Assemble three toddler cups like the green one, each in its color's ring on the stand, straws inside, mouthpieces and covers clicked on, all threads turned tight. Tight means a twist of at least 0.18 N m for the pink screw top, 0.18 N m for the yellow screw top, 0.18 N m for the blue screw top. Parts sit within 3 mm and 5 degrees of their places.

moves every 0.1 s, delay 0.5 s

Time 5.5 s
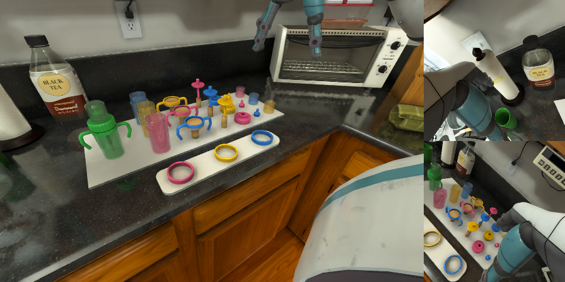C536 R545520373500600501423499564119t521486652i530630654m506630655e645541329 L376516337500600500577500436119t522514652i530370654m506370654e373507215 E450537

hold
B496500495
B487500481
B474501464
B463502449
B456502439
B454502435
B456503438
B463502448
B473501462
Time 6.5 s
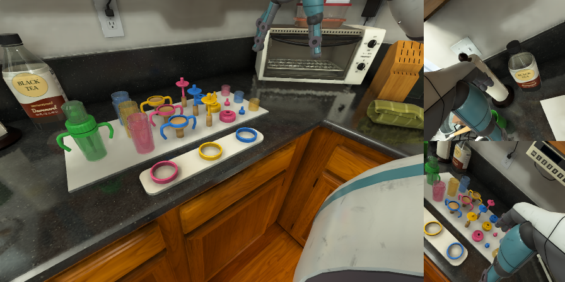C537 R545520372501600500423500564119t521486652i530630654m506630655e642541332 L376517336501600500577499436119t522514652i530370654m506370654e373507213 E450537

B485501479
hold
hold
hold
hold
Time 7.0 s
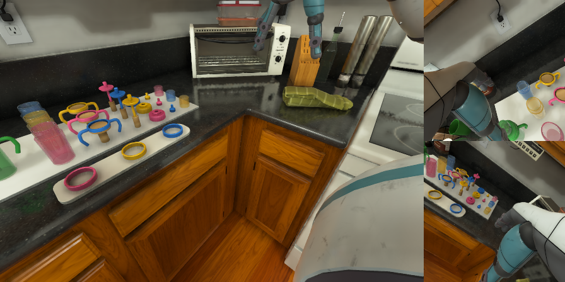C536 R545520373499600501423499564119t521486652i530630654m506630655e644542329 L376516337500600500577500436119t522514652i530370654m506370654e372507216 E450537

hold
hold
hold
hold
hold
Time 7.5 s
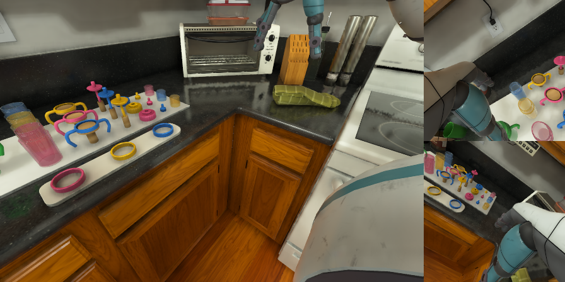C537 R545520373500600501423500564119t521486652i530630654m506630655e645541329 L376517336500600500577500436119t522514652i530370654m506370654e374507215 E450537

hold
L501500500
R500501500
Re503496496 Le500497499
Re505493494 L499501500e500495498
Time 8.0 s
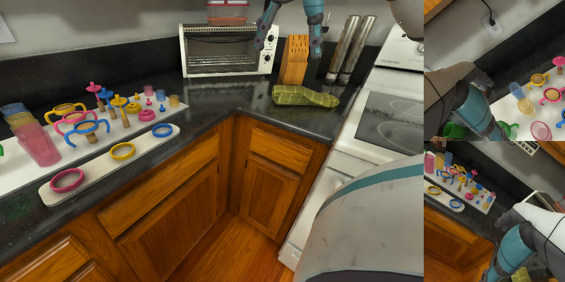C536 R545520373500600501423499564119t521486652i530630654m506630655e645541329 L376516336500600500577500436119t522514652i530370654m506370654e373507215 E450537

Re506492493 Le499495497
Re506491492 Le499495497
Re508489490 Le499492497
R501502500e508489490 Le499494496
Re508487489 Le499490496
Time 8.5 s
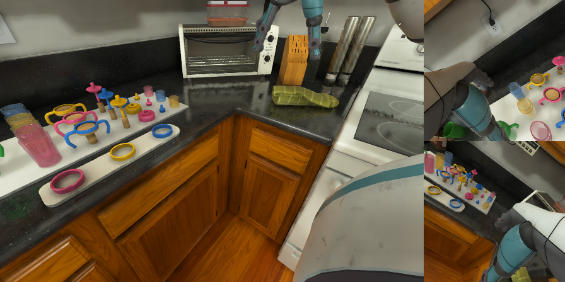C536 R544521373500600501423499564119t521486652i530630654m506630655e645542329 L376517337500600500577500436119t522514652i530370654m506370654e373507215 E450537

Re508486489 L500503500e499491496
Re508485489 Le499489495
Re508485489 Le499489495
Re508484489 Le500489497
Re508484489 Le500490497
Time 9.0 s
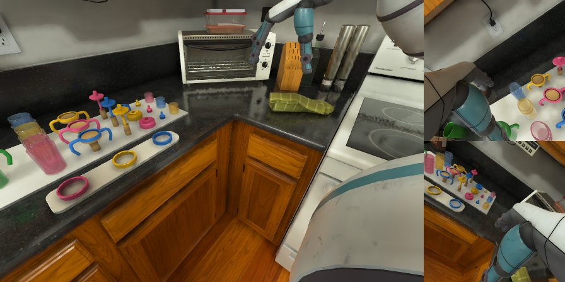C536 R543530374500600500423500564119t521486652i530630654m506630655e647545326 L374526338500600500577500436119t522514652i530370654m506370654e371512215 E450537

Re507486490 Le500490496
Re506487492 Le500490497
Re505488492 L500500500e500491497
Re506485491 Le501489497
Re506485491 Le501487497
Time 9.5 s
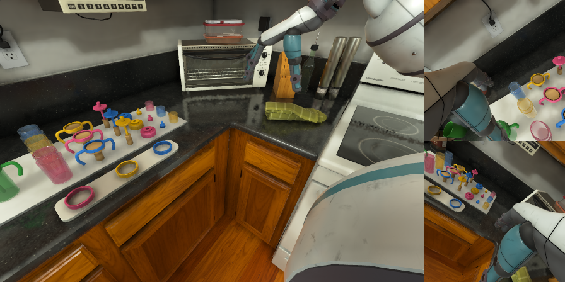C536 R541540376500600500423500564119t521486652i530630654m506630655e649548322 L373537340500600500577500436119t522514652i530370654m506370654e369517214 E450537

R501500499e505488493 L500500500e501490496
Re504491495 Le501493498
R500498500e503492496 Le501494498
Re502496498 L500500500
L500497500
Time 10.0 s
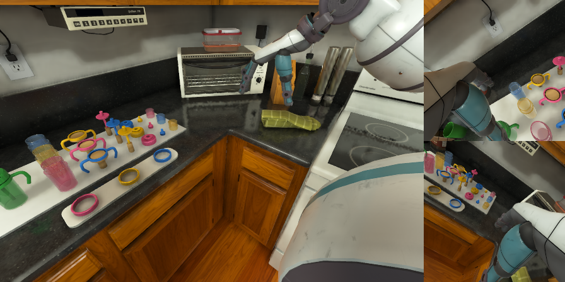C536 R538552378500600501423499564119t521486652i530630654m506630655e650552319 L370549342500600500577500436119t522514652i530370654m506370654e367524215 E450537

hold
hold
hold
hold
hold
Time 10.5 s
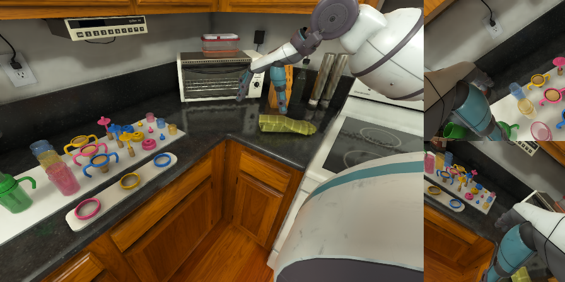C536 R537558379500600500423500564119t521486652i530630654m506630655e650553318 L369555343500600500577500436119t522514652i530370654m506370654e366525215 E450537

Ri501500500
Ri502500500m501500500
Ri503500500m502500500
Rm503500500
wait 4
L505504492503499498500t500498501i500502501m500502500
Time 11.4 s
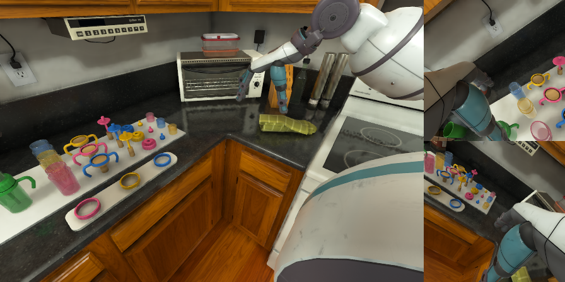C536 R537558379500600501423499564119t521486652i532629654m507630655e650552318 L369554343500600500577500436119t522514652i530370654m506370654e366526215 E450537

L510508482507499496500t500495501i500506501m500506500e491511474
L513513472510498494500t500492501i500508501m500509500e488519462
L517514466513497492500t500490501i500509500m500510500e488523454
L519519463514497490500t500490500i500509500m500511500e489529448
L520519463514497490500t499490500i500510500m500511500e492530446
L520520463514497490500t499500500i500500499m500501500e496530447
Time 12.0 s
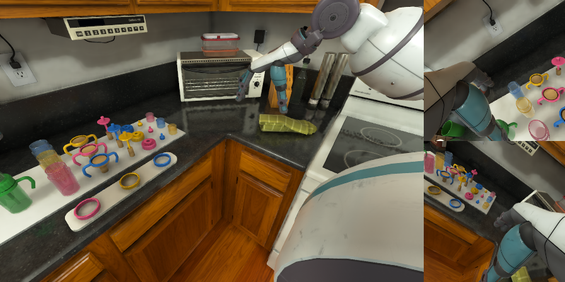C537 R537558379500600501423499564119t521486652i533629654m509630655e650552317 L370555342501600502577500436119t522513652i530371654m506370654e365527213 E450537

L521519464514497490500t500492500i500505500m500503500e499529446
L521520463514497490500t500499500i500501500e502529444
L520520463514497490500t500497500i500505500m500505500e506528444
L519518465514497491500t500497500i500503500m500501500e509525445
L518517468512498492500t501485500i500510500m500504500
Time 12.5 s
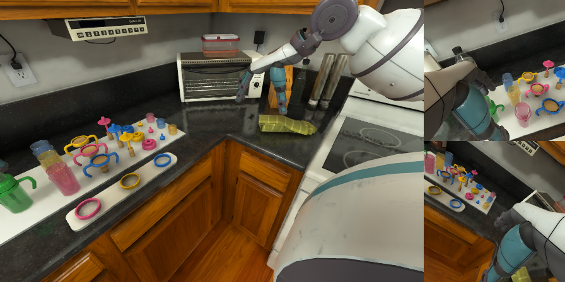C536 R537558379500600501423499564119t521486652i533629654m509630655e650553318 L381565324515595528581504441089t521497653i530388655m506388654e359540188 E450537

L515514475509498493500t500499500i500501500m500502500
L510510484506499495500t500503500m500501500
L505505493503500497500
L501502498
hold
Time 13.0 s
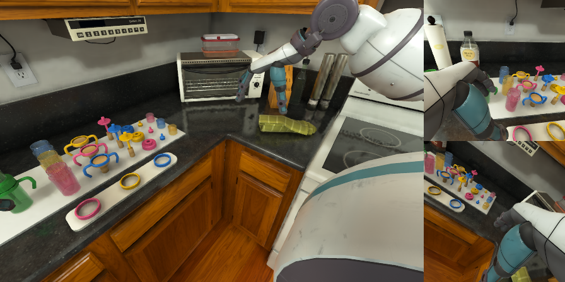C536 R537558379499600501423499564119t521486652i533629654m509630655e650553318 L391573307527582551585505447083t521494654i530391654m506390654e361555158 E450537

hold
hold
hold
hold
R499500500
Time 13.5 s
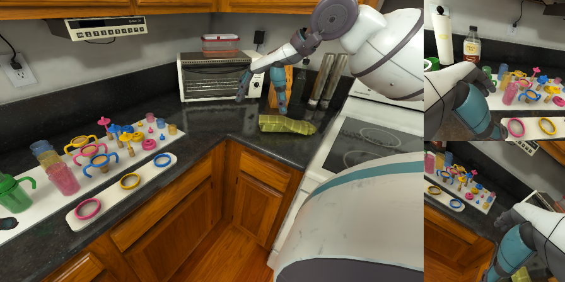C536 R537558379500600501423499564119t521486652i533629654m509630655e650553318 L396578299531574559586504449080t521492654i530392654m506392654e364561146 E450537

R499500500500500501500
R498499500
R498499500500500501500
R498499500499500501500e498505503
R498499500499500502500e497508503
R497498500
R496498500500500502500
R496498499500500502500e497504503
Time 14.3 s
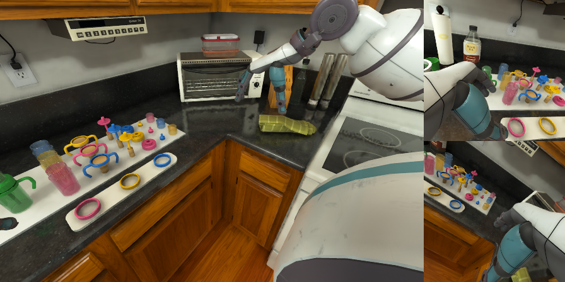C536 R536558379499600501423499564119t521486652i533629654m509630655e650553318 L396578299532574559586504449080t521492654i530392654m506392654e364560146 E450537

R496497499499500502500e497506504
R495497500499500502500e498507504
R495497500499500503500e496505504
R494497500499500503500e498506503
R494496500500500503500e497507504
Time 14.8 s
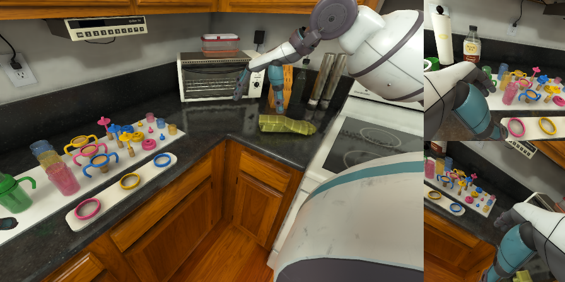C536 R535557379496600500423497564119t521486652i533629654m509630655e649555319 L396578299532574559586504449080t521492654i530392654m506392654e364560146 E450537

R494497499499500503500e497507504
R493495499499500503500e495508506
R493495500499500503500e495507506
R492495500499499503500e494506507
R492495499499499504500e494505506
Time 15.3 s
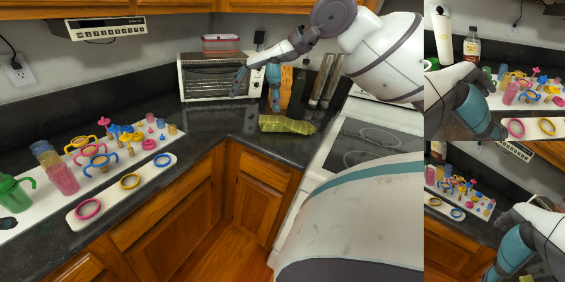C536 R532556379491600498423494564119t521486652i533629654m509630655e647558321 L396577299532574559586504449080t521492654i530392654m506392654e364560146 E450537

R492494499499500504500e496507505
R492493499499500504500e495508506
R492493499499500504500e493508507
R491492499499499504500e494507507
R490492499499499504500e493505508
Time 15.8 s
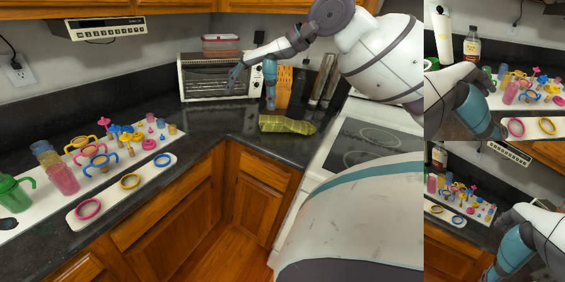C536 R527553378485599496423491563119t521486652i533629654m509630655e645562324 L396578299532574559586504449080t521492654i530392654m506392654e364561146 E450537

R490491499499499504500e492507509
R490491498499499504500e491507509
R490491498499499504500e491506509
R490489498499499504500e492505509
R490489498499499504500e492505509
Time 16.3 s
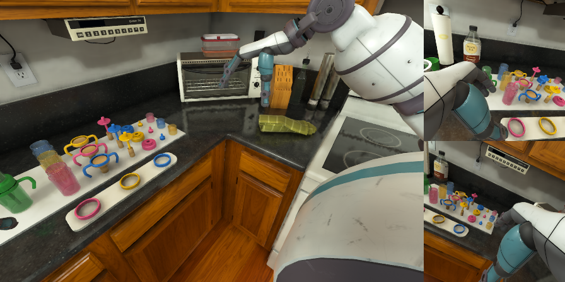C536 R523549377478597495424486563119t521486652i533629654m509630655e642565328 L396577299532574559586504449080t521492654i530392654m506392654e364560146 E450537

R490488497499499504500e492505509
R490487497499499504500e491505510
R490487497499499504500e489504511
R490487497499499504500e490503510
R490486496500499505500e490502509
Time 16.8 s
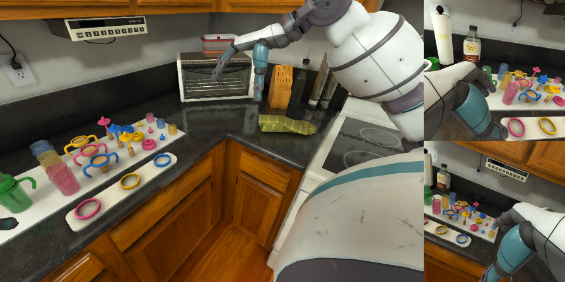C536 R517544377471596493424482562119t521486652i533629654m509630655e637568333 L396578299532574559586504449080t521492654i530392654m506392654e364561146 E450537

R490485496500499505500e490502509
R490484496499499504500e489501511
R490484496499499504500e489499511
R491484495499499504500e490500510
R491483495499498504500e490499510
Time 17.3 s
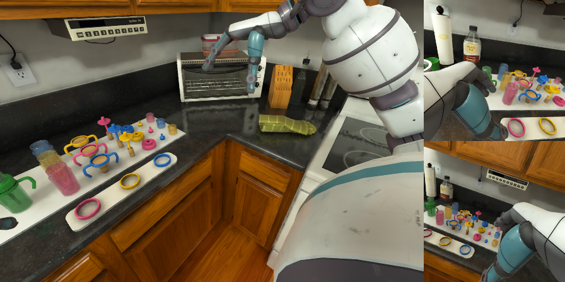C536 R511536375464593490424477561119t521486652i533629654m509630655e631570338 L396577299532574559586504449080t521492654i530392654m506392654e364560146 E450537

R491484495499498504500e490498510
R491486494499498503500e490499510
R491487494499498503500e490499509
R490489495499498503500e489499509 L500499500
R489493496498498502500e489500509
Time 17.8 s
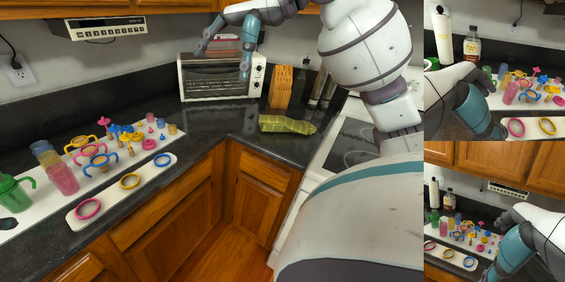C536 R506527372457590488425472559119t521486652i533629654m509630655e626570344 L396578299532574559586504449080t521492654i530392654m506392654e364561146 E450537

R488497496497497502500e488501509
R487500497497496501500e489502508
R485504497496496500500e487503509
R483506497496496500500e488502508
R482510496496495500500e489504507
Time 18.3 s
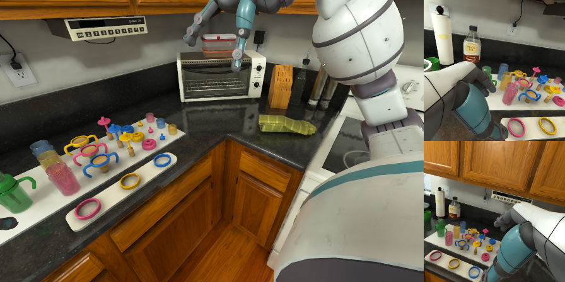C536 R500520369453587485424469557119t521486652i533629654m509630655e620569349 L396578299532574559586504449080t521492654i530392654m506392654e364560146 E450537

R482510496496495499500e487503508
R482510496496495499500e485503509
R481509495497495499500e485502509
R481510494497494498500e485502509
R481509493497494498500e485500509
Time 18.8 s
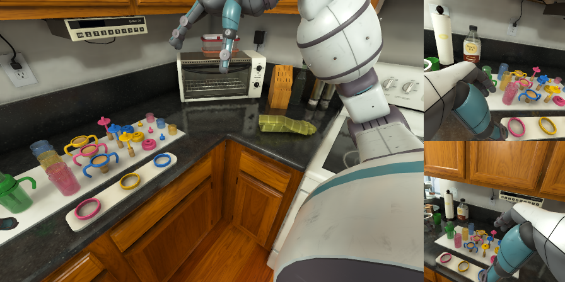C536 R492522367454585476420472553119t521486652i533629654m509630655e614569354 L396578299532574559586504449080t521492654i530392654m506392654e364560146 E450537

R480509493497495499500e486501508
R480509493497495499500e485501508
R480508493497495499500e485500508
R479508494497495499500e483500509
R478508494498496499500e483499509
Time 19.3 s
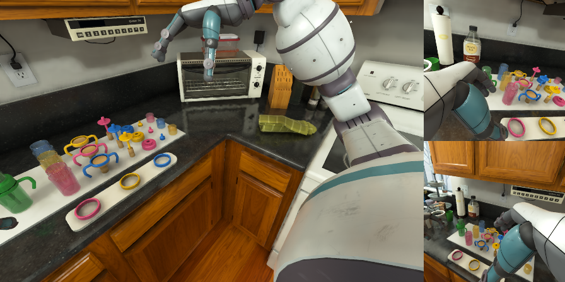C536 R483527364459585467415478547119t521486652i533629654m509630655e606570359 L396577299532574559586504449080t521492654i530392654m506392654e364560146 E450537

R477507493499496500500e483498508
R476506493500496500500e483498508
R476506493500496500500e483497508
R475506493500496500500e484496508
R475506492500496501500e482495508
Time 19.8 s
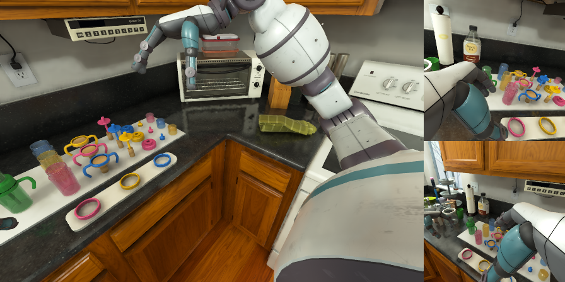C536 R471532359466584457409483538119t521486652i533629654m509630655e598569364 L396577299532574559586504449080t521492654i530392654m506392654e364560146 E450537

R475505492501496501500e484495507
R475505491501496500500e482493508
R475504491502496500500e483490508
R476507491502496500500e484491507
R477505491502497500500e486489506
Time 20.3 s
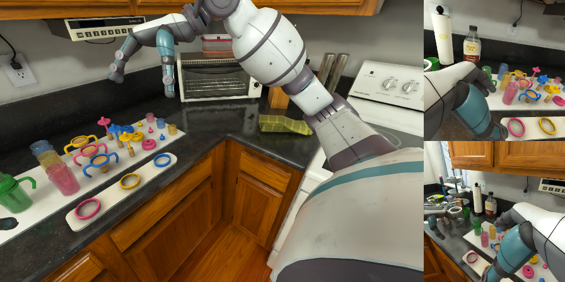C536 R458535355471584455406484531119t521486652i533629654m509630655e588567368 L396578299532574559586504449080t521492654i530392654m506392654e364560146 E450537

R478506490502497500500e486488505
R479505490502497500500e486488505
R479505491503497499500e486487506
R480506491503497499500e486486505
R481506491503497499500e487485504
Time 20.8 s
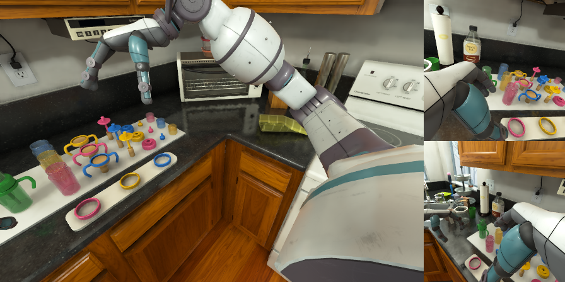C536 R445538350475586455404484523119t521486652i533629654m509630655e578563373 L396577299532574559586504449080t521492654i530392654m506392654e365560146 E450537

R482506492503497499500e488484504
R483507493504498499500e488485504
R484506494504498499500e488484503
R484505494504498499500e490484503
R486506495504498499500e489482502
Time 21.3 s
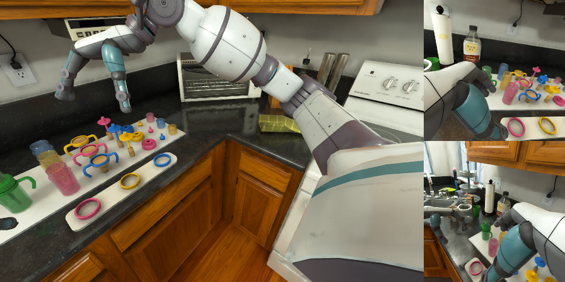C536 R435541346479588457402485516119t521486652i533629654m509630655e570556376 L396577299532574559586504449080t521492654i530392654m506392654e364560146 E450537

R487507495504498498500e491483502
R488505496504499499500e491482501
R489507497504499499500e493484501
R490506499504499499500e493481500
R490506500504499498500e492481500
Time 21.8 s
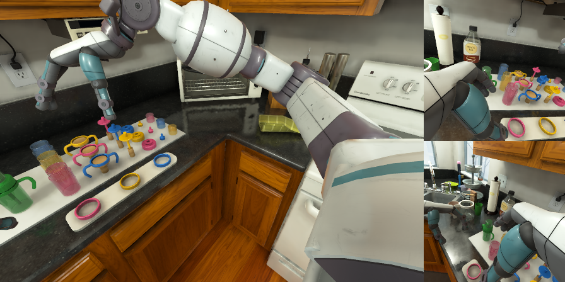C536 R426545342484591462401487511119t521486652i533629654m509630655e563548378 L396577299532574559586504449080t521492654i530392654m506392654e364560146 E450537

R491505501505499498500e493482500
R492507501505500498500e495485500
R493505501505500499500e495483499
R494505503504500499500e497483499
R495505504504500498500e497483499
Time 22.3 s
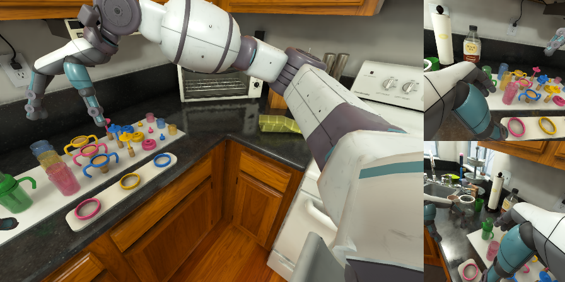C536 R419549341488594469401490507119t521486652i533629654m509630655e558538379 L396578299532574559586504449080t521492654i530392654m506392654e364560146 E450537

R496505505504500498500e496484498 Le500499499
R496503505505500499500e498484498
R497506505504500498500e498486498
R497503505504500499500e497483497
R498505506504500499500e500484497
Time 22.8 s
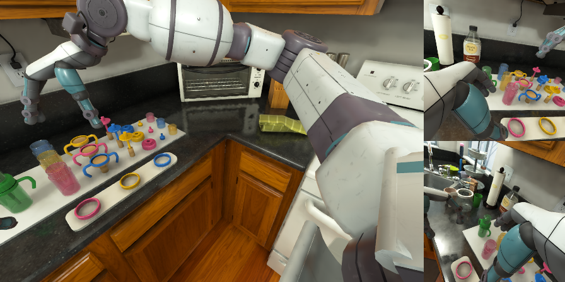C536 R415552342492597477400493505119t521486652i533629654m509630655e555528378 L396577299532574559586504449080t521492654i530392654m506392654e364560146 E450537

R498502507504501499500e499485497
R499503507504501498500e499489498
R500503507504500498500e498487497
R500502507503500499500e500487497
R500502507503501499500e500488497
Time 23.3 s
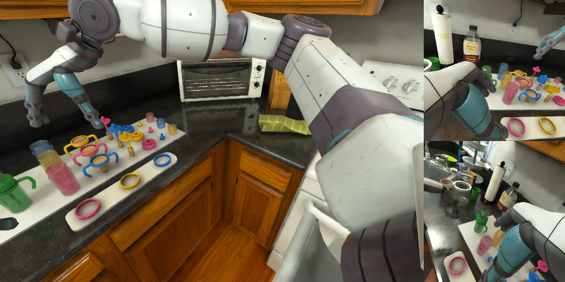C536 R413555345495599485400495505119t521486652i533629654m509630655e553520377 L396577299532574559586504449080t521492654i530392654m506392654e364560146 E450537

R500501507503501499500e500488497
R500501507503501499500e500492498
R500501507503501499500e501492498
R501502506e501490497
R501501506502500500500e500491497
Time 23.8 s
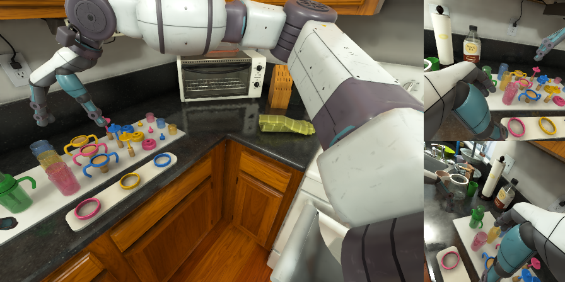C536 R413556349497599490400498505119t521486652i533629654m509630655e553513375 L396577299532574559586504449080t521492654i530392654m506392654e364560146 E450537

R501500506503500500500e501494498
R501501505502501499500e500494498
R501501504502501499500e500494498
R500500504e499494498
R501500503
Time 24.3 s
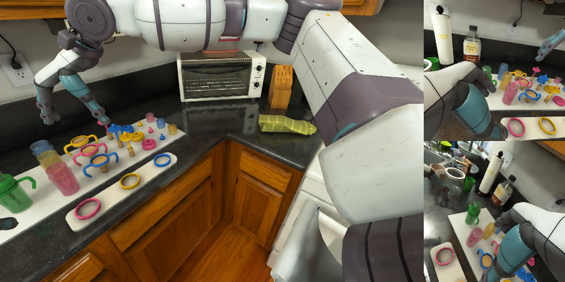C536 R413557353499600495400499507119t521486652i533629654m509630655e552508374 L396577299532574559586504449080t521492654i530392654m506392654e364560146 E450537

R501500502501500500500
R501500502
hold
R500500501
hold
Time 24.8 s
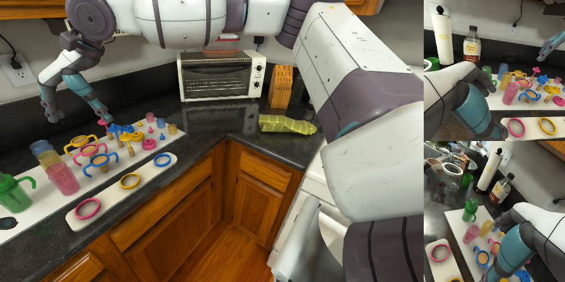C536 R414557356500600499400500508119t521486652i533629654m509630655e553504373 L396577299532574559586504449080t521492654i530392654m506392654e364560146 E450537

hold
R493496502t500501500i501496501m500498500 L507503509503499498500
R483494504t500505501i501492501m500495500e483492498 L515506519506498496500
R470504508t500508501i500490500m500492500e471492498 L522509530509498495500
R460516512t500510501i500490500m500490500 L527511537511498494500
R455524513t500510500i500490500m500489500 L530513541512497493500e503540542
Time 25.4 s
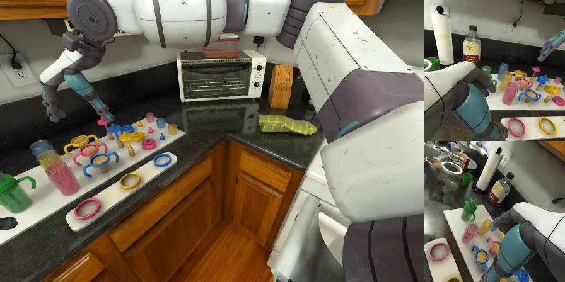C536 R414557357500600500400500508119t521486652i533629654m509630655e553504373 L396577299532574559586504449080t521492654i530392654m506392654e364560146 E450537

R454524513501501500500t500510500i500490500m500489500 L531514541512497492500e507543544
R455522513t500510500i500490500m500489500 L533512541511497493500e511544545
R455522512t500510500i500495500m500490500 L534511540510498494500e516544547
R455521512t500510500i500495500m500495500 L533511540510498495500e519542547
R454524513t500504500i500495500m500495500 L532514541509498495500e522542546
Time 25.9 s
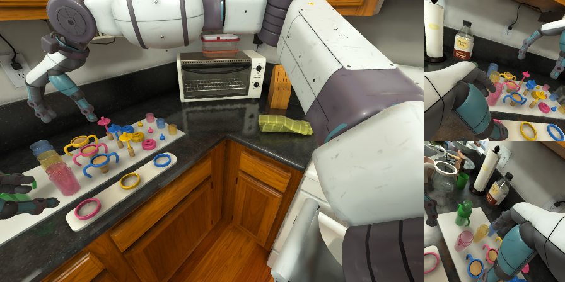C536 R402559360500600499400500508104t522495653i534617654m509622654e541503373 L405580311535564568587504452080t521492654i530392654m506392654e364571158 E450537

R453523513t500504500i500496500m500495500 L532515541509498495500e527542544
R454522513t500505500i500497500 L531517539508498495500e530540540
R457523512t500501500i500499500m500499500 L530522536505498497500e529533536
R461522510t500503500i500498500m500498500 L527524532e526525532
R474520507t500499500i500501500m501500500 L520521524e519517523
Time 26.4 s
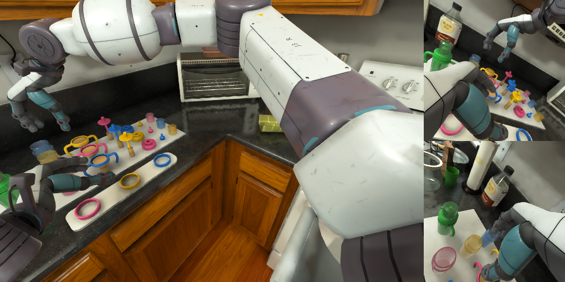C536 R375572367501600500400501508072t522512653i534604655m509606654e516508370 L424586336539544581590501456080t521492654i530392654m506392654e370593183 E450537

R487519504i500501500 L513516515e513512514
R496511502m500501500 L507508507e506506507
L503502502
hold
hold
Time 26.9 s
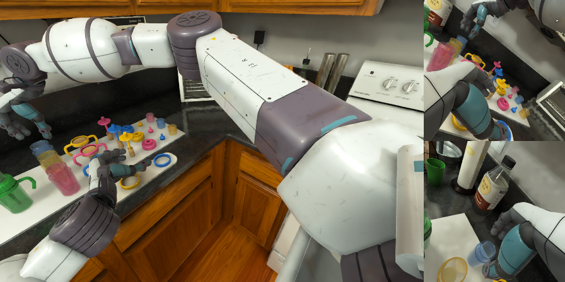C536 R354583373501600499400501508065t522515653i534600655m509601655e492518364 L439595355539534586591500459080t521492654i530392654m506392654e385611204 E450537

hold
hold
R499508500t500501500
R498516498t500508500i500496500m500496500
R498520498t500502500i500499500m500499500
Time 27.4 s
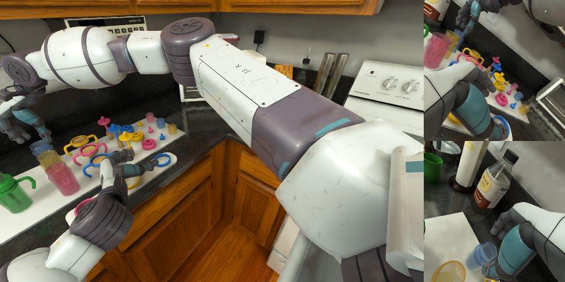C536 R350587374500600500400500508066t522515653i534601655m509602655e489522363 L443599359539534586591500459080t521492654i530392654m506392654e388614208 E450537

R499516500t500505500i500497500m500497500
R500509500t500498500i500499500m500499500
hold
R500500500
Ri500501500
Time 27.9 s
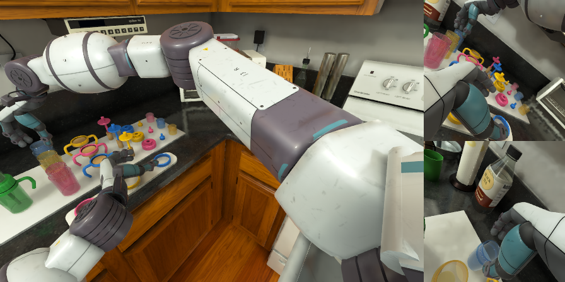C536 R350591373500600500400500508063t522517653i534600655m509601655e488523363 L442599359539534586591500459080t521492654i530392654m506392654e388614208 E450537

Rt500502500i500498500m500498500
R500500500t500505500i500495500m500495500
Rm500495500
Rt500504500i500495500m500495500
Rt500504500i500495500m500495500
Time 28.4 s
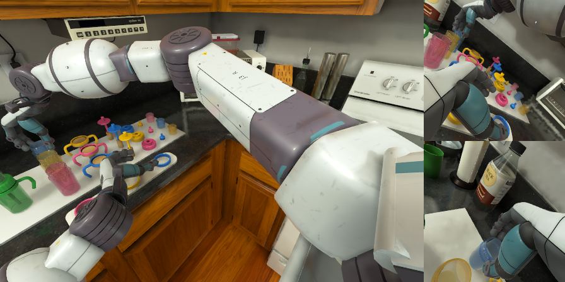C536 R350595373500600500400500508060t522517653i534598655m509598655e488526363 L442599359539534586591500459080t521492654i530392654m506392654e388614208 E450537

Rt500504500i500495500m500495500
Rt500504500i500495500m500495500
Rt500499500i500495500m500495500
Rt500503500i500499500m500499500
Rt500510498i500497499m500497498
Rt501517497i499495499m500495498
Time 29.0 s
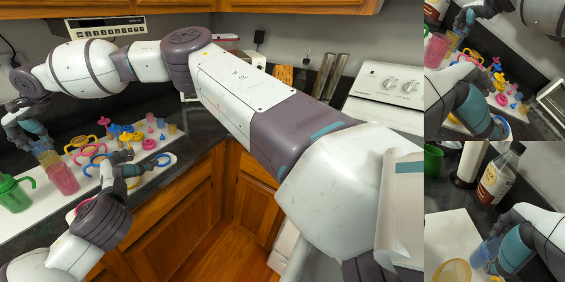C536 R350595373500600500400500508050t522522653i533592655m509592655e488526363 L442599359539534586591500459080t521492654i530392654m506392654e388614208 E450537

Rt501518497i499493499m500493498
Rt501517497i499491498m500492498
Ri499490498m500491498
R500497500
R500488500i499491498e500492499
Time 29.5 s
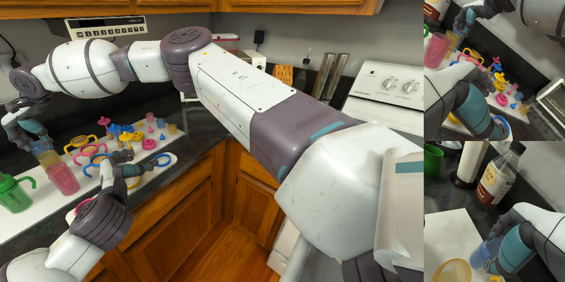C536 R350595373500600500400500508043t522524653i534588655m509588655e488526363 L442599359539534586591500459080t521492654i530392654m506392654e388614208 E450537

R501476501e501484498
R507464502
R515456505
R527462511
R537470516e537483513
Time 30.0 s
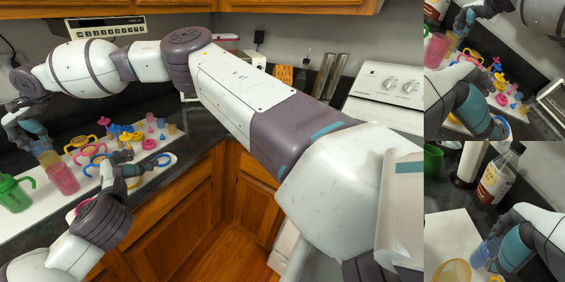C536 R350595373500600500400500508041t521526653i534588655m509587655e488526363 L442599359539534586591500459080t521492654i530392654m506392654e388614208 E450537

R544480519e542487515
R547487519e545492515
R548490519
R549491517
R550491514
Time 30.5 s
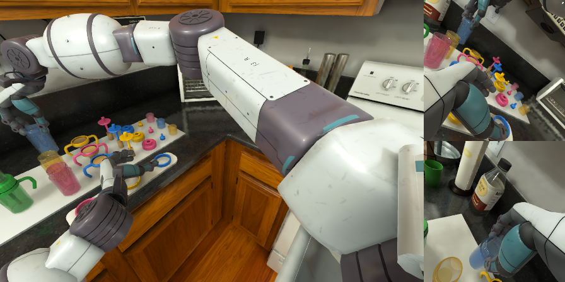C536 R356578376500600501400500508041t521526653i534588655m509587655e495517365 L442600359539534586591500459080t521492654i530392654m506392654e388614208 E450537

R551491512e548498508
R551490508e549496505
R552491503e549500504
R552491499e550502502
R551490497e550501499
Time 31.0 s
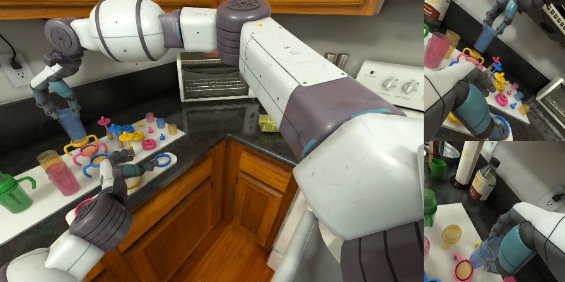C536 R381570385499600501400499508041t521526653i534587655m509587655e520513373 L442600359539534586591500459080t521492654i530392654m506392654e388614208 E450537

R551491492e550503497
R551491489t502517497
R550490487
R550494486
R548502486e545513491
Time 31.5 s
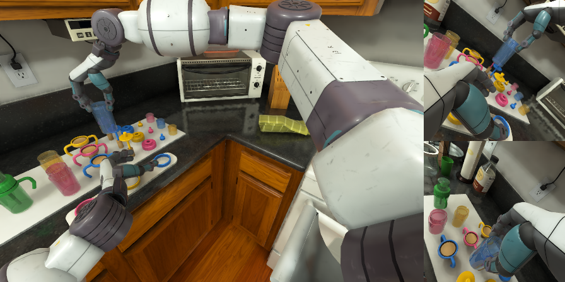C536 R409565389499600501400499508041t521526653i534587655m509587655e548513376 L442600359539534586591500459080t521492654i530392654m506392654e388614208 E450537

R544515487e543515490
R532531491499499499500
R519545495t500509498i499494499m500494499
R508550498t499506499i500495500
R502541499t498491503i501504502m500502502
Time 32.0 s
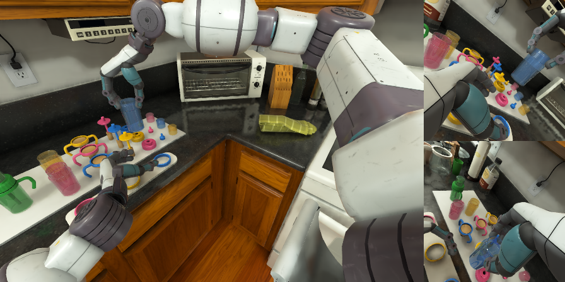C536 R436560383499600501400499509041t522526653i534588655m509587655e575517373 L442600359539534586591500459080t521492654i530392654m506392654e388614208 E450537

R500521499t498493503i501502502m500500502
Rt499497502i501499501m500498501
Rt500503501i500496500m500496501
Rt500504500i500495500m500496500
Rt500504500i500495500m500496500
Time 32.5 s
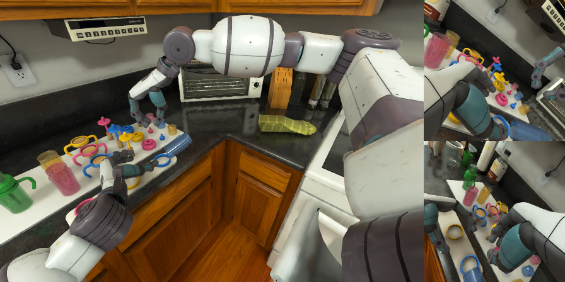C536 R451578379500600500400500508011t523544650i533576653m509576652e590527370 L442600359539534586591500459080t521492654i530392654m506392654e388614208 E450537

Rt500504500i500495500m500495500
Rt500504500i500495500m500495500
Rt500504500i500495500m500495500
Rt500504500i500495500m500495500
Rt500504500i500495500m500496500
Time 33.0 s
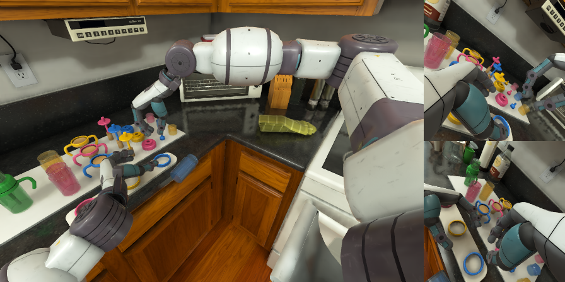C536 R451583379500600500400500508014t522540653i534575655m509574654e590529370 L442600359539534586591500459080t521492654i530392654m506392654e388614208 E450537

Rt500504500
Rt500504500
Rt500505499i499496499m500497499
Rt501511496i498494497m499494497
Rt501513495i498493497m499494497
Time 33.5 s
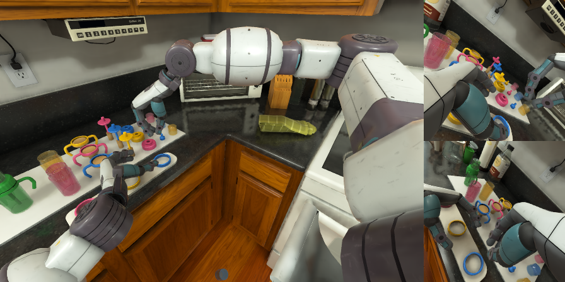C536 R451583379500600500400500508000t522546653i534568655m509567654e590529370 L442600359539534586591500459080t521492654i530392654m506392654e388614208 E450537

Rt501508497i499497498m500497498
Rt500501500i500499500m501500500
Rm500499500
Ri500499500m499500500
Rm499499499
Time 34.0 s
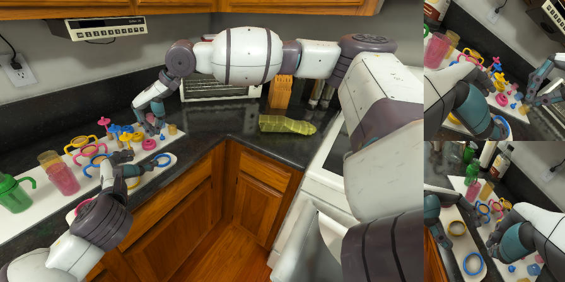C536 R451583379500600500400500508000t522551653i533563654m509563654e590529370 L442600359539534586591500459080t521492654i530392654m506392654e388614208 E450537

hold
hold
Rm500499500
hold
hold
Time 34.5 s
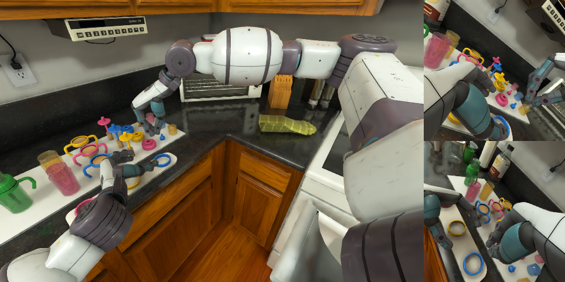C536 R451583379500600500400500508000t522551653i534564655m509564654e590529370 L442600359539534586591500459080t521492654i530392654m506392654e388614208 E450537

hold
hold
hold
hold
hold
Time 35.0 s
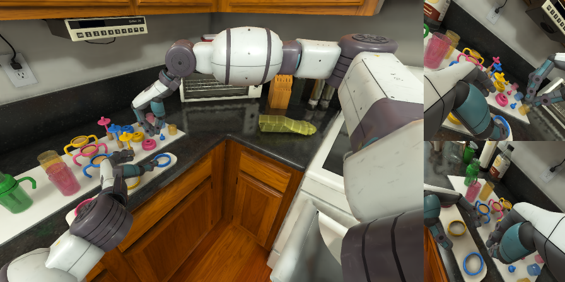C536 R451583379500600500400500508000t522551653i534564655m509564654e590529370 L442600359539534586591500459080t521492654i530392654m506392654e388614208 E450537

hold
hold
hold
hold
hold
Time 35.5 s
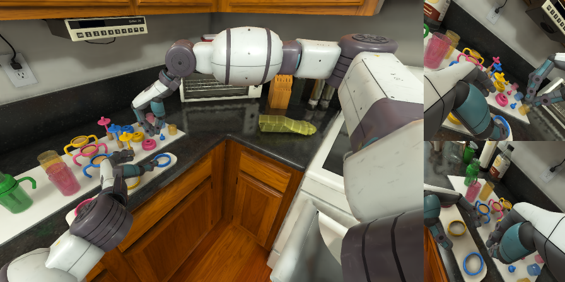C536 R451583379500600500400500508000t522551653i534564655m509564654e590529370 L442600359539534586591500459080t521492654i530392654m506392654e388614208 E450537

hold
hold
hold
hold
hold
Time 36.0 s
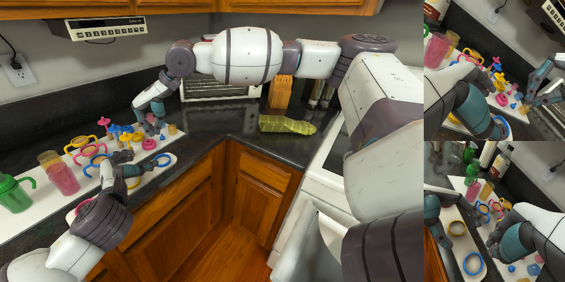C536 R451583379500600500400500508000t522551653i534564655m509564654e590529370 L442600359539534586591500459080t521492654i530392654m506392654e388614208 E450537

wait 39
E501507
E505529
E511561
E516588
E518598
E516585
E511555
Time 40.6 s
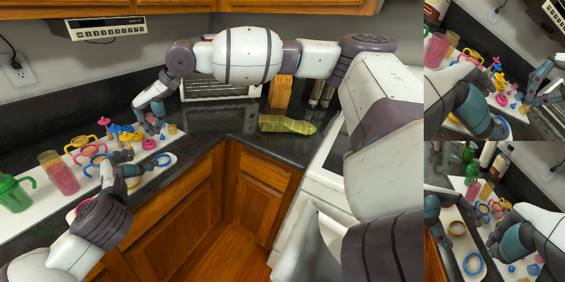C537 R451583379500600500400500508000t522551653i534564655m509564654e590529370 L442600359539534586591500459080t521492654i530392654m506392654e388614208 E450537

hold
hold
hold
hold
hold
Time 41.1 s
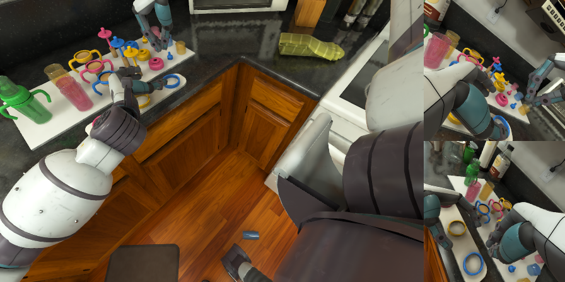C560 R462575387500600500401500515000t522551653i534564655m509564654e600521368 L452592368545534583588500452080t521492654i530392654m506392654e387607222 E454560

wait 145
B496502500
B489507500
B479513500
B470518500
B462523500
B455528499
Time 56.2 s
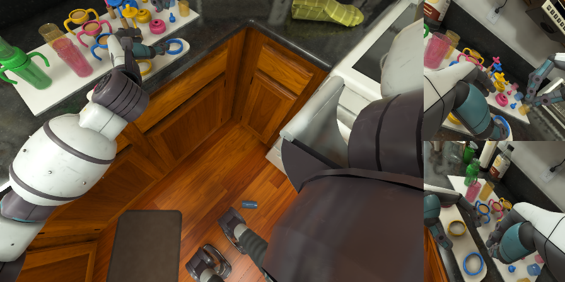C565 R465574389500600500401500517000t522551653i534564655m509564654e603519368 L455591371546534582587500450080t521492654i530392654m506392654e387605226 E455566

B449531499
B446533499
B444534500
B443535500
B443535500
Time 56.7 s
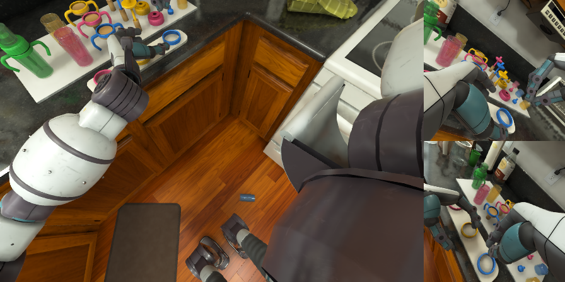C566 R465574389500600500401500517000t522551653i534564655m509564654e603519367 L455591371547534582587500450080t521492654i530392654m506392654e387605225 E455566

B446533499
B450530499
B456527500
B463523500
B471518500
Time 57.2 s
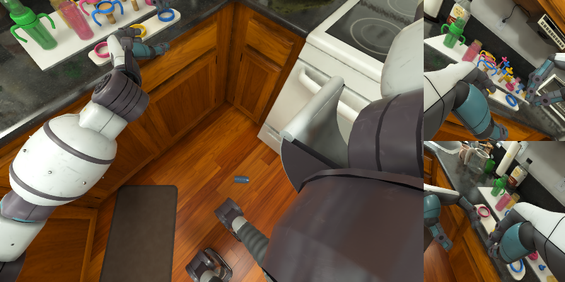C565 R465574389500600500401500517000t522551653i534564655m509564654e603519368 L455591371547534582587500450080t521492654i530392654m506392654e387605226 E455566

B479512500
B489507500
hold
hold
hold
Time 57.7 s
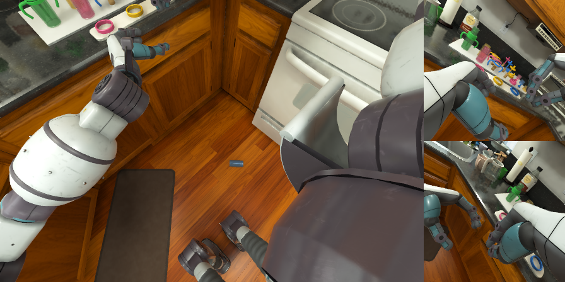C565 R465573390500600500401500517000t522551653i534564655m509564654e603520366 L455590371546534582587500451080t521492654i530392654m506392654e387605224 E455566

hold
hold
hold
hold
hold
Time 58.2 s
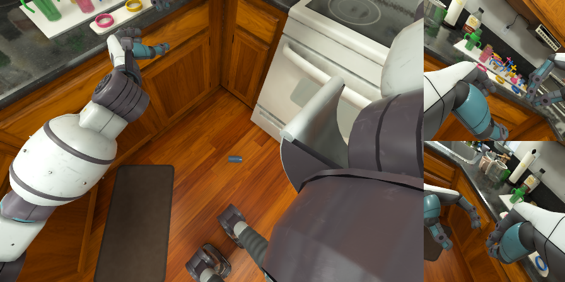C565 R465574389500600500401500517000t522551653i534564655m509564654e603519368 L455591371546534582587500451080t521492654i530392654m506392654e387605226 E455566

hold
hold
hold
hold
hold
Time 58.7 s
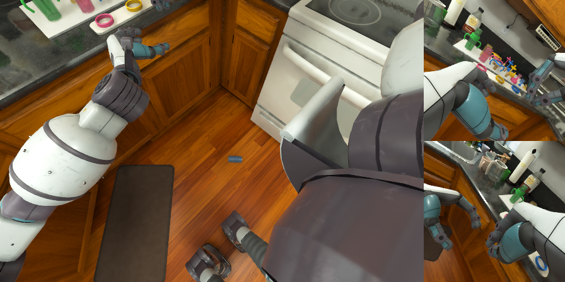C565 R465574389500600500401500517000t522551653i534564655m509564654e603519368 L455590371546534582587500450080t521492654i530392654m506392654e387605226 E455566

hold
hold
hold
hold
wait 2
R500501500
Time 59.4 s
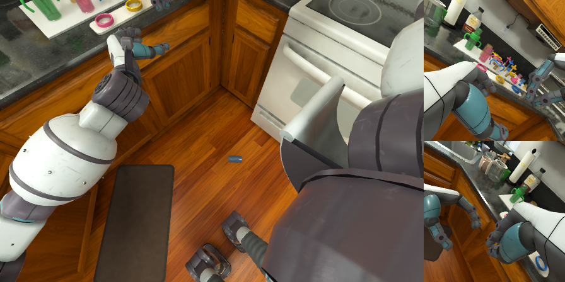C565 R465574389500600500401500517000t522551653i534564655m509564654e603519368 L455591371546534582587500450080t521492654i530392654m506392654e387605226 E455566

R499503501501500501500
R497505503502499501500
R495508505502498501500
R494512506503498502500
R493515507504498503500
R493517508505498503500
R492519508506497504500
R491522508507496505500
R490525508507495505500
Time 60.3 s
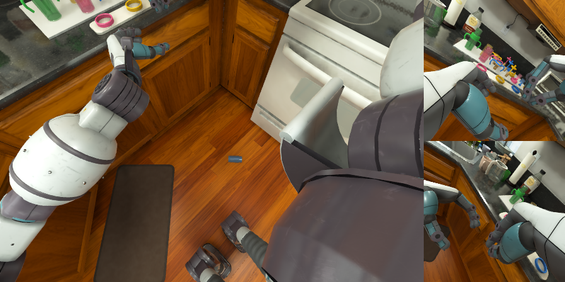C565 R464576391499600503401498515000t522551653i534564655m509564654e602520368 L455590371546534582587500450080t521492654i530392654m506392654e387605226 E455566

R490527508508494505500
R489529508509494505500e497514502
R489530506509493506500
R490532504510492506500
R491534501510491507500
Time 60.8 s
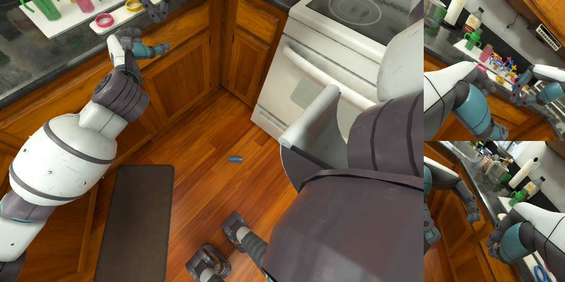C565 R459587396491599513401490509000t522551653i534564655m509564654e601523369 L455591371546534582587500450080t521492654i530392654m506392654e387605226 E455566

R493534498510491507500
R496534498510491506500
R500534499510491505500e502519499
R504542501510491503500e499519500
R507553501511491502500e496519501
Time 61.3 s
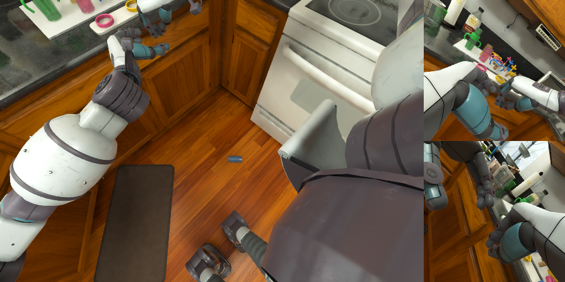C565 R452603400479594527402480493000t522551653i534564655m509564654e598530371 L455591371546534582587500450080t521492654i530392654m506392654e387605226 E455566

R508557498511490502500e494520501
R511559494510489501500e493521501
R513558490509488501500e495522500
R516558485509487501500e496522499
R519556482509487502500
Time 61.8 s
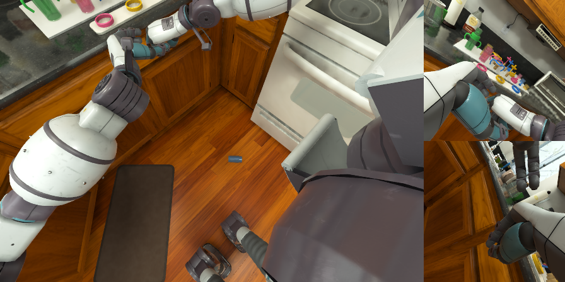C565 R451623400466585539407475472000t522551653i534564655m509564654e597538371 L455590371546534582587500450080t521492654i530392654m506392654e387605226 E455566

R521555479508487502500
R522553475507487501500
R524551472507487501500
R526548469506486502500
R527545467505486502500
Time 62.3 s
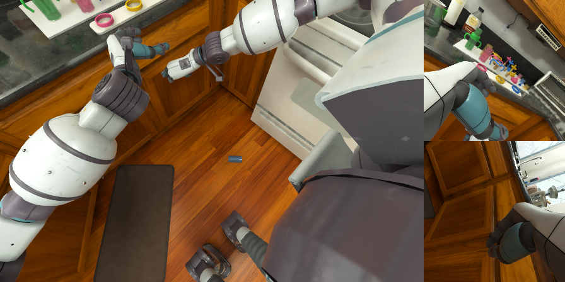C565 R457654395454576545417480448000t522551653i534564655m509564654e594549371 L455590371546534582587500450080t521492654i530392654m506392654e387605226 E455566

R527541467504487502500
R527538466503488502500
R527534466502489502500
R527531467502489502500
R527527468501490502500
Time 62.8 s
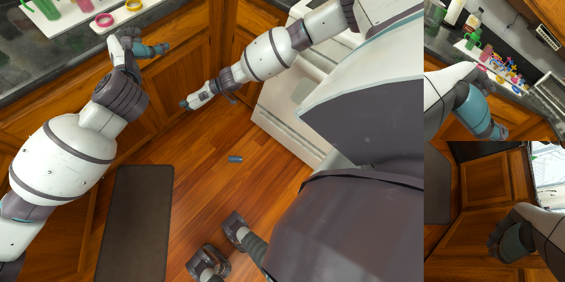C565 R469682380440569541433486427000t522551653i534564655m509564654e593561370 L455590371546534582587500450080t521492654i530392654m506392654e387605226 E455566

R525523470500491502500
R523520473500491502500
R520517476500492502500
R517514479500494502500
R515511483500495501500
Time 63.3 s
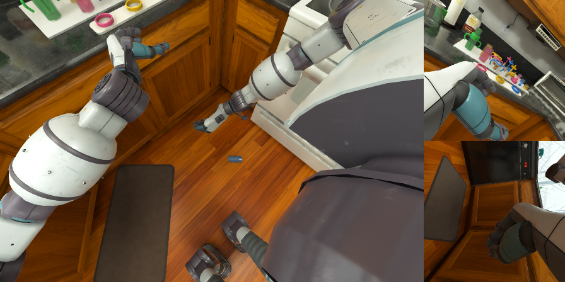C565 R484701362429564531451487414000t522551653i534564655m509564654e593571366 L455590371546534582587500450080t521492654i530392654m506392654e387605226 E455566

R511507486500496501500
R508505490
R505503495500499500500
hold
R500500500
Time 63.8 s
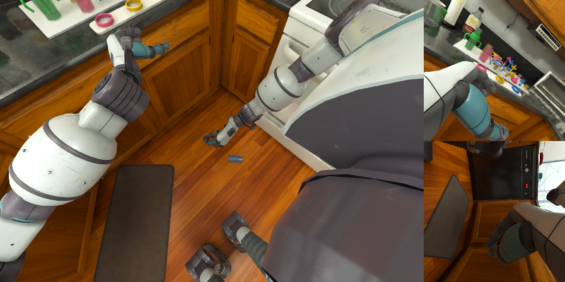C565 R495710348423560520464486408000t522551653i534564655m509564654e594577364 L455590371547534582587500450080t521492654i530392654m506392654e387605226 E455566

hold
hold
hold
hold
hold
hold
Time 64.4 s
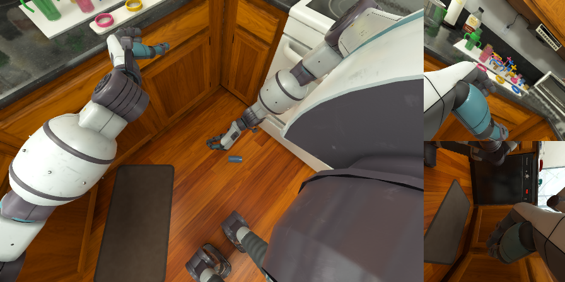C565 R498712344422560518467486407000t522551653i534564655m509564654e594578363 L455590371546534582587500450080t521492654i530392654m506392654e387605226 E455566

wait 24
R500501500 L500501500
R500503499e504505497 L500504500
R501507499e508510495 L500508500e500508500
R502511499e509514494 L500511500e500513501
R501513499e509517495 L500513500e500516501
R501516499e508520496 L500516500e500520502
R501520499e507523496 L500520500e500524502
R500522500500500500500e506526496 L501523500e501526501
R500525500e505527495 L500525500e502527500
R500526500e503528495 L500526500e502527499
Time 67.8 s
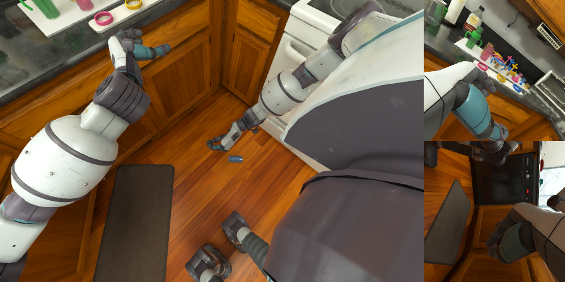C565 R499712343422560518468486407000t522551653i534564655m509564654e597580360 L455591370547534582587500450080t521492654i530392654m506392654e387606225 E455566

R500523500e503525496 L500523500e501525500
R499521501500500500500e503523497 L500521500e501524501
R500520500e503522498 L500520500499500499500e501523501
R500520500e503522498 L500520500e501523501
R500521500e502522498 L500520500500500500500e500522501
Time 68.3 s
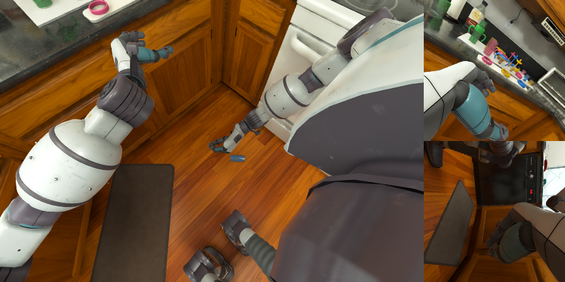C565 R501712341422560518468486407000t522551653i534564655m509564654e603581356 L458591368546534582587500450080t521492654i530392654m506392654e390607223 E455566

R500520500e502522498 L500520500e500522501
R500519500e503520499 L500519501e500522501
R500520500e502521498 L500520500e500523501
R500520500e502522499 L500521500e500523501
R500521500e502522499 L500522500e500524501
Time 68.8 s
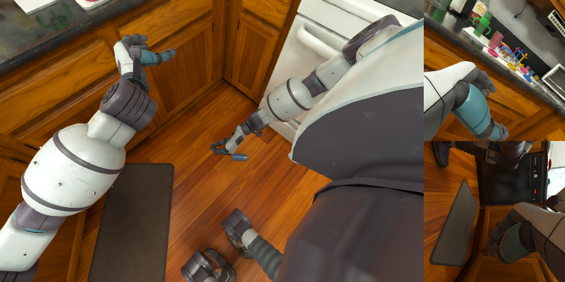C565 R503713339422560518468486406000t522551653i534564655m509564654e606583352 L460592366547535581587499450080t521492654i530392654m506392654e392609221 E455566

R500521500e502522499 L500521500e500524502
R500522500e501523499 L500522500e500524501
R500522500e501522499 L500521501e500524501
R500521500e502522499 L500521501e500523502
R500520500e502521499 L500520500e499523502
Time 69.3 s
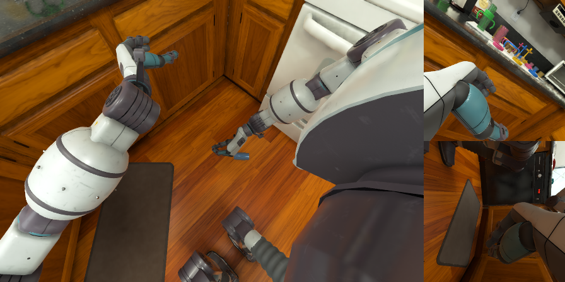C565 R505713337422560518468486406000t522551653i534564655m509564654e609584350 L461592364547535581587499450080t521492654i530392654m506392654e394611220 E455566

R500519500e502520500 L500520500e499523502
R500519500e502520500 L500519500e499524502
R500519500e502521500 L500519500e499524503
R500521500e501522500 L500521500e499525502
R500521500e501522500 L500521500e499525503
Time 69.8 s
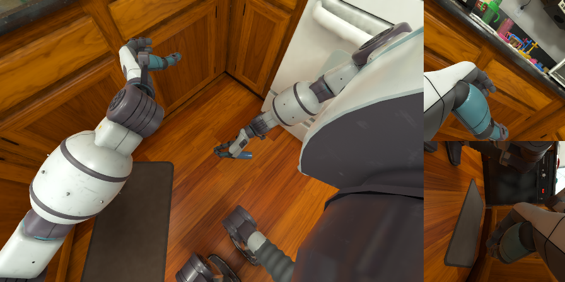C565 R507713335422560518468486406000t522551653i534564655m509564654e612585347 L464592362547535581587499450080t521492654i530392654m506392654e396612218 E455566

R500520500e502521501 L500520500e498525504
R500520500e502521501 L500520500e498526504
R500521500e502522501 L500521501e498526504
R499522500e501523500 L500522501e499527503
R499521501e501522500 L500521500e499527503
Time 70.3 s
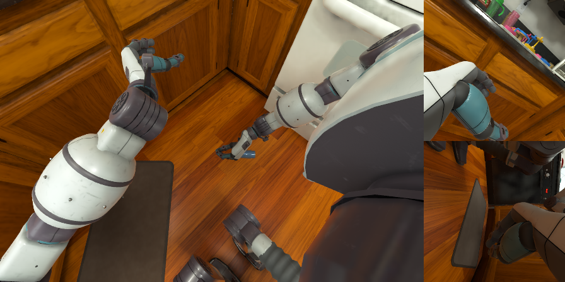C565 R510712332422560518468486406000t522551653i534564655m509564654e616583344 L466590359547535581587499450080t521492654i530392654m506392654e398612217 E455566

R499519500e502521501 L500519500e498526504
R500519500e502520501 L500519500e498525505
R500519500e502521500 L500519500e498525504
R500519501e502521500 L500519500e498525504
R500519501e502521500 L500518500e498525505
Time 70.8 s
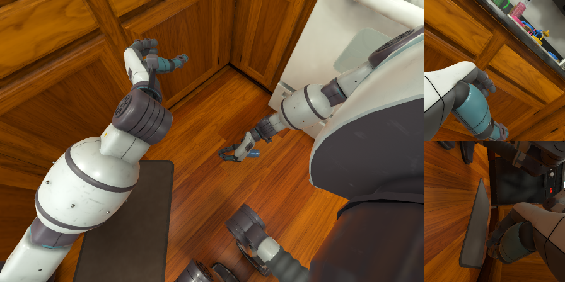C565 R513710329422560518468486406000t522551653i534564655m509564654e619581342 L469588356547535581587499450080t521492654i530392654m506392654e401613216 E455566

R500519500e502521500 L500519500e498525505
R499518501e502520500 L500518500e498524505
R499516501e503518500 L501516500e497522506
R500512500e503515500 L501512500e497519507
R499509500e503512498 L500508500501500501500e498513504
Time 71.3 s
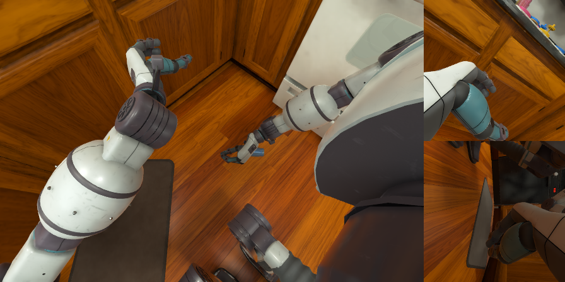C565 R516707326422560518468486406000t522551653i534564655m509564654e623579339 L472586353547535581587499450080t521492654i530392654m506392654e403613215 E455566

R500506500e503508497 L500505500e499507501
Re502505496 L501503500500500500500
R500501500
L500501500
hold
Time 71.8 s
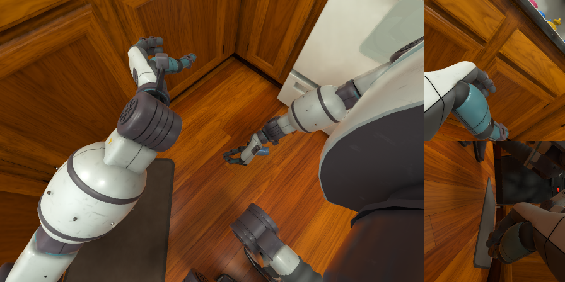C566 R518703323422560518468486406000t522551653i534564655m509564654e628577336 L475582350547535581587499450080t521492654i530392654m506392654e404613215 E455566

hold
hold
hold
hold
hold
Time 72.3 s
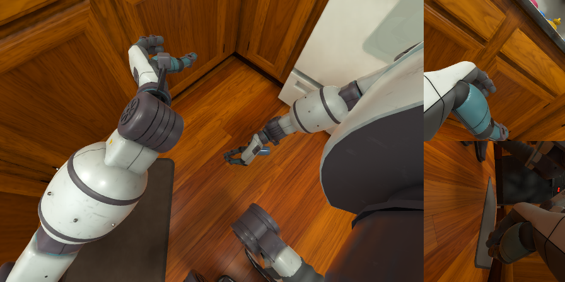C565 R519703323422560518468486406000t522551653i534564655m509564654e629577334 L476581350546534582587500451080t521492654i530392654m506392654e405613216 E455566

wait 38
R511500503501498500500t500500499i499500500m500501500
R523500507502497500500t500487501i502513502m501514502
R532500509502496500500t500468502i502532502m501527502
R535500510503495500500t500460500i502539499m500537500
R537500511503494499500i499528498
R538501511503494499500i498515498m500518498
R537501510503494499500m500508499
R537501511503494499500
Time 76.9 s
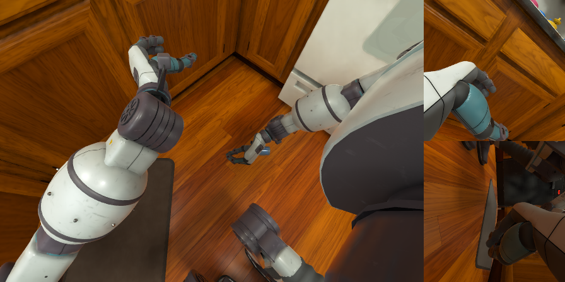C565 R522703324422560517469487406000t521550653i533565655m509565654e630575335 L476582350546534582587500451080t521492654i530392654m506392654e405613215 E455566

R537500511503495500500
R537501511503495500500
R538502511503494499500
R536502511503494499500
R531506510502495499500e498498503
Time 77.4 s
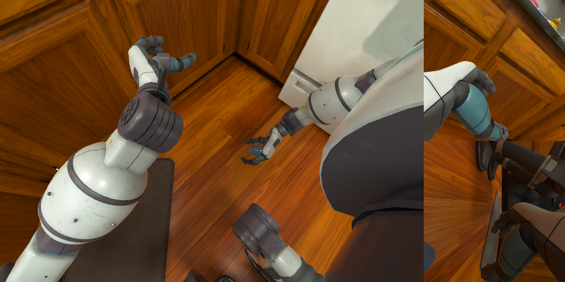C565 R541703329421560512479492403077t521509653i534607655m509606654e634568336 L476582350546534582587500451080t521492654i530392654m506392654e405613215 E455566

R525511510502497499500
R518515509501498500500
R513516507
R509515506
R506513505
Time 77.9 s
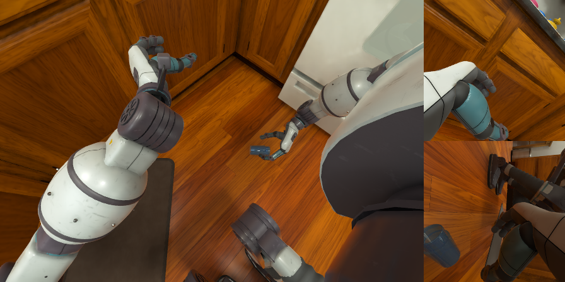C565 R562704335420560507489498401080t521508653i534608655m509608654e636563336 L476582350546534582587500451080t521492654i530392654m506392654e405613215 E455566

R503509503
R501504502
hold
hold
hold
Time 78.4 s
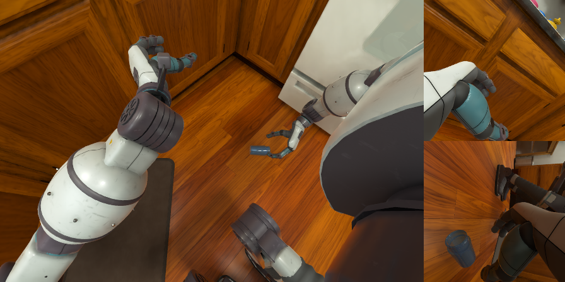C565 R573710340420560504494500400080t521508653i534608655m509608654e633569335 L476581350546534582587500451080t521492654i530392654m506392654e405613215 E455566

R497510500500500499500
R494520500500499499500
R492525499500498499500
R493525500t500504500i500498500m500498500
R494523500i500499500m500499500
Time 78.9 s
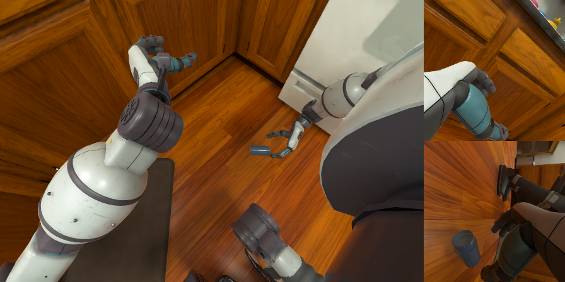C565 R574714341420560505494500400080t521508653i534608655m509608654e633571334 L476581350546534582587500451080t521492654i530392654m506392654e405613215 E455566

R496520500t500508500i500497500m500497500
R497517500501500499500t500501500i500498500m500499500
R498515500t500502500m500499500
R498509500t500498500i500499500m500498500
hold
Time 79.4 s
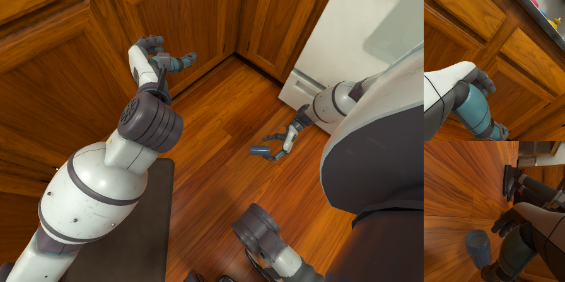C565 R571724341421561503496500400077t521510653i534607655m509607654e628581332 L476581350546534582587500451080t521492654i530392654m506392654e405613215 E455566

hold
hold
Rt500502500i500498500m500498500
Rt500505500i500495500m500495500
Rt500505500i500495500m500495500
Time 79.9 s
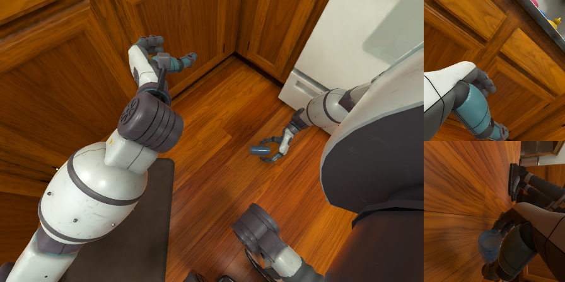C566 R570732341421562504496500400071t521513653i534605655m509605654e624590329 L476581350546534582587500451080t521492654i530392654m506392654e405613215 E455566

Rt500505500i500495500m500495500
Rt500504500i500495500m500495500
Rt500504500i500495500m500495500
Rt500504500i500495500m500495500
Ri500495500m500495500
Rt500499500i500501500m500495500
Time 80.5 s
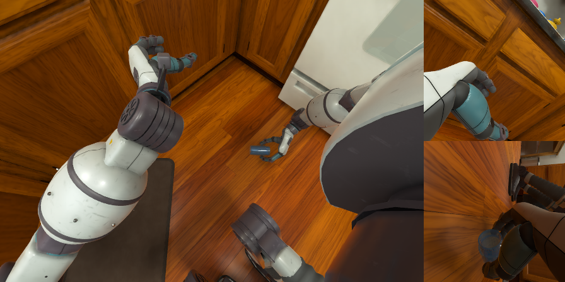C565 R569732341421562504496501400064t522516653i534600655m509600654e624590330 L476581350546534582587500451080t521492654i530392654m506392654e405613215 E455566

Ri500501500m500495500
Ri500499500m500501500
Rt500509499i500495499m500498499
Rt501516498i499492499m500495498
Rt501520497i499491498m500491497
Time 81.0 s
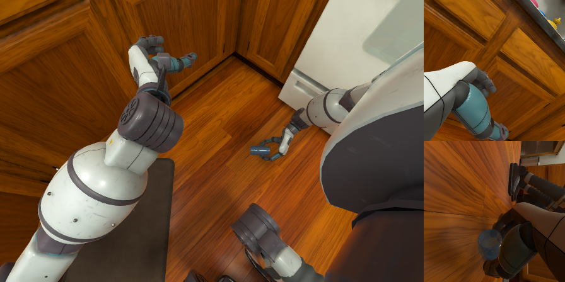C565 R570732341421562504496501400052t521520653i534594655m509592654e624590330 L476581350546534582587500451080t521492654i530392654m506392654e405613215 E455566

Ri499491499
Ri499489499m500491498
R500498500t501519497i499490499
R500494500t502519497
R500488499
R498481498
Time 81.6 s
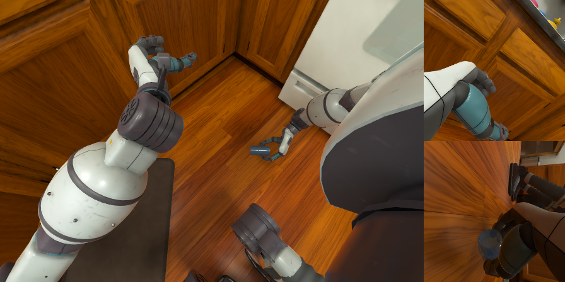C565 R570732341421562504496501400049t521522653i534593654m509590654e624590330 L476581350546534582587500451080t521492654i530392654m506392654e405613215 E455566

R495476496
R489474493
R482474490
R473477487
R466481485
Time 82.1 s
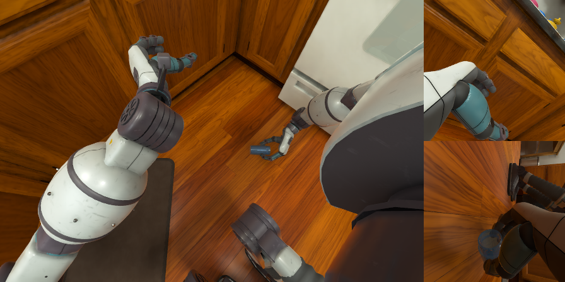C566 R569729341422562504496501400049t521522653i534593655m509589654e626587330 L476581350546534582587500451080t521492654i530392654m506392654e405613215 E455566

R463483484e498490508
R463483483
R463482484
R465483484
R473487488
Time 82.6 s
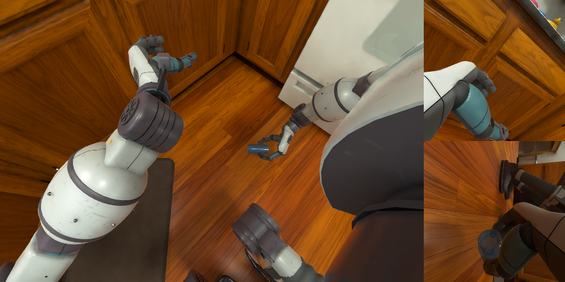C565 R563717337422562504496501400049t521522653i534593655m509589654e631574334 L476581350546534582587500451080t521492654i530392654m506392654e405613215 E455566

R482491492
R490495496
R495497498
hold
hold
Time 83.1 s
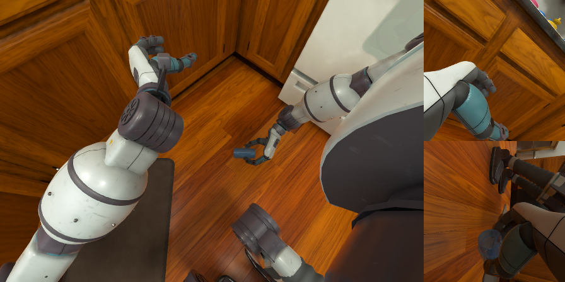C565 R542707328422562504496501400049t521522653i534593655m509589654e630569338 L476582350546534582587500451080t521492654i530392654m506392654e405613215 E455566

hold
L500499500e504503498
R500497500 L500496500e514510495
R500493500e502495497 L500493500e524515492
R500489500e504492495 L500489499e529513490
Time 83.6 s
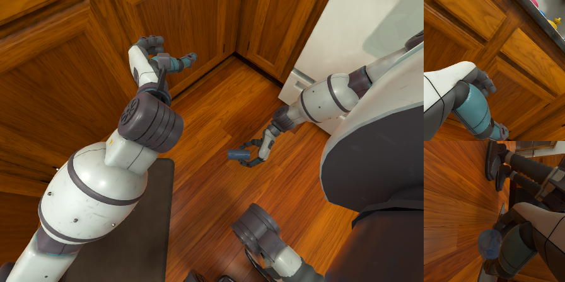C565 R536704325421562504496501400049t521522653i534593655m509589654e630569338 L476582350546534582587500451080t521492654i530392654m506392654e405613215 E455566

R500486500e504489495 L500485499e530507490
R500482501e503486494 L500482500e529500490
R500480500e504483494 L500480500e529495490
R499477500e504481494 L501476500e530492492
R499473500e505478494 L501473500e529490494
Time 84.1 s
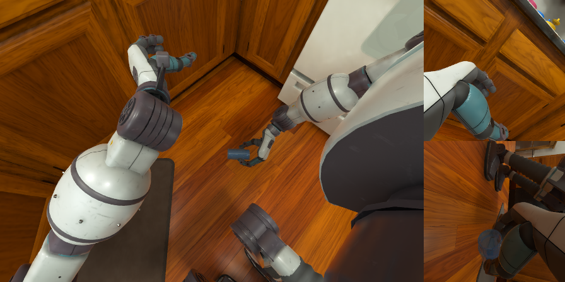C566 R536704326421562504496501400049t521522653i534593655m509589654e630570338 L475581350547535581587500450080t521492654i530392654m506392654e410618214 E455566

R500472500e505476495 L501472500501500500500e528488495
R500476500500500501500e503479495 L500476500e522486494
R499479501e502483495 L500480500e518484494
R500480500e502483494 L499481500e517483494
R500479500e502482495 L500479500e517482495
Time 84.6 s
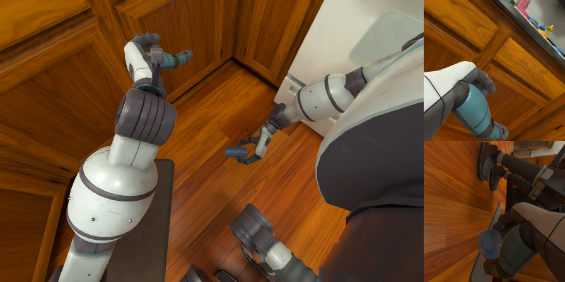C565 R532705329421562504496501400049t521522653i534593655m509589654e629573338 L473581353547534582587500450080t521492654i530392654m506392654e422629212 E455566

R500479500e502481495 L501478500e516481496
R500480500e502483495 L500480500e515481495
R500480500e502482495 L499480500e515481495
R499478500e502481495 L500478500e515481497
R500479500e502481495 L500478500e514481497
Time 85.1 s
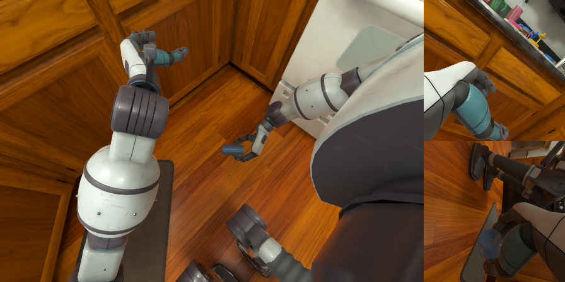C566 R529705332421561504496501400049t521522653i534593655m509589654e628575338 L470582356547534582587501450080t521492654i530392654m506392654e431635213 E455566

R500481500e502482496 L500480500e512481496
R500481501e501482496 L500482500e512481496
R500479501e502481496 L500480500e513481497
R500479500e502481496 L500479500e513481498
R500478499e502481496 L500479500e513481499
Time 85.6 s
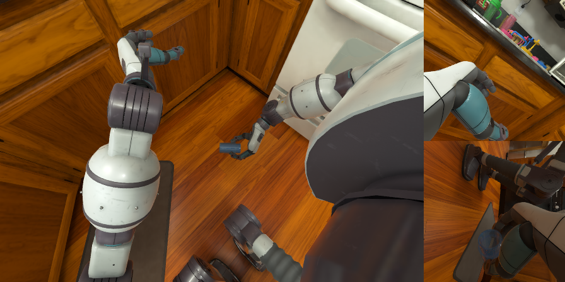C565 R526707335421561504496501400049t521522653i534593655m509589654e626579339 L466584359547534582587501450080t521492654i530392654m506392654e435638214 E455566

R500479499e502481497 L500479500e512481499
R500480500e501482497 L500480500e511481498
R500480500e502482497 L500480500e511481499
R500480500e502482497 L500480500e511482499
R500479500e502481498 L500479500e512482501
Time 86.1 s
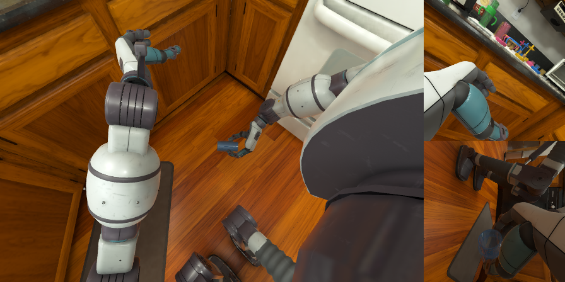C565 R523709338421561504496501400049t521522653i534593655m509589654e624582339 L464586362547534582587501450080t521492654i530392654m506392654e439640215 E455566

R500480500e502481498 L500480500e511482500
R501479500e502481498 L500481500e511482500
R500479500e502481498 L500480500e511482501
R500479501e502481498 L500479500e512482502
R500480500t503519497m499491498e502482498 L500480500e512482501
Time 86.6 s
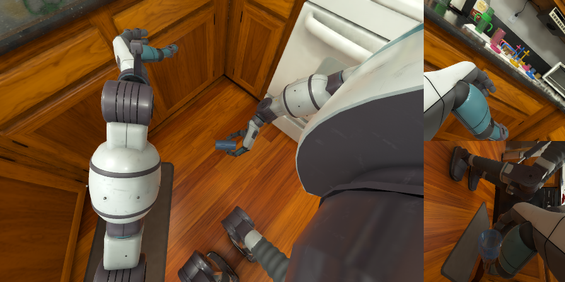C565 R521710340421561504496501400049t521522653i534593655m509589654e623584340 L461587364547534582587501450080t521492654i530392654m506392654e443642217 E455566

R500480500e501482498 L500480500e511482501
R500480500e502482498 L500479500e511482501
R500480500e502482498 L500479500e512482502
R500480500e502482498 L500480500e512482501
R500480500e501482497 L500481500e513482500
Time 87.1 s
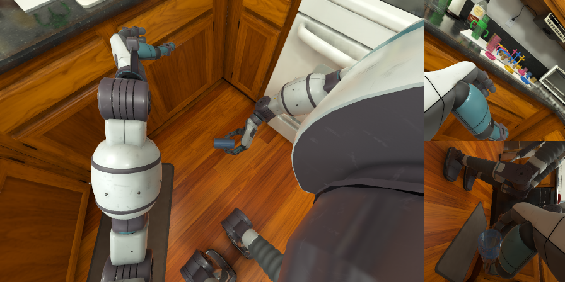C565 R519710342421561504496501400049t521522653i534593655m509589654e622584341 L459587366547534582587501450080t521492654i530392654m506392654e447643219 E455566

R500479500e502481497 L500479500e515481501
R500480500e502482497 L500480500e517481501
R501482499e501484496 L500483500e516481500
R501486499e499487495 L500487500e515481497
R500489499e499490496 L500490500e516485498
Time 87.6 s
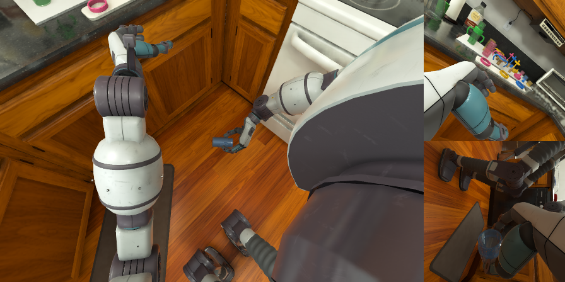C565 R517710344421561504496501400049t523521653i534593655m509589655e621586341 L458587368547534582587501450080t521492654i530392654m506392654e451645221 E455566

R501493498500500499500e500494496 L501494500499500500500e518492500
Rt500519497 Le516497502
L500498500
R500500500
hold
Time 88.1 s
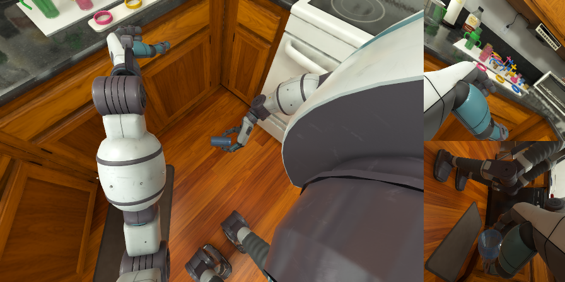C565 R515712346421561504496501400049t523521653i534593655m509589655e619589342 L455589370546534582587501450080t521492654i530392654m506392654e457646223 E455566

L500499500
R500498501
R497494506499502500500
R493488514498506500500
R491482521497510500500
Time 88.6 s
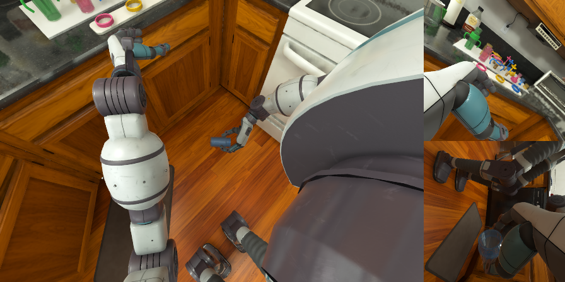C565 R515714346421562504496501400049t522522653i534593655m509589655e619589341 L455591371546535581587500450080t521492654i530392654m506392654e462646224 E455566

R491480523497511500500
R490479523497511499500
R490478524496511500500
R491476526496512500500
R490475525495513500500
R490473526495513500500
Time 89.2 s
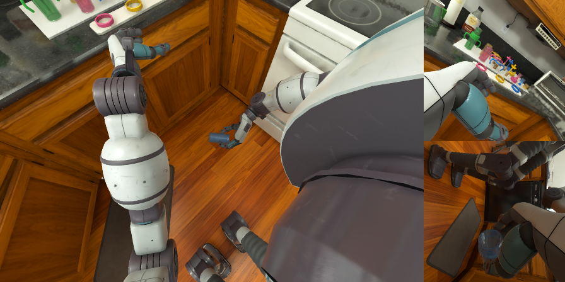C565 R513709351422562509487498401049t522522653i534593655m509589655e620587342 L455591371546535582587500450080t521492654i530392654m506392654e462646224 E455566

R491473526495513501500
R491472526494514501500
R492471527494514501500
R491469527494514501500
R492469526493514501500
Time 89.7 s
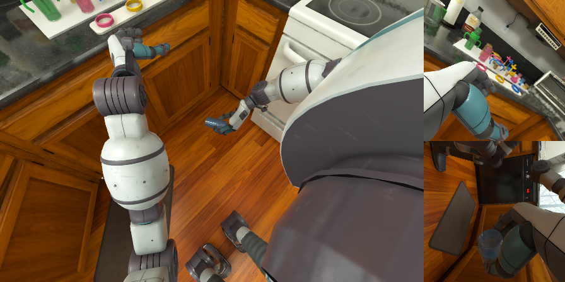C565 R508697365426564520466491406049t522522653i534593655m509589655e622580344 L455591371546535582587500450080t521492654i530392654m506392654e462646224 E455566

R492468526492514501500
R493467525492514501500
R493467524491514501500
R493467523491514502500
R494466522491514502500
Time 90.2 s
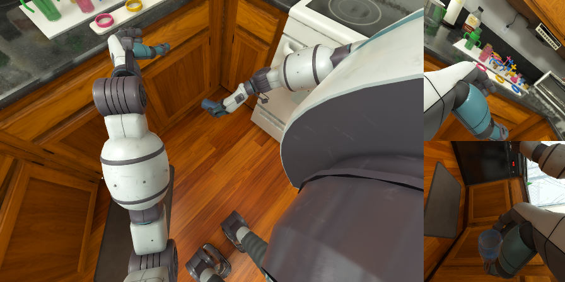C565 R503682380433567531443480420049t522522653i534593655m509589655e624572346 L455591371546535582587500450080t521492654i530392654m506392654e462646224 E455566

R495466521490513502500
R494466520490513502500
R494466519489513502500
R495466517489513502500
R495466516489513503500
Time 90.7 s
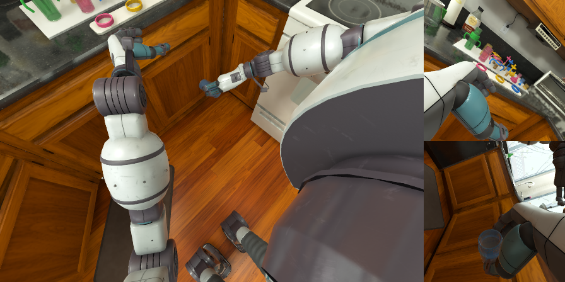C565 R500664394441572536425468442049t522522653i534593655m509589655e626562348 L455591371546534582587500450080t521492654i530392654m506392654e462646224 E455566

R496467514489513502500
R496467512488513502500
R496468511488512503500
R495468509488512503500
R496469508487512502500
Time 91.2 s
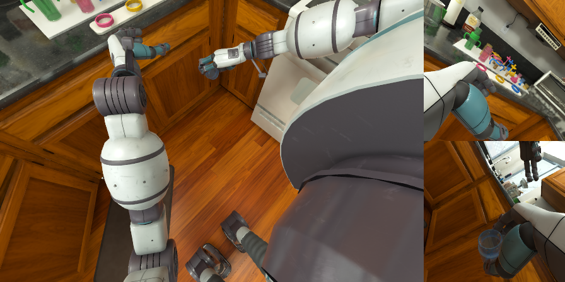C565 R497646404448578534415456470049t521522653i534593655m509589655e628550350 L455591371546535582587500450080t521492654i530392654m506392654e462646224 E455566

R496470506487511502500
R496471504487511502500
R496471502487510502500
R497472501487510502500
R497473499487510502500
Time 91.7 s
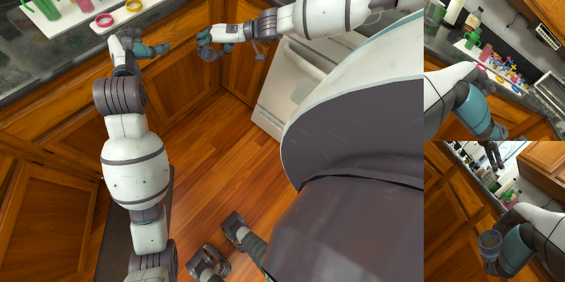C565 R495629410452583527414450502049t521522653i534592655m509589655e628536352 L455591371546535582587500450080t521492654i530392654m506392654e462646224 E455566

R496474498488510502500
R496475496488509502500
R497476496487509502500
R497478494487508501500
R497479493487508501500
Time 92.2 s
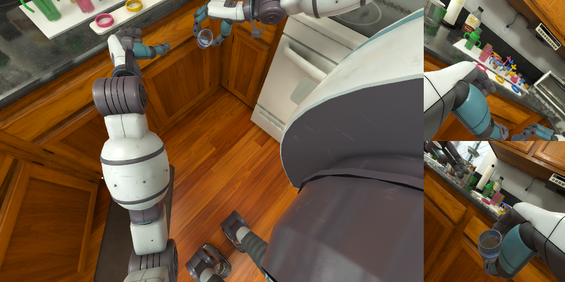C565 R494615411453587516418451529049t521522653i534592655m509589655e627522352 L455591371546535582587500450080t521492654i530392654m506392654e462646224 E455566

R497480492488508501500e500484496
R497480491488507501500e500485496
R497481490488507500500e500485496
R497482489488507500500
R498485489489507500500
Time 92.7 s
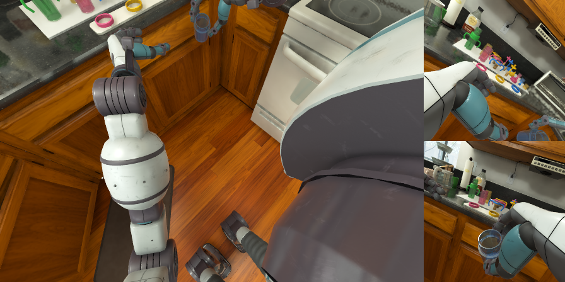C565 R492600408452588501428460556049t521522653i534592655m509589655e629515349 L455591371546535582587500450080t521492654i530392654m506392654e462646224 E455566

R498486488489506500500
R498486488490506500500
R498486488490505500500
R498488489490505500500
R498489489491505499500
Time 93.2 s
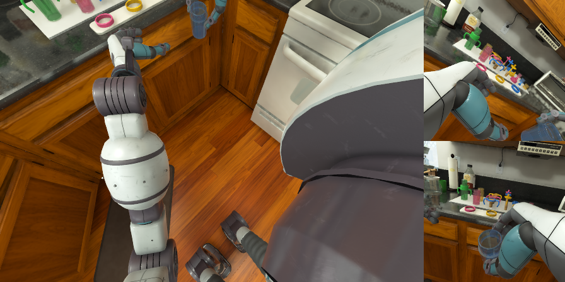C565 R490591403451586489436473572049t521522653i534592655m509589655e629507347 L455591371546535582587500450080t521492654i530392654m506392654e462646224 E455566

R498490489492504499500
R499493491494503500500
R500497496
hold
hold
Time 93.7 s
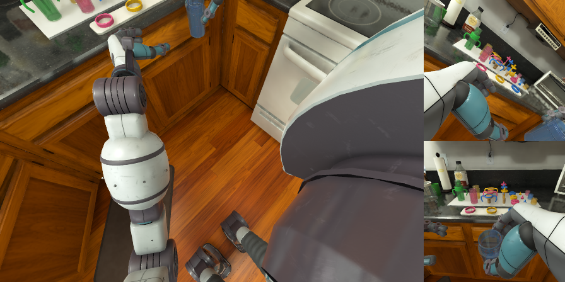C565 R489583395449583477446490584049t521522653i534592655m509589655e630500344 L455591371546535582587500450080t521492654i530392654m506392654e462646224 E455566

hold
B503498500
B509494500
B519489500
B529483500
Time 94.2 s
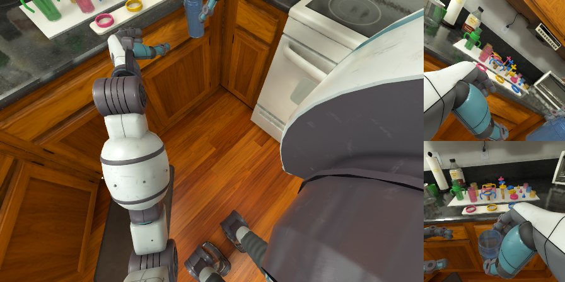C565 R489579392448581472450498587049t521522653i534592655m509589655e630498343 L455591371546535582587500450080t521492654i530392654m506392654e462646224 E455566

R498503504499500499500 B537478500
R498503504 B544474500
B550471500
B554468500
B557466500
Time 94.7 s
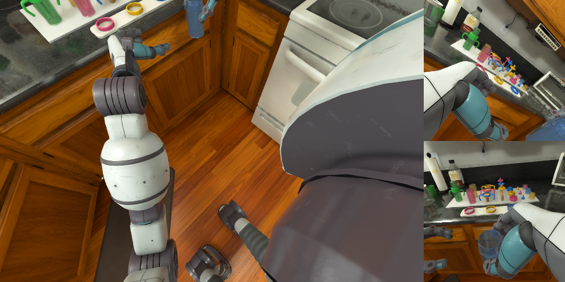C565 R489579392448581473450497586049t521522653i534592655m509589655e630498343 L455590371546534582587501451080t521492654i530392654m506392654e462646223 E455566

L500501501 B558466500
B557467500
B555468501
B551470501
B545473500
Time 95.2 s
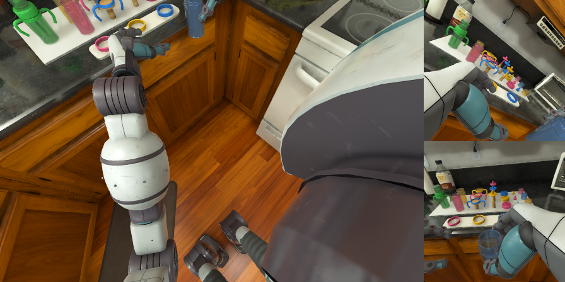C565 R489579392449581472450498587049t521522653i534592655m509589655e630498340 L455591371546534582587500450080t521492654i530392654m506392654e463646221 E455566

B538477500
B531482500
B522487500
B512493500
hold
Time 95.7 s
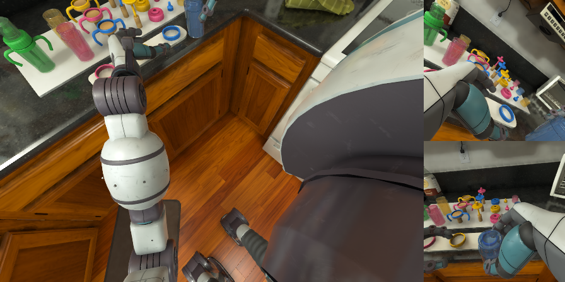C566 R489580392449581472450499586049t521522653i534592655m509589655e631498340 L455591371546535581587500450080t521492654i530392654m506392654e463646220 E455566

hold
hold
hold
hold
hold
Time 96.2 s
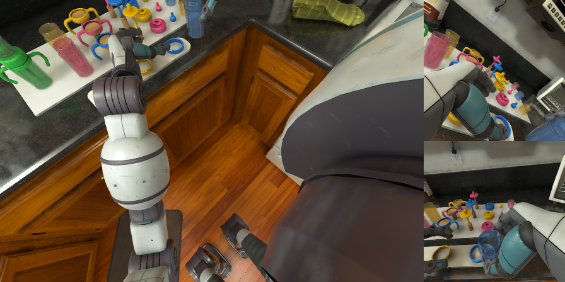C566 R489580391449581471450499586049t521522653i534592655m509589655e630498342 L455591370547535581587500450080t521492654i530392654m506392654e462646222 E455566

hold
hold
hold
hold
E501495
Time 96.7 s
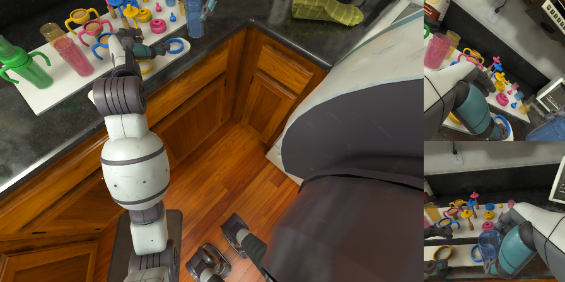C566 R489580392449581472450498587049t521522653i534592655m509589655e630498343 L455591371546535582587500450080t521492654i530392654m506392654e462646223 E455566

E508474
E518444
E527416
E531405
E527416
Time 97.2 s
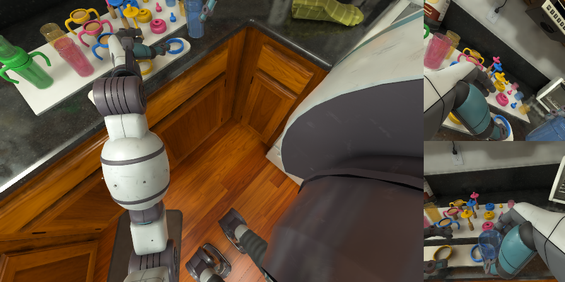C565 R489580392449581472450498587049t521522653i534592655m509589655e630498343 L455591371546535582587500450080t521492654i530392654m506392654e462646224 E455566

E518445
hold
hold
hold
hold
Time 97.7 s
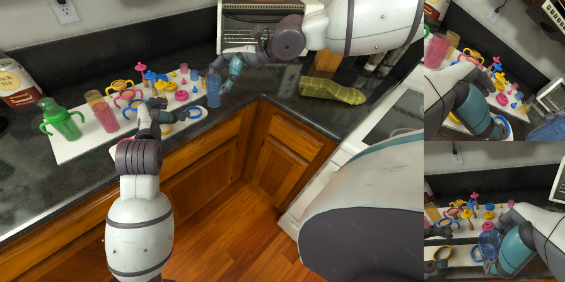C546 R506586387446581478460498592049t521522653i534592655m509589655e641504323 L470597370555535576581500441080t521492654i530392654m506392654e461652223 E461546

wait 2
R491501502500497500500
R482503504500494500500
R478504506500492500500
R477504505500492500500
R478503505500492501500
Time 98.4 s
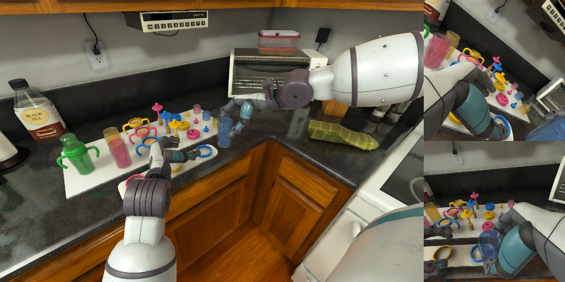C538 R513588385445581480464498593049t521522653i534592655m509589655e645507315 L477600369559535573578500437080t521492654i530392654m506392654e461655223 E464538

R483502504500494501500
R487502503500495501500e491576507
R488501502500496500500e486564507
R487503502500496500500e483549508
R486503503500495500500e483535509
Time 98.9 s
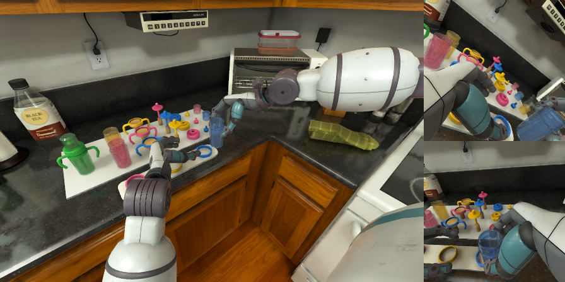C538 R505590386448581474454499589049t521522653i534592655m509589655e645526322 L477600369559535573578500437080t521492654i530392654m506392654e461655223 E464538

R487508502500495500500e484528508
R488511502500496500500
R493513502
R498512500
R500508499
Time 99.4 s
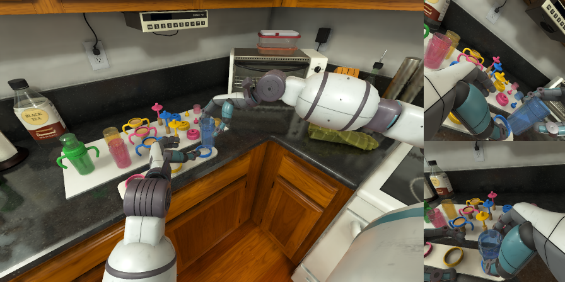C538 R497591388450581469446498584049t521522653i534592655m509589655e639563327 L477600369559535573578500437080t521492654i530392654m506392654e461655223 E464538

R500503500
hold
hold
R500500500
hold
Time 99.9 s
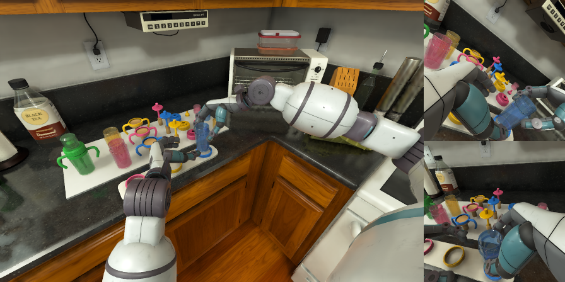C538 R493597389452581466441499581049t521522653i534592655m509589655e633574329 L477600369559535573578500437080t521492654i530392654m506392654e461655223 E464538

hold
R502501499
R503502499
R503504499
R502507499
R501509500
R500509500
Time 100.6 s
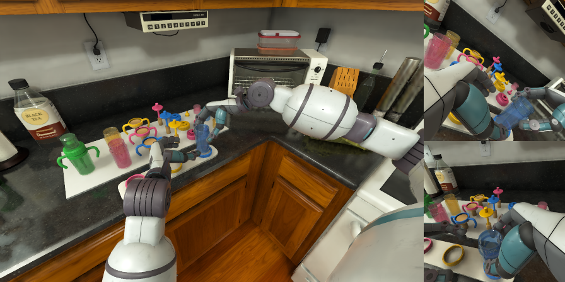C538 R492598389452581466441499581049t521522653i534592655m509589655e633574329 L477600369559535573578500437080t521492654i530392654m506392654e461655223 E464538

hold
R500502500
R500501500
hold
Rt501514498i499492499m500494498
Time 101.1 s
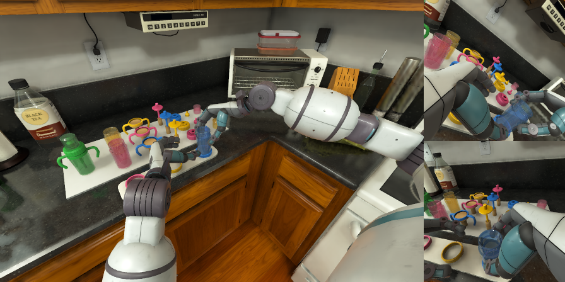C538 R494601389452581466441499581049t521522653i534592655m509589655e634574328 L477600369559535573578500437080t521492654i530392654m506392654e461655223 E464538

Rt500505500i500497500m500498500
R500500500t500499500i500501500m500501500
hold
Ri500501500m500501500
R500499500t500499500i500501500m500501500
Rt500497500i500503500m500503500
Rt500494500i500506500m500509500
R500499500t500492500i500509500m500512500
R501492501m500510500
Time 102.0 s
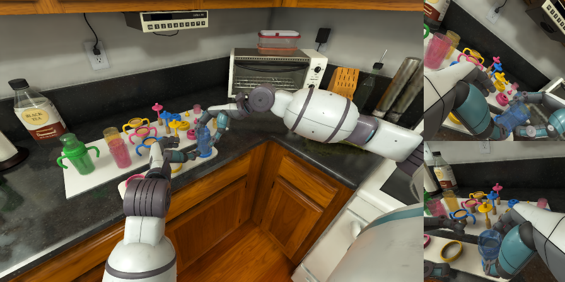C538 R494602388452581466441499581052t521519653i534594655m509590655e634574328 L477600369559535573578500437080t521492654i530392654m506392654e461655223 E464538

R501485501t500498500
R502481501
R502480501
R502478502
R502479502
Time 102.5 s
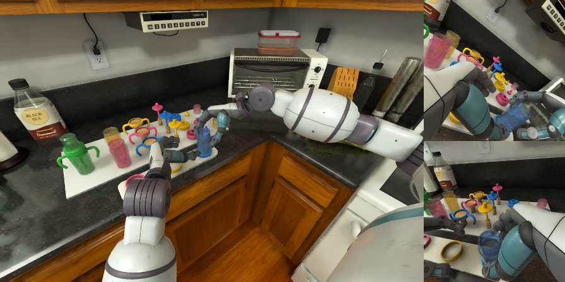C538 R494601388452581466441499581069t521513653i534602655m509601655e634574328 L477600369559535573578500437080t521492654i530392654m506392654e461655223 E464538

R502482502
R502485502
R501491501
hold
hold
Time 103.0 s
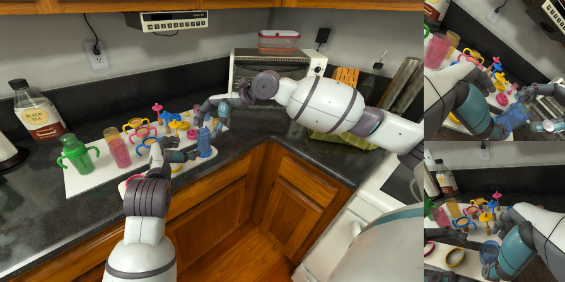C538 R495590389452581466441499581072t521512653i534604655m509604655e634571329 L477600369559535573578500437080t521492654i530392654m506392654e461655223 E464538

hold
hold
Re504488500
Re506478501
Re505478501
Re505480500
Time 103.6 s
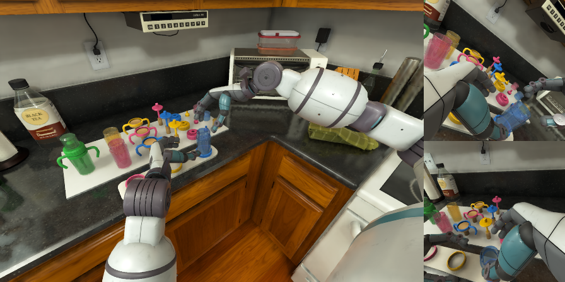C538 R495585390452581466441499581072t521512653i534604655m509604655e634569330 L477600369559535573578500437080t521492654i530392654m506392654e461655223 E464538

Re504481500
Re503485500
Re501487501
Re501488501
hold
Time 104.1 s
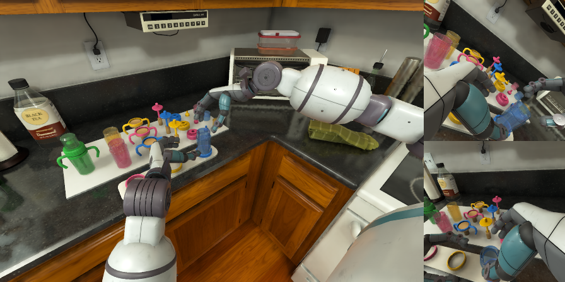C538 R495585390452581466441499581072t521512653i534604655m509604655e636562331 L477600369559535573578500437080t521492654i530392654m506392654e461655223 E464538

Re501491500
hold
Re500490501
hold
Re501492500
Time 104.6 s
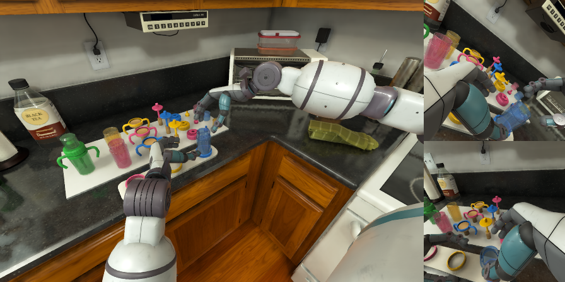C538 R495585390452581466441499581072t521512653i534604655m509604655e637554331 L477600369559535573578500437080t521492654i530392654m506392654e461655223 E464538

hold
Re501493500
hold
hold
Re500494501
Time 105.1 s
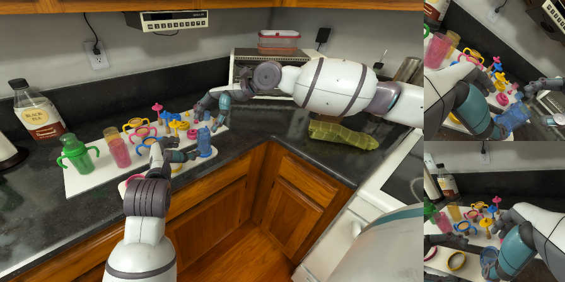C538 R495585390452581466441499581072t521512653i534604655m509604655e637550331 L477600369559535573578500437080t521492654i530392654m506392654e461655223 E464538

hold
hold
R501501500e502494500
hold
hold
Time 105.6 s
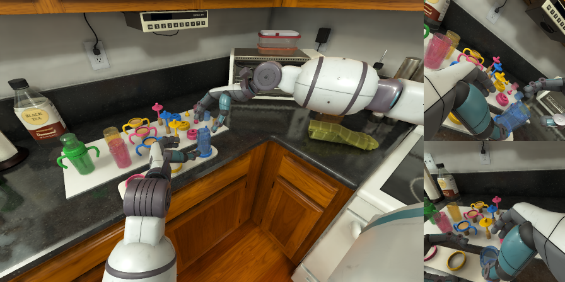C538 R495585390452581466441499581072t521512653i534604655m509604655e638548331 L477600369559535573578500437080t521492654i530392654m506392654e461655223 E464538

hold
Re501496501
hold
hold
Re500495501
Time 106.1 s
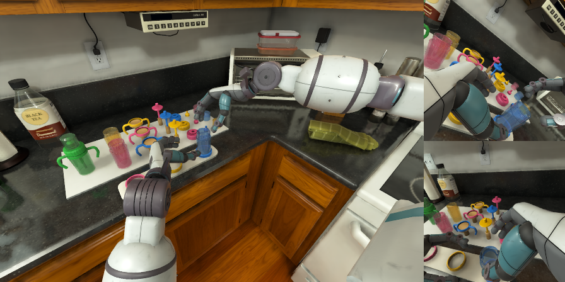C538 R495585390452581466441499581072t521512653i534604655m509604655e638545331 L477600369559535573578500437080t521492654i530392654m506392654e461655223 E464538

hold
hold
Re500496500 Le500502500
hold
hold
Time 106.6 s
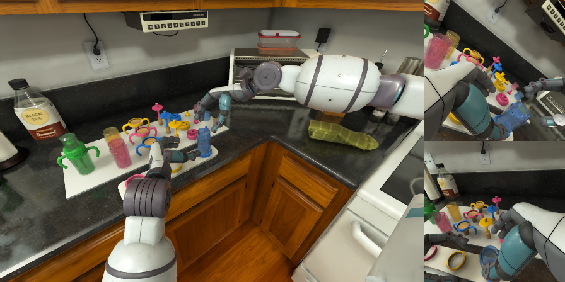C538 R495586390452581466441499581072t521512653i534604655m509604655e638544331 L477600369559535573578500437080t521492654i530392654m506392654e461655223 E464538

Re500495500 Le500501500
hold
hold
Re500495500 Le500501500
hold
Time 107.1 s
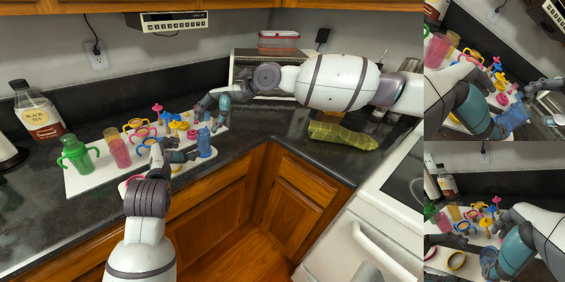C538 R495586390452581466441499581072t521512653i534604655m509604655e638542331 L477600369559535573578500437080t521492654i530392654m506392654e460655223 E464538

hold
Re500494500 Le499500500
hold
Re500494501
hold
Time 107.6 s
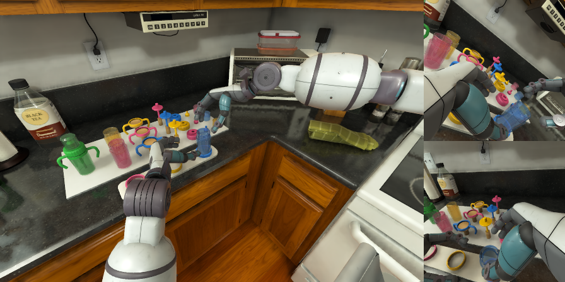C538 R495586390452581466441499581072t521512653i534604655m509604655e638540331 L477600369559535573578500437080t521492654i530392654m506392654e460655223 E464538

Re499493500 Le500500499
hold
Re500493500 Le500501501
hold
Re499493500 Le500501500
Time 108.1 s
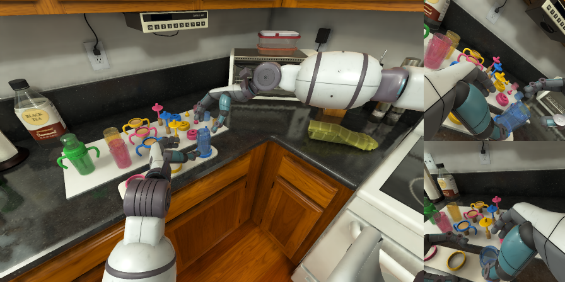C538 R495586390452581466441499581072t521512653i534604655m509604655e637538331 L477600370559534573578500437080t521492654i530392654m506392654e460655223 E464538

hold
hold
hold
hold
R495493500502498499500
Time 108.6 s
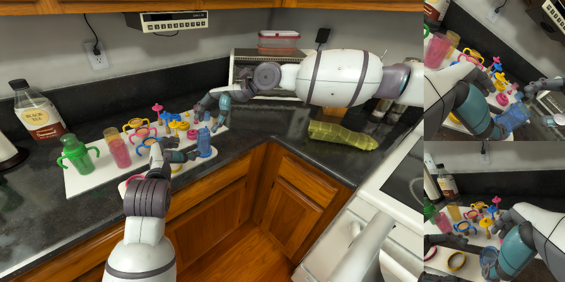C538 R495585390452581466441499581072t521512653i534604655m509604655e637535331 L477600369559535573578500437080t521492654i530392654m506392654e460655223 E464538

R488487500503496498500t500497500i500503500m500502500e492493508
R476490499506492496500e481488517
R466499499508489494500e470485525
R460501499510487493500e464485528
R459503498511487493500e462487527
R460502497511487493500e461486525
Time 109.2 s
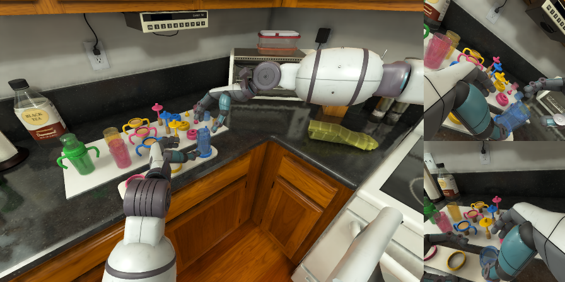C538 R495585390453581467440498580072t521512653i534604655m509604655e636533332 L477600369559535573578500437080t521492654i530392654m506392654e460655223 E464538

R461501497510487493500
R460501497510487493500
R460502498511487493500
R460502498511487493500e454482517
R461503497510487493500e453483515
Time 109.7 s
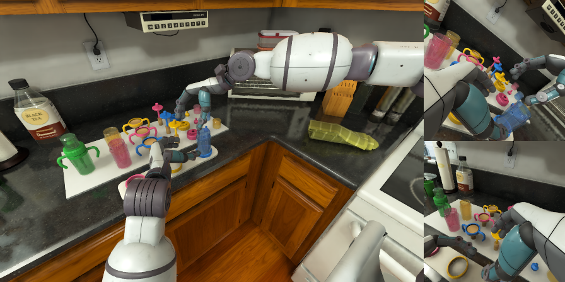C538 R478583389468591472425494566077t521509653i534607655m509606655e621525344 L477600369559535573578500437080t521492654i530392654m506392654e460655223 E464538

R463505497510487493500e455487513
R466508497510487494500e457491511
R472519497509490495500e464497509
R478527498506493497500e471501507
R487527500503497499500
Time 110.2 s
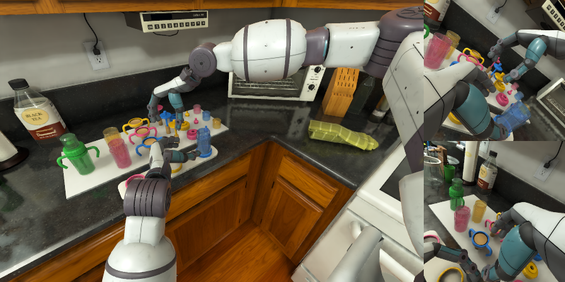C538 R457584388487598485410495544077t521509653i534607655m509606655e597516355 L477600369559535573578500437080t521492654i530392654m506392654e460655223 E464538

R495522500501499500500
R500512500
hold
hold
hold
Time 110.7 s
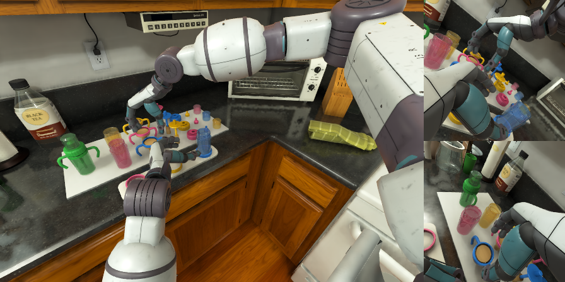C538 R441592388500600499403500524077t521509653i534607655m509606655e576513361 L477600369559535573578500437080t521492654i530392654m506392654e460655223 E464538

R500506499t500503500i500499500m500498500
R500512498i499500500m500499500
R500514499t501509500i499497500m500496499
R500511500t500501500i500498500m500499500
R500507500
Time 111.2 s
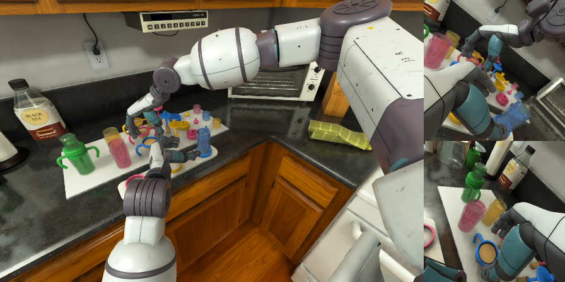C538 R439598388500600500403500523077t521509653i534607655m509606655e573515362 L477600369559535573578500437080t521492654i530392654m506392654e460655223 E464538

hold
hold
hold
Rt500503500i500497500m500496500
Rt500505500i500496500m500495500
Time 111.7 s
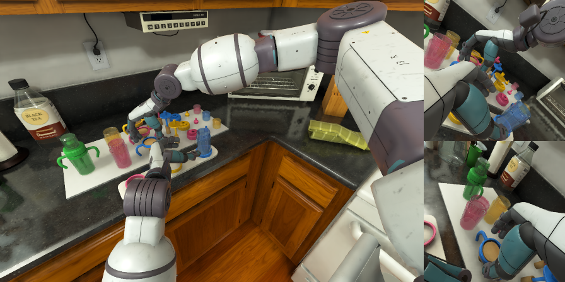C538 R439603387500600500403500524069t522515653i533605655m509603654e573517363 L477600369559535573578500437080t521492654i530392654m506392654e460655223 E464538

Ri500496500m500495500
Rt500504500i500495500m500495500
Rt500504500i500495500m500495500
Rt500504500i500495500m500494500
Rt500499500i500494500m500494500
Ri500494500m500499500
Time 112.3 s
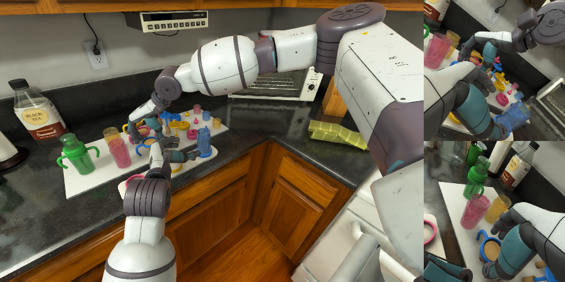C538 R439604387499600500403500524065t521515653i534602655m509600655e573518363 L477600369559535573578500437080t521492654i530392654m506392654e460655223 E464538

Ri500494500
Ri500494500
Rt500506500i500498499m500497499
Rt501511499i499497499m500494499
Rt501515499i499496499m500493499
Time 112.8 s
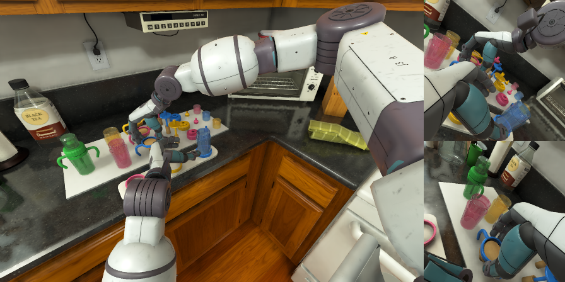C538 R439604387499600500403499524056t521518653i534595655m509594655e573518363 L477600369559535573578500437080t521492654i530392654m506392654e460655223 E464538

Ri499494499
Ri499493499m500493498
R500499500
R500493500
R500484500e500491498
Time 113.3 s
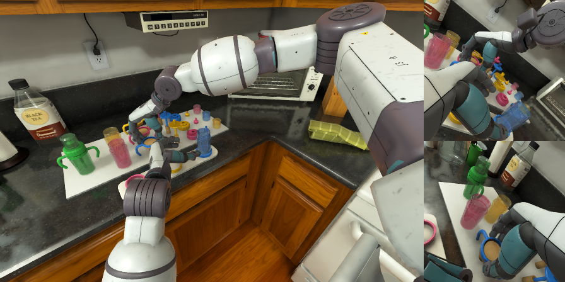C538 R439604387499600500403500524053t521517653i534591655m509592655e573518363 L477600369559535573578500437080t521492654i530392654m506392654e460655223 E464538

R501472500e504486496
R503460499e507485495
R510454500e515485493
R520456501
R532464501
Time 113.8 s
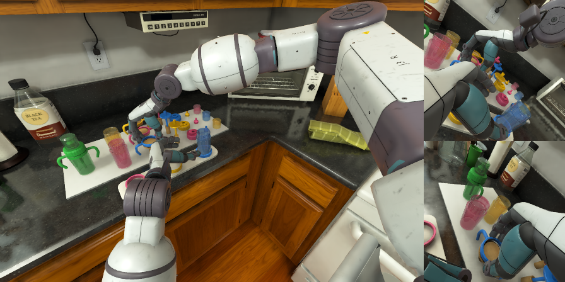C538 R439602387500600500403500524053t521518653i533590655m509591654e573517362 L477600369559535573578500437080t521492654i530392654m506392654e460655223 E464538

R541474500
R546482501e543502486
R549488500
R549490500
R549492500499499499500
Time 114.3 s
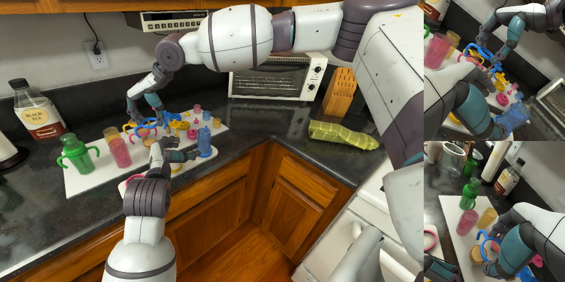C538 R446580387499600500403499524053t521518653i533590655m509591654e580510359 L477599369559534573578500437080t521492654i530392654m506392654e460655223 E464538

R549498501e540525484
R548508501
R540521501500500499500
R526532500
R513535500
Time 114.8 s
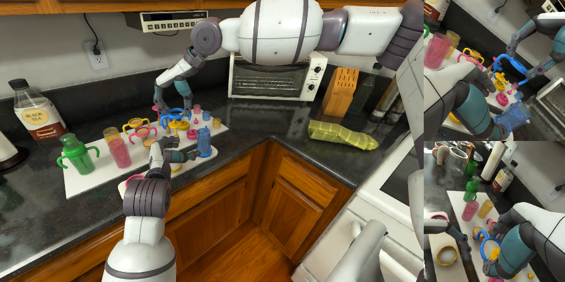C538 R471572387499600501403499523053t521518653i533590655m509591654e604513352 L477600369559535573578500437080t521492654i530392654m506392654e460655223 E464538

R504527500
R500516500
R500508500500500499500
R500503500
hold
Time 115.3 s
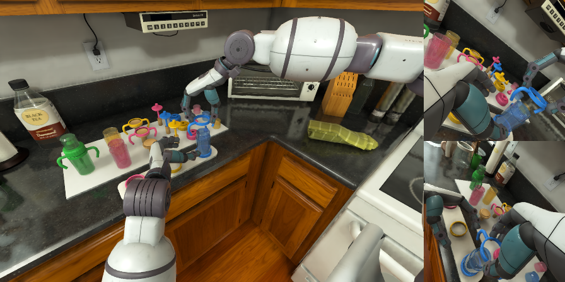C538 R491582388500600500403500523053t521518653i533590655m509591654e622526343 L477600369559535573578500437080t521492654i530392654m506392654e460655223 E464538

hold
R499501499500499500500
R499501498
R499501498500498500500
R499502498
R499505499500499500500e500499500
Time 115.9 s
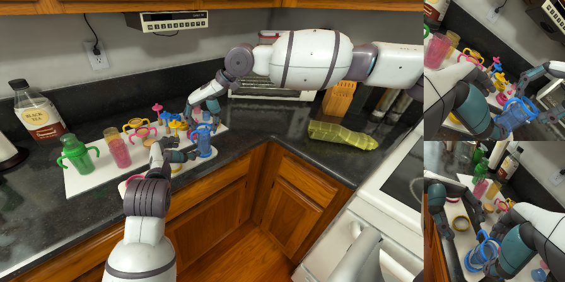C538 R492588388501600500403501523053t521518653i533590655m509591654e623528343 L477600369559535573578500437080t521492654i530392654m506392654e460655223 E464538

R500508499e499497500
R500511500
R500513500
R500514500
R501512500
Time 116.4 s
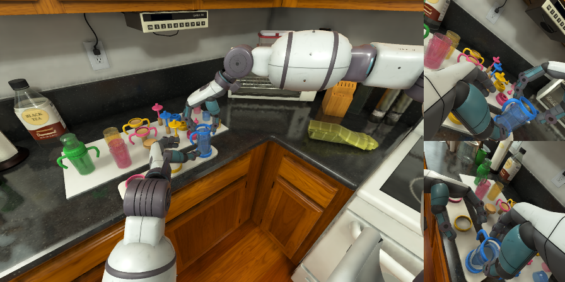C538 R491589387501600500402501520053t521518653i533590655m509591654e622529344 L477600369559535573578500437080t521492654i530392654m506392654e460655223 E464538

R501507500
R500502500
hold
hold
R500501500t501510499i500495499m500495499
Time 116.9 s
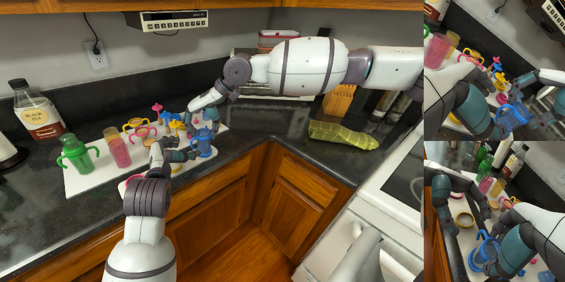C538 R491595386501600500402501520053t521518653i533590655m509591654e622528344 L477599369559535573578500437080t521492654i530392654m506392654e460655223 E464538

R500500500t500503500i500498500m500498500
Rt500499500i500501500m500501500
hold
Ri500501500m500501500
R500498500t500499500i500501500m500501500
R500489500t500497500i500503500m500503500
R500480501t500494500i500509500m500509500 L501500501i500502500m500502500
R499473501t500496500i500509500 L506503507t500497500i500505500m500505500e494497503
R496472504t500505500i500496500m500497500 L512508514e485495507
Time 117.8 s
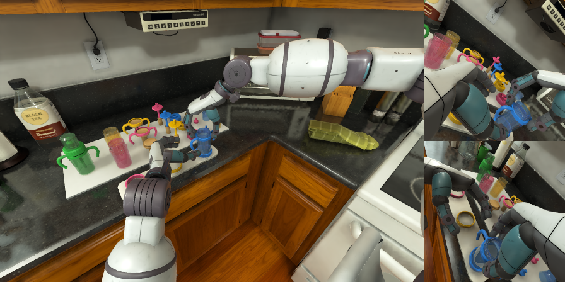C538 R491596386501600500402501520056t521516653i534592655m509593654e622529344 L477599369559535573578500437080t521492654i530392654m506392654e460655223 E464538

R483480514500501500500t500510500i500489500m500489500 L515511518t500497500e477494511
R470491525500502500500t500513500i500488500m500488500 L517512520t500497500e473493514
R462497531500503500500t500512500i500490500m500490500 L517511521t500495500i500504500m500502500e472490516
R460498532500504501500t500511500m500490500 L516511520t500501500i500500501m500501500e473488517
R461498531500504501500t500510500i500494500m500495500 L514510517t500500499i500501500e477489516
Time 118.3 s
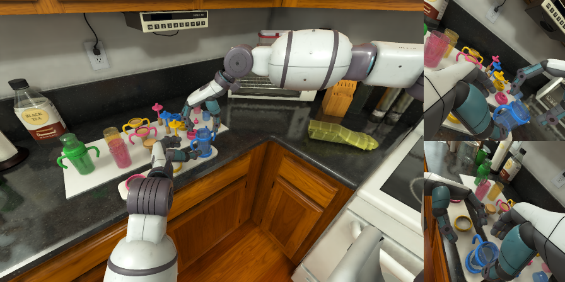C538 R491587387501600501402501520069t521511653i534600655m509601655e622528344 L478601372559534573578500437075t522491654i530395654m506395654e459655224 E464538

R462498531500504500500t500509500i500495500m500495500 L512508513t500499500i500502500m500502500e482491513
R462498532501504500500t501506499i499494499m500496499 L508503507t500496500i500504500m500505500e490494508
R461499532501504501500t500500499i500498500m500499500 Lt500495500i500505500
R463500530501503501500t500501500m500499500e457496512 Lt500496500i500505500m500505500
R467502527501503500500t500508498i500497499m500496499e461497509 L499500500t500496500i500505500m500505500
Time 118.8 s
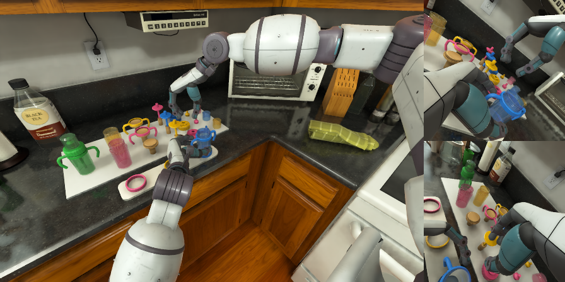C538 R474582401500600499403500525034t521529654i534584655m509583655e606521352 L488607382559535573578500437070t522488654i530398655m506397654e446650231 E464538

R478506519t500500501i500501500m500499500e474502506 Lt500496500i500506500m500505500
R489512510t500501500i500500499m500499500e488505503 Lt500496500i500506500m500505500
R497510504501501501500t500497501i500502501m500502501e496502501 Lt500501500i500502500m500505500
Ri500501500 Lm500505500
Lm500501500
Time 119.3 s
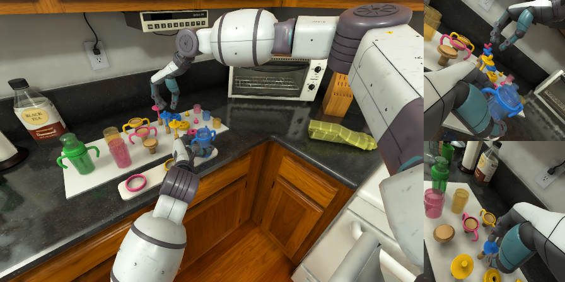C538 R453581417500600499405501531023t521536653i534579655m509579654e582517361 L491608385559535573578500437059t522483653i530404655m506403655e442647235 E464538

Lt500488499i500508499m500503499
R500502500 Lt501477497i500515497m500506498
R502508500 Lt502470494i500520495m500509497
R503515500 Lm500509497
R502518500 Lt502470493i500521495m500511497
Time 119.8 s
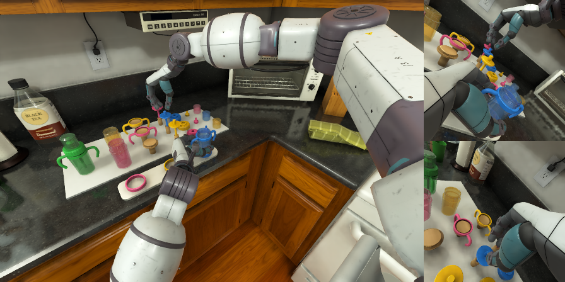C538 R449584421500600499405500533022t521537653i534579655m509579655e573518363 L490608385559535573578500437053t522482653i530408655m506410655e441647235 E464538

R500515500
R500508500
hold
hold
hold
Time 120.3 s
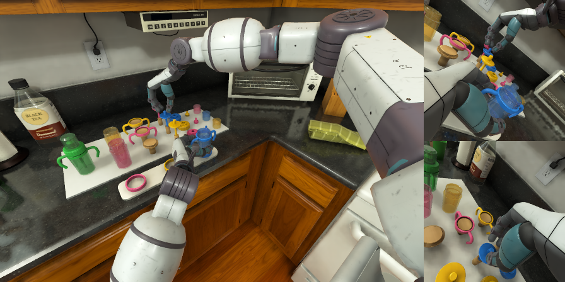C538 R449589421500600500405500533022t521537653i534579654m509579655e574519363 L490608385559535573578500437048t521479653i530410655m506411654e441647235 E464538

R501500500
R501497500t500502500i500499500m500498500
Rt500505500i500496500m500495500
R500498500t500505500m500495500
Rt500505500i500496500m500495500
Rt500505500i500496500m500495500
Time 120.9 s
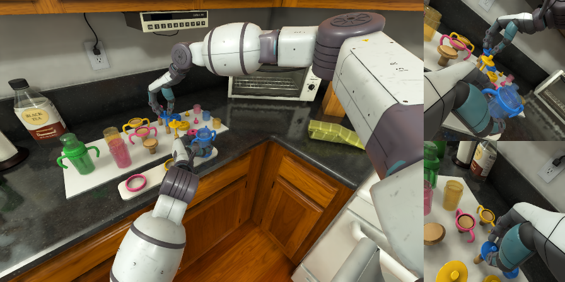C538 R449591421499600500405499533022t521537653i534579654m509579655e574521363 L490608385559535573578500437048t521479653i530410655m506411654e441647235 E464538

Rt500504500i500496500m500495500
Rt500505500i500496500m500495500
Rt500505500i500495500m500495500
Rt499500500i500495500m500495500
Rt500502499i500499500m500499499
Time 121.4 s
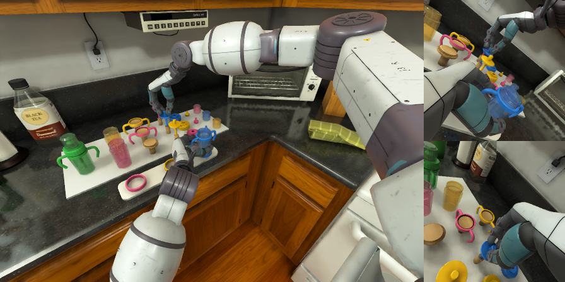C538 R449590421499600500405500533012t522542653i534575654m509573655e574521363 L490608385559535573578500437048t521479653i530410655m506411654e441647235 E464538

Rt500507498i499499499m500498498
Rt501512496i499498498m500497497
R500498501t501513496i499495498m500495497
R500489501
R499479500e500490498
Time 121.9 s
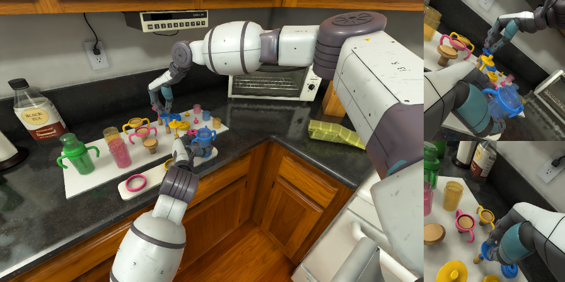C538 R449590421499600500405500533002t522545654i534569655m509566655e574521363 L490608385559535573578500437048t521479653i530410655m506411654e441647235 E464538

R499472500i498494498m499498500e501487497 Lt503471494i499521495
R501469500t500507498i499496499e502488497
R511467499e510487495
R523466497m500499499
R536471495m500498499
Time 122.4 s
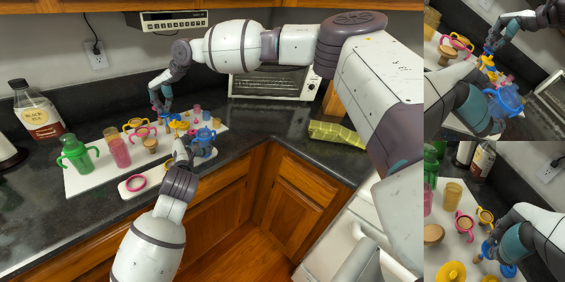C538 R450589421500600500405500533000t522549653i534570654m509565653e574520363 L490608385559535573578500437048t521479653i530410655m506411654e441647235 E464538

R545478494
R547482491t501508497i498494498m500497499e542499486
R545482487t501510497e540499485 L501500500
R540481479e540500483
R536481471
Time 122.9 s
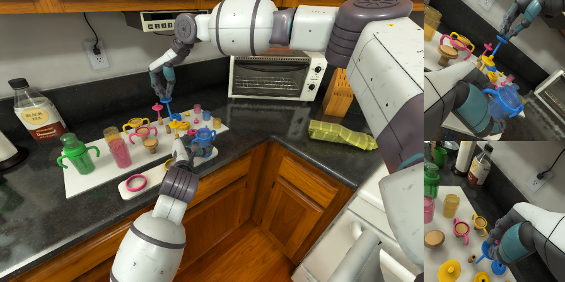C538 R456570420499600500405499533000t521550653i534571655m508564653e579514360 L490608385559534573578500437048t522479653i530410655m506411654e442647235 E464538

R529480463i499493498m500497499
R522482458
R517486455
R515494455499499498500
R511513465
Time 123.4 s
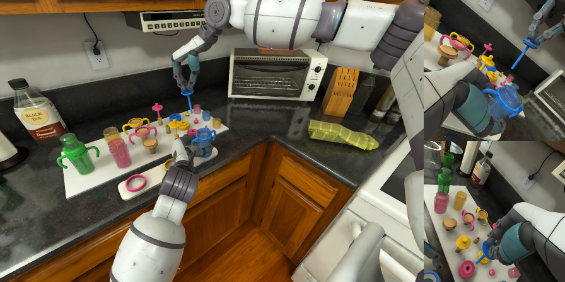C538 R479560412499600500406499533000t521550653i534571655m508564653e602514353 L490608385559535573578500437048t522479653i530410655m506411654e441647235 E464538

R506533478
R503543491499500500500
R501541498t501508497
R500538500t501507498i499495498m500498499
R499536499
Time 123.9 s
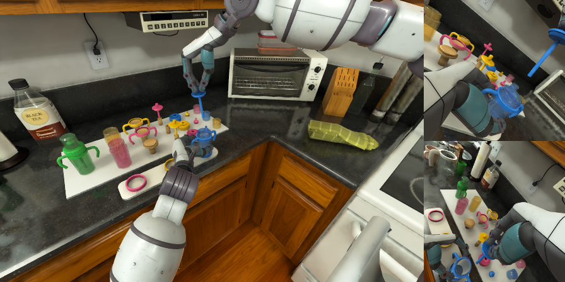C538 R490554390500600501405500532000t521551653i534570655m508563653e619518344 L490608385559534573578500437048t522479653i530410655m506411654e441647235 E464538

R500529499
R500521500
R500511500
R500505500
R500501500
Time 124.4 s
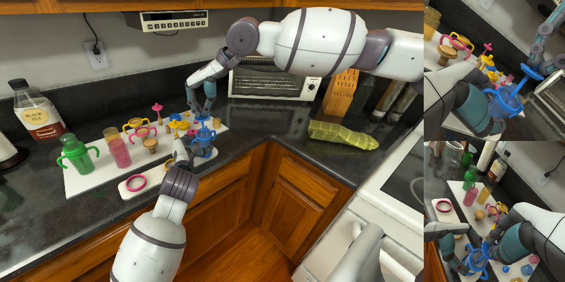C538 R492575386500600500405500532000t521550653i534570655m508563653e624526342 L490608385559535573578500437048t522479653i530410655m506411654e442647235 E464538

hold
hold
R502500500500500501500
R503501500500500502500
R503501500500500502500
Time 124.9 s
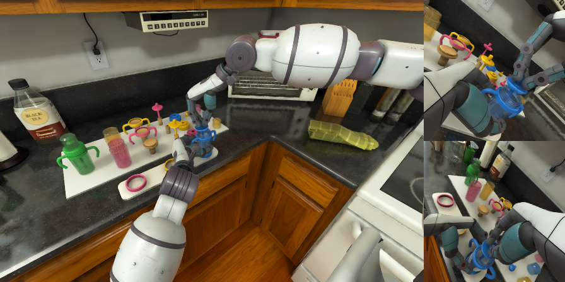C538 R492583386500600500405500532000t521550653i535570655m508563653e624529342 L490608385559535573578500437048t522479653i530410655m506411654e442647235 E464538

R503500500500500502500
R502500499500500502500
R502501499500500503500 Lt501470493m500509498
R503501500500500503500
R503501500
R502503499500500502500
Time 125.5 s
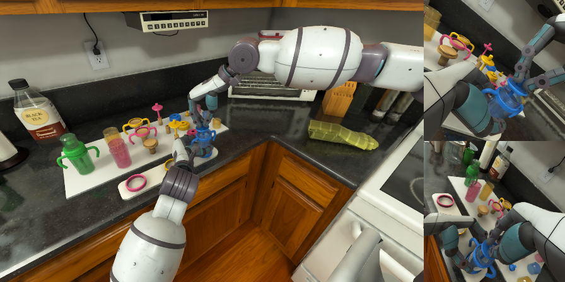C538 R492583386498600500405498532000t521550653i535570655m508563653e625530341 L490608385559535573578500437048t522479653i530410655m506411654e441647235 E464538

R501506499
R501510500
R501511500e500499499
R500508500
hold
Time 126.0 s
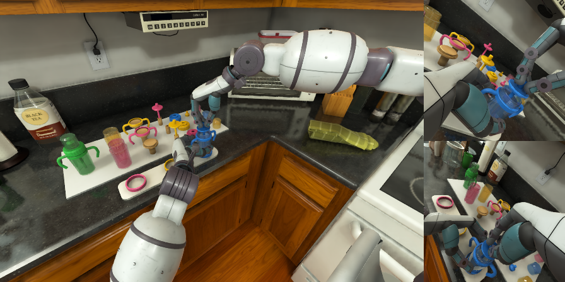C538 R494584386494600500406494532000t521550653i535570655m508563653e628532339 L490608385559535573578500437048t521479653i530410655m506411655e441647235 E464538

Rt501508497
Rt501509497i498494498m500497499
Rt501510497
R501501501
R500500501
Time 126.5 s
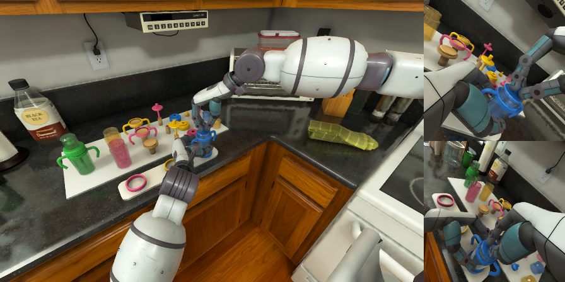C538 R494588386492600501406493532000t521551653i535569655m508563653e629532339 L490608385559535573578500437048t521479653i530410655m506411655e441647235 E464538

Rt501502498i499499499m500503500
Rt500489500i500509500m501515501
Rt500480501i500515500m500519501
Rt500480501i500515500m501522502
Ri499509500
Ri499503500m500505500
Rt500499500
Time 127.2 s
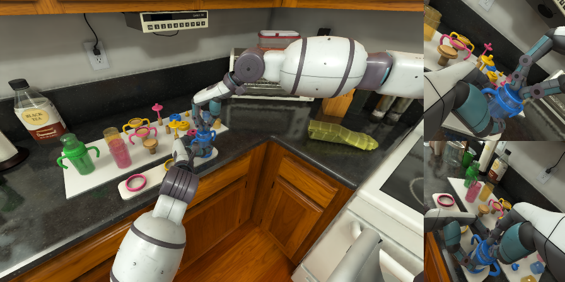C538 R494588386492600500406493532000t521551653i534570655m509563654e629532339 L490608385559535573578500437048t521479653i530410655m506411655e441647235 E464538

Rm500499500
R500497500
R500493500
R500492500
R500493500
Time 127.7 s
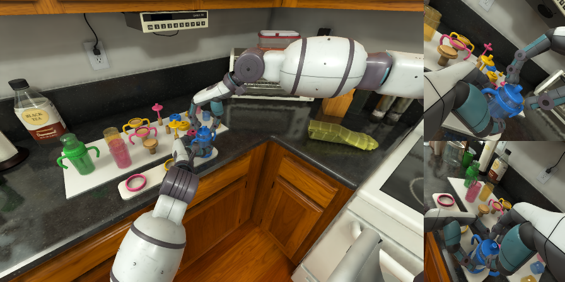C538 R494588386493600500406493532036t522530653i534587655m509587655e629532339 L490608385559535573578500437048t521479653i530410655m506411655e442647235 E464538

hold
R500498500
hold
hold
R500489501
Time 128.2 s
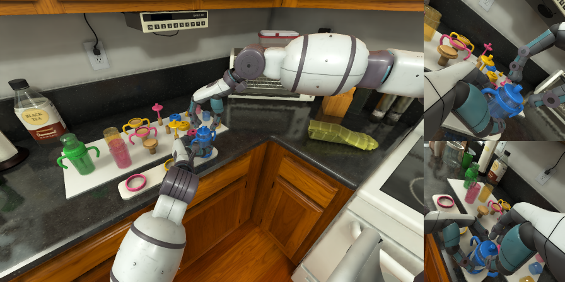C538 R494586386493600500406493532036t522530653i533587655m509586655e629532339 L490608385559535573578500437048t521479653i530410655m506411655e441647235 E464538

R497480504t500498500i500502500m500502500
R488483518t500494500i500505500m500505500
R478494533499500499500t500491500i500508500m500509500e471483520
R472502543499500498500t500490500i500510500m500510500
R471505545t500489500i500511500m500511500
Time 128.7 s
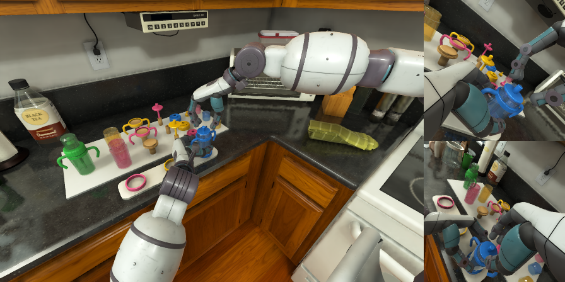C538 R494584386493600500406493532036t522530653i533587655m509586655e629532339 L490608385559535573578500437048t521479653i530410655m506411655e442647235 E464538

R472506544501501498500t500489500i500511500m500511500
R473505544e458491521
R472505544501500499500e456492520
R472505545501500499500e454496519
R471506545501500499500e453498517
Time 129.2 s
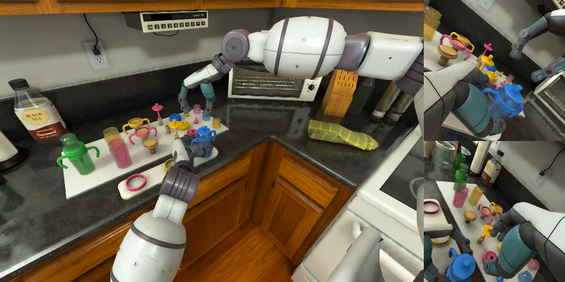C538 R484579401494600499405495532057t521520653i533597655m509597655e618526346 L490608385559535573578500437048t521479653i530410655m506411655e442647235 E464538

R472508544501501498500 Lm501510497
R472506544
R473512543501500498500
R476522539e451514509
R479533532e457516506
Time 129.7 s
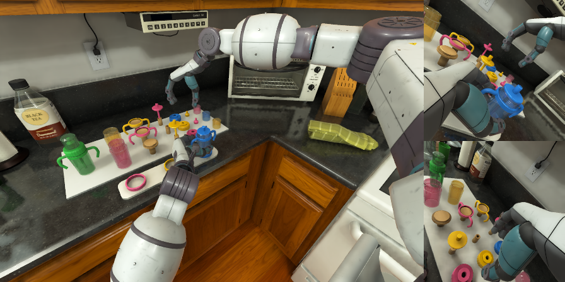C538 R469581425497600499405498532075t521511653i533606655m509606655e594522358 L490608385559535573578500437048t522479653i530410655m506411655e442647235 E464538

R487541522502501499500e470523505
R494542512e484522503
R500538504e496519501
R501525501e501512500
R501513500e501505500
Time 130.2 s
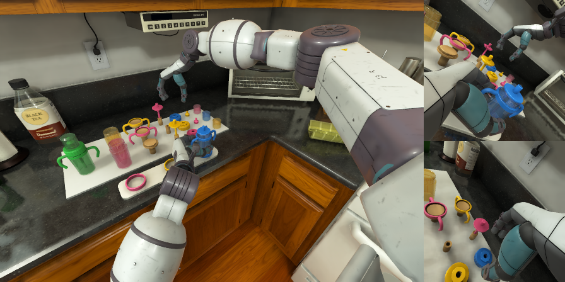C538 R455588446500600498405500532075t521511653i533606655m509606655e566526365 L491608385559535573578500437048t522479653i530410655m506411655e442647235 E464538

hold
hold
hold
R500509500t500502500i500498500m500498500
R500517500t500505500i500499500
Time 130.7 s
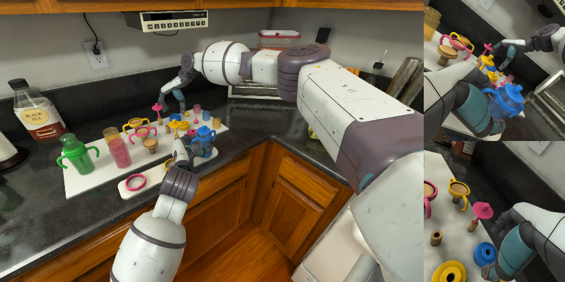C538 R452605451500600500405500533075t521511653i533606655m509606655e556536367 L490608385559535573578500437048t521479653i530410655m506411655e442647235 E464538

R500520500t500508500i500497500m500497499
R500516500t499500500i500499500m500499500
R500509499t500497500
R500503499
hold
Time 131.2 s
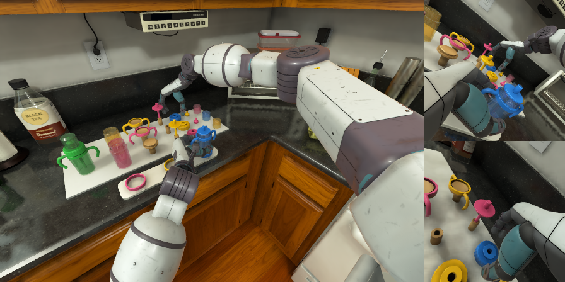C538 R452609451500600500406500533073t521512653i533605655m509605655e556537367 L490608385559535573578500437048t521479653i530410655m506411655e442647235 E464538

hold
Rt500502500i500498500m500498500
Rt500505500i500495500m500495500
Rt500505500m500495500
Rt500505500i500495500m500495500
Rt500504500i500495500m500495500
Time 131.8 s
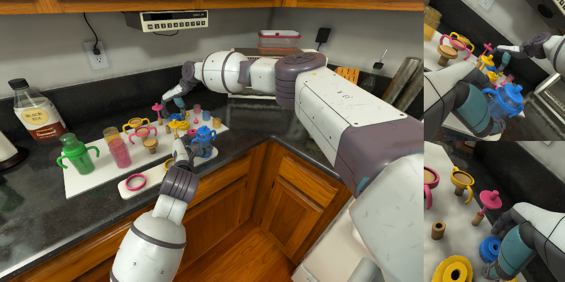C538 R452614451500600500406500533070t521513653i533603655m509604655e556541367 L490608385559535573578500437048t521479653i530410655m506411655e442647235 E464538

Rt500504500i500495500m500495500
Rt500504500i500495500m500494500
Rt500499500i500499500m500495500
Rt500502500i500499500m500499500
Rt500510499i500496500m500497499
Rt501518498i500493499m500494498 Lt503471494
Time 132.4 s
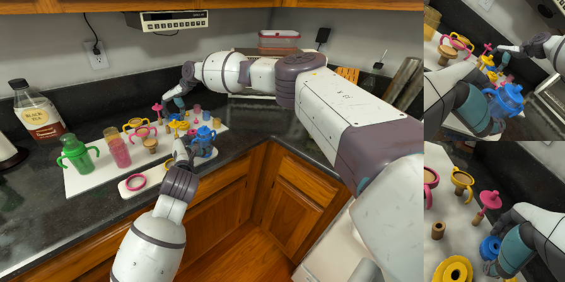C538 R452614451500600500406500533056t522519653i533596655m509596655e556541367 L490608385559535573578500437048t521479653i530410655m506411655e442647235 E464538

Rt501518497i499492498m499492497
R500498500t501519497i499490498m499490497
R500488500
R500476500i499490499e501486500
R500463500e501480500
R500453499e503477499
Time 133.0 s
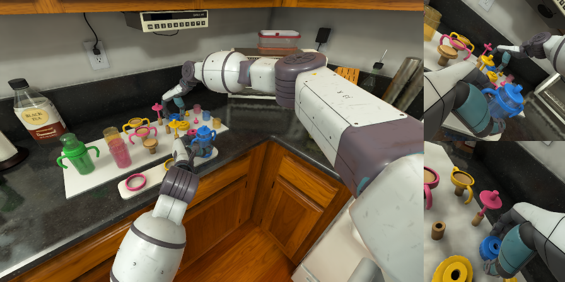C538 R452614451500600500406500533051t521521653i534593655m509593655e556541367 L490608385559535573578500437048t521479653i530410655m506411655e442647235 E464538

R504450494e510474498
R508452488500499500500e518475497
R513462480499493500500e523483496
R517472472499487500500e529491495
R522483465499483500500e534498495
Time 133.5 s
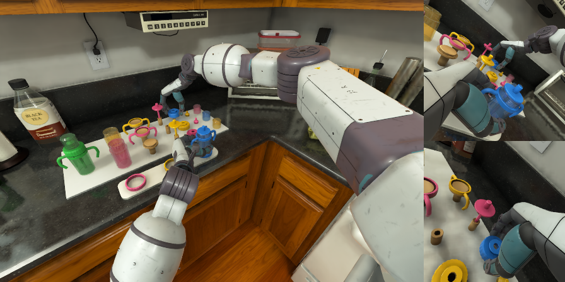C538 R452608451500600500405500533050t521522653i533593655m509592654e557536367 L490608385559535573578500437048t522479653i530410655m506411655e441647235 E464538

R525491460499482500500e537501494
R526493457499482500500e537502493
R527495455499482500500e538503491
R528497455498482500500e535503491
R527496456498482500500
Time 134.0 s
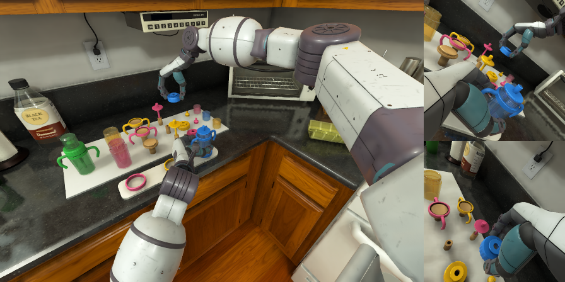C538 R456584444500600500404500526050t521522653i533593655m509592654e567525365 L490608385559535573578500437048t522479653i530410655m506411655e442647235 E464538

R527496455498482500500
R527497455498482500500e531505489
R528496455499482500500e528503488
R527497456499482500500e525504489
R524504461498484499500e521506490
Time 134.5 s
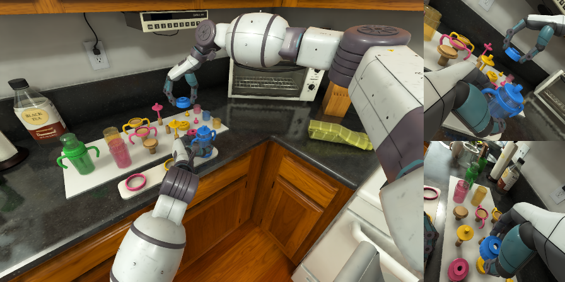C538 R472579420500600501400500491050t521522653i533593655m509592654e588526360 L490608385559535573578500437048t522479653i530410655m506411655e441647235 E464538

R519510469498487499500e517506492
R510516482
R503518494
R500513499499499500500
R500506500499499500500
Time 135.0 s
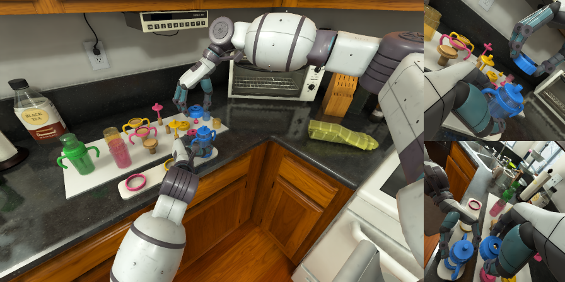C538 R486577396499600502409500459050t521522653i533593655m509592654e605529354 L490608385559535573578500437048t522479653i530410655m506411655e441647235 E464538

R500502500
hold
hold
hold
R501502500
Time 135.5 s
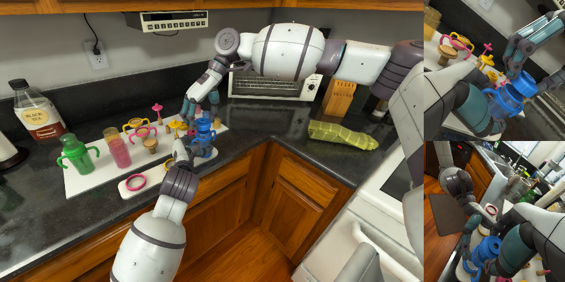C538 R492583387500600500414500449050t521522653i533593655m509592654e610532352 L490608385559535573578500437048t522479653i530410655m506411655e441647235 E464538

R502506500
R502510500
R501513500
R500513500
R500512500
R500507500
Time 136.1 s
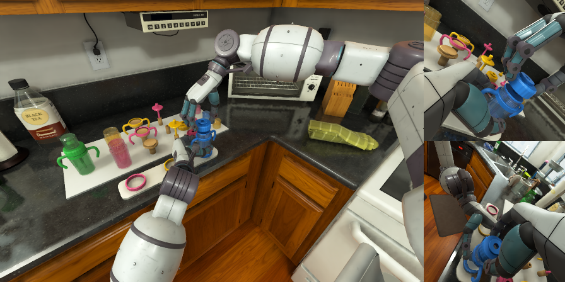C538 R492584387500600500415500448050t521522653i533593655m509592654e610532352 L490608385559535573578500437048t522479653i530410655m506411655e442647235 E464538

hold
hold
hold
R500502501500515500500e512497493
R500503501500530500500 Lt501471493
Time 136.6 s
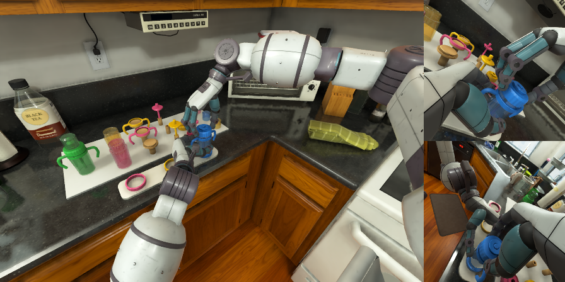C538 R492590387500600499415500448050t521522653i533593655m509592654e610534352 L490608385559535573578500437048t522479653i530410655m506411655e442647235 E464538

R501503500501536500500
R500503500501537500500
R499503501500537501500
R500503501500536501500i499490498m501492499e517499489
R500503500501534500500
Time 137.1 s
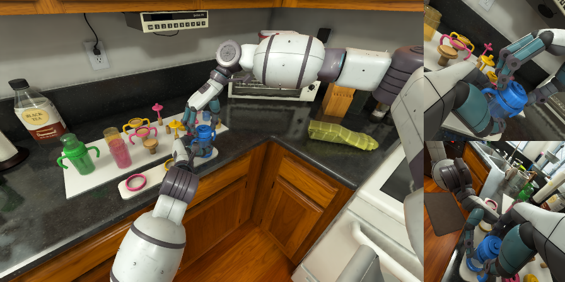C538 R492591387500600500410500455050t521522653i534593655m509592654e612534351 L490608385559535573578500437048t522479653i530410655m506411655e442647235 E464538

R499503500501534500500
R499503501501535500500
R500503501501535500500
R500503500500536500500
R499503501500539500500
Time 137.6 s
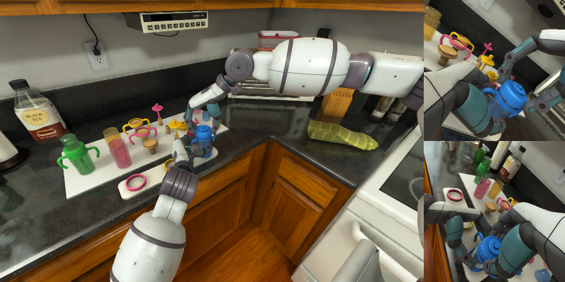C538 R492591387500600499402500521050t521521653i534592655m509592654e623534344 L490608385559535573578500437048t522478653i530409655m506411655e441647235 E464538

R499503501501542499500e473492518
R499503501501546498500
R499503501500549499500e454486525
R498503501500551499500 Le500502500
R499503501501550498500e445490525
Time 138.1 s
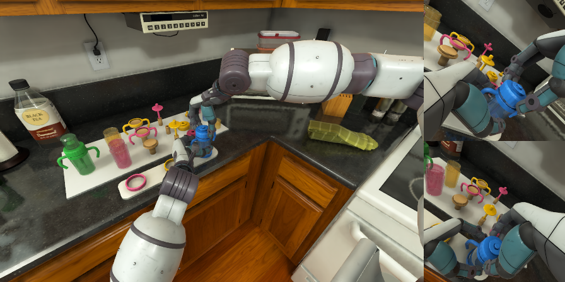C538 R492591387500600499435500576050t521521653i534592654m510592655e623534344 L490608385559535573578500437048t522478653i530409655m506411655e441647235 E464538

R499503501501545497500t504520497
R499503501500537498500e459489515
R499503501500522498500
Rt506520497m499492498
hold
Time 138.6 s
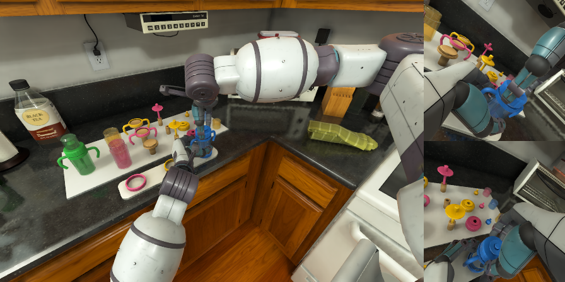C538 R492591388498600499524501597050t519521653i534591654m510592654e604528354 L490608385559535573578500437048t522478653i530409655m506411655e441647235 E464538

hold
R500501501t504515498i499494499m500494499
R500500501t501505500i500498500m500498500
Rt499500500i501500500m500501500
Rt499499500i500501500
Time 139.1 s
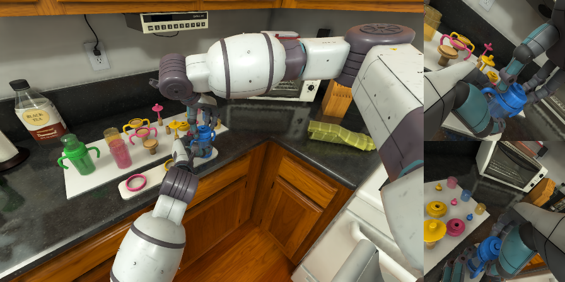C538 R492592388500600500563500578050t520521653i534591654m509592655e588525361 L490609385559535573578500437048t522478653i530409655m506411655e442647235 E464538

Rm500501500
R500500501499498500500t501500500i500501500m500501500
R500500500499484500500t501498500i500503500m500503500e513499495
R500500500500469500500t501494500i500507500m501508500
R501500499500456501500t501493500i500507500m501508500e544506483
R501499500500449502500t501496500m500505500
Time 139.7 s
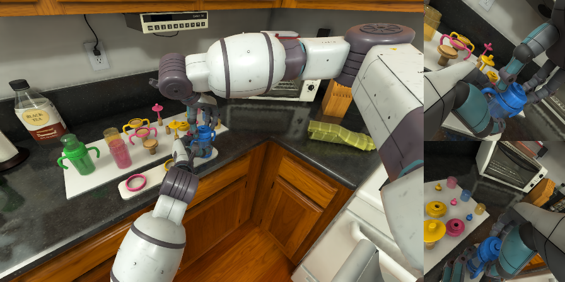C538 R492592388500600500563500578054t519518653i534593654m509593655e588525360 L490609385559535573578500437048t522478653i530409655m506411655e441647235 E464538

R502499500500448502500t501501500e554513474
R501499500500449502500
R500499500500453502500m500499500
R501500500500458502500e531511480
R501499500499461502500
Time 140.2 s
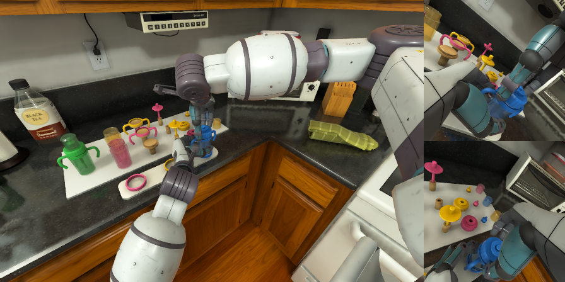C538 R492591387501600499517500599068t521512653i534600654m509602655e599525356 L490608385559534573578500437048t522478653i530409655m506411655e442647235 E464538

R500499500499463502500
R500500501499465502500
R500500501499466502500e503501498 Le500501500
R500500501499466502500
R500499501500466501500
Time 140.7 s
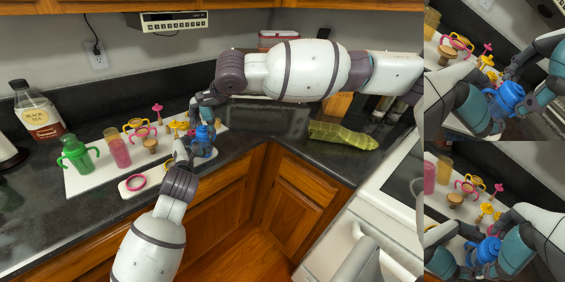C538 R492591387502600501436501577066t521514653i534601654m509601655e620532345 L490608385559535573578500437048t521479653i530410655m506411655e441648235 E464538

R500500501500466501500
R500500500499464500500e482498513
R499500500499461500500
R499499500499458500500
R499501499499453499500e460498523
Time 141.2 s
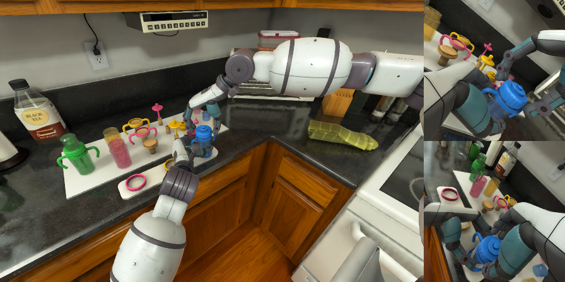C538 R492591387500600501404500528066t521514653i534601654m509601655e624533343 L490608385559535573578500437048t521479653i530410655m506411655e441647235 E464538

R499500499499448499500
R499499500499445499500e446496525
R499500500499446499500
R498499499499452499500e454496516
R499499499499460499500
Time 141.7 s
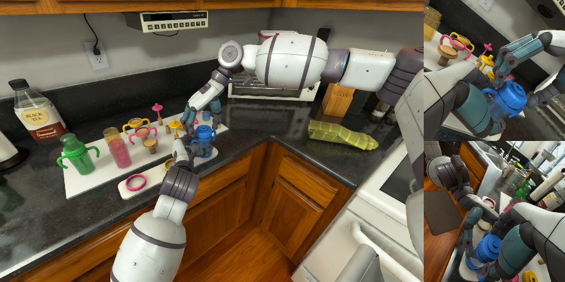C538 R492591387499600501413500451066t522514653i534601654m509601655e613534350 L490608385559535573578500437048t521479653i530410655m506411655e442647235 E464538

R500499499500477498500
R500501500500492498500
hold
Rt500502500i500498500m500498499
Rt500505500i500495500m500494499
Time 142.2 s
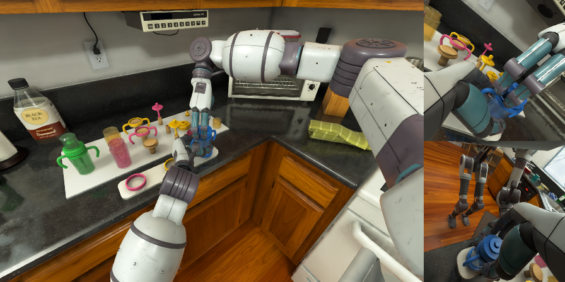C538 R492591387498600500481500402066t522514653i534601654m509601655e589532360 L491608385559535573578500437048t522479653i530410655m506411655e442647235 E464538

Ri500495500m500495500
Rt500504500i500495500m500495500
Rt500504500i500501500m500495500
Rt500504500i500501500m500495500
R500500500t500504500m500501500
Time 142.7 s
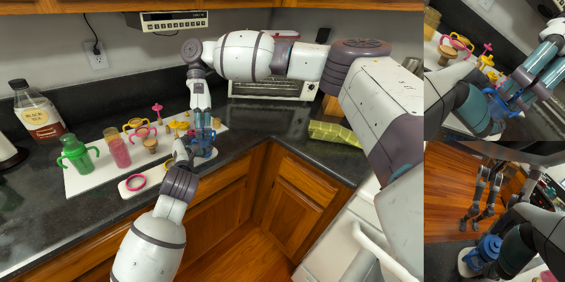C538 R492591387500600500502500400065t522515653i534601654m509601655e583532362 L490608385559535573578500437048t521479653i530410655m506411655e442647235 E464538

Rt500502500i500498500m500498500
Rt500508499i499494500m500495499
Rt501515497i499491499m500490497 Lt503471494m500511497
Rt501517497
Rt501518497i499490499m500489498
Ri499491499
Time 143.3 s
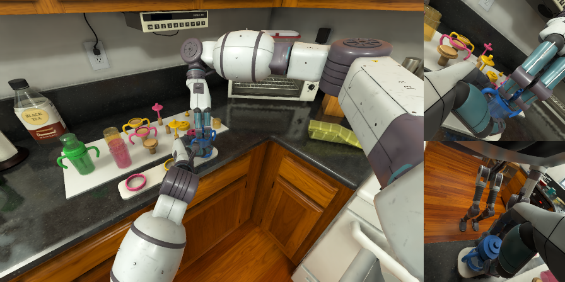C538 R492591387500600500501500400054t522521653i534597655m509595655e583532362 L490608385559535573578500437048t521479653i530410655m506411655e442647235 E464538

R500500500
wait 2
R500502500
R500503500501502500500
R500503501501516500500e514501496
R501503502500531500500
R502503502500544500500e539501487
R502503502500552500500
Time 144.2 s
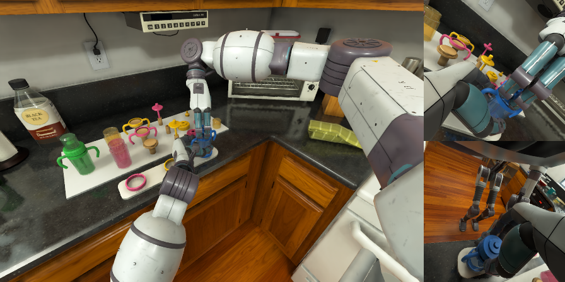C538 R492591387500600500502500400051t522523653i534595655m509593655e583532362 L490608385559535573578500437048t522479653i530410655m506411655e442647235 E464538

R502503502501555501500e554503477
R502503502501554501500
R502503502500550501500e545501476
R502503502500545501500
R502503502501541501500
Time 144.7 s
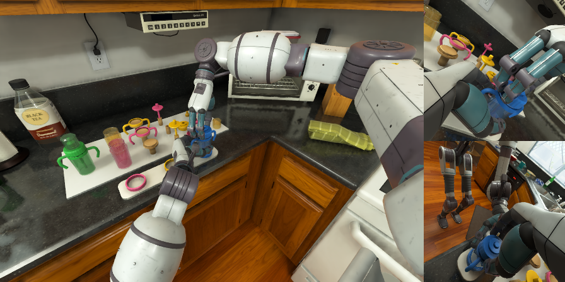C538 R492591387501600500462500408051t522523653i534595655m509593655e593533360 L490608385559535573578500437048t522479653i530410655m506411655e442647235 E464538

R502503501501538500500
R502504500501535500500
R502504500501534500500e513499491
R502503500501534500500e508498493
R501504500500534499500
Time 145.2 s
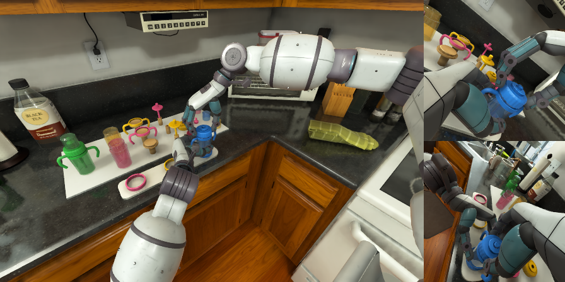C538 R492591388500600499401500484051t523522653i534595655m509593655e617533348 L490608385559535573578500437048t522479653i530410655m506411655e442647235 E464538

R501504500500535499500
R501504500501537499500
R501504500501539499500
R500504500500542499500
R500504499500545498500e466488520 Lt501471494
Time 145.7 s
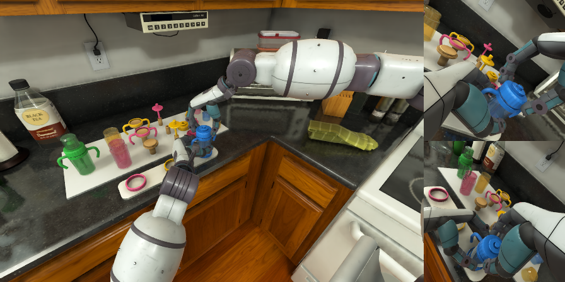C538 R493592388500600500412500547051t523522653i534595655m509593655e625533342 L490608385559535573578500437048t522479653i530410655m506411655e442647235 E464538

R500504499500547498500e458485524
R499504499500551498500t499518497e448486527
R499504500500553497500e442487527
R498504500500548497500e444491523
R498504499500539497500e456497517
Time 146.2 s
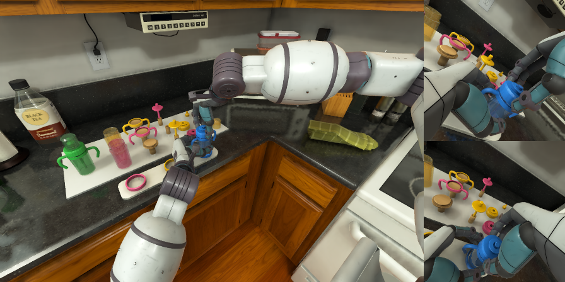C538 R493592387499600499466500594051t523522653i534594655m509592655e620532346 L490608385559535573578500437048t522479653i530410655m506411655e441647235 E464538

R500503500500523498500e473499509
hold
R501503500
hold
Rt502514498i500495499m499493498
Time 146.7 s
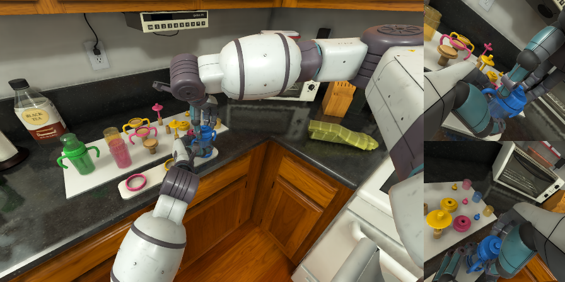C538 R493592387499600500552501586051t521522653i534594654m509592654e596525358 L491608385559535573578500437048t522479653i530410655m506411655e442647235 E464538

R500502500t501505500i500498500m500498500
R500500500t500499500i500501500m501500500e497492499
Rm500501500e498490499
R500500500i500501500m500501500
R500500500500501500500t499500500i500501500m500501500e500494499
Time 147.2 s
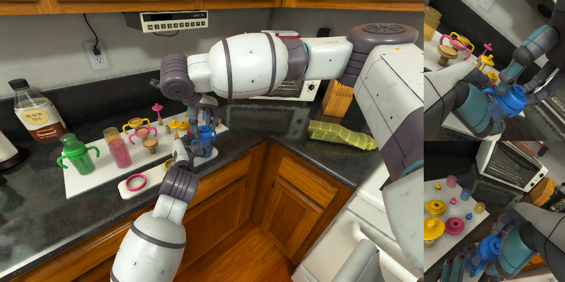C538 R493592387500600500563500578051t520522653i534594654m509592655e589525360 L490608385559535573578500437048t522479653i530410655m506411655e442647235 E464538

R500500500500498500500t500498500i500503500m500503500 Le500500500
R500499500500484500500t500494500i500507500m500508500
R500498501500469500500t501494500
R502504499499458500500t501497500i500503500m500504500e545520486
R502501500499451501500e554520479
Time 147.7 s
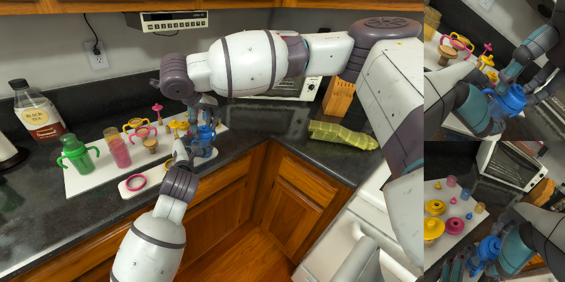C538 R493591387500600500563500578055t520519653i534595655m509594655e589522360 L490608385559535573578500437048t521479653i530410655m506411655e442647235 E464538

R502500501500450502500 Le500501501
R501500500500451502500
R499497500500454502500
R500502500500458502500
R500500501500460502500
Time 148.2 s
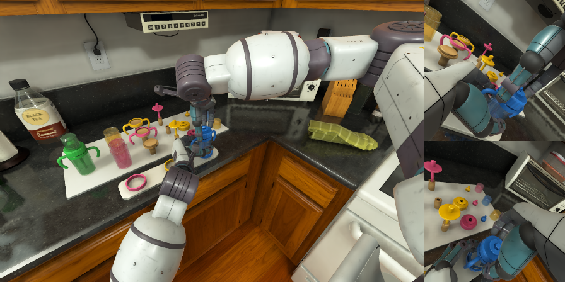C538 R492592387501600499518500598067t521514653i534602655m509602655e599524356 L490608385559535573578500437048t521479653i530410655m506412655e442647235 E464538

R501501502499463502500
R500500502499465502500
R500500501499466502500e504502498
R500500500499466501500
R500500501499466501500
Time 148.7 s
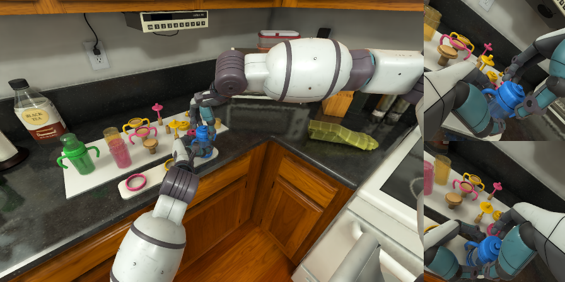C538 R492591387502600500444501583067t521514653i534602655m509602655e621531345 L490608385559535573578500437048t522479653i530410655m506412655e441647235 E464538

R500501501499466501500e489499509
R500501501499465501500
R499500501500462500500
R499501500499460500500e471498519
R499500500499455500500
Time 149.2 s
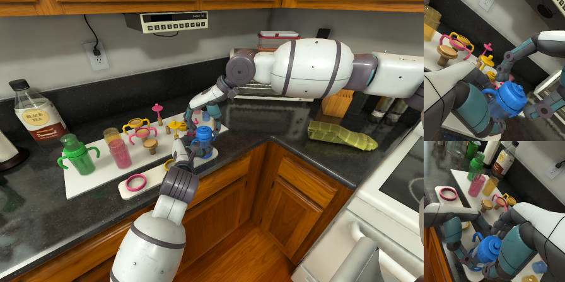C538 R492592387501600501403500524067t521514653i534602655m509602655e624534343 L490609385559535573578500437048t521479653i530410655m506412655e441647235 E464538

R499500500499449499500
R498500500499446499500e448496525
R498501500499446499500
R498500500500450499500e451494518
R499501500500457499500e458489513
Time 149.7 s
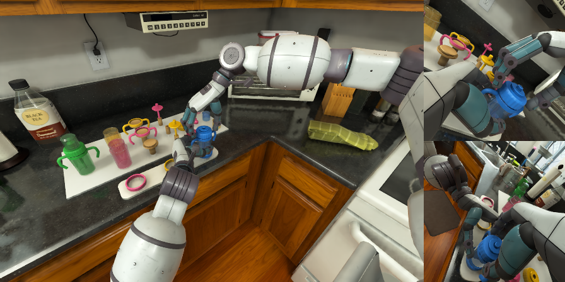C538 R493592387500600501407500463067t521514653i534602655m509602655e615533349 L490608385559535573578500437048t522479653i530410655m506412655e441647235 E464538

R500500500500472498500
R500499500500488498500
hold
Rt500502500i500499500m500499500
Rt500505500i500496500m500495500
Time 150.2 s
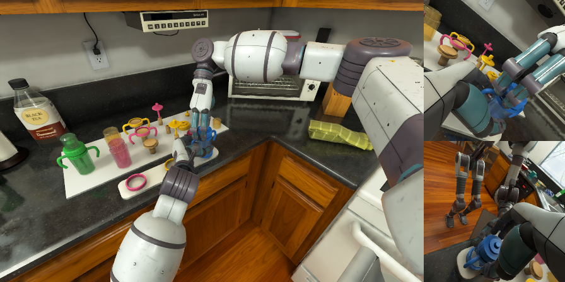C538 R492591387498600501484500401067t521514653i534602655m509602655e591531360 L490608385559535573578500437048t522479653i530410655m506412655e442647235 E464538

Rt500506500i500495500m500495500
Ri500495500m500494500
Rt500504500i500495500m500494500
Rt500504500i500495500m500499500
R500501500t500500499i499500500m500499499
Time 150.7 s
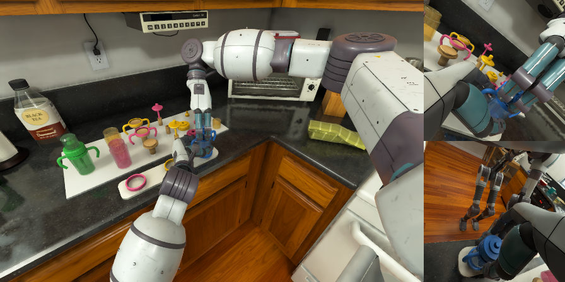C538 R492591387500600500501500400065t521515653i534601655m509601655e583529362 L490608385559535573578500437048t522479653i530410655m506412655e441647235 E464538

Rt501507499i499497500m500496499
Rt501513498i499494499m500492498
Rt501517498i499491499m499490498
hold
Rt501517498i499490499m500490498
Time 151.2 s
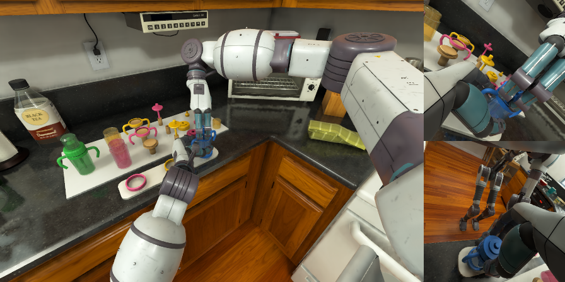C538 R492591387500600500501500400054t521520653i534595655m509595655e583529362 L490608385559535573578500437048t522479653i530410655m506412655e441647235 E464538

hold
hold
Rt501517497
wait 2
R500502500
R500503500500502500500
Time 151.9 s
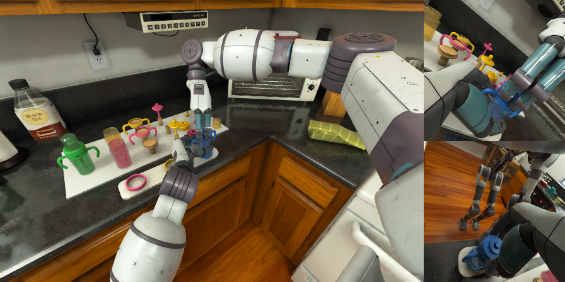C538 R492592387500600500501500400051t521522653i534594655m509594655e583530362 L490608385559535573578500437048t522479653i530410655m506412655e441647235 E464538

R500503500500515500500
R501503500500529500500e525504493
R501504500500541500500
R501504500500549500500e546502483
R501503500500552501500e550502479
R501503500500551501500
R500503500500548501500e544503478
R500503500500545501500
R500503500501542501500
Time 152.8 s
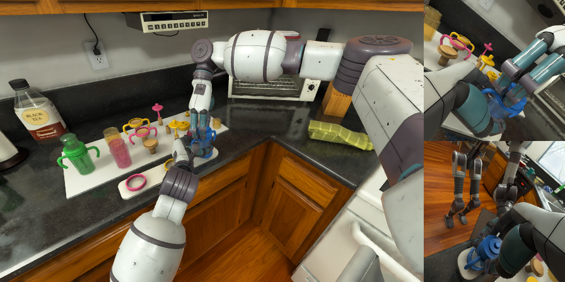C538 R492592387501600501464501407051t521522653i534594655m509594654e593531360 L490608385559535573578500437048t522479653i530410655m506412655e441647235 E464538

R499503500501538501500
R499503499500535501500e517500487
R499503500500534501500
R499503500501534500500i500493498m499492498
R499503500501533500500
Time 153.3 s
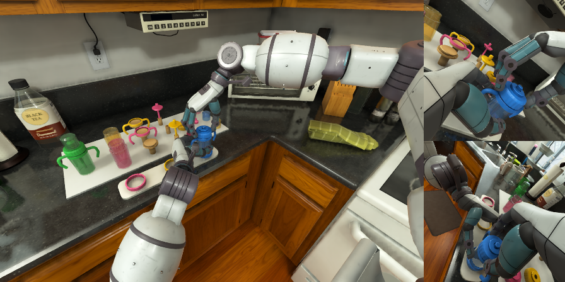C538 R492592387501600500404501471051t521521653i534593655m509593654e615531349 L490608385559535573578500437048t522479653i530410655m506412655e441647235 E464538

R499504500501534500500
R499503500500536500500
R499503500500537500500
R498504500501539499500e478491514
R498503501501543499500e468486519
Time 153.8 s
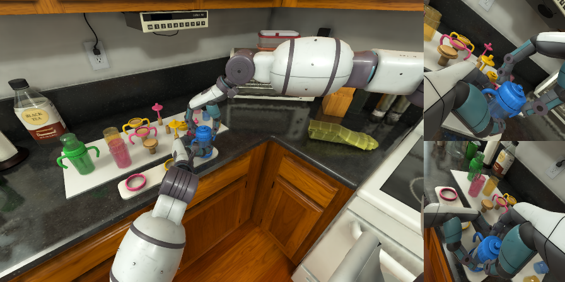C538 R492592387500600500407501537051t521521653i534593654m509592654e624531343 L490608385559535573578500437048t522479653i530410655m506412655e441647235 E464538

R498503501501546499500
R498504501501549499500e451485525
R499503501501548498500e448484524
R499503502500543498500
R499503502500532498500t508519498i499495500
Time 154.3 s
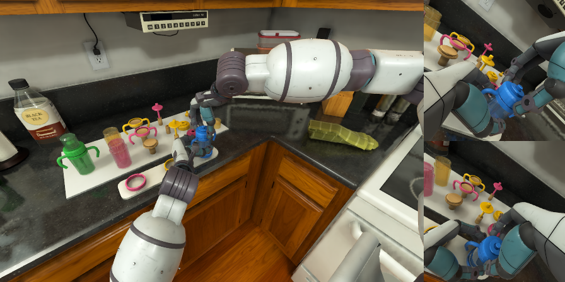C538 R492592387500600499450500587051t520520653i534592654m509592654e620530345 L490608385559535573578500437048t522479653i530410655m506412655e441647235 E464538

R500502501501517498500
Rt511519498
hold
Rt512519498i498495499
Rt507510499i499497499m500495499
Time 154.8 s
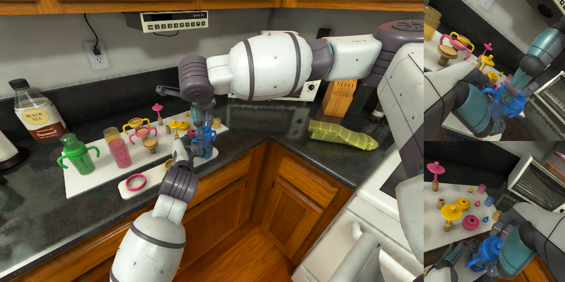C538 R492592387499600499532501595050t515521652i535591654m509593654e598523356 L490608385559535573578500437048t521479653i530410655m506411655e441647235 E464538

R500501501t500501500i500499500m500499500
R500500501t500499500i500501500m500501500
hold
R500500500t501500500i500502500m500501500
Rt501500500m500501500
R500495500499499500500t501496500i500505500m500504500
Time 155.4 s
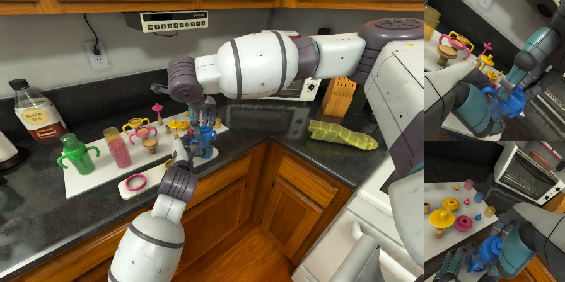C538 R492592387500600500544500590050t515521653i534591654m509593654e593523358 L490608385560535572577500436048t521479653i530410655m506411655e441647236 E464538

R500484500499495500500t505494500i500507500m500506500
R500476500500491500500t506495501e510489494 Lt501483498i500512498m500506498
R500473500500489500500t505499501i499504501 Lt500498500i500501500m500501500
R500477503500488500500t503507501i499496501m500495500 Lt500501500i500499500m500499500
R500486510500485501500t502511500i499491500m500491500 Li500499500m500499500
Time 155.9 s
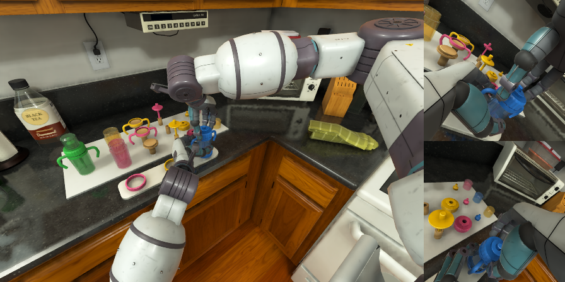C538 R492592387500600500545500589055t514519653i535593654m509595655e593523358 L490608385559535573578500437048t521479653i530410655m506411655e441647235 E464538

R501495516500483501500t501512500i500489500m500489500 Li500499500m500499500
R502501520500482500500t501505499i500497499m500498499 Lt500500499i500499500m500499500
R501505523500482500500t500499500i500499500m500499500 Lt500504500i500496500m500495500
R500507524500482501500t499500500i500498500m500497500e517507493 Lt500507500i500490499m500489499
R500508524500482502500t500501500i500499500m500499500e516507493 Lt500509500i500489499m500488499
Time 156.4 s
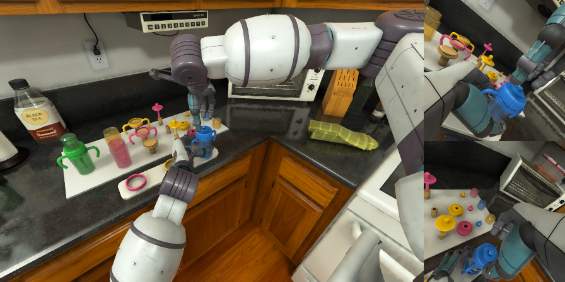C538 R492582388501600500532500595066t520514653i534600655m509601655e598519356 L490608385559534573578500437050t521481653i530409655m506411655e441647235 E464538

R501507524501482501500t501514498i499494499m500494499e514508494 Lt500504500i500493500
R501507524501481501500t500502500i500499500m500499500e511508495 Lt500501500i500498500m500497500
R500508523500481501500t500505500i500497500m500497500e509507496 Lt500498500
R500508523499482501500t499496501i500501501m500501501
R501509522500482501500
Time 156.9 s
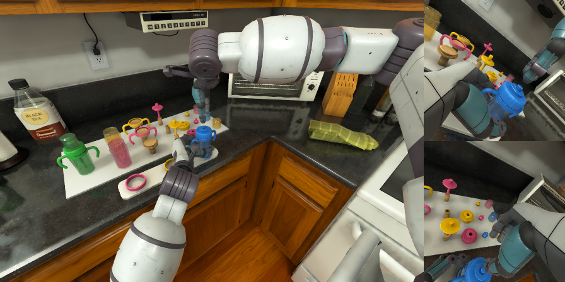C538 R492581397501600500501500600047t522524653i534591654m509592654e606522352 L490608385559535573578500437057t521484653i530405655m506406655e441647235 E464538

R501511521500482501500m500501500
R501512519500482501500
R501514517500481501500
R501516516500481501500
R501522515500482501500e497506503
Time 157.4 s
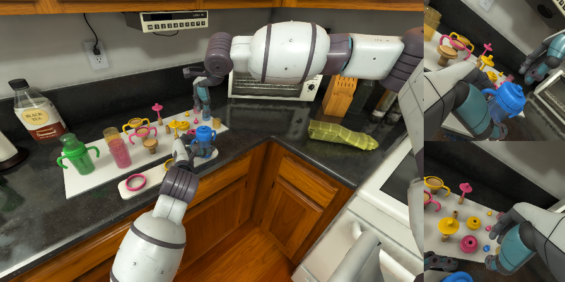C538 R492584410501600500466500594036t522531653i534587654m509587654e611526350 L490608385559535573578500437071t521488653i530397655m506396654e441647235 E464538

R500530514500483501500e496507503
R500534511500486501500e493509505
R500530507500489501500
R500519502501493501500
R500507500
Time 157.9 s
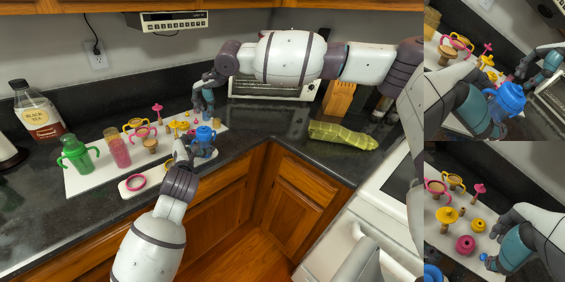C538 R492591421501600500433501574039t521528653i533588655m509588654e612530350 L490608385559535573578500437071t521488653i530397655m506396654e441647235 E464538

hold
R500499499500500500500
R500500500
hold
R501503501
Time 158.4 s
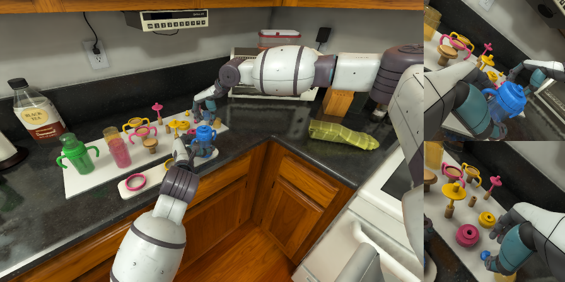C538 R492605425500600500418500557039t521528653i533588655m509588654e609533352 L490608385559535573578500437071t521488653i530397655m506396654e442647235 E464538

R503509501
R503515501
R502518501
R501518500
R500515500
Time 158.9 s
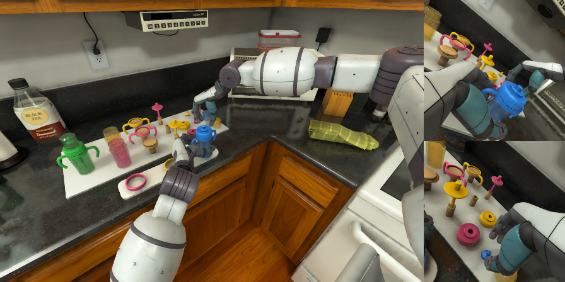C538 R492606425500600500417500556039t521528653i533588655m509588654e610534352 L490608385559535573578500437071t521488653i530397655m506396654e442647235 E464538

R500510500
R500505500
Ri501501500
hold
hold
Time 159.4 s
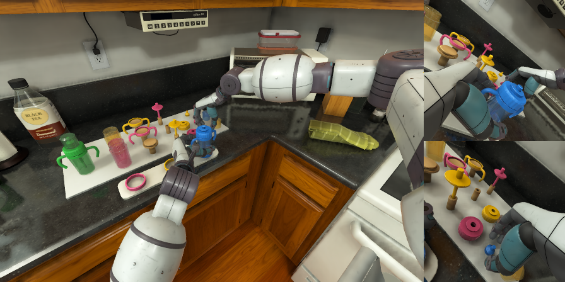C538 R493612426500600500417500556039t521528653i533588655m509588654e609536352 L490608385559535573578500437071t521488653i530397655m506396654e442647235 E464538

R500502500t501499500
R501501500t501502500i500498500m500498500
R500500500t500506500i500495500m500495500
Ri500494500
Rt500505500i500494500m500495500
Rt500505500i500494500m500495500
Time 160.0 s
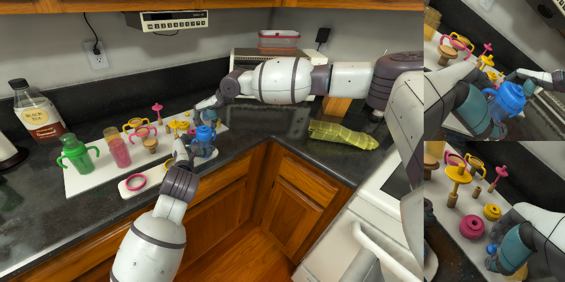C538 R493615426500600500417500556039t521528653i534588655m509588654e609537353 L490608385559535573578500437071t521488653i530397655m506396654e442647235 E464538

Ri500494500m500495500
Rt500505500i500494500m500495500
Rt500505500i500494500m500495500
Rt500505500i500494500m500495500
Rt500500499i499499499m500495500
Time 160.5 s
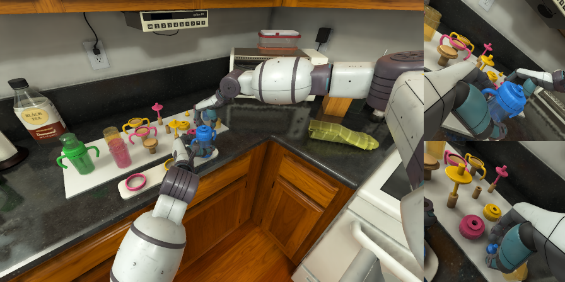C538 R493615426500600500417500556027t521534653i534581655m509582654e609537353 L490608385559535573578500437071t521488653i530397655m506396654e442647235 E464538

Ri499500499m500495500
Rm500495500
Rt501506499i500496499m500500499
Rt501511498i500494499m500500499
R501499500e498496501
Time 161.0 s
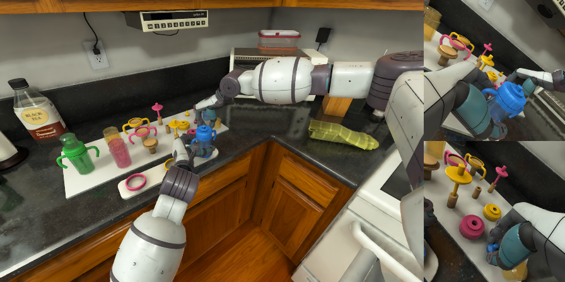C538 R493615426500600500417500556015t521538654i534574656m509574655e609537353 L490608385559535573578500437071t521488653i530397655m506396654e442647235 E464538

R500492500t500508499i499495499m500498499
R500482499
R500472495i498494498
R499462490500499500500
R499460479499496500500
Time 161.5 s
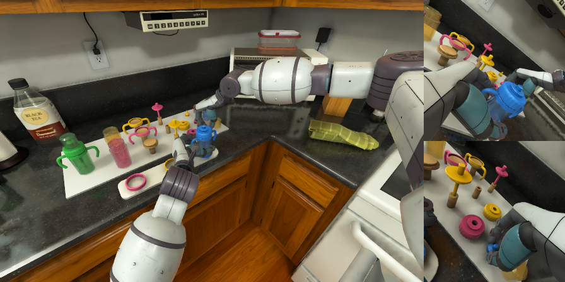C538 R493615426500600500417500556014t521539653i534574655m509572654e609537353 L490608385559535573578500437071t521488653i530397655m506396654e442647235 E464538

R500463468499493500500e515491491
R500467461500491500500t502509498m500497499e516492490
R499471458500491500500t502510497e516496489
R499474456499491500500t502511497i499494498e513497490
R499474456498491499500
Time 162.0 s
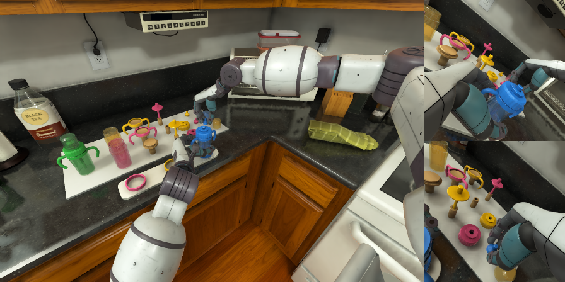C538 R493602423500600501417500555013t520539654i534573655m509572654e611534351 L490608385559535573578500437071t521488653i530397655m506396654e441647235 E464538

R499474457498491499500t502510497i499493498m499497498
R499479461499492500500
R499494474499495500500
R499507488
R500510497
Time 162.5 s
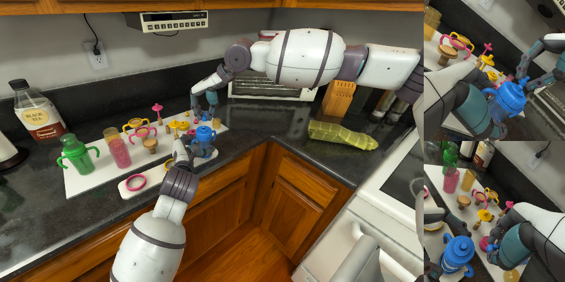C538 R493585401500600501409500541012t520540653i534574655m509572654e620531345 L490608385559535573578500437071t521488653i530397655m506396654e441647235 E464538

R500506499499499500500
R500502499
hold
R500500500
hold
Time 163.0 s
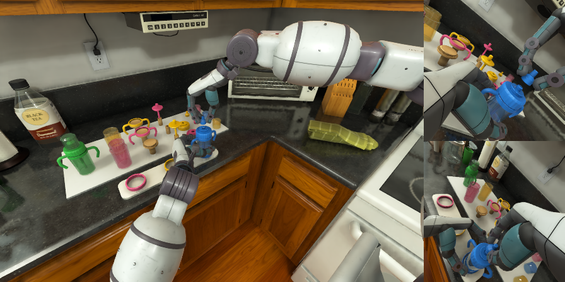C537 R492580387501600501406500533012t520540653i534574655m508571653e624531343 L490608385559534573578500437071t521488653i530397655m506396654e441647235 E464538

hold
hold
R500503501
R501506501
R501509501
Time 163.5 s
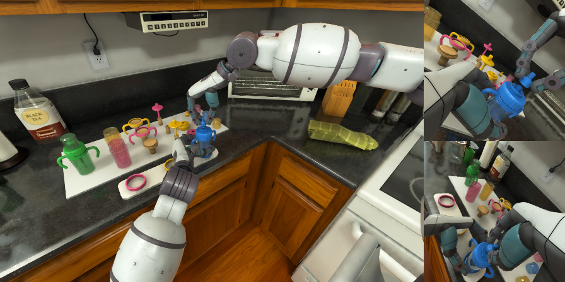C538 R492581387501600500405501532012t520540653i534574655m508571653e624531342 L490608385559535573578500437071t521488653i530397655m506396654e441647235 E464538

R501510500
R500507500
hold
Ri498492497m500499500
hold
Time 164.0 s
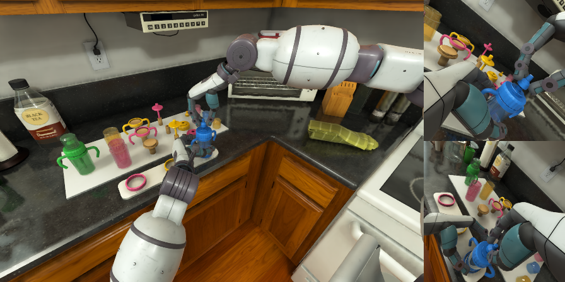C538 R492582387501600500405501532012t520540653i534574655m508571653e624532342 L490608385559535573578500437071t521488653i530397655m506396654e442647235 E464538

Rt502507498i499494498
Rt501502500i500499500m500499500
R500500500t501500500i500501500m500500499
R500499500t500499500i500501500m500501500
R500499500i500501500m500502500
R500496500t500499500i500501500
R501494500t501506499i499496499
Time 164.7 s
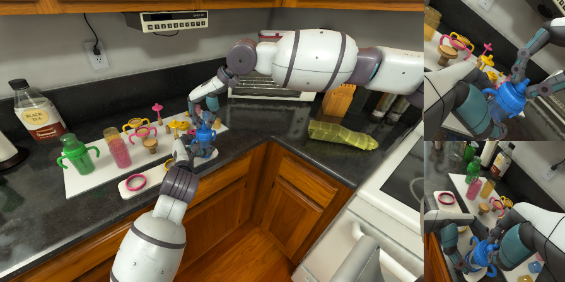C538 R493585387501600500405501532012t520540653i534573655m508571653e624532342 L490608385559535573578500437071t521488653i530397655m506396654e441647235 E464538

R501493500t502515496i498492497m500496499
R500494500t503523493i497488496m500491497
Rt500497501i500501501m501502501
Rt499490503i501505502m501502502
Rt500498501i500501500m500501501
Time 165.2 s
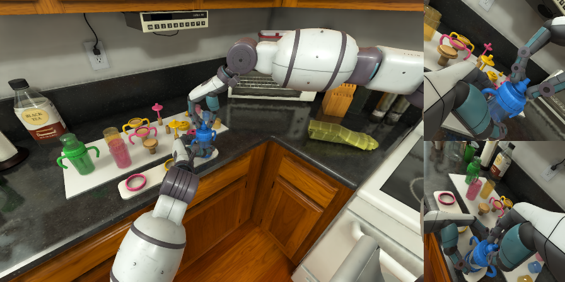C538 R493584387501600500405501532016t520538653i535575655m508573653e624532342 L490608385559535573578500437071t521488653i530397655m506396654e441647235 E464538

R500501500t501514496i499494498m499493498
R500504500t503524491i498488496m499489495
R500508500t500496501i501502501m500502501e501497498
R501510500t502501500i500498499m500502501e502499499
R501513501t502506498i499496498m500501500
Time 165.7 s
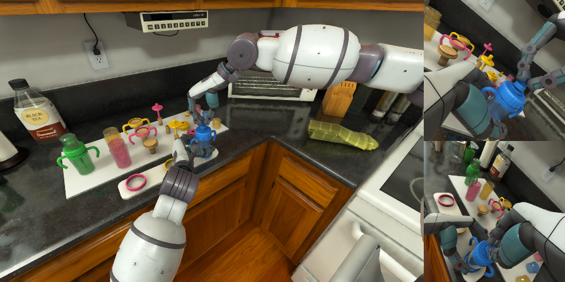C538 R493582387501600500405501532006t522545652i533571654m509571653e624532342 L490608385559535573578500437071t521488653i530397655m506396654e441647235 E464538

R500515501t501507498i499496498m500501501
R500516501t501509497i499495498
R500516501t501505499i499496499
R500514502m501504503
R500510502
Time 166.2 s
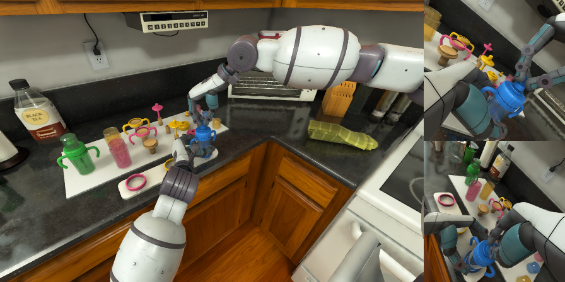C537 R493583387500600500405500532000t521550651i534570654m508564651e625531342 L490608385559534573578500437071t521488653i530397655m506396654e441647236 E464538

R500505502
R500501502t500507498
R499498501t500505498i499496499m500502501
R499497500t500501499i500498499m500501500
R500497500t500499500i500500499m500499499
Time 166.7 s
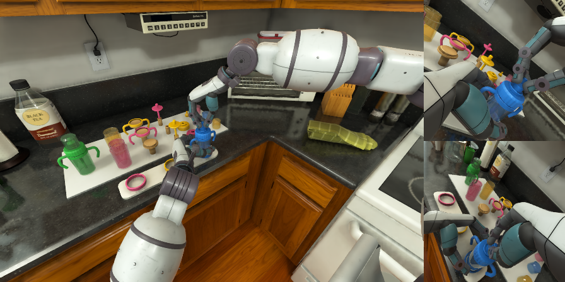C537 R492584387499600501405499532000t522549651i534570654m508562649e624532343 L490608385559534573578500437071t521488653i530397655m506396654e441648236 E464538

Rt500498500m500499499
R500500500i500501500m500500499
R499504500t500498500i500501500m500502500
R499507501t500497500i500504500m500504500
R500509501t500493501i500506501m500509502
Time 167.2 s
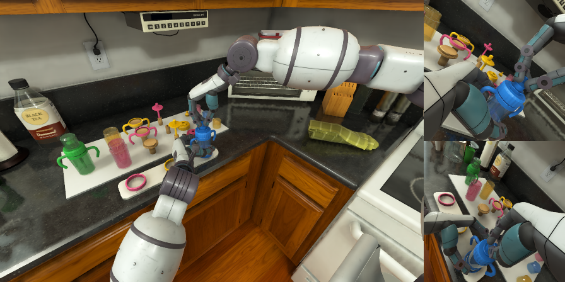C538 R493583387500600500405501532000t522550651i534571654m508564651e625532342 L490608385559535573578500437071t521488653i530397655m506396654e442647235 E464538

R500509500t500491502i500508501m501512504
R500509500t499490502i499507501m501515506
Rt499491502i499505501m501509504
Rt500496501i499500501m500504502
Rt500503500i500499500m500502502
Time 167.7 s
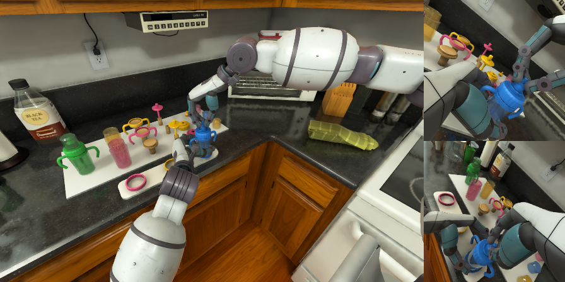C538 R492584387501600500405501532001t522547651i534573653m508565649e624532342 L490608385559535573578500437071t521488653i530397655m506396654e441647235 E464538

Rt500508500i500495500m500498502
Ri500494499
Rt500503500i500494500m500497501
Rt500503499i500499500m500500501
Rt501513497i500496499m500497499
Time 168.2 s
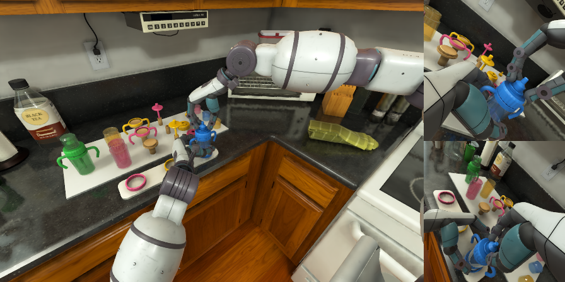C538 R492586387500600500405500532024t521535654i533582655m509576653e624533342 L490608385559535573578500437071t521488653i530397655m506396654e441647235 E464538

R501503500t502523493i499492497m499493497
Rt503529489i498488495m499490495
Rt503526490i498487495
Ri497485495m500491497
Ri497484495
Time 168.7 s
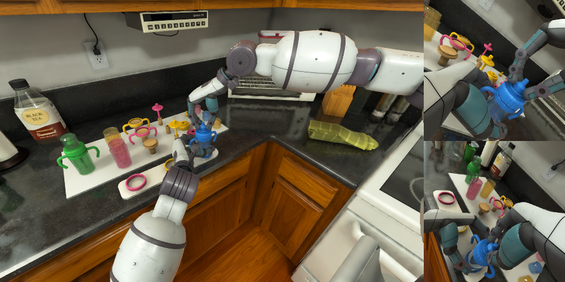C538 R492586387500600500405500532016t521538654i534576655m509573654e624533343 L490608385559535573578500437071t521488653i530397655m506396654e441647235 E464538

hold
R500501500
R500500500
R500498500
R500497500t504522492i497486495m500494497
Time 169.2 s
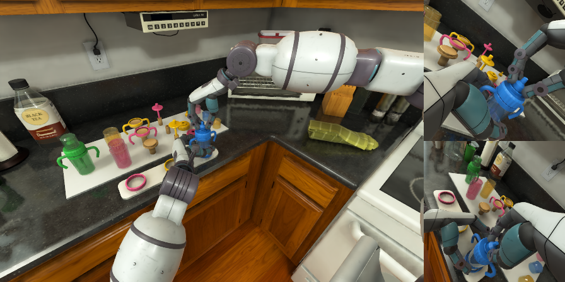C538 R492586387500600500405500532010t521543653i534577655m509571653e624533342 L490608385559535573578500437071t521488653i530397655m506396654e441647235 E464538

R500496500t503517494i498488496m500496498
hold
R500498500i498487496
Rt502518495
R500499500
hold
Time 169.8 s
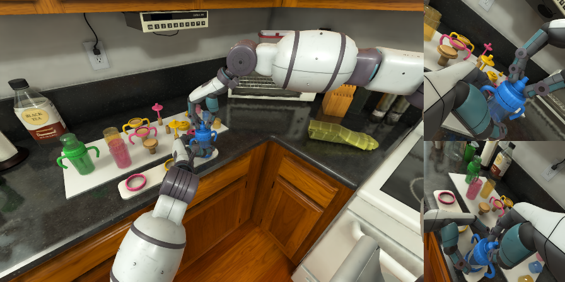C538 R493586387500600500405500532010t521543653i534577655m509570653e624533342 L490608385559535573578500437071t521488653i530397655m506396654e442647235 E464538

hold
R500503500
R499506501t502514496i498491497m500497499
Rt500505499i499497499m500499500
R500501500t500499500i500501500m500501500
hold
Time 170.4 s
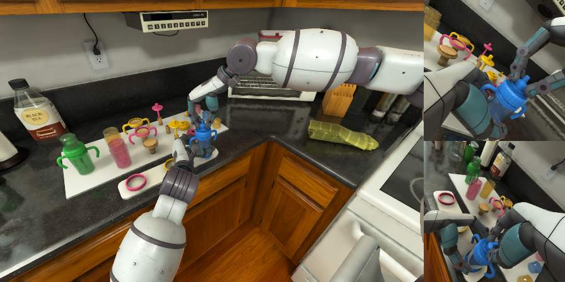C538 R493585387501600500405501532011t522543653i534577655m509570653e624532342 L490608385559535573578500437071t521488653i530397655m506396654e441647235 E464538

Ri500501500m500501500
Rt500500499i500501500m500502500
Rt500498500i500503500m500504501
Rt500492500i500507500m500509501
Rt500490500m500513502
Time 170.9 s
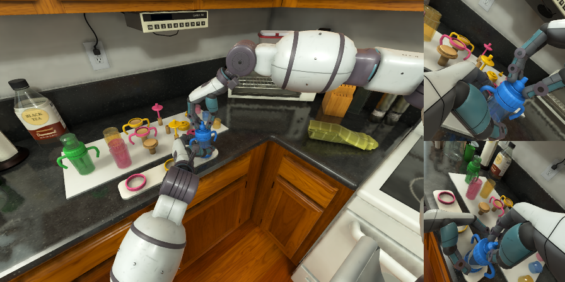C538 R492586387501600500405501532014t522541654i534579655m509571653e624533343 L490608385559535573578500437071t521488653i530397655m506396654e441647235 E464538

Rt500494500i499503500m500514502
Rt500499500m500512503
Ri499498499m501509502
Rm501507502
Rm501504502
Ri500499500m500496500
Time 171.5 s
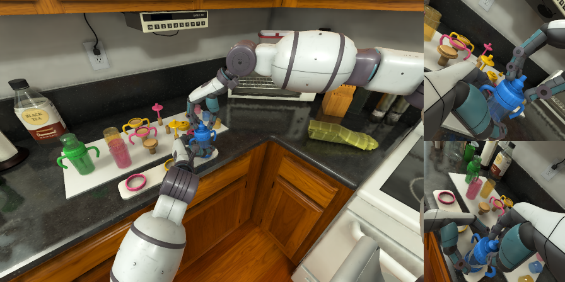C538 R492586387501600500405501532024t521536654i534584655m509576652e624533343 L490608385559535573578500437071t521488653i530397655m506396654e441647235 E464538

R500499500i500498500m499494499
hold
Rm500497500
R500498500
R500489500e499494499
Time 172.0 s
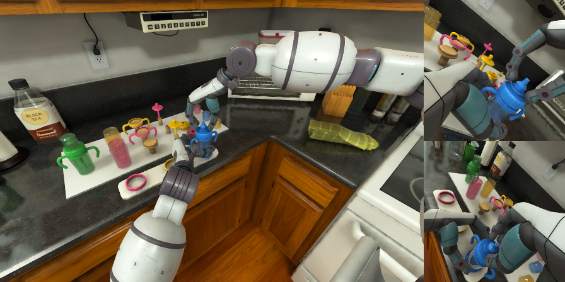C538 R492586387501600500405501532034t521533654i533585654m510590655e624533342 L490608385559535573578500437071t521488653i530397655m506396654e441647235 E464538

R500479501t500498500i500502501m500502500
R499472503t500495500i500506501m500506500
R500475508t500491500i500509500m500509500
R500490525t500490500i500510500m500510500
R500509541500499500500t500491500i500509500m500509500
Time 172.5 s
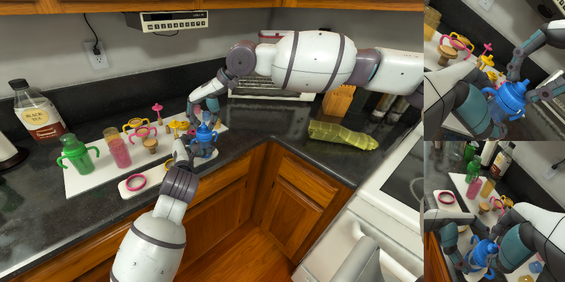C538 R492586387501600500405501532030t521533654i533583654m509583655e624533342 L490608385559535573578500437071t521488653i530397655m506396654e441647235 E464538

R499520549500498500500e482499512
R499521551500498500500e480498513
R499519550
R500520548501498500500
R500520548
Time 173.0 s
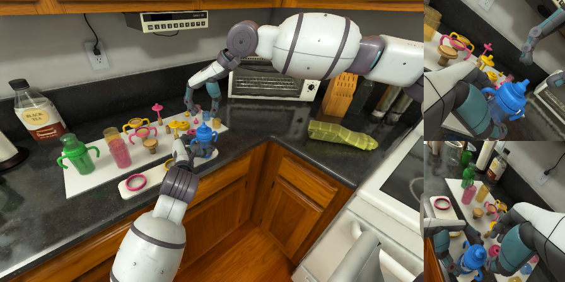C537 R492575392500600500405500532047t521524654i533592655m509592655e622530344 L490608385559534573578500437071t521488653i530397655m506396654e441647236 E464538

R500520549501499500500e472503515
R500521550501499500500
R500520549501498500500
R499521546501498500500
R499519542
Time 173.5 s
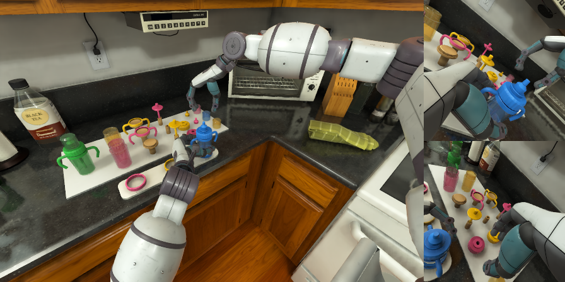C538 R492584416501600499404501529058t521519654i533597655m509598655e611530351 L490608385559535573578500437071t521488653i530397655m506396654e442647235 E464538

R500520529e476509508
R500518514501500500500e487505504
R500510504e496503501
R501502501
hold
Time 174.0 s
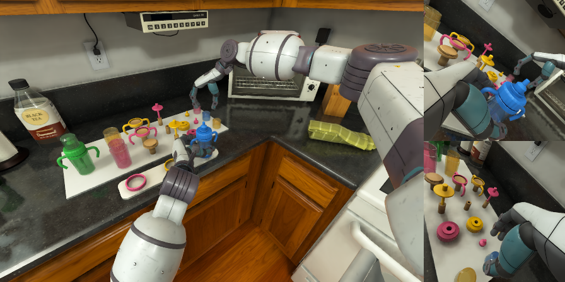C538 R492596445500600499403500525058t521519654i533597655m509598655e593535360 L490608385559535573578500437071t521488653i530397655m506396654e442647235 E464538

hold
R501509499t500502500i500498500m500498500
R503518498m500497500
R503521499i500498500
R501517500
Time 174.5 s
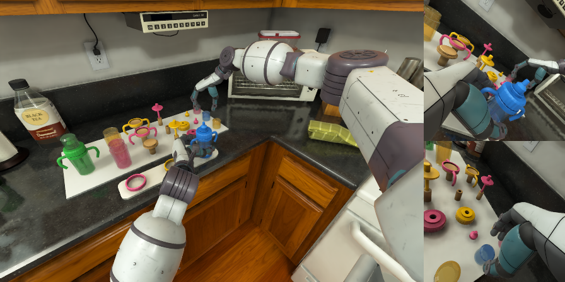C538 R491603453500600499403500524058t521519654i533597655m509598655e585538362 L490608385559535573578500437071t521488653i530397655m506396654e441647235 E464538

R500510500
R500503500
hold
hold
R500500500t500502500i500498500m500497500
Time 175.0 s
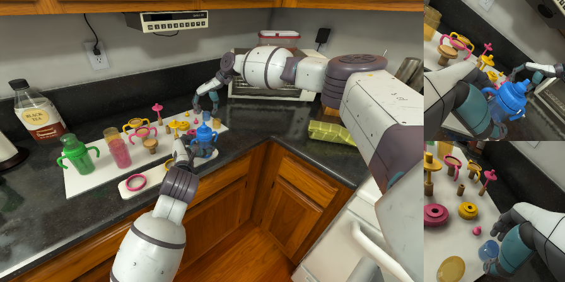C538 R492609453500600500403500524054t521521654i533596655m509595655e586541362 L490608385559535573578500437071t521488653i530397655m506396654e441647235 E464538

Rt500505500i500494500m500494500
hold
Rt500505500i500494500m500494500
Rt500505500i500494500m500494500
Rt500505500i500494500m500494500
Rt500505500i500494500m500494500
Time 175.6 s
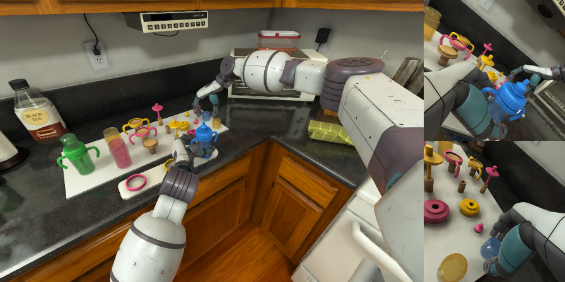C538 R492612453500600500403500525053t521521654i533595655m509594655e586542362 L490608385559535573578500437071t521488653i530397655m506396654e441647235 E464538

Rt500500499i500499500m500494500
Rt500505499i500497499m500498499
Rt501511498i500495499m500497498
Rt501517496i499493498m499495497
hold
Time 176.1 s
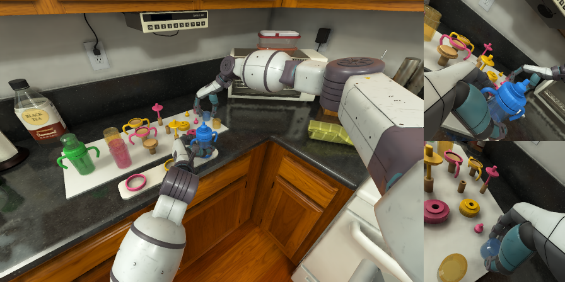C538 R492612453500600500403500525036t522528654i533586655m509584655e586542362 L490608385559535573578500437071t521488653i530397655m506396654e441647235 E464538

R500498500t501516497i499492498m500493498
R500489498i499491498
R500478494e507488498
R500472481e518482494
R500472466500501500500
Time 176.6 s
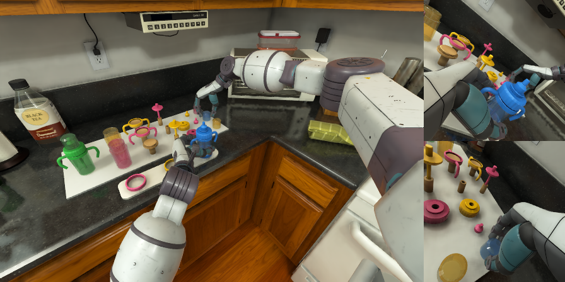C538 R492612453500600500403500525033t521529653i534584655m509582655e586542362 L490608385559535573578500437071t521488653i530397655m506396654e441647235 E464538

R500473457500502500500
R500474455
R500474455500501500500
R499474455499501500500
R499474455499502500500e526491486
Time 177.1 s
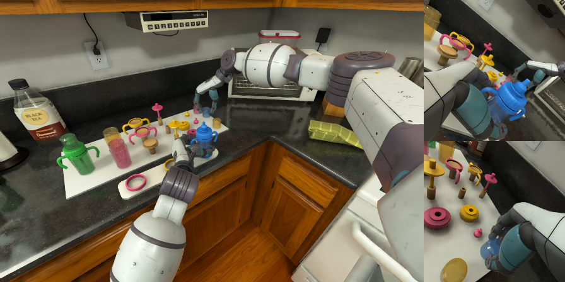C538 R493604449500600500403500525033t521530653i534584655m509583655e590538360 L490608385559535573578500437071t521488653i530397655m506396654e442647235 E464538

R500474455e524492485
R500474454499501500500e521494486
R500475455499501500500e518496488
R500475456499502500500t503515497e517496488
R499475456
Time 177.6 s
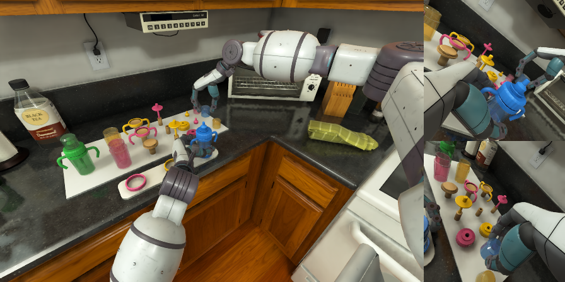C538 R493591428500600501404500527033t521530653i534584655m509583655e608532353 L490608385559534573578500437071t521488653i530397655m506396654e441647235 E464538

R499485460499501500500
R500496467499501500500
R500508482
R500515495
R500513501
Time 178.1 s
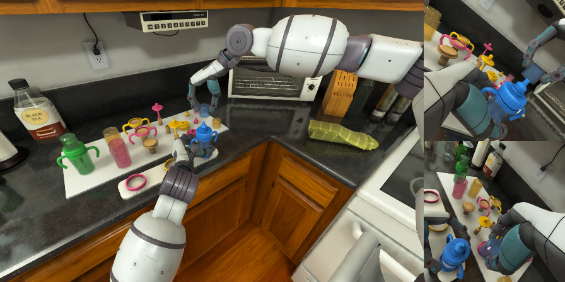C538 R493576401500600501405500531033t521530653i534584655m509583655e620528345 L490608385559534573578500437071t521488653i530397655m506396654e441647235 E464538

R500506501
hold
R500500499
hold
hold
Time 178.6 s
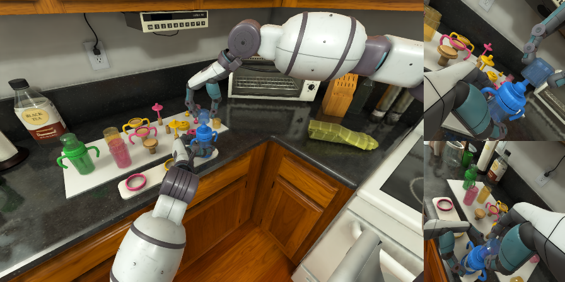C538 R493575387500600501405500532033t522530653i534584655m509582655e624530342 L490608385559535573578500437071t521488653i530397655m506396654e441647235 E464538

R500503500
R500506499
R500510499
R500512500
R500512500
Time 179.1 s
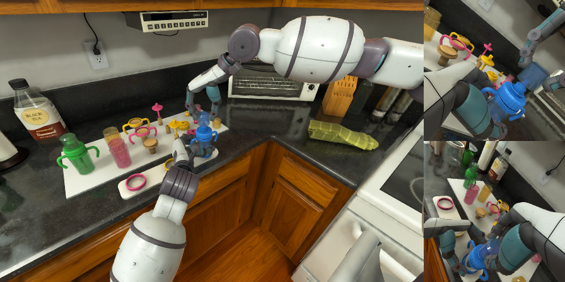C538 R493576387500600500405500532033t522530653i534584655m509582655e625530342 L490608385559535573578500437071t521488653i530397655m506396654e441647235 E464538

R500510500
R500506500
hold
hold
hold
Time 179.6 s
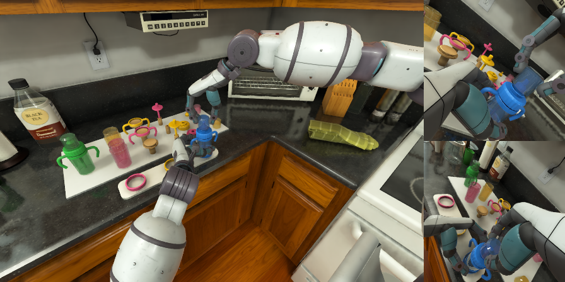C538 R493580386500600500405500532033t522530653i534584655m509582655e625531342 L490608385559535573578500437071t521488653i530397655m506396654e442647235 E464538

R500506500t502524494i498487497m499489496
R500510500t503535489i498482495m499484494
R500514500t503536488m499484493e500499499
R500517500t504536488i498482495
R501517501m499484494
R501516500t504536488
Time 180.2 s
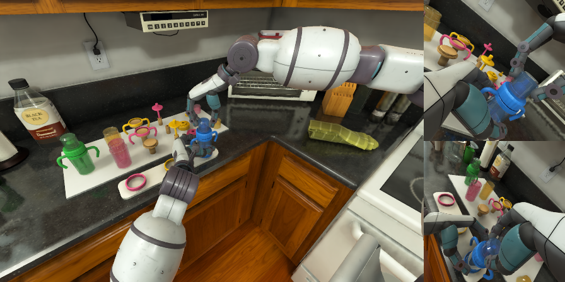C538 R493583387500600501405500532033t522530653i534584655m509582655e625532342 L490608385559535573578500437071t521488653i530397655m506396654e442647235 E464538

R500511500
R500507501
R500504501
R500500500
R500498500
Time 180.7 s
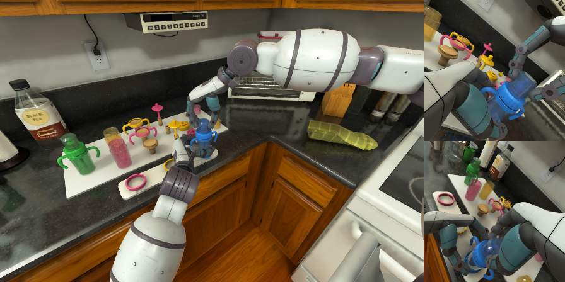C537 R492584387499600501405499532031t521531653i534583655m509581654e625532343 L490608385559534573578500437071t521488653i530397655m506396654e441648236 E464538

R500497500
R500496500
hold
R500498500
R500498500
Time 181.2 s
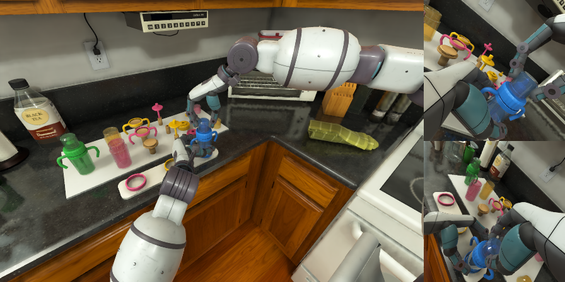C538 R492584387500600501405500532031t521531653i534583655m509582654e625532342 L490608385559535573578500437071t521488653i530397655m506396654e441647235 E464538

hold
hold
hold
R500503500t503534489
R500506500t502525493i498487496m499488495
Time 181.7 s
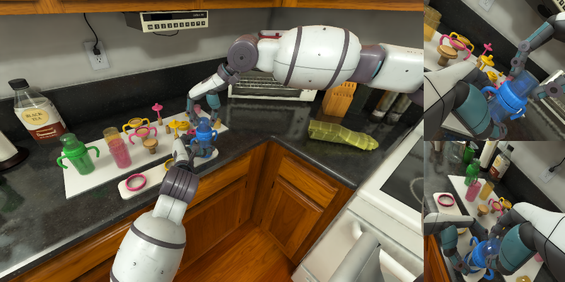C538 R492583387500600500405500532031t521531653i534583655m509582654e625531342 L490608385559535573578500437071t521488653i530397655m506396654e441647235 E464538

R500505500t501509498i499496499m500496499
Rt501500500i500501500m500501500
Rt501500500
Rt500500499i500501500m500501500
Rt500500499i500501500m500501500
Rt500498500i500503500m500503500
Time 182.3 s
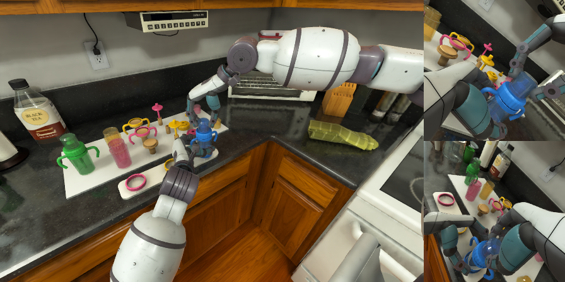C538 R492584387500600501405500532032t521530653i534583655m509582654e625532342 L490608385559535573578500437071t521488653i530397655m506396654e441647235 E464538

Rt500495500i500507500m500507500
Rt500493501i499507500m500508500
Rt500496500
Rt500499500
Rt500501500
hold
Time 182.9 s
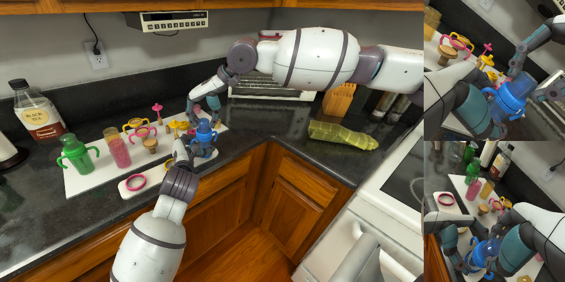C538 R492584387500600500405500532037t521527653i534586655m509585654e625532342 L490608385559535573578500437071t521488653i530397655m506396654e441647235 E464538

Rt500501500
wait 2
R500499500
hold
R500498500
R500490500
R499480500t500499500i500501500m500502500 L499500498t500501500i500498500m500499500
R497473500t500495500i500505500m500505500 L492497491t500505500i500495500m500495500
R491473500t500492500i500508500m500508500 L485495482
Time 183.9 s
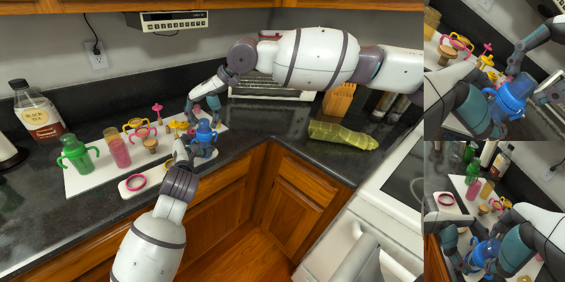C538 R492584387500600500405500532049t521523653i533593655m509593654e625532342 L490608385559535573578500437071t521488653i530397655m506396654e441647235 E464538

R475484501e479485513 L478493474m500497500e479503480
R458498501e467483520 L474493470t500501500e474502477
R450506502e460486523 L468493469500500499500e471501474
R449508502e458489522 L465494469e461496472
R450507501e457490520 L462493468e454492470
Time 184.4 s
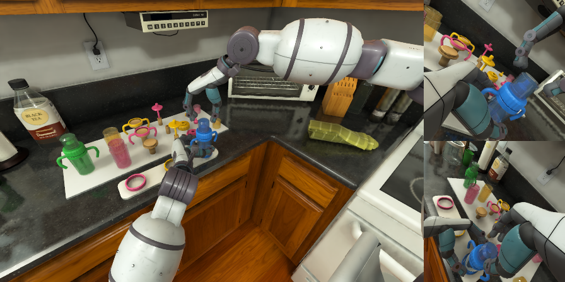C538 R492578387500600500405500532051t521522653i533594655m509594654e624530342 L490608384559535573578500437072t521488653i530396655m506396654e440648234 E464538

R450508500e456491518 L459493467e456492466
R450507501e455492517 L458494467e461492464
R450507502e454494515 L461495470e465490465
R450508502e454496513 L469496477
R451508502e453496511 L479498485
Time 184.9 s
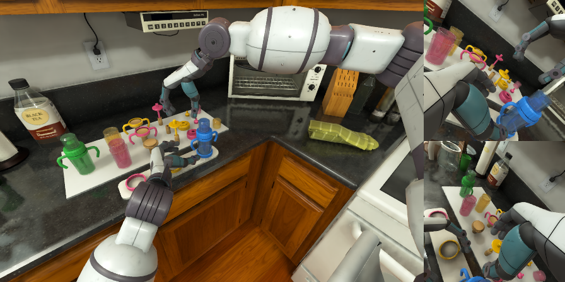C538 R472574387500600500405500532065t521515653i534601655m509601654e607523352 L475604367559534573578500438080t521492653i530392655m506392654e426648221 E464538

R451508502e454498509 L490499492
R451507501e451497507
R451508501
R451508502
R452508502
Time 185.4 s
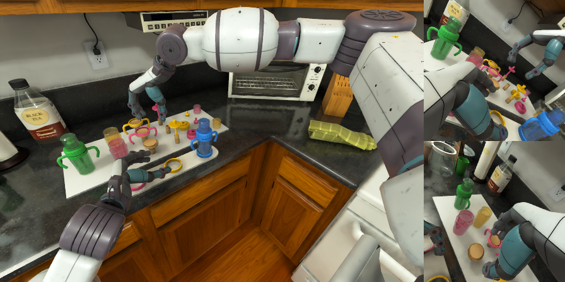C538 R444578388501600500405501532065t521515653i534601655m509601654e581519361 L454601351559534573578500438080t521492653i530392655m506392654e407644203 E464538

R457508501e458503500
R472512500e472503499
R486513501e486506500
R497509501e497503500
Re500501500 Le500499499
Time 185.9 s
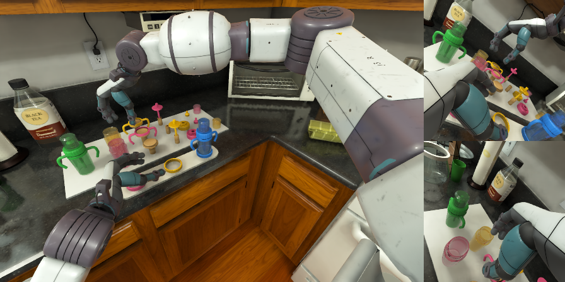C538 R417582389501600500405501532065t521515653i533601655m509601654e555519365 L451600349559534573578500437080t521492653i530392655m506392654e404643201 E464538

hold
hold
hold
hold
R502509501t500503500
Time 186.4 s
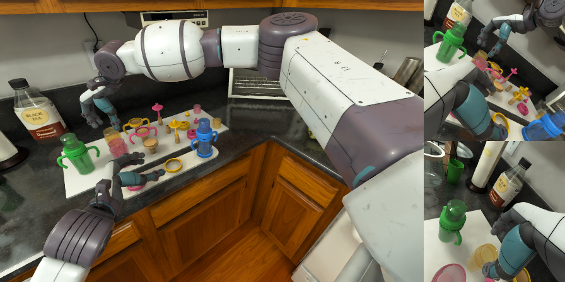C538 R404587389501600500405501532065t521515653i534601655m509601654e541521365 L451600349559534573578500437080t521492653i530392655m506392654e405642200 E464538

R503516502t500507500i500498500m500498500
R502518502t500502500i500499500m500499500
R500514501t500499500i500498500m500498500
R500509499
hold
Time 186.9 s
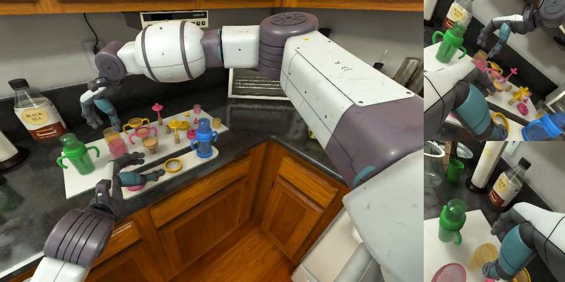C538 R404588389500600500405500532065t521515653i534601655m509601654e541521365 L451601349559534573578500437080t521492653i530392655m506392654e404643201 E464538

hold
L500500500
hold
R501500500
R502500500t500501500i500498500m500498500
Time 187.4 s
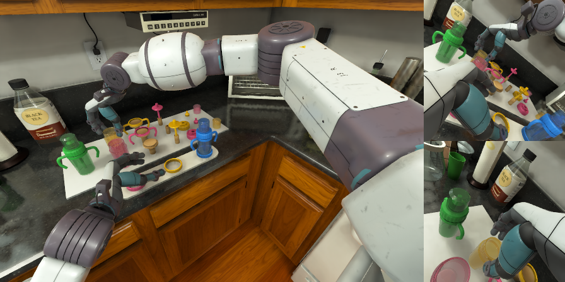C538 R404595389500600500405500532061t521518653i533599655m509599655e541525365 L451601349559534573578500437080t521492653i530392655m506392654e404643200 E464538

Rt500505500i500495500m500495500
Ri500494500m500495500
Rt500504500i500494500m500495500
Rt500504500i500494500m500495500
Ri500494500m500495500
Rt500504500i500494500m500495500
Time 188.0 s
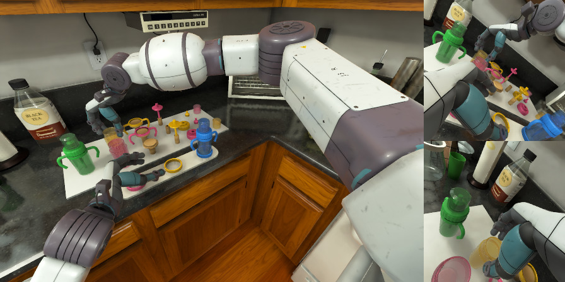C538 R405595389500600500405500532060t521518653i533598655m509598655e542525365 L451601349559534573578500437080t521492653i530392655m506392654e404643201 E464538

Rt500499500i500499500m500495500
Rm500495500
Rt500501500i500497499m501500500
Rt501509499i500494499m500499499
Rt501516497i499492498m500496498
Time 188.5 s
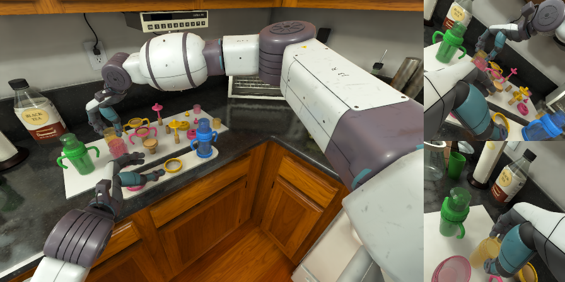C538 R405595389500600500405500532047t521523653i533590655m509591654e542525365 L451601349559534573578500437080t521492653i530392655m506392654e404643201 E464538

Rt501519497i499490498m499493498
R500499500
R500497500t502517497m500492498
R500488500i499489498e501493499
R502476500e504486498
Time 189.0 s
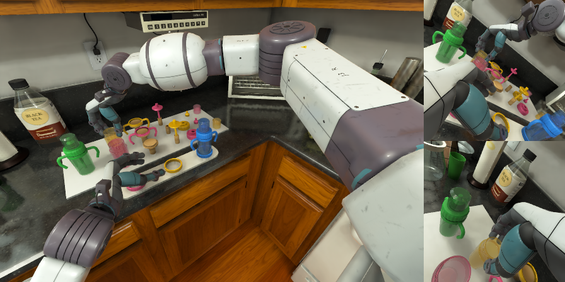C538 R405595389500600500405500532044t521523653i534587655m509586655e542525365 L451601349559534573578500437080t521492653i530392655m506392654e404643201 E464538

R509464501e510483498
R519459503e519484498
R533467505e531489499
R545481506499500500500e543495499
R552495506e549501498
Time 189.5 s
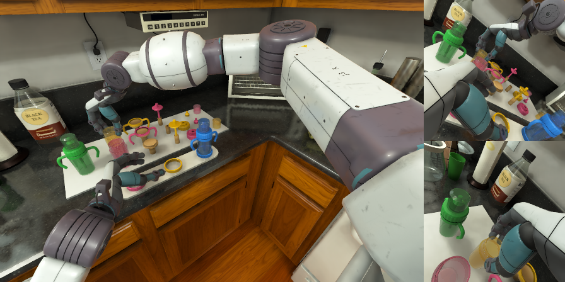C538 R405594389500600500405500532041t521525653i534587655m509586654e542524365 L451601349559534573578500437080t521492653i530392655m506392654e404643200 E464538

R553498504e551502496
R553505495e551505494
R550502487e549505492
R547503478e547505490
R543503470e545504488
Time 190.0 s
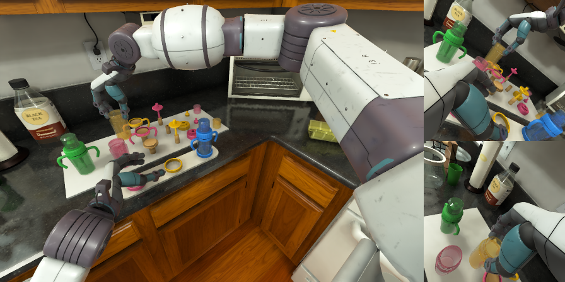C538 R419577391500600500405500532041t521525653i535587655m509586654e556517365 L451601349559534573578500437080t521492653i530392655m506392654e404643201 E464538

R539503464e542504487
R535505462499500499500e537505487
R530512465e532506488
R525521470
R514521483
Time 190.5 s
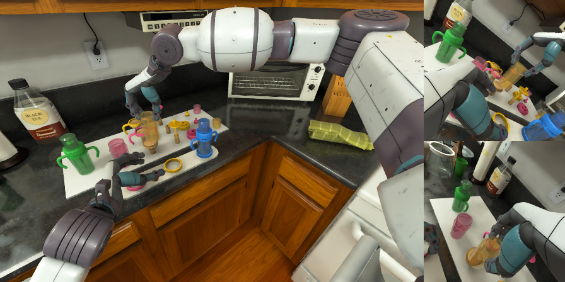C538 R446578387499600500405499532041t521525653i535587655m509586654e584519360 L451601349559534573578500437080t521492653i530392655m506392654e404643200 E464538

R505520494t503517497i498490498
R500513500
R499506500
hold
hold
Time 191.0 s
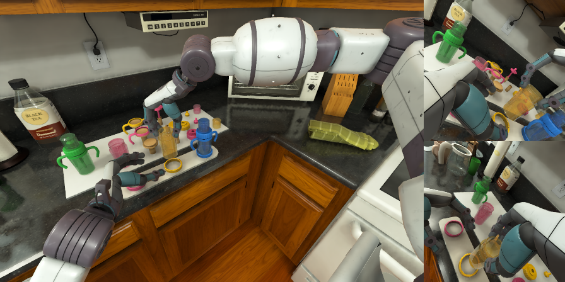C538 R464583369499600501405499532041t521525653i535587655m509586654e603523354 L451600349559534573578500437080t521492653i530392655m506392654e404643201 E464538

R500500500
hold
hold
hold
R498501501
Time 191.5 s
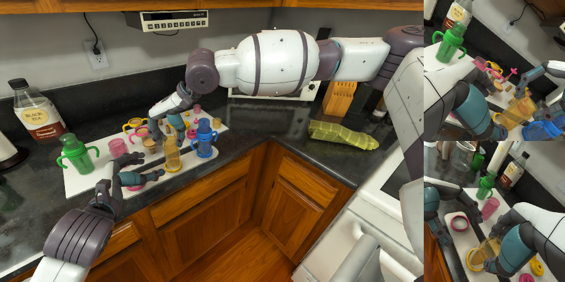C538 R465589367500600500405500532041t522525653i534587655m509585654e604525354 L451600349559534573578500437080t521492653i530392655m506392654e404643201 E464538

R497502502
R497507502
R499511501
R500513500
R501512500
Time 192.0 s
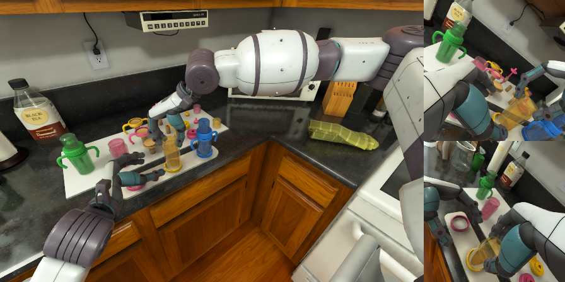C538 R465589367500600500405500532041t522525653i534587655m509585654e604525354 L451600349559534573578500437080t521492653i530392655m506392654e404643201 E464538

hold
R500502500
hold
hold
R500501500t501513498i499492498m500495498
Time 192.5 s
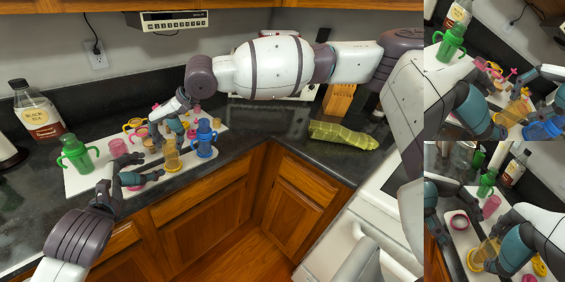C538 R464592368500600500405500532041t522525653i534587655m509585654e603527355 L451600349559534573578500437080t521492653i530392655m506392654e404643201 E464538

R500500500t500504500i500497500m500498500
Rt500499500i500501500m500501500
hold
R500499500i500501500m500501500
R500497500t501500500i500501500m500501500
R500488500t500498500i500503500m500503500e499494499
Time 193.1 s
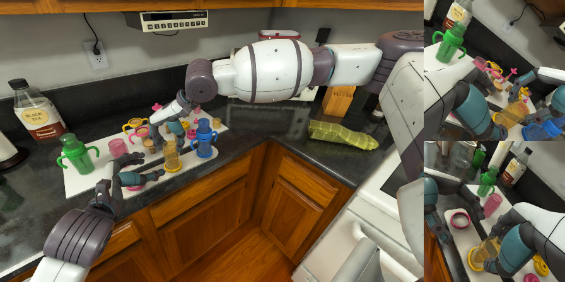C538 R464595368500600500405500532041t522524653i534587655m509585654e603528355 L451600349559534573578500437080t521492653i530392655m506392654e404643201 E464538

R499479501t500499500e498490499
R494474506t500496500i500505500m500505500e493489501
R487478513t500494500i500508500m500509500e488489504
R477491525t500491500i499510500m500511500e476492509
R467502536t499490500i499510500m500512500e466495513
R463509540t499492500i500509500m500509500e460500515 Le501498498
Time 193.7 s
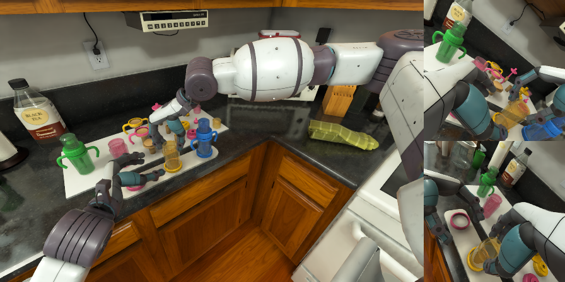C538 R464594368500600500405500532046t522522653i534589655m509587655e603527354 L451600349559534573578500437080t521492653i530392655m506392654e404643201 E464538

R463509540t500496500i500505499m500506500e460500513
R464508539t500499500
R465510539t500501500
R464508540e457506509
R464509540e457507507
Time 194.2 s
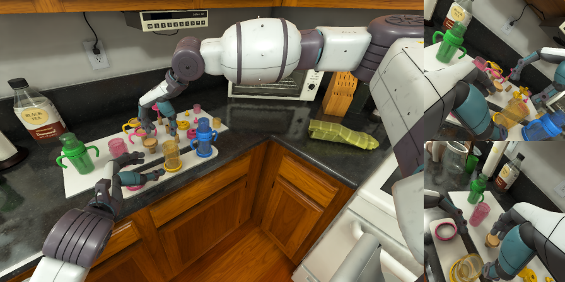C538 R455584378500600499405500532069t522512653i534601655m509601655e593521358 L451600349559534573578500437080t521492653i530392655m506392654e404643201 E464538

R464508540e454509506
R464509539e453512504
R465508538e452513502
R468510535e456513499
R478514524
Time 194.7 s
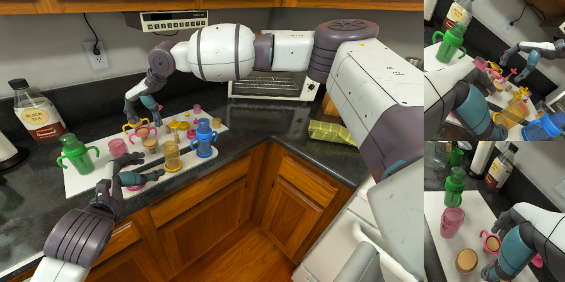C538 R435589399501600499405501532077t521509653i534606654m509607655e570524364 L451600349559534573578500437080t521492653i530392655m506392654e404643201 E464538

R489516513
R497510506
hold
hold
hold
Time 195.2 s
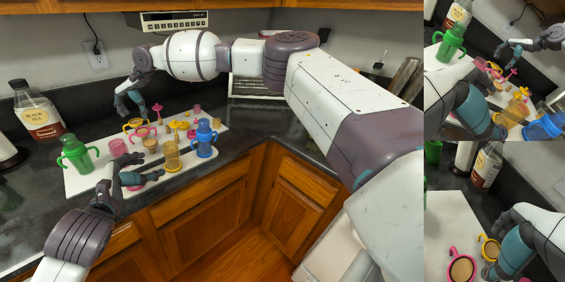C538 R416593419500600498405501532077t521509653i534606654m509607655e544530366 L451601349559534573578500437080t521492653i530392655m506392654e404643201 E464538

R502507500t500501500i500498500m500498500
R504514500m500499500
R504516500t500506500i500496501m500497500
R501512500t500502500i500499500m500499500
R500507500t500504500i500497500m500497500
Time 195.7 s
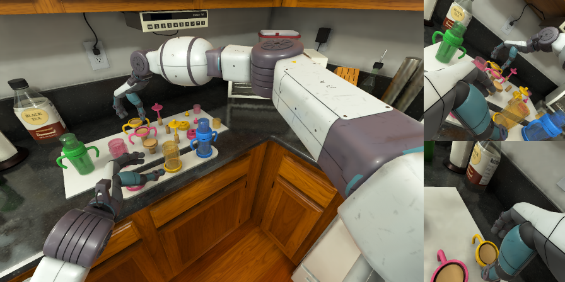C538 R413597423500600499405500532077t521509653i534606654m509607655e539533366 L451600349559534573578500437080t521492653i530392655m506392654e404643201 E464538

Rt500499500i500501500m500499500
hold
Rm500501500
Rt500501500i500498500m500498500
Rt500504500i500496500m500495500
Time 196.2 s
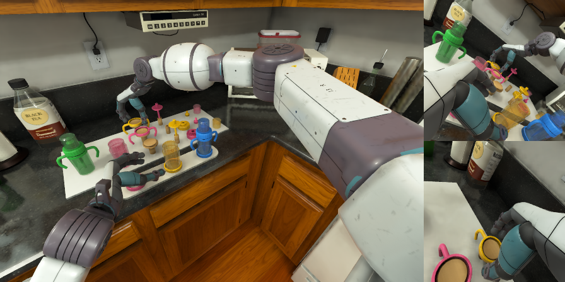C538 R414603423500600499405500532071t521513654i534603655m509605655e540536366 L451600349559534573578500437080t521492653i530392655m506392654e404643200 E464538

Ri500495500m500495500
Rt500504500i500495500m500495500
Rt500504500i500495500m500495500
Rt500504500i500495500m500495500
Rt500504500i500495500m500495500
Rt500504500i500494500m500495500
Rt500500499i500499500m500499500
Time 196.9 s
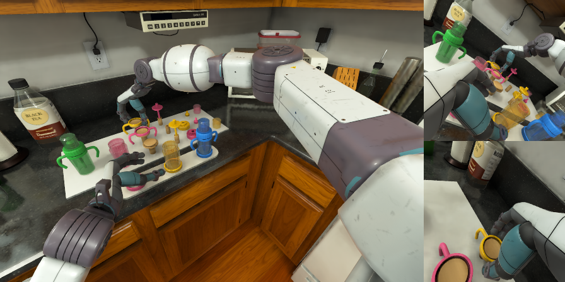C538 R414604423500600500405500532064t521515654i534600655m509600655e540537366 L451600349559534573578500437080t521492653i530392655m506392654e404643201 E464538

Rt500505499i500498499m500499499
Rt501510499i500496499m500497499
Rt501513499i499494499m500495499
hold
Rt501513498i499493499m500494498
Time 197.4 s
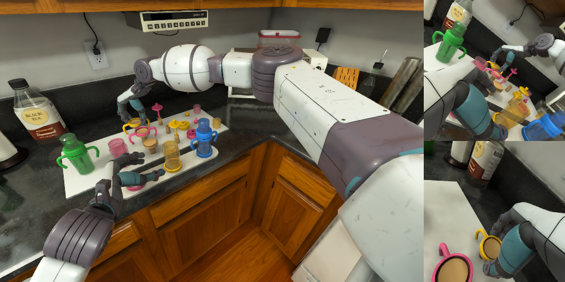C538 R414604423500600500405500532055t521518654i534594655m509593655e540537366 L451600349559534573578500437080t521492653i530392655m506392654e404643201 E464538

R500497500
R500487500e501490499
R502476498
R508466491
R516464482
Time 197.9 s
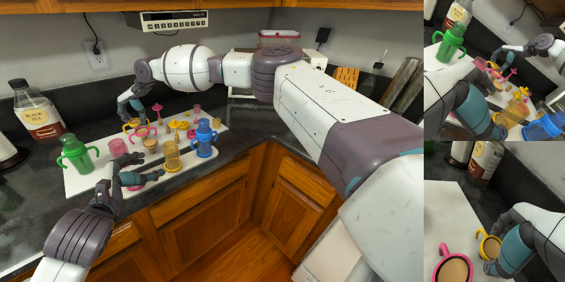C538 R414604423500600500405500532053t521520653i534594655m509592655e540537366 L451600349559534573578500437080t521492653i530392655m506392654e404643201 E464538

R526471472e539477499
R533484464500500500500e546481498
R536493461e550488496
R536495461e547492495
R536496461e544495493
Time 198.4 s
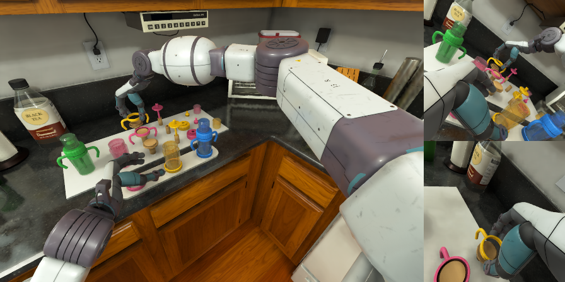C538 R416595421500600500405500532052t522520653i534594654m509592654e543532366 L451601349559534573578500437080t521492653i530392655m506392654e405643200 E464538

R536497460e543497492
R536495460e542495490
R536496460e541498489
R536495460499499500500e540502488
R536496460e538503487
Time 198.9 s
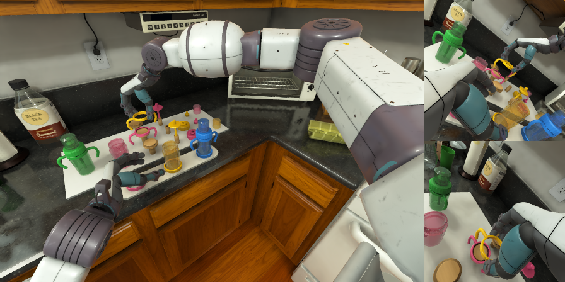C538 R430586405500600501405499533052t522520653i534594654m509592654e567523365 L451601349559534573578500437080t521492653i530392655m506392654e404643201 E464538

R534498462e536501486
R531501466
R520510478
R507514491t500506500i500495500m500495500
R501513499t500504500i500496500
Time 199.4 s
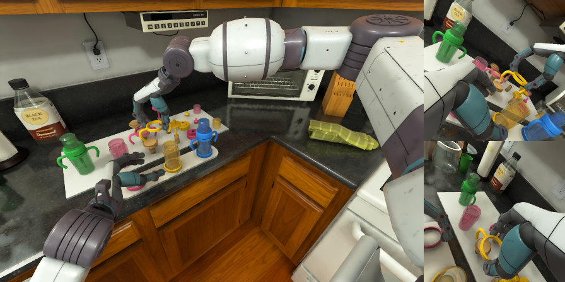C538 R452583382499600501405499532052t522520653i534594654m509592654e590521359 L451600349559534573578500437080t521492653i530392655m506392654e404643201 E464538

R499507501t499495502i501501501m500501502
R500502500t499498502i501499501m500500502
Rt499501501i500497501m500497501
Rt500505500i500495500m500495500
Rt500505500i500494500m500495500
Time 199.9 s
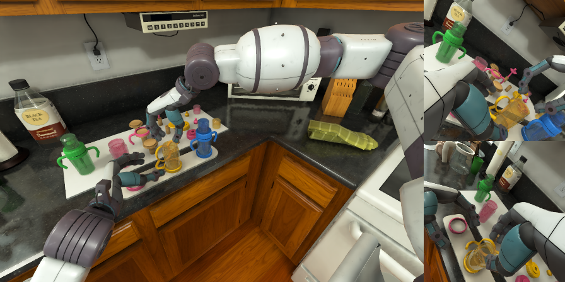C537 R464585368499600501405499532034t523532651i533587654m509587653e604524354 L451601349559534573578500437080t521492653i530392655m506392654e404643201 E464538

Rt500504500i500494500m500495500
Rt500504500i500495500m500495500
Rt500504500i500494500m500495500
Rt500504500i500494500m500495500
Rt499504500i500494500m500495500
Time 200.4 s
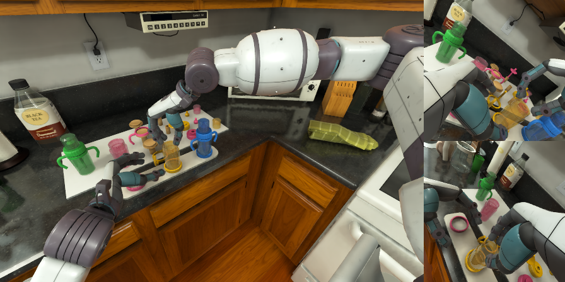C538 R465588367500600500405499532028t522533653i534582655m509582654e604525354 L451601349559534573578500437080t521492653i530392655m506392654e404643201 E464538

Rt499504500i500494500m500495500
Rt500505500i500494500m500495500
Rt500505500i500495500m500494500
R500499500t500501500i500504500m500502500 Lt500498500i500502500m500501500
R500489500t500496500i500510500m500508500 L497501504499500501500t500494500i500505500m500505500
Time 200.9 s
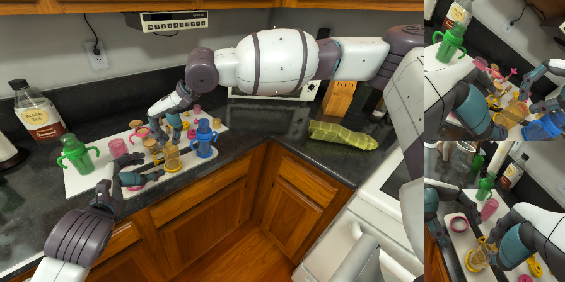C538 R465588367500600500405499532015t522539653i534574655m509575655e604525354 L451601349559534573578500437080t521492653i530392655m506392654e404643201 E464538

R499478501t500491500i500513500m500512500 L492503508498500502500t500491500i500508500m500508500
R495471503498499498500t500489500i500512500m500511500 L490503510497501502500t500489500i500510500m500510500
R490469506496498494500t500489500i500511500m500511500 L490504510497501502500t500489500i500511500m500511500
R485471509495497491500t500489500i500511500m500511500e470478509 L490504510497500503500t500490500i500511500m500511500
R483474511494496490500t500489500i500511500m500511500e463478510 L490504510497500503500t500491500i500511500m500511500
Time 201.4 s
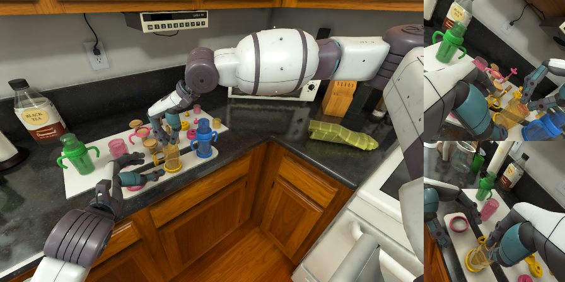C538 R465588367500600500405499532001t521546653i534566655m509567655e604525354 L451601349559534573578500437080t521492653i530392655m506392654e404643201 E464538

R482476512493495489500t500489500i500511500m500511500e459480510 L491504510497501502500t500491500i500505500m500505500
R482476512492495489500t500489500i500511500m500511500e457481509 L492504510497501502500t500498500i500505500m500505500
R482477511493496489500t500489500i500511500m500511500 L494506510497500503500t500498500
R482477511493496489500t500488500i500511500m500510500 L497506510497500502500m500501500
R482477511493496489500t500492500 L499507508498500501500t501489498i500507499m500503499
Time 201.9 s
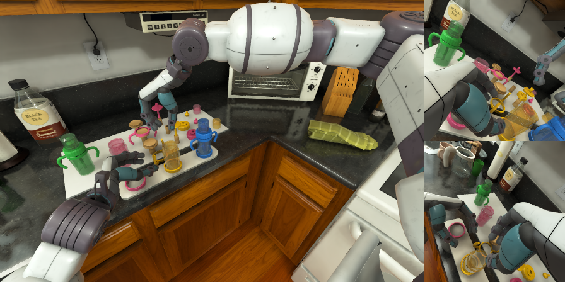C538 R461573370507600496405508529034t521531653i534585655m509586655e597518356 L447603354558540571577500437049t521477653i530408655m506407654e400639205 E464538

R482477511493496490500 L501506507t500498500i501500500m500501500
R485481509495496491500 L502507506t500495499i500503499m500503499e501500503
R489486507496497493500 L503506504t499504501i500497501m500499501e501501502
R494491504498498496500 L502503502
L502502501
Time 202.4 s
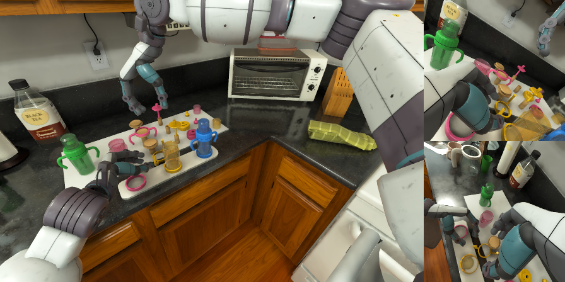C538 R453561375528595484407530518069t521514653i534603655m509603655e574509361 L443606360557546568577500436035t521470653i530416655m506415654e397636210 E464538

Lt500501500i500499500
hold
hold
hold
L503502503
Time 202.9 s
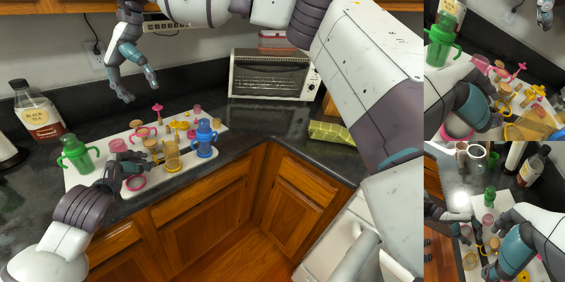C538 R447551379541588477411544509076t521510653i534607655m509606655e555505361 L444609362557547568577500436029t521466653i530417655m506417654e398636211 E464538

L506504506
L507505507
L506505507
L506505507
L505504506
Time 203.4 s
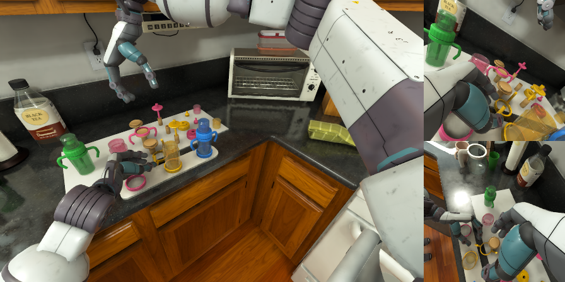C538 R447551379542588477411545509076t521510653i534607655m509606655e555504361 L444609362557547568577500436032t521468653i530416655m506416655e398636211 E464538

L503503503
L501501501
hold
Lt500498500i500503500m500503500
Lt500495500i500506500m500506500
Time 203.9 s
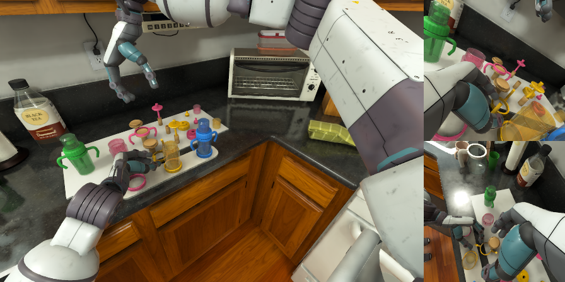C538 R447551379542588477411545509076t521510653i534607655m509606655e555504361 L447612366557547568577500436032t521468653i530416655m506416655e401638214 E464538

Li500506499
Lt500496500i500506499m500506499
Lt500496500i500505500m500506500
Lm500505500
Lt500496500i500504500m500505500
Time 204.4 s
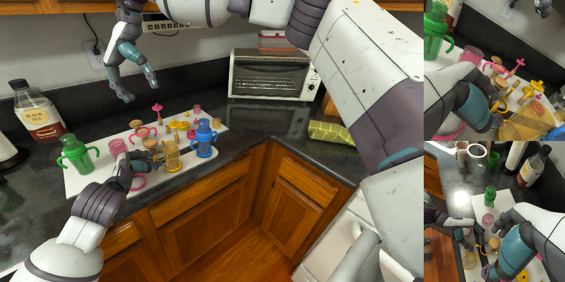C538 R447551379542588477411545509076t521510653i534607655m509606655e555504361 L448612367557547568577500436029t521467653i530417655m506417655e403638215 E464538

Lt500496500i500505500m500506500
Lt500496500i500505500m500505500
Lt500496500i500505500m500506500
Lt500499500i500501500m500501500
Lt500495498i500503498m500502498
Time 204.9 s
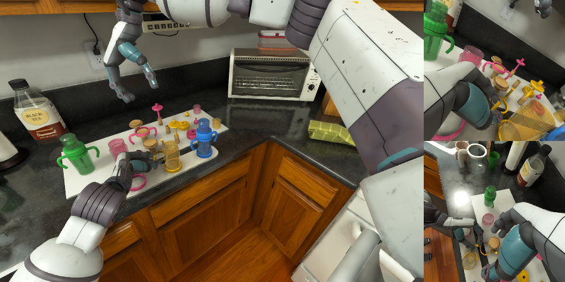C538 R447551379542588477411545509076t521510653i534607655m509606655e555504361 L448612367557547568577500436014t521461653i530426655m506427655e403638215 E464538

Lt501490497i500505498m500502498
Lt501488496i499507497m500504498
hold
Li500507497
Li500507498m501505498
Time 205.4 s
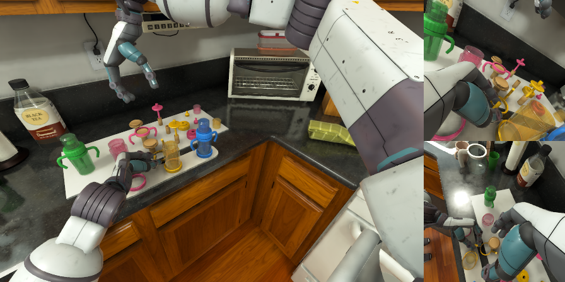C538 R447551379542588477411545509076t521510653i534607655m509606655e555505361 L448612367557547568577500436007t521458654i530430655m506432655e402638215 E464538

hold
hold
L498497496500501500500
L495493493500502500500
L494493492500504500500
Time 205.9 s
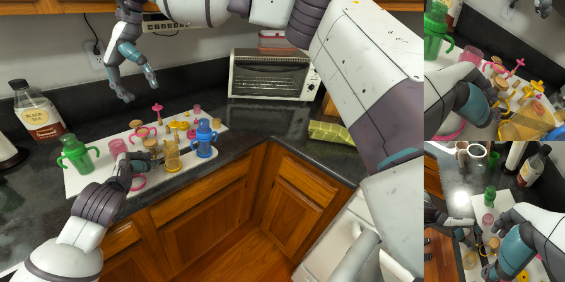C538 R447551379542588477411545509076t521510653i534607655m509606655e555504361 L448612367557547568577500436004t521456652i530431654m506432655e402638215 E464538

L494494492500505500500e481489493
L493497494500505500500e480488492
L493499495500506500500
L494500496500506500500
L494499496500506500500
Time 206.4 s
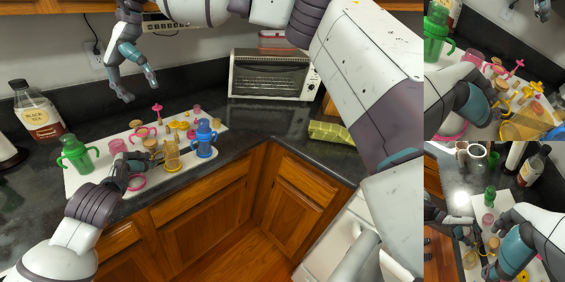C538 R447551379542588477411545509076t521510653i534607655m509606655e555504361 L447610365558547567576500434004t521456652i530431655m506432655e401637214 E464538

L495498496500507500500
L494497495500506501500
L493488493500505501500
L493477491500503500500
L494469490500502500500e482482499
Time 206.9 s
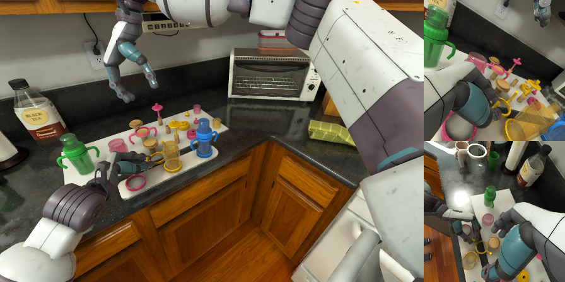C538 R447551379542588477411545509076t521510653i534607655m509606655e555504361 L444609362564547560568500427004t521456652i530431655m506432655e391631210 E464538

R500500500 L495467490500502501500e482480501
L498468493501502502500e486482504
L501472495502502504500
L503479498504502510500
L505485500506501515500
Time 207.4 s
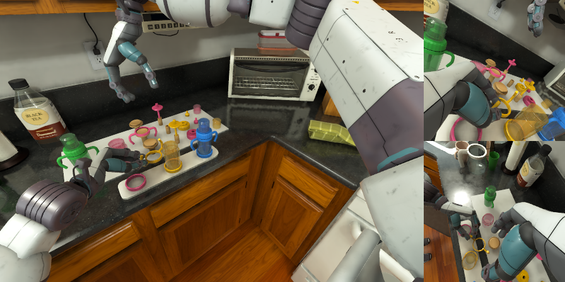C538 R447551379542588477411545509076t521510653i534607655m509606655e555504361 L441602358569547555562501422004t521456652i530431655m506432655e383624208 E464538

L506488501507501516500
L507489501507501517500
L507489501507501517500
L507489502507500517500
L508490502507500517500e498495509
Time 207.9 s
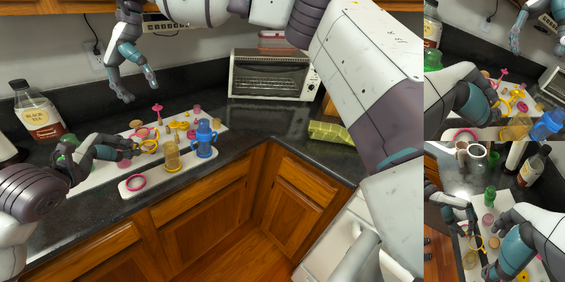C538 R446551379542588477411545509076t521510653i534607655m509606655e555505361 L441588355565553555559511420004t521456652i530431655m506432655e376616210 E464538

L508490502508501517500e497493508
L509491502507501517500
L509491502507501517500
L509491502507501517500
L509492503507500517500
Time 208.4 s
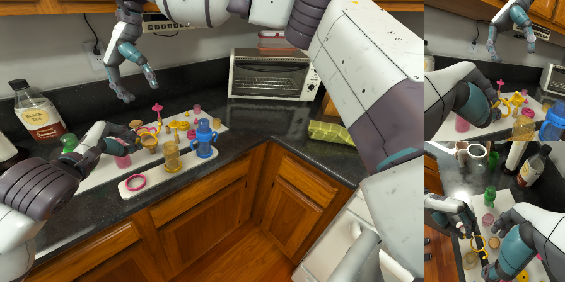C538 R447551379542588477411545509076t521510653i534607655m509606655e555505361 L444583356547563562550539423004t521456652i530431655m506432655e375613215 E464538

L508495502507500517500
L506498501507501517500e498496502
L504499500508501517500e497495500
L503499500508501517500
L504500500507501517500
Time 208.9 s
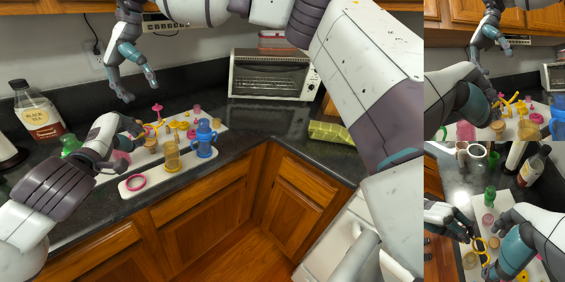C538 R447551379542588477411545509076t521510653i534607655m509606655e555504361 L447578357526566570532563429004t521456652i530431655m506432655e374610219 E464538

L504500500507501517500
L504500500507501517500
L503501500507500517500
L503501500507500517500i500503499e497497499
L503502500507501517500
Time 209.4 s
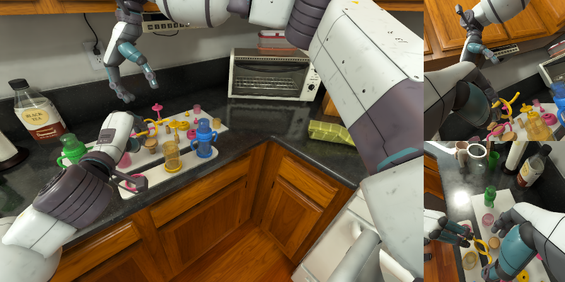C538 R447551379542588477411545509076t521510653i534607655m509606655e555505361 L449576358506561579508579439004t521456652i530431654m506432655e374609221 E464538

L503500500507501517500t499504503i500499502m499499502
L503501500507501517500t499502503i500501502
L503501500507501517500t500500501i500501500
L502502501507501517500t500497500i500502499e497496498
L501501501506500516500t501495498i500504498m500502499
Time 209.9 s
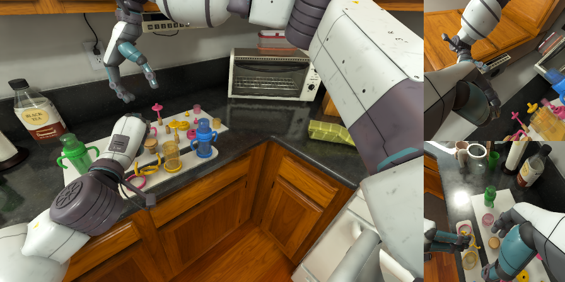C538 R447551379542588477411545509076t521510653i534607655m509606655e555504361 L450576358488549587481584450000t522450651i530435653m506436653e373608221 E464538

L501501500504500509500t501491497i500507498m501503498
Lt501491497
Lt500499500i500503499m500500501
Lm500499501
Li500502499
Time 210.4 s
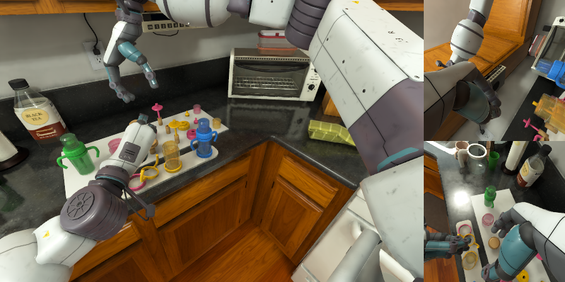C538 R447551379542588477411545509076t521510653i534607655m509606655e555504361 L451576359476531592453579461000t521451653i530435655m505435655e372607219 E464538

L500496500499498499500t500506501i500493501m499491501
L499492500497496497500t500523501i500475502m499480501
L500493501493494495500t500535501i500463501m500468501
L501497501490491493500t500531499i500471499m500468499
L501499501489489492500i500482498m500478499e507494526
L501501501489489491500m500490499
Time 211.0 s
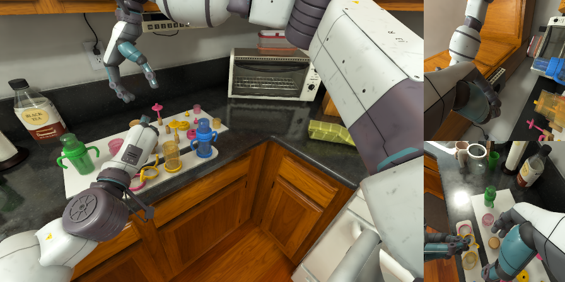C538 R447551379542588477411545509076t521510653i534607655m509606655e555504361 L452576359475527593449578463000t521451653i530436654m506437654e372607219 E464538

L501501502489489491500
L500501502488489491500e514497529
L500502501488489491500
L499502501488488492500
L499502502488488492500
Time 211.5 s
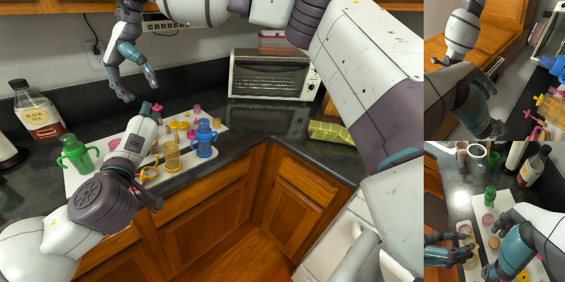C538 R447551379542588477411545509076t521510653i534607655m509606655e555504361 L451574359467542584463577447069t521487653i530398655m505398655e374604228 E464538

L500502503489489491500
L500503502489489491500e519497527
L499503502488488492500
L499502502488488492500
L499503503489489491500
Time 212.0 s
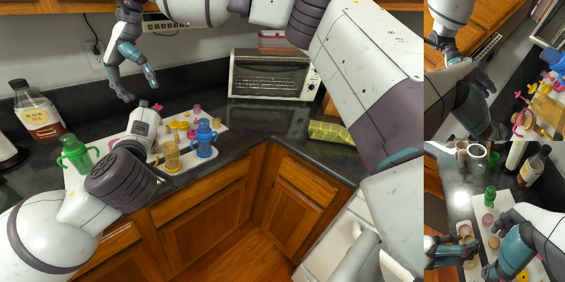C538 R447551379542588477411545509076t521510653i534607655m509606655e555504361 L451576359461562568486568429075t521490653i530395655m506395654e381603242 E464538

L498503503489489491500
L498503503489489492500e519494521
L499503503489489492500e512486521
L499503502489489492500e504477519
L500503502490490493500e485455516
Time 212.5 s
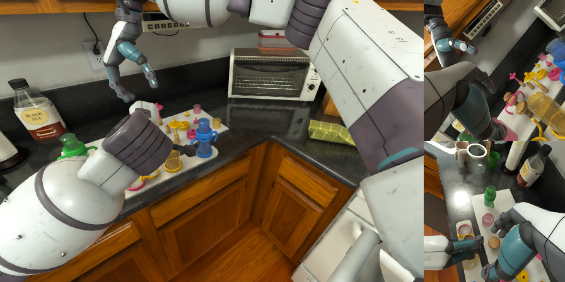C538 R447551379542588477411545509076t521510653i534607655m509606655e555504361 L450578359461583541515549414075t521490653i530395655m506395654e392602256 E464538

L498501502491491493500e472438511
L496502501491492493500e474440508
L496503502490491492500e483448507
L497507502490490492500e489457506
L497517502493492493500e490469501
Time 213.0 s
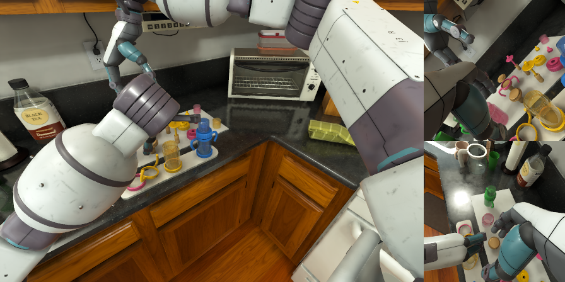C538 R447551379542588477411545509076t521510653i534607655m509606655e555504361 L450581359469594518537529412075t521490653i530395655m506395654e399597267 E464538

L498532501495495495500e490482496
L498540501e488482493
L499542500e488479493
L499534499e491482495
L500521499e495486498
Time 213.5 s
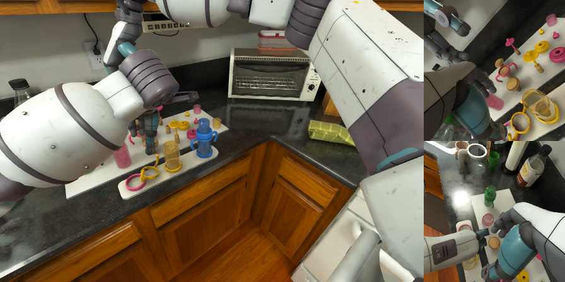C538 R447551379542588477411545509076t521510653i534607655m509606655e555504361 L449583359481598496555507417075t521490653i530395655m506395654e389568272 E464538

L501510500e497493499
L500505500e499499499
hold
hold
hold
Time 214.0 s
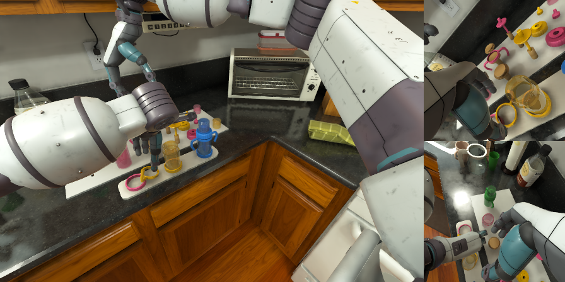C538 R447551379542588477411545509076t521510653i534607655m509606655e555505361 L449602359486598488560499420075t521490653i530395655m506395654e384557270 E464538

hold
L499506499t500497500i500502500m500502500
L498512498t501494500i500503500m500501500
L498516497t500498500i500501500m500501500
L497515498m500501500
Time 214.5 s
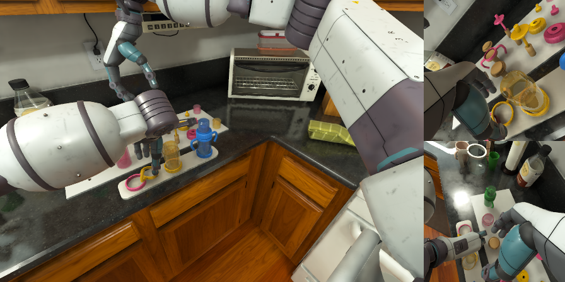C538 R447551379542588477411545509076t521510653i534607655m509606655e555505361 L448606359487598489560499420075t521490653i530395655m506395654e383556270 E464538

L498515498
L498513498
L499508499
hold
hold
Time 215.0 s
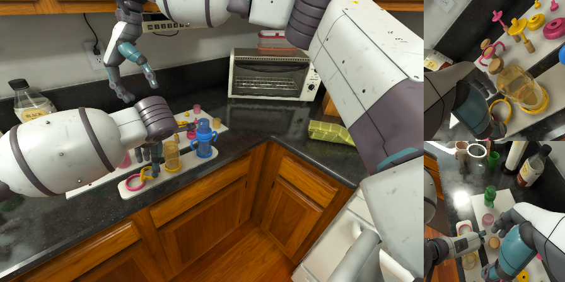C538 R447551379542588477411545509076t521510653i534607655m509606655e555505361 L448609359487598489560499420070t521486653i530397655m506396654e382558269 E464538

Lt500498500i500502500m500502500
Lt500495500i500505500m500505500
Lt500495500m500505500
Lt500495500i500505500m500505500
Lt500496500i500505500m500505500
Lt500496500i500505500m500505500
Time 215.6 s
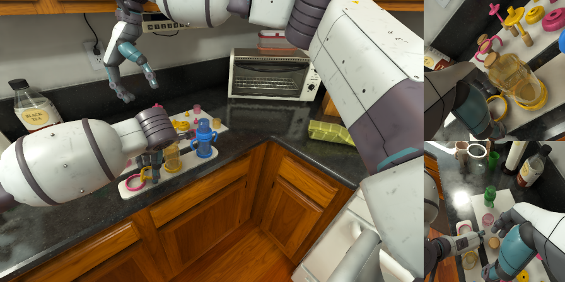C538 R447551379542588477411545509076t521510653i534607655m509606655e555504361 L447616358487598489560499420070t521487653i530396655m506397654e382562267 E464538

Lt500496500i500505500m500505500
Lt500501500i500499500m500505500
Lt500497500i500502500m500501500
Lt501491499i500505499m500501499
Lt501485498i499509499m500503499
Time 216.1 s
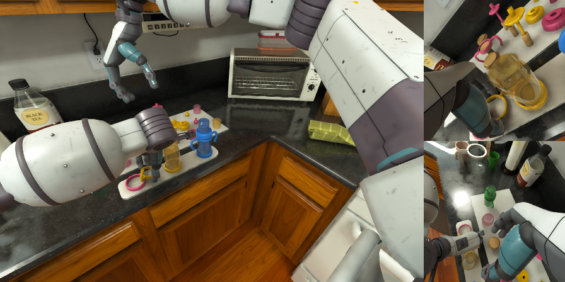C538 R447551379542588477411545509076t521510653i534607655m509606655e555504361 L447616358487598489560499420056t521481653i530404655m506405654e382562267 E464538

hold
Lt501485498i500510499m500505499
Lm501506499
L500499500
L500494500e499493501
L500488500
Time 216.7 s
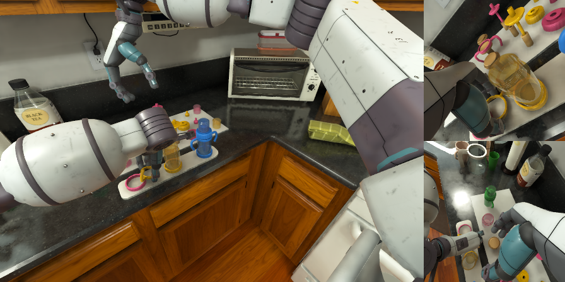C538 R447551379542588477411545509076t521510653i534607655m509606655e555504361 L447616358487598489560499420053t522480653i530405654m506407654e382562267 E464538

L500484500
L500484500
L500485500
L500487500
L500491500
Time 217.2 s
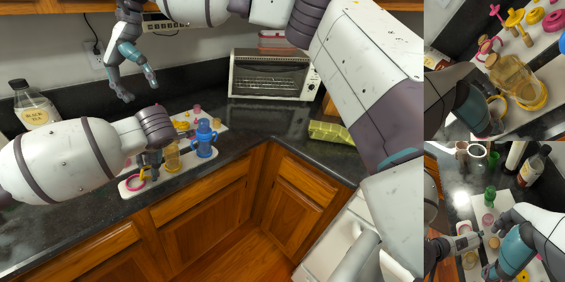C538 R447551379542588477411545509076t521510653i534607655m509606655e555504361 L447614358487598489560499420053t522479653i531406655m506407655e382560267 E464538

hold
L500499500
hold
hold
R501500500497503500500t500501500i500499500 L497490498502500497500
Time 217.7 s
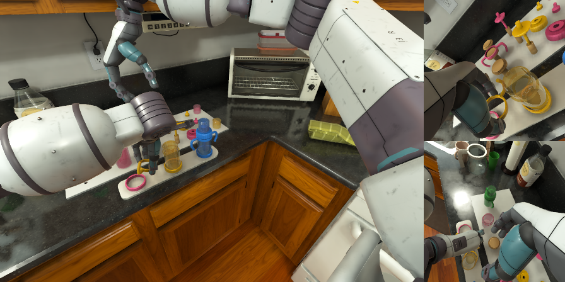C538 R447551379542588477411545509076t521510653i534607655m509606655e555504361 L447606358487598489560499420053t522479653i531406655m506407655e381557268 E464538

R502501501495507500500 L494480496505501494500e485495485
R503501502493511500500 L492474495508501492500e480494479
R503501501491513499500 L491474494509501491500
R504502501489514499500 L490476493509501491500
R505502502489515500500 L490480494509501490500
R505502503489515500500 L491485495511502489500
R505502502489515500500e510504501 L492489495512502488500
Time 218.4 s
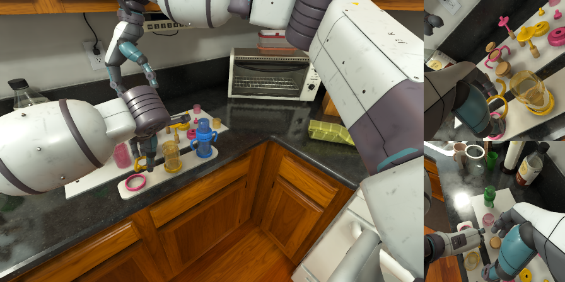C538 R447551379541587472412545512076t521510653i534606655m509606655e555505361 L446601357491599492559499419053t522479653i531406655m506407655e378555265 E464538

R504503500489515499500 L491491495513502487500
R504502500489515499500 L491490495513502486500e483519462
R504503500489515500500 L491492495513501486500e484520461
R504503501489515500500 L491492495513501486500e487521461
R505504501489515499500 L491493495513502487500e489523461
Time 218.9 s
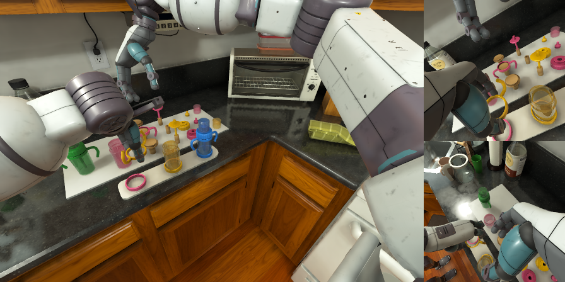C538 R449551379530579446417549525075t521510653i534606655m509606655e559509362 L442589355508599511558504418053t522479653i531406655m506407655e368558251 E464538

R504503500489515500500 L490492495514502487500e491523461
R504503500489515500500 L489494495514502486500e494524462
R504502499489515500500 L490493496513502486500e496524463
R504503499489515499500 L491493496513502486500e499523466
R504505498488515499500 L492494496513502486500e501524468
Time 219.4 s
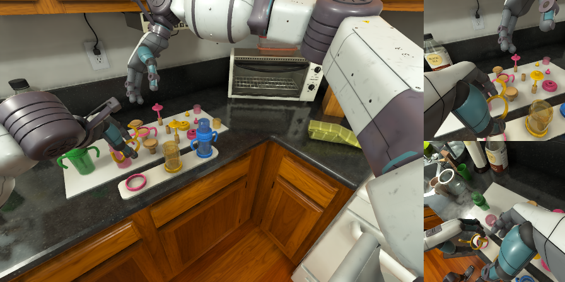C538 R450553378513565425426557537075t521510653i534606655m509606655e566513363 L438584353533589533557509418053t522479653i531406655m506407655e359568231 E464538

R504508495489515500500 L492495497514501486500e503525471
R503508494489515500500 L493495499514501486500e506527474
R501508492489515500500 L496495499514502486500
R498509491489515499500 L497494500514502486500
R497510491489515499500 L498495501513502486500
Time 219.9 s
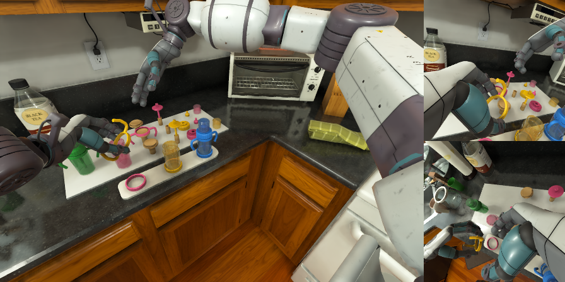C538 R451553377490548413438566543075t521510653i534606655m509606655e576517362 L434578351553568550557516419052t522479653i531406655m506407655e356580211 E464538

R496509490489515500500 L500494502513501487500
R496510490489515500500 L502494504513501487500
R497510490489515500500 L504495505513502486500
R497510490489515500500e516502494 L505495505513502486500
R496510490489515499500 L506495505513501487500
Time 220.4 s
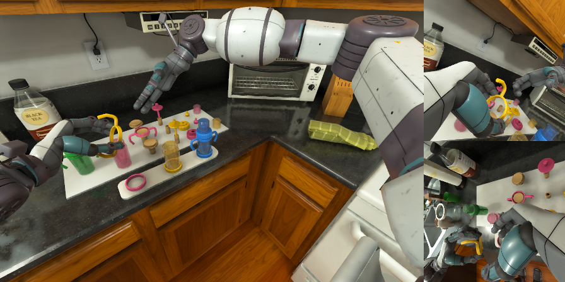C538 R451556374468531411450574544075t521510653i534606655m509606655e587522360 L432574351568541561558521421052t522479653i531406655m506407655e359594199 E464538

R495508489489514499500 L505497505510500490500
R496509490490513500500 L504499504507500493500
R498507492493511500500
R499504495495508499500 L501500502501500498500
R499501497
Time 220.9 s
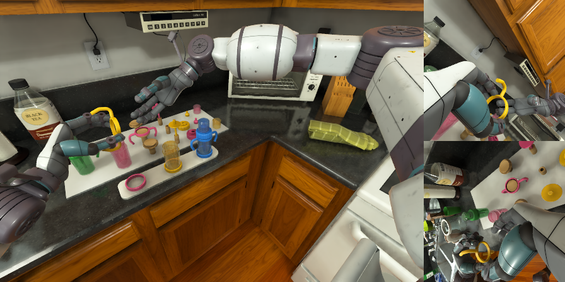C538 R447561368441512420463584539075t521510653i534606655m509606655e597526357 L433568352577505564561525425052t522479653i531406655m506407655e371614197 E464538

R499502499499501500500
R499501500 L500500500
hold
hold
hold
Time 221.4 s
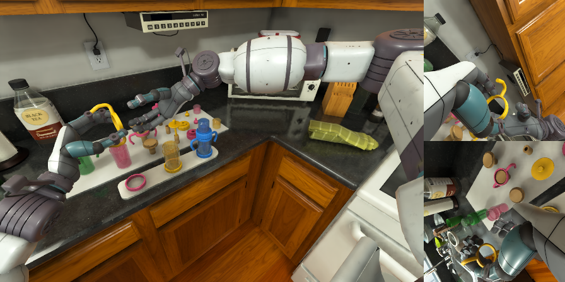C538 R445564364425500434472590532075t521510653i534606655m509606655e602527355 L434566353577490564564526427052t522479653i531406655m506407655e381625199 E464538

R498501495502500500500
R495502490503500500500t500501500m500498500
R493502488i500501500m500499500
R492501489t500505500i500499500m500498500
R491500491t500501500i500500499
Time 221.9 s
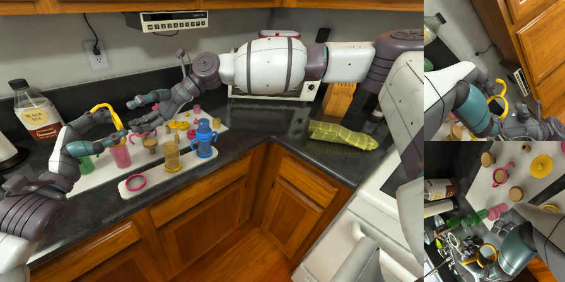C538 R445565364425500434472591532075t521510653i534606655m509606655e602527355 L434566353577490564564526427052t522479653i531406655m506407655e382625199 E464538

R491500492i500501500e493493502
R491500492t500499500i500498500
R492500493
R495500496
hold
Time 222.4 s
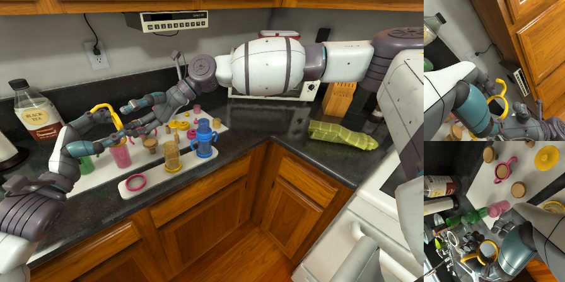C538 R442566360425502434472590534073t521512653i534606655m509605655e601526355 L434566353577490564564526427052t522479653i531406655m506407655e382625199 E464538

R500500500
Rt500501500i500499500m500498500
Rt500504500i500496500m500495500
Ri500495500m500495500
Rt500504500i500495500m500495500
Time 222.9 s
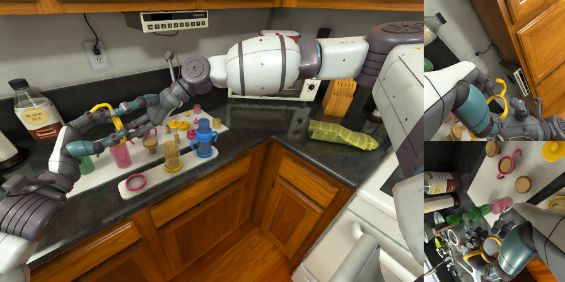C538 R438566356425502434472590534071t521512653i534604655m509604655e598524357 L434566353577490564564526427052t522479653i531406655m506407655e382625199 E464538

Rt500504500i500495500m500495500
Rt500504500i500495500m500494500
Rt500504500i500495500m500494500
Rt500499500i500494500m500494500
Rt500501500i500498500m500499500
Rt501508499i499497499m500497499
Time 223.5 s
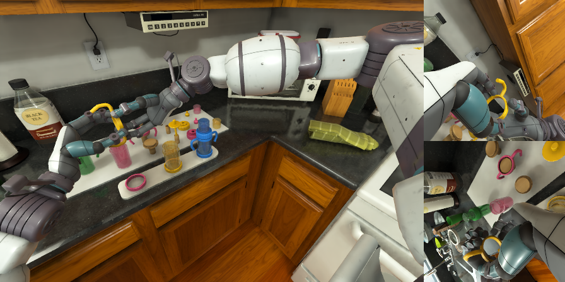C538 R438566356425502434472590534061t521517653i534598655m509598655e598524357 L434566353577490564564526427052t522479653i531406655m506407655e382625199 E464538

Rt501515498i499496499m500496498
Rt501515498i499494499m500494498
Rt501515498i499492499m499492498
Ri499491499
Rt501515498
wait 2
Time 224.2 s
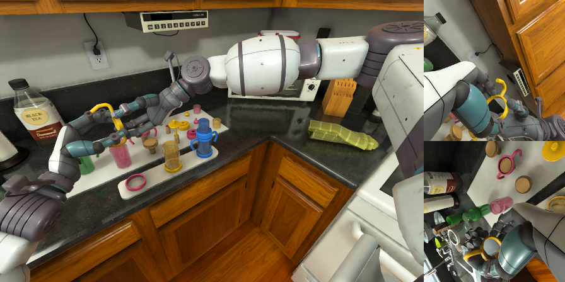C538 R438566356425502434472590534053t521519653i534594655m509592655e598524357 L434566353577490564564526427052t522479653i531406655m506407655e382625199 E464538

Lt501493499i499505499m500503499
Lt501500500i500501500m500501500
Lt500501500i500499500m500499500
hold
Lt499500500i500499500m500498500
Lt500501500i500499500
Lt500504500i500495500m500495500
Lt500508500i500492500m500491500
Li499492500m500491500
Lt500503500i499496500
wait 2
R503500502 L497501497
R507500506 L490501491
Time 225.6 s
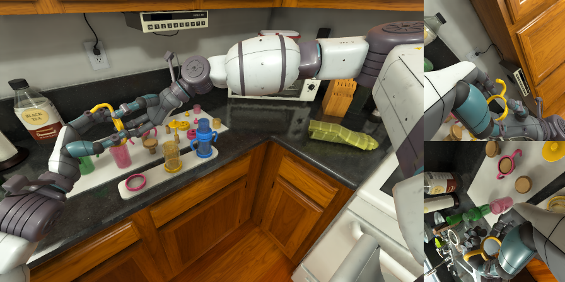C538 R438566356425502434472590534052t521520653i533593655m508592654e598524357 L434566353577490564564526427065t522485653i531400655m506400655e382625199 E464538

R511500509 L484502486
R512500510t500515498m501493498 L482502485
R511500509501499499500 L482503485
R510499507 L483504485
R508499505504499497500 L488507486498500500500t500503500i500497500m500498500
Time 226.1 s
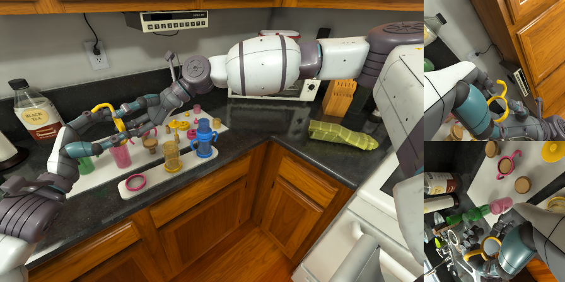C538 R439566357425502434472590534052t521520653i533593655m508592654e598524356 L433566352577490564564526427073t522489653i530396655m506395655e382625199 E464538

R507499503508498494500 L497510489495498501500t500504500i500496500m500497500
R506497501511497491500e496479498 L505512492492496502500e501501490
R507498501513496490500e494475498 L509514494491496503500e502503494
R507497501514496489500 L511515495491496503500e504504496
R507498501515496488500 L512516496490496503500e505506498
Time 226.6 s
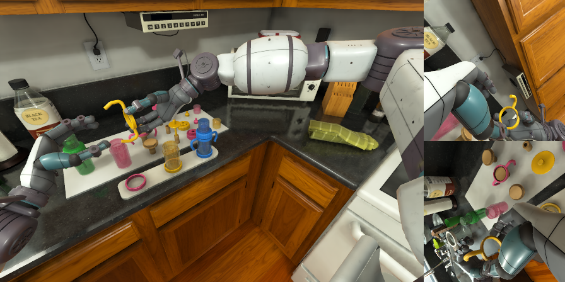C538 R445566361425503434473590535052t521520653i534593655m509592654e602526355 L424568344576490564564526427073t522489653i530395655m506395655e376620188 E464538

R507497500515496489500e493482498 L511515497490496503500e505505500
R507499499514496489500e494490500 L511516497490496502500e504505501
R507499500514496489500e493494501 L512515497491496502500e504504503
R506499500514496489500e492495502 L512514499491496503500
R506499499514496489500e491494502 L513513500491496503500
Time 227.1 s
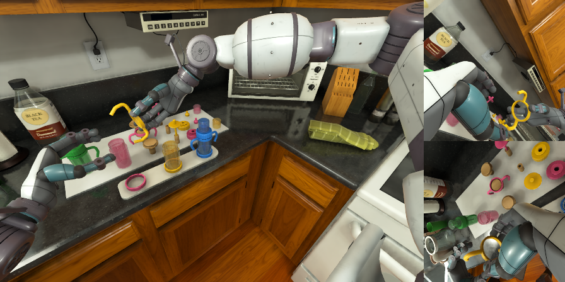C538 R449566362432531434485583554052t521520653i534593655m509592654e601516353 L427576341572503569568517429080t522492653i530392655m506392655e376621182 E464538

R506499499514496489500e491487500 L514514502491496503500
R506499499514496489500e489486500 L516515504492497502500
R506499499514496489500e489492502 L517516506495498501500
R505501499514496489500e489495503 L518516508496498501500
R505501500514496489500e486488501 L519515511496499501500
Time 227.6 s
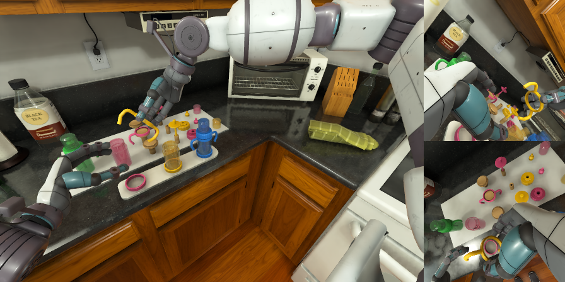C538 R453566363445560442497568573052t521520653i534593655m509592654e598510353 L433585340566519573573508432080t522492653i530392655m506392655e379624183 E464538

R505503499514495489500e484488501 L518514513497499501500
R505503500514496489500e486497504 L517513513497499501500
R506506500514496489500e485498504 L517513512497498501500
R506507502514496489500e484492502 L515511511497498501500
R505509502514496489500 L512509507
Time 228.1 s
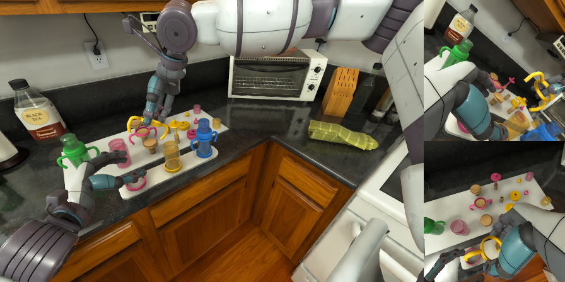C538 R457567363464583458502546589052t521520653i534593655m509592654e593505354 L442594343562528573576502435080t522492653i530392655m506392655e385629190 E464538

R504509501514496489500 L505503503
R503510500513496490500
R502511501512497491500e483504506
R502518501509498493500e486512508
R503529501
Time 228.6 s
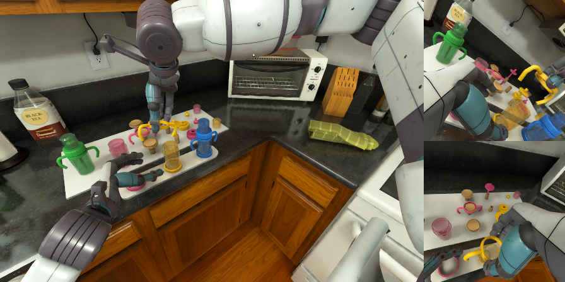C538 R461570365482596478503523597052t521520653i534593655m509592654e585501355 L450600349560533573578500437080t522492653i530392655m506392655e393635200 E464538

R502531501
R500524500
R500516499
R500508499
R500504500
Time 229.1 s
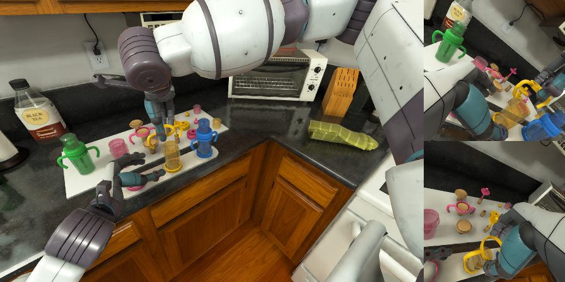C538 R464578367500600500499500600052t521520653i534593655m509592654e577501357 L452601350559534573578500437080t522492653i530392655m506392655e395636201 E464538

hold
hold
hold
R502500501
R503501502501500501500
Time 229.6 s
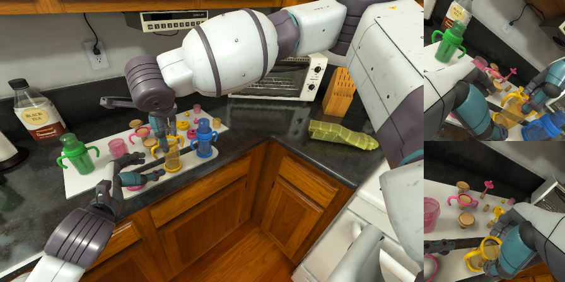C538 R464588367500600500499500600052t521520653i534593655m509592654e575507359 L452601350559534573578500437080t522492653i530392655m506392655e394636201 E464538

R504502503501500502500
R504503503500500502500
R502507502e504501500
R500511501t502515498m499493498e499502501
R499514500e497504502
R500515500
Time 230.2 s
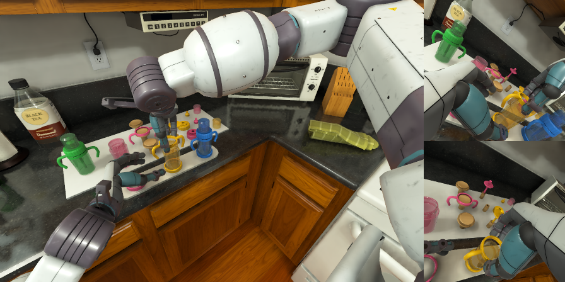C538 R465588367500600500499500600052t521520653i534593655m509592654e576507360 L452601350559533573578500437080t522492653i530392655m506392655e394636201 E464538

R500515500
R501513500
R500507500
hold
R500503500500500500500
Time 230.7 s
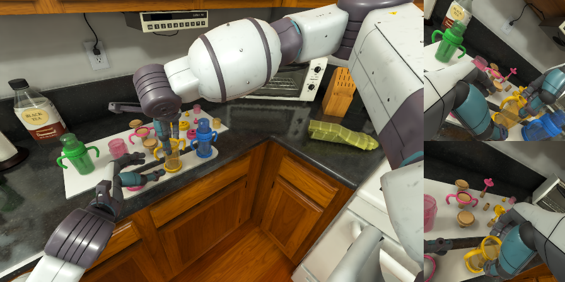C538 R465592368498600500499500600052t521520653i534593655m509592654e577509360 L451601350559534573578500437080t522492653i530392655m506392655e394636201 E464538

hold
hold
R501501500t500512499i500494499m500496500
R501500500t500504500i500498500m500498500
R500500500t500499500i500501500m500500499
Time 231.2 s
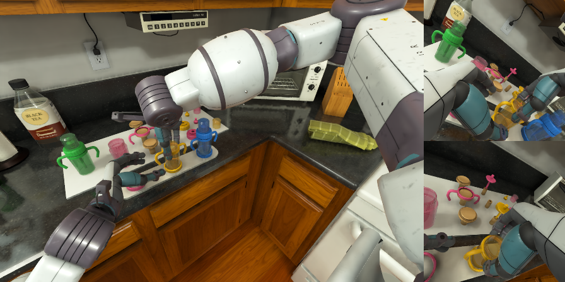C538 R465597368498600501499499600052t522519653i534593655m508591654e576511361 L451601350559533573578500437080t522492653i530392655m506392655e394636201 E464538

Rm500501500
R500500500i500501500m500501500
R500498500500499500500t500499500i500501500m500501500
R500490500500496500500t500497500i500503500m500503500
R500481501500493500500t500494500i499508500m500509500e512491495 L501501501t500497500i500501500m500502500
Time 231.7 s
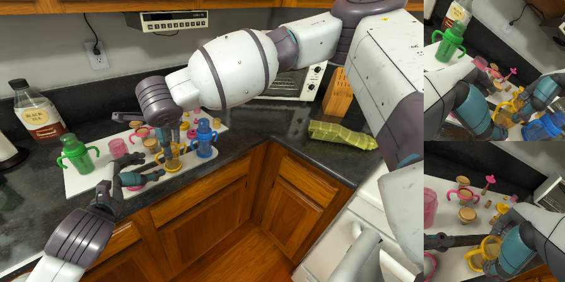C538 R465597368498600501499499600052t522519653i534593655m508591654e576511361 L452601350559533573578500437080t522492653i530392655m506392655e394636201 E464538

R501476501500491500500t500496500i500507500e516491494 L506503508t500495500i500504500m500504500
R500476501500490500500t500504500i500496500m501498501e517493494 L512506515499500500500m500504500
R500480505500487500500t500510500i500490500m501491501e519497494 L515509521t500499500i500499500m500501500
R499486510500485500500t500512500i500488500m500488500e520502495 L516511523t500492500i500504500m500503500
R498491516500484501500t500512500i500489500m500489500e520504495 L515510523t500499500i500501500m500501500
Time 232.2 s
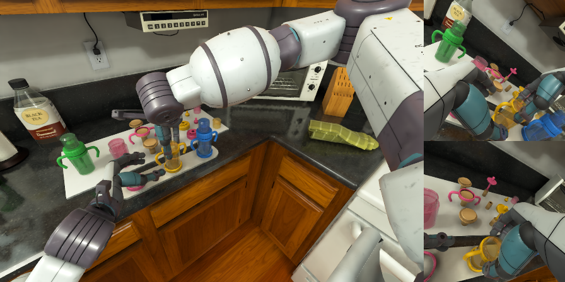C538 R465594368498600501495499600059t522515653i534596655m509595654e577511360 L452601349559533573578500437080t522492653i530392655m506392655e394636201 E464538

R498497520499483500500t500510500i500490500m500490500 L515510522t500496500i500502500m500502500
R498499522500482500500t500510500i500494500m500495500 L514509519500499501500t499503500m500499500
R498499522500483501500t499509500i500495500m500494500 L511507515t499499500i500501500m500502500
R498499522500483501500t500505499i500495499m500495499 L506504508t500496500i500505500m500505500
R498498522500482500500t500499500i500498500m500499500e510504497 L502501503500500500500
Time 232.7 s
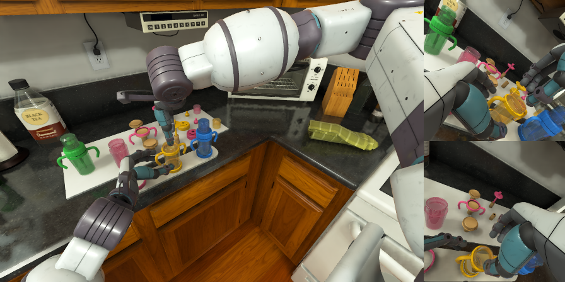C538 R465584371498600501471499596046t522523653i534590655m509590655e586509357 L458605359560534573577499437068t522485653i530396655m506397655e400638209 E464538

R498498522500483500500t500501500m500499500 Lt500496500i500505500m500506500
R497498522500483501500t501509498i499496499m500496499 Lt500501500i500505500m500506500
R497499522500483501500t500501500i500499500m500499500 Li500505500m500506500
R498499522500483500500t500499500i500501500m500501500 L500500500i500505500m500506500
R498499522500483500500t499497501 Li500506500m500506500
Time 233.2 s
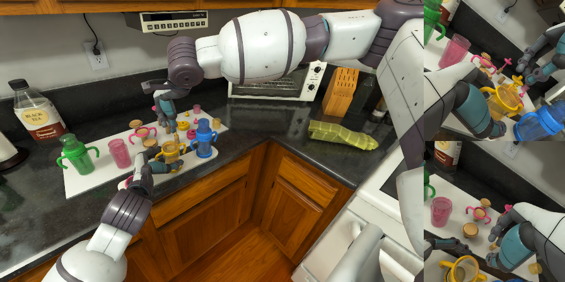C538 R464583382499600500442499581022t522536653i534579654m509579654e594513355 L464609367559535573578500437063t521483653i530400655m506401655e408641216 E464538

R498499522500483500500e497503502 Li500506500m500501500
R498500520500483501500e495504503 Li500506500
R498502517500484501500 Li500502500
R499507511501488500500 Lt500488499i500506499m500505499
R500511506501492500500 Lt501477497i500512497m500509498
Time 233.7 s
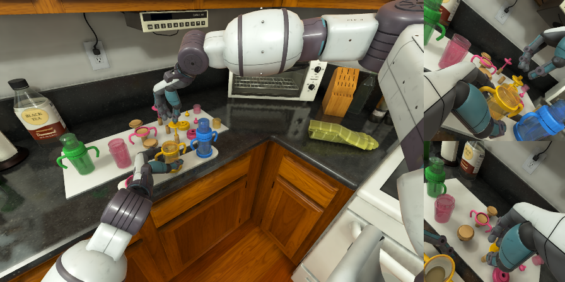C538 R462582394500600500419500558021t522537653i533579655m509579654e596515355 L464608367559535573578500437055t521483653i530407655m506409655e408641217 E464538

R500507503 Lt502469495i500518495m500511497
Li500518495
Lt502469494i500520495m500511497
R500500499
hold
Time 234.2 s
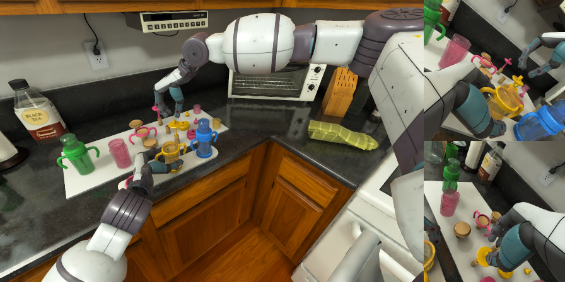C538 R461584403500600500406500534022t521537653i533579655m509579654e593518357 L464609367559535573578500437050t522482653i530412655m506411655e408641217 E464538

hold
R503507500
R505515500
R504518501
R501515501e498502501
R499509500
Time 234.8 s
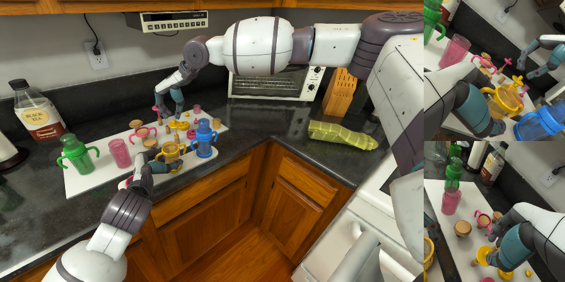C538 R461585403499600501405499533022t521537653i533579655m509579654e593520358 L464609367559535573578500437048t521481653i530413655m506412655e408641217 E464538

R499502499
hold
hold
R499499500
R498497500t500502500i500499500m500499500
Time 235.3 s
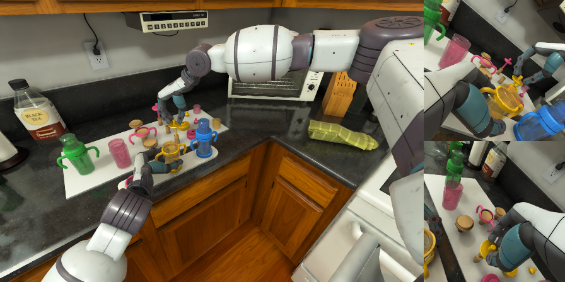C538 R463591404500600500406499533022t521537653i533579655m509579654e594522358 L464608367559535573578500437048t521481653i530413655m506412655e408641217 E464538

R498496500t500506500i500495500m500496500
Rm500495500
Rt500505500i500495500m500495500
Rt500504500i500495500m500495500
Rt500504500i500495500m500495500
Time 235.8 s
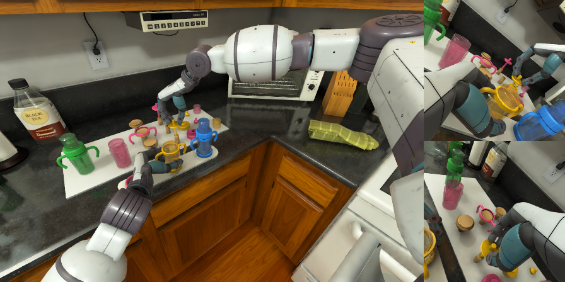C538 R463591403499600501406499533022t521537653i533579655m509579654e594521358 L464608367559535573578500437048t521481653i530413655m506412655e408641217 E464538

Rt500505500i500495500m500495500
Rt500499500i500494500m500495500
Ri500500499m500495500
Rt501505499i499498499m500500499
Rt501512497i499497499m499499499
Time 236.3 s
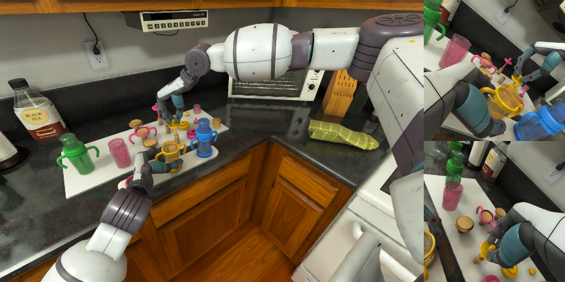C538 R462590403500600501405499533009t521544653i534573655m509573654e593521358 L464608367559535573578500437048t521481653i530413655m506412655e408641217 E464538

Rt501513496i499495498m499498498
R500498500t501509497i499495498
R500489500t502508498i499495498
R499477500t503508498i499494498
R499469500t503509498i499493498
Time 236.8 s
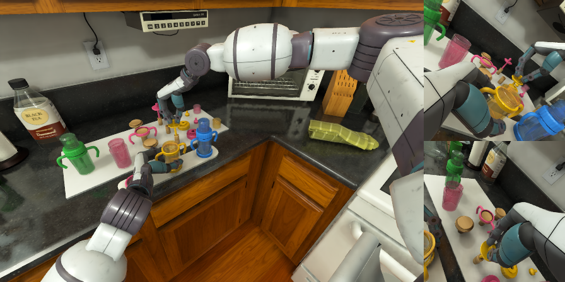C538 R462590403500600501405499533003t521543654i534569655m509566654e593521358 L464608367559535573578500437048t521481653i530413655m506412655e408641217 E464538

R500465500e499488498
R500458500e498483497
R497450498t503509497i498492497e496481497
R490450492t502510497i498493498m500498500e490481499
R481454485499500499500e484479500
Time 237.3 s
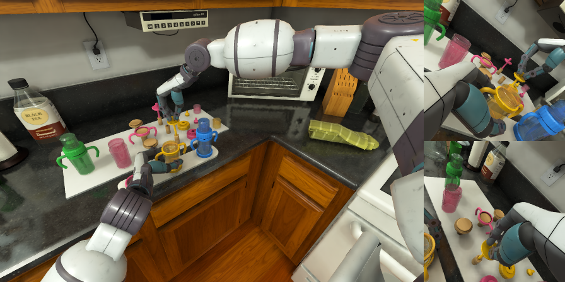C538 R462587403500600501406499533000t520548653i534569655m508565653e594520357 L464608367559535573578500437048t521481653i530413655m506412655e408641217 E464538

R472465476m500498499e479479501
R471475467t502505498m500499499e482481500
R488485459e499487496
R511491454t501504499m500499500e520494491
R528498454499499500500e532502489
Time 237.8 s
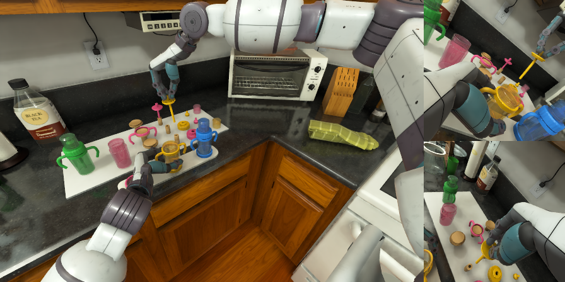C538 R461565403499600501405499533000t520550653i535569655m508565653e592512356 L464608367559535573578500437048t521481653i530413655m506412655e408641217 E464538

R533504457t501505498e537513490
R527521466t501507498i498495498m500498499e531525495
R519538477i498494498m500497499e524525497
R510545489
R503543496
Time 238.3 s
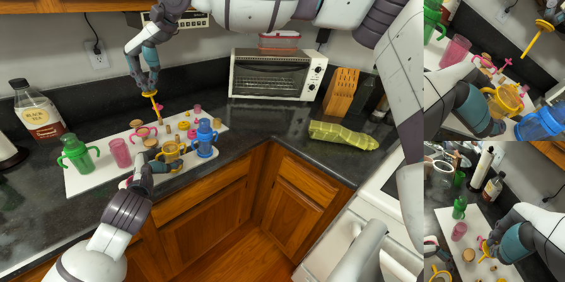C538 R454550383501600500406501533000t521553652i534567655m508564653e590503354 L464608367559534573578500437048t522481653i530413655m506412655e409641217 E464538

R500542499t501503499i499495499m501499500
R500540500e499512503
R501533500e499509502
R501523500t501505498i498495498m500498499e501506501
R501513500
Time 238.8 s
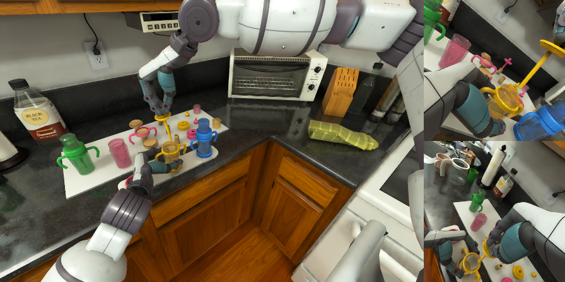C538 R465561368500600500405500532000t521554652i534567655m508564653e604513351 L464609367559535573578500437048t521481653i530413655m506412655e408641217 E464538

R500506500
hold
hold
Lt504469494i499519495m501511497
R500500500
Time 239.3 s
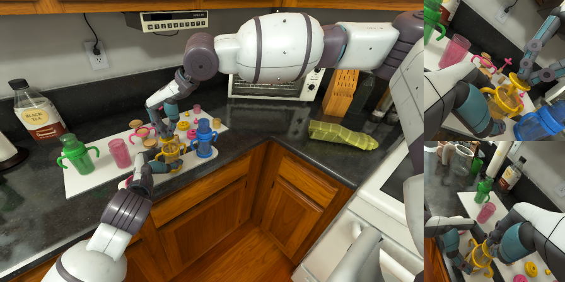C538 R465582367501600499405501532000t521553652i534567655m509564654e604519353 L464609367559535573578500437048t521481653i530413655m506412655e408641217 E464538

hold
R501500499500500501500
R503500498500500502500
R504501497499500502500
R504501497499500502500
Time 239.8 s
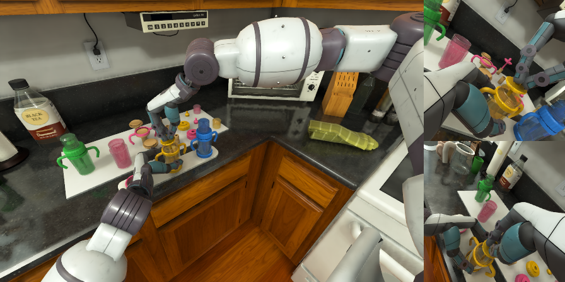C538 R465584367501600499405501532000t521554652i534567655m508564653e604520353 L464609367559535573578500437048t521481653i530413655m506412655e408641217 E464538

R503502498500500502500
R502503498500500502500
R501507499
R501510500
R500508500 Lt502469493
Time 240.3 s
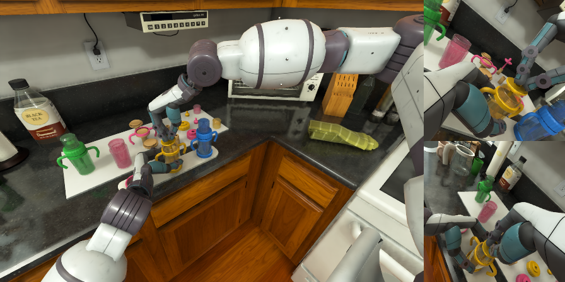C538 R466584367499600499405499532000t521554652i534567655m508564653e606521352 L464609367559535573578500437048t522481653i529413655m506413655e408641217 E464538

hold
hold
hold
hold
Rt500504499
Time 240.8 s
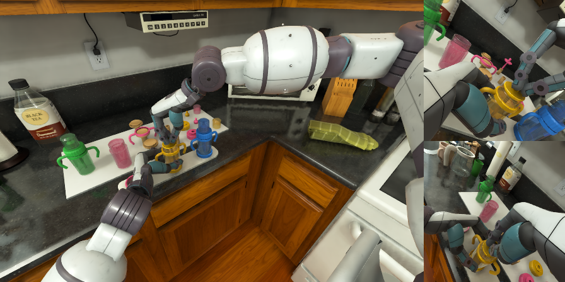C538 R467587366496600498405497532000t522554652i534567655m508564653e608523352 L464609367559535573578500437048t522481653i529413655m506413655e408641217 E464538

Rt500497500i500502499m500504500
Rt500485502i501513501m501515502
Rt500477501i500518500m501520501
Rt499480501i500518500m501520501
Ri500514500m500516501
Rt500496500i498510500m500513502 Lt499471494
Ri498507500m501510502
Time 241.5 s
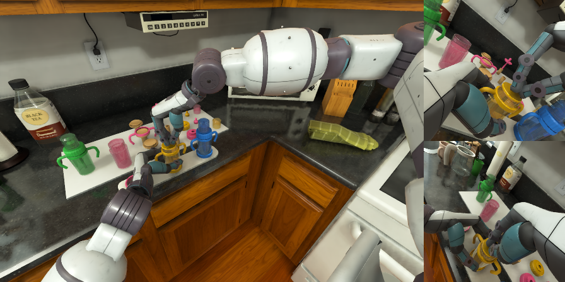C538 R467587366496600498405497532000t522554652i534566655m508564653e608523352 L464609367559535573578500437048t522481653i529413655m506412655e408641217 E464538

R500500500i499501500m501503501
R500496500i500496500m500496500
R500493500m500494499
R500492500i500497500
R500494500m500498500
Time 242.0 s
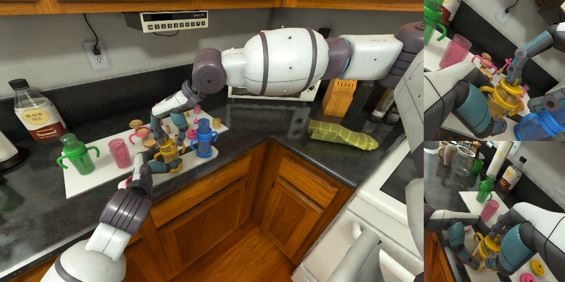C538 R467587366496600499405497532035t521530653i535587654m508585653e608523352 L463609367559535573578500437048t524480653i529411655m506412655e408641217 E464538

R500496500
hold
hold
hold
R500489502
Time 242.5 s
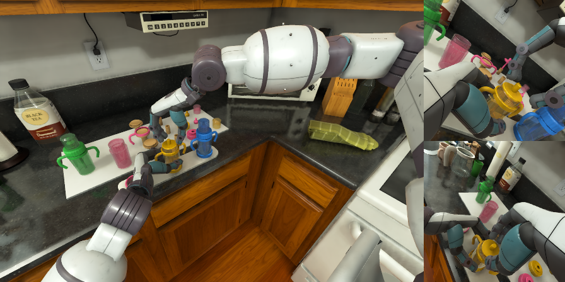C538 R467585366496600499405497532037t521530653i533587654m509587654e608523351 L464609367559535573578500437048t522480653i529412655m506412655e408641217 E464538

R500481506t500497500i500502500m500503500e498492499
R499490523t500494500i500506500m500506500e496495501
R498507540500500499500t500491500i500509500m500509500e491501505
R498518550t500490500i500510500m500510500e488504507
R498519552501501499500t500489500i500510500m500511500
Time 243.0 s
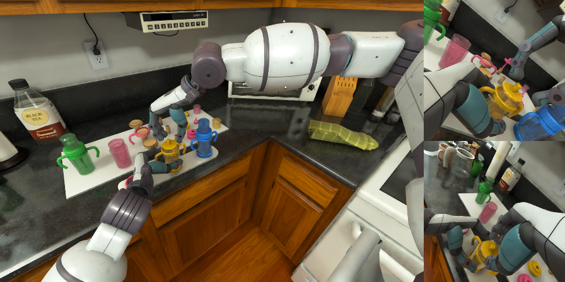C538 R467584366496600498405497532036t521530653i533587654m509586654e608523351 L464609367559535573578500437048t522481653i529412655m506412655e408641217 E464538

R499521550t500489500i500510500m500510500
R498519550
R499520551501500499500e481506509
R498520551e478505510
R498520550e476507510
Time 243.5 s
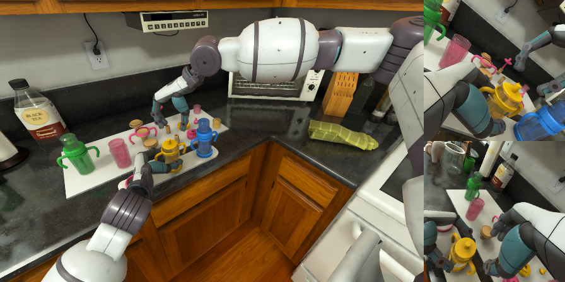C538 R466582381497600498405498532054t521521653i533596654m509596655e605521353 L464608367559535573578500437048t522480653i529412655m506412655e408641217 E464538

R498520550502501500500
R499520548502501499500
R499519544
R499519530
R499518515
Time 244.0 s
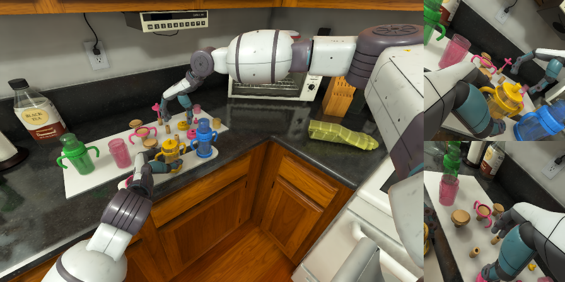C538 R465594411499600498405499532075t521510653i533605654m509606654e594526358 L464608367559535573578500437048t522481653i529412655m506412655e408641217 E464538

R500511505
hold
hold
R502509500t500502500i500498500m500498500e500499500
R504517500
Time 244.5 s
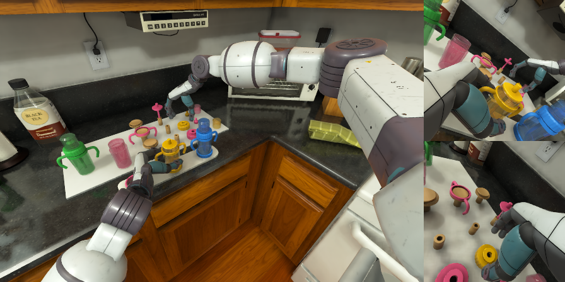C538 R465605432500600499405500533075t521510653i533605654m509606654e582532363 L464609367559535573578500437048t522481653i529412655m506412655e408641216 E464538

R504520500
R502516500
R500509500
hold
hold
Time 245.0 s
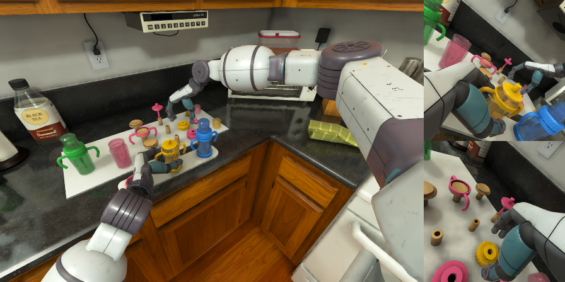C538 R465609433500600500406500533073t521511653i533605654m509605655e581534363 L464609367559535573578500437048t522481653i529412655m506412655e408641217 E464538

hold
Rt500502500i500498500m500498500
Rt500505500i500495500m500495500
Ri500495500m500495500
Rt500505500i500495500m500495500
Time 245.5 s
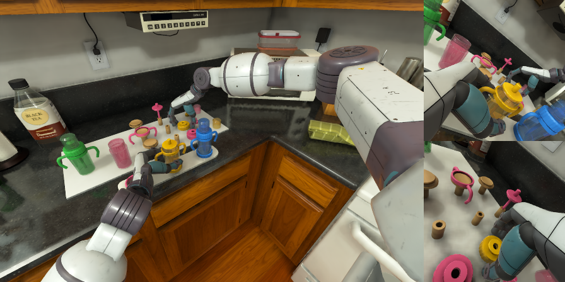C538 R466615433500600500406500533071t521512653i533604654m509604655e581537363 L464608367559535573578500437048t521481653i529412655m506412655e408641217 E464538

Rt500504500i500495500m500495500
Rt500504500i500495500m500495500
Rt500504500i500495500m500495500
Rt500499500i501500500m500495500
Rm500499500
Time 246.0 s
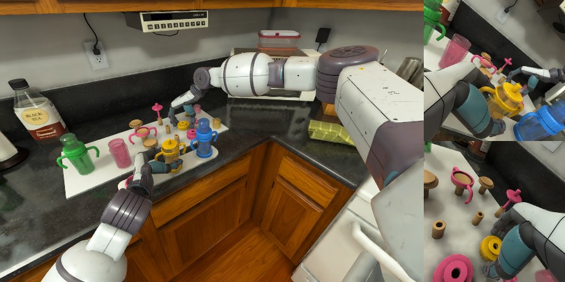C538 R466615433500600500406500533062t521516653i533599654m509599655e581537363 L464609367559535573578500437048t521481653i529412655m506412655e408641217 E464538

Rt500507499i500497500m500498499
Rt501515498i499494499m500495498
Rt501519498i499491499m500492498
R500499500t501517498
R500489498t501518498i499491499m499490498
R500479495500498500500i499490499
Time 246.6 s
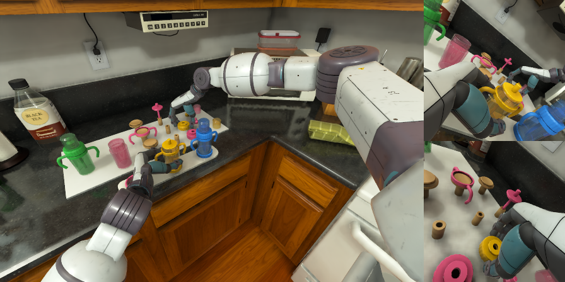C538 R466615433500600500406500533055t521518653i534595654m509592655e581537363 L464609367559535573578500437048t521481653i529412655m506412655e408641217 E464538

R499474482500493500500
R499475467500487499500e514490495 Lm500512496
R499476458500483500500e515490495
R499477455500482500500
R499478454499482500500
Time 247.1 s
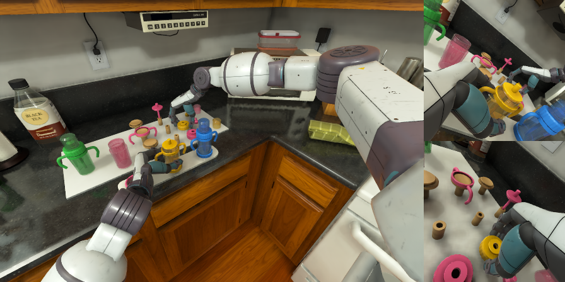C538 R466614433500600500406500533051t521522653i534593655m509593654e582536363 L464609367559535573578500437048t522481653i529412655m506412655e408641217 E464538

R498477454499482500500
R498478455499482500500e507493497
R499477454498482499500
R498477454498482499500
R498478454499482500500
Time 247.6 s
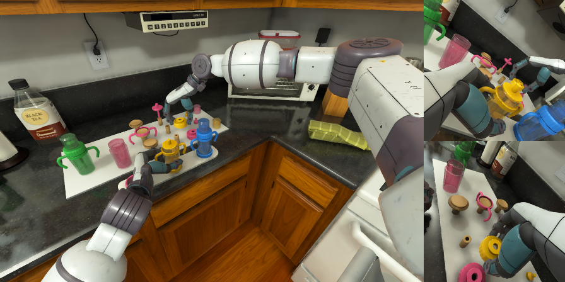C538 R465600416500600501400500510050t521521653i534593655m508592654e589532361 L464609367559535573578500437048t521481653i529412655m506412655e408641217 E464538

R498478454499482500500
R499479455499483500500e499492500
R499487460499485500500
R499497468499488500500
R499508482498493499500
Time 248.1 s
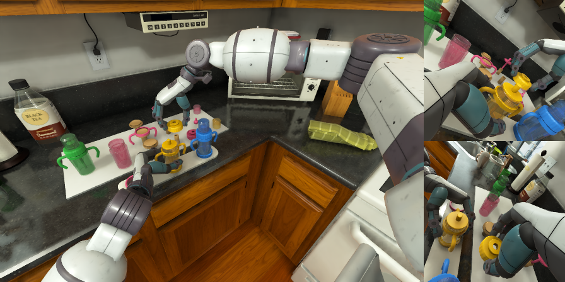C538 R465588391500600501403500477050t521521653i534593655m508592654e593529359 L464609367559535573578500437048t522481653i529412655m506412655e408641217 E464538

R499514494
R500512500499499500500
R500506500
hold
hold
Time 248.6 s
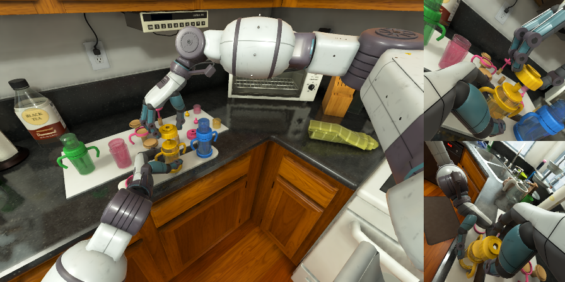C538 R464580371500600502412500452050t521521653i534593655m508592654e594527359 L464608367559535573578500437048t521481653i529412655m506412655e408641217 E464538

hold
hold
R501502499t500518497m501492498
R502505498
R501509499
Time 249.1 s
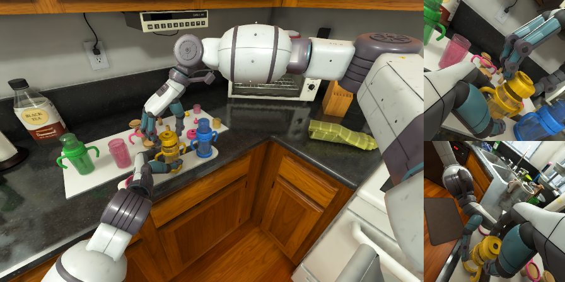C538 R464584368500600501415500448050t521521653i534593655m508592654e593529359 L464608367559535573578500437048t521481653i529412655m506412655e408641217 E464538

R501512500e500500500
R500513500
R500511500
R500508500
R500503500
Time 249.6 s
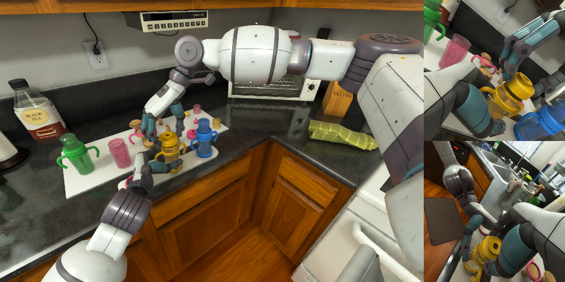C538 R464585367500600501415500448050t521521653i534592655m509592655e593530359 L464608367559535573578500437048t521481653i529412655m506412655e408641217 E464538

hold
hold
R500503501500515500500
R500503501500530500500
R501503501500534500500e521491491
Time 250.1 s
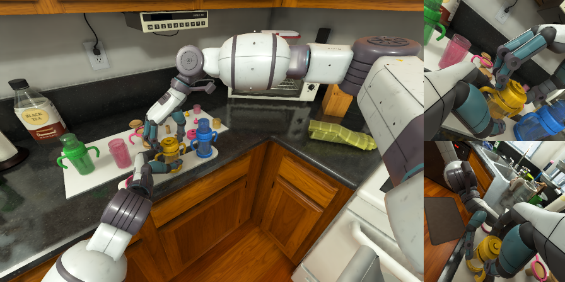C538 R464591367500600500415500448050t521521653i534592655m510592655e593531359 L464609367559535573578500437048t522481653i529412655m506412655e408641217 E464538

R501503501500533500500
R501503501501533500500
R501503501501533500500t502518497m499492498
R501503501500533500500
R501503501500533500500e500506501
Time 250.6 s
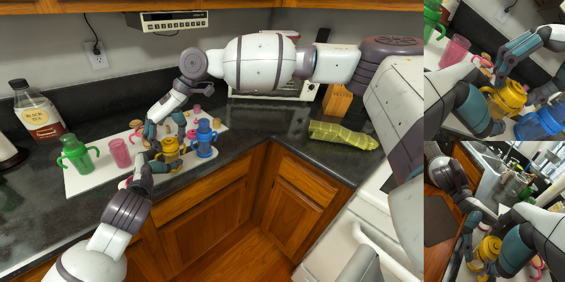C538 R465591367500600500408500461050t521521653i534592655m510592655e598530357 L464609367559535573578500437048t521481653i529412655m506412655e408641217 E464538

R501503501501534499500
R501503501501536499500
R501503500501538499500
R501503500501542499500
R501503500501545498500e458491514
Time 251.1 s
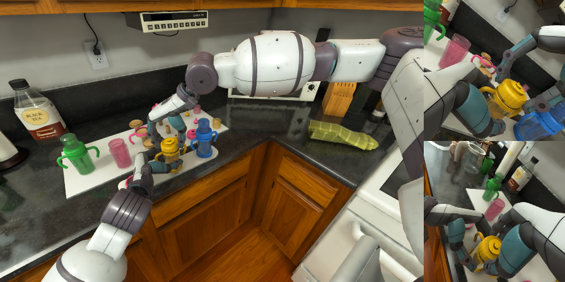C538 R465591367500600500402500522050t521521653i534592655m509592654e604526354 L464609367559535573578500437048t521481653i529412655m506412655e408641217 E464538

R501504499500548498500
R500503499500550498500e445491515
R500503499500551498500e440492513
R500504499500550497500e440481508 Le500500499
R500503498500545497500e445467501 Le496499501
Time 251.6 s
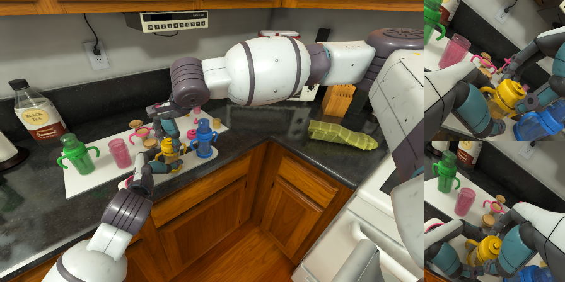C538 R465591368500600499437500577050t521521653i534592655m509592654e596527358 L464609367559535573578500437048t521481653i529412655m506412655e408641217 E464538

R500502498500538497500e455461496
R500502499500524498500e472474496
R501502500
hold
hold
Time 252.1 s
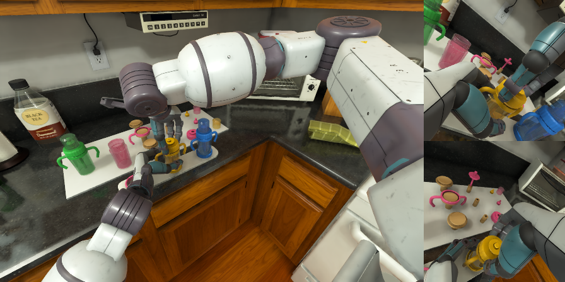C538 R465591367498600499531501595050t522521653i534592655m509591654e569520364 L464609367559535573578500437048t521481653i529412655m506412655e408641217 E464538

R500501500t501515498i499493499m500494499e499496499
Rt500506500i500497500m500498500e496490497
Rt500499500i500501500m500500499e498489497
R501500500m500501500e498490497
Ri500501500e498494498
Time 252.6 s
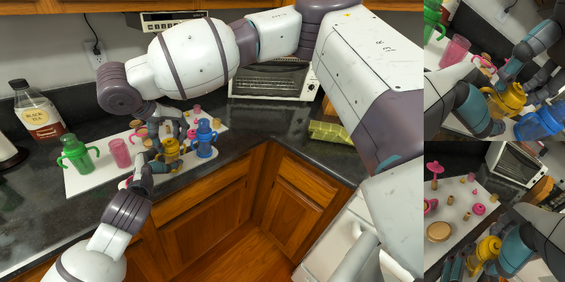C538 R465591367500600500563500578050t522521653i534592655m509591654e557510363 L464609367559535573578500437048t521481653i529413655m506412655e407641217 E464538

R500500500501498500500t500500499i500501500m500501500
R500500500501485500500t500498500i500503500m500503500
R500499500500469501500t500494500i499507500m500507500e529500498
R501499500499456501500t499494500i499507500m500507500
R501499500499449501500t500497500i500504500m500505500
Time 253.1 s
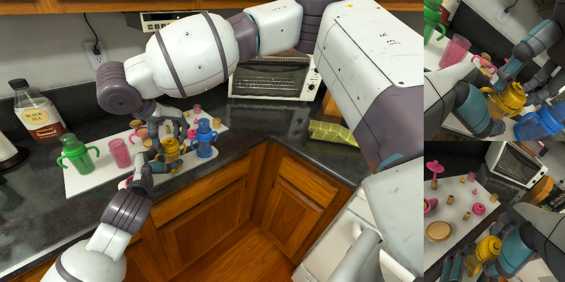C538 R466591367500600499563500578054t522519653i534594655m509592654e556505361 L464608367559535573578500437048t521481653i529413655m506412655e407640217 E464538

R501500500500447502500t500501500
R500500501500447502500t500501500e563520490
R500499501500451502500t500501500
R500498500500455502500e547514487
R501500500499459502500
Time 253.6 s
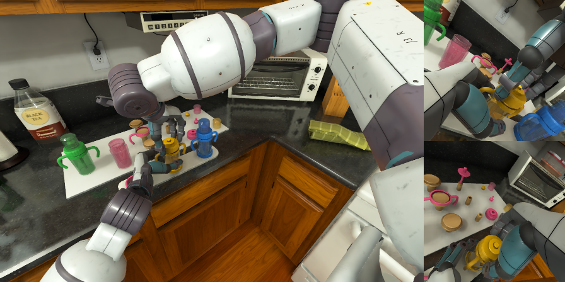C538 R465591367501600499527500596065t522514653i534600655m509599655e567505361 L464609367559535573578500437048t521481653i529413655m506412655e407640217 E464538

R500499501499463502500
R500499501499466502500e520507493
R500500501499467502500
R500499502499468501500
R499498501499469501500
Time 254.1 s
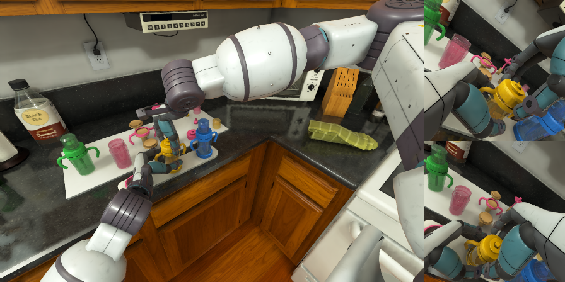C538 R465591366502600500439501579066t522514653i534601655m509601654e594514356 L464609367559535573578500437048t521481653i529413655m506412655e407640217 E464538

R498499501499469501500e499520505
R499500501499468501500
R500501501499466501500
R500500501499465501500
R499500500499463500500
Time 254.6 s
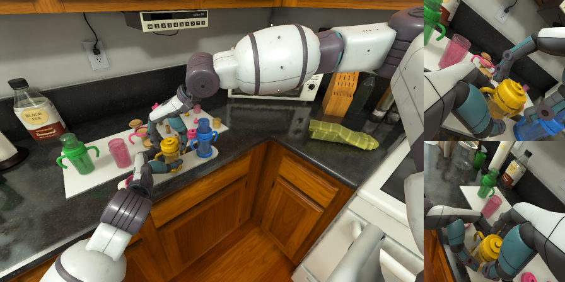C538 R466591366501600500403501526066t522514653i534601655m509601654e603518353 L464608367559535573578500437048t521481653i529413655m506412655e407640217 E464538

R499500500499458500500
R499500500499453500500e458507515
R499500500500449499500
R498499500500448499500e444501514
R498500500500453499500
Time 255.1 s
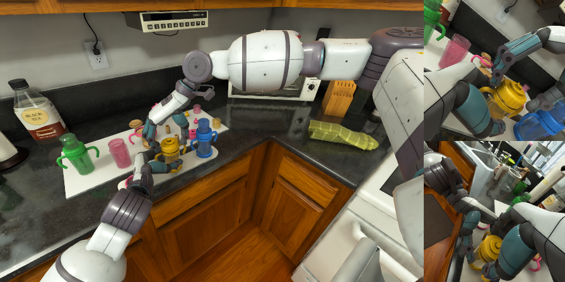C538 R465591367500600501404500472066t522514653i534601655m509601654e598527357 L464608367559535573578500437048t521481653i529413655m506412655e407640217 E464538

R499499500500462499500e458498507
R500499500500479498500
R500499500500493498500
hold
Rt500502500i500498500m500498500
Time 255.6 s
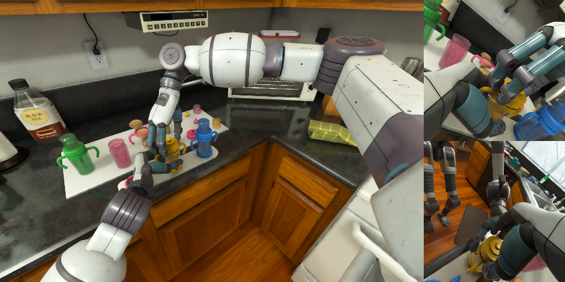C538 R465591367499600501458500409066t522514653i534601655m509601654e577531364 L464609367559535573578500437048t521481653i529413655m506412655e407641217 E464538

Rt500505500i500495500m500495500
Rt500505500m500495500
Rt500505500i500495500m500495500
Rt500504500i500494500m500495500
Rt500499500i500494500m500495500 Lt503470494m501512496
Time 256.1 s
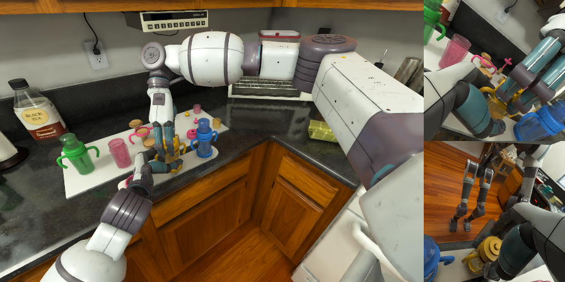C538 R465591367500600500502500400066t522514653i534601655m509601654e566531366 L464608367559535573578500437048t521481653i529413655m506412655e407640217 E464538

Ri500494500m500499500
Rt500505499i499498499m500499499
Rt501514499i499497499m500496499
Rt501520497i499494498m500493498
Ri499492499m500492498
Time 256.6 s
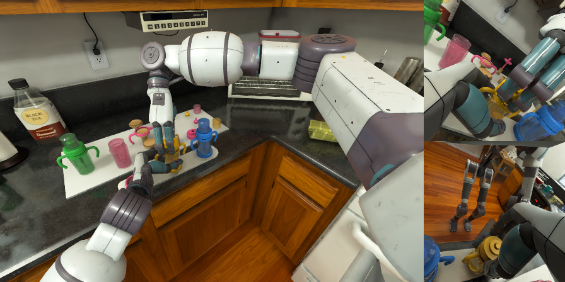C538 R465591367500600500502500400054t522519653i534594655m509594655e566531366 L464608367559535573578500437048t521481653i529413655m506412655e407640217 E464538

Rt501518498i499490499m500490498
hold
hold
R500501500t502519497
hold
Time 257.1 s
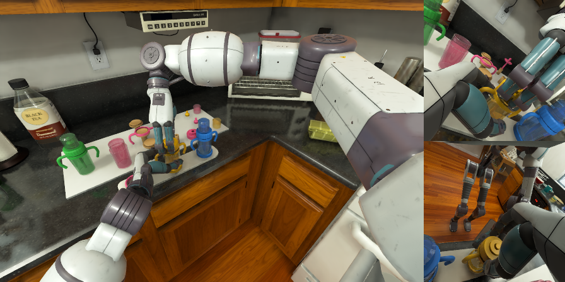C538 R465591367500600500502500400051t521521653i534592654m509593654e566531366 L464608367559535573578500437048t522481653i529413655m506412655e407640217 E464538

hold
R500502500
R500504500500503500500
R500504500500516500500
R500504500500531500500e529501496
R501504501500544500500e543498492
R500504501500551500500e552497488
R500504502500552501500e551497486
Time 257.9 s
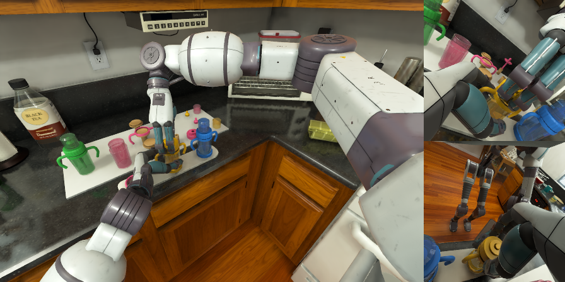C538 R465591367500600500502500400051t522521653i534591655m509592654e566531366 L464608367559535573578500437048t522481653i529413655m506412655e407640217 E464538

R501503502500549501500e547496485
R501503501501544501500
R501503501501539501500
R501503501500537501500e525491488
R501504501500535501500
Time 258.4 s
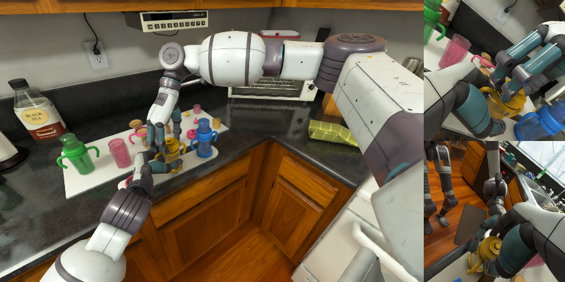C538 R465591367502600500444501417050t522521653i534591655m509592654e582530363 L464609367559535573578500437048t521481653i529413655m506412655e407640217 E464538

R501503501501533500500
R501503501501531500500
R501504500500531500500
R501504500500533499500e499508502
R501504500501535499500
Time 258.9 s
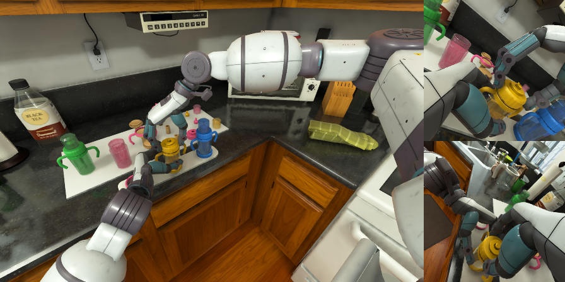C538 R465591367501600499402501482050t522521653i534591655m509592654e600526356 L464609367559535573578500437048t522481653i529413655m506412655e407640217 E464538

R501504501501536499500
R501504500501539499500
R501504500500542499500t500518497m499492498e468490511
R501504500500546499500e457486513
R501504499500550498500e447487515
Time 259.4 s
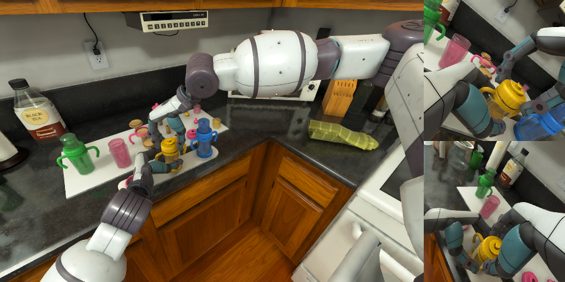C538 R465591367500600499409500541050t522521653i534592655m509592654e603524354 L464609367559535573578500437048t521481653i529413655m506412655e407641217 E464538

R501504499500552497500e440491515
R501504499500553497500e437492512
R500504498500551497500e438486507
R500504498500546497500e444471500
R501503499500534498500e459466495
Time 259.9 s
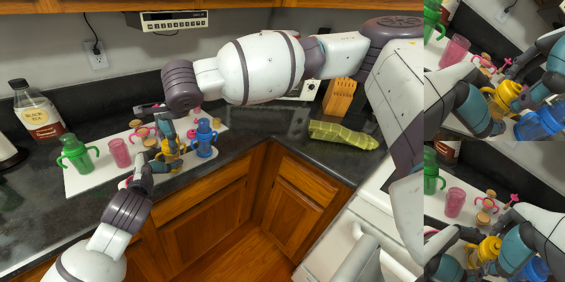C538 R465591367498600499461500592050t522521653i534591655m509592654e591521359 L464608367559535573578500437048t522481653i529413655m506412655e407640217 E464538

R501503499500517498500
hold
Rt499518497
hold
R501503499t499510499i499495499m500496499
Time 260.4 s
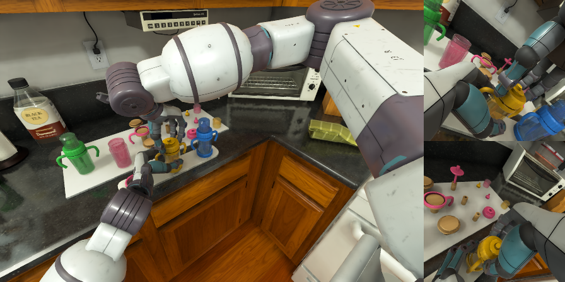C538 R465591367498600500544501590050t522521653i534592655m508592654e562512363 L464608367559535573578500437048t521481653i529413655m507412655e407640217 E464538

R501501499t500501500i500499500m500499500
Rt500499500i500501500m500501500
R501501500
Rt500499500i500501500m500501500
R500500499i500501500m500501500
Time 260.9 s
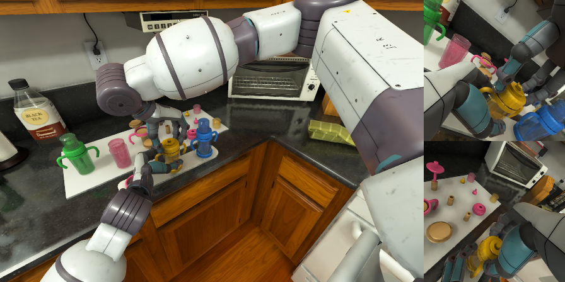C538 R465591367499600500563500578050t522521653i534591655m508592654e556508362 L464608367559535573578500437048t521481653i529413655m506412655e407640217 E464538

R500499499500493500500t500496500i500504500m500504500e507496499
R500499500500478500500t499494500i499510500m500507500
R501499501500463501500t499496500i499509499e536500497
R501500500499453501500t499499500i499504500m501504500e549502495
R501500500500448501500i500499500
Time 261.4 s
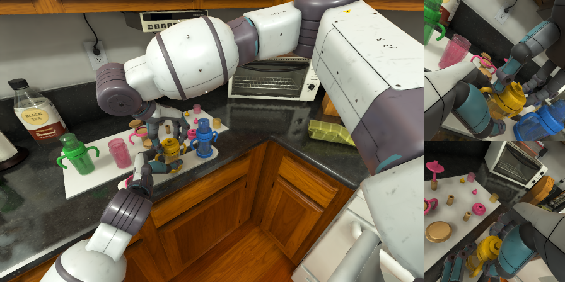C538 R465591367500600500563500578054t522518653i534593655m508593654e556508362 L464608367559535573578500437048t521481653i529413655m506412655e407640217 E464538

R501500500500447502500t500501500e562514490
R501500500500449502500
R501499501499453502500e552516487
R500499501499456502500e541510487
R500498501499461502500e533504488
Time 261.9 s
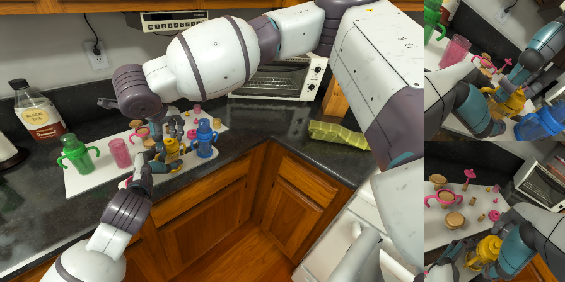C538 R465592367501600499519501598068t522513653i533603655m509601654e569508361 L464609367559535573578500437048t521481653i529413655m506412655e407640217 E464538

R500499500499465502500
R500500501499467502500
R500500502499468501500e510505497
R500500502499470501500
R498499501499470502500e503518503
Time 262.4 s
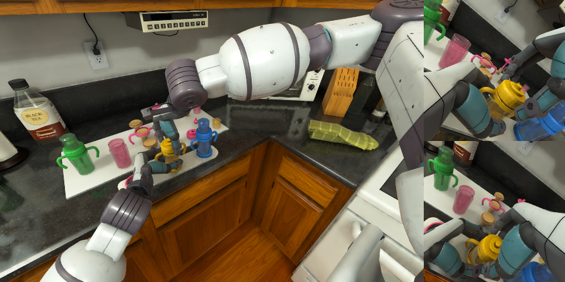C538 R465592367502600500434501575066t521514653i534601655m509601654e596514355 L464609367559535573578500437048t521481653i529413655m506412655e407640217 E464538

R499499501499470501500e498530507
R500500501499469501500e493532509
R500501501499467501500
R500501501499465500500
R499500500500461500500
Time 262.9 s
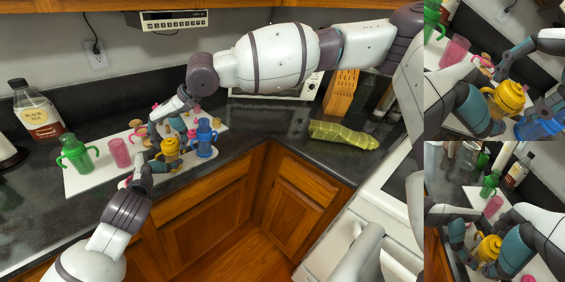C538 R466591366501600500403501523066t521514653i534601655m509601654e603516353 L464608367559535573578500437048t522481653i529413655m506412655e407640217 E464538

R499500500499457500500e464506514
R499500500499453499500
R499500500500449499500e448502515
R498500499500448499500
R498499500500454499500e450501510
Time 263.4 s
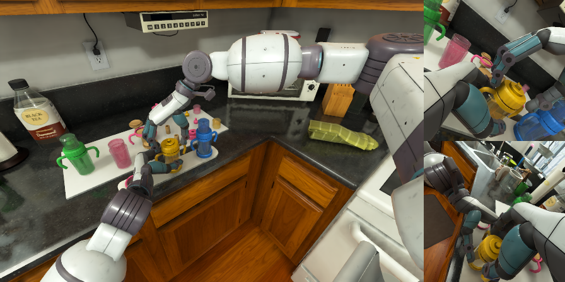C538 R465592367500600500407500463066t521514653i534601655m509601654e598529357 L464609367559535573578500437048t522481653i529413655m506412655e407640217 E464538

R499500499499465498500
R500499500500482498500
hold
hold
Rt500503500i500497500m500497500
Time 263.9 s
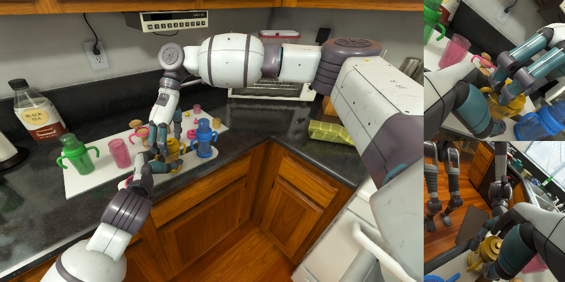C538 R465591367499600501470500405066t521514653i534601655m509601654e576532364 L464609367559535573578500437048t522481653i529413655m506412655e407640217 E464538

Rt500505500i500495500m500495500
Ri500495500m500495500
Rt500504500i500495500m500495500
Rt500504500i500495500m500495500
Rt500504500i500494500m500495500
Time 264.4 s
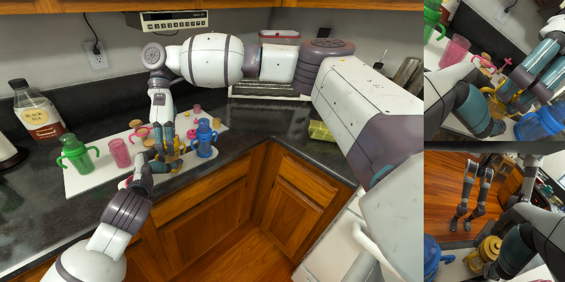C538 R465591367500600500502500400066t521514653i534601655m509601654e566533366 L464608367559535573578500437048t522481653i529413655m506412655e407640217 E464538

Rt500502500i500499500m500499500
R500501500t500509499i499497499m500497499
Rt501516497i499494498m499494498
Rt501518497i499492499m499492498
Rt501518497i499490499m500490498
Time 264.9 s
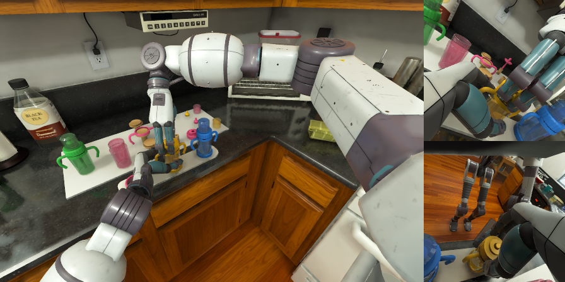C538 R465591367500600500501500400055t522519654i534595655m509595654e566532366 L464608367559535573578500437048t522481653i529413655m506412655e407640217 E464538

hold
hold
hold
hold
hold
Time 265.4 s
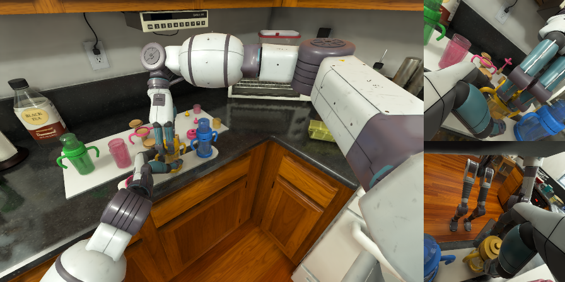C538 R465591367500600500501500400052t522522653i534594654m509594654e566533366 L464608367559535573578500437048t522481653i529413655m506412655e407640217 E464538

R500502500
R500503500500502500500
R500504500500515500500e514498498
R501504500500530500500e528499496
R502504500500541500500e543499492
R501504500500548500500e550501489
R501504500500551500500e552497486
R501503500500550501500e548497485
R501503499501545501500
R501503500501540501500e532493487
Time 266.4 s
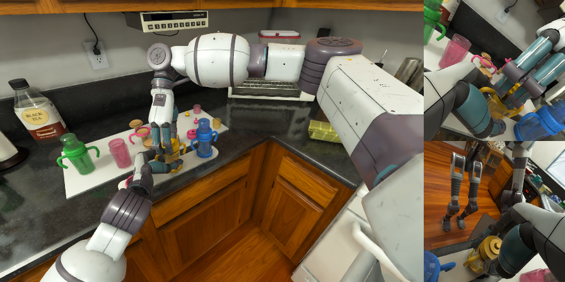C538 R465592367501600500480500402051t522521653i534593655m509593654e572532365 L464609367559535573578500437048t522481653i529413655m506412655e407640217 E464538

R500503500500537501500
R500503499500535501500
R501504499500533500500e512491493
R501503499501532500500e507491495 Lt504469494m499511496
R500503499501532500500
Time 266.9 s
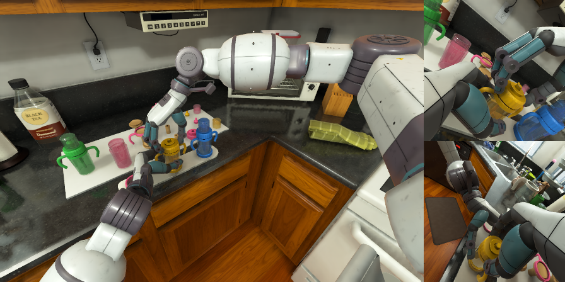C538 R465591367501600500411501454051t521521653i534593655m509593654e595530359 L464608367559535573578500437048t521481653i529413655m506412655e407640217 E464538

R500504499500532500500e501508501
R500504499500532499500e494512505
R501504500500535499500e486506507
R500504499501539499500e478495509
R500504499501543499500e467491512
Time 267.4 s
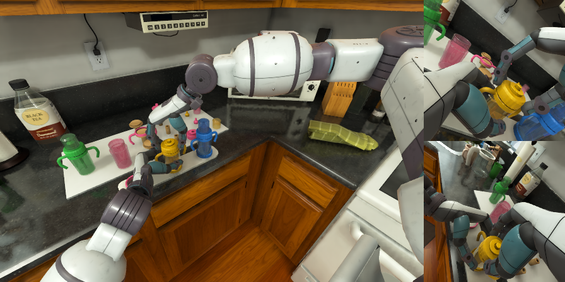C538 R465592367500600499401500510051t521521653i534593655m509593654e603525354 L464609367559535573578500437048t521481653i529413655m506412655e407641217 E464538

R499504499500547498500e456492516
R499504499500550498500e447491516
R499504500500551498500e442491515
R500504499500550498500e441494513
R500504499500545498500t504518497m499491498e447491508 Le500500500
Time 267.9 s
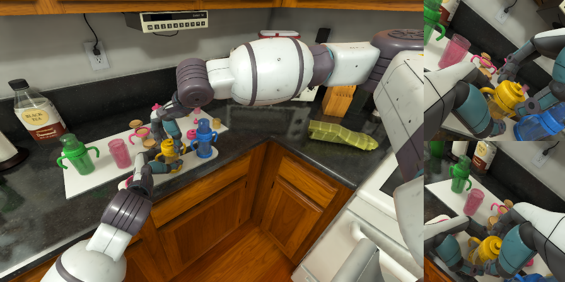C538 R465592367499600499431500572051t521521653i534593655m509593654e599527356 L464609367559535573578500437048t522481653i529413655m505413654e407641217 E464538

R500504499500535497500t508518498e457483503
R500502499500519498500e474485500
R501501499500507498500
hold
Rt510517497m499490497
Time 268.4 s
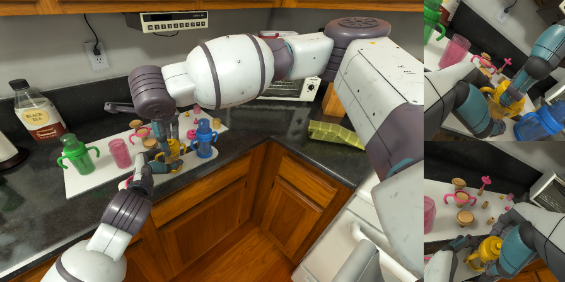C538 R464592367498600500514501599051t517521653i534592655m510594654e574522364 L464609367559535573578500437048t521481653i529413655m505412654e407641217 E464538

Rt506512499i499495499m500493498
R501501500t501503500i500499500m500499500e498495499
R501500500500502500500t499500500i500501500m500501500e497491498
Rt499500500m500501500e497491498
Rt500499500i499501500m500501500
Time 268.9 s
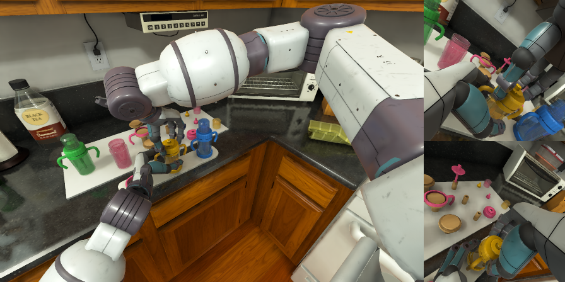C538 R464593367499600500544500590050t518522653i535592655m509594654e562517364 L464609367560535572577500436048t521481653i529413655m505412654e406640217 E464538

Rm500502500e499495499
R500497500500499500500t500497500i500503500m500504500
R500488500500495500500t502494500i500508500m500506500
R500480500500492500500t503495500i499507500 Lt501480497i500512497m501507498
R500476500500490500500t503498500i499504500m500502500 Lt500495500i500503500m500502500
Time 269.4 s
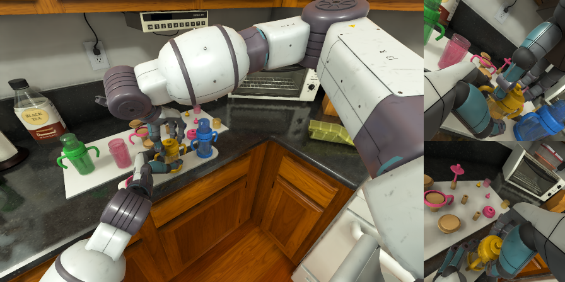C538 R465592367500600500545500589054t518520653i535594655m509595654e562514363 L464609367559535573577500437048t521481653i529413655m505412654e407640217 E464538

R500474502500489500500t502505500i499496500m500497500e516487495 Lt499500500i500499500m500499500
R500474508500486500500t501509500i500491500m500493500e519488494 Lt500501500
R500479516500484500500t501511500i500489500m500490500e524495495 Li500499500m500499500
R501494530500482501500t500501500i500499500m500499500e528507497 Lt501500500m500499500
R501506541500481501500t500508499i500497499m500496499e528513498 Lt500503500i500497500m500496500
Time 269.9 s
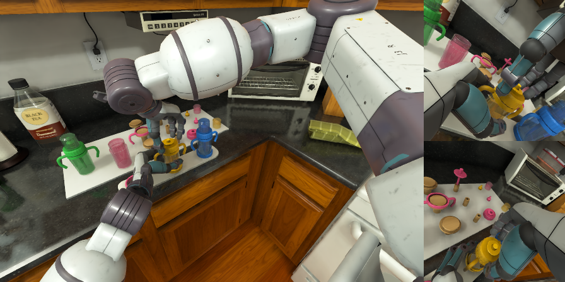C538 R465588367500600500539500592065t519515653i534601655m509601654e564511362 L464608367559535573578500437048t522481653i529413655m505413654e407640217 E464538

R502513547500481501500t500499500i500497500m500498500e526515498 Lt500506499i500490499m500489499
R501515548500482501500t500503500i500495500m500495500e523518499 Lt500508500i500486500m500488500
R501514547500482501500t500504500i500498500m500498500e519517499 Lt500505500m501491500
R501515547500481501500t500499500m500500501e516516499 Lt500501500
R502515548501481502500t500501500m500499500e513514499 Lt500497500
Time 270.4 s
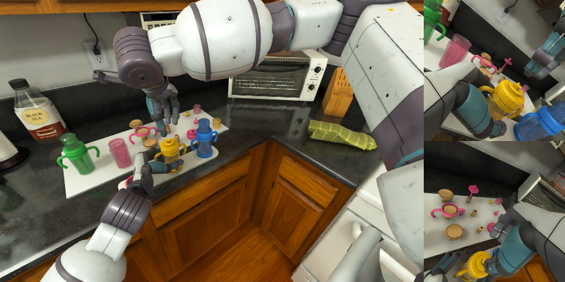C538 R465577372500600500516500599048t522524653i534592655m509593654e575508360 L464608367559535573578500437052t522483653i529411655m505411655e407640217 E464538

R502515548501481502500t500507499i500495499m500496499
R501515548500481502500t500499500i500501500m500499499
R501516548500481501500t500499500i500501500m500501500 Lt500499500
R501516548501482501500m500501501e496512503
R501515548501482502500e491511505
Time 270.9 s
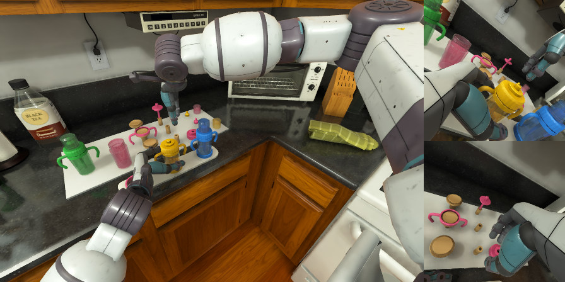C538 R465584399501600499477501597041t522527653i534589654m509590654e585516360 L464609367559535573578500437074t522491653i529397655m506397654e407641217 E464538

R500514547500481502500e486513506
R500514548500481501500
R501517548501482501500
R500516547501482501500
R501515545501482501500
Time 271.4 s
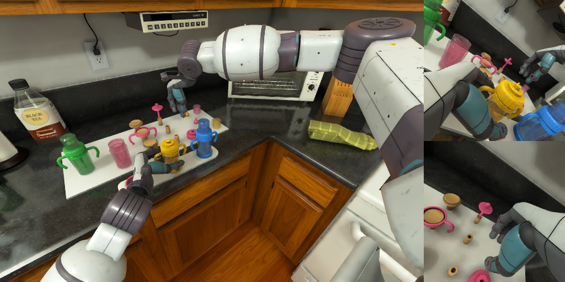C538 R465592424501600499444501583041t521528653i534588654m509589654e586523360 L464608367559535573578500437071t522488653i529397655m506397654e407640217 E464538

R500515539501483501500
R501517524501487500500
R500516510501492500500
R501509503
R500502500501499500500
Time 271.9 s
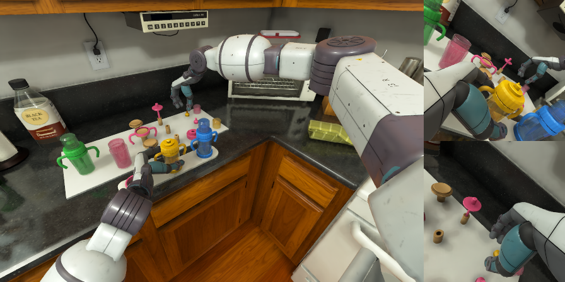C538 R466599450500600499419501559040t521528653i534589654m509588655e574533365 L464608367559535573578500437071t522488653i529397655m506397654e407641217 E464538

hold
hold
hold
R502507500e501499500
R504513499
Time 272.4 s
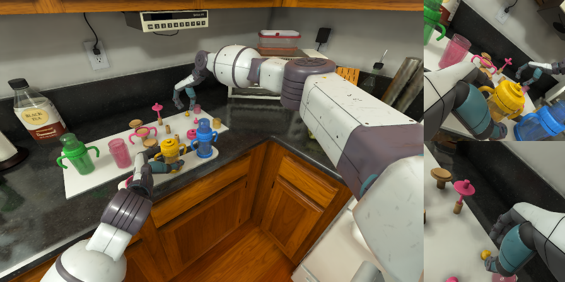C538 R466607461500600499409500541040t521528653i534589654m509588655e561543366 L464609367559535573578500437071t522488653i529397655m506397654e407640217 E464538

R503517499
R501518500
R500516500
R499512500
R500506500
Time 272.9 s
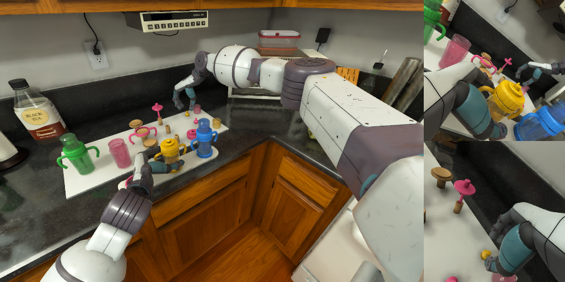C538 R466608462500600500409500541040t521528653i534589654m509588655e561543367 L464608367559535573578500437071t522488653i529397655m506397654e407640217 E464538

hold
Rt500501501m500501500
R500505500i500499501
hold
R500503500
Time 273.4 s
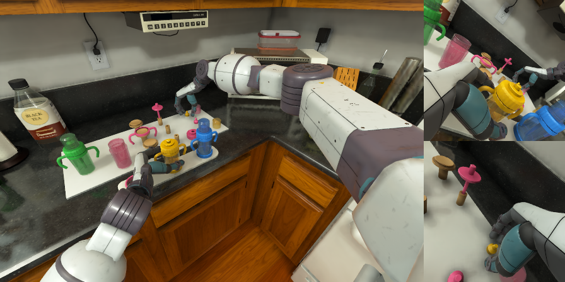C538 R467615461500600500409500541040t521527653i534588654m509588654e561547366 L464609367559535573578500437071t522488653i529397655m506397654e407640217 E464538

R500501500t501503500i500498500m500498500
Rt501506500i500494500m500495500
R500500500t501506500i500493500
Rt500506500i500493500m500495500
Rt500505500i500493500m500495500
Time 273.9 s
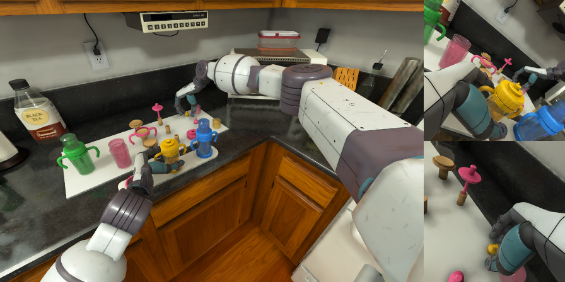C537 R466615462500600500409500541040t521528654i534588655m509589654e561547367 L464609367559535573578500437071t522488653i529397655m506397654e407641217 E464538

Rt500505500i500493500m500495500
Rt500506499i500493499m500495500
Rt500506499i500493499m500495500
Rt500501500i500498500m500495500
Rm500495500
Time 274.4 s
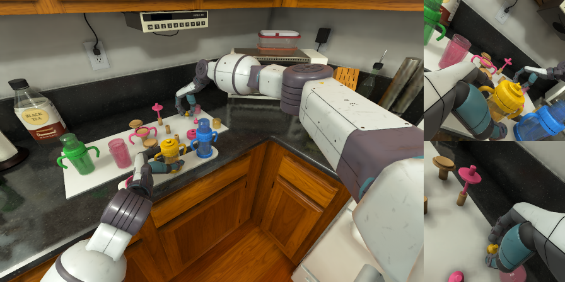C538 R467615461500600500409500541027t522534654i534580655m509583654e561547366 L464608367559535573578500437071t522488653i529397655m506397654e407641217 E464538

Rm500495500
Rm500495499
Rt500506499i499496499m500499499
Rt500510497i499494498m500499498
R500500500t500509498i499495499m500499499
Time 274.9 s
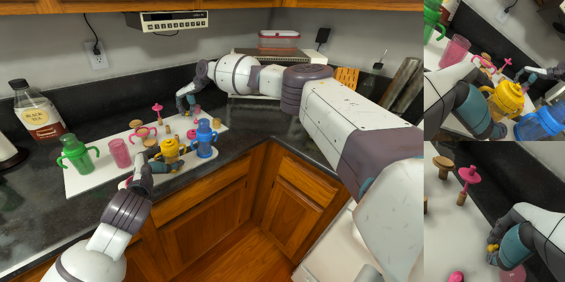C538 R467615461500600500409500541016t521538654i534574655m509575655e561547366 L464608367559535573578500437071t522488653i529397655m506397654e407641217 E464538

R500492500t501509498i499495498
R500483497m500497499
R500478484e517482500
R499478468500499500500
R500479457t502509498
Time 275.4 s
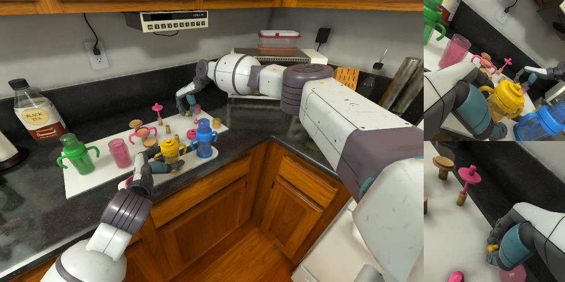C538 R467615461500600500409500541014t521539653i534573655m509573654e561547366 L464609367559535573578500437071t522488653i529397655m506397654e407641217 E464538

R500482453499498500500t502510497i499494498m499496498
R499483451t502511497
R498484450e530486492
R498483450499498500500e526485492
R499482450e524488492
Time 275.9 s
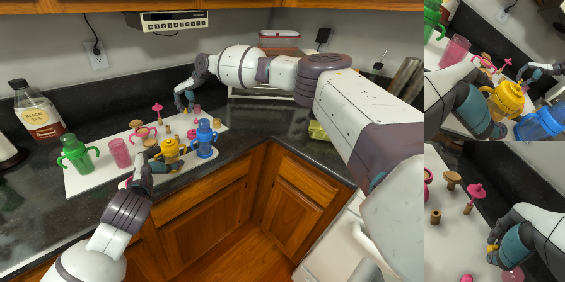C538 R466606452500600501408500540013t521539654i534573655m509573654e569541366 L464609367559535573578500437071t522488653i529397655m506397654e407640217 E464538

R499482450499498500500e522491492
R499484450e520491492
R498482451498499500500e516491493
R498483451498498499500e515492494
R498483451e512493494
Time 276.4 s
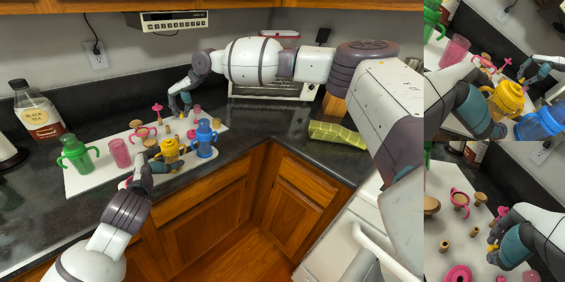C538 R466596425500600501407500538013t521539653i534573655m509572654e587533361 L464608367559535573578500437071t522488653i529397655m506397654e407641217 E464538

R499482451499498500500e511493494
R499482450e511493494
R498482451499498500500e509493495
R498484453e506492496
R498488457
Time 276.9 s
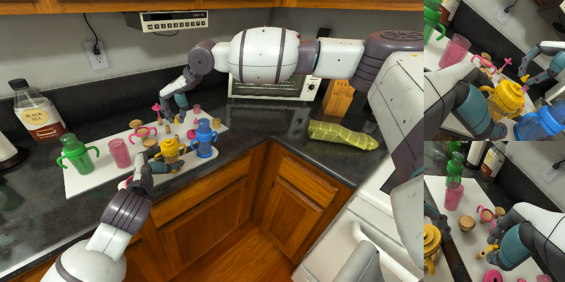C538 R465588401500600500407500536013t521539653i534573655m509572654e598528357 L464609367559535573578500437071t522488653i529397655m506397654e407640217 E464538

R499498472499499500500
R500510487
R500512497
R500507500
hold
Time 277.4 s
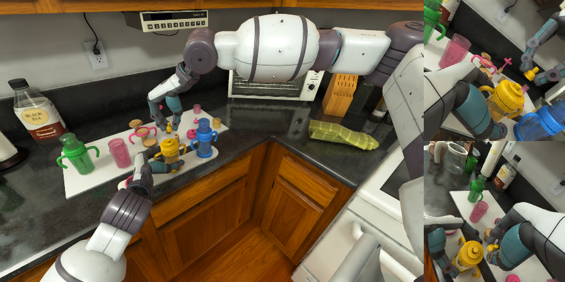C538 R465578372500600500406500533013t521539653i534573655m509572654e603524354 L464608367559535573578500437071t522488653i529397655m506397654e407641217 E464538

hold
hold
hold
R500503501
R500507501
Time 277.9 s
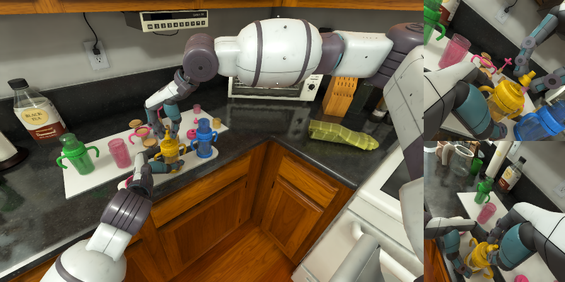C538 R465581366500600499405500532013t521539653i534573655m509572654e604524353 L464608367559535573578500437071t522488653i529397655m506397654e407640217 E464538

R500510501
R500511500
R500507500
hold
hold
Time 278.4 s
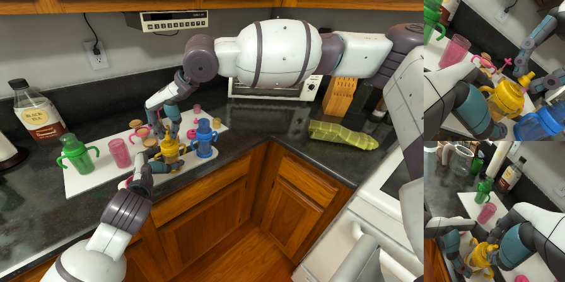C538 R465582367500600499405500532013t521539653i534573655m509572654e604525354 L464608367559535573578500437071t522488653i529397655m506397654e407640217 E464538

hold
R500501501t500505499i499497499m500499500
R500500500t499500500i500499500m500499500
R500499500t500499500i500501500m500501500
R500499501
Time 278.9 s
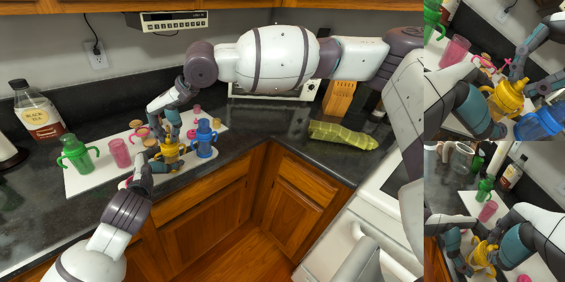C538 R465585367500600499405500532012t521540653i534573655m508572653e604526354 L464608367559535573578500437071t522488653i529397655m506397654e407641217 E464538

R500497501t500499500i500501500m500502500
R501494500t501506499i499497499m501500500
R501493499t502516496i498492497m500495498
R500494499t503524492i498488496m499490496
R500497500t500497501i501501501m500501501
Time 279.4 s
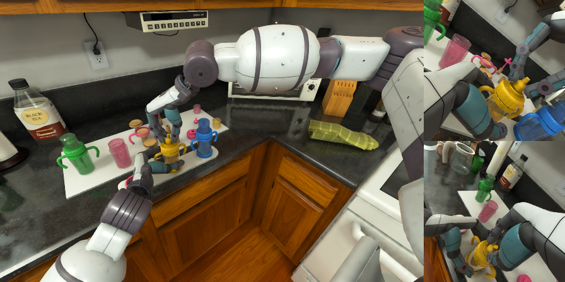C538 R465584367500600499405500532014t521538653i534573655m508572654e604526354 L464608367559535573578500437071t522488653i529397655m506397654e407641217 E464538

Rt499491503i501505502
Rt499500500i500501500m501500500
R500501500t501516495i498492497m500492497
R500504500t503523492i498489496m499489496
R500508500m499492497
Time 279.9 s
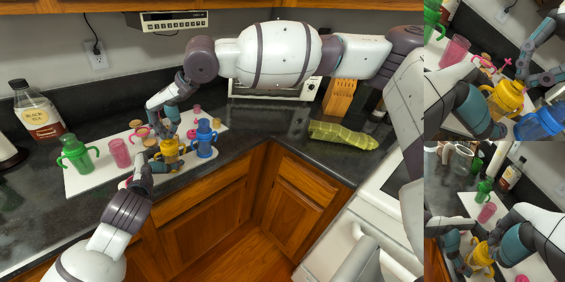C538 R465582367500600499405500532000t523552650i533567653m508568652e604525354 L464608367559535573578500437071t522488653i529397655m506397654e407640217 E464538

R500510500i498491497
R501513501500500499500t502512495e498501501
R501517502t502509497i498492498m500499500e498500501 Le500500500
R500520502t502506498i499494498m500501501
R501520502t501504499i499496499m500502502
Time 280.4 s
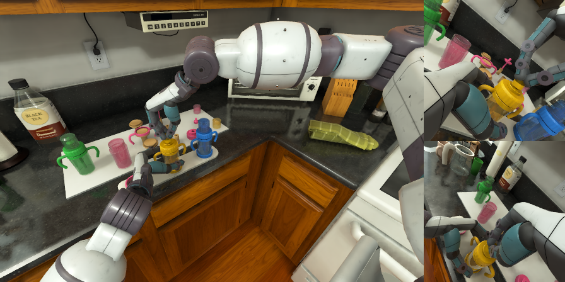C538 R465582367500600499405500532000t522554650i533568653m508564651e604526354 L464608367559535573578500437071t522488653i529397655m506397654e407641217 E464538

Rt500502499i499499499m501505503
R500514503t499500500i500501500m501507504
R500508503t499499501i500502501m501508505
R500504503t499501500i500501501
R500500503t500503499i499499500m501506504
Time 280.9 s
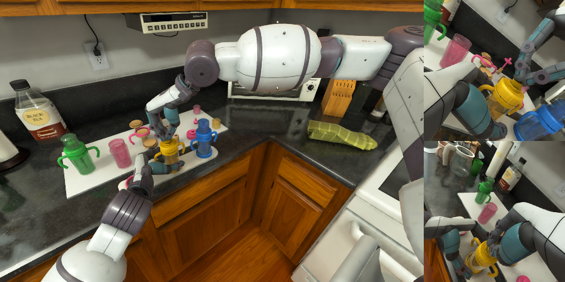C537 R464583367498600500405498532000t523554650i533565653m508560649e604526355 L464609367559535573578500437071t522488653i529397655m506397654e407641218 E464538

R500500502t499499500i500502501m501509504
Rt499490502i500507501m501513504
R500502500t498485502i501510501m501516504
Rt499487502i500509501m501515504
Ri499506500m501513503
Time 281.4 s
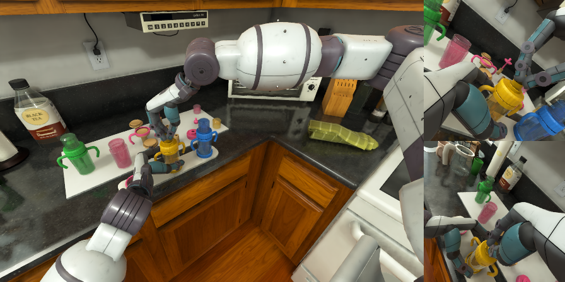C538 R465583367500600499405500532000t523552651i534567653m508561650e605525354 L464608367559535573578500437071t522488653i529397655m506397654e407641217 E464538

Ri498503499m500511503
Rm500510503
hold
Ri499497499m501507503
R501506501i499495499
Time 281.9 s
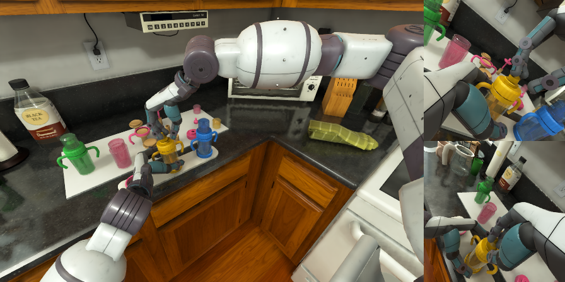C538 R465582367500600499405500532015t521540653i535578655m509573653e604525354 L464608367559535573578500437071t522488653i529397655m506397654e407641217 E464538

R500509501i499494499m502506503
R500512500i498494500
R500514500i498493500m502507504
R501517501
R501518502i498494499
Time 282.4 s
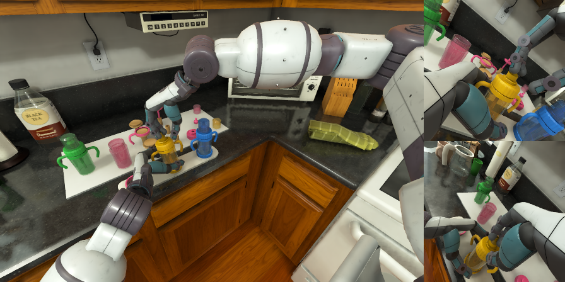C538 R465582367500600500405500532024t522537654i534583655m508579654e604525354 L464608367559535573578500437071t522488653i529397655m506397654e407641217 E464538

Rt500502499m501504502
Rt500506500i499493500m501498502
Rt500505500i499495500m500497501
Rt500504500i499496500m501498501
Rt500503499i499500500m501502501
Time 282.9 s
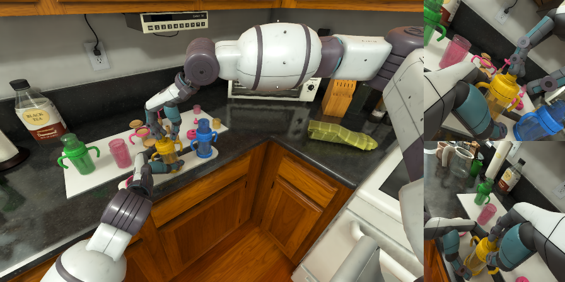C537 R464582367498600500405498532020t522537654i534580655m509577654e604526355 L464608367559535573578500437071t522488653i529397655m506397654e407641218 E464538

Rt501510497i499497499m501500500
Rt502518494i498494498m500497499
Rt502522492i498491498m500495498
hold
Rt500508497i498496500m500502502
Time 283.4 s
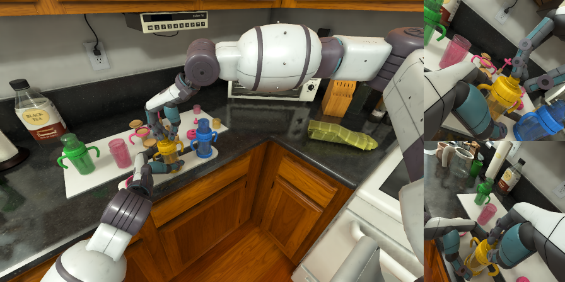C537 R464583367497600500405498532006t522543653i534571653m508567652e605526355 L464608367559535573578500437071t522488653i529397655m506397654e407641218 E464538

Rt500507498i498497500
Rt500504499i499499500m501504502
Rt500501500i499500501m501505503
Rt500499500i499501501m501506503
R501513503t499497501i499501501m501506504
R501512503t499497501i499501501m501507504
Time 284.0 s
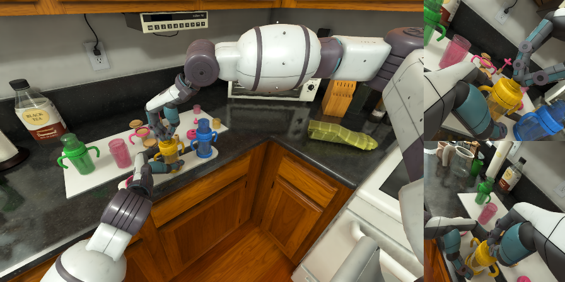C537 R464583367498600499405499532000t523554650i534566652m508560649e604526355 L464608367559535573578500437071t522488653i529397655m506397654e407641218 E464538

R501511503t499496501i499502501m501509504
R501509503t499493502i500504501m501511504
R501508503i500504502m502513505
Rt499496501i499503501m502513504
R500508502m502511504
Ri498500500m502510504
Ri497498500
Ri497497499m501509504
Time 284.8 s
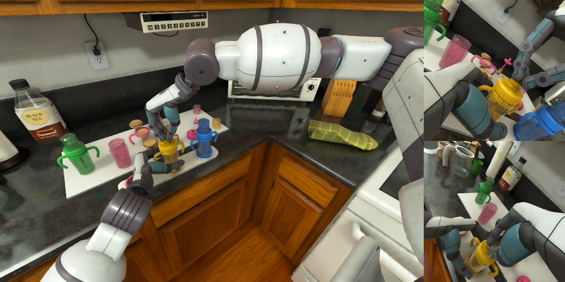C537 R464583367499600499405499532000t522548652i534569654m508564651e604526354 L464608367559535573578500437071t522488653i529397655m506397654e407641217 E464538

Ri497495499
Ri497494498
R501507501i497493498m502509504
R501505502i497492498
R500503502
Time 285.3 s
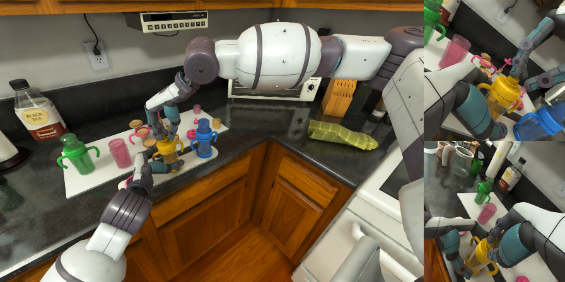C537 R464582367499600499405499532008t522545653i535575656m509571654e604526354 L464608367559535573578500437071t522488653i529397655m506397654e407641217 E464538

R500502501i497490497
R502502501i497489496
R503503500i497489496
R505504500i497490496m502507503
R506504500e503499498
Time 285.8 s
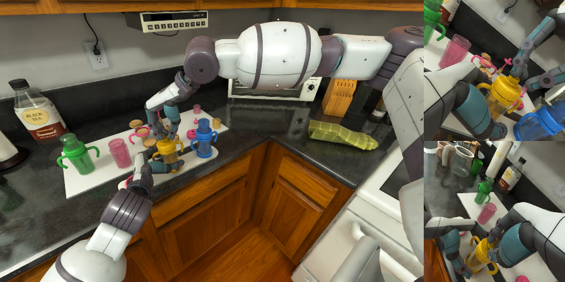C537 R465582367499600499405499532008t521545653i535576656m509571654e604526354 L464608367559535573578500437071t522488653i529397655m506397654e407641217 E464538

R506504500i498491497e503499498
R505504499e504500498
R505504499i501501501m500502500e504500498
R505501499i502506502m499496498
R504500499i502508502m498494497
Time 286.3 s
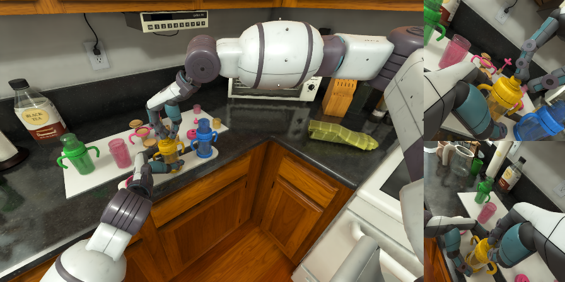C538 R466582367500600499405500532007t521545653i533572654m509572655e605526354 L464608367559535573578500437071t522488653i529397655m506397654e407641217 E464538

Ri502505502m499494498
Rm499497499
Lt500498500m500502500
Ri500501500 Lt500494500i501504499m500505500
hold
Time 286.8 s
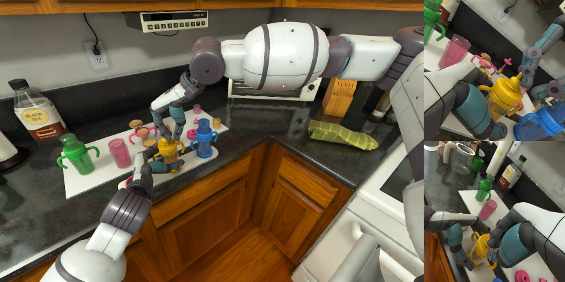C538 R469583366500600499405500532007t521545653i532567653m510576656e608526352 L464608367559535573578500437071t522488653i529397655m506397654e407640217 E464538

Lt500495500i500505500m500505500
Lt499496500i500505500m500505500
Lt499496500i500505500m500505500
Lt500496500i500505500m500505500
Lt500501500i500504500m500505500
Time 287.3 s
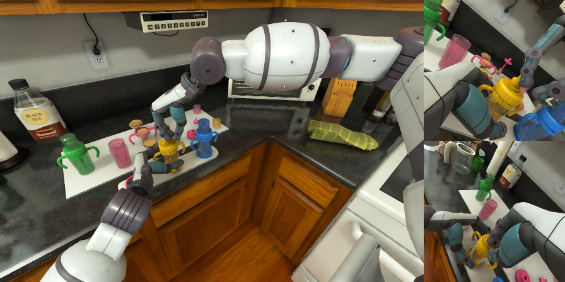C538 R469583366500600499405501532006t521545653i534571655m509572655e608526352 L464609367559535573578500437065t522485653i530399654m506400654e407640217 E464538

Li500504500m500505500
Lt500496500i500502500m500501500
Lt501484498i500507499m500503499
Lt502475496i500513498m500506498
Lt502474495i500515497m500508498
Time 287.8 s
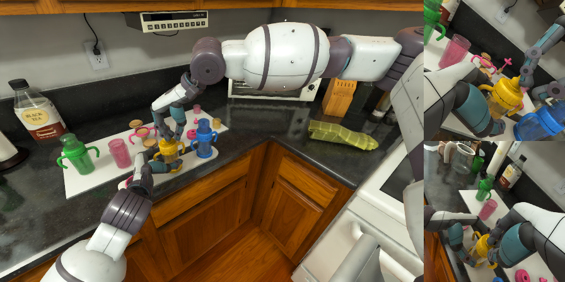C538 R469583366500600499405501532006t521545653i534571654m509572655e608526352 L464609367559535573578500437052t521480653i530406654m506408654e407641217 E464538

Lt502473494i499517496m500510497
hold
hold
R501496500 Li500517497
R500491500t500498500i500502500m500502500
R499488500t500494500i500506500m500505500
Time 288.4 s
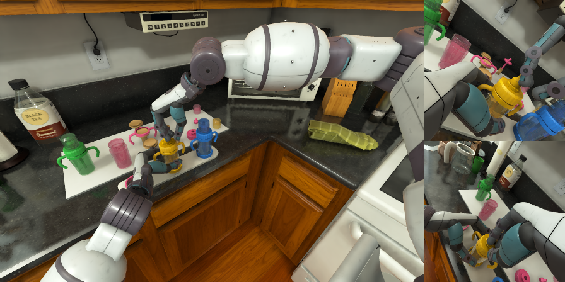C538 R469583366500600499405501532006t521545653i534571654m509572655e608526352 L464609367559535573578500437049t521478653i530408654m506409654e407641217 E464538

R497489501t500492500i500508500m500508500
R494493501
R490498502 Lt501480496i500513497m500507498
R490502502 Lt500493499i500504499m500503499
R493503502 Lt500501500i500499500m500499500
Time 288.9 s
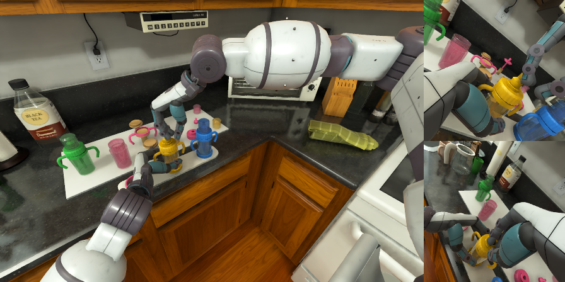C538 R469581366500600499405501532007t521544653i534572654m509572655e608525352 L464609367559535573578500437048t521477653i530408654m506409654e407641217 E464538

hold
Li500499500m500499500
Lt501500500i500499500m500499500
Lt500502500i500497500m500497500
Lt500506500i500493500m500492500
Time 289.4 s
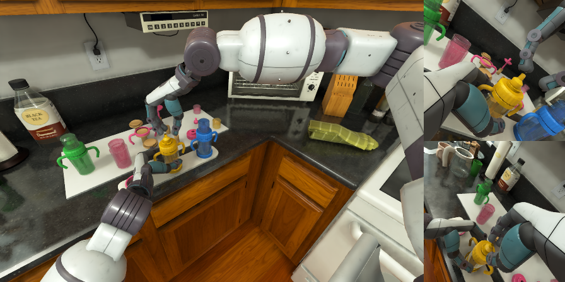C538 R466578367501600499405501532023t521536653i534580654m509580655e605524353 L464609367559535573578500437049t521478653i530408654m506409654e407641217 E464538

Lt500510500i500491500m500490500
Lt500509500
Lt500503500
Lt500499500
Lt500497500
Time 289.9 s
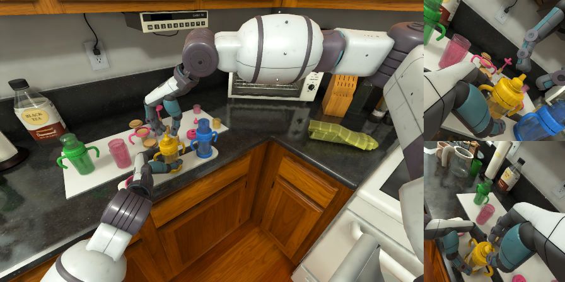C538 R465578367500600499405501532023t521536653i534580654m509580655e604524354 L464609367559535573578500437053t521480653i530406654m506407654e407641217 E464538

R500501500
R500506500
R500511500
R500513500
R499513501
R500513501e500500500
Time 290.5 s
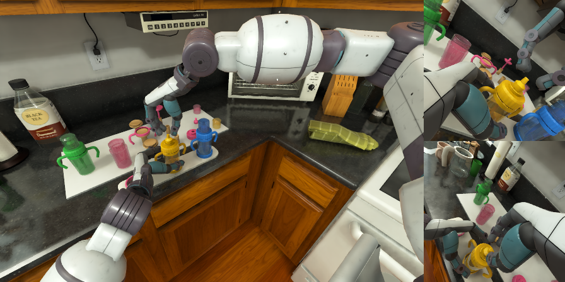C538 R465578367500600499405501532023t521536653i534580654m509580655e604524354 L464609367559535573578500437071t521488653i530397654m506397654e407641217 E464538

R500511500
R500506500
hold
hold
R500500500t500502500i500499500m500498500
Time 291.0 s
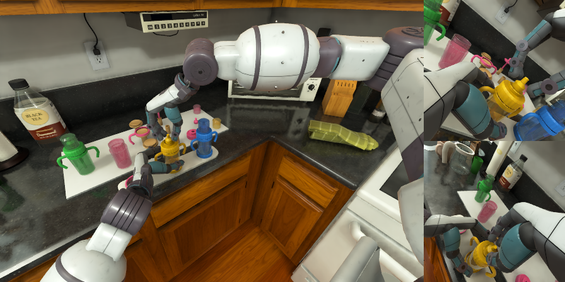C538 R465584367501600499405501532023t521536653i534580654m509580655e604526354 L464609367559535573578500437070t521487653i530397654m506397654e407641217 E464538

Rt500505500i500495500m500495500
Rm500495500
Rt500499500i500495500m500499500
Rt500501500i500499500m500498499
Rt501511497i499496498m500494497
Rt502521494i498493497m500490496
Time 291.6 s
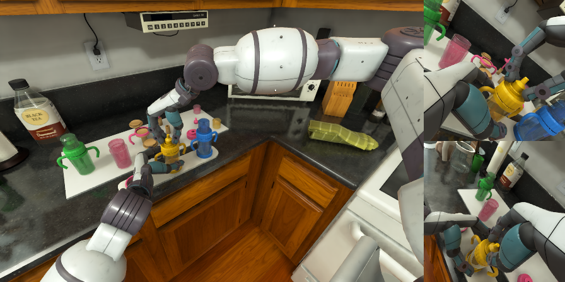C538 R465587367500600499405501532021t521537653i534579655m509579655e604526354 L464609367559535573578500437070t521487653i530397654m506397654e407641217 E464538

hold
Rm499490496
hold
hold
hold
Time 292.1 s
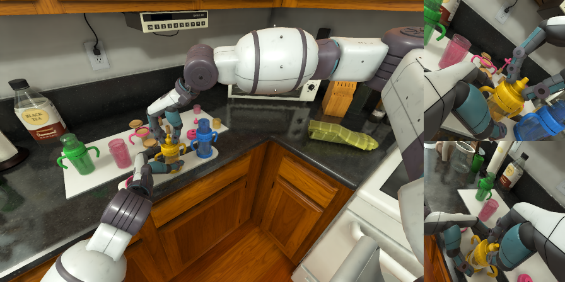C538 R465587367500600499405501532016t521539653i534574654m509577655e604526354 L464609367559535573578500437070t521487653i530397654m506397654e407641217 E464538

R500500500
R500499500
R500497500
R500496500
R500495500
hold
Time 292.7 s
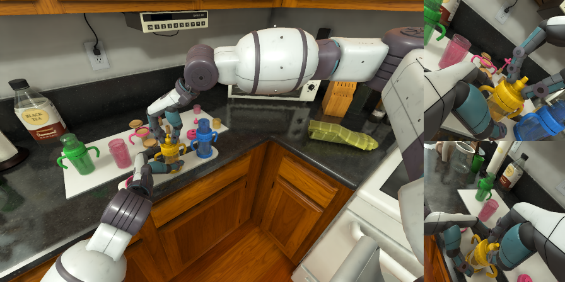C538 R465587367500600500405500532015t522540653i533574654m509577655e604526354 L464609367559535573578500437070t521487653i530397654m506397654e407641217 E464538

R500498500t501517495m500489495
R500498500
Rt501519494i499492498m500488495
Rt501522493i499491497m499486494
Rt502524491i499489496m499485493
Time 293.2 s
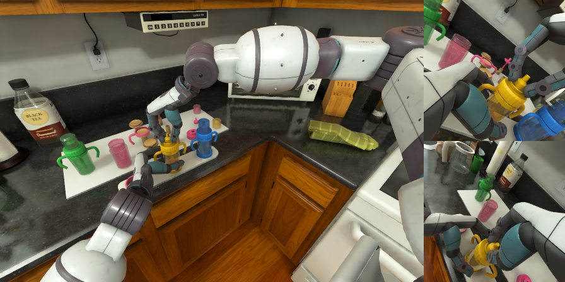C538 R465585367500600499405500532015t522540653i533575654m509577655e604526354 L464609367559535573578500437070t521487653i530397654m506397654e407641217 E464538

hold
R500504500i498490497
R500507500t501518494i498493498m499488495
R501506500t500506498i499497499m500496498
Rt500499500i501500500m500501500
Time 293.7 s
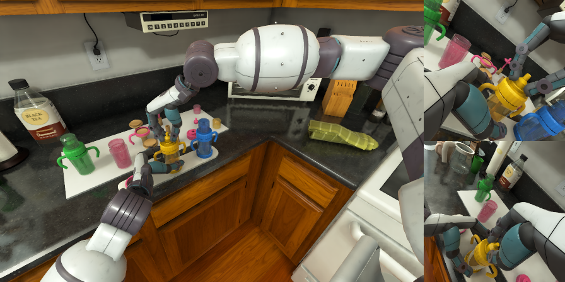C538 R465585367500600499405500532015t521541653i534574654m509577655e604526354 L464609367559535573578500437070t521487653i530397654m506397654e407641217 E464538

Ri500501500
R500501500t500499500i500501500m500502500
Ri500501500m500502500
Rt500497500i500503500m500504500
Rt500494500i500507500m500505500
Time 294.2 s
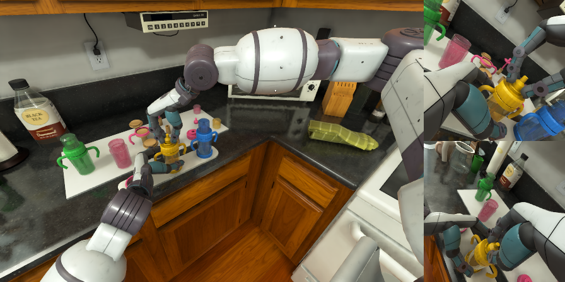C538 R465587367500600500405500532015t521540653i534574654m509577655e604526354 L464609367559535573578500437070t521487653i530397654m506397654e407641217 E464538

Rt500493500i500509500
Ri500505500m500501499
Rt500499500i500501500
hold
R500499500
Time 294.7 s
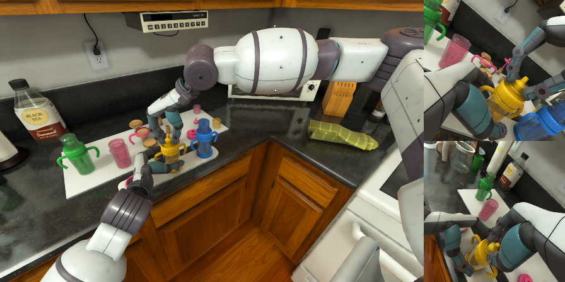C538 R465587367500600499405501532020t521538653i534576654m509580655e604526354 L464609367559535573578500437070t521487653i530397654m506397654e407641217 E464538

hold
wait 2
R500498500
R500488500
R500478501t500498500i500503500m500503500
R500472505t500494500i500506500m500506500
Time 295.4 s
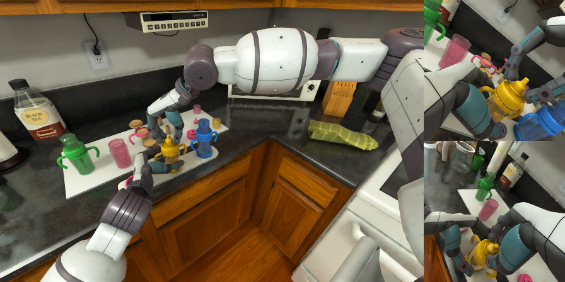C538 R465587367500600499405501532031t521532653i534583654m509583654e604526354 L464609367559535573578500437070t521487653i530397654m506397654e407641217 E464538

R501475511t500491500i500509500m500509500
R503490528t501489500i500510500m500510500e498496500
R505507545i500508500m500508500e498500501
R506516553t500495500m500505500
R507517553
R510517551
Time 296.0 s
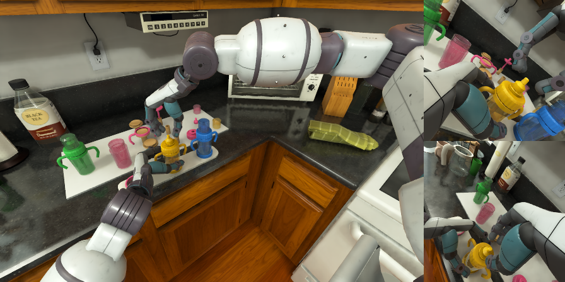C538 R465579368500600499405500532036t521530653i534586654m509586654e604524354 L464609367559535573578500437070t521487653i530397654m506397654e407641217 E464538

R514517549
R520517547e503508500
R526518546e504507499
R532517542502500500500e510509496
R536517538e512509495
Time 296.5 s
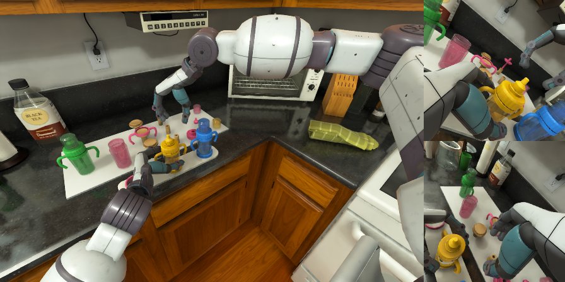C538 R467580390501600499405501532058t521519653i534597654m509597654e602526355 L464609367559535573578500437070t521487653i530397654m506397654e407640217 E464538

R540516534
R542516531
R541516529
R537515527e511506494
R526517519
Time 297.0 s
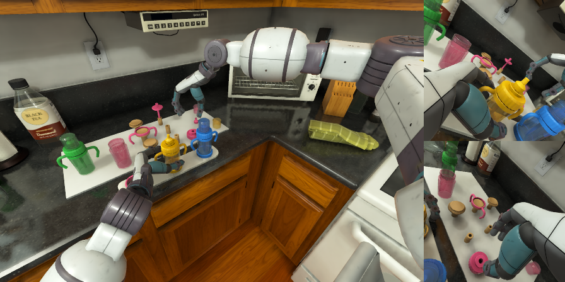C538 R477588413501600499405501532058t521519653i534597654m509598654e603531355 L464608367559535573578500437070t521487653i530397654m506397654e407640217 E464538

R513517510
R504511503
hold
hold
hold
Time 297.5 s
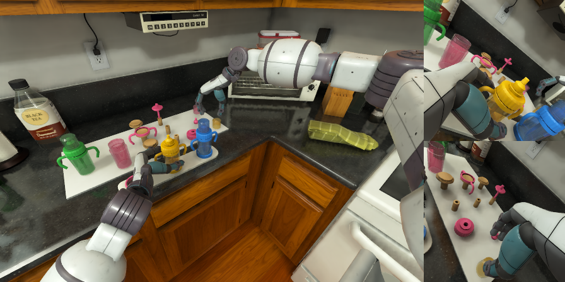C538 R499597431500600500405500532058t521519653i534597654m509598654e609536352 L464609367559535573578500437070t521487653i530397654m506397654e407641217 E464538

R503509500t500502500i500499500m500498500
R505518499t500504500i499499500m500499500
R504521499t501512499i499495500m500495499
R501517499t500501500i500500501m500499500
R500510500i500500501
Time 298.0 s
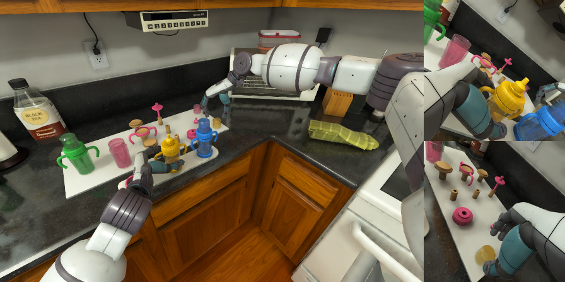C538 R504603435500600500405500532058t521519653i534597654m509598654e610537352 L464608367559535573578500437070t521487653i530397654m506397654e407640217 E464538

Ri500501500
hold
hold
Rt500503500i500496500m500497500
Rt500505500i500495500m500495500
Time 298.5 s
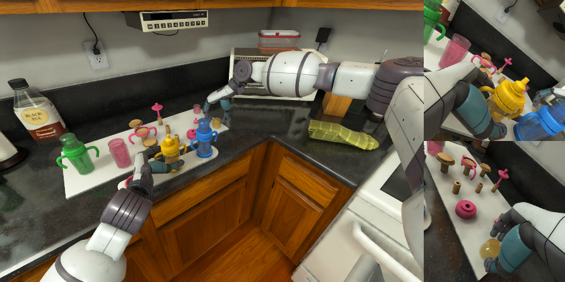C538 R505610435501600500405501532048t522526653i533594654m509594654e611540352 L464608367559535573578500437070t521487653i530397654m506397654e407640217 E464538

Ri500495500
Rt500504500i500495500m500495500
Rt500503500i500495500m500495500
Rt500503500i500495500m500495500
Rt500503500i500495500m500495500
Rt500504500i500499500m500495500
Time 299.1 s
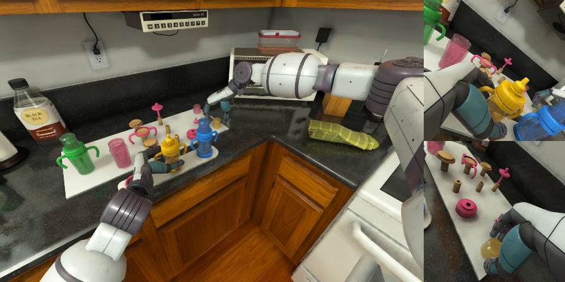C538 R505611435501600500405500532048t521524653i533592655m509592654e610540352 L464608367559535573578500437070t521487653i530397654m506397654e407640217 E464538

Rt500499500i500501500m500495500
Rt500502500i500498500m500499500
Rt500508499i500495499m500498499
Rt501512498i500494499m500497498
R499494499t501509498i499496499
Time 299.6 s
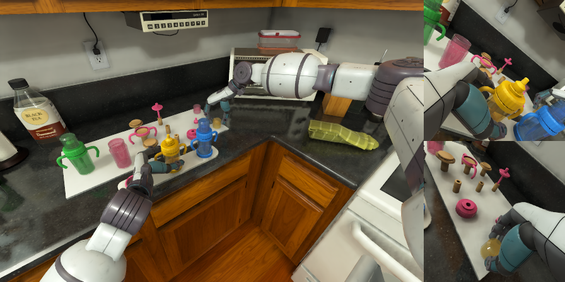C538 R505611435501600500405500532036t521528653i534585655m509585654e611540352 L464608367559535573578500437070t521487653i530397654m506397654e407640217 E464538

R497483498t501509498i499495499e501492499
R488475492e498489501
R473474482t501510498e495488502
R463477474m500496499
R459477472i499494499
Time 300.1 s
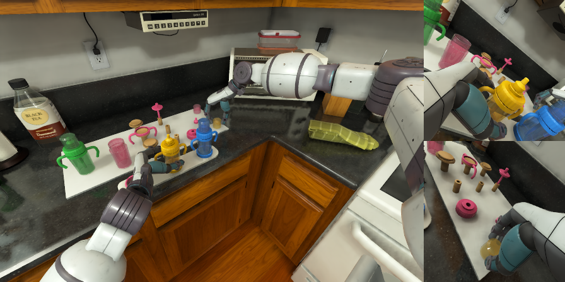C538 R505611435501600500405501532034t521529653i534584655m509583654e611540352 L464608367559535573578500437070t521487653i530397654m506397654e407640217 E464538

R460480471t501512497i499493498m500495498
R461478470t501513497m500494498e487488506
R464477466500500501500e490486504
R468477462e491488503
R473476460e495489502
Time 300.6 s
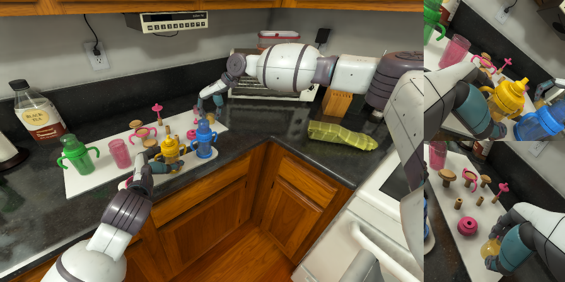C538 R495600428500600500405500532033t521530653i534584655m509583654e609536353 L464609367559535573578500437070t521487653i530397654m506397654e407641217 E464538

R477477457e497490500
R483478454e501489498
R488478453
R491478452
R493479451499500500500
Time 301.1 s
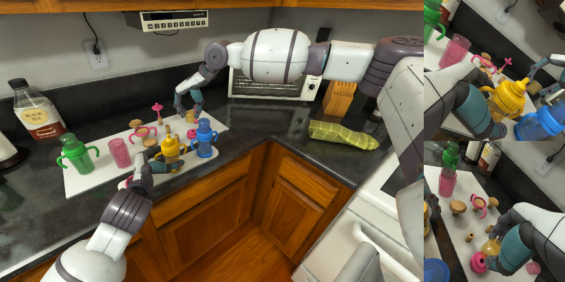C538 R477589412500600501405500532033t521530653i534584654m509583654e603529355 L464608367559535573578500437070t521487653i530397654m506397654e407640217 E464538

R493483454
R494493459e502491498
R496505470e500495499
R498513486
R500515498
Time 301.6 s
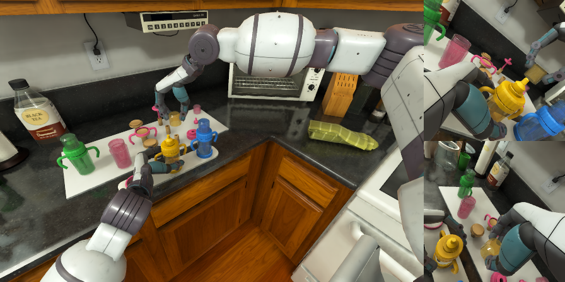C538 R467576385500600501405500533033t521530653i534584654m509583654e603524354 L464609367559535573578500437070t521487653i530397654m506397654e407641217 E464538

R500510502
hold
R500500499
hold
hold
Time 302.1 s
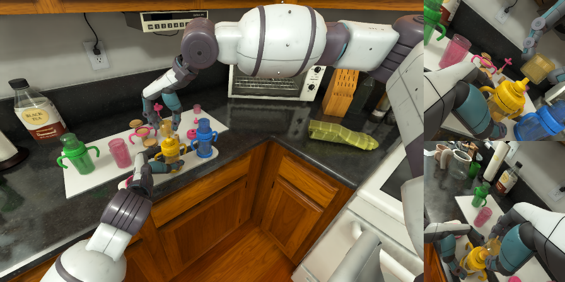C538 R465573367500600501405500533033t521530653i534584654m509583654e604522354 L464608367559535573578500437070t521487653i530397654m506397654e407641217 E464538

hold
R501502500
R502504498
R502508498
R501511499
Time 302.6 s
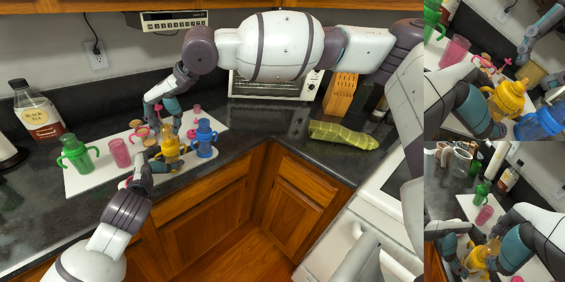C538 R465577367500600500405500532033t521530653i534584654m509583654e604523354 L464608367559535573578500437070t521487653i530397654m506397654e407640217 E464538

R501513500
R500512500
R500507500
hold
hold
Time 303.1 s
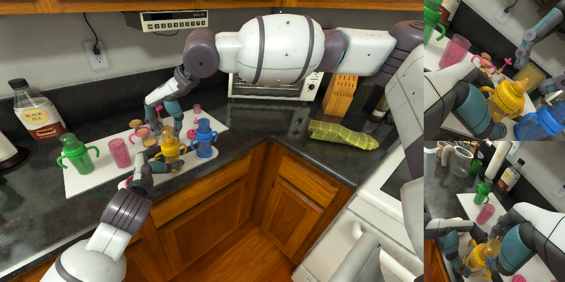C538 R465579367500600500405500533033t521530653i534584654m509583654e605524353 L464608367559535573578500437070t521487653i530397654m506397654e407640217 E464538

hold
R500506501t502516496i499491498m499493497
R500510500t503527492i498486496m499488495
R501513500t504533490i498483496m499485495
R501516500t504533490i498483495
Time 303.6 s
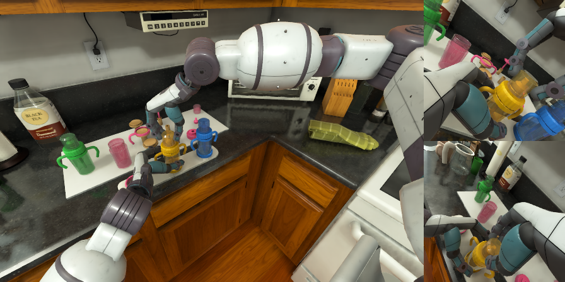C538 R465583367500600500405500533033t521530653i534584654m509583654e605525354 L464608367559535573578500437070t521487653i530397654m506397654e407640217 E464538

R500516501
hold
R501511500e499499500
R501507500
R501503501
R501500500
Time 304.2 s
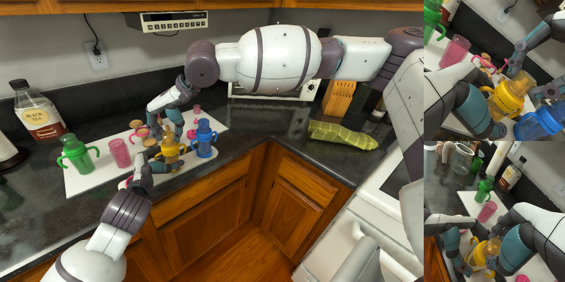C537 R465584367499600501405499532031t521531652i534583654m509582653e605526354 L464608367559535573578500437070t521487653i530397654m506397654e407641217 E464538

R500498500
R500497500
R500496500
R501496500
hold
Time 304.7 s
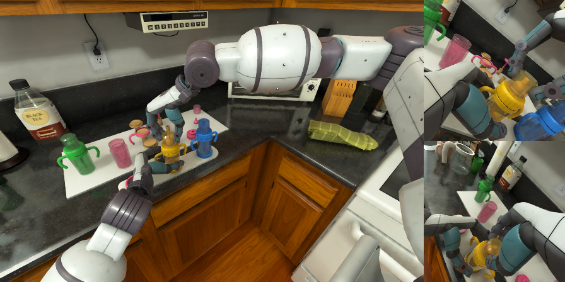C537 R465584367500600501405499533031t521530653i534582654m509582653e605526354 L464609367559535573578500437070t521487653i530397654m506397654e407641217 E464538

R500499500
R500499500
hold
hold
hold
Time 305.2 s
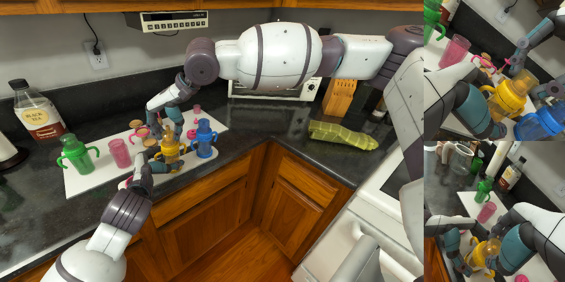C538 R465583367500600500405500532031t521530653i534583654m509582654e605525353 L464609367559535573578500437070t521487653i530397654m506397654e407640217 E464538

R500502500t503532490i498485496
R500505500t502524493i498489497m500490496
Rt501508499i499496499m500496499
Rt500499500i500500499m499500500
R501500500i500501500m500501500
hold
Rt500500499i500501500m500501500
Rt500498500i500502500m500503500
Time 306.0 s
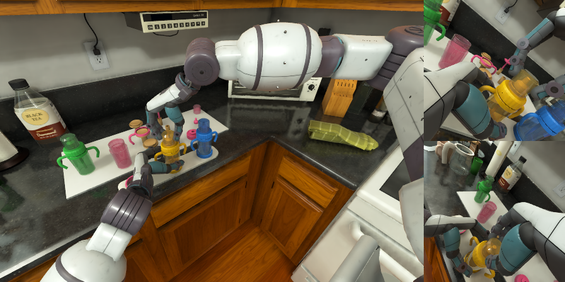C538 R465583367500600500405500532031t521530653i534583654m509582654e605526354 L464609367559535573578500437070t521487653i530397654m506397654e407641217 E464538

Rt500494500i500507500m500508500
Ri500509500m500509500
Rt500497500i500505500m500505500
hold
hold
Rt500501500
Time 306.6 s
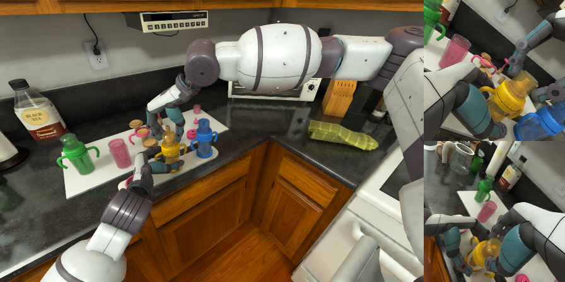C538 R465584367500600500405500532037t521527653i534586654m509585654e605526354 L464609367559535573578500437070t521487653i530397654m506397654e407641217 E464538

hold
R500499500
hold
R500498500
R500489500
R499479500t500497500i500502500m500503500 L499500499t500502500i500498500m500498500
R494473501t500494500i500506500m500506500e494488501 L494498492t500505500i500495500m500495500
R487475501t500492500i500508500m500508500e486486504 L487496484
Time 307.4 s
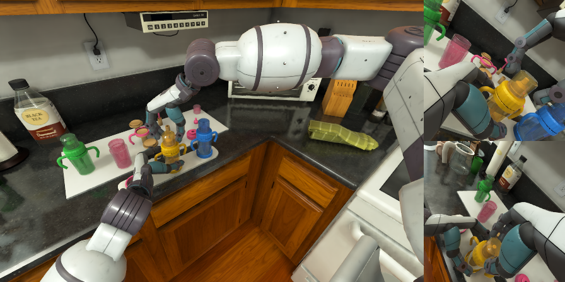C538 R465584367500600500405500532049t521523653i534593654m509593654e605526354 L464609367559535573578500437070t521487653i530397654m506397654e407641217 E464538

R470489502e472486510 L481493478
R455507503 L478494474
R447514506 L475494474
R447514506 L472493474e475487470
R449515505 L469494472e471483466
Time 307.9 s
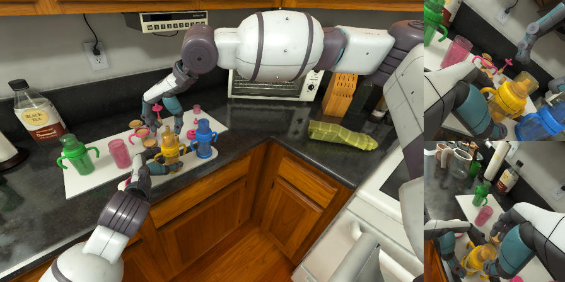C538 R463575367500600500405500533057t521520653i534597654m509597654e603524354 L462609365559535573578500437076t521490653i530393654m506394654e406641215 E464538

R450513504 L466494470e471481462
R451514504 L464494470e472479459
R454514504 L463495471e473476458
R469517503 L465496473e475475459
R484518502 L468496475e478476462
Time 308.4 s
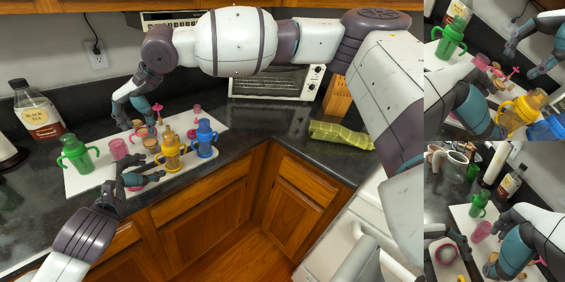C538 R439578369501600500405501532065t521515653i534601654m509601654e582518361 L449604350559535573578500438080t521492653i530392654m506392654e396637201 E464538

R496511501 L477495480e484480471
L485497487e490486480
L493499494e495493490
L497500498500500499500
hold
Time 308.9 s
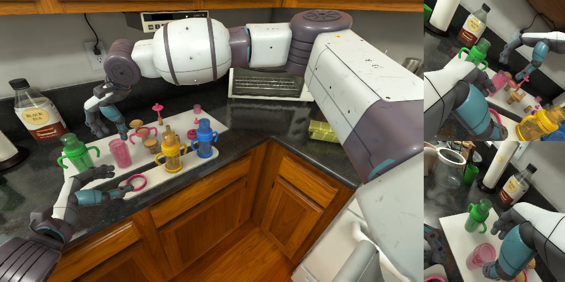C538 R418585371501600500405501532065t521515653i534601654m509601654e558520365 L432602336559535573578500437080t521492653i530392654m506392654e381625180 E464538

L500500501
R500500500
hold
R502504499t500502500
R504512499t501506500i499498500m500498500
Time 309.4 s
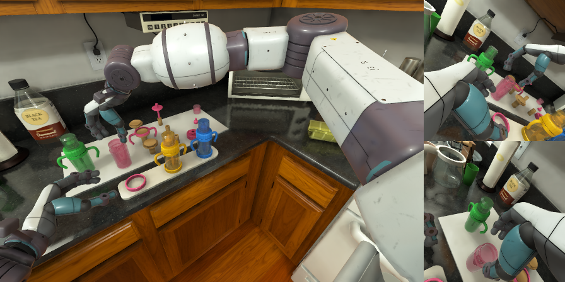C538 R417588371500600500405500532065t521515653i534601654m509601654e556521365 L424601330559534573578500437080t521492653i530392654m506392654e376619170 E464538

R505517499t500502500i500498500m500499500
R503518499t500503500
R501513500t500498500m500499500e500504501
Re499499500 Le499500500
hold
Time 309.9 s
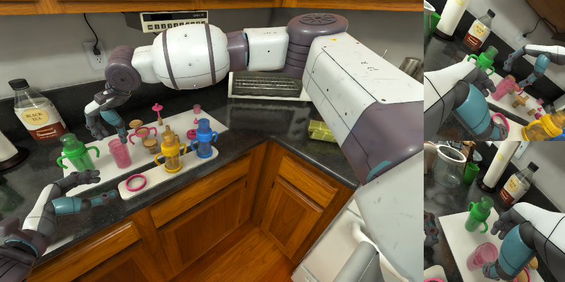C538 R417588371500600500405500532065t521516653i534601654m509601654e556521365 L424601330559534573578500437080t521492653i530392654m506392654e376619171 E464538

R499496500
hold
R498501501
R495503504
R495504503t500503500i500497500m500497500
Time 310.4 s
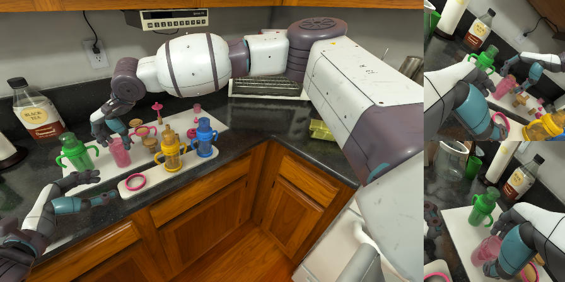C538 R418594371500600500405500532061t521518653i534599654m509599654e557524365 L424600330559534573578500437080t521492653i530392654m506392654e376619171 E464538

R497502501t500505500i500495500m500496500
Ri500495500m500496500
Rt500504500i500495500m500496500
Rt500498500i500496500m500496500
Ri500496500m500496500
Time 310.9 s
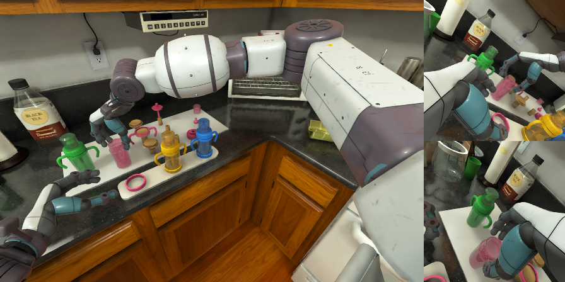C538 R417596372500600500405500533061t521517653i534599654m509599654e556524366 L424601330559534573578500437080t521492653i530392654m506392654e376619171 E464538

Ri500496500m501496500
Ri500496500m501496500
Ri500496500m500496500
Ri500496500m500496500
Ri500496500m500496500
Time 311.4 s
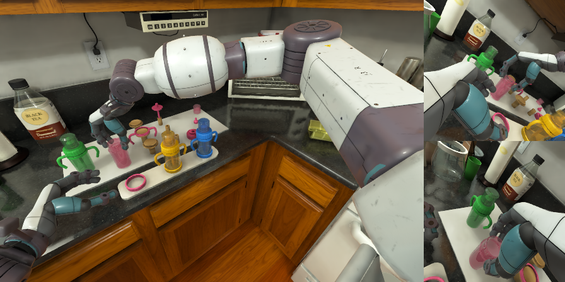C538 R417596372500600500405500532050t521521653i534592654m509593654e555524366 L424600330559534573578500437080t521492653i530392654m506392654e376619171 E464538

Ri500496500m500496500
Ri500501500m500496500
Rm500496500
Rt500505500i499499500m499500500
Rt501512499i499495499m500497498
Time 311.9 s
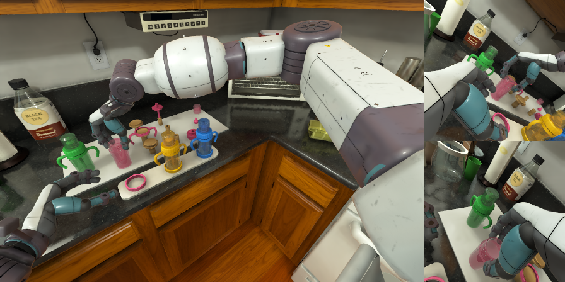C538 R417596372500600500405500532046t521519653i534585654m509586654e555524366 L424601330559534573578500437080t521492653i530392654m506392654e376619171 E464538

Rt501518498i499492498m500494497
Rt501518498i499492498m500492497
Ri499491498m499491497
R500499500m499490497
R501493499
R502484498
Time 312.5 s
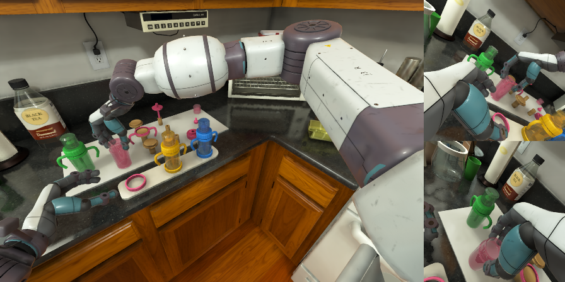C538 R417596372500600500405500532044t521520653i533584654m509583654e555524366 L424601330559534573578500437080t521492653i530392654m506392654e376619171 E464538

R509479490
R520482475e520489498
R529487465499500500500e528490496
R533490461e529490495
R533494462
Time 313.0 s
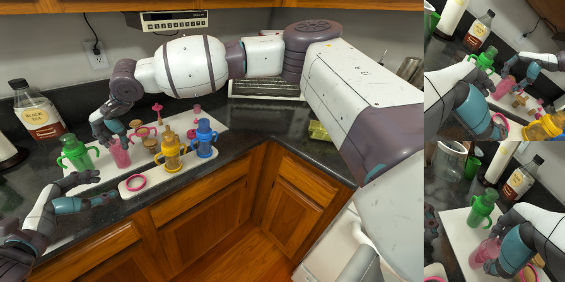C538 R417595372500600500405500532042t521521653i534584654m508583655e556524365 L424601330559534573578499437080t521492653i530392654m506392654e376619170 E464538

R530496464499500499500
R522502473
R511510486
R503513496e499501500
R500510499e497499500
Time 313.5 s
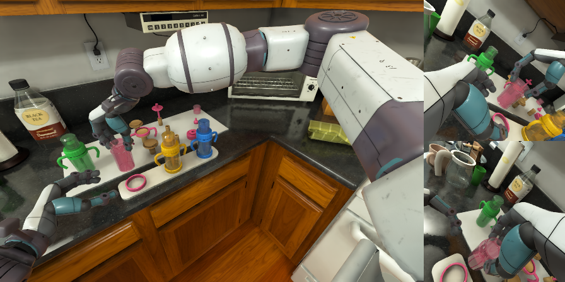C538 R428587359499600500405499533042t521521653i534583654m508583655e567519364 L424601330559534573578500437080t521492653i530392654m506392654e376619171 E464538

Re498500500
hold
hold
hold
hold
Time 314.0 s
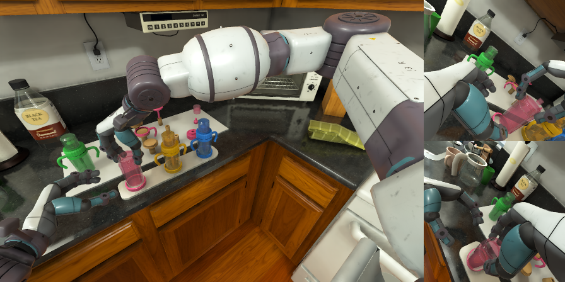C538 R438589347500600499405500533042t521521653i534583654m508583655e575520363 L424601330559534573578500437080t521492653i530392654m506392654e376619171 E464538

R498501502501500500500
R497501503
R496502504501500501500
R496502504502500501500
R498506503
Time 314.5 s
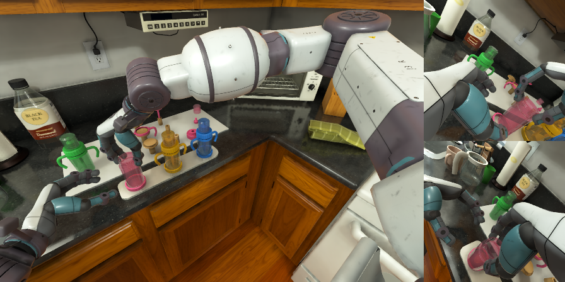C538 R438590347500600499405500533042t521521653i534583654m508583655e574520363 L424600330559534573578500437080t521492653i530392654m506392654e376619171 E464538

R499509501
R500512500
R500511500
R501507500
hold
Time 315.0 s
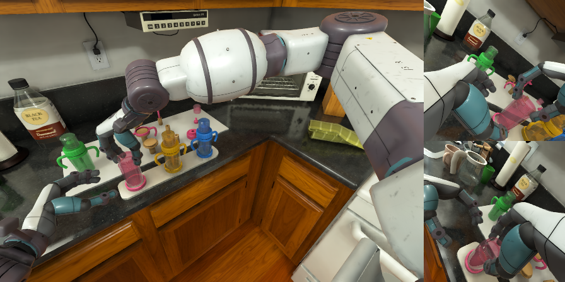C538 R436591348499600501405499532042t521521653i534583654m508583655e573520363 L424600330559534573578500437080t521492653i530392654m506392654e376619171 E464538

R500501500
hold
Rt500513498i499494499m500493497
Rt500504500i500498500m500498500
Rt500499500i500501500m500501500
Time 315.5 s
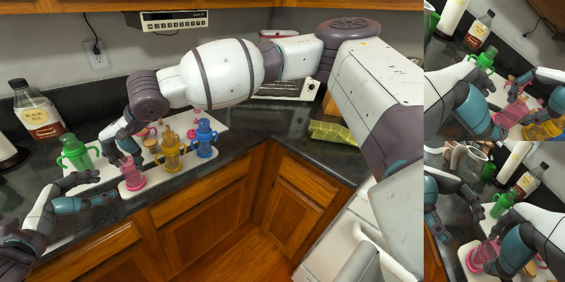C538 R436595349499600502405499533042t521521653i534583654m508583655e573523364 L424600330559534573578500437080t521492653i530392654m506392654e376619171 E464538

R500500501
Rt500499500i500501500m500502500
Ri500501500
R500498500t500497500i500503500m500503500
R500489500t501494500i500509500m500508500
R500480501t501500500i500505500m500505500e502489498
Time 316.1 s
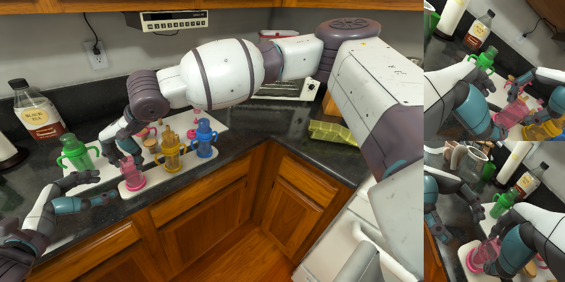C538 R436595349499600502405499533043t521520653i534584655m508583655e573523364 L424600330559534573578500437080t521492653i530392654m506392654e376619171 E464538

R499475506t501500500i500505500m500507500e502486497 Le501499499
R497476513t500498500i500506500m500508500e502489498
R495491528499499499500t500494500i500509500m501510500e501499500
R492500543500498500500t500491500i500511500m501511500e497503501
R492511549499497500500t500492500i500509500m500508500e495510503
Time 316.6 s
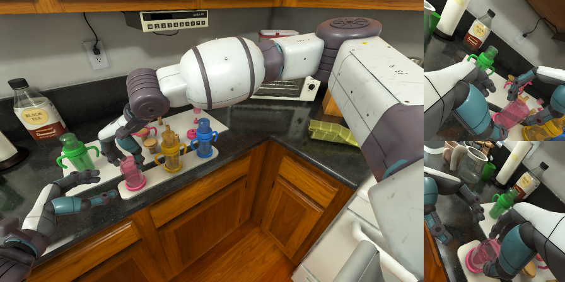C538 R436595349499600502405499533049t521517653i534587655m508586655e573522363 L424600330559534573578499437080t521492653i530392654m506392654e376619171 E464538

R491508551t500496500e493509504
R492509550500498500500t500499500e490507504
R492511548500498500500t500502500
R491508549501498500500t500503500
R491509549501498500500
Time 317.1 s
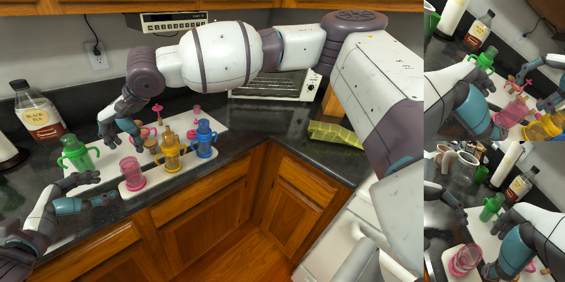C537 R434587361500600501405500531071t521511653i534601655m509602655e573520363 L424601330559534573578499437080t521492653i530392654m506392654e376619171 E464538

R492510547500498500500e482510503
R493510542e481510503
R495513528501499501500e488510502
R498516514
R500509505
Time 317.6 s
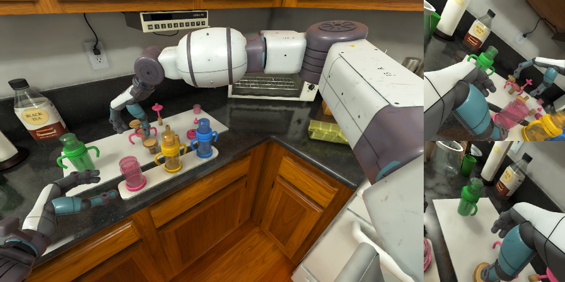C538 R429591387500600500404500527078t521508653i534607655m509606655e567525365 L424601330559534573578500437080t521492653i530392654m506392654e376619171 E464538

R500503500
hold
hold
R503507498t500501500i500498500m500498500
R506513497i499499500m500499500
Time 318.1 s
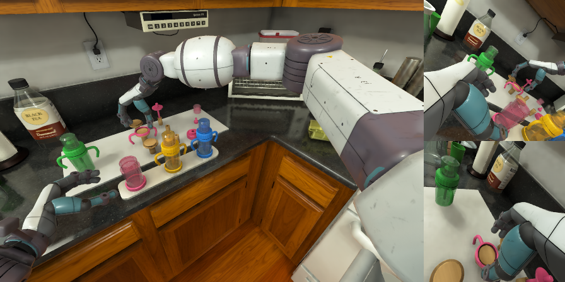C538 R426597405500600500403500524077t521509653i534607655m509606655e559531366 L424601330559534573578499437080t521492653i530392654m506392654e376619170 E464538

R505515497t500507500i499496500m500496499
R502511499t500502500i500499500m500499500
R500507500t500505500i500497500m500497500
Rt500499500i500501500m500501500
Ri500501500
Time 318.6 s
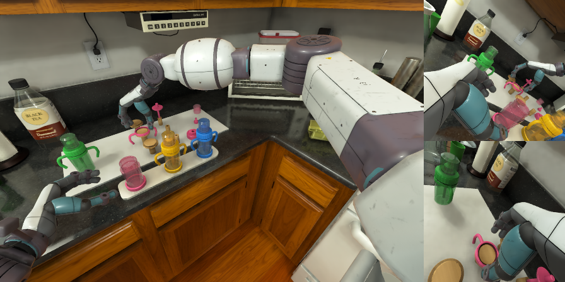C538 R426599405500600500403500524076t521509653i534606655m509606655e560532366 L424601330559534573578500437080t521492653i530392654m506392654e376619171 E464538

Rt500498500i500501500
Rt500501500i500498500m500498500
Rt500505500i500495500m500495500
hold
Rt500504500i500495500m500495500
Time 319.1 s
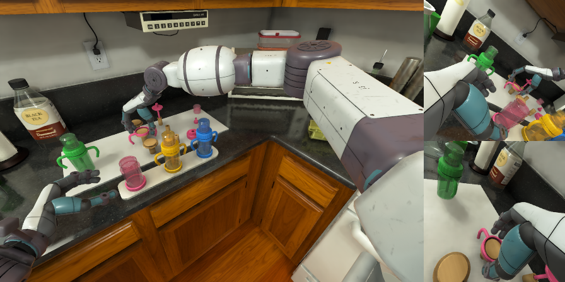C538 R427604405500600500403500524069t522514653i533604655m509603654e561534366 L424601330559534573578500437080t521492653i530392654m506392654e376619171 E464538

Rt500504500i500495500m500495500
Ri500495500m500495500
Rt500504500i500495500m500495500
Rt500499500i500495500m501500500
Rt500500499i500499500m501500500
Rt500506499i500499499m500497499
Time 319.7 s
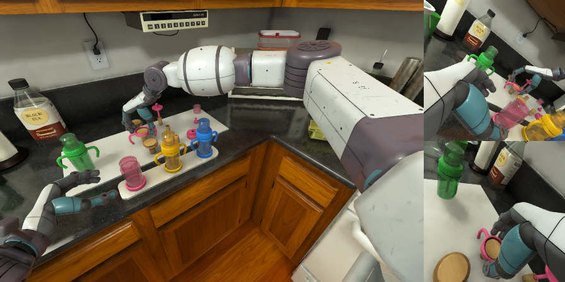C538 R427604405500600500403500524060t522518653i533598655m509598654e561534366 L424601330559534573578500437080t521492653i530392654m506392654e376619171 E464538

Rt501513498i500496499m499494498
Rt501515498i499494499m499493498
hold
R500499500t501514499i499493500m500493499
R500497500
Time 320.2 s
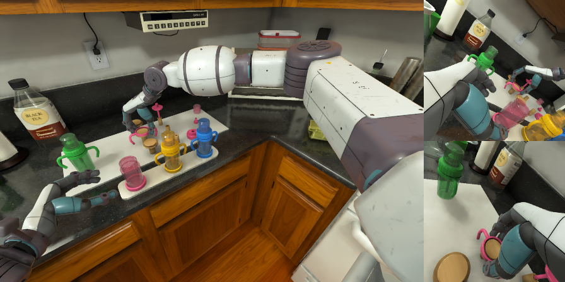C538 R427604405500600500403500524056t522518653i534593655m509595655e560534366 L424601330559534573578500437080t521492653i530392654m506392654e376619171 E464538

R500489500t500514499i500493499
R500479499e501488499
R501468491e505481498
R503463481
R506471467
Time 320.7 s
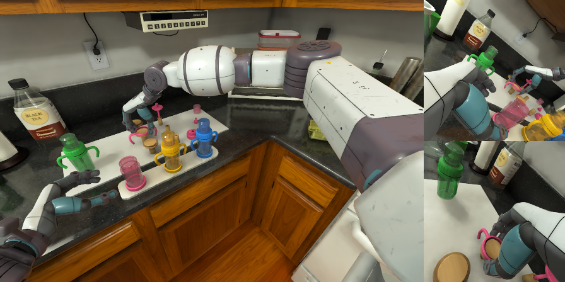C538 R427604405500600500403500524053t522521653i533593655m509594654e560534366 L424601330559534573578500437080t521492653i530392654m506392654e376619171 E464538

R507481457
R508490452499499499500e516487497
R508494451e514489497
R508495451e514490496
R508494451e510492497
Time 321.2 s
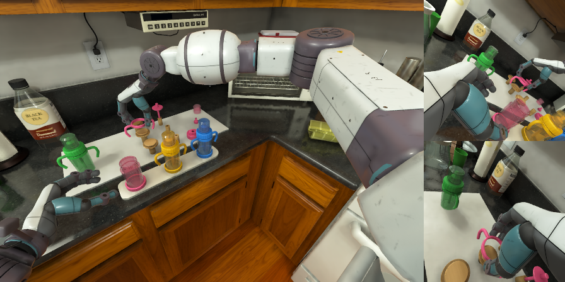C538 R428590399499600501403499524052t521520653i534593655m509594654e563528366 L424601330559534573578499437080t521492653i530392654m506392654e376619171 E464538

R508495450e510493497
R507493451e506491497
R508500454e504495498
R506499460e504497499
R504509475e500501500
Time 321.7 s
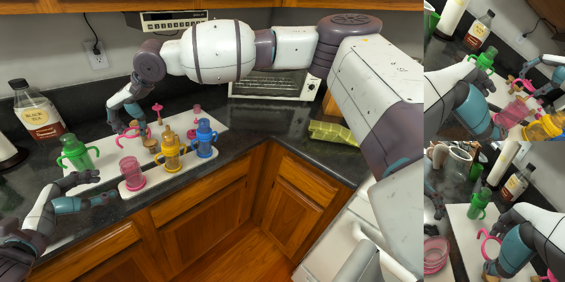C538 R433585373500600501403500524052t521520653i534593655m509594654e572521364 L424601330559534573578499437080t521492653i530392654m506392654e376619171 E464538

R501513490
R500512499
R500505501
hold
Rt502514498i499493499
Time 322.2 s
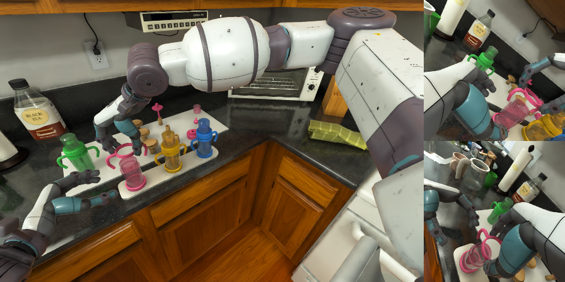C538 R437584349500600501403500523052t521520653i534593655m509594654e575518362 L424600330559534573578500437080t521492653i530392654m506392654e376619171 E464538

hold
hold
R499501500500499500500
R499501499500498500500
R500501498500498500500
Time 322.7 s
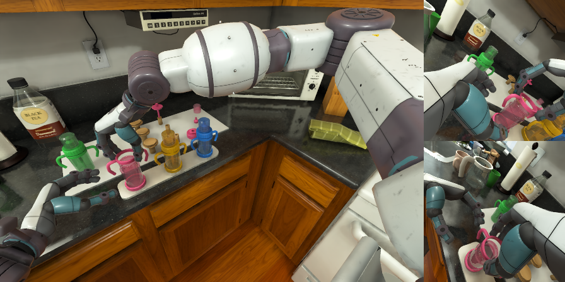C538 R437587348500600500403500523052t521520653i534593655m509594654e575519362 L424600330559534573578500437080t521492653i530392654m506392654e376619171 E464538

R500502498500498500500
R500505499
R500509499
R500513499
R500514500
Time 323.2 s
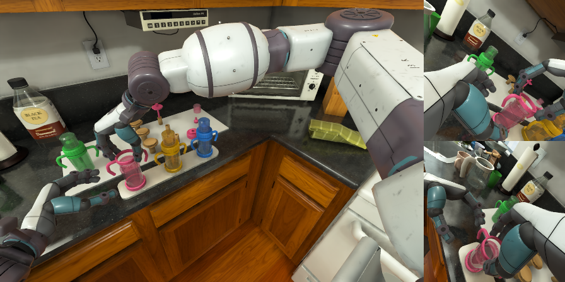C538 R437587348500600500402500522052t522520653i534593655m509594654e575519362 L424600330559534573578500437080t521492653i530392654m506392654e376619171 E464538

R500514500
R500512500
R500507500
hold
hold
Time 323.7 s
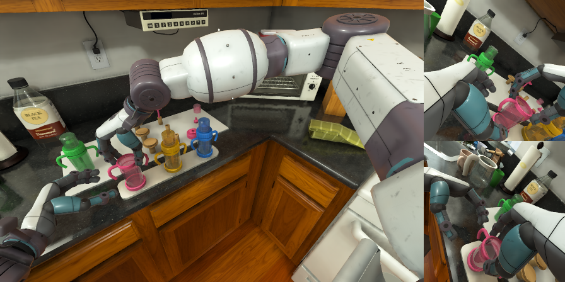C538 R437591347500600500402500520052t522520653i534593655m509594654e575521363 L424600330559534573578500437080t521492653i530392654m506392654e376619171 E464538

Rt501511499i499495499m500495499
R500500500t500504500i500498500m500498500e500496500
Rt500499500i500501500m500501500
hold
Ri500501500m500501500
R500497500t500499500i500501500m500501500
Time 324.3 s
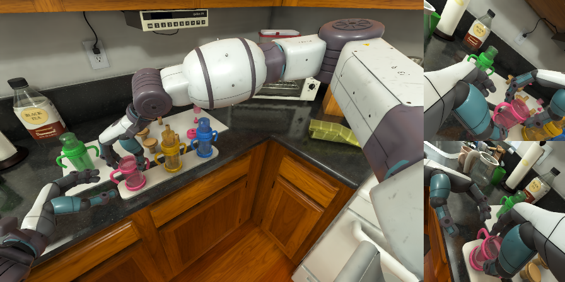C538 R437596347500600500402500520052t522520653i534593655m509594654e574523363 L424600330559534573578500437080t521492653i530392654m506392654e376619171 E464538

R500489500t500497500i500503500m500503500
R500479501t500501500i500498500m500498500 L501500501t500497500i500502500m500502500
R500472503i500494500m500494500 L505503507t500499500i500501500m500500501
R500471507500501500500t500502500i500490500m500490500e503487497 L510507514t501492500i500505500m500502500
R499480524500506500500i500489500m500489500e502490498 L514509519t500499500i500502500
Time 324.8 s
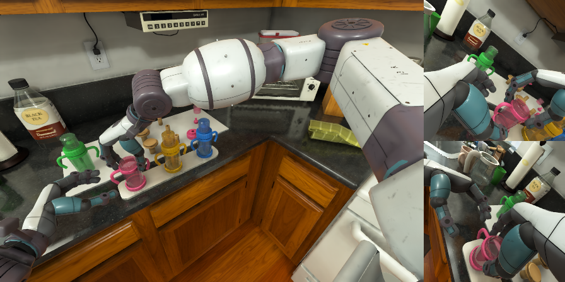C538 R437596347500600500402500520056t522518653i534594655m509595655e574523363 L424601330559534573578500437080t521492653i530392654m506392654e376619171 E464538

R499491542499511500500i500490500m500489500e501495499 L516510521t500497500i500502500e513516524
R499499552499513500500i500495500m500495500 L516511522500500501500t500488499i500509500m500505499
R500500553500513500500t500502500i500499500m500499500 L515511522t500499500i500501500m500501500
R499496552501514500500t500513498i499495498m500496498e498497500 L513506519t500503500m500501500
R499498551501514500500t500503500i500498500m500498500 L511507514t500501500i500502500m500501500
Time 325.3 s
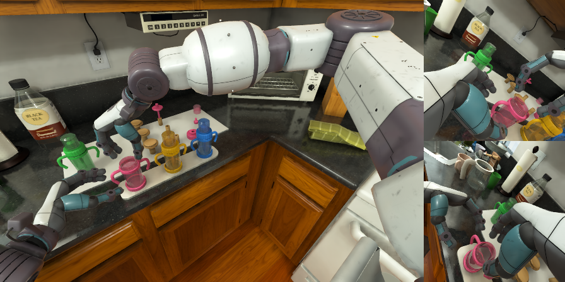C538 R437585350500600500402500522049t522519654i534588655m509589655e575520363 L427603335559534573578500437073t522488653i530395654m506393655e378622174 E464538

R499498551501513500500t500503500m500498500 L506503507t500496500i500505500m500505500
R499499552501513500500t500503501e489500502 Li500505500
R499500553501514500500t500508500e487499502 L500501500t500496500i500505500m500505500
R499499552502514500500e486499502 Lt500496500i500505500m500505500
R500499552502514500500t500507500e485499502 Lt500501500i500505500m500505500
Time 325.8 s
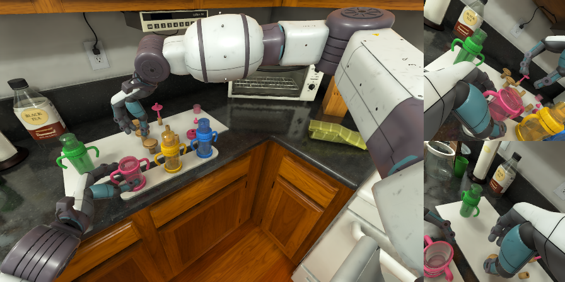C538 R437583374500600499410501543037t522523653i534580654m509581654e575518362 L434607344559535573578500437067t522484653i530398654m506396654e385629186 E464538

R499498553501514500500t500504500i500499500m500499500e482499502 Li500505500m500504500
R499499552501513500500t501513497i499494498m500494498e480500502 Li500499500m500504500
R499500551501513500500t500501500i500501500m500501500 Li500499500m500504500
R499500550502513500500t499499501m500502501 Lm500504500
R499501546502512500500t499496501i500503501 Lt500495500i500503500m500501500
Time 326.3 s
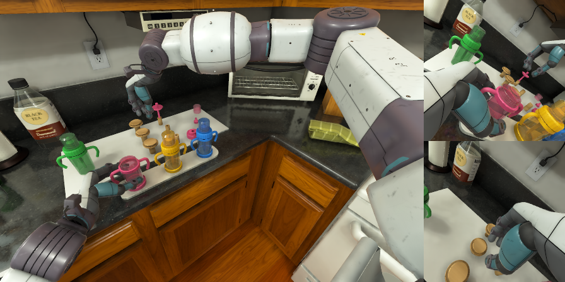C538 R436582405500600499425501566026t522532653i534579655m509579654e569518363 L436608346559535573578500437054t522480653i530406655m506404654e387631189 E464538

R499506532502508500500 Lt501483498i500510498m500503499
R499512516501504500500e488502501 Lt502473496i500516497m500506498
R500509506501502500500e495499500 Lt502472494i500517496m500509497
Re499499500 Lt502471494i499519496m500511497
hold
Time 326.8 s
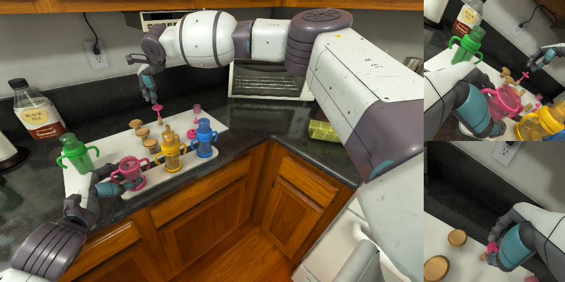C538 R436581430500600498441501581020t522538653i534578654m509578654e558519365 L436608346559535573578500437054t522482653i530407655m506409654e387631189 E464538

R500500500
R500501500 Li500519496
R503508499
R505514498
R504516498
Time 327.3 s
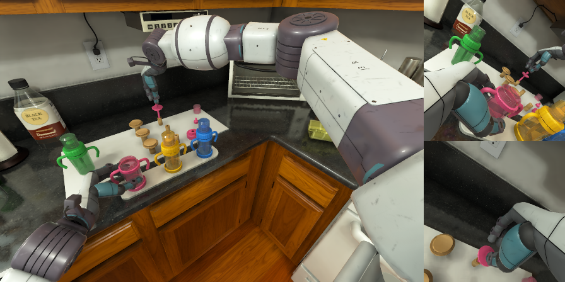C538 R435585439500600499448500586022t521537653i533579655m509579655e552521365 L436608346559535573578500437048t521478653i530409654m505410654e387631189 E464538

R501514499
R500509500
hold
hold
hold
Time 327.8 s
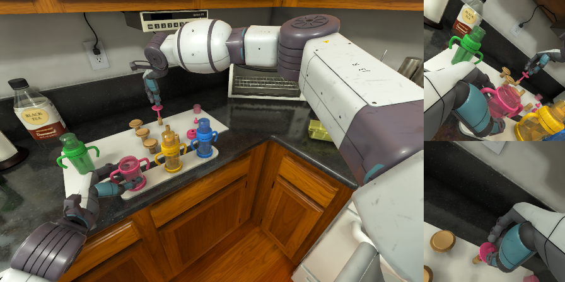C538 R437588439500600500448500585022t521537653i533579655m509579655e553522365 L436608346559535573578500437048t521478653i530409654m505410654e387631189 E464538

hold
Ri500501500
hold
Rm501501500
R500499502
R499496504t500501500i500499500m500499500
Rt500504500i500495500m500495500
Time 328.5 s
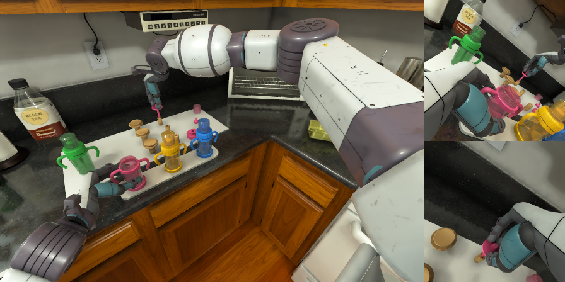C538 R437591439499600500448500585022t521537653i533579655m509579654e554524366 L436608346559535573578500437048t521478653i530409654m505410654e387631189 E464538

R499498501
Rt500504500i500495500m500495500
Rt500504500i500495500m500495500
Ri500495500m500495500
Rt500504500i500495500m500495500
Rt500499500i500495500m500495500
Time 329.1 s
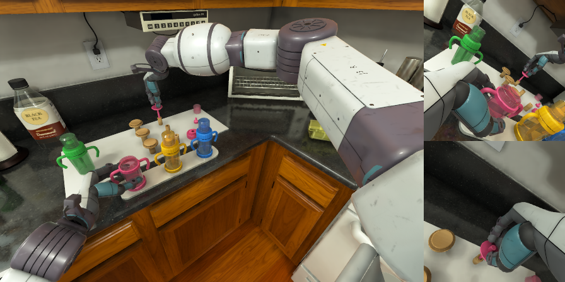C538 R436590440500600500448500585019t522538653i533578655m509577654e553524365 L436608346559535573578500437048t521478653i530409654m505410654e387631189 E464538

Ri500495500m500495500
Rt500504499i500499499m499499499
Rt501509498i499499499m499500499
Rt501507498i499501499
R500498500i499499499
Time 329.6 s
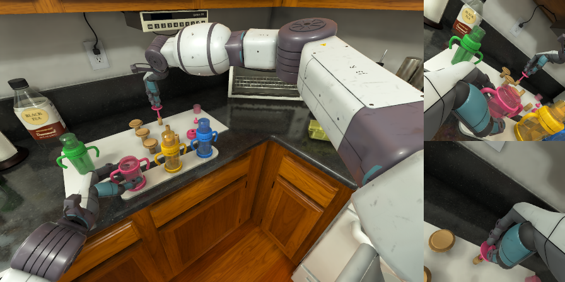C538 R436590440500600500448500585007t522543653i534570655m509570654e553524366 L436608346559535573578500437048t521478653i530409654m505410654e387631189 E464538

R500489500t500505499i500497499
R500477500t500506498m500499499
R501469500t500507498e500484498
R503469496t500505499i499498499m500498499
R512471482500496500500t500495502i500501501m501502501
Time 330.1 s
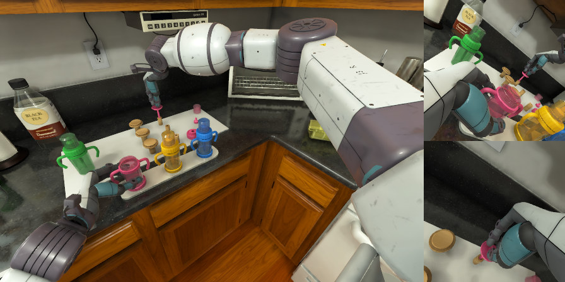C538 R436590440500600500448500585002t522545653i533568655m509566654e553524366 L436608346559535573578500437048t521478653i530409654m505410654e387631189 E464538

R523480468500493500500t500497502i500499501m501499502
R530482461500491500500t500500502e547492494
R532484457499490500500e549491491
R531485456499490500500t500501500
R524486464499492500500t500505498i500497499m499497498
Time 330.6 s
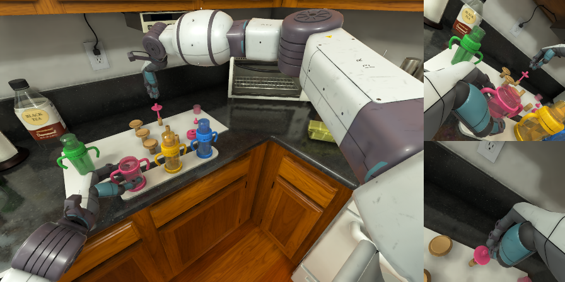C538 R437579439499600500448500585000t522551651i533565654m508565653e554519365 L435608346559535573578500437048t521478653i530410654m505410654e387631189 E464538

R512494482t501508497i499495498m499496497
Rt501511496i499494498m499495497
Rt500503500i500499500m500499500
Rt500502500
hold
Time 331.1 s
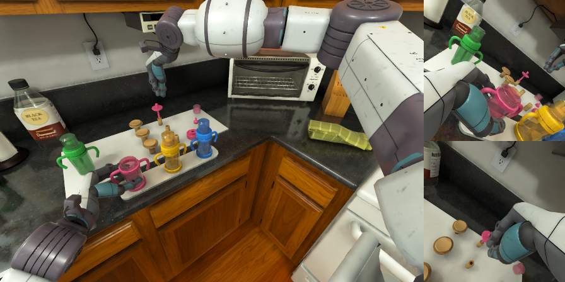C538 R450570421499600501437499577000t522549654i533565655m510565655e578515361 L435608346559535573578500437048t521478653i530410654m505410654e387631189 E464538

Rt500501499
hold
Rt500502499
hold
R497498504t500501500i500501500m500502500
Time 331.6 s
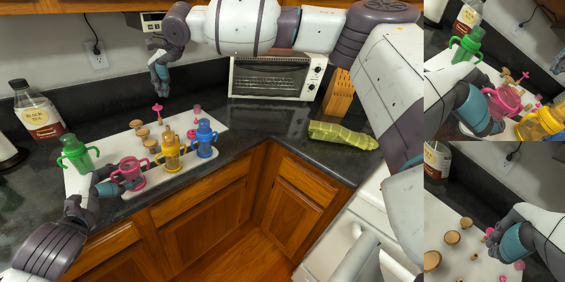C538 R454567414500600500433500574000t521551653i534564655m509564654e583515360 L436608346559534573578500437048t521478653i530410654m505410654e387631188 E464538

R493495509t500494500i501508500m500508500
R486502519t500488500i501514501m500514500
R480514528500501500500t500488500i500513500m500513500
R476523534e466507508
R474525536501501500500e463507507
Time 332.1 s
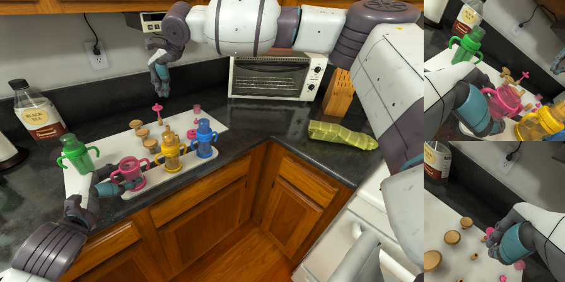C538 R454567414500600500433500574000t521550653i534564655m509563654e583515360 L436608346559535573578500437048t521478653i530410654m505410654e387631189 E464538

R475525534
R477524531501501500500
R484522523
R491520512
R498513504
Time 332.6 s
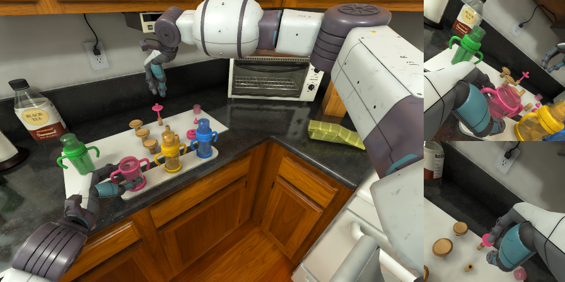C538 R447570424500600499433501574018t521539653i534577655m509578654e570517363 L436608346559535573578500437048t521478653i530410654m505410654e387631189 E464538

hold
R501500500
hold
hold
hold
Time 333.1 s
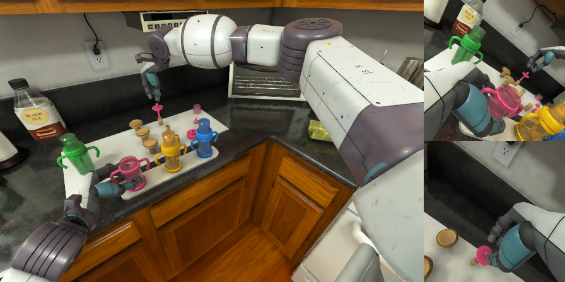C538 R436583439500600499434501575021t521537653i534579655m509579654e555524365 L436608346559535573578500437048t521478653i530410654m505410654e387631189 E464538

R501509499e501500500
R502516497e503502500
R502518498
R501515500
R500511500
hold
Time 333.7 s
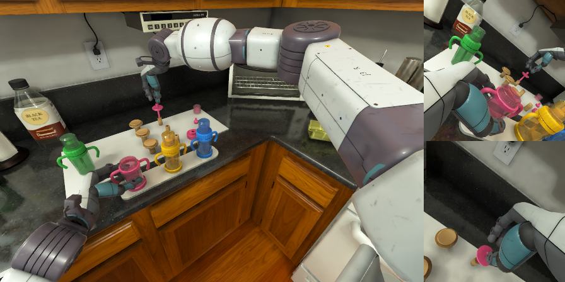C538 R436585440500600500434500575021t521537653i534579655m509579654e555525366 L436608346559535573578500437048t521478653i530410654m505410654e387631189 E464538

hold
Ri500501500
Rm500500501
R499501501
R498498501t500501501i500500501
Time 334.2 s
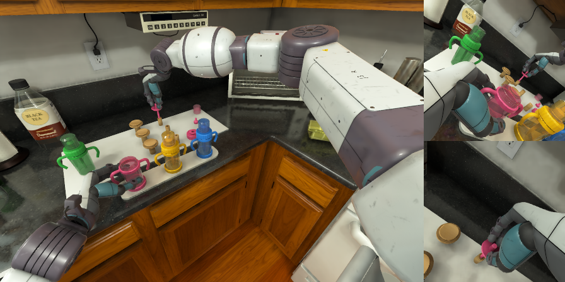C538 R436592439499600500434500575021t521537653i534579654m509579654e555527366 L435608346559535573578500437048t521478653i530410654m505410654e387631189 E464538

Rt500504500i500496500m500496500
Rt500505500i500495500m500495500
Rt500501500i500494500m500495500
Ri500495500m500495500
Ri500494500m500495500
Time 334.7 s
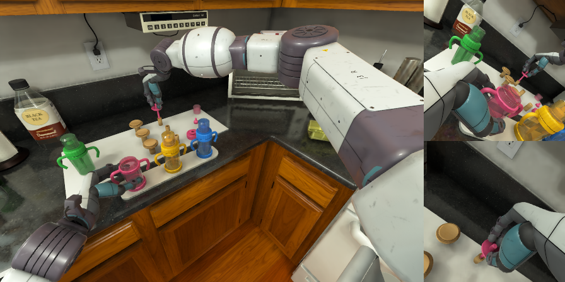C538 R436592439499600500434499575021t521537653i534579654m509579654e555527366 L436608346559535573578500437048t521478653i530410654m505410654e387631189 E464538

Ri500494500m500495500
Ri500494500m500495500
Rt500502500i500497500m500497500
Rt500506499i499499499m500499499
R500498500t501508498i499499498m500499498 Lm501510498
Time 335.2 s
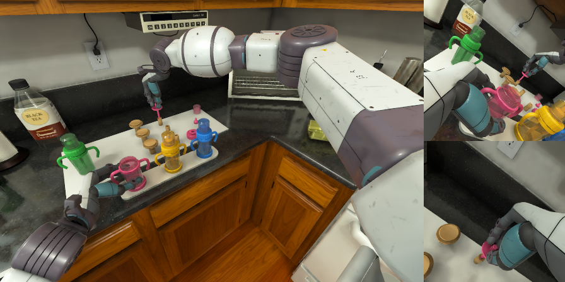C538 R436591439500600500434500575012t521539653i534572655m509572655e555527366 L436608346559535573578500437048t521478653i530410654m505410654e387631189 E464538

R500492500t501509498i499497499m500497499
R500484500i499496499m500496499
R500479500t500507499i499495499
R500478500t500507498m499496498e498489499
R500477499t500508498m499496498e500487498
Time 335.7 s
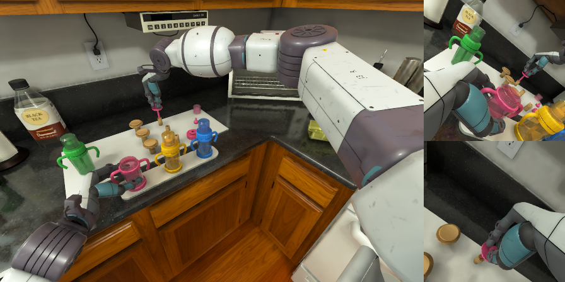C538 R436591439500600500434500575004t521542653i533566654m509567654e555527366 L436608346559535573578500437048t521478653i530410654m505410654e387631189 E464538

R503474496i499495499m500495498
R512473484500498500500t501509498
R521473472500495500500
R528479462500494500500t501510497e542489494
R531484458500493500500t501511497i499495498e545490492
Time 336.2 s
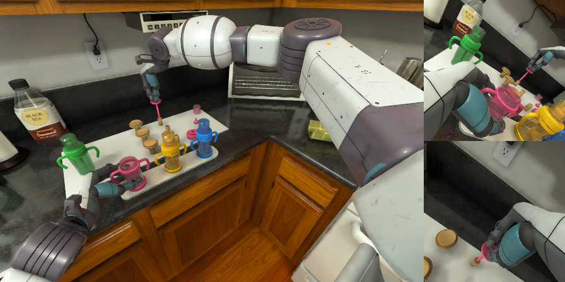C538 R436582439500600500434500575000t522544653i533565654m509566654e555523366 L436608346559535573578500437048t521478653i530410654m506410654e387631189 E464538

R532486456499493499500t501511496m499494497e547495490
R530488456498492499500e543500490
R526486455498492500500e539499489
R522487452498492500500e535500489
R515485449499492499500e525498491
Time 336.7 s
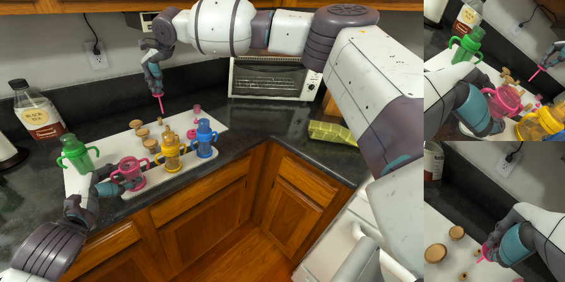C538 R445569426500600501429499570000t522545653i533564655m509566654e568517363 L435608346559535573578500437048t521478653i530410654m506410655e387631189 E464538

R507484448499491499500e516496493
R497484448499491499500e508492495
R489485448498491499500 L500500500
R481485450498492499500
R475487452499492500500e481486503
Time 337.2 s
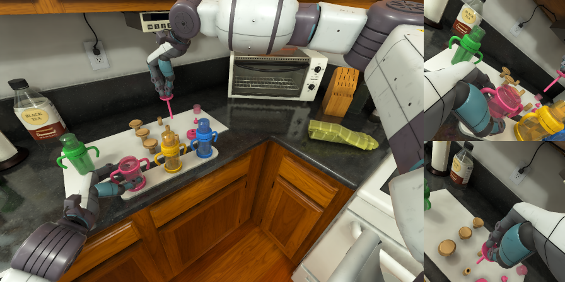C538 R460561401500600501420499560000t522545653i534564655m509565654e590516358 L436608346559535573578500437048t521478653i530410654m506410655e387631189 E464538

R471487454499493500500
R470488455499493500500
R469496456499492500500e471489505
R471505459499491500500e472492505
R478524469499494500500e478502506
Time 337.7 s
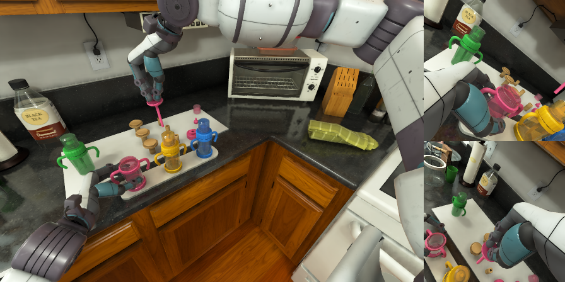C538 R455553374501600501412500547000t522545653i534564655m509565654e593512356 L436608346559535573578500437048t521478653i530410654m506410655e387631189 E464538

R487540481e487509506
R495547491
R500543498
R501542500
R500539500e499515504
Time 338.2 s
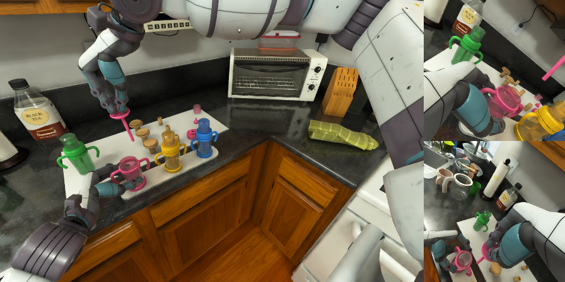C538 R440551351501600500406501533000t522545653i534564655m509565654e579505358 L436608346559535573578500437048t521478653i530410654m506410655e387631189 E464538

R500532500
R500522500
R501513500
R501506500
R500502500
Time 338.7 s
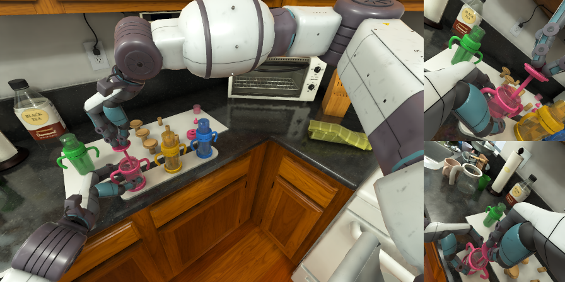C538 R437575347501600500405501533000t522545653i534564655m509565654e575513361 L436608346559535573578500437048t521478653i530410654m506410655e387631189 E464538

hold
hold
hold
R500500500501500501500
R500501499500500502500
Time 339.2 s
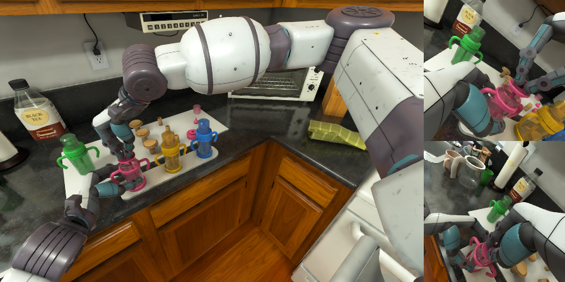C538 R437584347501600500405501533000t522545653i534564655m509565654e575518362 L436608346559535573578500437048t521478653i530410654m506410655e387631189 E464538

R501501499500500502500
R501501500500500502500
R500503500500500502500
R500505500
R500509500500500501500
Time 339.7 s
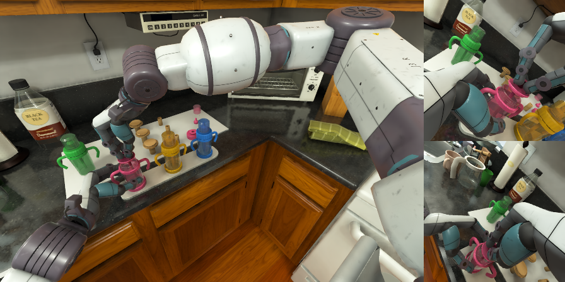C538 R437584347500600500405499533000t522545653i534564655m509565654e575518362 L436608346559535573578500437048t521478653i530410654m506410655e387631189 E464538

R500511500
R500508500
R500502500
hold
hold
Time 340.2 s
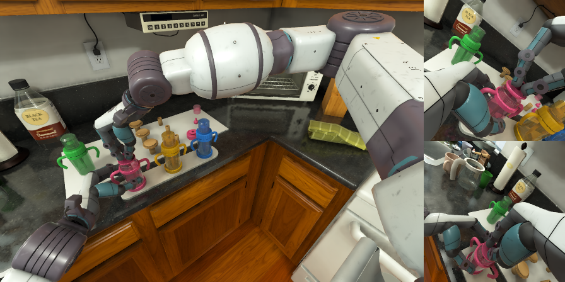C538 R437586347496600500406497533000t522545653i534564655m509565654e576520362 L436608346559535573578500437048t521478653i530410654m506410655e387631189 E464538

hold
R500500501t501510497m500496498
Rt500504498i500502499m500502499
R500500500t500493500i502516502m500513501
Rt500485501i501519501m501519501
Rt500484501i500517500m500519501
Rt500489501i499510499m500510500
Rt500496500i499504499
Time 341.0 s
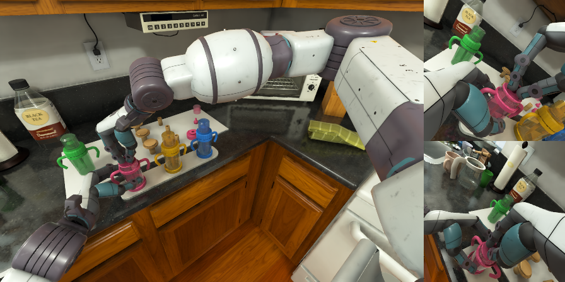C538 R437588347496600500406496533000t522545653i534564655m509565654e576522363 L436608346559535573578500437048t521478653i530410654m506410655e387631189 E464538

hold
hold
hold
R500499500e499495499
R500496500
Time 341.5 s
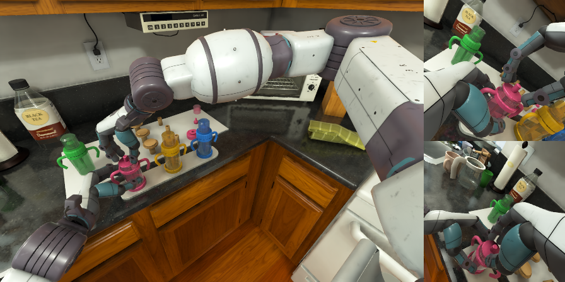C538 R437588347496600500406496533033t522531653i534584655m509585654e576522363 L436608346559535573578500437048t521478653i530410654m506410655e387631189 E464538

R500493500
R500492500
R500493500
hold
hold
hold
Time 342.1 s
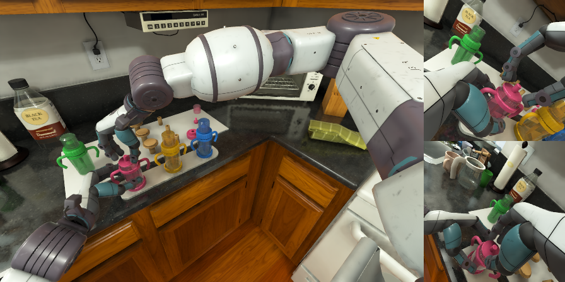C538 R437587347496600500406496533036t522530653i534586654m509587654e577520362 L436608346559535573578500437048t521478653i530410654m506410655e387631189 E464538

R500489501
R501481505t500498500i500502500m500501500
R502487520t500495500i500505500m500505500
R504501536500500499500t500492500i500508500m500508500e507502499
R506510547t500490500i500510500m500510500e508505499
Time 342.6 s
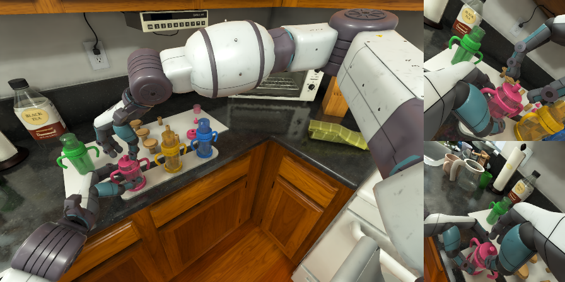C538 R437584347496600500406496533036t522529653i534586654m509587654e577519362 L436608346559535573578500437048t521478653i530410654m506410655e387631189 E464538

R506514549t500489500i500511500m500511500
R508516548t500489500i500511500m500511500 Lt503471494
R509513548501500499500t500492500
R514515546i500504500e507509500
R518516545e509507499
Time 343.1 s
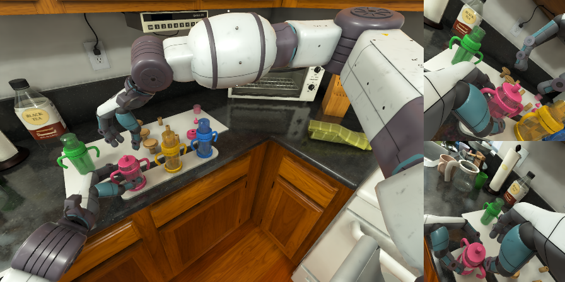C537 R438580356497600500406497533046t522525653i534591654m509592654e579518362 L436608346559535573578500437048t521478653i530410654m506410655e387631189 E464538

R524515543
R528517539
R532514536500500499500
R536514533e521509494
R538514531e522507493
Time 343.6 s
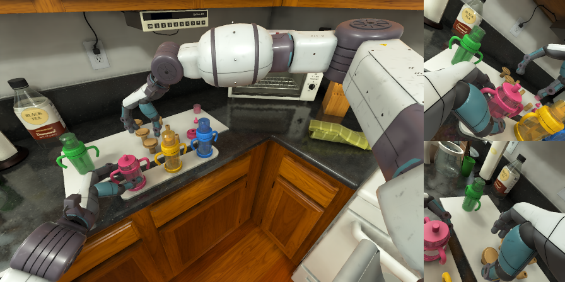C538 R443588381498600500405498532074t522511653i534605654m509605654e583524362 L436608346559535573578500437048t522478653i530410655m506410655e387631189 E464538

R539514529501501499500e523508492
R537515527e519509493
R533515524e516509494
R523515517e510506496
R512517508
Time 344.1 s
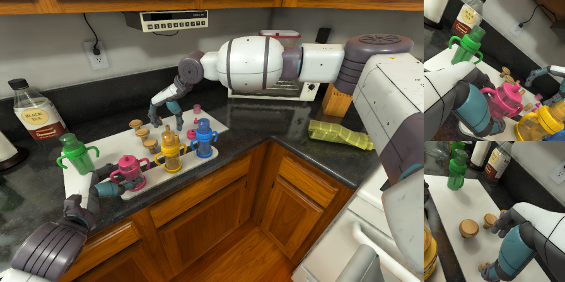C538 R459596402499600500405499532075t522511653i534606654m509606654e592530360 L436608346559535573578500437048t522478653i530410655m506410655e387631189 E464538

R503509503
R500505500500500499500
hold
R500499500
R501501499t500502500i500498500m500498500
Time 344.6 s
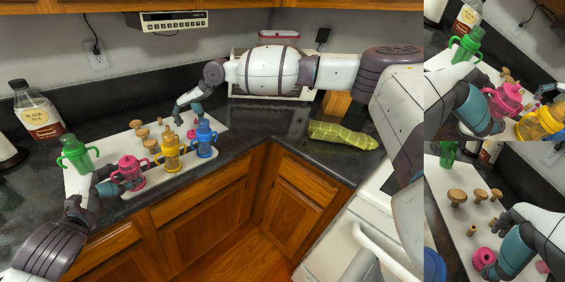C538 R477605416500600500406500533075t522511653i534606654m509606654e601535356 L436608346559535573578500437048t522478653i530410655m506410655e387631189 E464538

R502508497t500504500
R503515496t500508500i500496500m500497500
R503518497t500501500i500499500m500499500
R501516499t500498500
R500510499
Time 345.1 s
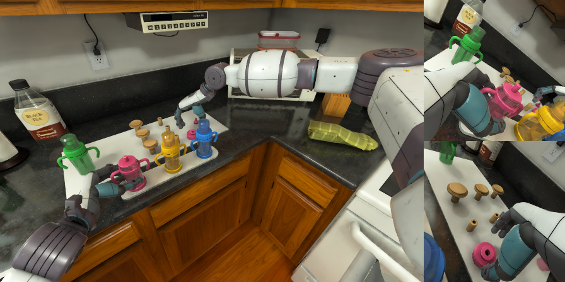C538 R477607417500600500405500533075t522511653i534606654m509606654e601536357 L436609346559535573578500437048t522478653i530410655m506410655e387631189 E464538

hold
hold
R500500500
hold
Rt500504500i500496500m500496500
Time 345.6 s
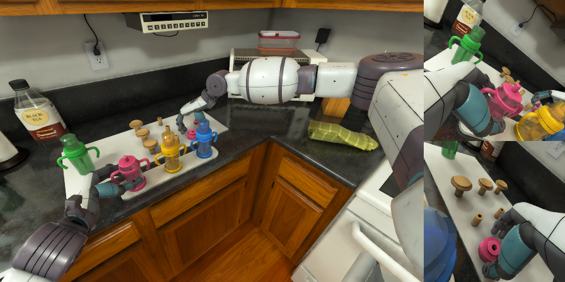C538 R478614415500600500406500533068t522514653i534603654m509603654e602539356 L436609346559535573578500437048t522478653i530410655m506410655e387631189 E464538

Rt500505500i500495500m500495500
Rt500505500i500495500m500495500
Rt500504500i500495500m500495500
Rt500504500i500495500m500495500
Rt500504500i500495500m500495500
Rt500504500i500495500m500495500
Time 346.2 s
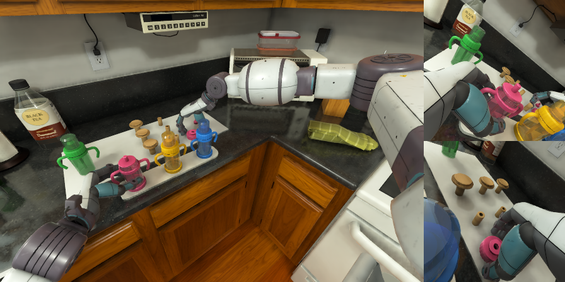C538 R478615415500600500406500533068t522514653i534602654m509602655e601539356 L436609346559535573578500437048t522478653i530410655m506410655e387631189 E464538

Rt500502500i500499500m500499500
Rt500509499i500497500m500497499
Rt501516498i499494499m499494498
R499493500t501518497i499492499m499492498
R499482499t501518497i499490498m500490497
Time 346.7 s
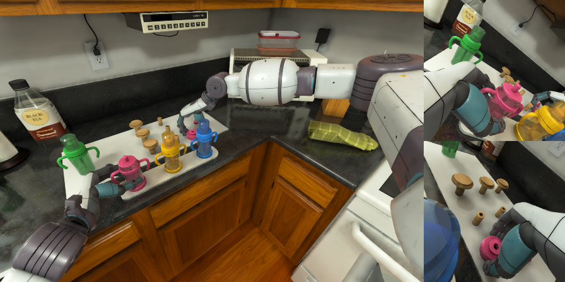C538 R478615415500600500406500533054t522520653i534594655m509594655e601539356 L436609346559535573578500437048t522478653i530410655m506410655e387631189 E464538

R491473494500497500500e497489501
R479469486500492500500
R467472478500488500500t501518497m500490498
R461478474500486500500
R459483471499486500500e472492510
R459483470499485500500e469491510
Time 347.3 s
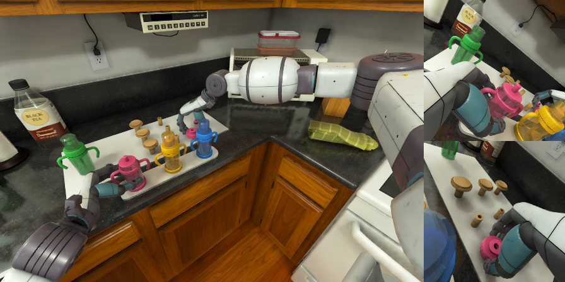C538 R478613415500600500406500533051t522522653i534593655m509593654e602538356 L436609346559535573578500437048t522478653i530410655m506410655e387631188 E464538

R461482467500485500500e470494509
R465482463500484500500e474496507
R471483460499484500500e479495505
R476482457499484500500e481495504
R480482454499484501500e484494503
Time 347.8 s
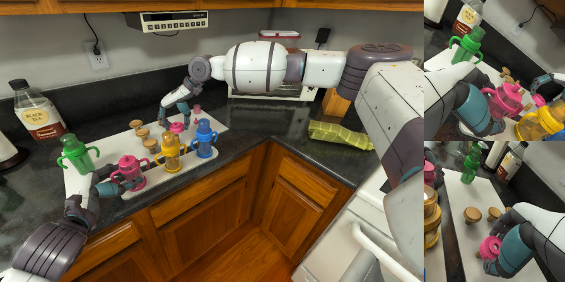C538 R464599405500600501401500515050t522522653i534592654m509593654e592533360 L436608346559535573578500437048t522478653i530410655m506410655e387631189 E464538

R485481452499485501500
R490484450499485500500
R492482450499485500500
R493487453499486500500e490494501
R494495457499487500500
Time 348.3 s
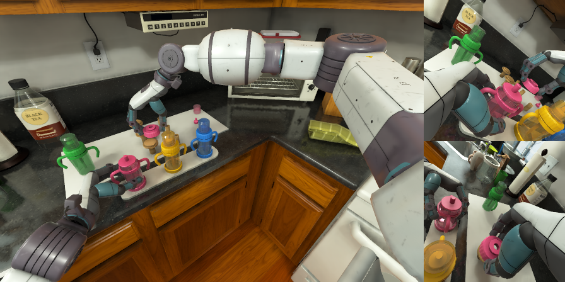C538 R444588383500600501402501482050t522522653i534592654m509593654e578530363 L436608346559535573578500437048t522478653i530410655m506410655e387631189 E464538

R496504469499491500500
R498515486
R500514498
R501509501
R500503501
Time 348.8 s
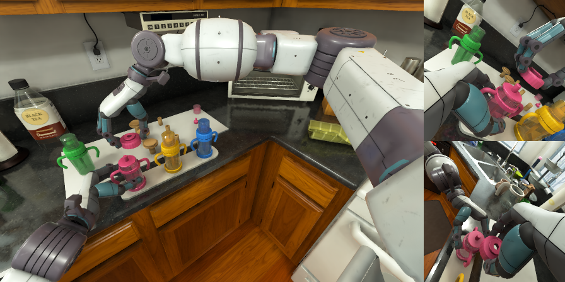C538 R438580359500600501409500458050t522522653i534592654m509593654e572527364 L436608346559535573578500437048t522478653i530410655m506410655e387631189 E464538

hold
hold
hold
hold
R500502498
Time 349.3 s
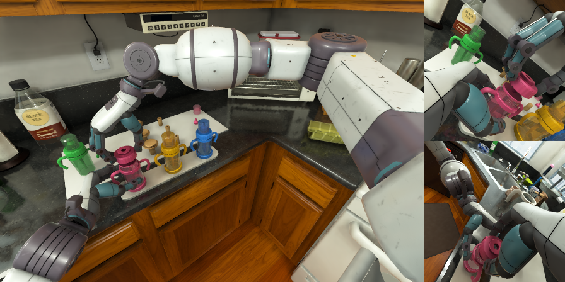C538 R437585348500600500414500449050t522522653i534592654m509593654e570530365 L436609346559535573578500437048t522478653i530410655m506410655e387631188 E464538

R499504496
R499508497
R499512499
R500515500e498504501
R500513500e500502500 Le499502501
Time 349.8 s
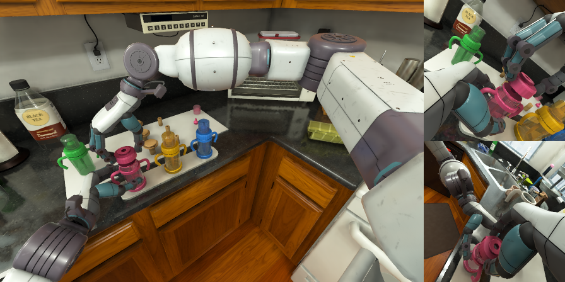C538 R437585348500600500414500449050t522522653i534592654m509593654e570530365 L435609347559535573578500437048t522478653i530410655m506410655e387631189 E464538

R500508499
Lm500511496
R500504499500499500500
R500502500
hold
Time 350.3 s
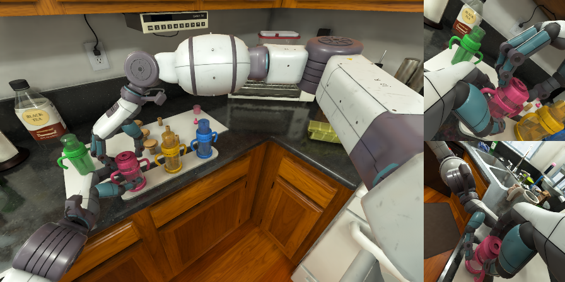C538 R437589347500600500414500449050t522522653i534592654m509593654e569531365 L436608346559535573578500437048t522478653i530410655m506410655e387631189 E464538

hold
R500503499
R500503499500503500500
R500504500500515500500
R500504500500527500500e515484496
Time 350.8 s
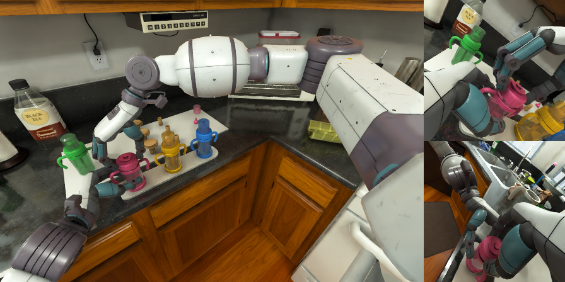C538 R437591347500600500415500448050t522521653i534591654m509592654e569531365 L435608346559535573578500437048t521478653i530409655m506410654e387631189 E464538

R501503500500532500500
R501503500500532500500t502519497m500493498
R500504500500532500500
R500504500500533500500e503509501 Le500501500
R501504500500534500500e500528504
R501504501500536500500e491521504
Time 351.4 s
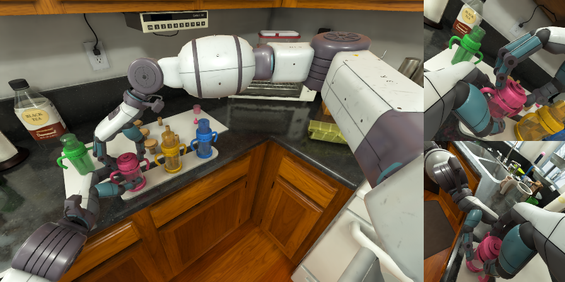C538 R436591348500600500406500467050t521521653i534591654m509591654e572528364 L435609346559535573578500437048t521478653i530409655m506410654e387631189 E464538

R501504500501539499500
R500504499501542499500
R501504499501545499500e460495504
R501504499501548499500e450492503
R501504499501550498500e444494502
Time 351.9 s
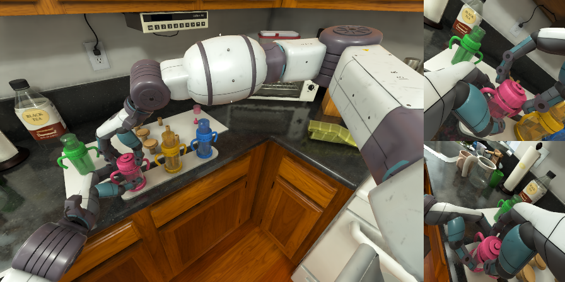C538 R437591348500600499404500527050t521521653i534591654m509592654e575528364 L436608346559535573578500437048t521478653i530410655m506410654e387631189 E464538

R500504499500551498500e440495499
R500504498500551498500e439475493
R501504497500551497500e439450485 Le500501500
R500503498500547497500e445444479
R500503498500541498500e454451477
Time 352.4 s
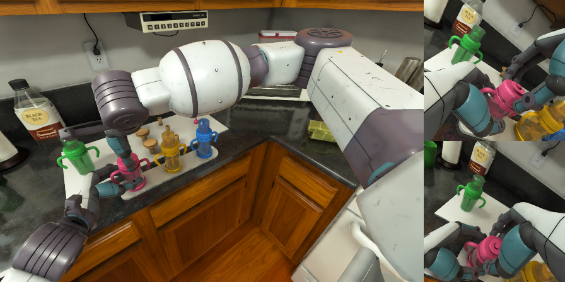C538 R437591348499600500452500588050t521521653i534592654m509592654e559527366 L436608346559535573578500437048t521478653i530410655m506410654e387631189 E464538

R501503499500528498500e470468483
R501503499500512498500
hold
R501503500
Ri498491499
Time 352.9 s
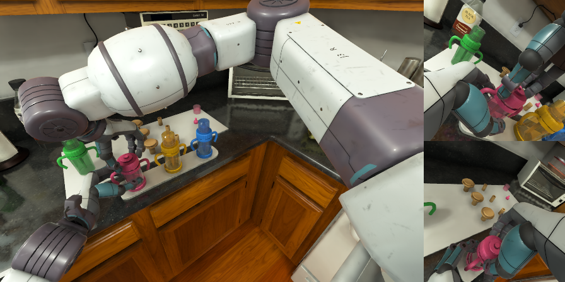C538 R437591347499600500541501591050t522522653i534592654m509593654e530510361 L436608346559534573578500437048t521479653i530410654m506410654e387631189 E464538

R500502499t501508499i499496500m500496500e500496499
R500501499t499500500i501500500m500499500e498493497
R500500500t500499500i500500499m500501500e498488495
Ri500501500e498489495
R500500499500501500500t500499500m500501500
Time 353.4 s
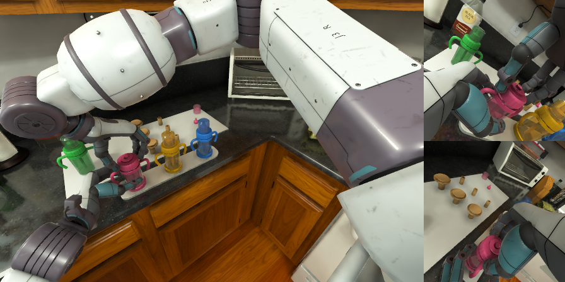C538 R438591347500600501562499578050t522522653i534592654m509593654e523502356 L436608346559535573578501437048t521479653i530410654m506410654e387631189 E464538

Ri500501500m500502500
R500500500499490501500t499495500i499505500m500505500e508495500
R500500501499474501500t499495500i499507500m500506500 Lt504470493m501510497
R501499501500461500500i499506500
R501499500500452500500i500502500
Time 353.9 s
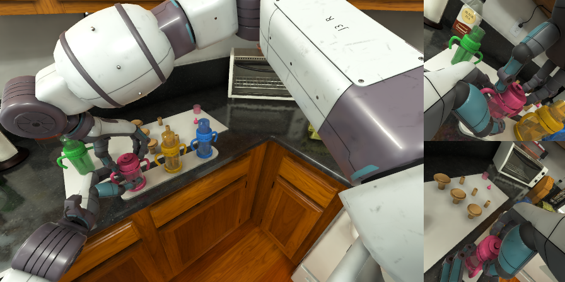C538 R438591347500600500562499579054t523520653i535594654m509594654e522497354 L436608346559535573578501437048t521479653i530410654m506410654e387631189 E464538

R501499500499447501500
R501500500499445502500e564511511
R501500500499446502500
R501499500499449502500m500501500e560515505
R500500500499453502500
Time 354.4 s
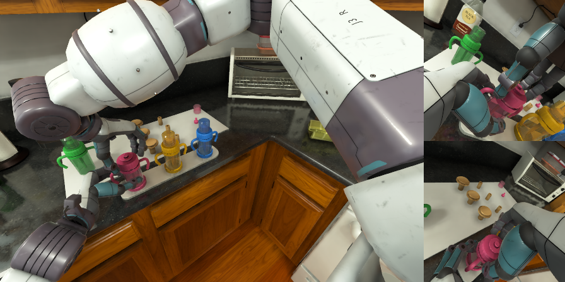C538 R438591347500600500541500591064t522515653i534601654m509600654e529496355 L436608346559534573578500437048t522479653i530410655m506410654e387631189 E464538

R499499501500458502500e540511500
R500500501499463502500
R500499501498466501500
R500499501498469501500e514507500
R499500501499471502500
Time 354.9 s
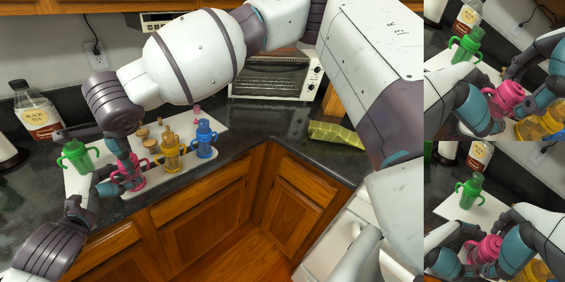C538 R437591347502600500447501585066t522514653i534602654m509601654e558501360 L436608346559535573578500437048t522478653i530410655m506410654e387631189 E464538

R499500501499471502500
R499500501499471501500e505533508
R499500501499470500500e501541510
R500501501499469500500
R500500501499468500500
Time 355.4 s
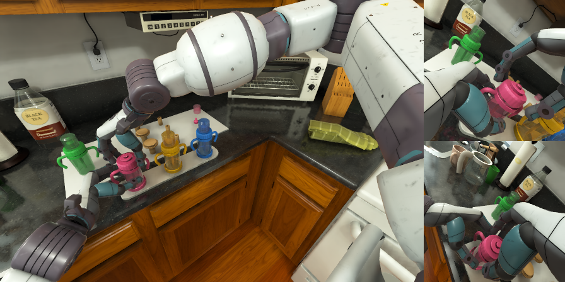C538 R438591347502600501403501523067t522514653i534602654m509602654e572505360 L436608346559535573578500437048t522478653i530410655m506410654e387631189 E464538

R499500500499465500500
R499500499499461500500e470522507
R499501499499456499500e462516506 Le499500500
R499500500499450499500
R498497500499450500500e448509502
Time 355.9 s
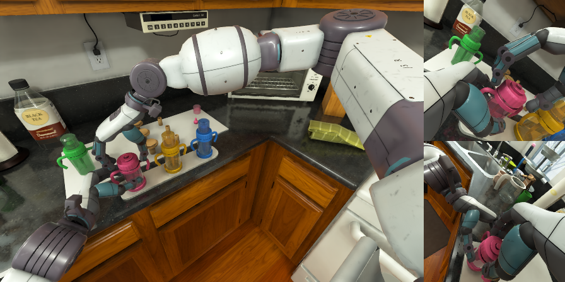C538 R437591347500600501405500468067t522514653i534602654m509602654e572521363 L436608346559535573578500437048t522478653i530410655m506410654e387631188 E464538

R499503499499455499500
R499500499500467499500e463499498
R500500499500484498500
hold
R501501500501499499500
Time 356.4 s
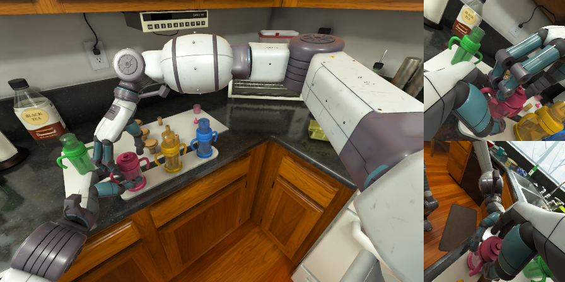C538 R438591347499600501446500416067t522514653i534602654m509602654e557531366 L436608346559535573578501437048t522478653i530410655m506410654e387631189 E464538

Rt499504500i500497500m500497500
Rt499506500i500495500m500495500
Ri500495500
Rt500504500i500495500m500495500
Rt500499500i500495500m500495500
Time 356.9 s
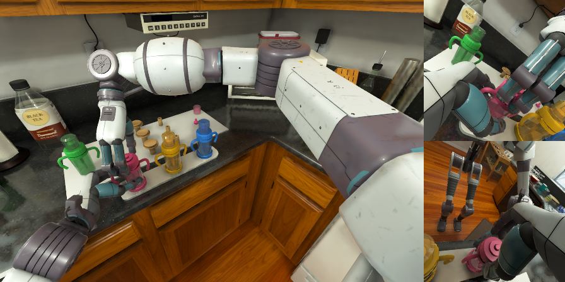C538 R437592347500600500502500400067t522514653i534602654m509602654e542534366 L436609347559535573578500437048t522478653i530410655m506410654e387631189 E464538

Ri500495500m500495500
Ri500495500m500495500
Ri500496500m500501500
Rt501504500i499500500m499500500
Rt501511499i499498500m499497499
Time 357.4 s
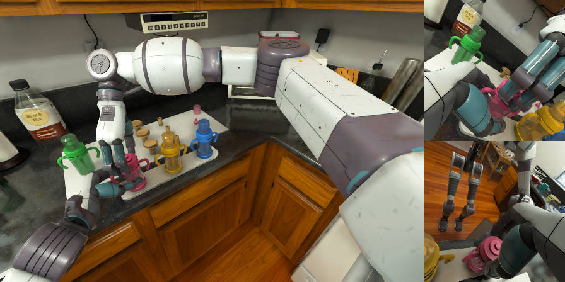C538 R437592347500600500503500400057t521519653i534596654m509596654e541533366 L436609346559535573578500437048t522478653i530410655m506410654e387631189 E464538

Rt501518498i499494499m500492498
Rt501518498i499492499m500491498
Rt501518498i499490499m500490498
Ri499490498
Rt501518497
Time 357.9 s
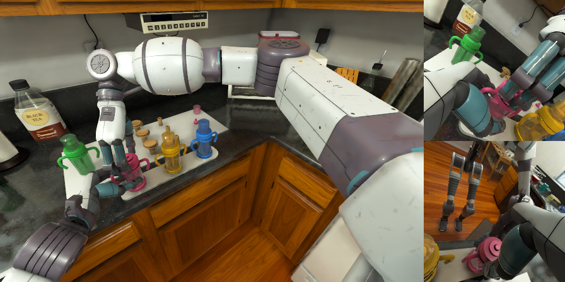C538 R437592347500600500503500400055t521517653i534591654m509593654e541533366 L435609347559535573578500437048t522478653i530410655m506410654e387631189 E464538

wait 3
R500502500
R500503500500503500500
R500503500500516500500
R500503500500532500500e531500502
R500503500500544500500
R500503500500551500500e548492499
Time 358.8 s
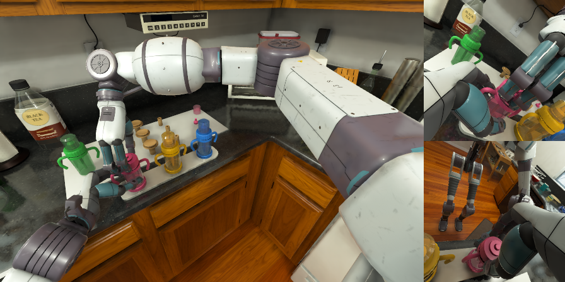C538 R437592347500600500503500400051t521520653i534590654m509591654e541533366 L436609346559535573578500437048t522478653i530410655m506410654e387631189 E464538

R499503500500549501500e546484496
R499503500500545501500
R499502500500541501500
R500504500500536501500e522480494
R500502500500532501500e514475493
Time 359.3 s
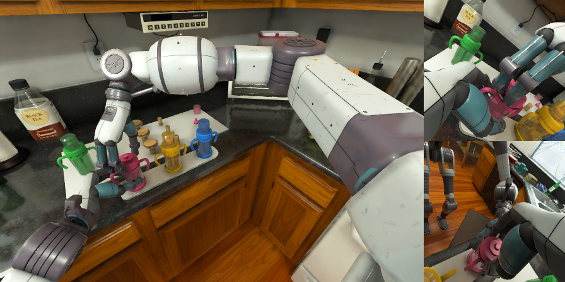C538 R437592347501600501471501404050t521520653i534590654m509591654e553532367 L436609346559535573578500437048t522478653i530410655m506410654e387631189 E464538

R499502500500530501500 Le499502501
R500503500500530501500e505478494
R499502500501529500500e502490498
R501505500500529499500e500508502
R500502500500531500500e499521505
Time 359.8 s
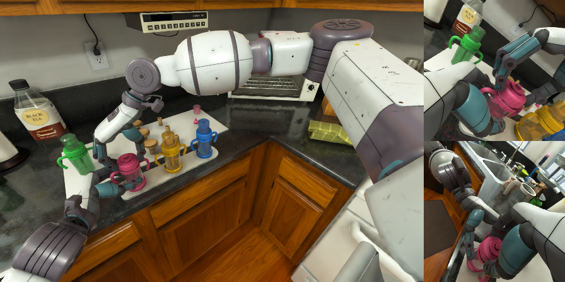C538 R436592347501600501407501463050t521519653i534590654m509591654e570522364 L435609346559535573578500437048t522478653i530410655m506410654e387631189 E464538

R500503500501535500500e492521506
R500502500501538500500
R499502499501540499500e470495503
R499502499501545499500
R500502500501549499500e449490501
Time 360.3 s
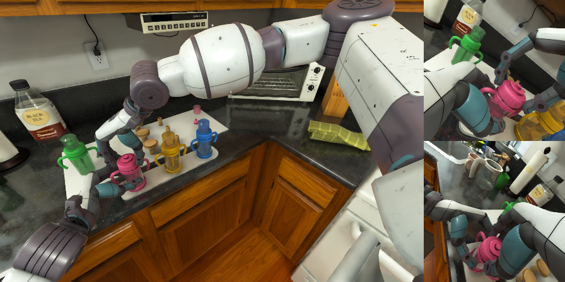C538 R436592347501600500401501512050t520519653i534590654m509591654e573515362 L436609346559535573578500437048t522478653i530409655m506410654e387631189 E464538

R500502500501552499500
R500502500501554498500e438493497
R500503499500555498500e438490493
R501502498500553498500e439471484
R501502498501547497500e447459479
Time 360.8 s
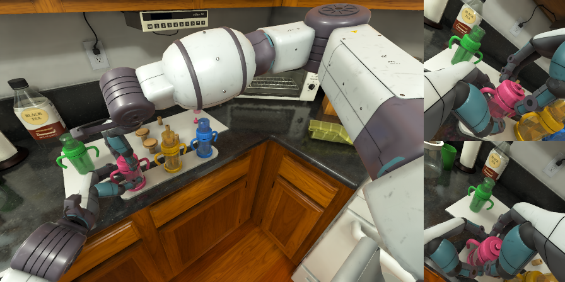C538 R437591348500600499438501578050t520519653i534590654m509591654e562517364 L436608346559535573578500437048t522478653i530410655m506410654e387631189 E464538

R501502498501538497500e458463479
R500501498500522499500e477479487
hold
R501502500
hold
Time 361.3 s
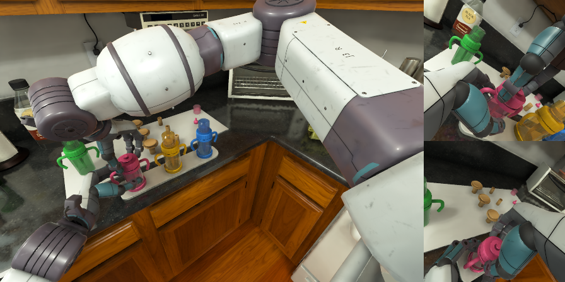C538 R437592348498600499531501595050t520520653i534590654m509591654e533510361 L436609346559535573578500437048t521478653i530410655m506410654e387631188 E464538

Rt501513498i499494499m500494498
R500501499t500504500i500498500m500498500
R500500499t500499500i500501500m500501500
hold
Rt500499500i500501500m500501500
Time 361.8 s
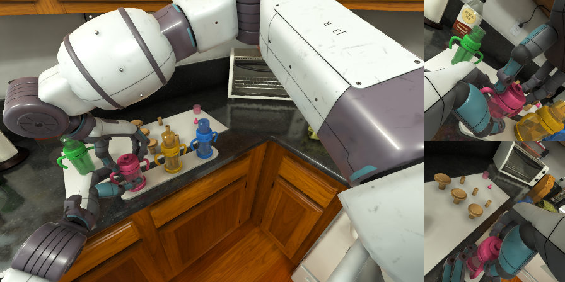C538 R437592348499600500562500578050t521520653i534590654m509591654e522500355 L436608346559535573578501437048t521478653i530410655m506410654e387631188 E464538

hold
R500500500500497500500t500497500i500503500m500503500
R500500500500483500500t500494500i499509500m500510500
R500500500500468500500t500496500i499510500m500509500e523493503 Lm500510498
R501499500500455500500t500499500i500505500m500505500
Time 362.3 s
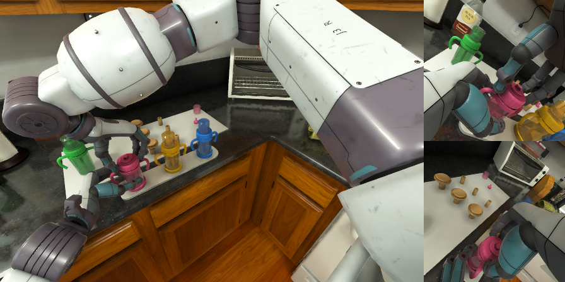C538 R437592348500600500562500578053t521518653i534592654m509592655e522500355 L436608346559535573578501437048t521478653i530410655m506410654e387631189 E464538

R501498500499448501500i500501500e551498508
R501499501499446501500e560502509
R501500501500446502500t500501500e561508507
R501499500500447502500
R501499500499450502500e556514503
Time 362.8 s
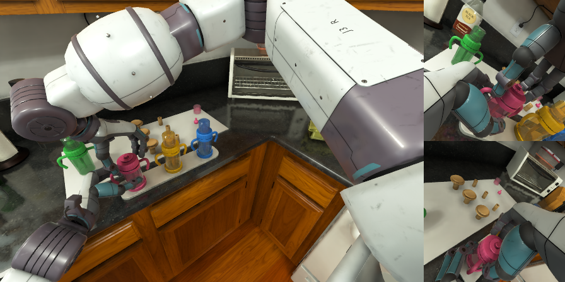C538 R437592348500600500541500591067t521513653i533601654m509601655e527499356 L436608346559534573578500437048t522478653i530410655m506410654e387631189 E464538

R500499501499456502500
R500499501499461502500e533501497
R500500501499464501500
R500498501499467501500
R500499501498470501500e512508501
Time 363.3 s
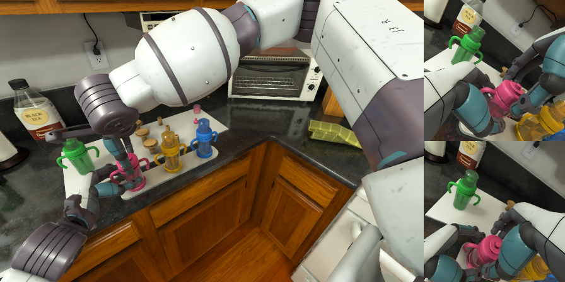C538 R437592348502600500456500590067t521514653i534602654m509602655e555501360 L436608346559535573578500437048t522478653i530410655m506410655e387631189 E464538

R500499502499472502500
R499499502499472502500e509528507
R499500501499471501500e505546511
R500500501499470500500e500552512
R500500501499469500500
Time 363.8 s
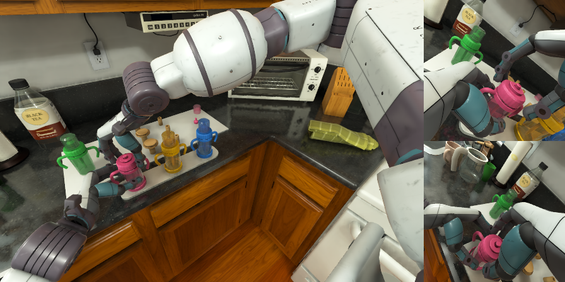C538 R437592347502600501404501528067t521514653i534602654m509602655e570503359 L436608346559535573578500437048t522478653i530410655m506410655e387631189 E464538

R499499501499467500500
R499501500499463500500
R499500500499459500500e469520506
R500501500499454500500e459514505
R499500500500450499500
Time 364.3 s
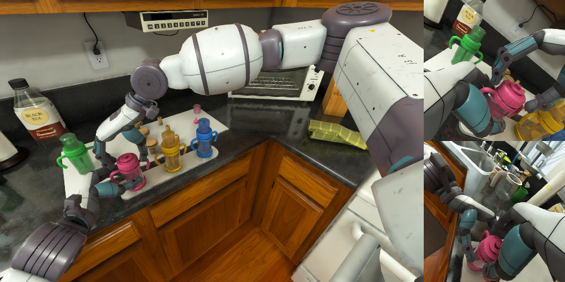C538 R437591347500600501402501480067t521514653i534602654m509602655e573519363 L436608346559535573578500437048t522478653i530410655m506410655e387631189 E464538

R498499499500452499500e448506501
R499500499500458499500
R500499500500473499500
hold
hold
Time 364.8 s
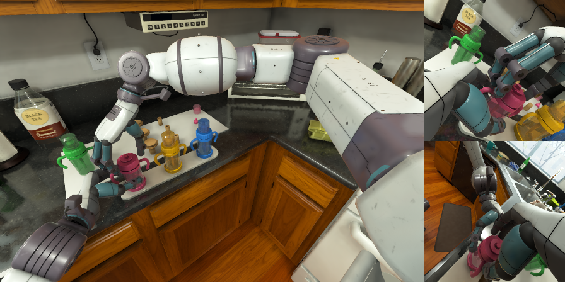C538 R437592348499600501445500416067t521514653i534602654m509602655e560532366 L436608346559535573578500437048t522478653i530410655m506410655e387631189 E464538

Rt500501500i500499500m500499500
Rt500505500i500495500m500495500
Rm500495500
Rt500505500i500495500m500495500
R500500500t500504500i500495500m500495500
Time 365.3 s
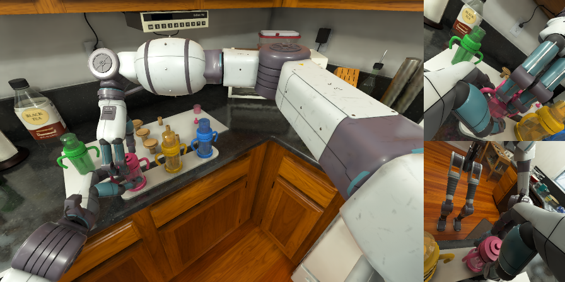C538 R437591347499600500502500400067t521514653i534602654m509602655e542535366 L436608346559535573578500437048t522478653i530410655m506410655e387631189 E464538

Rt500499500i500495500m500495500
Ri500495500m500495500
Rt501505500i500499500m500498499
Rt501514499i500497500m500497499
Rt501520497i499494499m500494498
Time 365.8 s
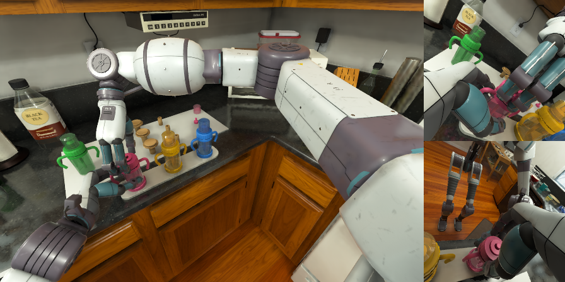C538 R437591348499600500502500400058t521519653i534597654m509597655e542535366 L436608346559535573578500437048t522478653i530410655m506410655e387631189 E464538

Rm500493498
Rt501519497i499490498m500490497
Rt501518497
Rm500490498 Lt502471493
hold
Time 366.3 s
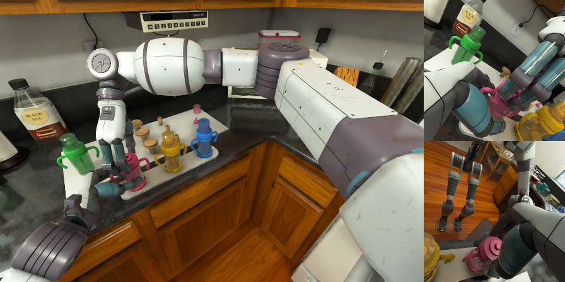C538 R437591347500600500502500400053t521520653i534593655m509593655e542535366 L436608346559535573578500437048t522478653i530409655m506410655e387631189 E464538

hold
R500502500
R500503500500502500500
R500503500500515500500e514497501
R500504500500530499500
R501503500500541500500e541496501
R501503501500548500500
R500503501500548501500e548487496
R499503500500545501500
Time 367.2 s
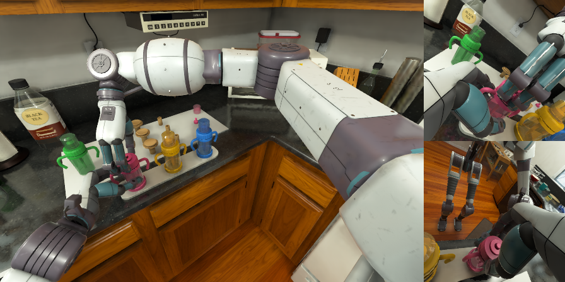C538 R437591348499600500502500400051t521521653i534593654m509593655e542535366 L436608346559535573578500437048t522478653i530409655m506410655e387631189 E464538

R500503500500541501500
R501504500500536501500e524480495
R500503500500533501500
R500502500500532500500
R500502500500531500500
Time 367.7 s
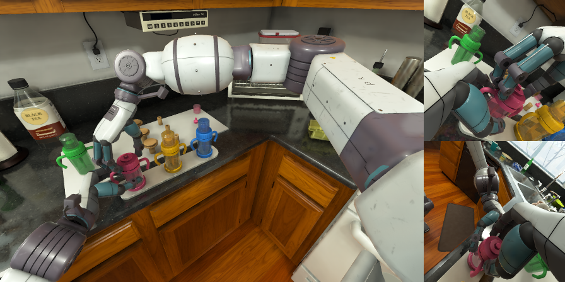C538 R437592347501600501434501425051t521521653i534592654m509593654e562531366 L436608346559535573578500437048t521478653i530409655m506410655e386631189 E464538

R500503500500530500500e502489497
R500503499501530500500e501509502
R501503500501533500500e498523505 Le501499499
R500503501500537500500
R501505500500539499500
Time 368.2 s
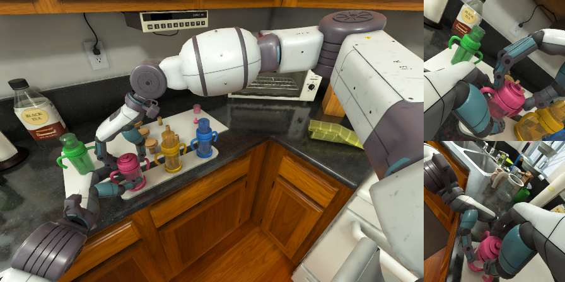C538 R437592347501600500403500477051t521521653i534592654m509592654e573519363 L436608346559535573578500437048t521478653i530409655m506410655e386631189 E464538

R500503499501543499500
R499503499501546498500e457493504
R500503499501549498500
R500503499501551498500e441493501
R500503499500552498500t503519497i499492499e439495498
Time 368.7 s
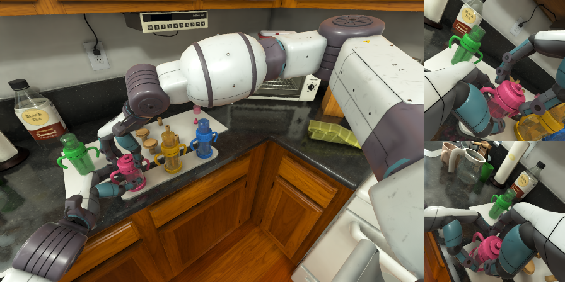C538 R437592348500600500407500536051t521521653i534592654m509593654e572522364 L436609346559535573578500437048t521478653i530409655m506410655e387631189 E464538

R500503498500551498500e441488493 Le499500500
R500503498501546498500e446472487
R500503498501538498500e456464484
R500502498500523498500e472476488
Rt508518498
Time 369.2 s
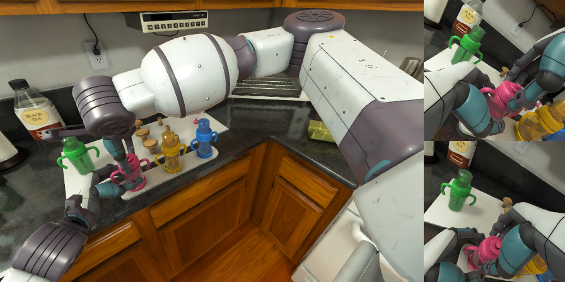C538 R437592348499600499473500596051t521521653i534592654m509593654e551519365 L436608346559535573578500437048t521478653i530410655m506410655e387631189 E464538

R501501501
Rt511518498i497491499m499489497 Lt505471494m500511496
Rt508513499i498493499m499492498
Rt502504500i499498500m500497500e497496498
R500500500t499500500i500501500m500501500e497489496
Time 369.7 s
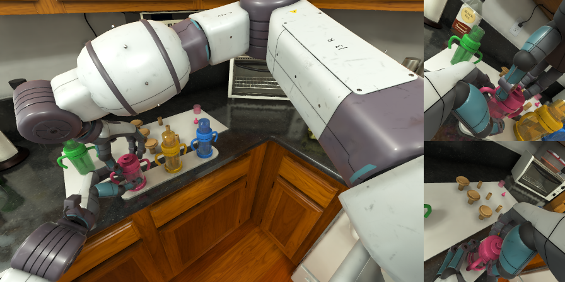C537 R437592347499600500543500590050t516522652i535592654m510594655e528507360 L436608346560534572577500436048t520478653i530410655m506410655e386630189 E464538

Rt499500500e496488495
Rt500499500m500501500e497490496
Ri500501500m500501500
R500498500t501497500i500502500m500503500
R500491500500497500500t502493500i499507500m500507500
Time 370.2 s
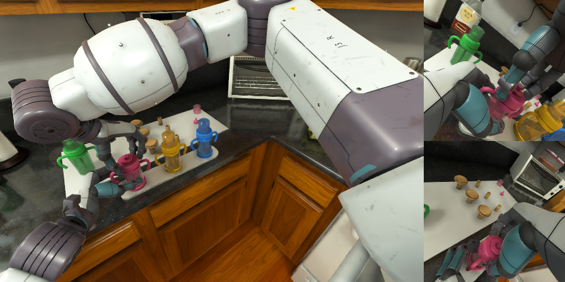C538 R437592347500600500544500590051t517522653i535592655m510594655e528506359 L436608346560535572577500436048t520478653i530410655m506410654e386630189 E464538

R500482500500493500500t503495500i499507500m500505500
R501477500500491500500t504497501i499504500e513485497
R501476500500490500500t503504500i499497500m499497499e515484497
R502474504500487500500t502508500i499492500m499493499e520486498
R504475511500485500500t501511500i500490500m500490500
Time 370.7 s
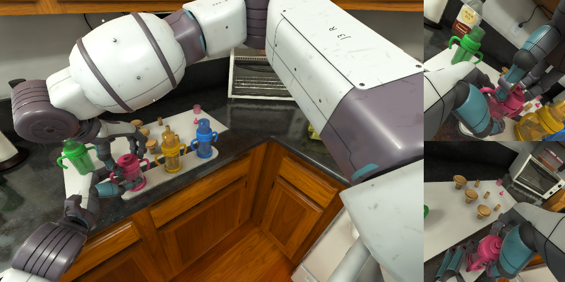C538 R437592347500600500545500589056t516520653i535596655m510597655e527502357 L436608346559535573578501437048t521478653i530410655m506410654e387631189 E464538

R511485525500484501500t501509500i500495500m500490500
R517498537499483501500t500503500i500495500m500496500
R521507546499483500500t500502500i500496500m500497500e551512507
R521510549500483501500i500498500e550515505
R521510548500483501500t501507499i499496499m500495499e550518504
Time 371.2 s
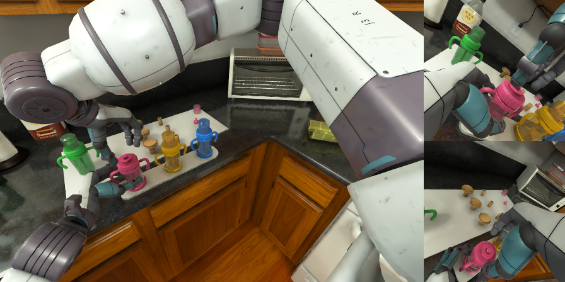C538 R437581348501600500528500596059t521519653i534598655m509598654e534496356 L436608346559534573578500437048t522478653i530410655m506410654e387631189 E464538

R521510547500482501500t500501500i500499500m500499500e548520502
R521510548501482501500e545520500
R522511549501483501500e542521499
R522510548500483501500m500501500e538518497
R522511548500483501500e533519497
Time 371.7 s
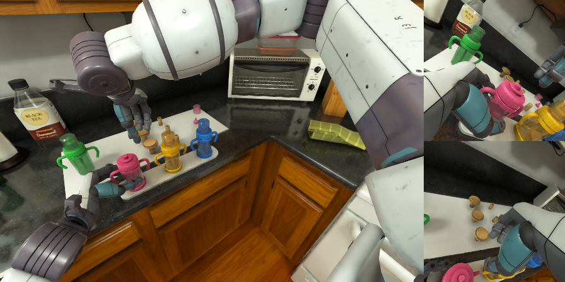C538 R446579367501600499497501600042t521526653i534589655m509589654e557499359 L436608346559535573578500437048t522478653i530410655m506410654e387631188 E464538

R521511548500483501500e529519497
R521510549500483501500e524517497
R522511549500483501500e518516498
R521510549500483502500e515514498
R521510548500483501500
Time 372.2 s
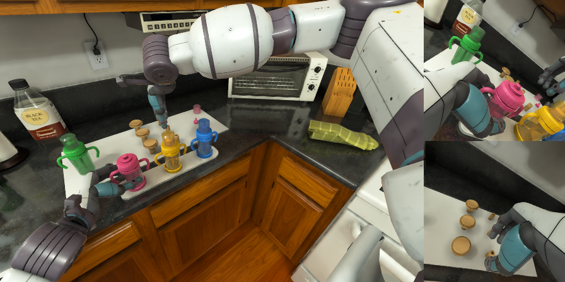C538 R456583390501600500468500595040t521528653i534588655m509588654e580509359 L436608346559535573578500437048t522478653i530410655m506411654e387631189 E464538

R521511548500483501500
R520513546501483501500
R519518541501483501500
R514524531501483500500e492520505
R509529521501484500500e489521506
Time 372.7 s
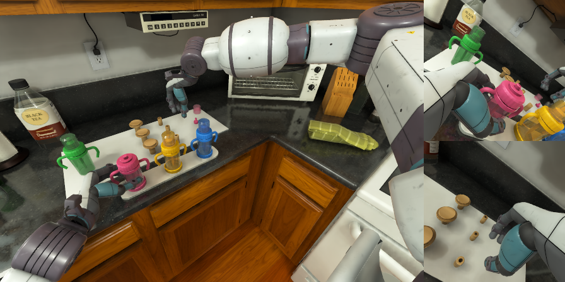C538 R468589419501600499436501577040t521527653i534588655m509588654e591517358 L436608346559535573578500437048t522478653i530410655m506411654e387631189 E464538

R504527511500487500500e491518504
R502522504500491500500e495513502
R501512500
hold
hold
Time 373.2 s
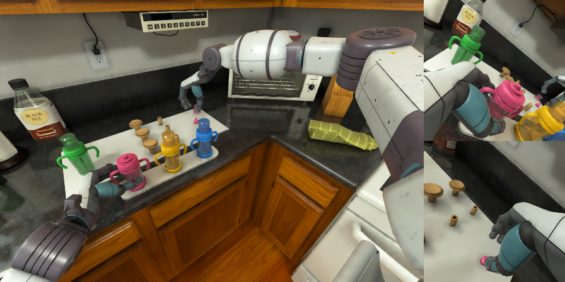C538 R478597441500600500415501553040t521527653i534588655m509588654e589528360 L436608346559535573578500437048t522478653i530410655m506410654e387631189 E464538

R500500500
R500502500
R501507499
R502513498
R502517498
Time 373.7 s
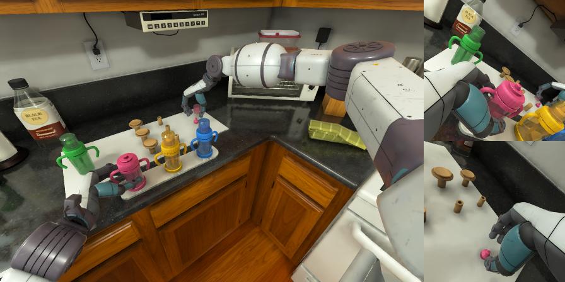C538 R479606444500600500408500540040t521527653i534588655m509588654e586534362 L436608346559535573578500437048t522478653i530410655m506411654e387631189 E464538

R501518499
R500516500
R500512500
R500507500
hold
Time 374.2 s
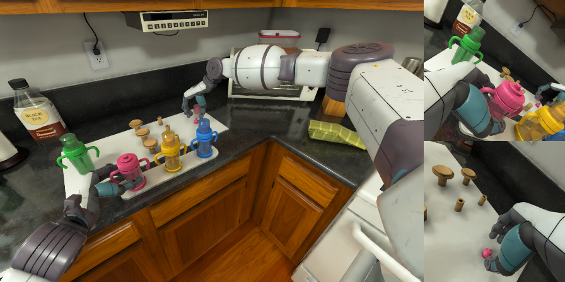C538 R479608444501600500409501540040t521527653i534588655m509588654e587535362 L436608346559535573578500437048t522478653i530410655m506411654e387631189 E464538

Ri500501500
hold
hold
R501503500
R501501500t500502500i500499500m500499500
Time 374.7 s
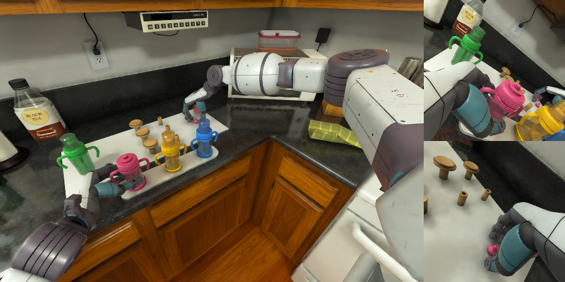C538 R479615444500600500409500540040t521527653i534588655m509588654e586538362 L436608346559535573578500437048t522478653i530410655m506411654e387631189 E464538

R501500500t500505500i500496500m500495500
hold
Rt500505500i500496500m500495500
Rt500504500i500496500m500495500
Rt500504500i500496500m500495500
Rt500504500i500496500m500495500
Rt500505500i500496500m500495500
Rt500505500i500496500m500495500
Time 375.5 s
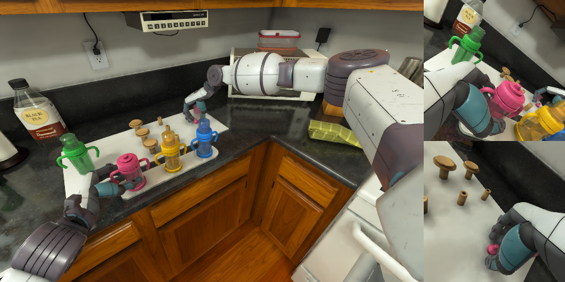C538 R480615443500600500409500540033t521531653i534585654m509584654e587538362 L436608346559535573578500437048t522478653i530410655m506411654e387631189 E464538

Rt500505500i500495500m500495500
Rt500505500i500495500m500495500
Rt500500499i500495500m500501500 Lt502471494
Rt500505499i500499500m500499499
Rt500509498i499499499m500497498
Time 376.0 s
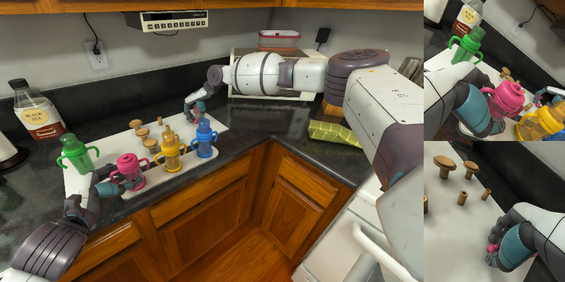C538 R480615443501600500409501540022t522536653i534580654m509577654e587538362 L436608346559535573578500437048t522478653i530410655m506411654e387631189 E464538

R500499500t501509498
R499492499i499498499m499496499e501493499
R497483497i499497499e500490500
R488478487500499500500e501489499
R478479476m500496498e500487499
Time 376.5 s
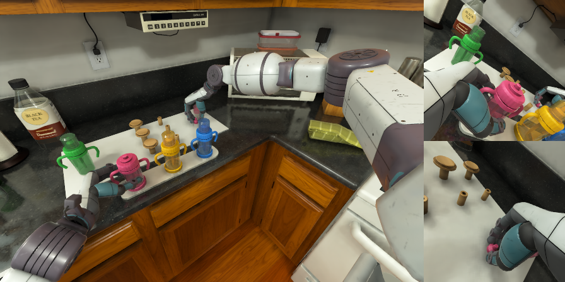C538 R480615443501600500409501540015t521538654i534574655m509574655e587538362 L436608346559535573578500437048t522478653i530410655m506411654e387631189 E464538

R470482467500499500500e497486500
R466484463500499500500t500507498i500496499e495485500
R465485462500498500500t500508498e492487501
R466485461t500509497i500495498m500496498e491487501
R468485460499499500500e490485501
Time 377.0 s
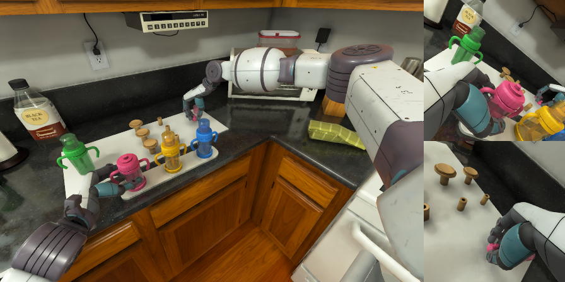C538 R477609441500600500408500540014t522540653i533576655m509573655e587535361 L436608346559535573578500437048t522478653i530410655m506410654e387631189 E464538

R469484459499499500500i499496499e490485500
R472484457e491486500
R475484456500498500500e494486499
R478483455e493485499
R481484453e495484498
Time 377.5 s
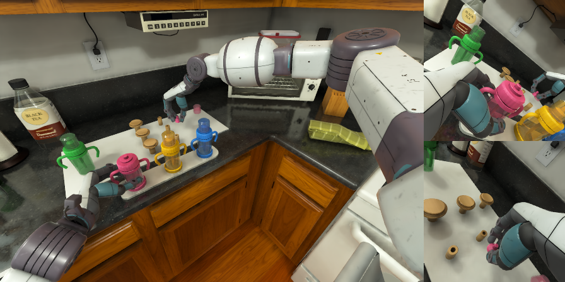C538 R460600422501600501407500538013t522540653i534575654m509573654e584527362 L436608346559535573578500437048t522478653i530410655m506411654e387631189 E464538

R485485451499499500500e496486498
R488484450499498500500e498489498
R491483451e499486497
R493485450499499500500e497486497
R494484449499498500500e498487497
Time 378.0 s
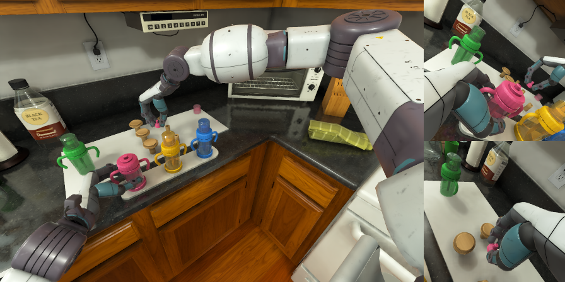C538 R446592398501600501407500536013t522540653i534575655m509573654e579519362 L436608346559535573578500437048t522478653i530410655m506411654e387631189 E464538

R495485449e496486497
R495486451
R496489455499499500500
R498500471
R499510487
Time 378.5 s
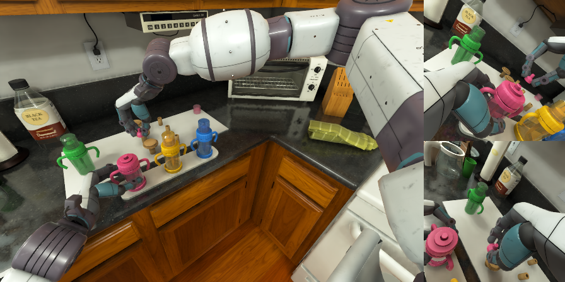C538 R440584374500600500406500534013t522540653i534575655m509573654e578511360 L436608346559535573578500437048t522478653i530410655m506410654e387631189 E464538

R499511497
R500506499
R500502499
hold
hold
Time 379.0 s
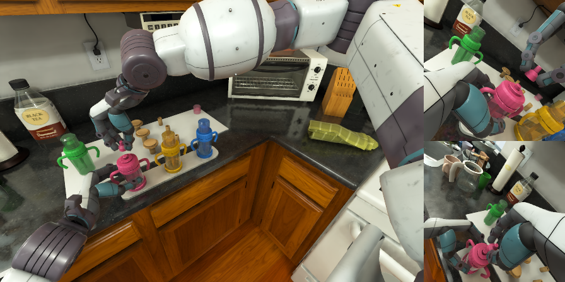C537 R438578348500600500405500532013t522540653i534575655m509573654e575506360 L436608346559534573578500437048t522478653i530410655m506411654e387631189 E464538

hold
R500501503
R500502504
R500504503
R500507502e498500500
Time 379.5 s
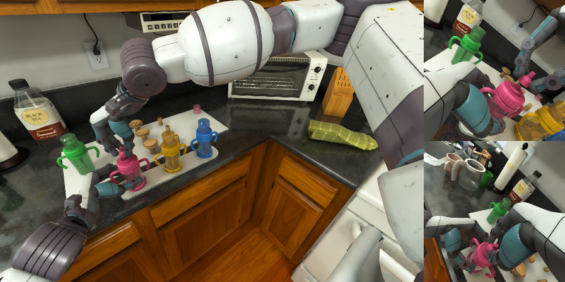C538 R437581346500600499405500532013t522540653i534575655m509573654e574507360 L436608346559535573578500437048t522478653i530410655m506411654e387631189 E464538

R500509501
R500509500 Lt501471494m501509498
R500506500501500500500
hold
hold
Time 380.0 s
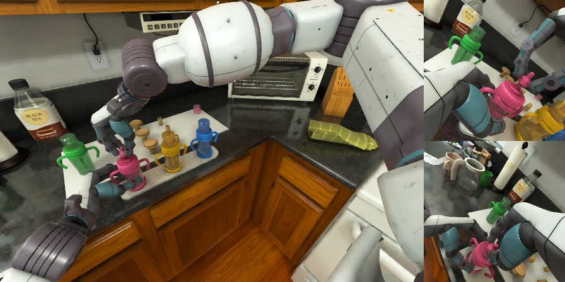C538 R437582347500600499405500532013t522540653i534575655m509573654e574508360 L436608346559535573578500437048t522478653i530410655m506411654e387631189 E464538

Rt500507499m500497500
R500499500t500502500i500499500m500499500
Rt500499500i500501500m500500499 Lt502473494
R500499500m500501499
R500497500i500501500
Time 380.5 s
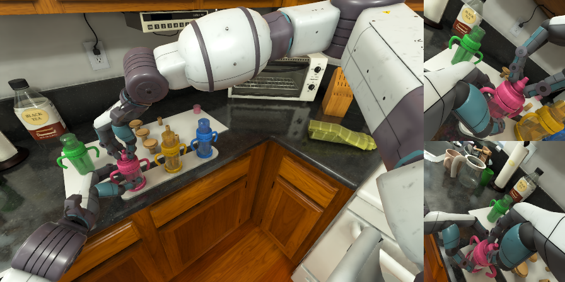C538 R437585348500600500405500532013t522540653i534575655m509573654e573508360 L436608346559535573578500437048t521478653i530410655m506410654e387631189 E464538

R500494500t500505499i500498500m500499500
R500493500t501515496i499493498m500494498
R500494500t502523493i498488496m499490496
Rt502522493m499490496
R500499500t502516495i498491497m499492497
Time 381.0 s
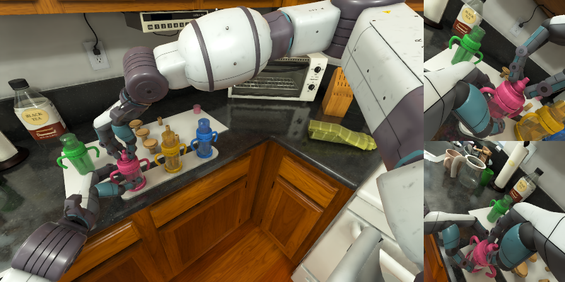C538 R437585348500600500405500532016t522538653i534576655m509574654e574508360 L436608346559535573578500437048t521478653i530410655m506410654e387631189 E464538

Rt500505498i499496499 Lt503473495i499517496
R500501500t500506498i499494498m500494497
R500505500t500508497
R500508500t500510497i499493498m500494497
R500509500
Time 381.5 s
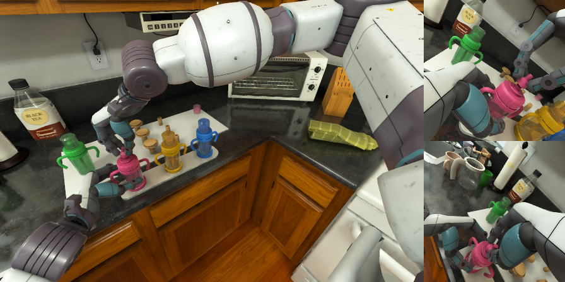C538 R437582348500600500405500532009t522543652i534574654m509573654e574507360 L436608346559535573578500437048t521478653i530410655m506410654e387631189 E464538

R500511500t500512496m500493497e498502501
R501514500t501515495i499492497e497503501
R501517499i499493498m500494498e497506502
R500517499i499494498e497505502
R500516499t501517494e497505502
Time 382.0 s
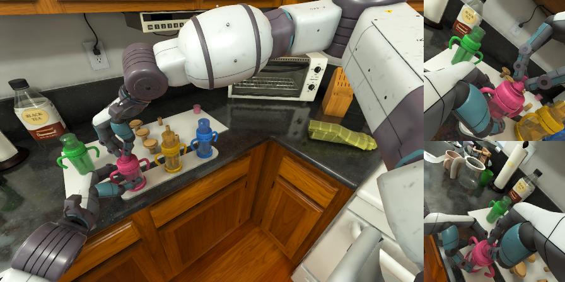C538 R437583348500600500405500532001t522549651i533571653m509569653e574508360 L436608346559535573578500437048t521478653i530410655m506410654e387631189 E464538

R500511499t502518493i499493497e497502501
R500507499
R500502499t502519492i498492497m499493497
R500499499t501515495i498494498m499495498
R500498500t500505499i499498499m500498499
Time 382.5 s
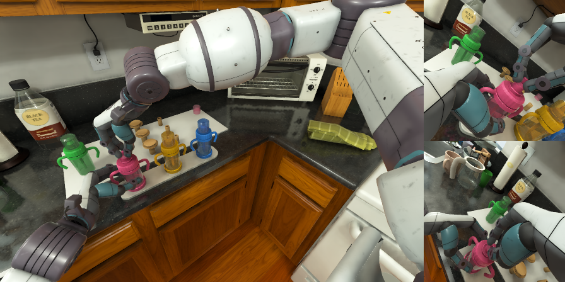C537 R437584348499600501405498532001t522547652i533569653m509568652e573508361 L435608347559535573578501437048t521478653i529409655m506410655e386631189 E464538

R500498500t500499500i500500499m501500499
Rt500498500i501500500
R500500500m500500499
R499503500t500498500i500501500m500501500
R499507500t500497500i500503500m500504501
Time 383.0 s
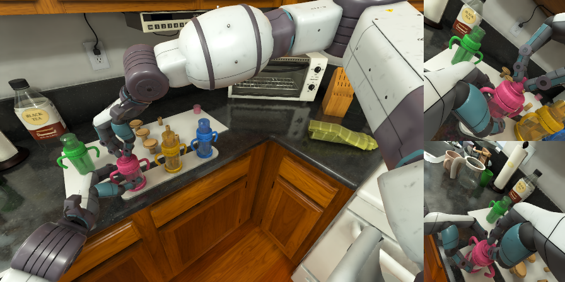C538 R437584348500600501405499532001t522548651i533570653m509569652e574508360 L436608346559535573578500437048t521478653i530409655m506410655e386631189 E464538

R500509500t500496500i500504500m500505501
R501510500t501497500m500506502 Lt502480497i500513497m500507498
R500510500t501497500i500501500m500505502 Lt501493499i500505499m500503499
Rm500501500 Lt501500500i500499500m500499500
Rm500499500 Lt500501500
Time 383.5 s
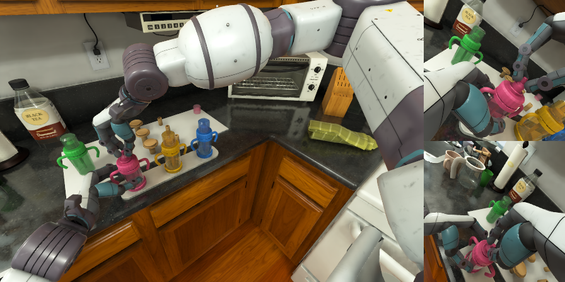C538 R437583348500600500405500532004t522546652i534571654m509569652e574508360 L436608346559535573578500437048t522478653i529409655m506410655e387631189 E464538

Rt503498502
Lt500501500i500499500m500499500
Rt501496502i499501500m500503501 Lt501503500i500497500m500497500
Rt501498501i499500500m500502501 Lt501506500i500493500m500492500
Lt500508500i500491500m500489500
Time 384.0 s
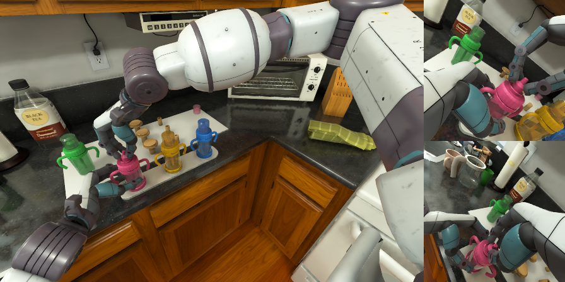C538 R437585348500600500405500532012t521543650i534575654m509575653e573509361 L435608346559535573578501437051t521479653i530408655m506409655e386631189 E464538

Rt501494502i500503501m500503501 Lt500505500i500493500m500492500
Rt502493503 Lt500502500
Rt502493503
Rt502497501
Rt500501500m500504502
R501502500m501505503
Rt499507499i500497500m500501502
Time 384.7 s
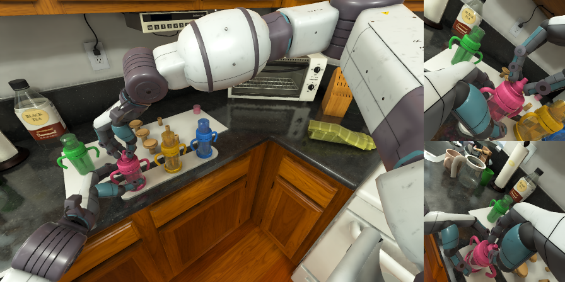C537 R437585348500600500405500532014t520542651i533576654m509576654e573509361 L436608346559535573578500437070t521488653i530398655m506397655e386631189 E464538

Rt500507500i500495500m500498502
Rt500502500m500497501
Ri500495500m500497501 Lt500499500
Rt500508498i500498500m500499500
Rt501519495i499495498m500496498
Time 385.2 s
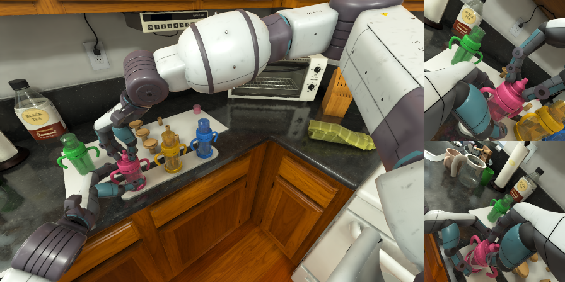C538 R437586348500600500405500532021t522536654i533578655m509576653e573509361 L436608346559534573578500437071t522488653i530397655m506397655e387631189 E464538

Rt502528491i498491496m499491496
Rt503529490i498489496m499489496
Ri498488496m499489496
hold
hold
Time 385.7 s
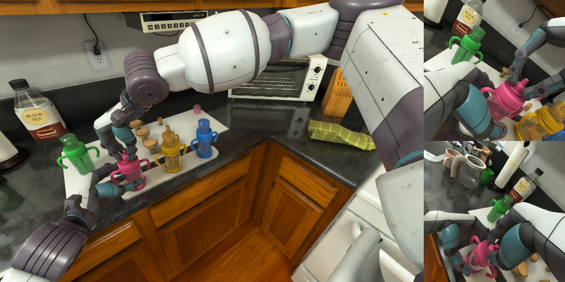C538 R437586348500600501405499532015t521538654i534573655m509574654e573509361 L436608346559535573578500437070t522487653i530397655m506397655e387631189 E464538

hold
R500501500
R500500500
R500499501
R500497501
R500497500
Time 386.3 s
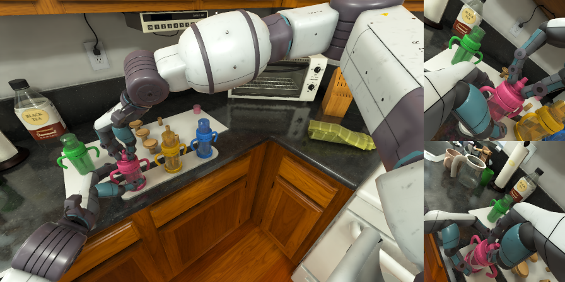C538 R437586348500600501405499532012t521541653i533574655m508574653e573509361 L436608346559535573578500437070t522487653i530397655m506397655e387631189 E464538

R500497500t502525491i498487495
hold
hold
hold
R500501500
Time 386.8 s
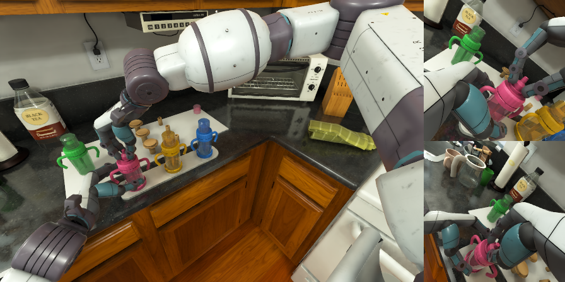C538 R437585348500600500405500532012t522542653i534574655m508574654e574509360 L436608346559535573578500437070t522487653i530397655m506397655e387631189 E464538

R500503500t502519494i498490497m500492497
Rt501507498i499497499m500497499
Rt500499500i500501500m500501500
hold
Ri500501500m500501500
Rt500500499m500501500
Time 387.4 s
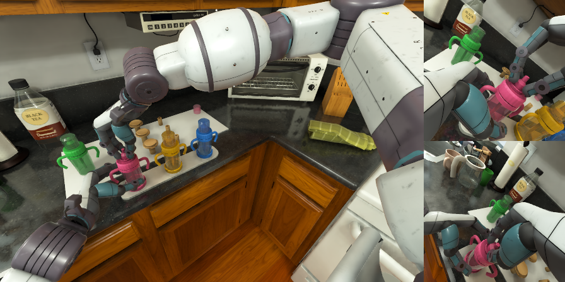C538 R437585348500600500405500532011t521542653i534574655m508574654e573509360 L436608346559535573578500437070t522487653i530397655m506397655e387631189 E464538

Rt500498500i500503500m500503500
Rt500493500i500507500m500508500
Rt500492500i500508500m500509500
Rt500495500i500505500m501505501
Rt500499500i500501500m501500501
hold
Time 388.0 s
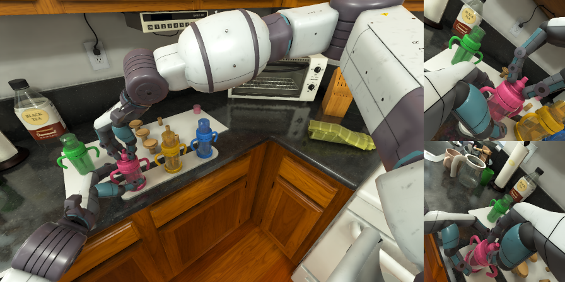C538 R437586348500600500405500532017t521539653i534576655m508576654e573509361 L436608346559535573578500437070t522487653i530397655m506397655e387631189 E464538

hold
hold
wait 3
R500499500
R500497500
R500488500e500491497
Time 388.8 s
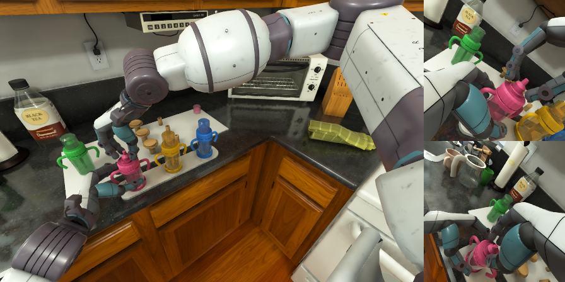C538 R437586348500600500405500532030t521532653i534583655m509583655e573509361 L436608346559535573578500437070t522487653i530397655m506397655e387631189 E464538

R500479500i500501500m500501500
R501472503t501496500i500504500m500505500
R504473510t501493500i500508500m500508500
R509486527t500490500i500510500m500510500e514500497
R514502543t500490500i500510500m500510500e518509499
R517511551e519515500
R518512551t500496500e517515500
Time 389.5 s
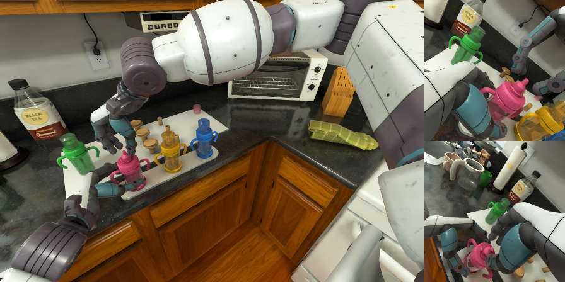C538 R437581348500600500405500532030t521532653i534583655m509583655e574506359 L436608346559535573578500437070t522487653i530397655m506397655e387631189 E464538

R518512550e515515500
R517510550e512513500
R517512550e508514501
R516511551e507513501
R517512551e504514502
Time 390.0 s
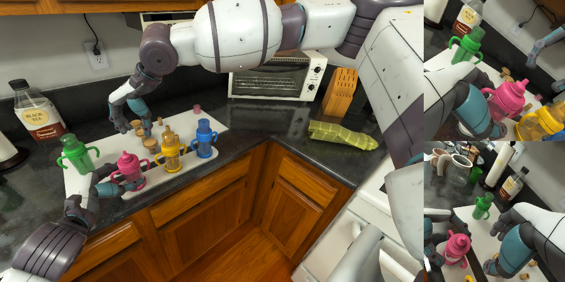C538 R442576364500600500405500532056t521520653i534596655m509597655e581508359 L436608346559535573578500437070t522487653i530397655m506397655e387631189 E464538

R517512550e502512502
R517511550e500511502
R516510550e497512503
R517511550e494512504
R517510550e492510504
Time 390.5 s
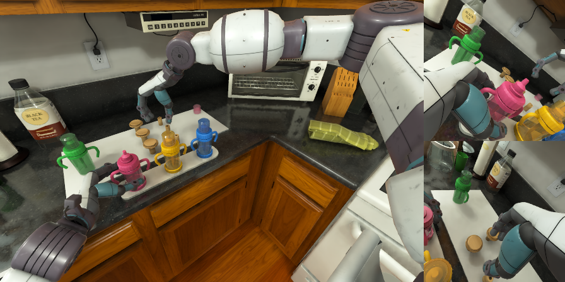C538 R453583394500600500405500532058t521519653i534597655m509598655e587516359 L436608346559535573578500437070t522487653i530397655m506397655e387631189 E464538

R517512550e488513504
R517512550e485514506
R517511551e482513506
R516511550e480514505
R517512550e475516506
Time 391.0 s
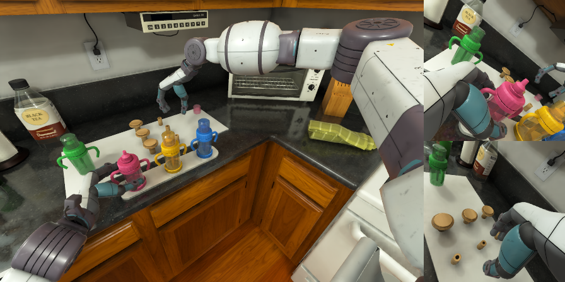C538 R462588422500600499405500532058t521519653i534597655m509598655e586523361 L436608346559535573578500437070t522487653i530397655m506397655e387631189 E464538

R516510550e468515506
R516511549e462516505
R514512544e457516504
R510515530
R504515516
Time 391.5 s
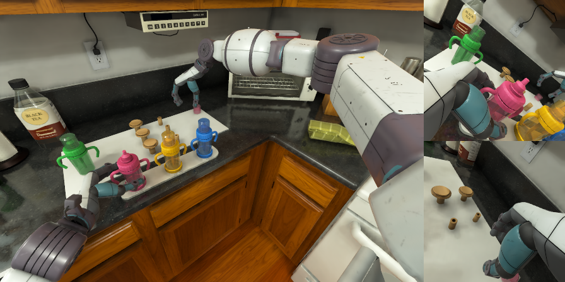C538 R470594446500600499405500532058t521519653i534597655m509598655e577530364 L436608346559535573578500437070t522487653i530397655m506397655e387631189 E464538

R502510506
hold
hold
R500500500501500500500
hold
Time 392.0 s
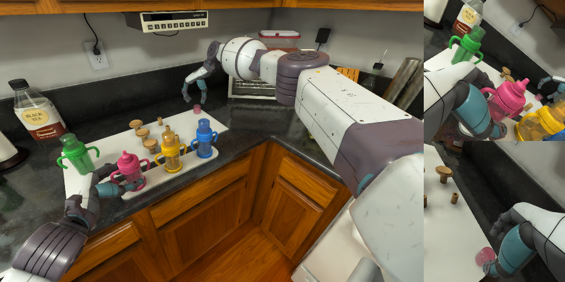C538 R478601470500600499405500532058t521519653i534597655m509598655e557540367 L436608346559535573578500437070t522487653i530397655m506397655e387631188 E464538

hold
R501509498t500502500i500498500m500497500
R502517496t500505499m500497499
R502521497t500502500
R501518500
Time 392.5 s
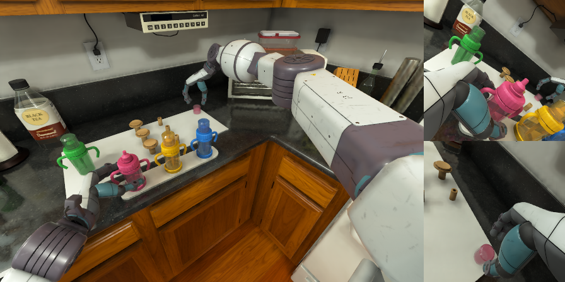C538 R478603471500600500405500532058t521519653i534597655m509598655e554542367 L436608346559535573578500437070t522487653i530397655m506397655e387631189 E464538

R500510500
hold
R500499500
hold
hold
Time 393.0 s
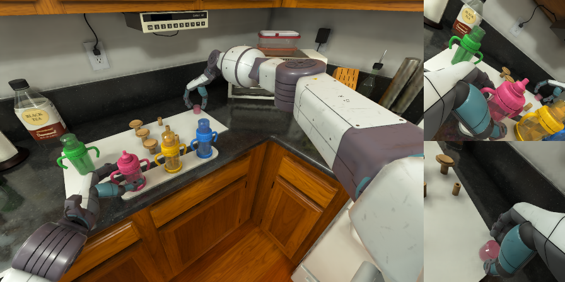C538 R479609470500600500405500532053t521522653i534595655m509595654e556544367 L436608346559535573578500437070t522487653i530397655m506397655e387631189 E464538

Rt500501500i500498500m500499501
Rt500505500i500494500m500496501
Rm500495500
Rt500505500i500494500m500494500
Rt500504500i500494500m500494500
Rt500504500i500494500m500495500
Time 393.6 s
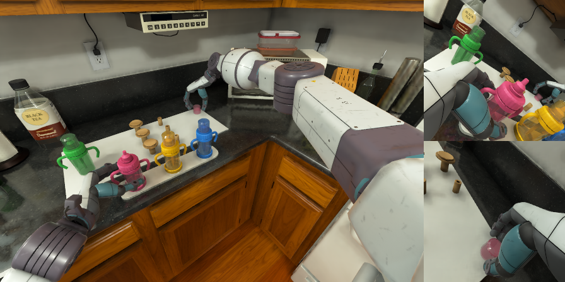C538 R479612471500600500405500532053t521521653i534595655m509595654e556546367 L436608346559535573578500437070t522487653i530397655m506397655e387631189 E464538

Rt500505500i500494500m500494500
Rt500501500i500499500m500494500
Rt500501500i499498500m500499500
Rt501507499i499496499m500498499
Rt501513497i499493498m500496498
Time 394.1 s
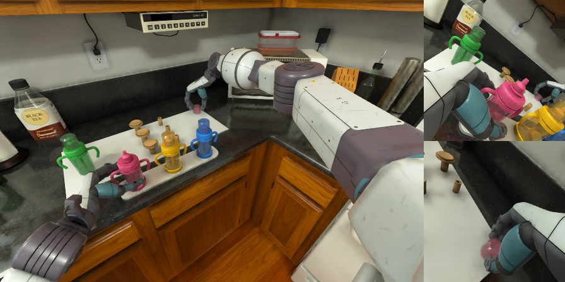C538 R479612471500600500405500532038t521527654i534586655m509586655e556546367 L436608346559535573578500437070t522487653i530397655m506397655e387631189 E464538

Rt501517496i499492498m500494497
R500498499
R499489498i499491498m499493498
R498479494
R493477479e528479498
R487480462e541477496
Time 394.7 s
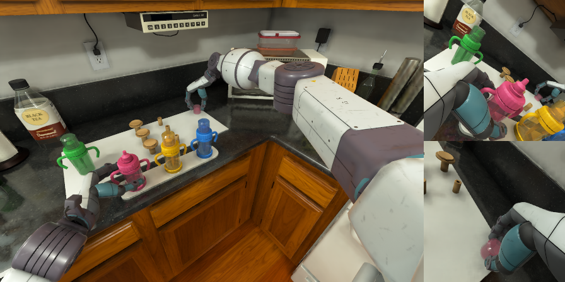C538 R479612471500600500405500532034t521528654i534583655m509583655e556546367 L436608346559535573578500437070t522487653i530397655m506397655e387631189 E464538

R485483453e541477494
R484484452
R483485452
R482487452
R483485452e519484494
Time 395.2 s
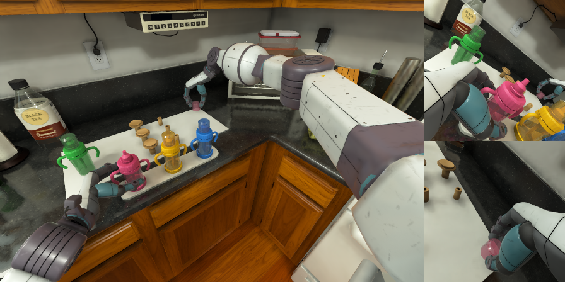C538 R478605466500600501405500532032t521530653i534583655m509583655e563540366 L436608346559535573578500437070t522487653i530397655m506397655e387631188 E464538

R483485452e514483495
R483485451e512485495
R484485452e510487495
R483484453e506486496
R483487452e505487496
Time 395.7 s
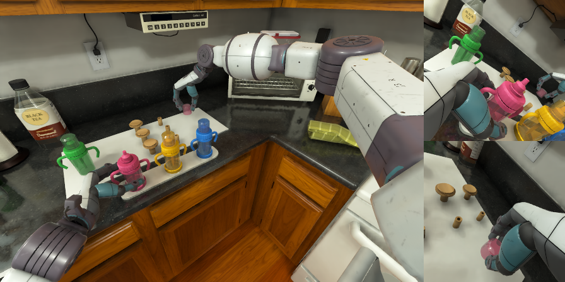C538 R469597441500600501405500532032t521530653i534583655m509583655e581531363 L436608346559534573578500437070t522487653i530397655m506397655e387631189 E464538

R483485452499500500500e502487497
R483484452e501486497
R483485452e497486498
R484486452e497487498
R483486452e494488499
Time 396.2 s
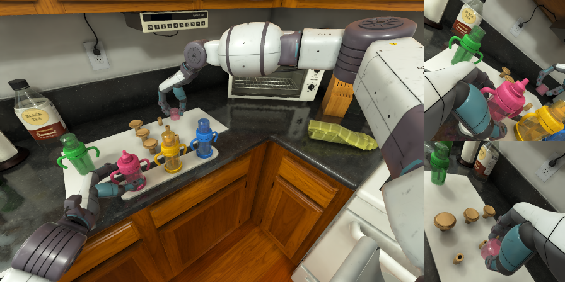C538 R461589417500600501405500532032t521530653i534583655m509583655e587522360 L436608346559534573578500437070t522487653i530397655m506397655e387631189 E464538

R483485452e491486499
R483485452499500500500e489485499
R483485452e487484499
R483485452e485483499
R484487453e483483499
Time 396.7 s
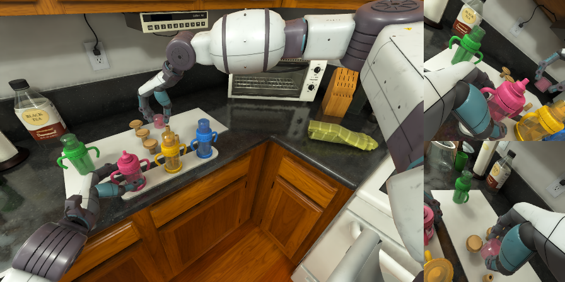C538 R451581388500600501405500532032t521530653i534583655m509583655e587515359 L436609346559535573578500437070t522487653i530397655m506397655e387631189 E464538

R485495458e483487500
R488505466e485492501
R494513481
R498515494
R501512500
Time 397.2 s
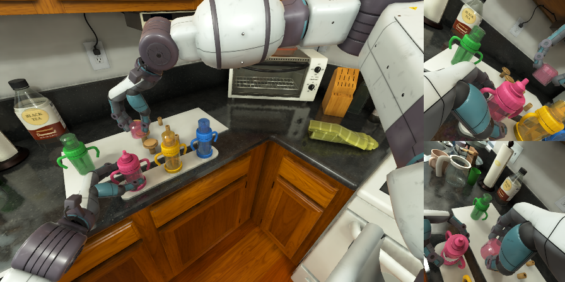C538 R442573362500600501406500533032t521530653i534583655m509583655e581506358 L436608346559534573578500437070t522487653i530397655m506397655e387631189 E464538

R501506501
R500502500
hold
hold
hold
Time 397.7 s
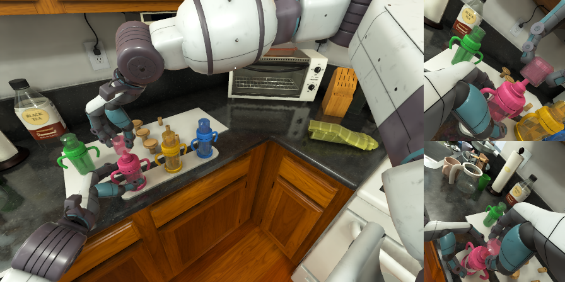C538 R437575347500600501405500533032t521530653i534583655m509583655e574503359 L436608346559534573578500437070t522487653i530397655m506397655e387631189 E464538

R500502501
R500505500
R500509500
R500511500
R500512500
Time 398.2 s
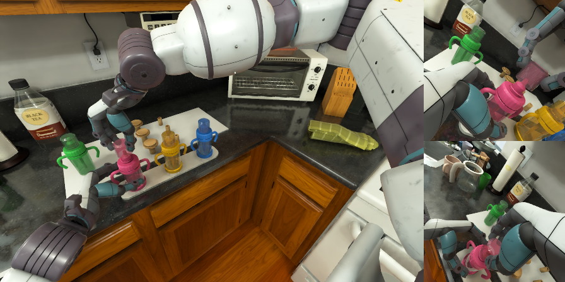C538 R437577347500600500405500533032t521530653i534583655m509583655e574504359 L436608346559535573578500437070t522487653i530397655m506397655e387631189 E464538

R500510499
R500506500
hold
hold
hold
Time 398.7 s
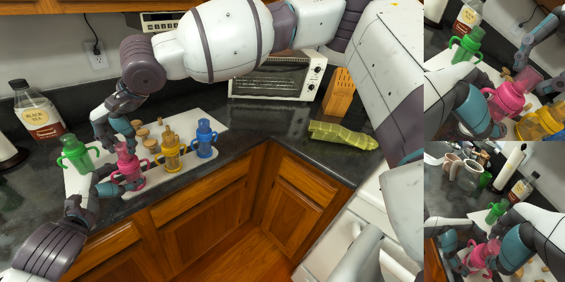C538 R437580348500600500405500533032t521530653i534583655m509583655e574506359 L436608346559535573578500437070t522487653i530397655m506397655e387631189 E464538

R500505500t502519496i499489497m500491497e499499500
R500509500t503530491i498484495m500486494e497499500
R500512500t504535488i497481494m499484493
R500515500t504536489m499484494
R500515501t504536489
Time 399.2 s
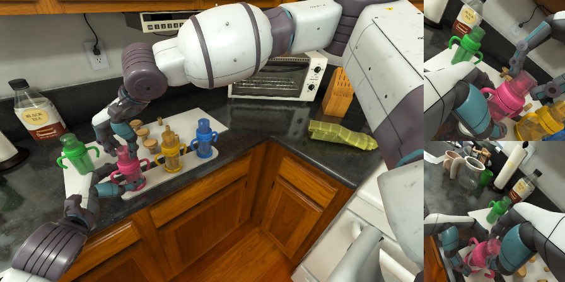C538 R437583348500600500405500532032t521530653i534583655m509583655e573507360 L436608346559535573578500437070t522487653i530397655m506397655e387631189 E464538

R500514501
R500510501
R501506501
R501502501
R500499501
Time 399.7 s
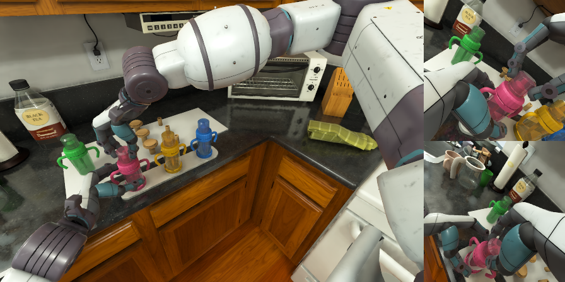C537 R437584348499600501405499533031t520530653i534582654m508582653e573507361 L435608346559535573578501437070t522487653i530397655m506397655e386631189 E464538

R500497500
R500496500
R500495500
R500496500
R500497500
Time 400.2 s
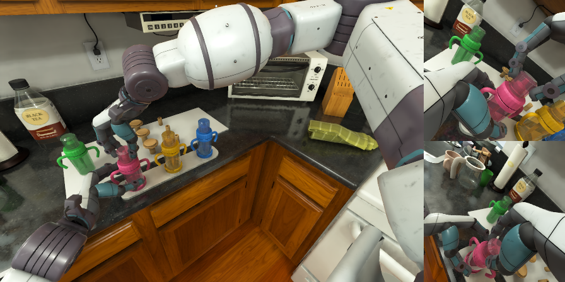C538 R437584347500600500405500533031t520530653i534582654m508582654e573507360 L436608346559535573578500437070t522487653i530397655m506397655e387631189 E464538

hold
hold
hold
R500503500
R500505500t503527492i498486496m500488495
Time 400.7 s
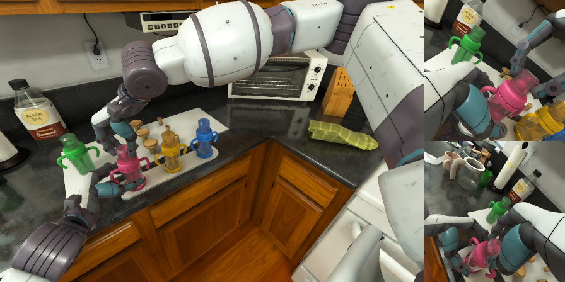C538 R437582347500600500405500533031t520530653i534582654m508582654e574506360 L436608346559535573578500437070t522487653i530397655m506397655e387631189 E464538

R500504500t501509498i499495499m500496499
Rt500499500i500501500m499500500
Rm500501500
Ri500501500
Rt500500499i500501500m500501500
Rt500498500i500503500m500503500
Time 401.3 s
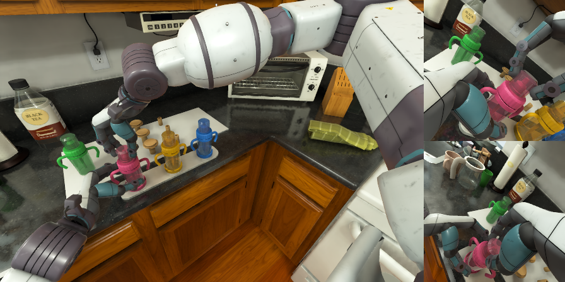C538 R437583348500600500405500532032t520530653i534582654m509582654e573507360 L436608346559535573578500437070t522487653i530397655m506397655e387631189 E464538

Rt500495500i500507500m500507500
Rt501494500i500508500m501508500
Rt501497500i500505500
hold
Rt500501500
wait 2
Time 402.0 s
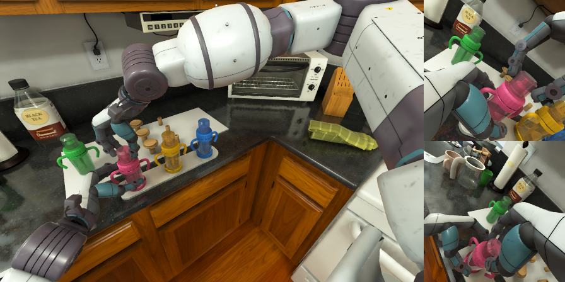C538 R437583348500600500405500532041t520526653i534587655m508587655e573507360 L436608346559535573578500437070t522487653i530397655m506397655e387631189 E464538

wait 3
R500499500
R500497500 L499500499t500502500i500498500m500499500
R500487500e501492497 L494497492t500505500i500495500m500495500
R500474500e503486495 L488495485
R502460498e507483493 L482492478
R508454495e513483491 L480490474
R522463488e524489490 L479489473
R533475483e532497490 L480486474
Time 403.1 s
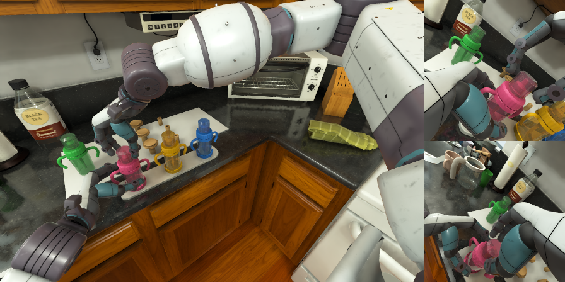C538 R437583348500600500405500532049t521523653i534592655m509593655e573507360 L436608346559535573578500437071t522487653i530397655m506396655e387631188 E464538

R532487484e531502492 L479481474
R524495488e522508496 L478477473
R512499494 L477475473
L479475476
L484481482
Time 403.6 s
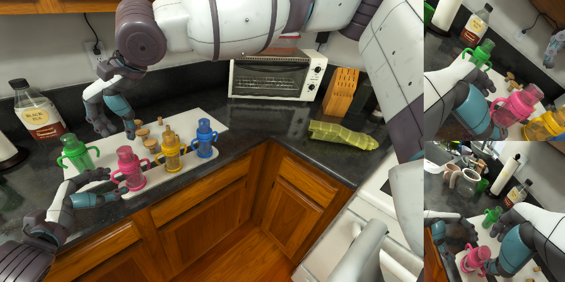C538 R442564345500600501405500533049t521523653i534592655m509593655e580499356 L427604335559535573578500437079t521492653i530392655m506392655e379623175 E464538

L489487488
L496493494
L499497499
L500500501
hold
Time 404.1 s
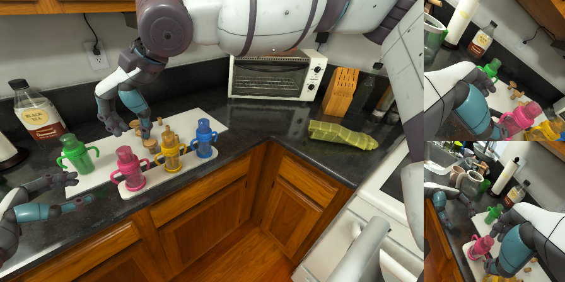C538 R452560340500600501405499533049t521523653i534592655m509593655e590502353 L416593321559535573578500437079t521492653i530392655m506392655e369606159 E464538

hold
hold
hold
hold
hold
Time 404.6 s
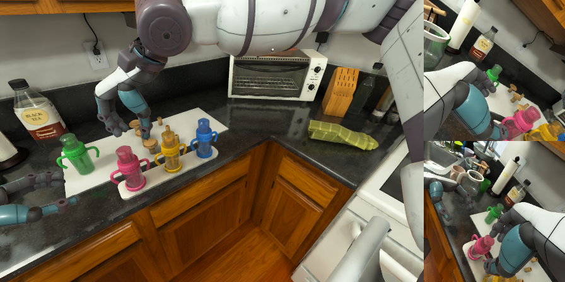C538 R452561340500600500405500533049t521523653i534592655m509593655e590501353 L412588317559535573578500437079t521492653i530392655m506392655e367601155 E464538

hold
hold
hold
hold
hold
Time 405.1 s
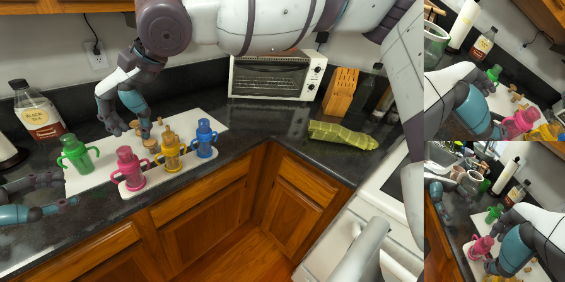C538 R452561340500600500405500533049t521523653i534592655m509593655e590501353 L412588317559535573578500437079t521492653i530392655m506392655e367601155 E464538

hold
hold
hold
hold
hold
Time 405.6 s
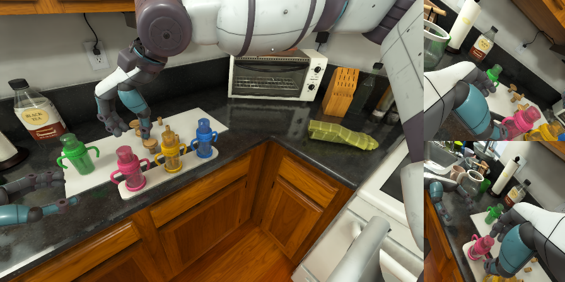C538 R452561340500600500405500533049t521523653i534592655m509593655e590501353 L412588317559535573578500437079t521492653i530392655m506392655e367601155 E464538

done
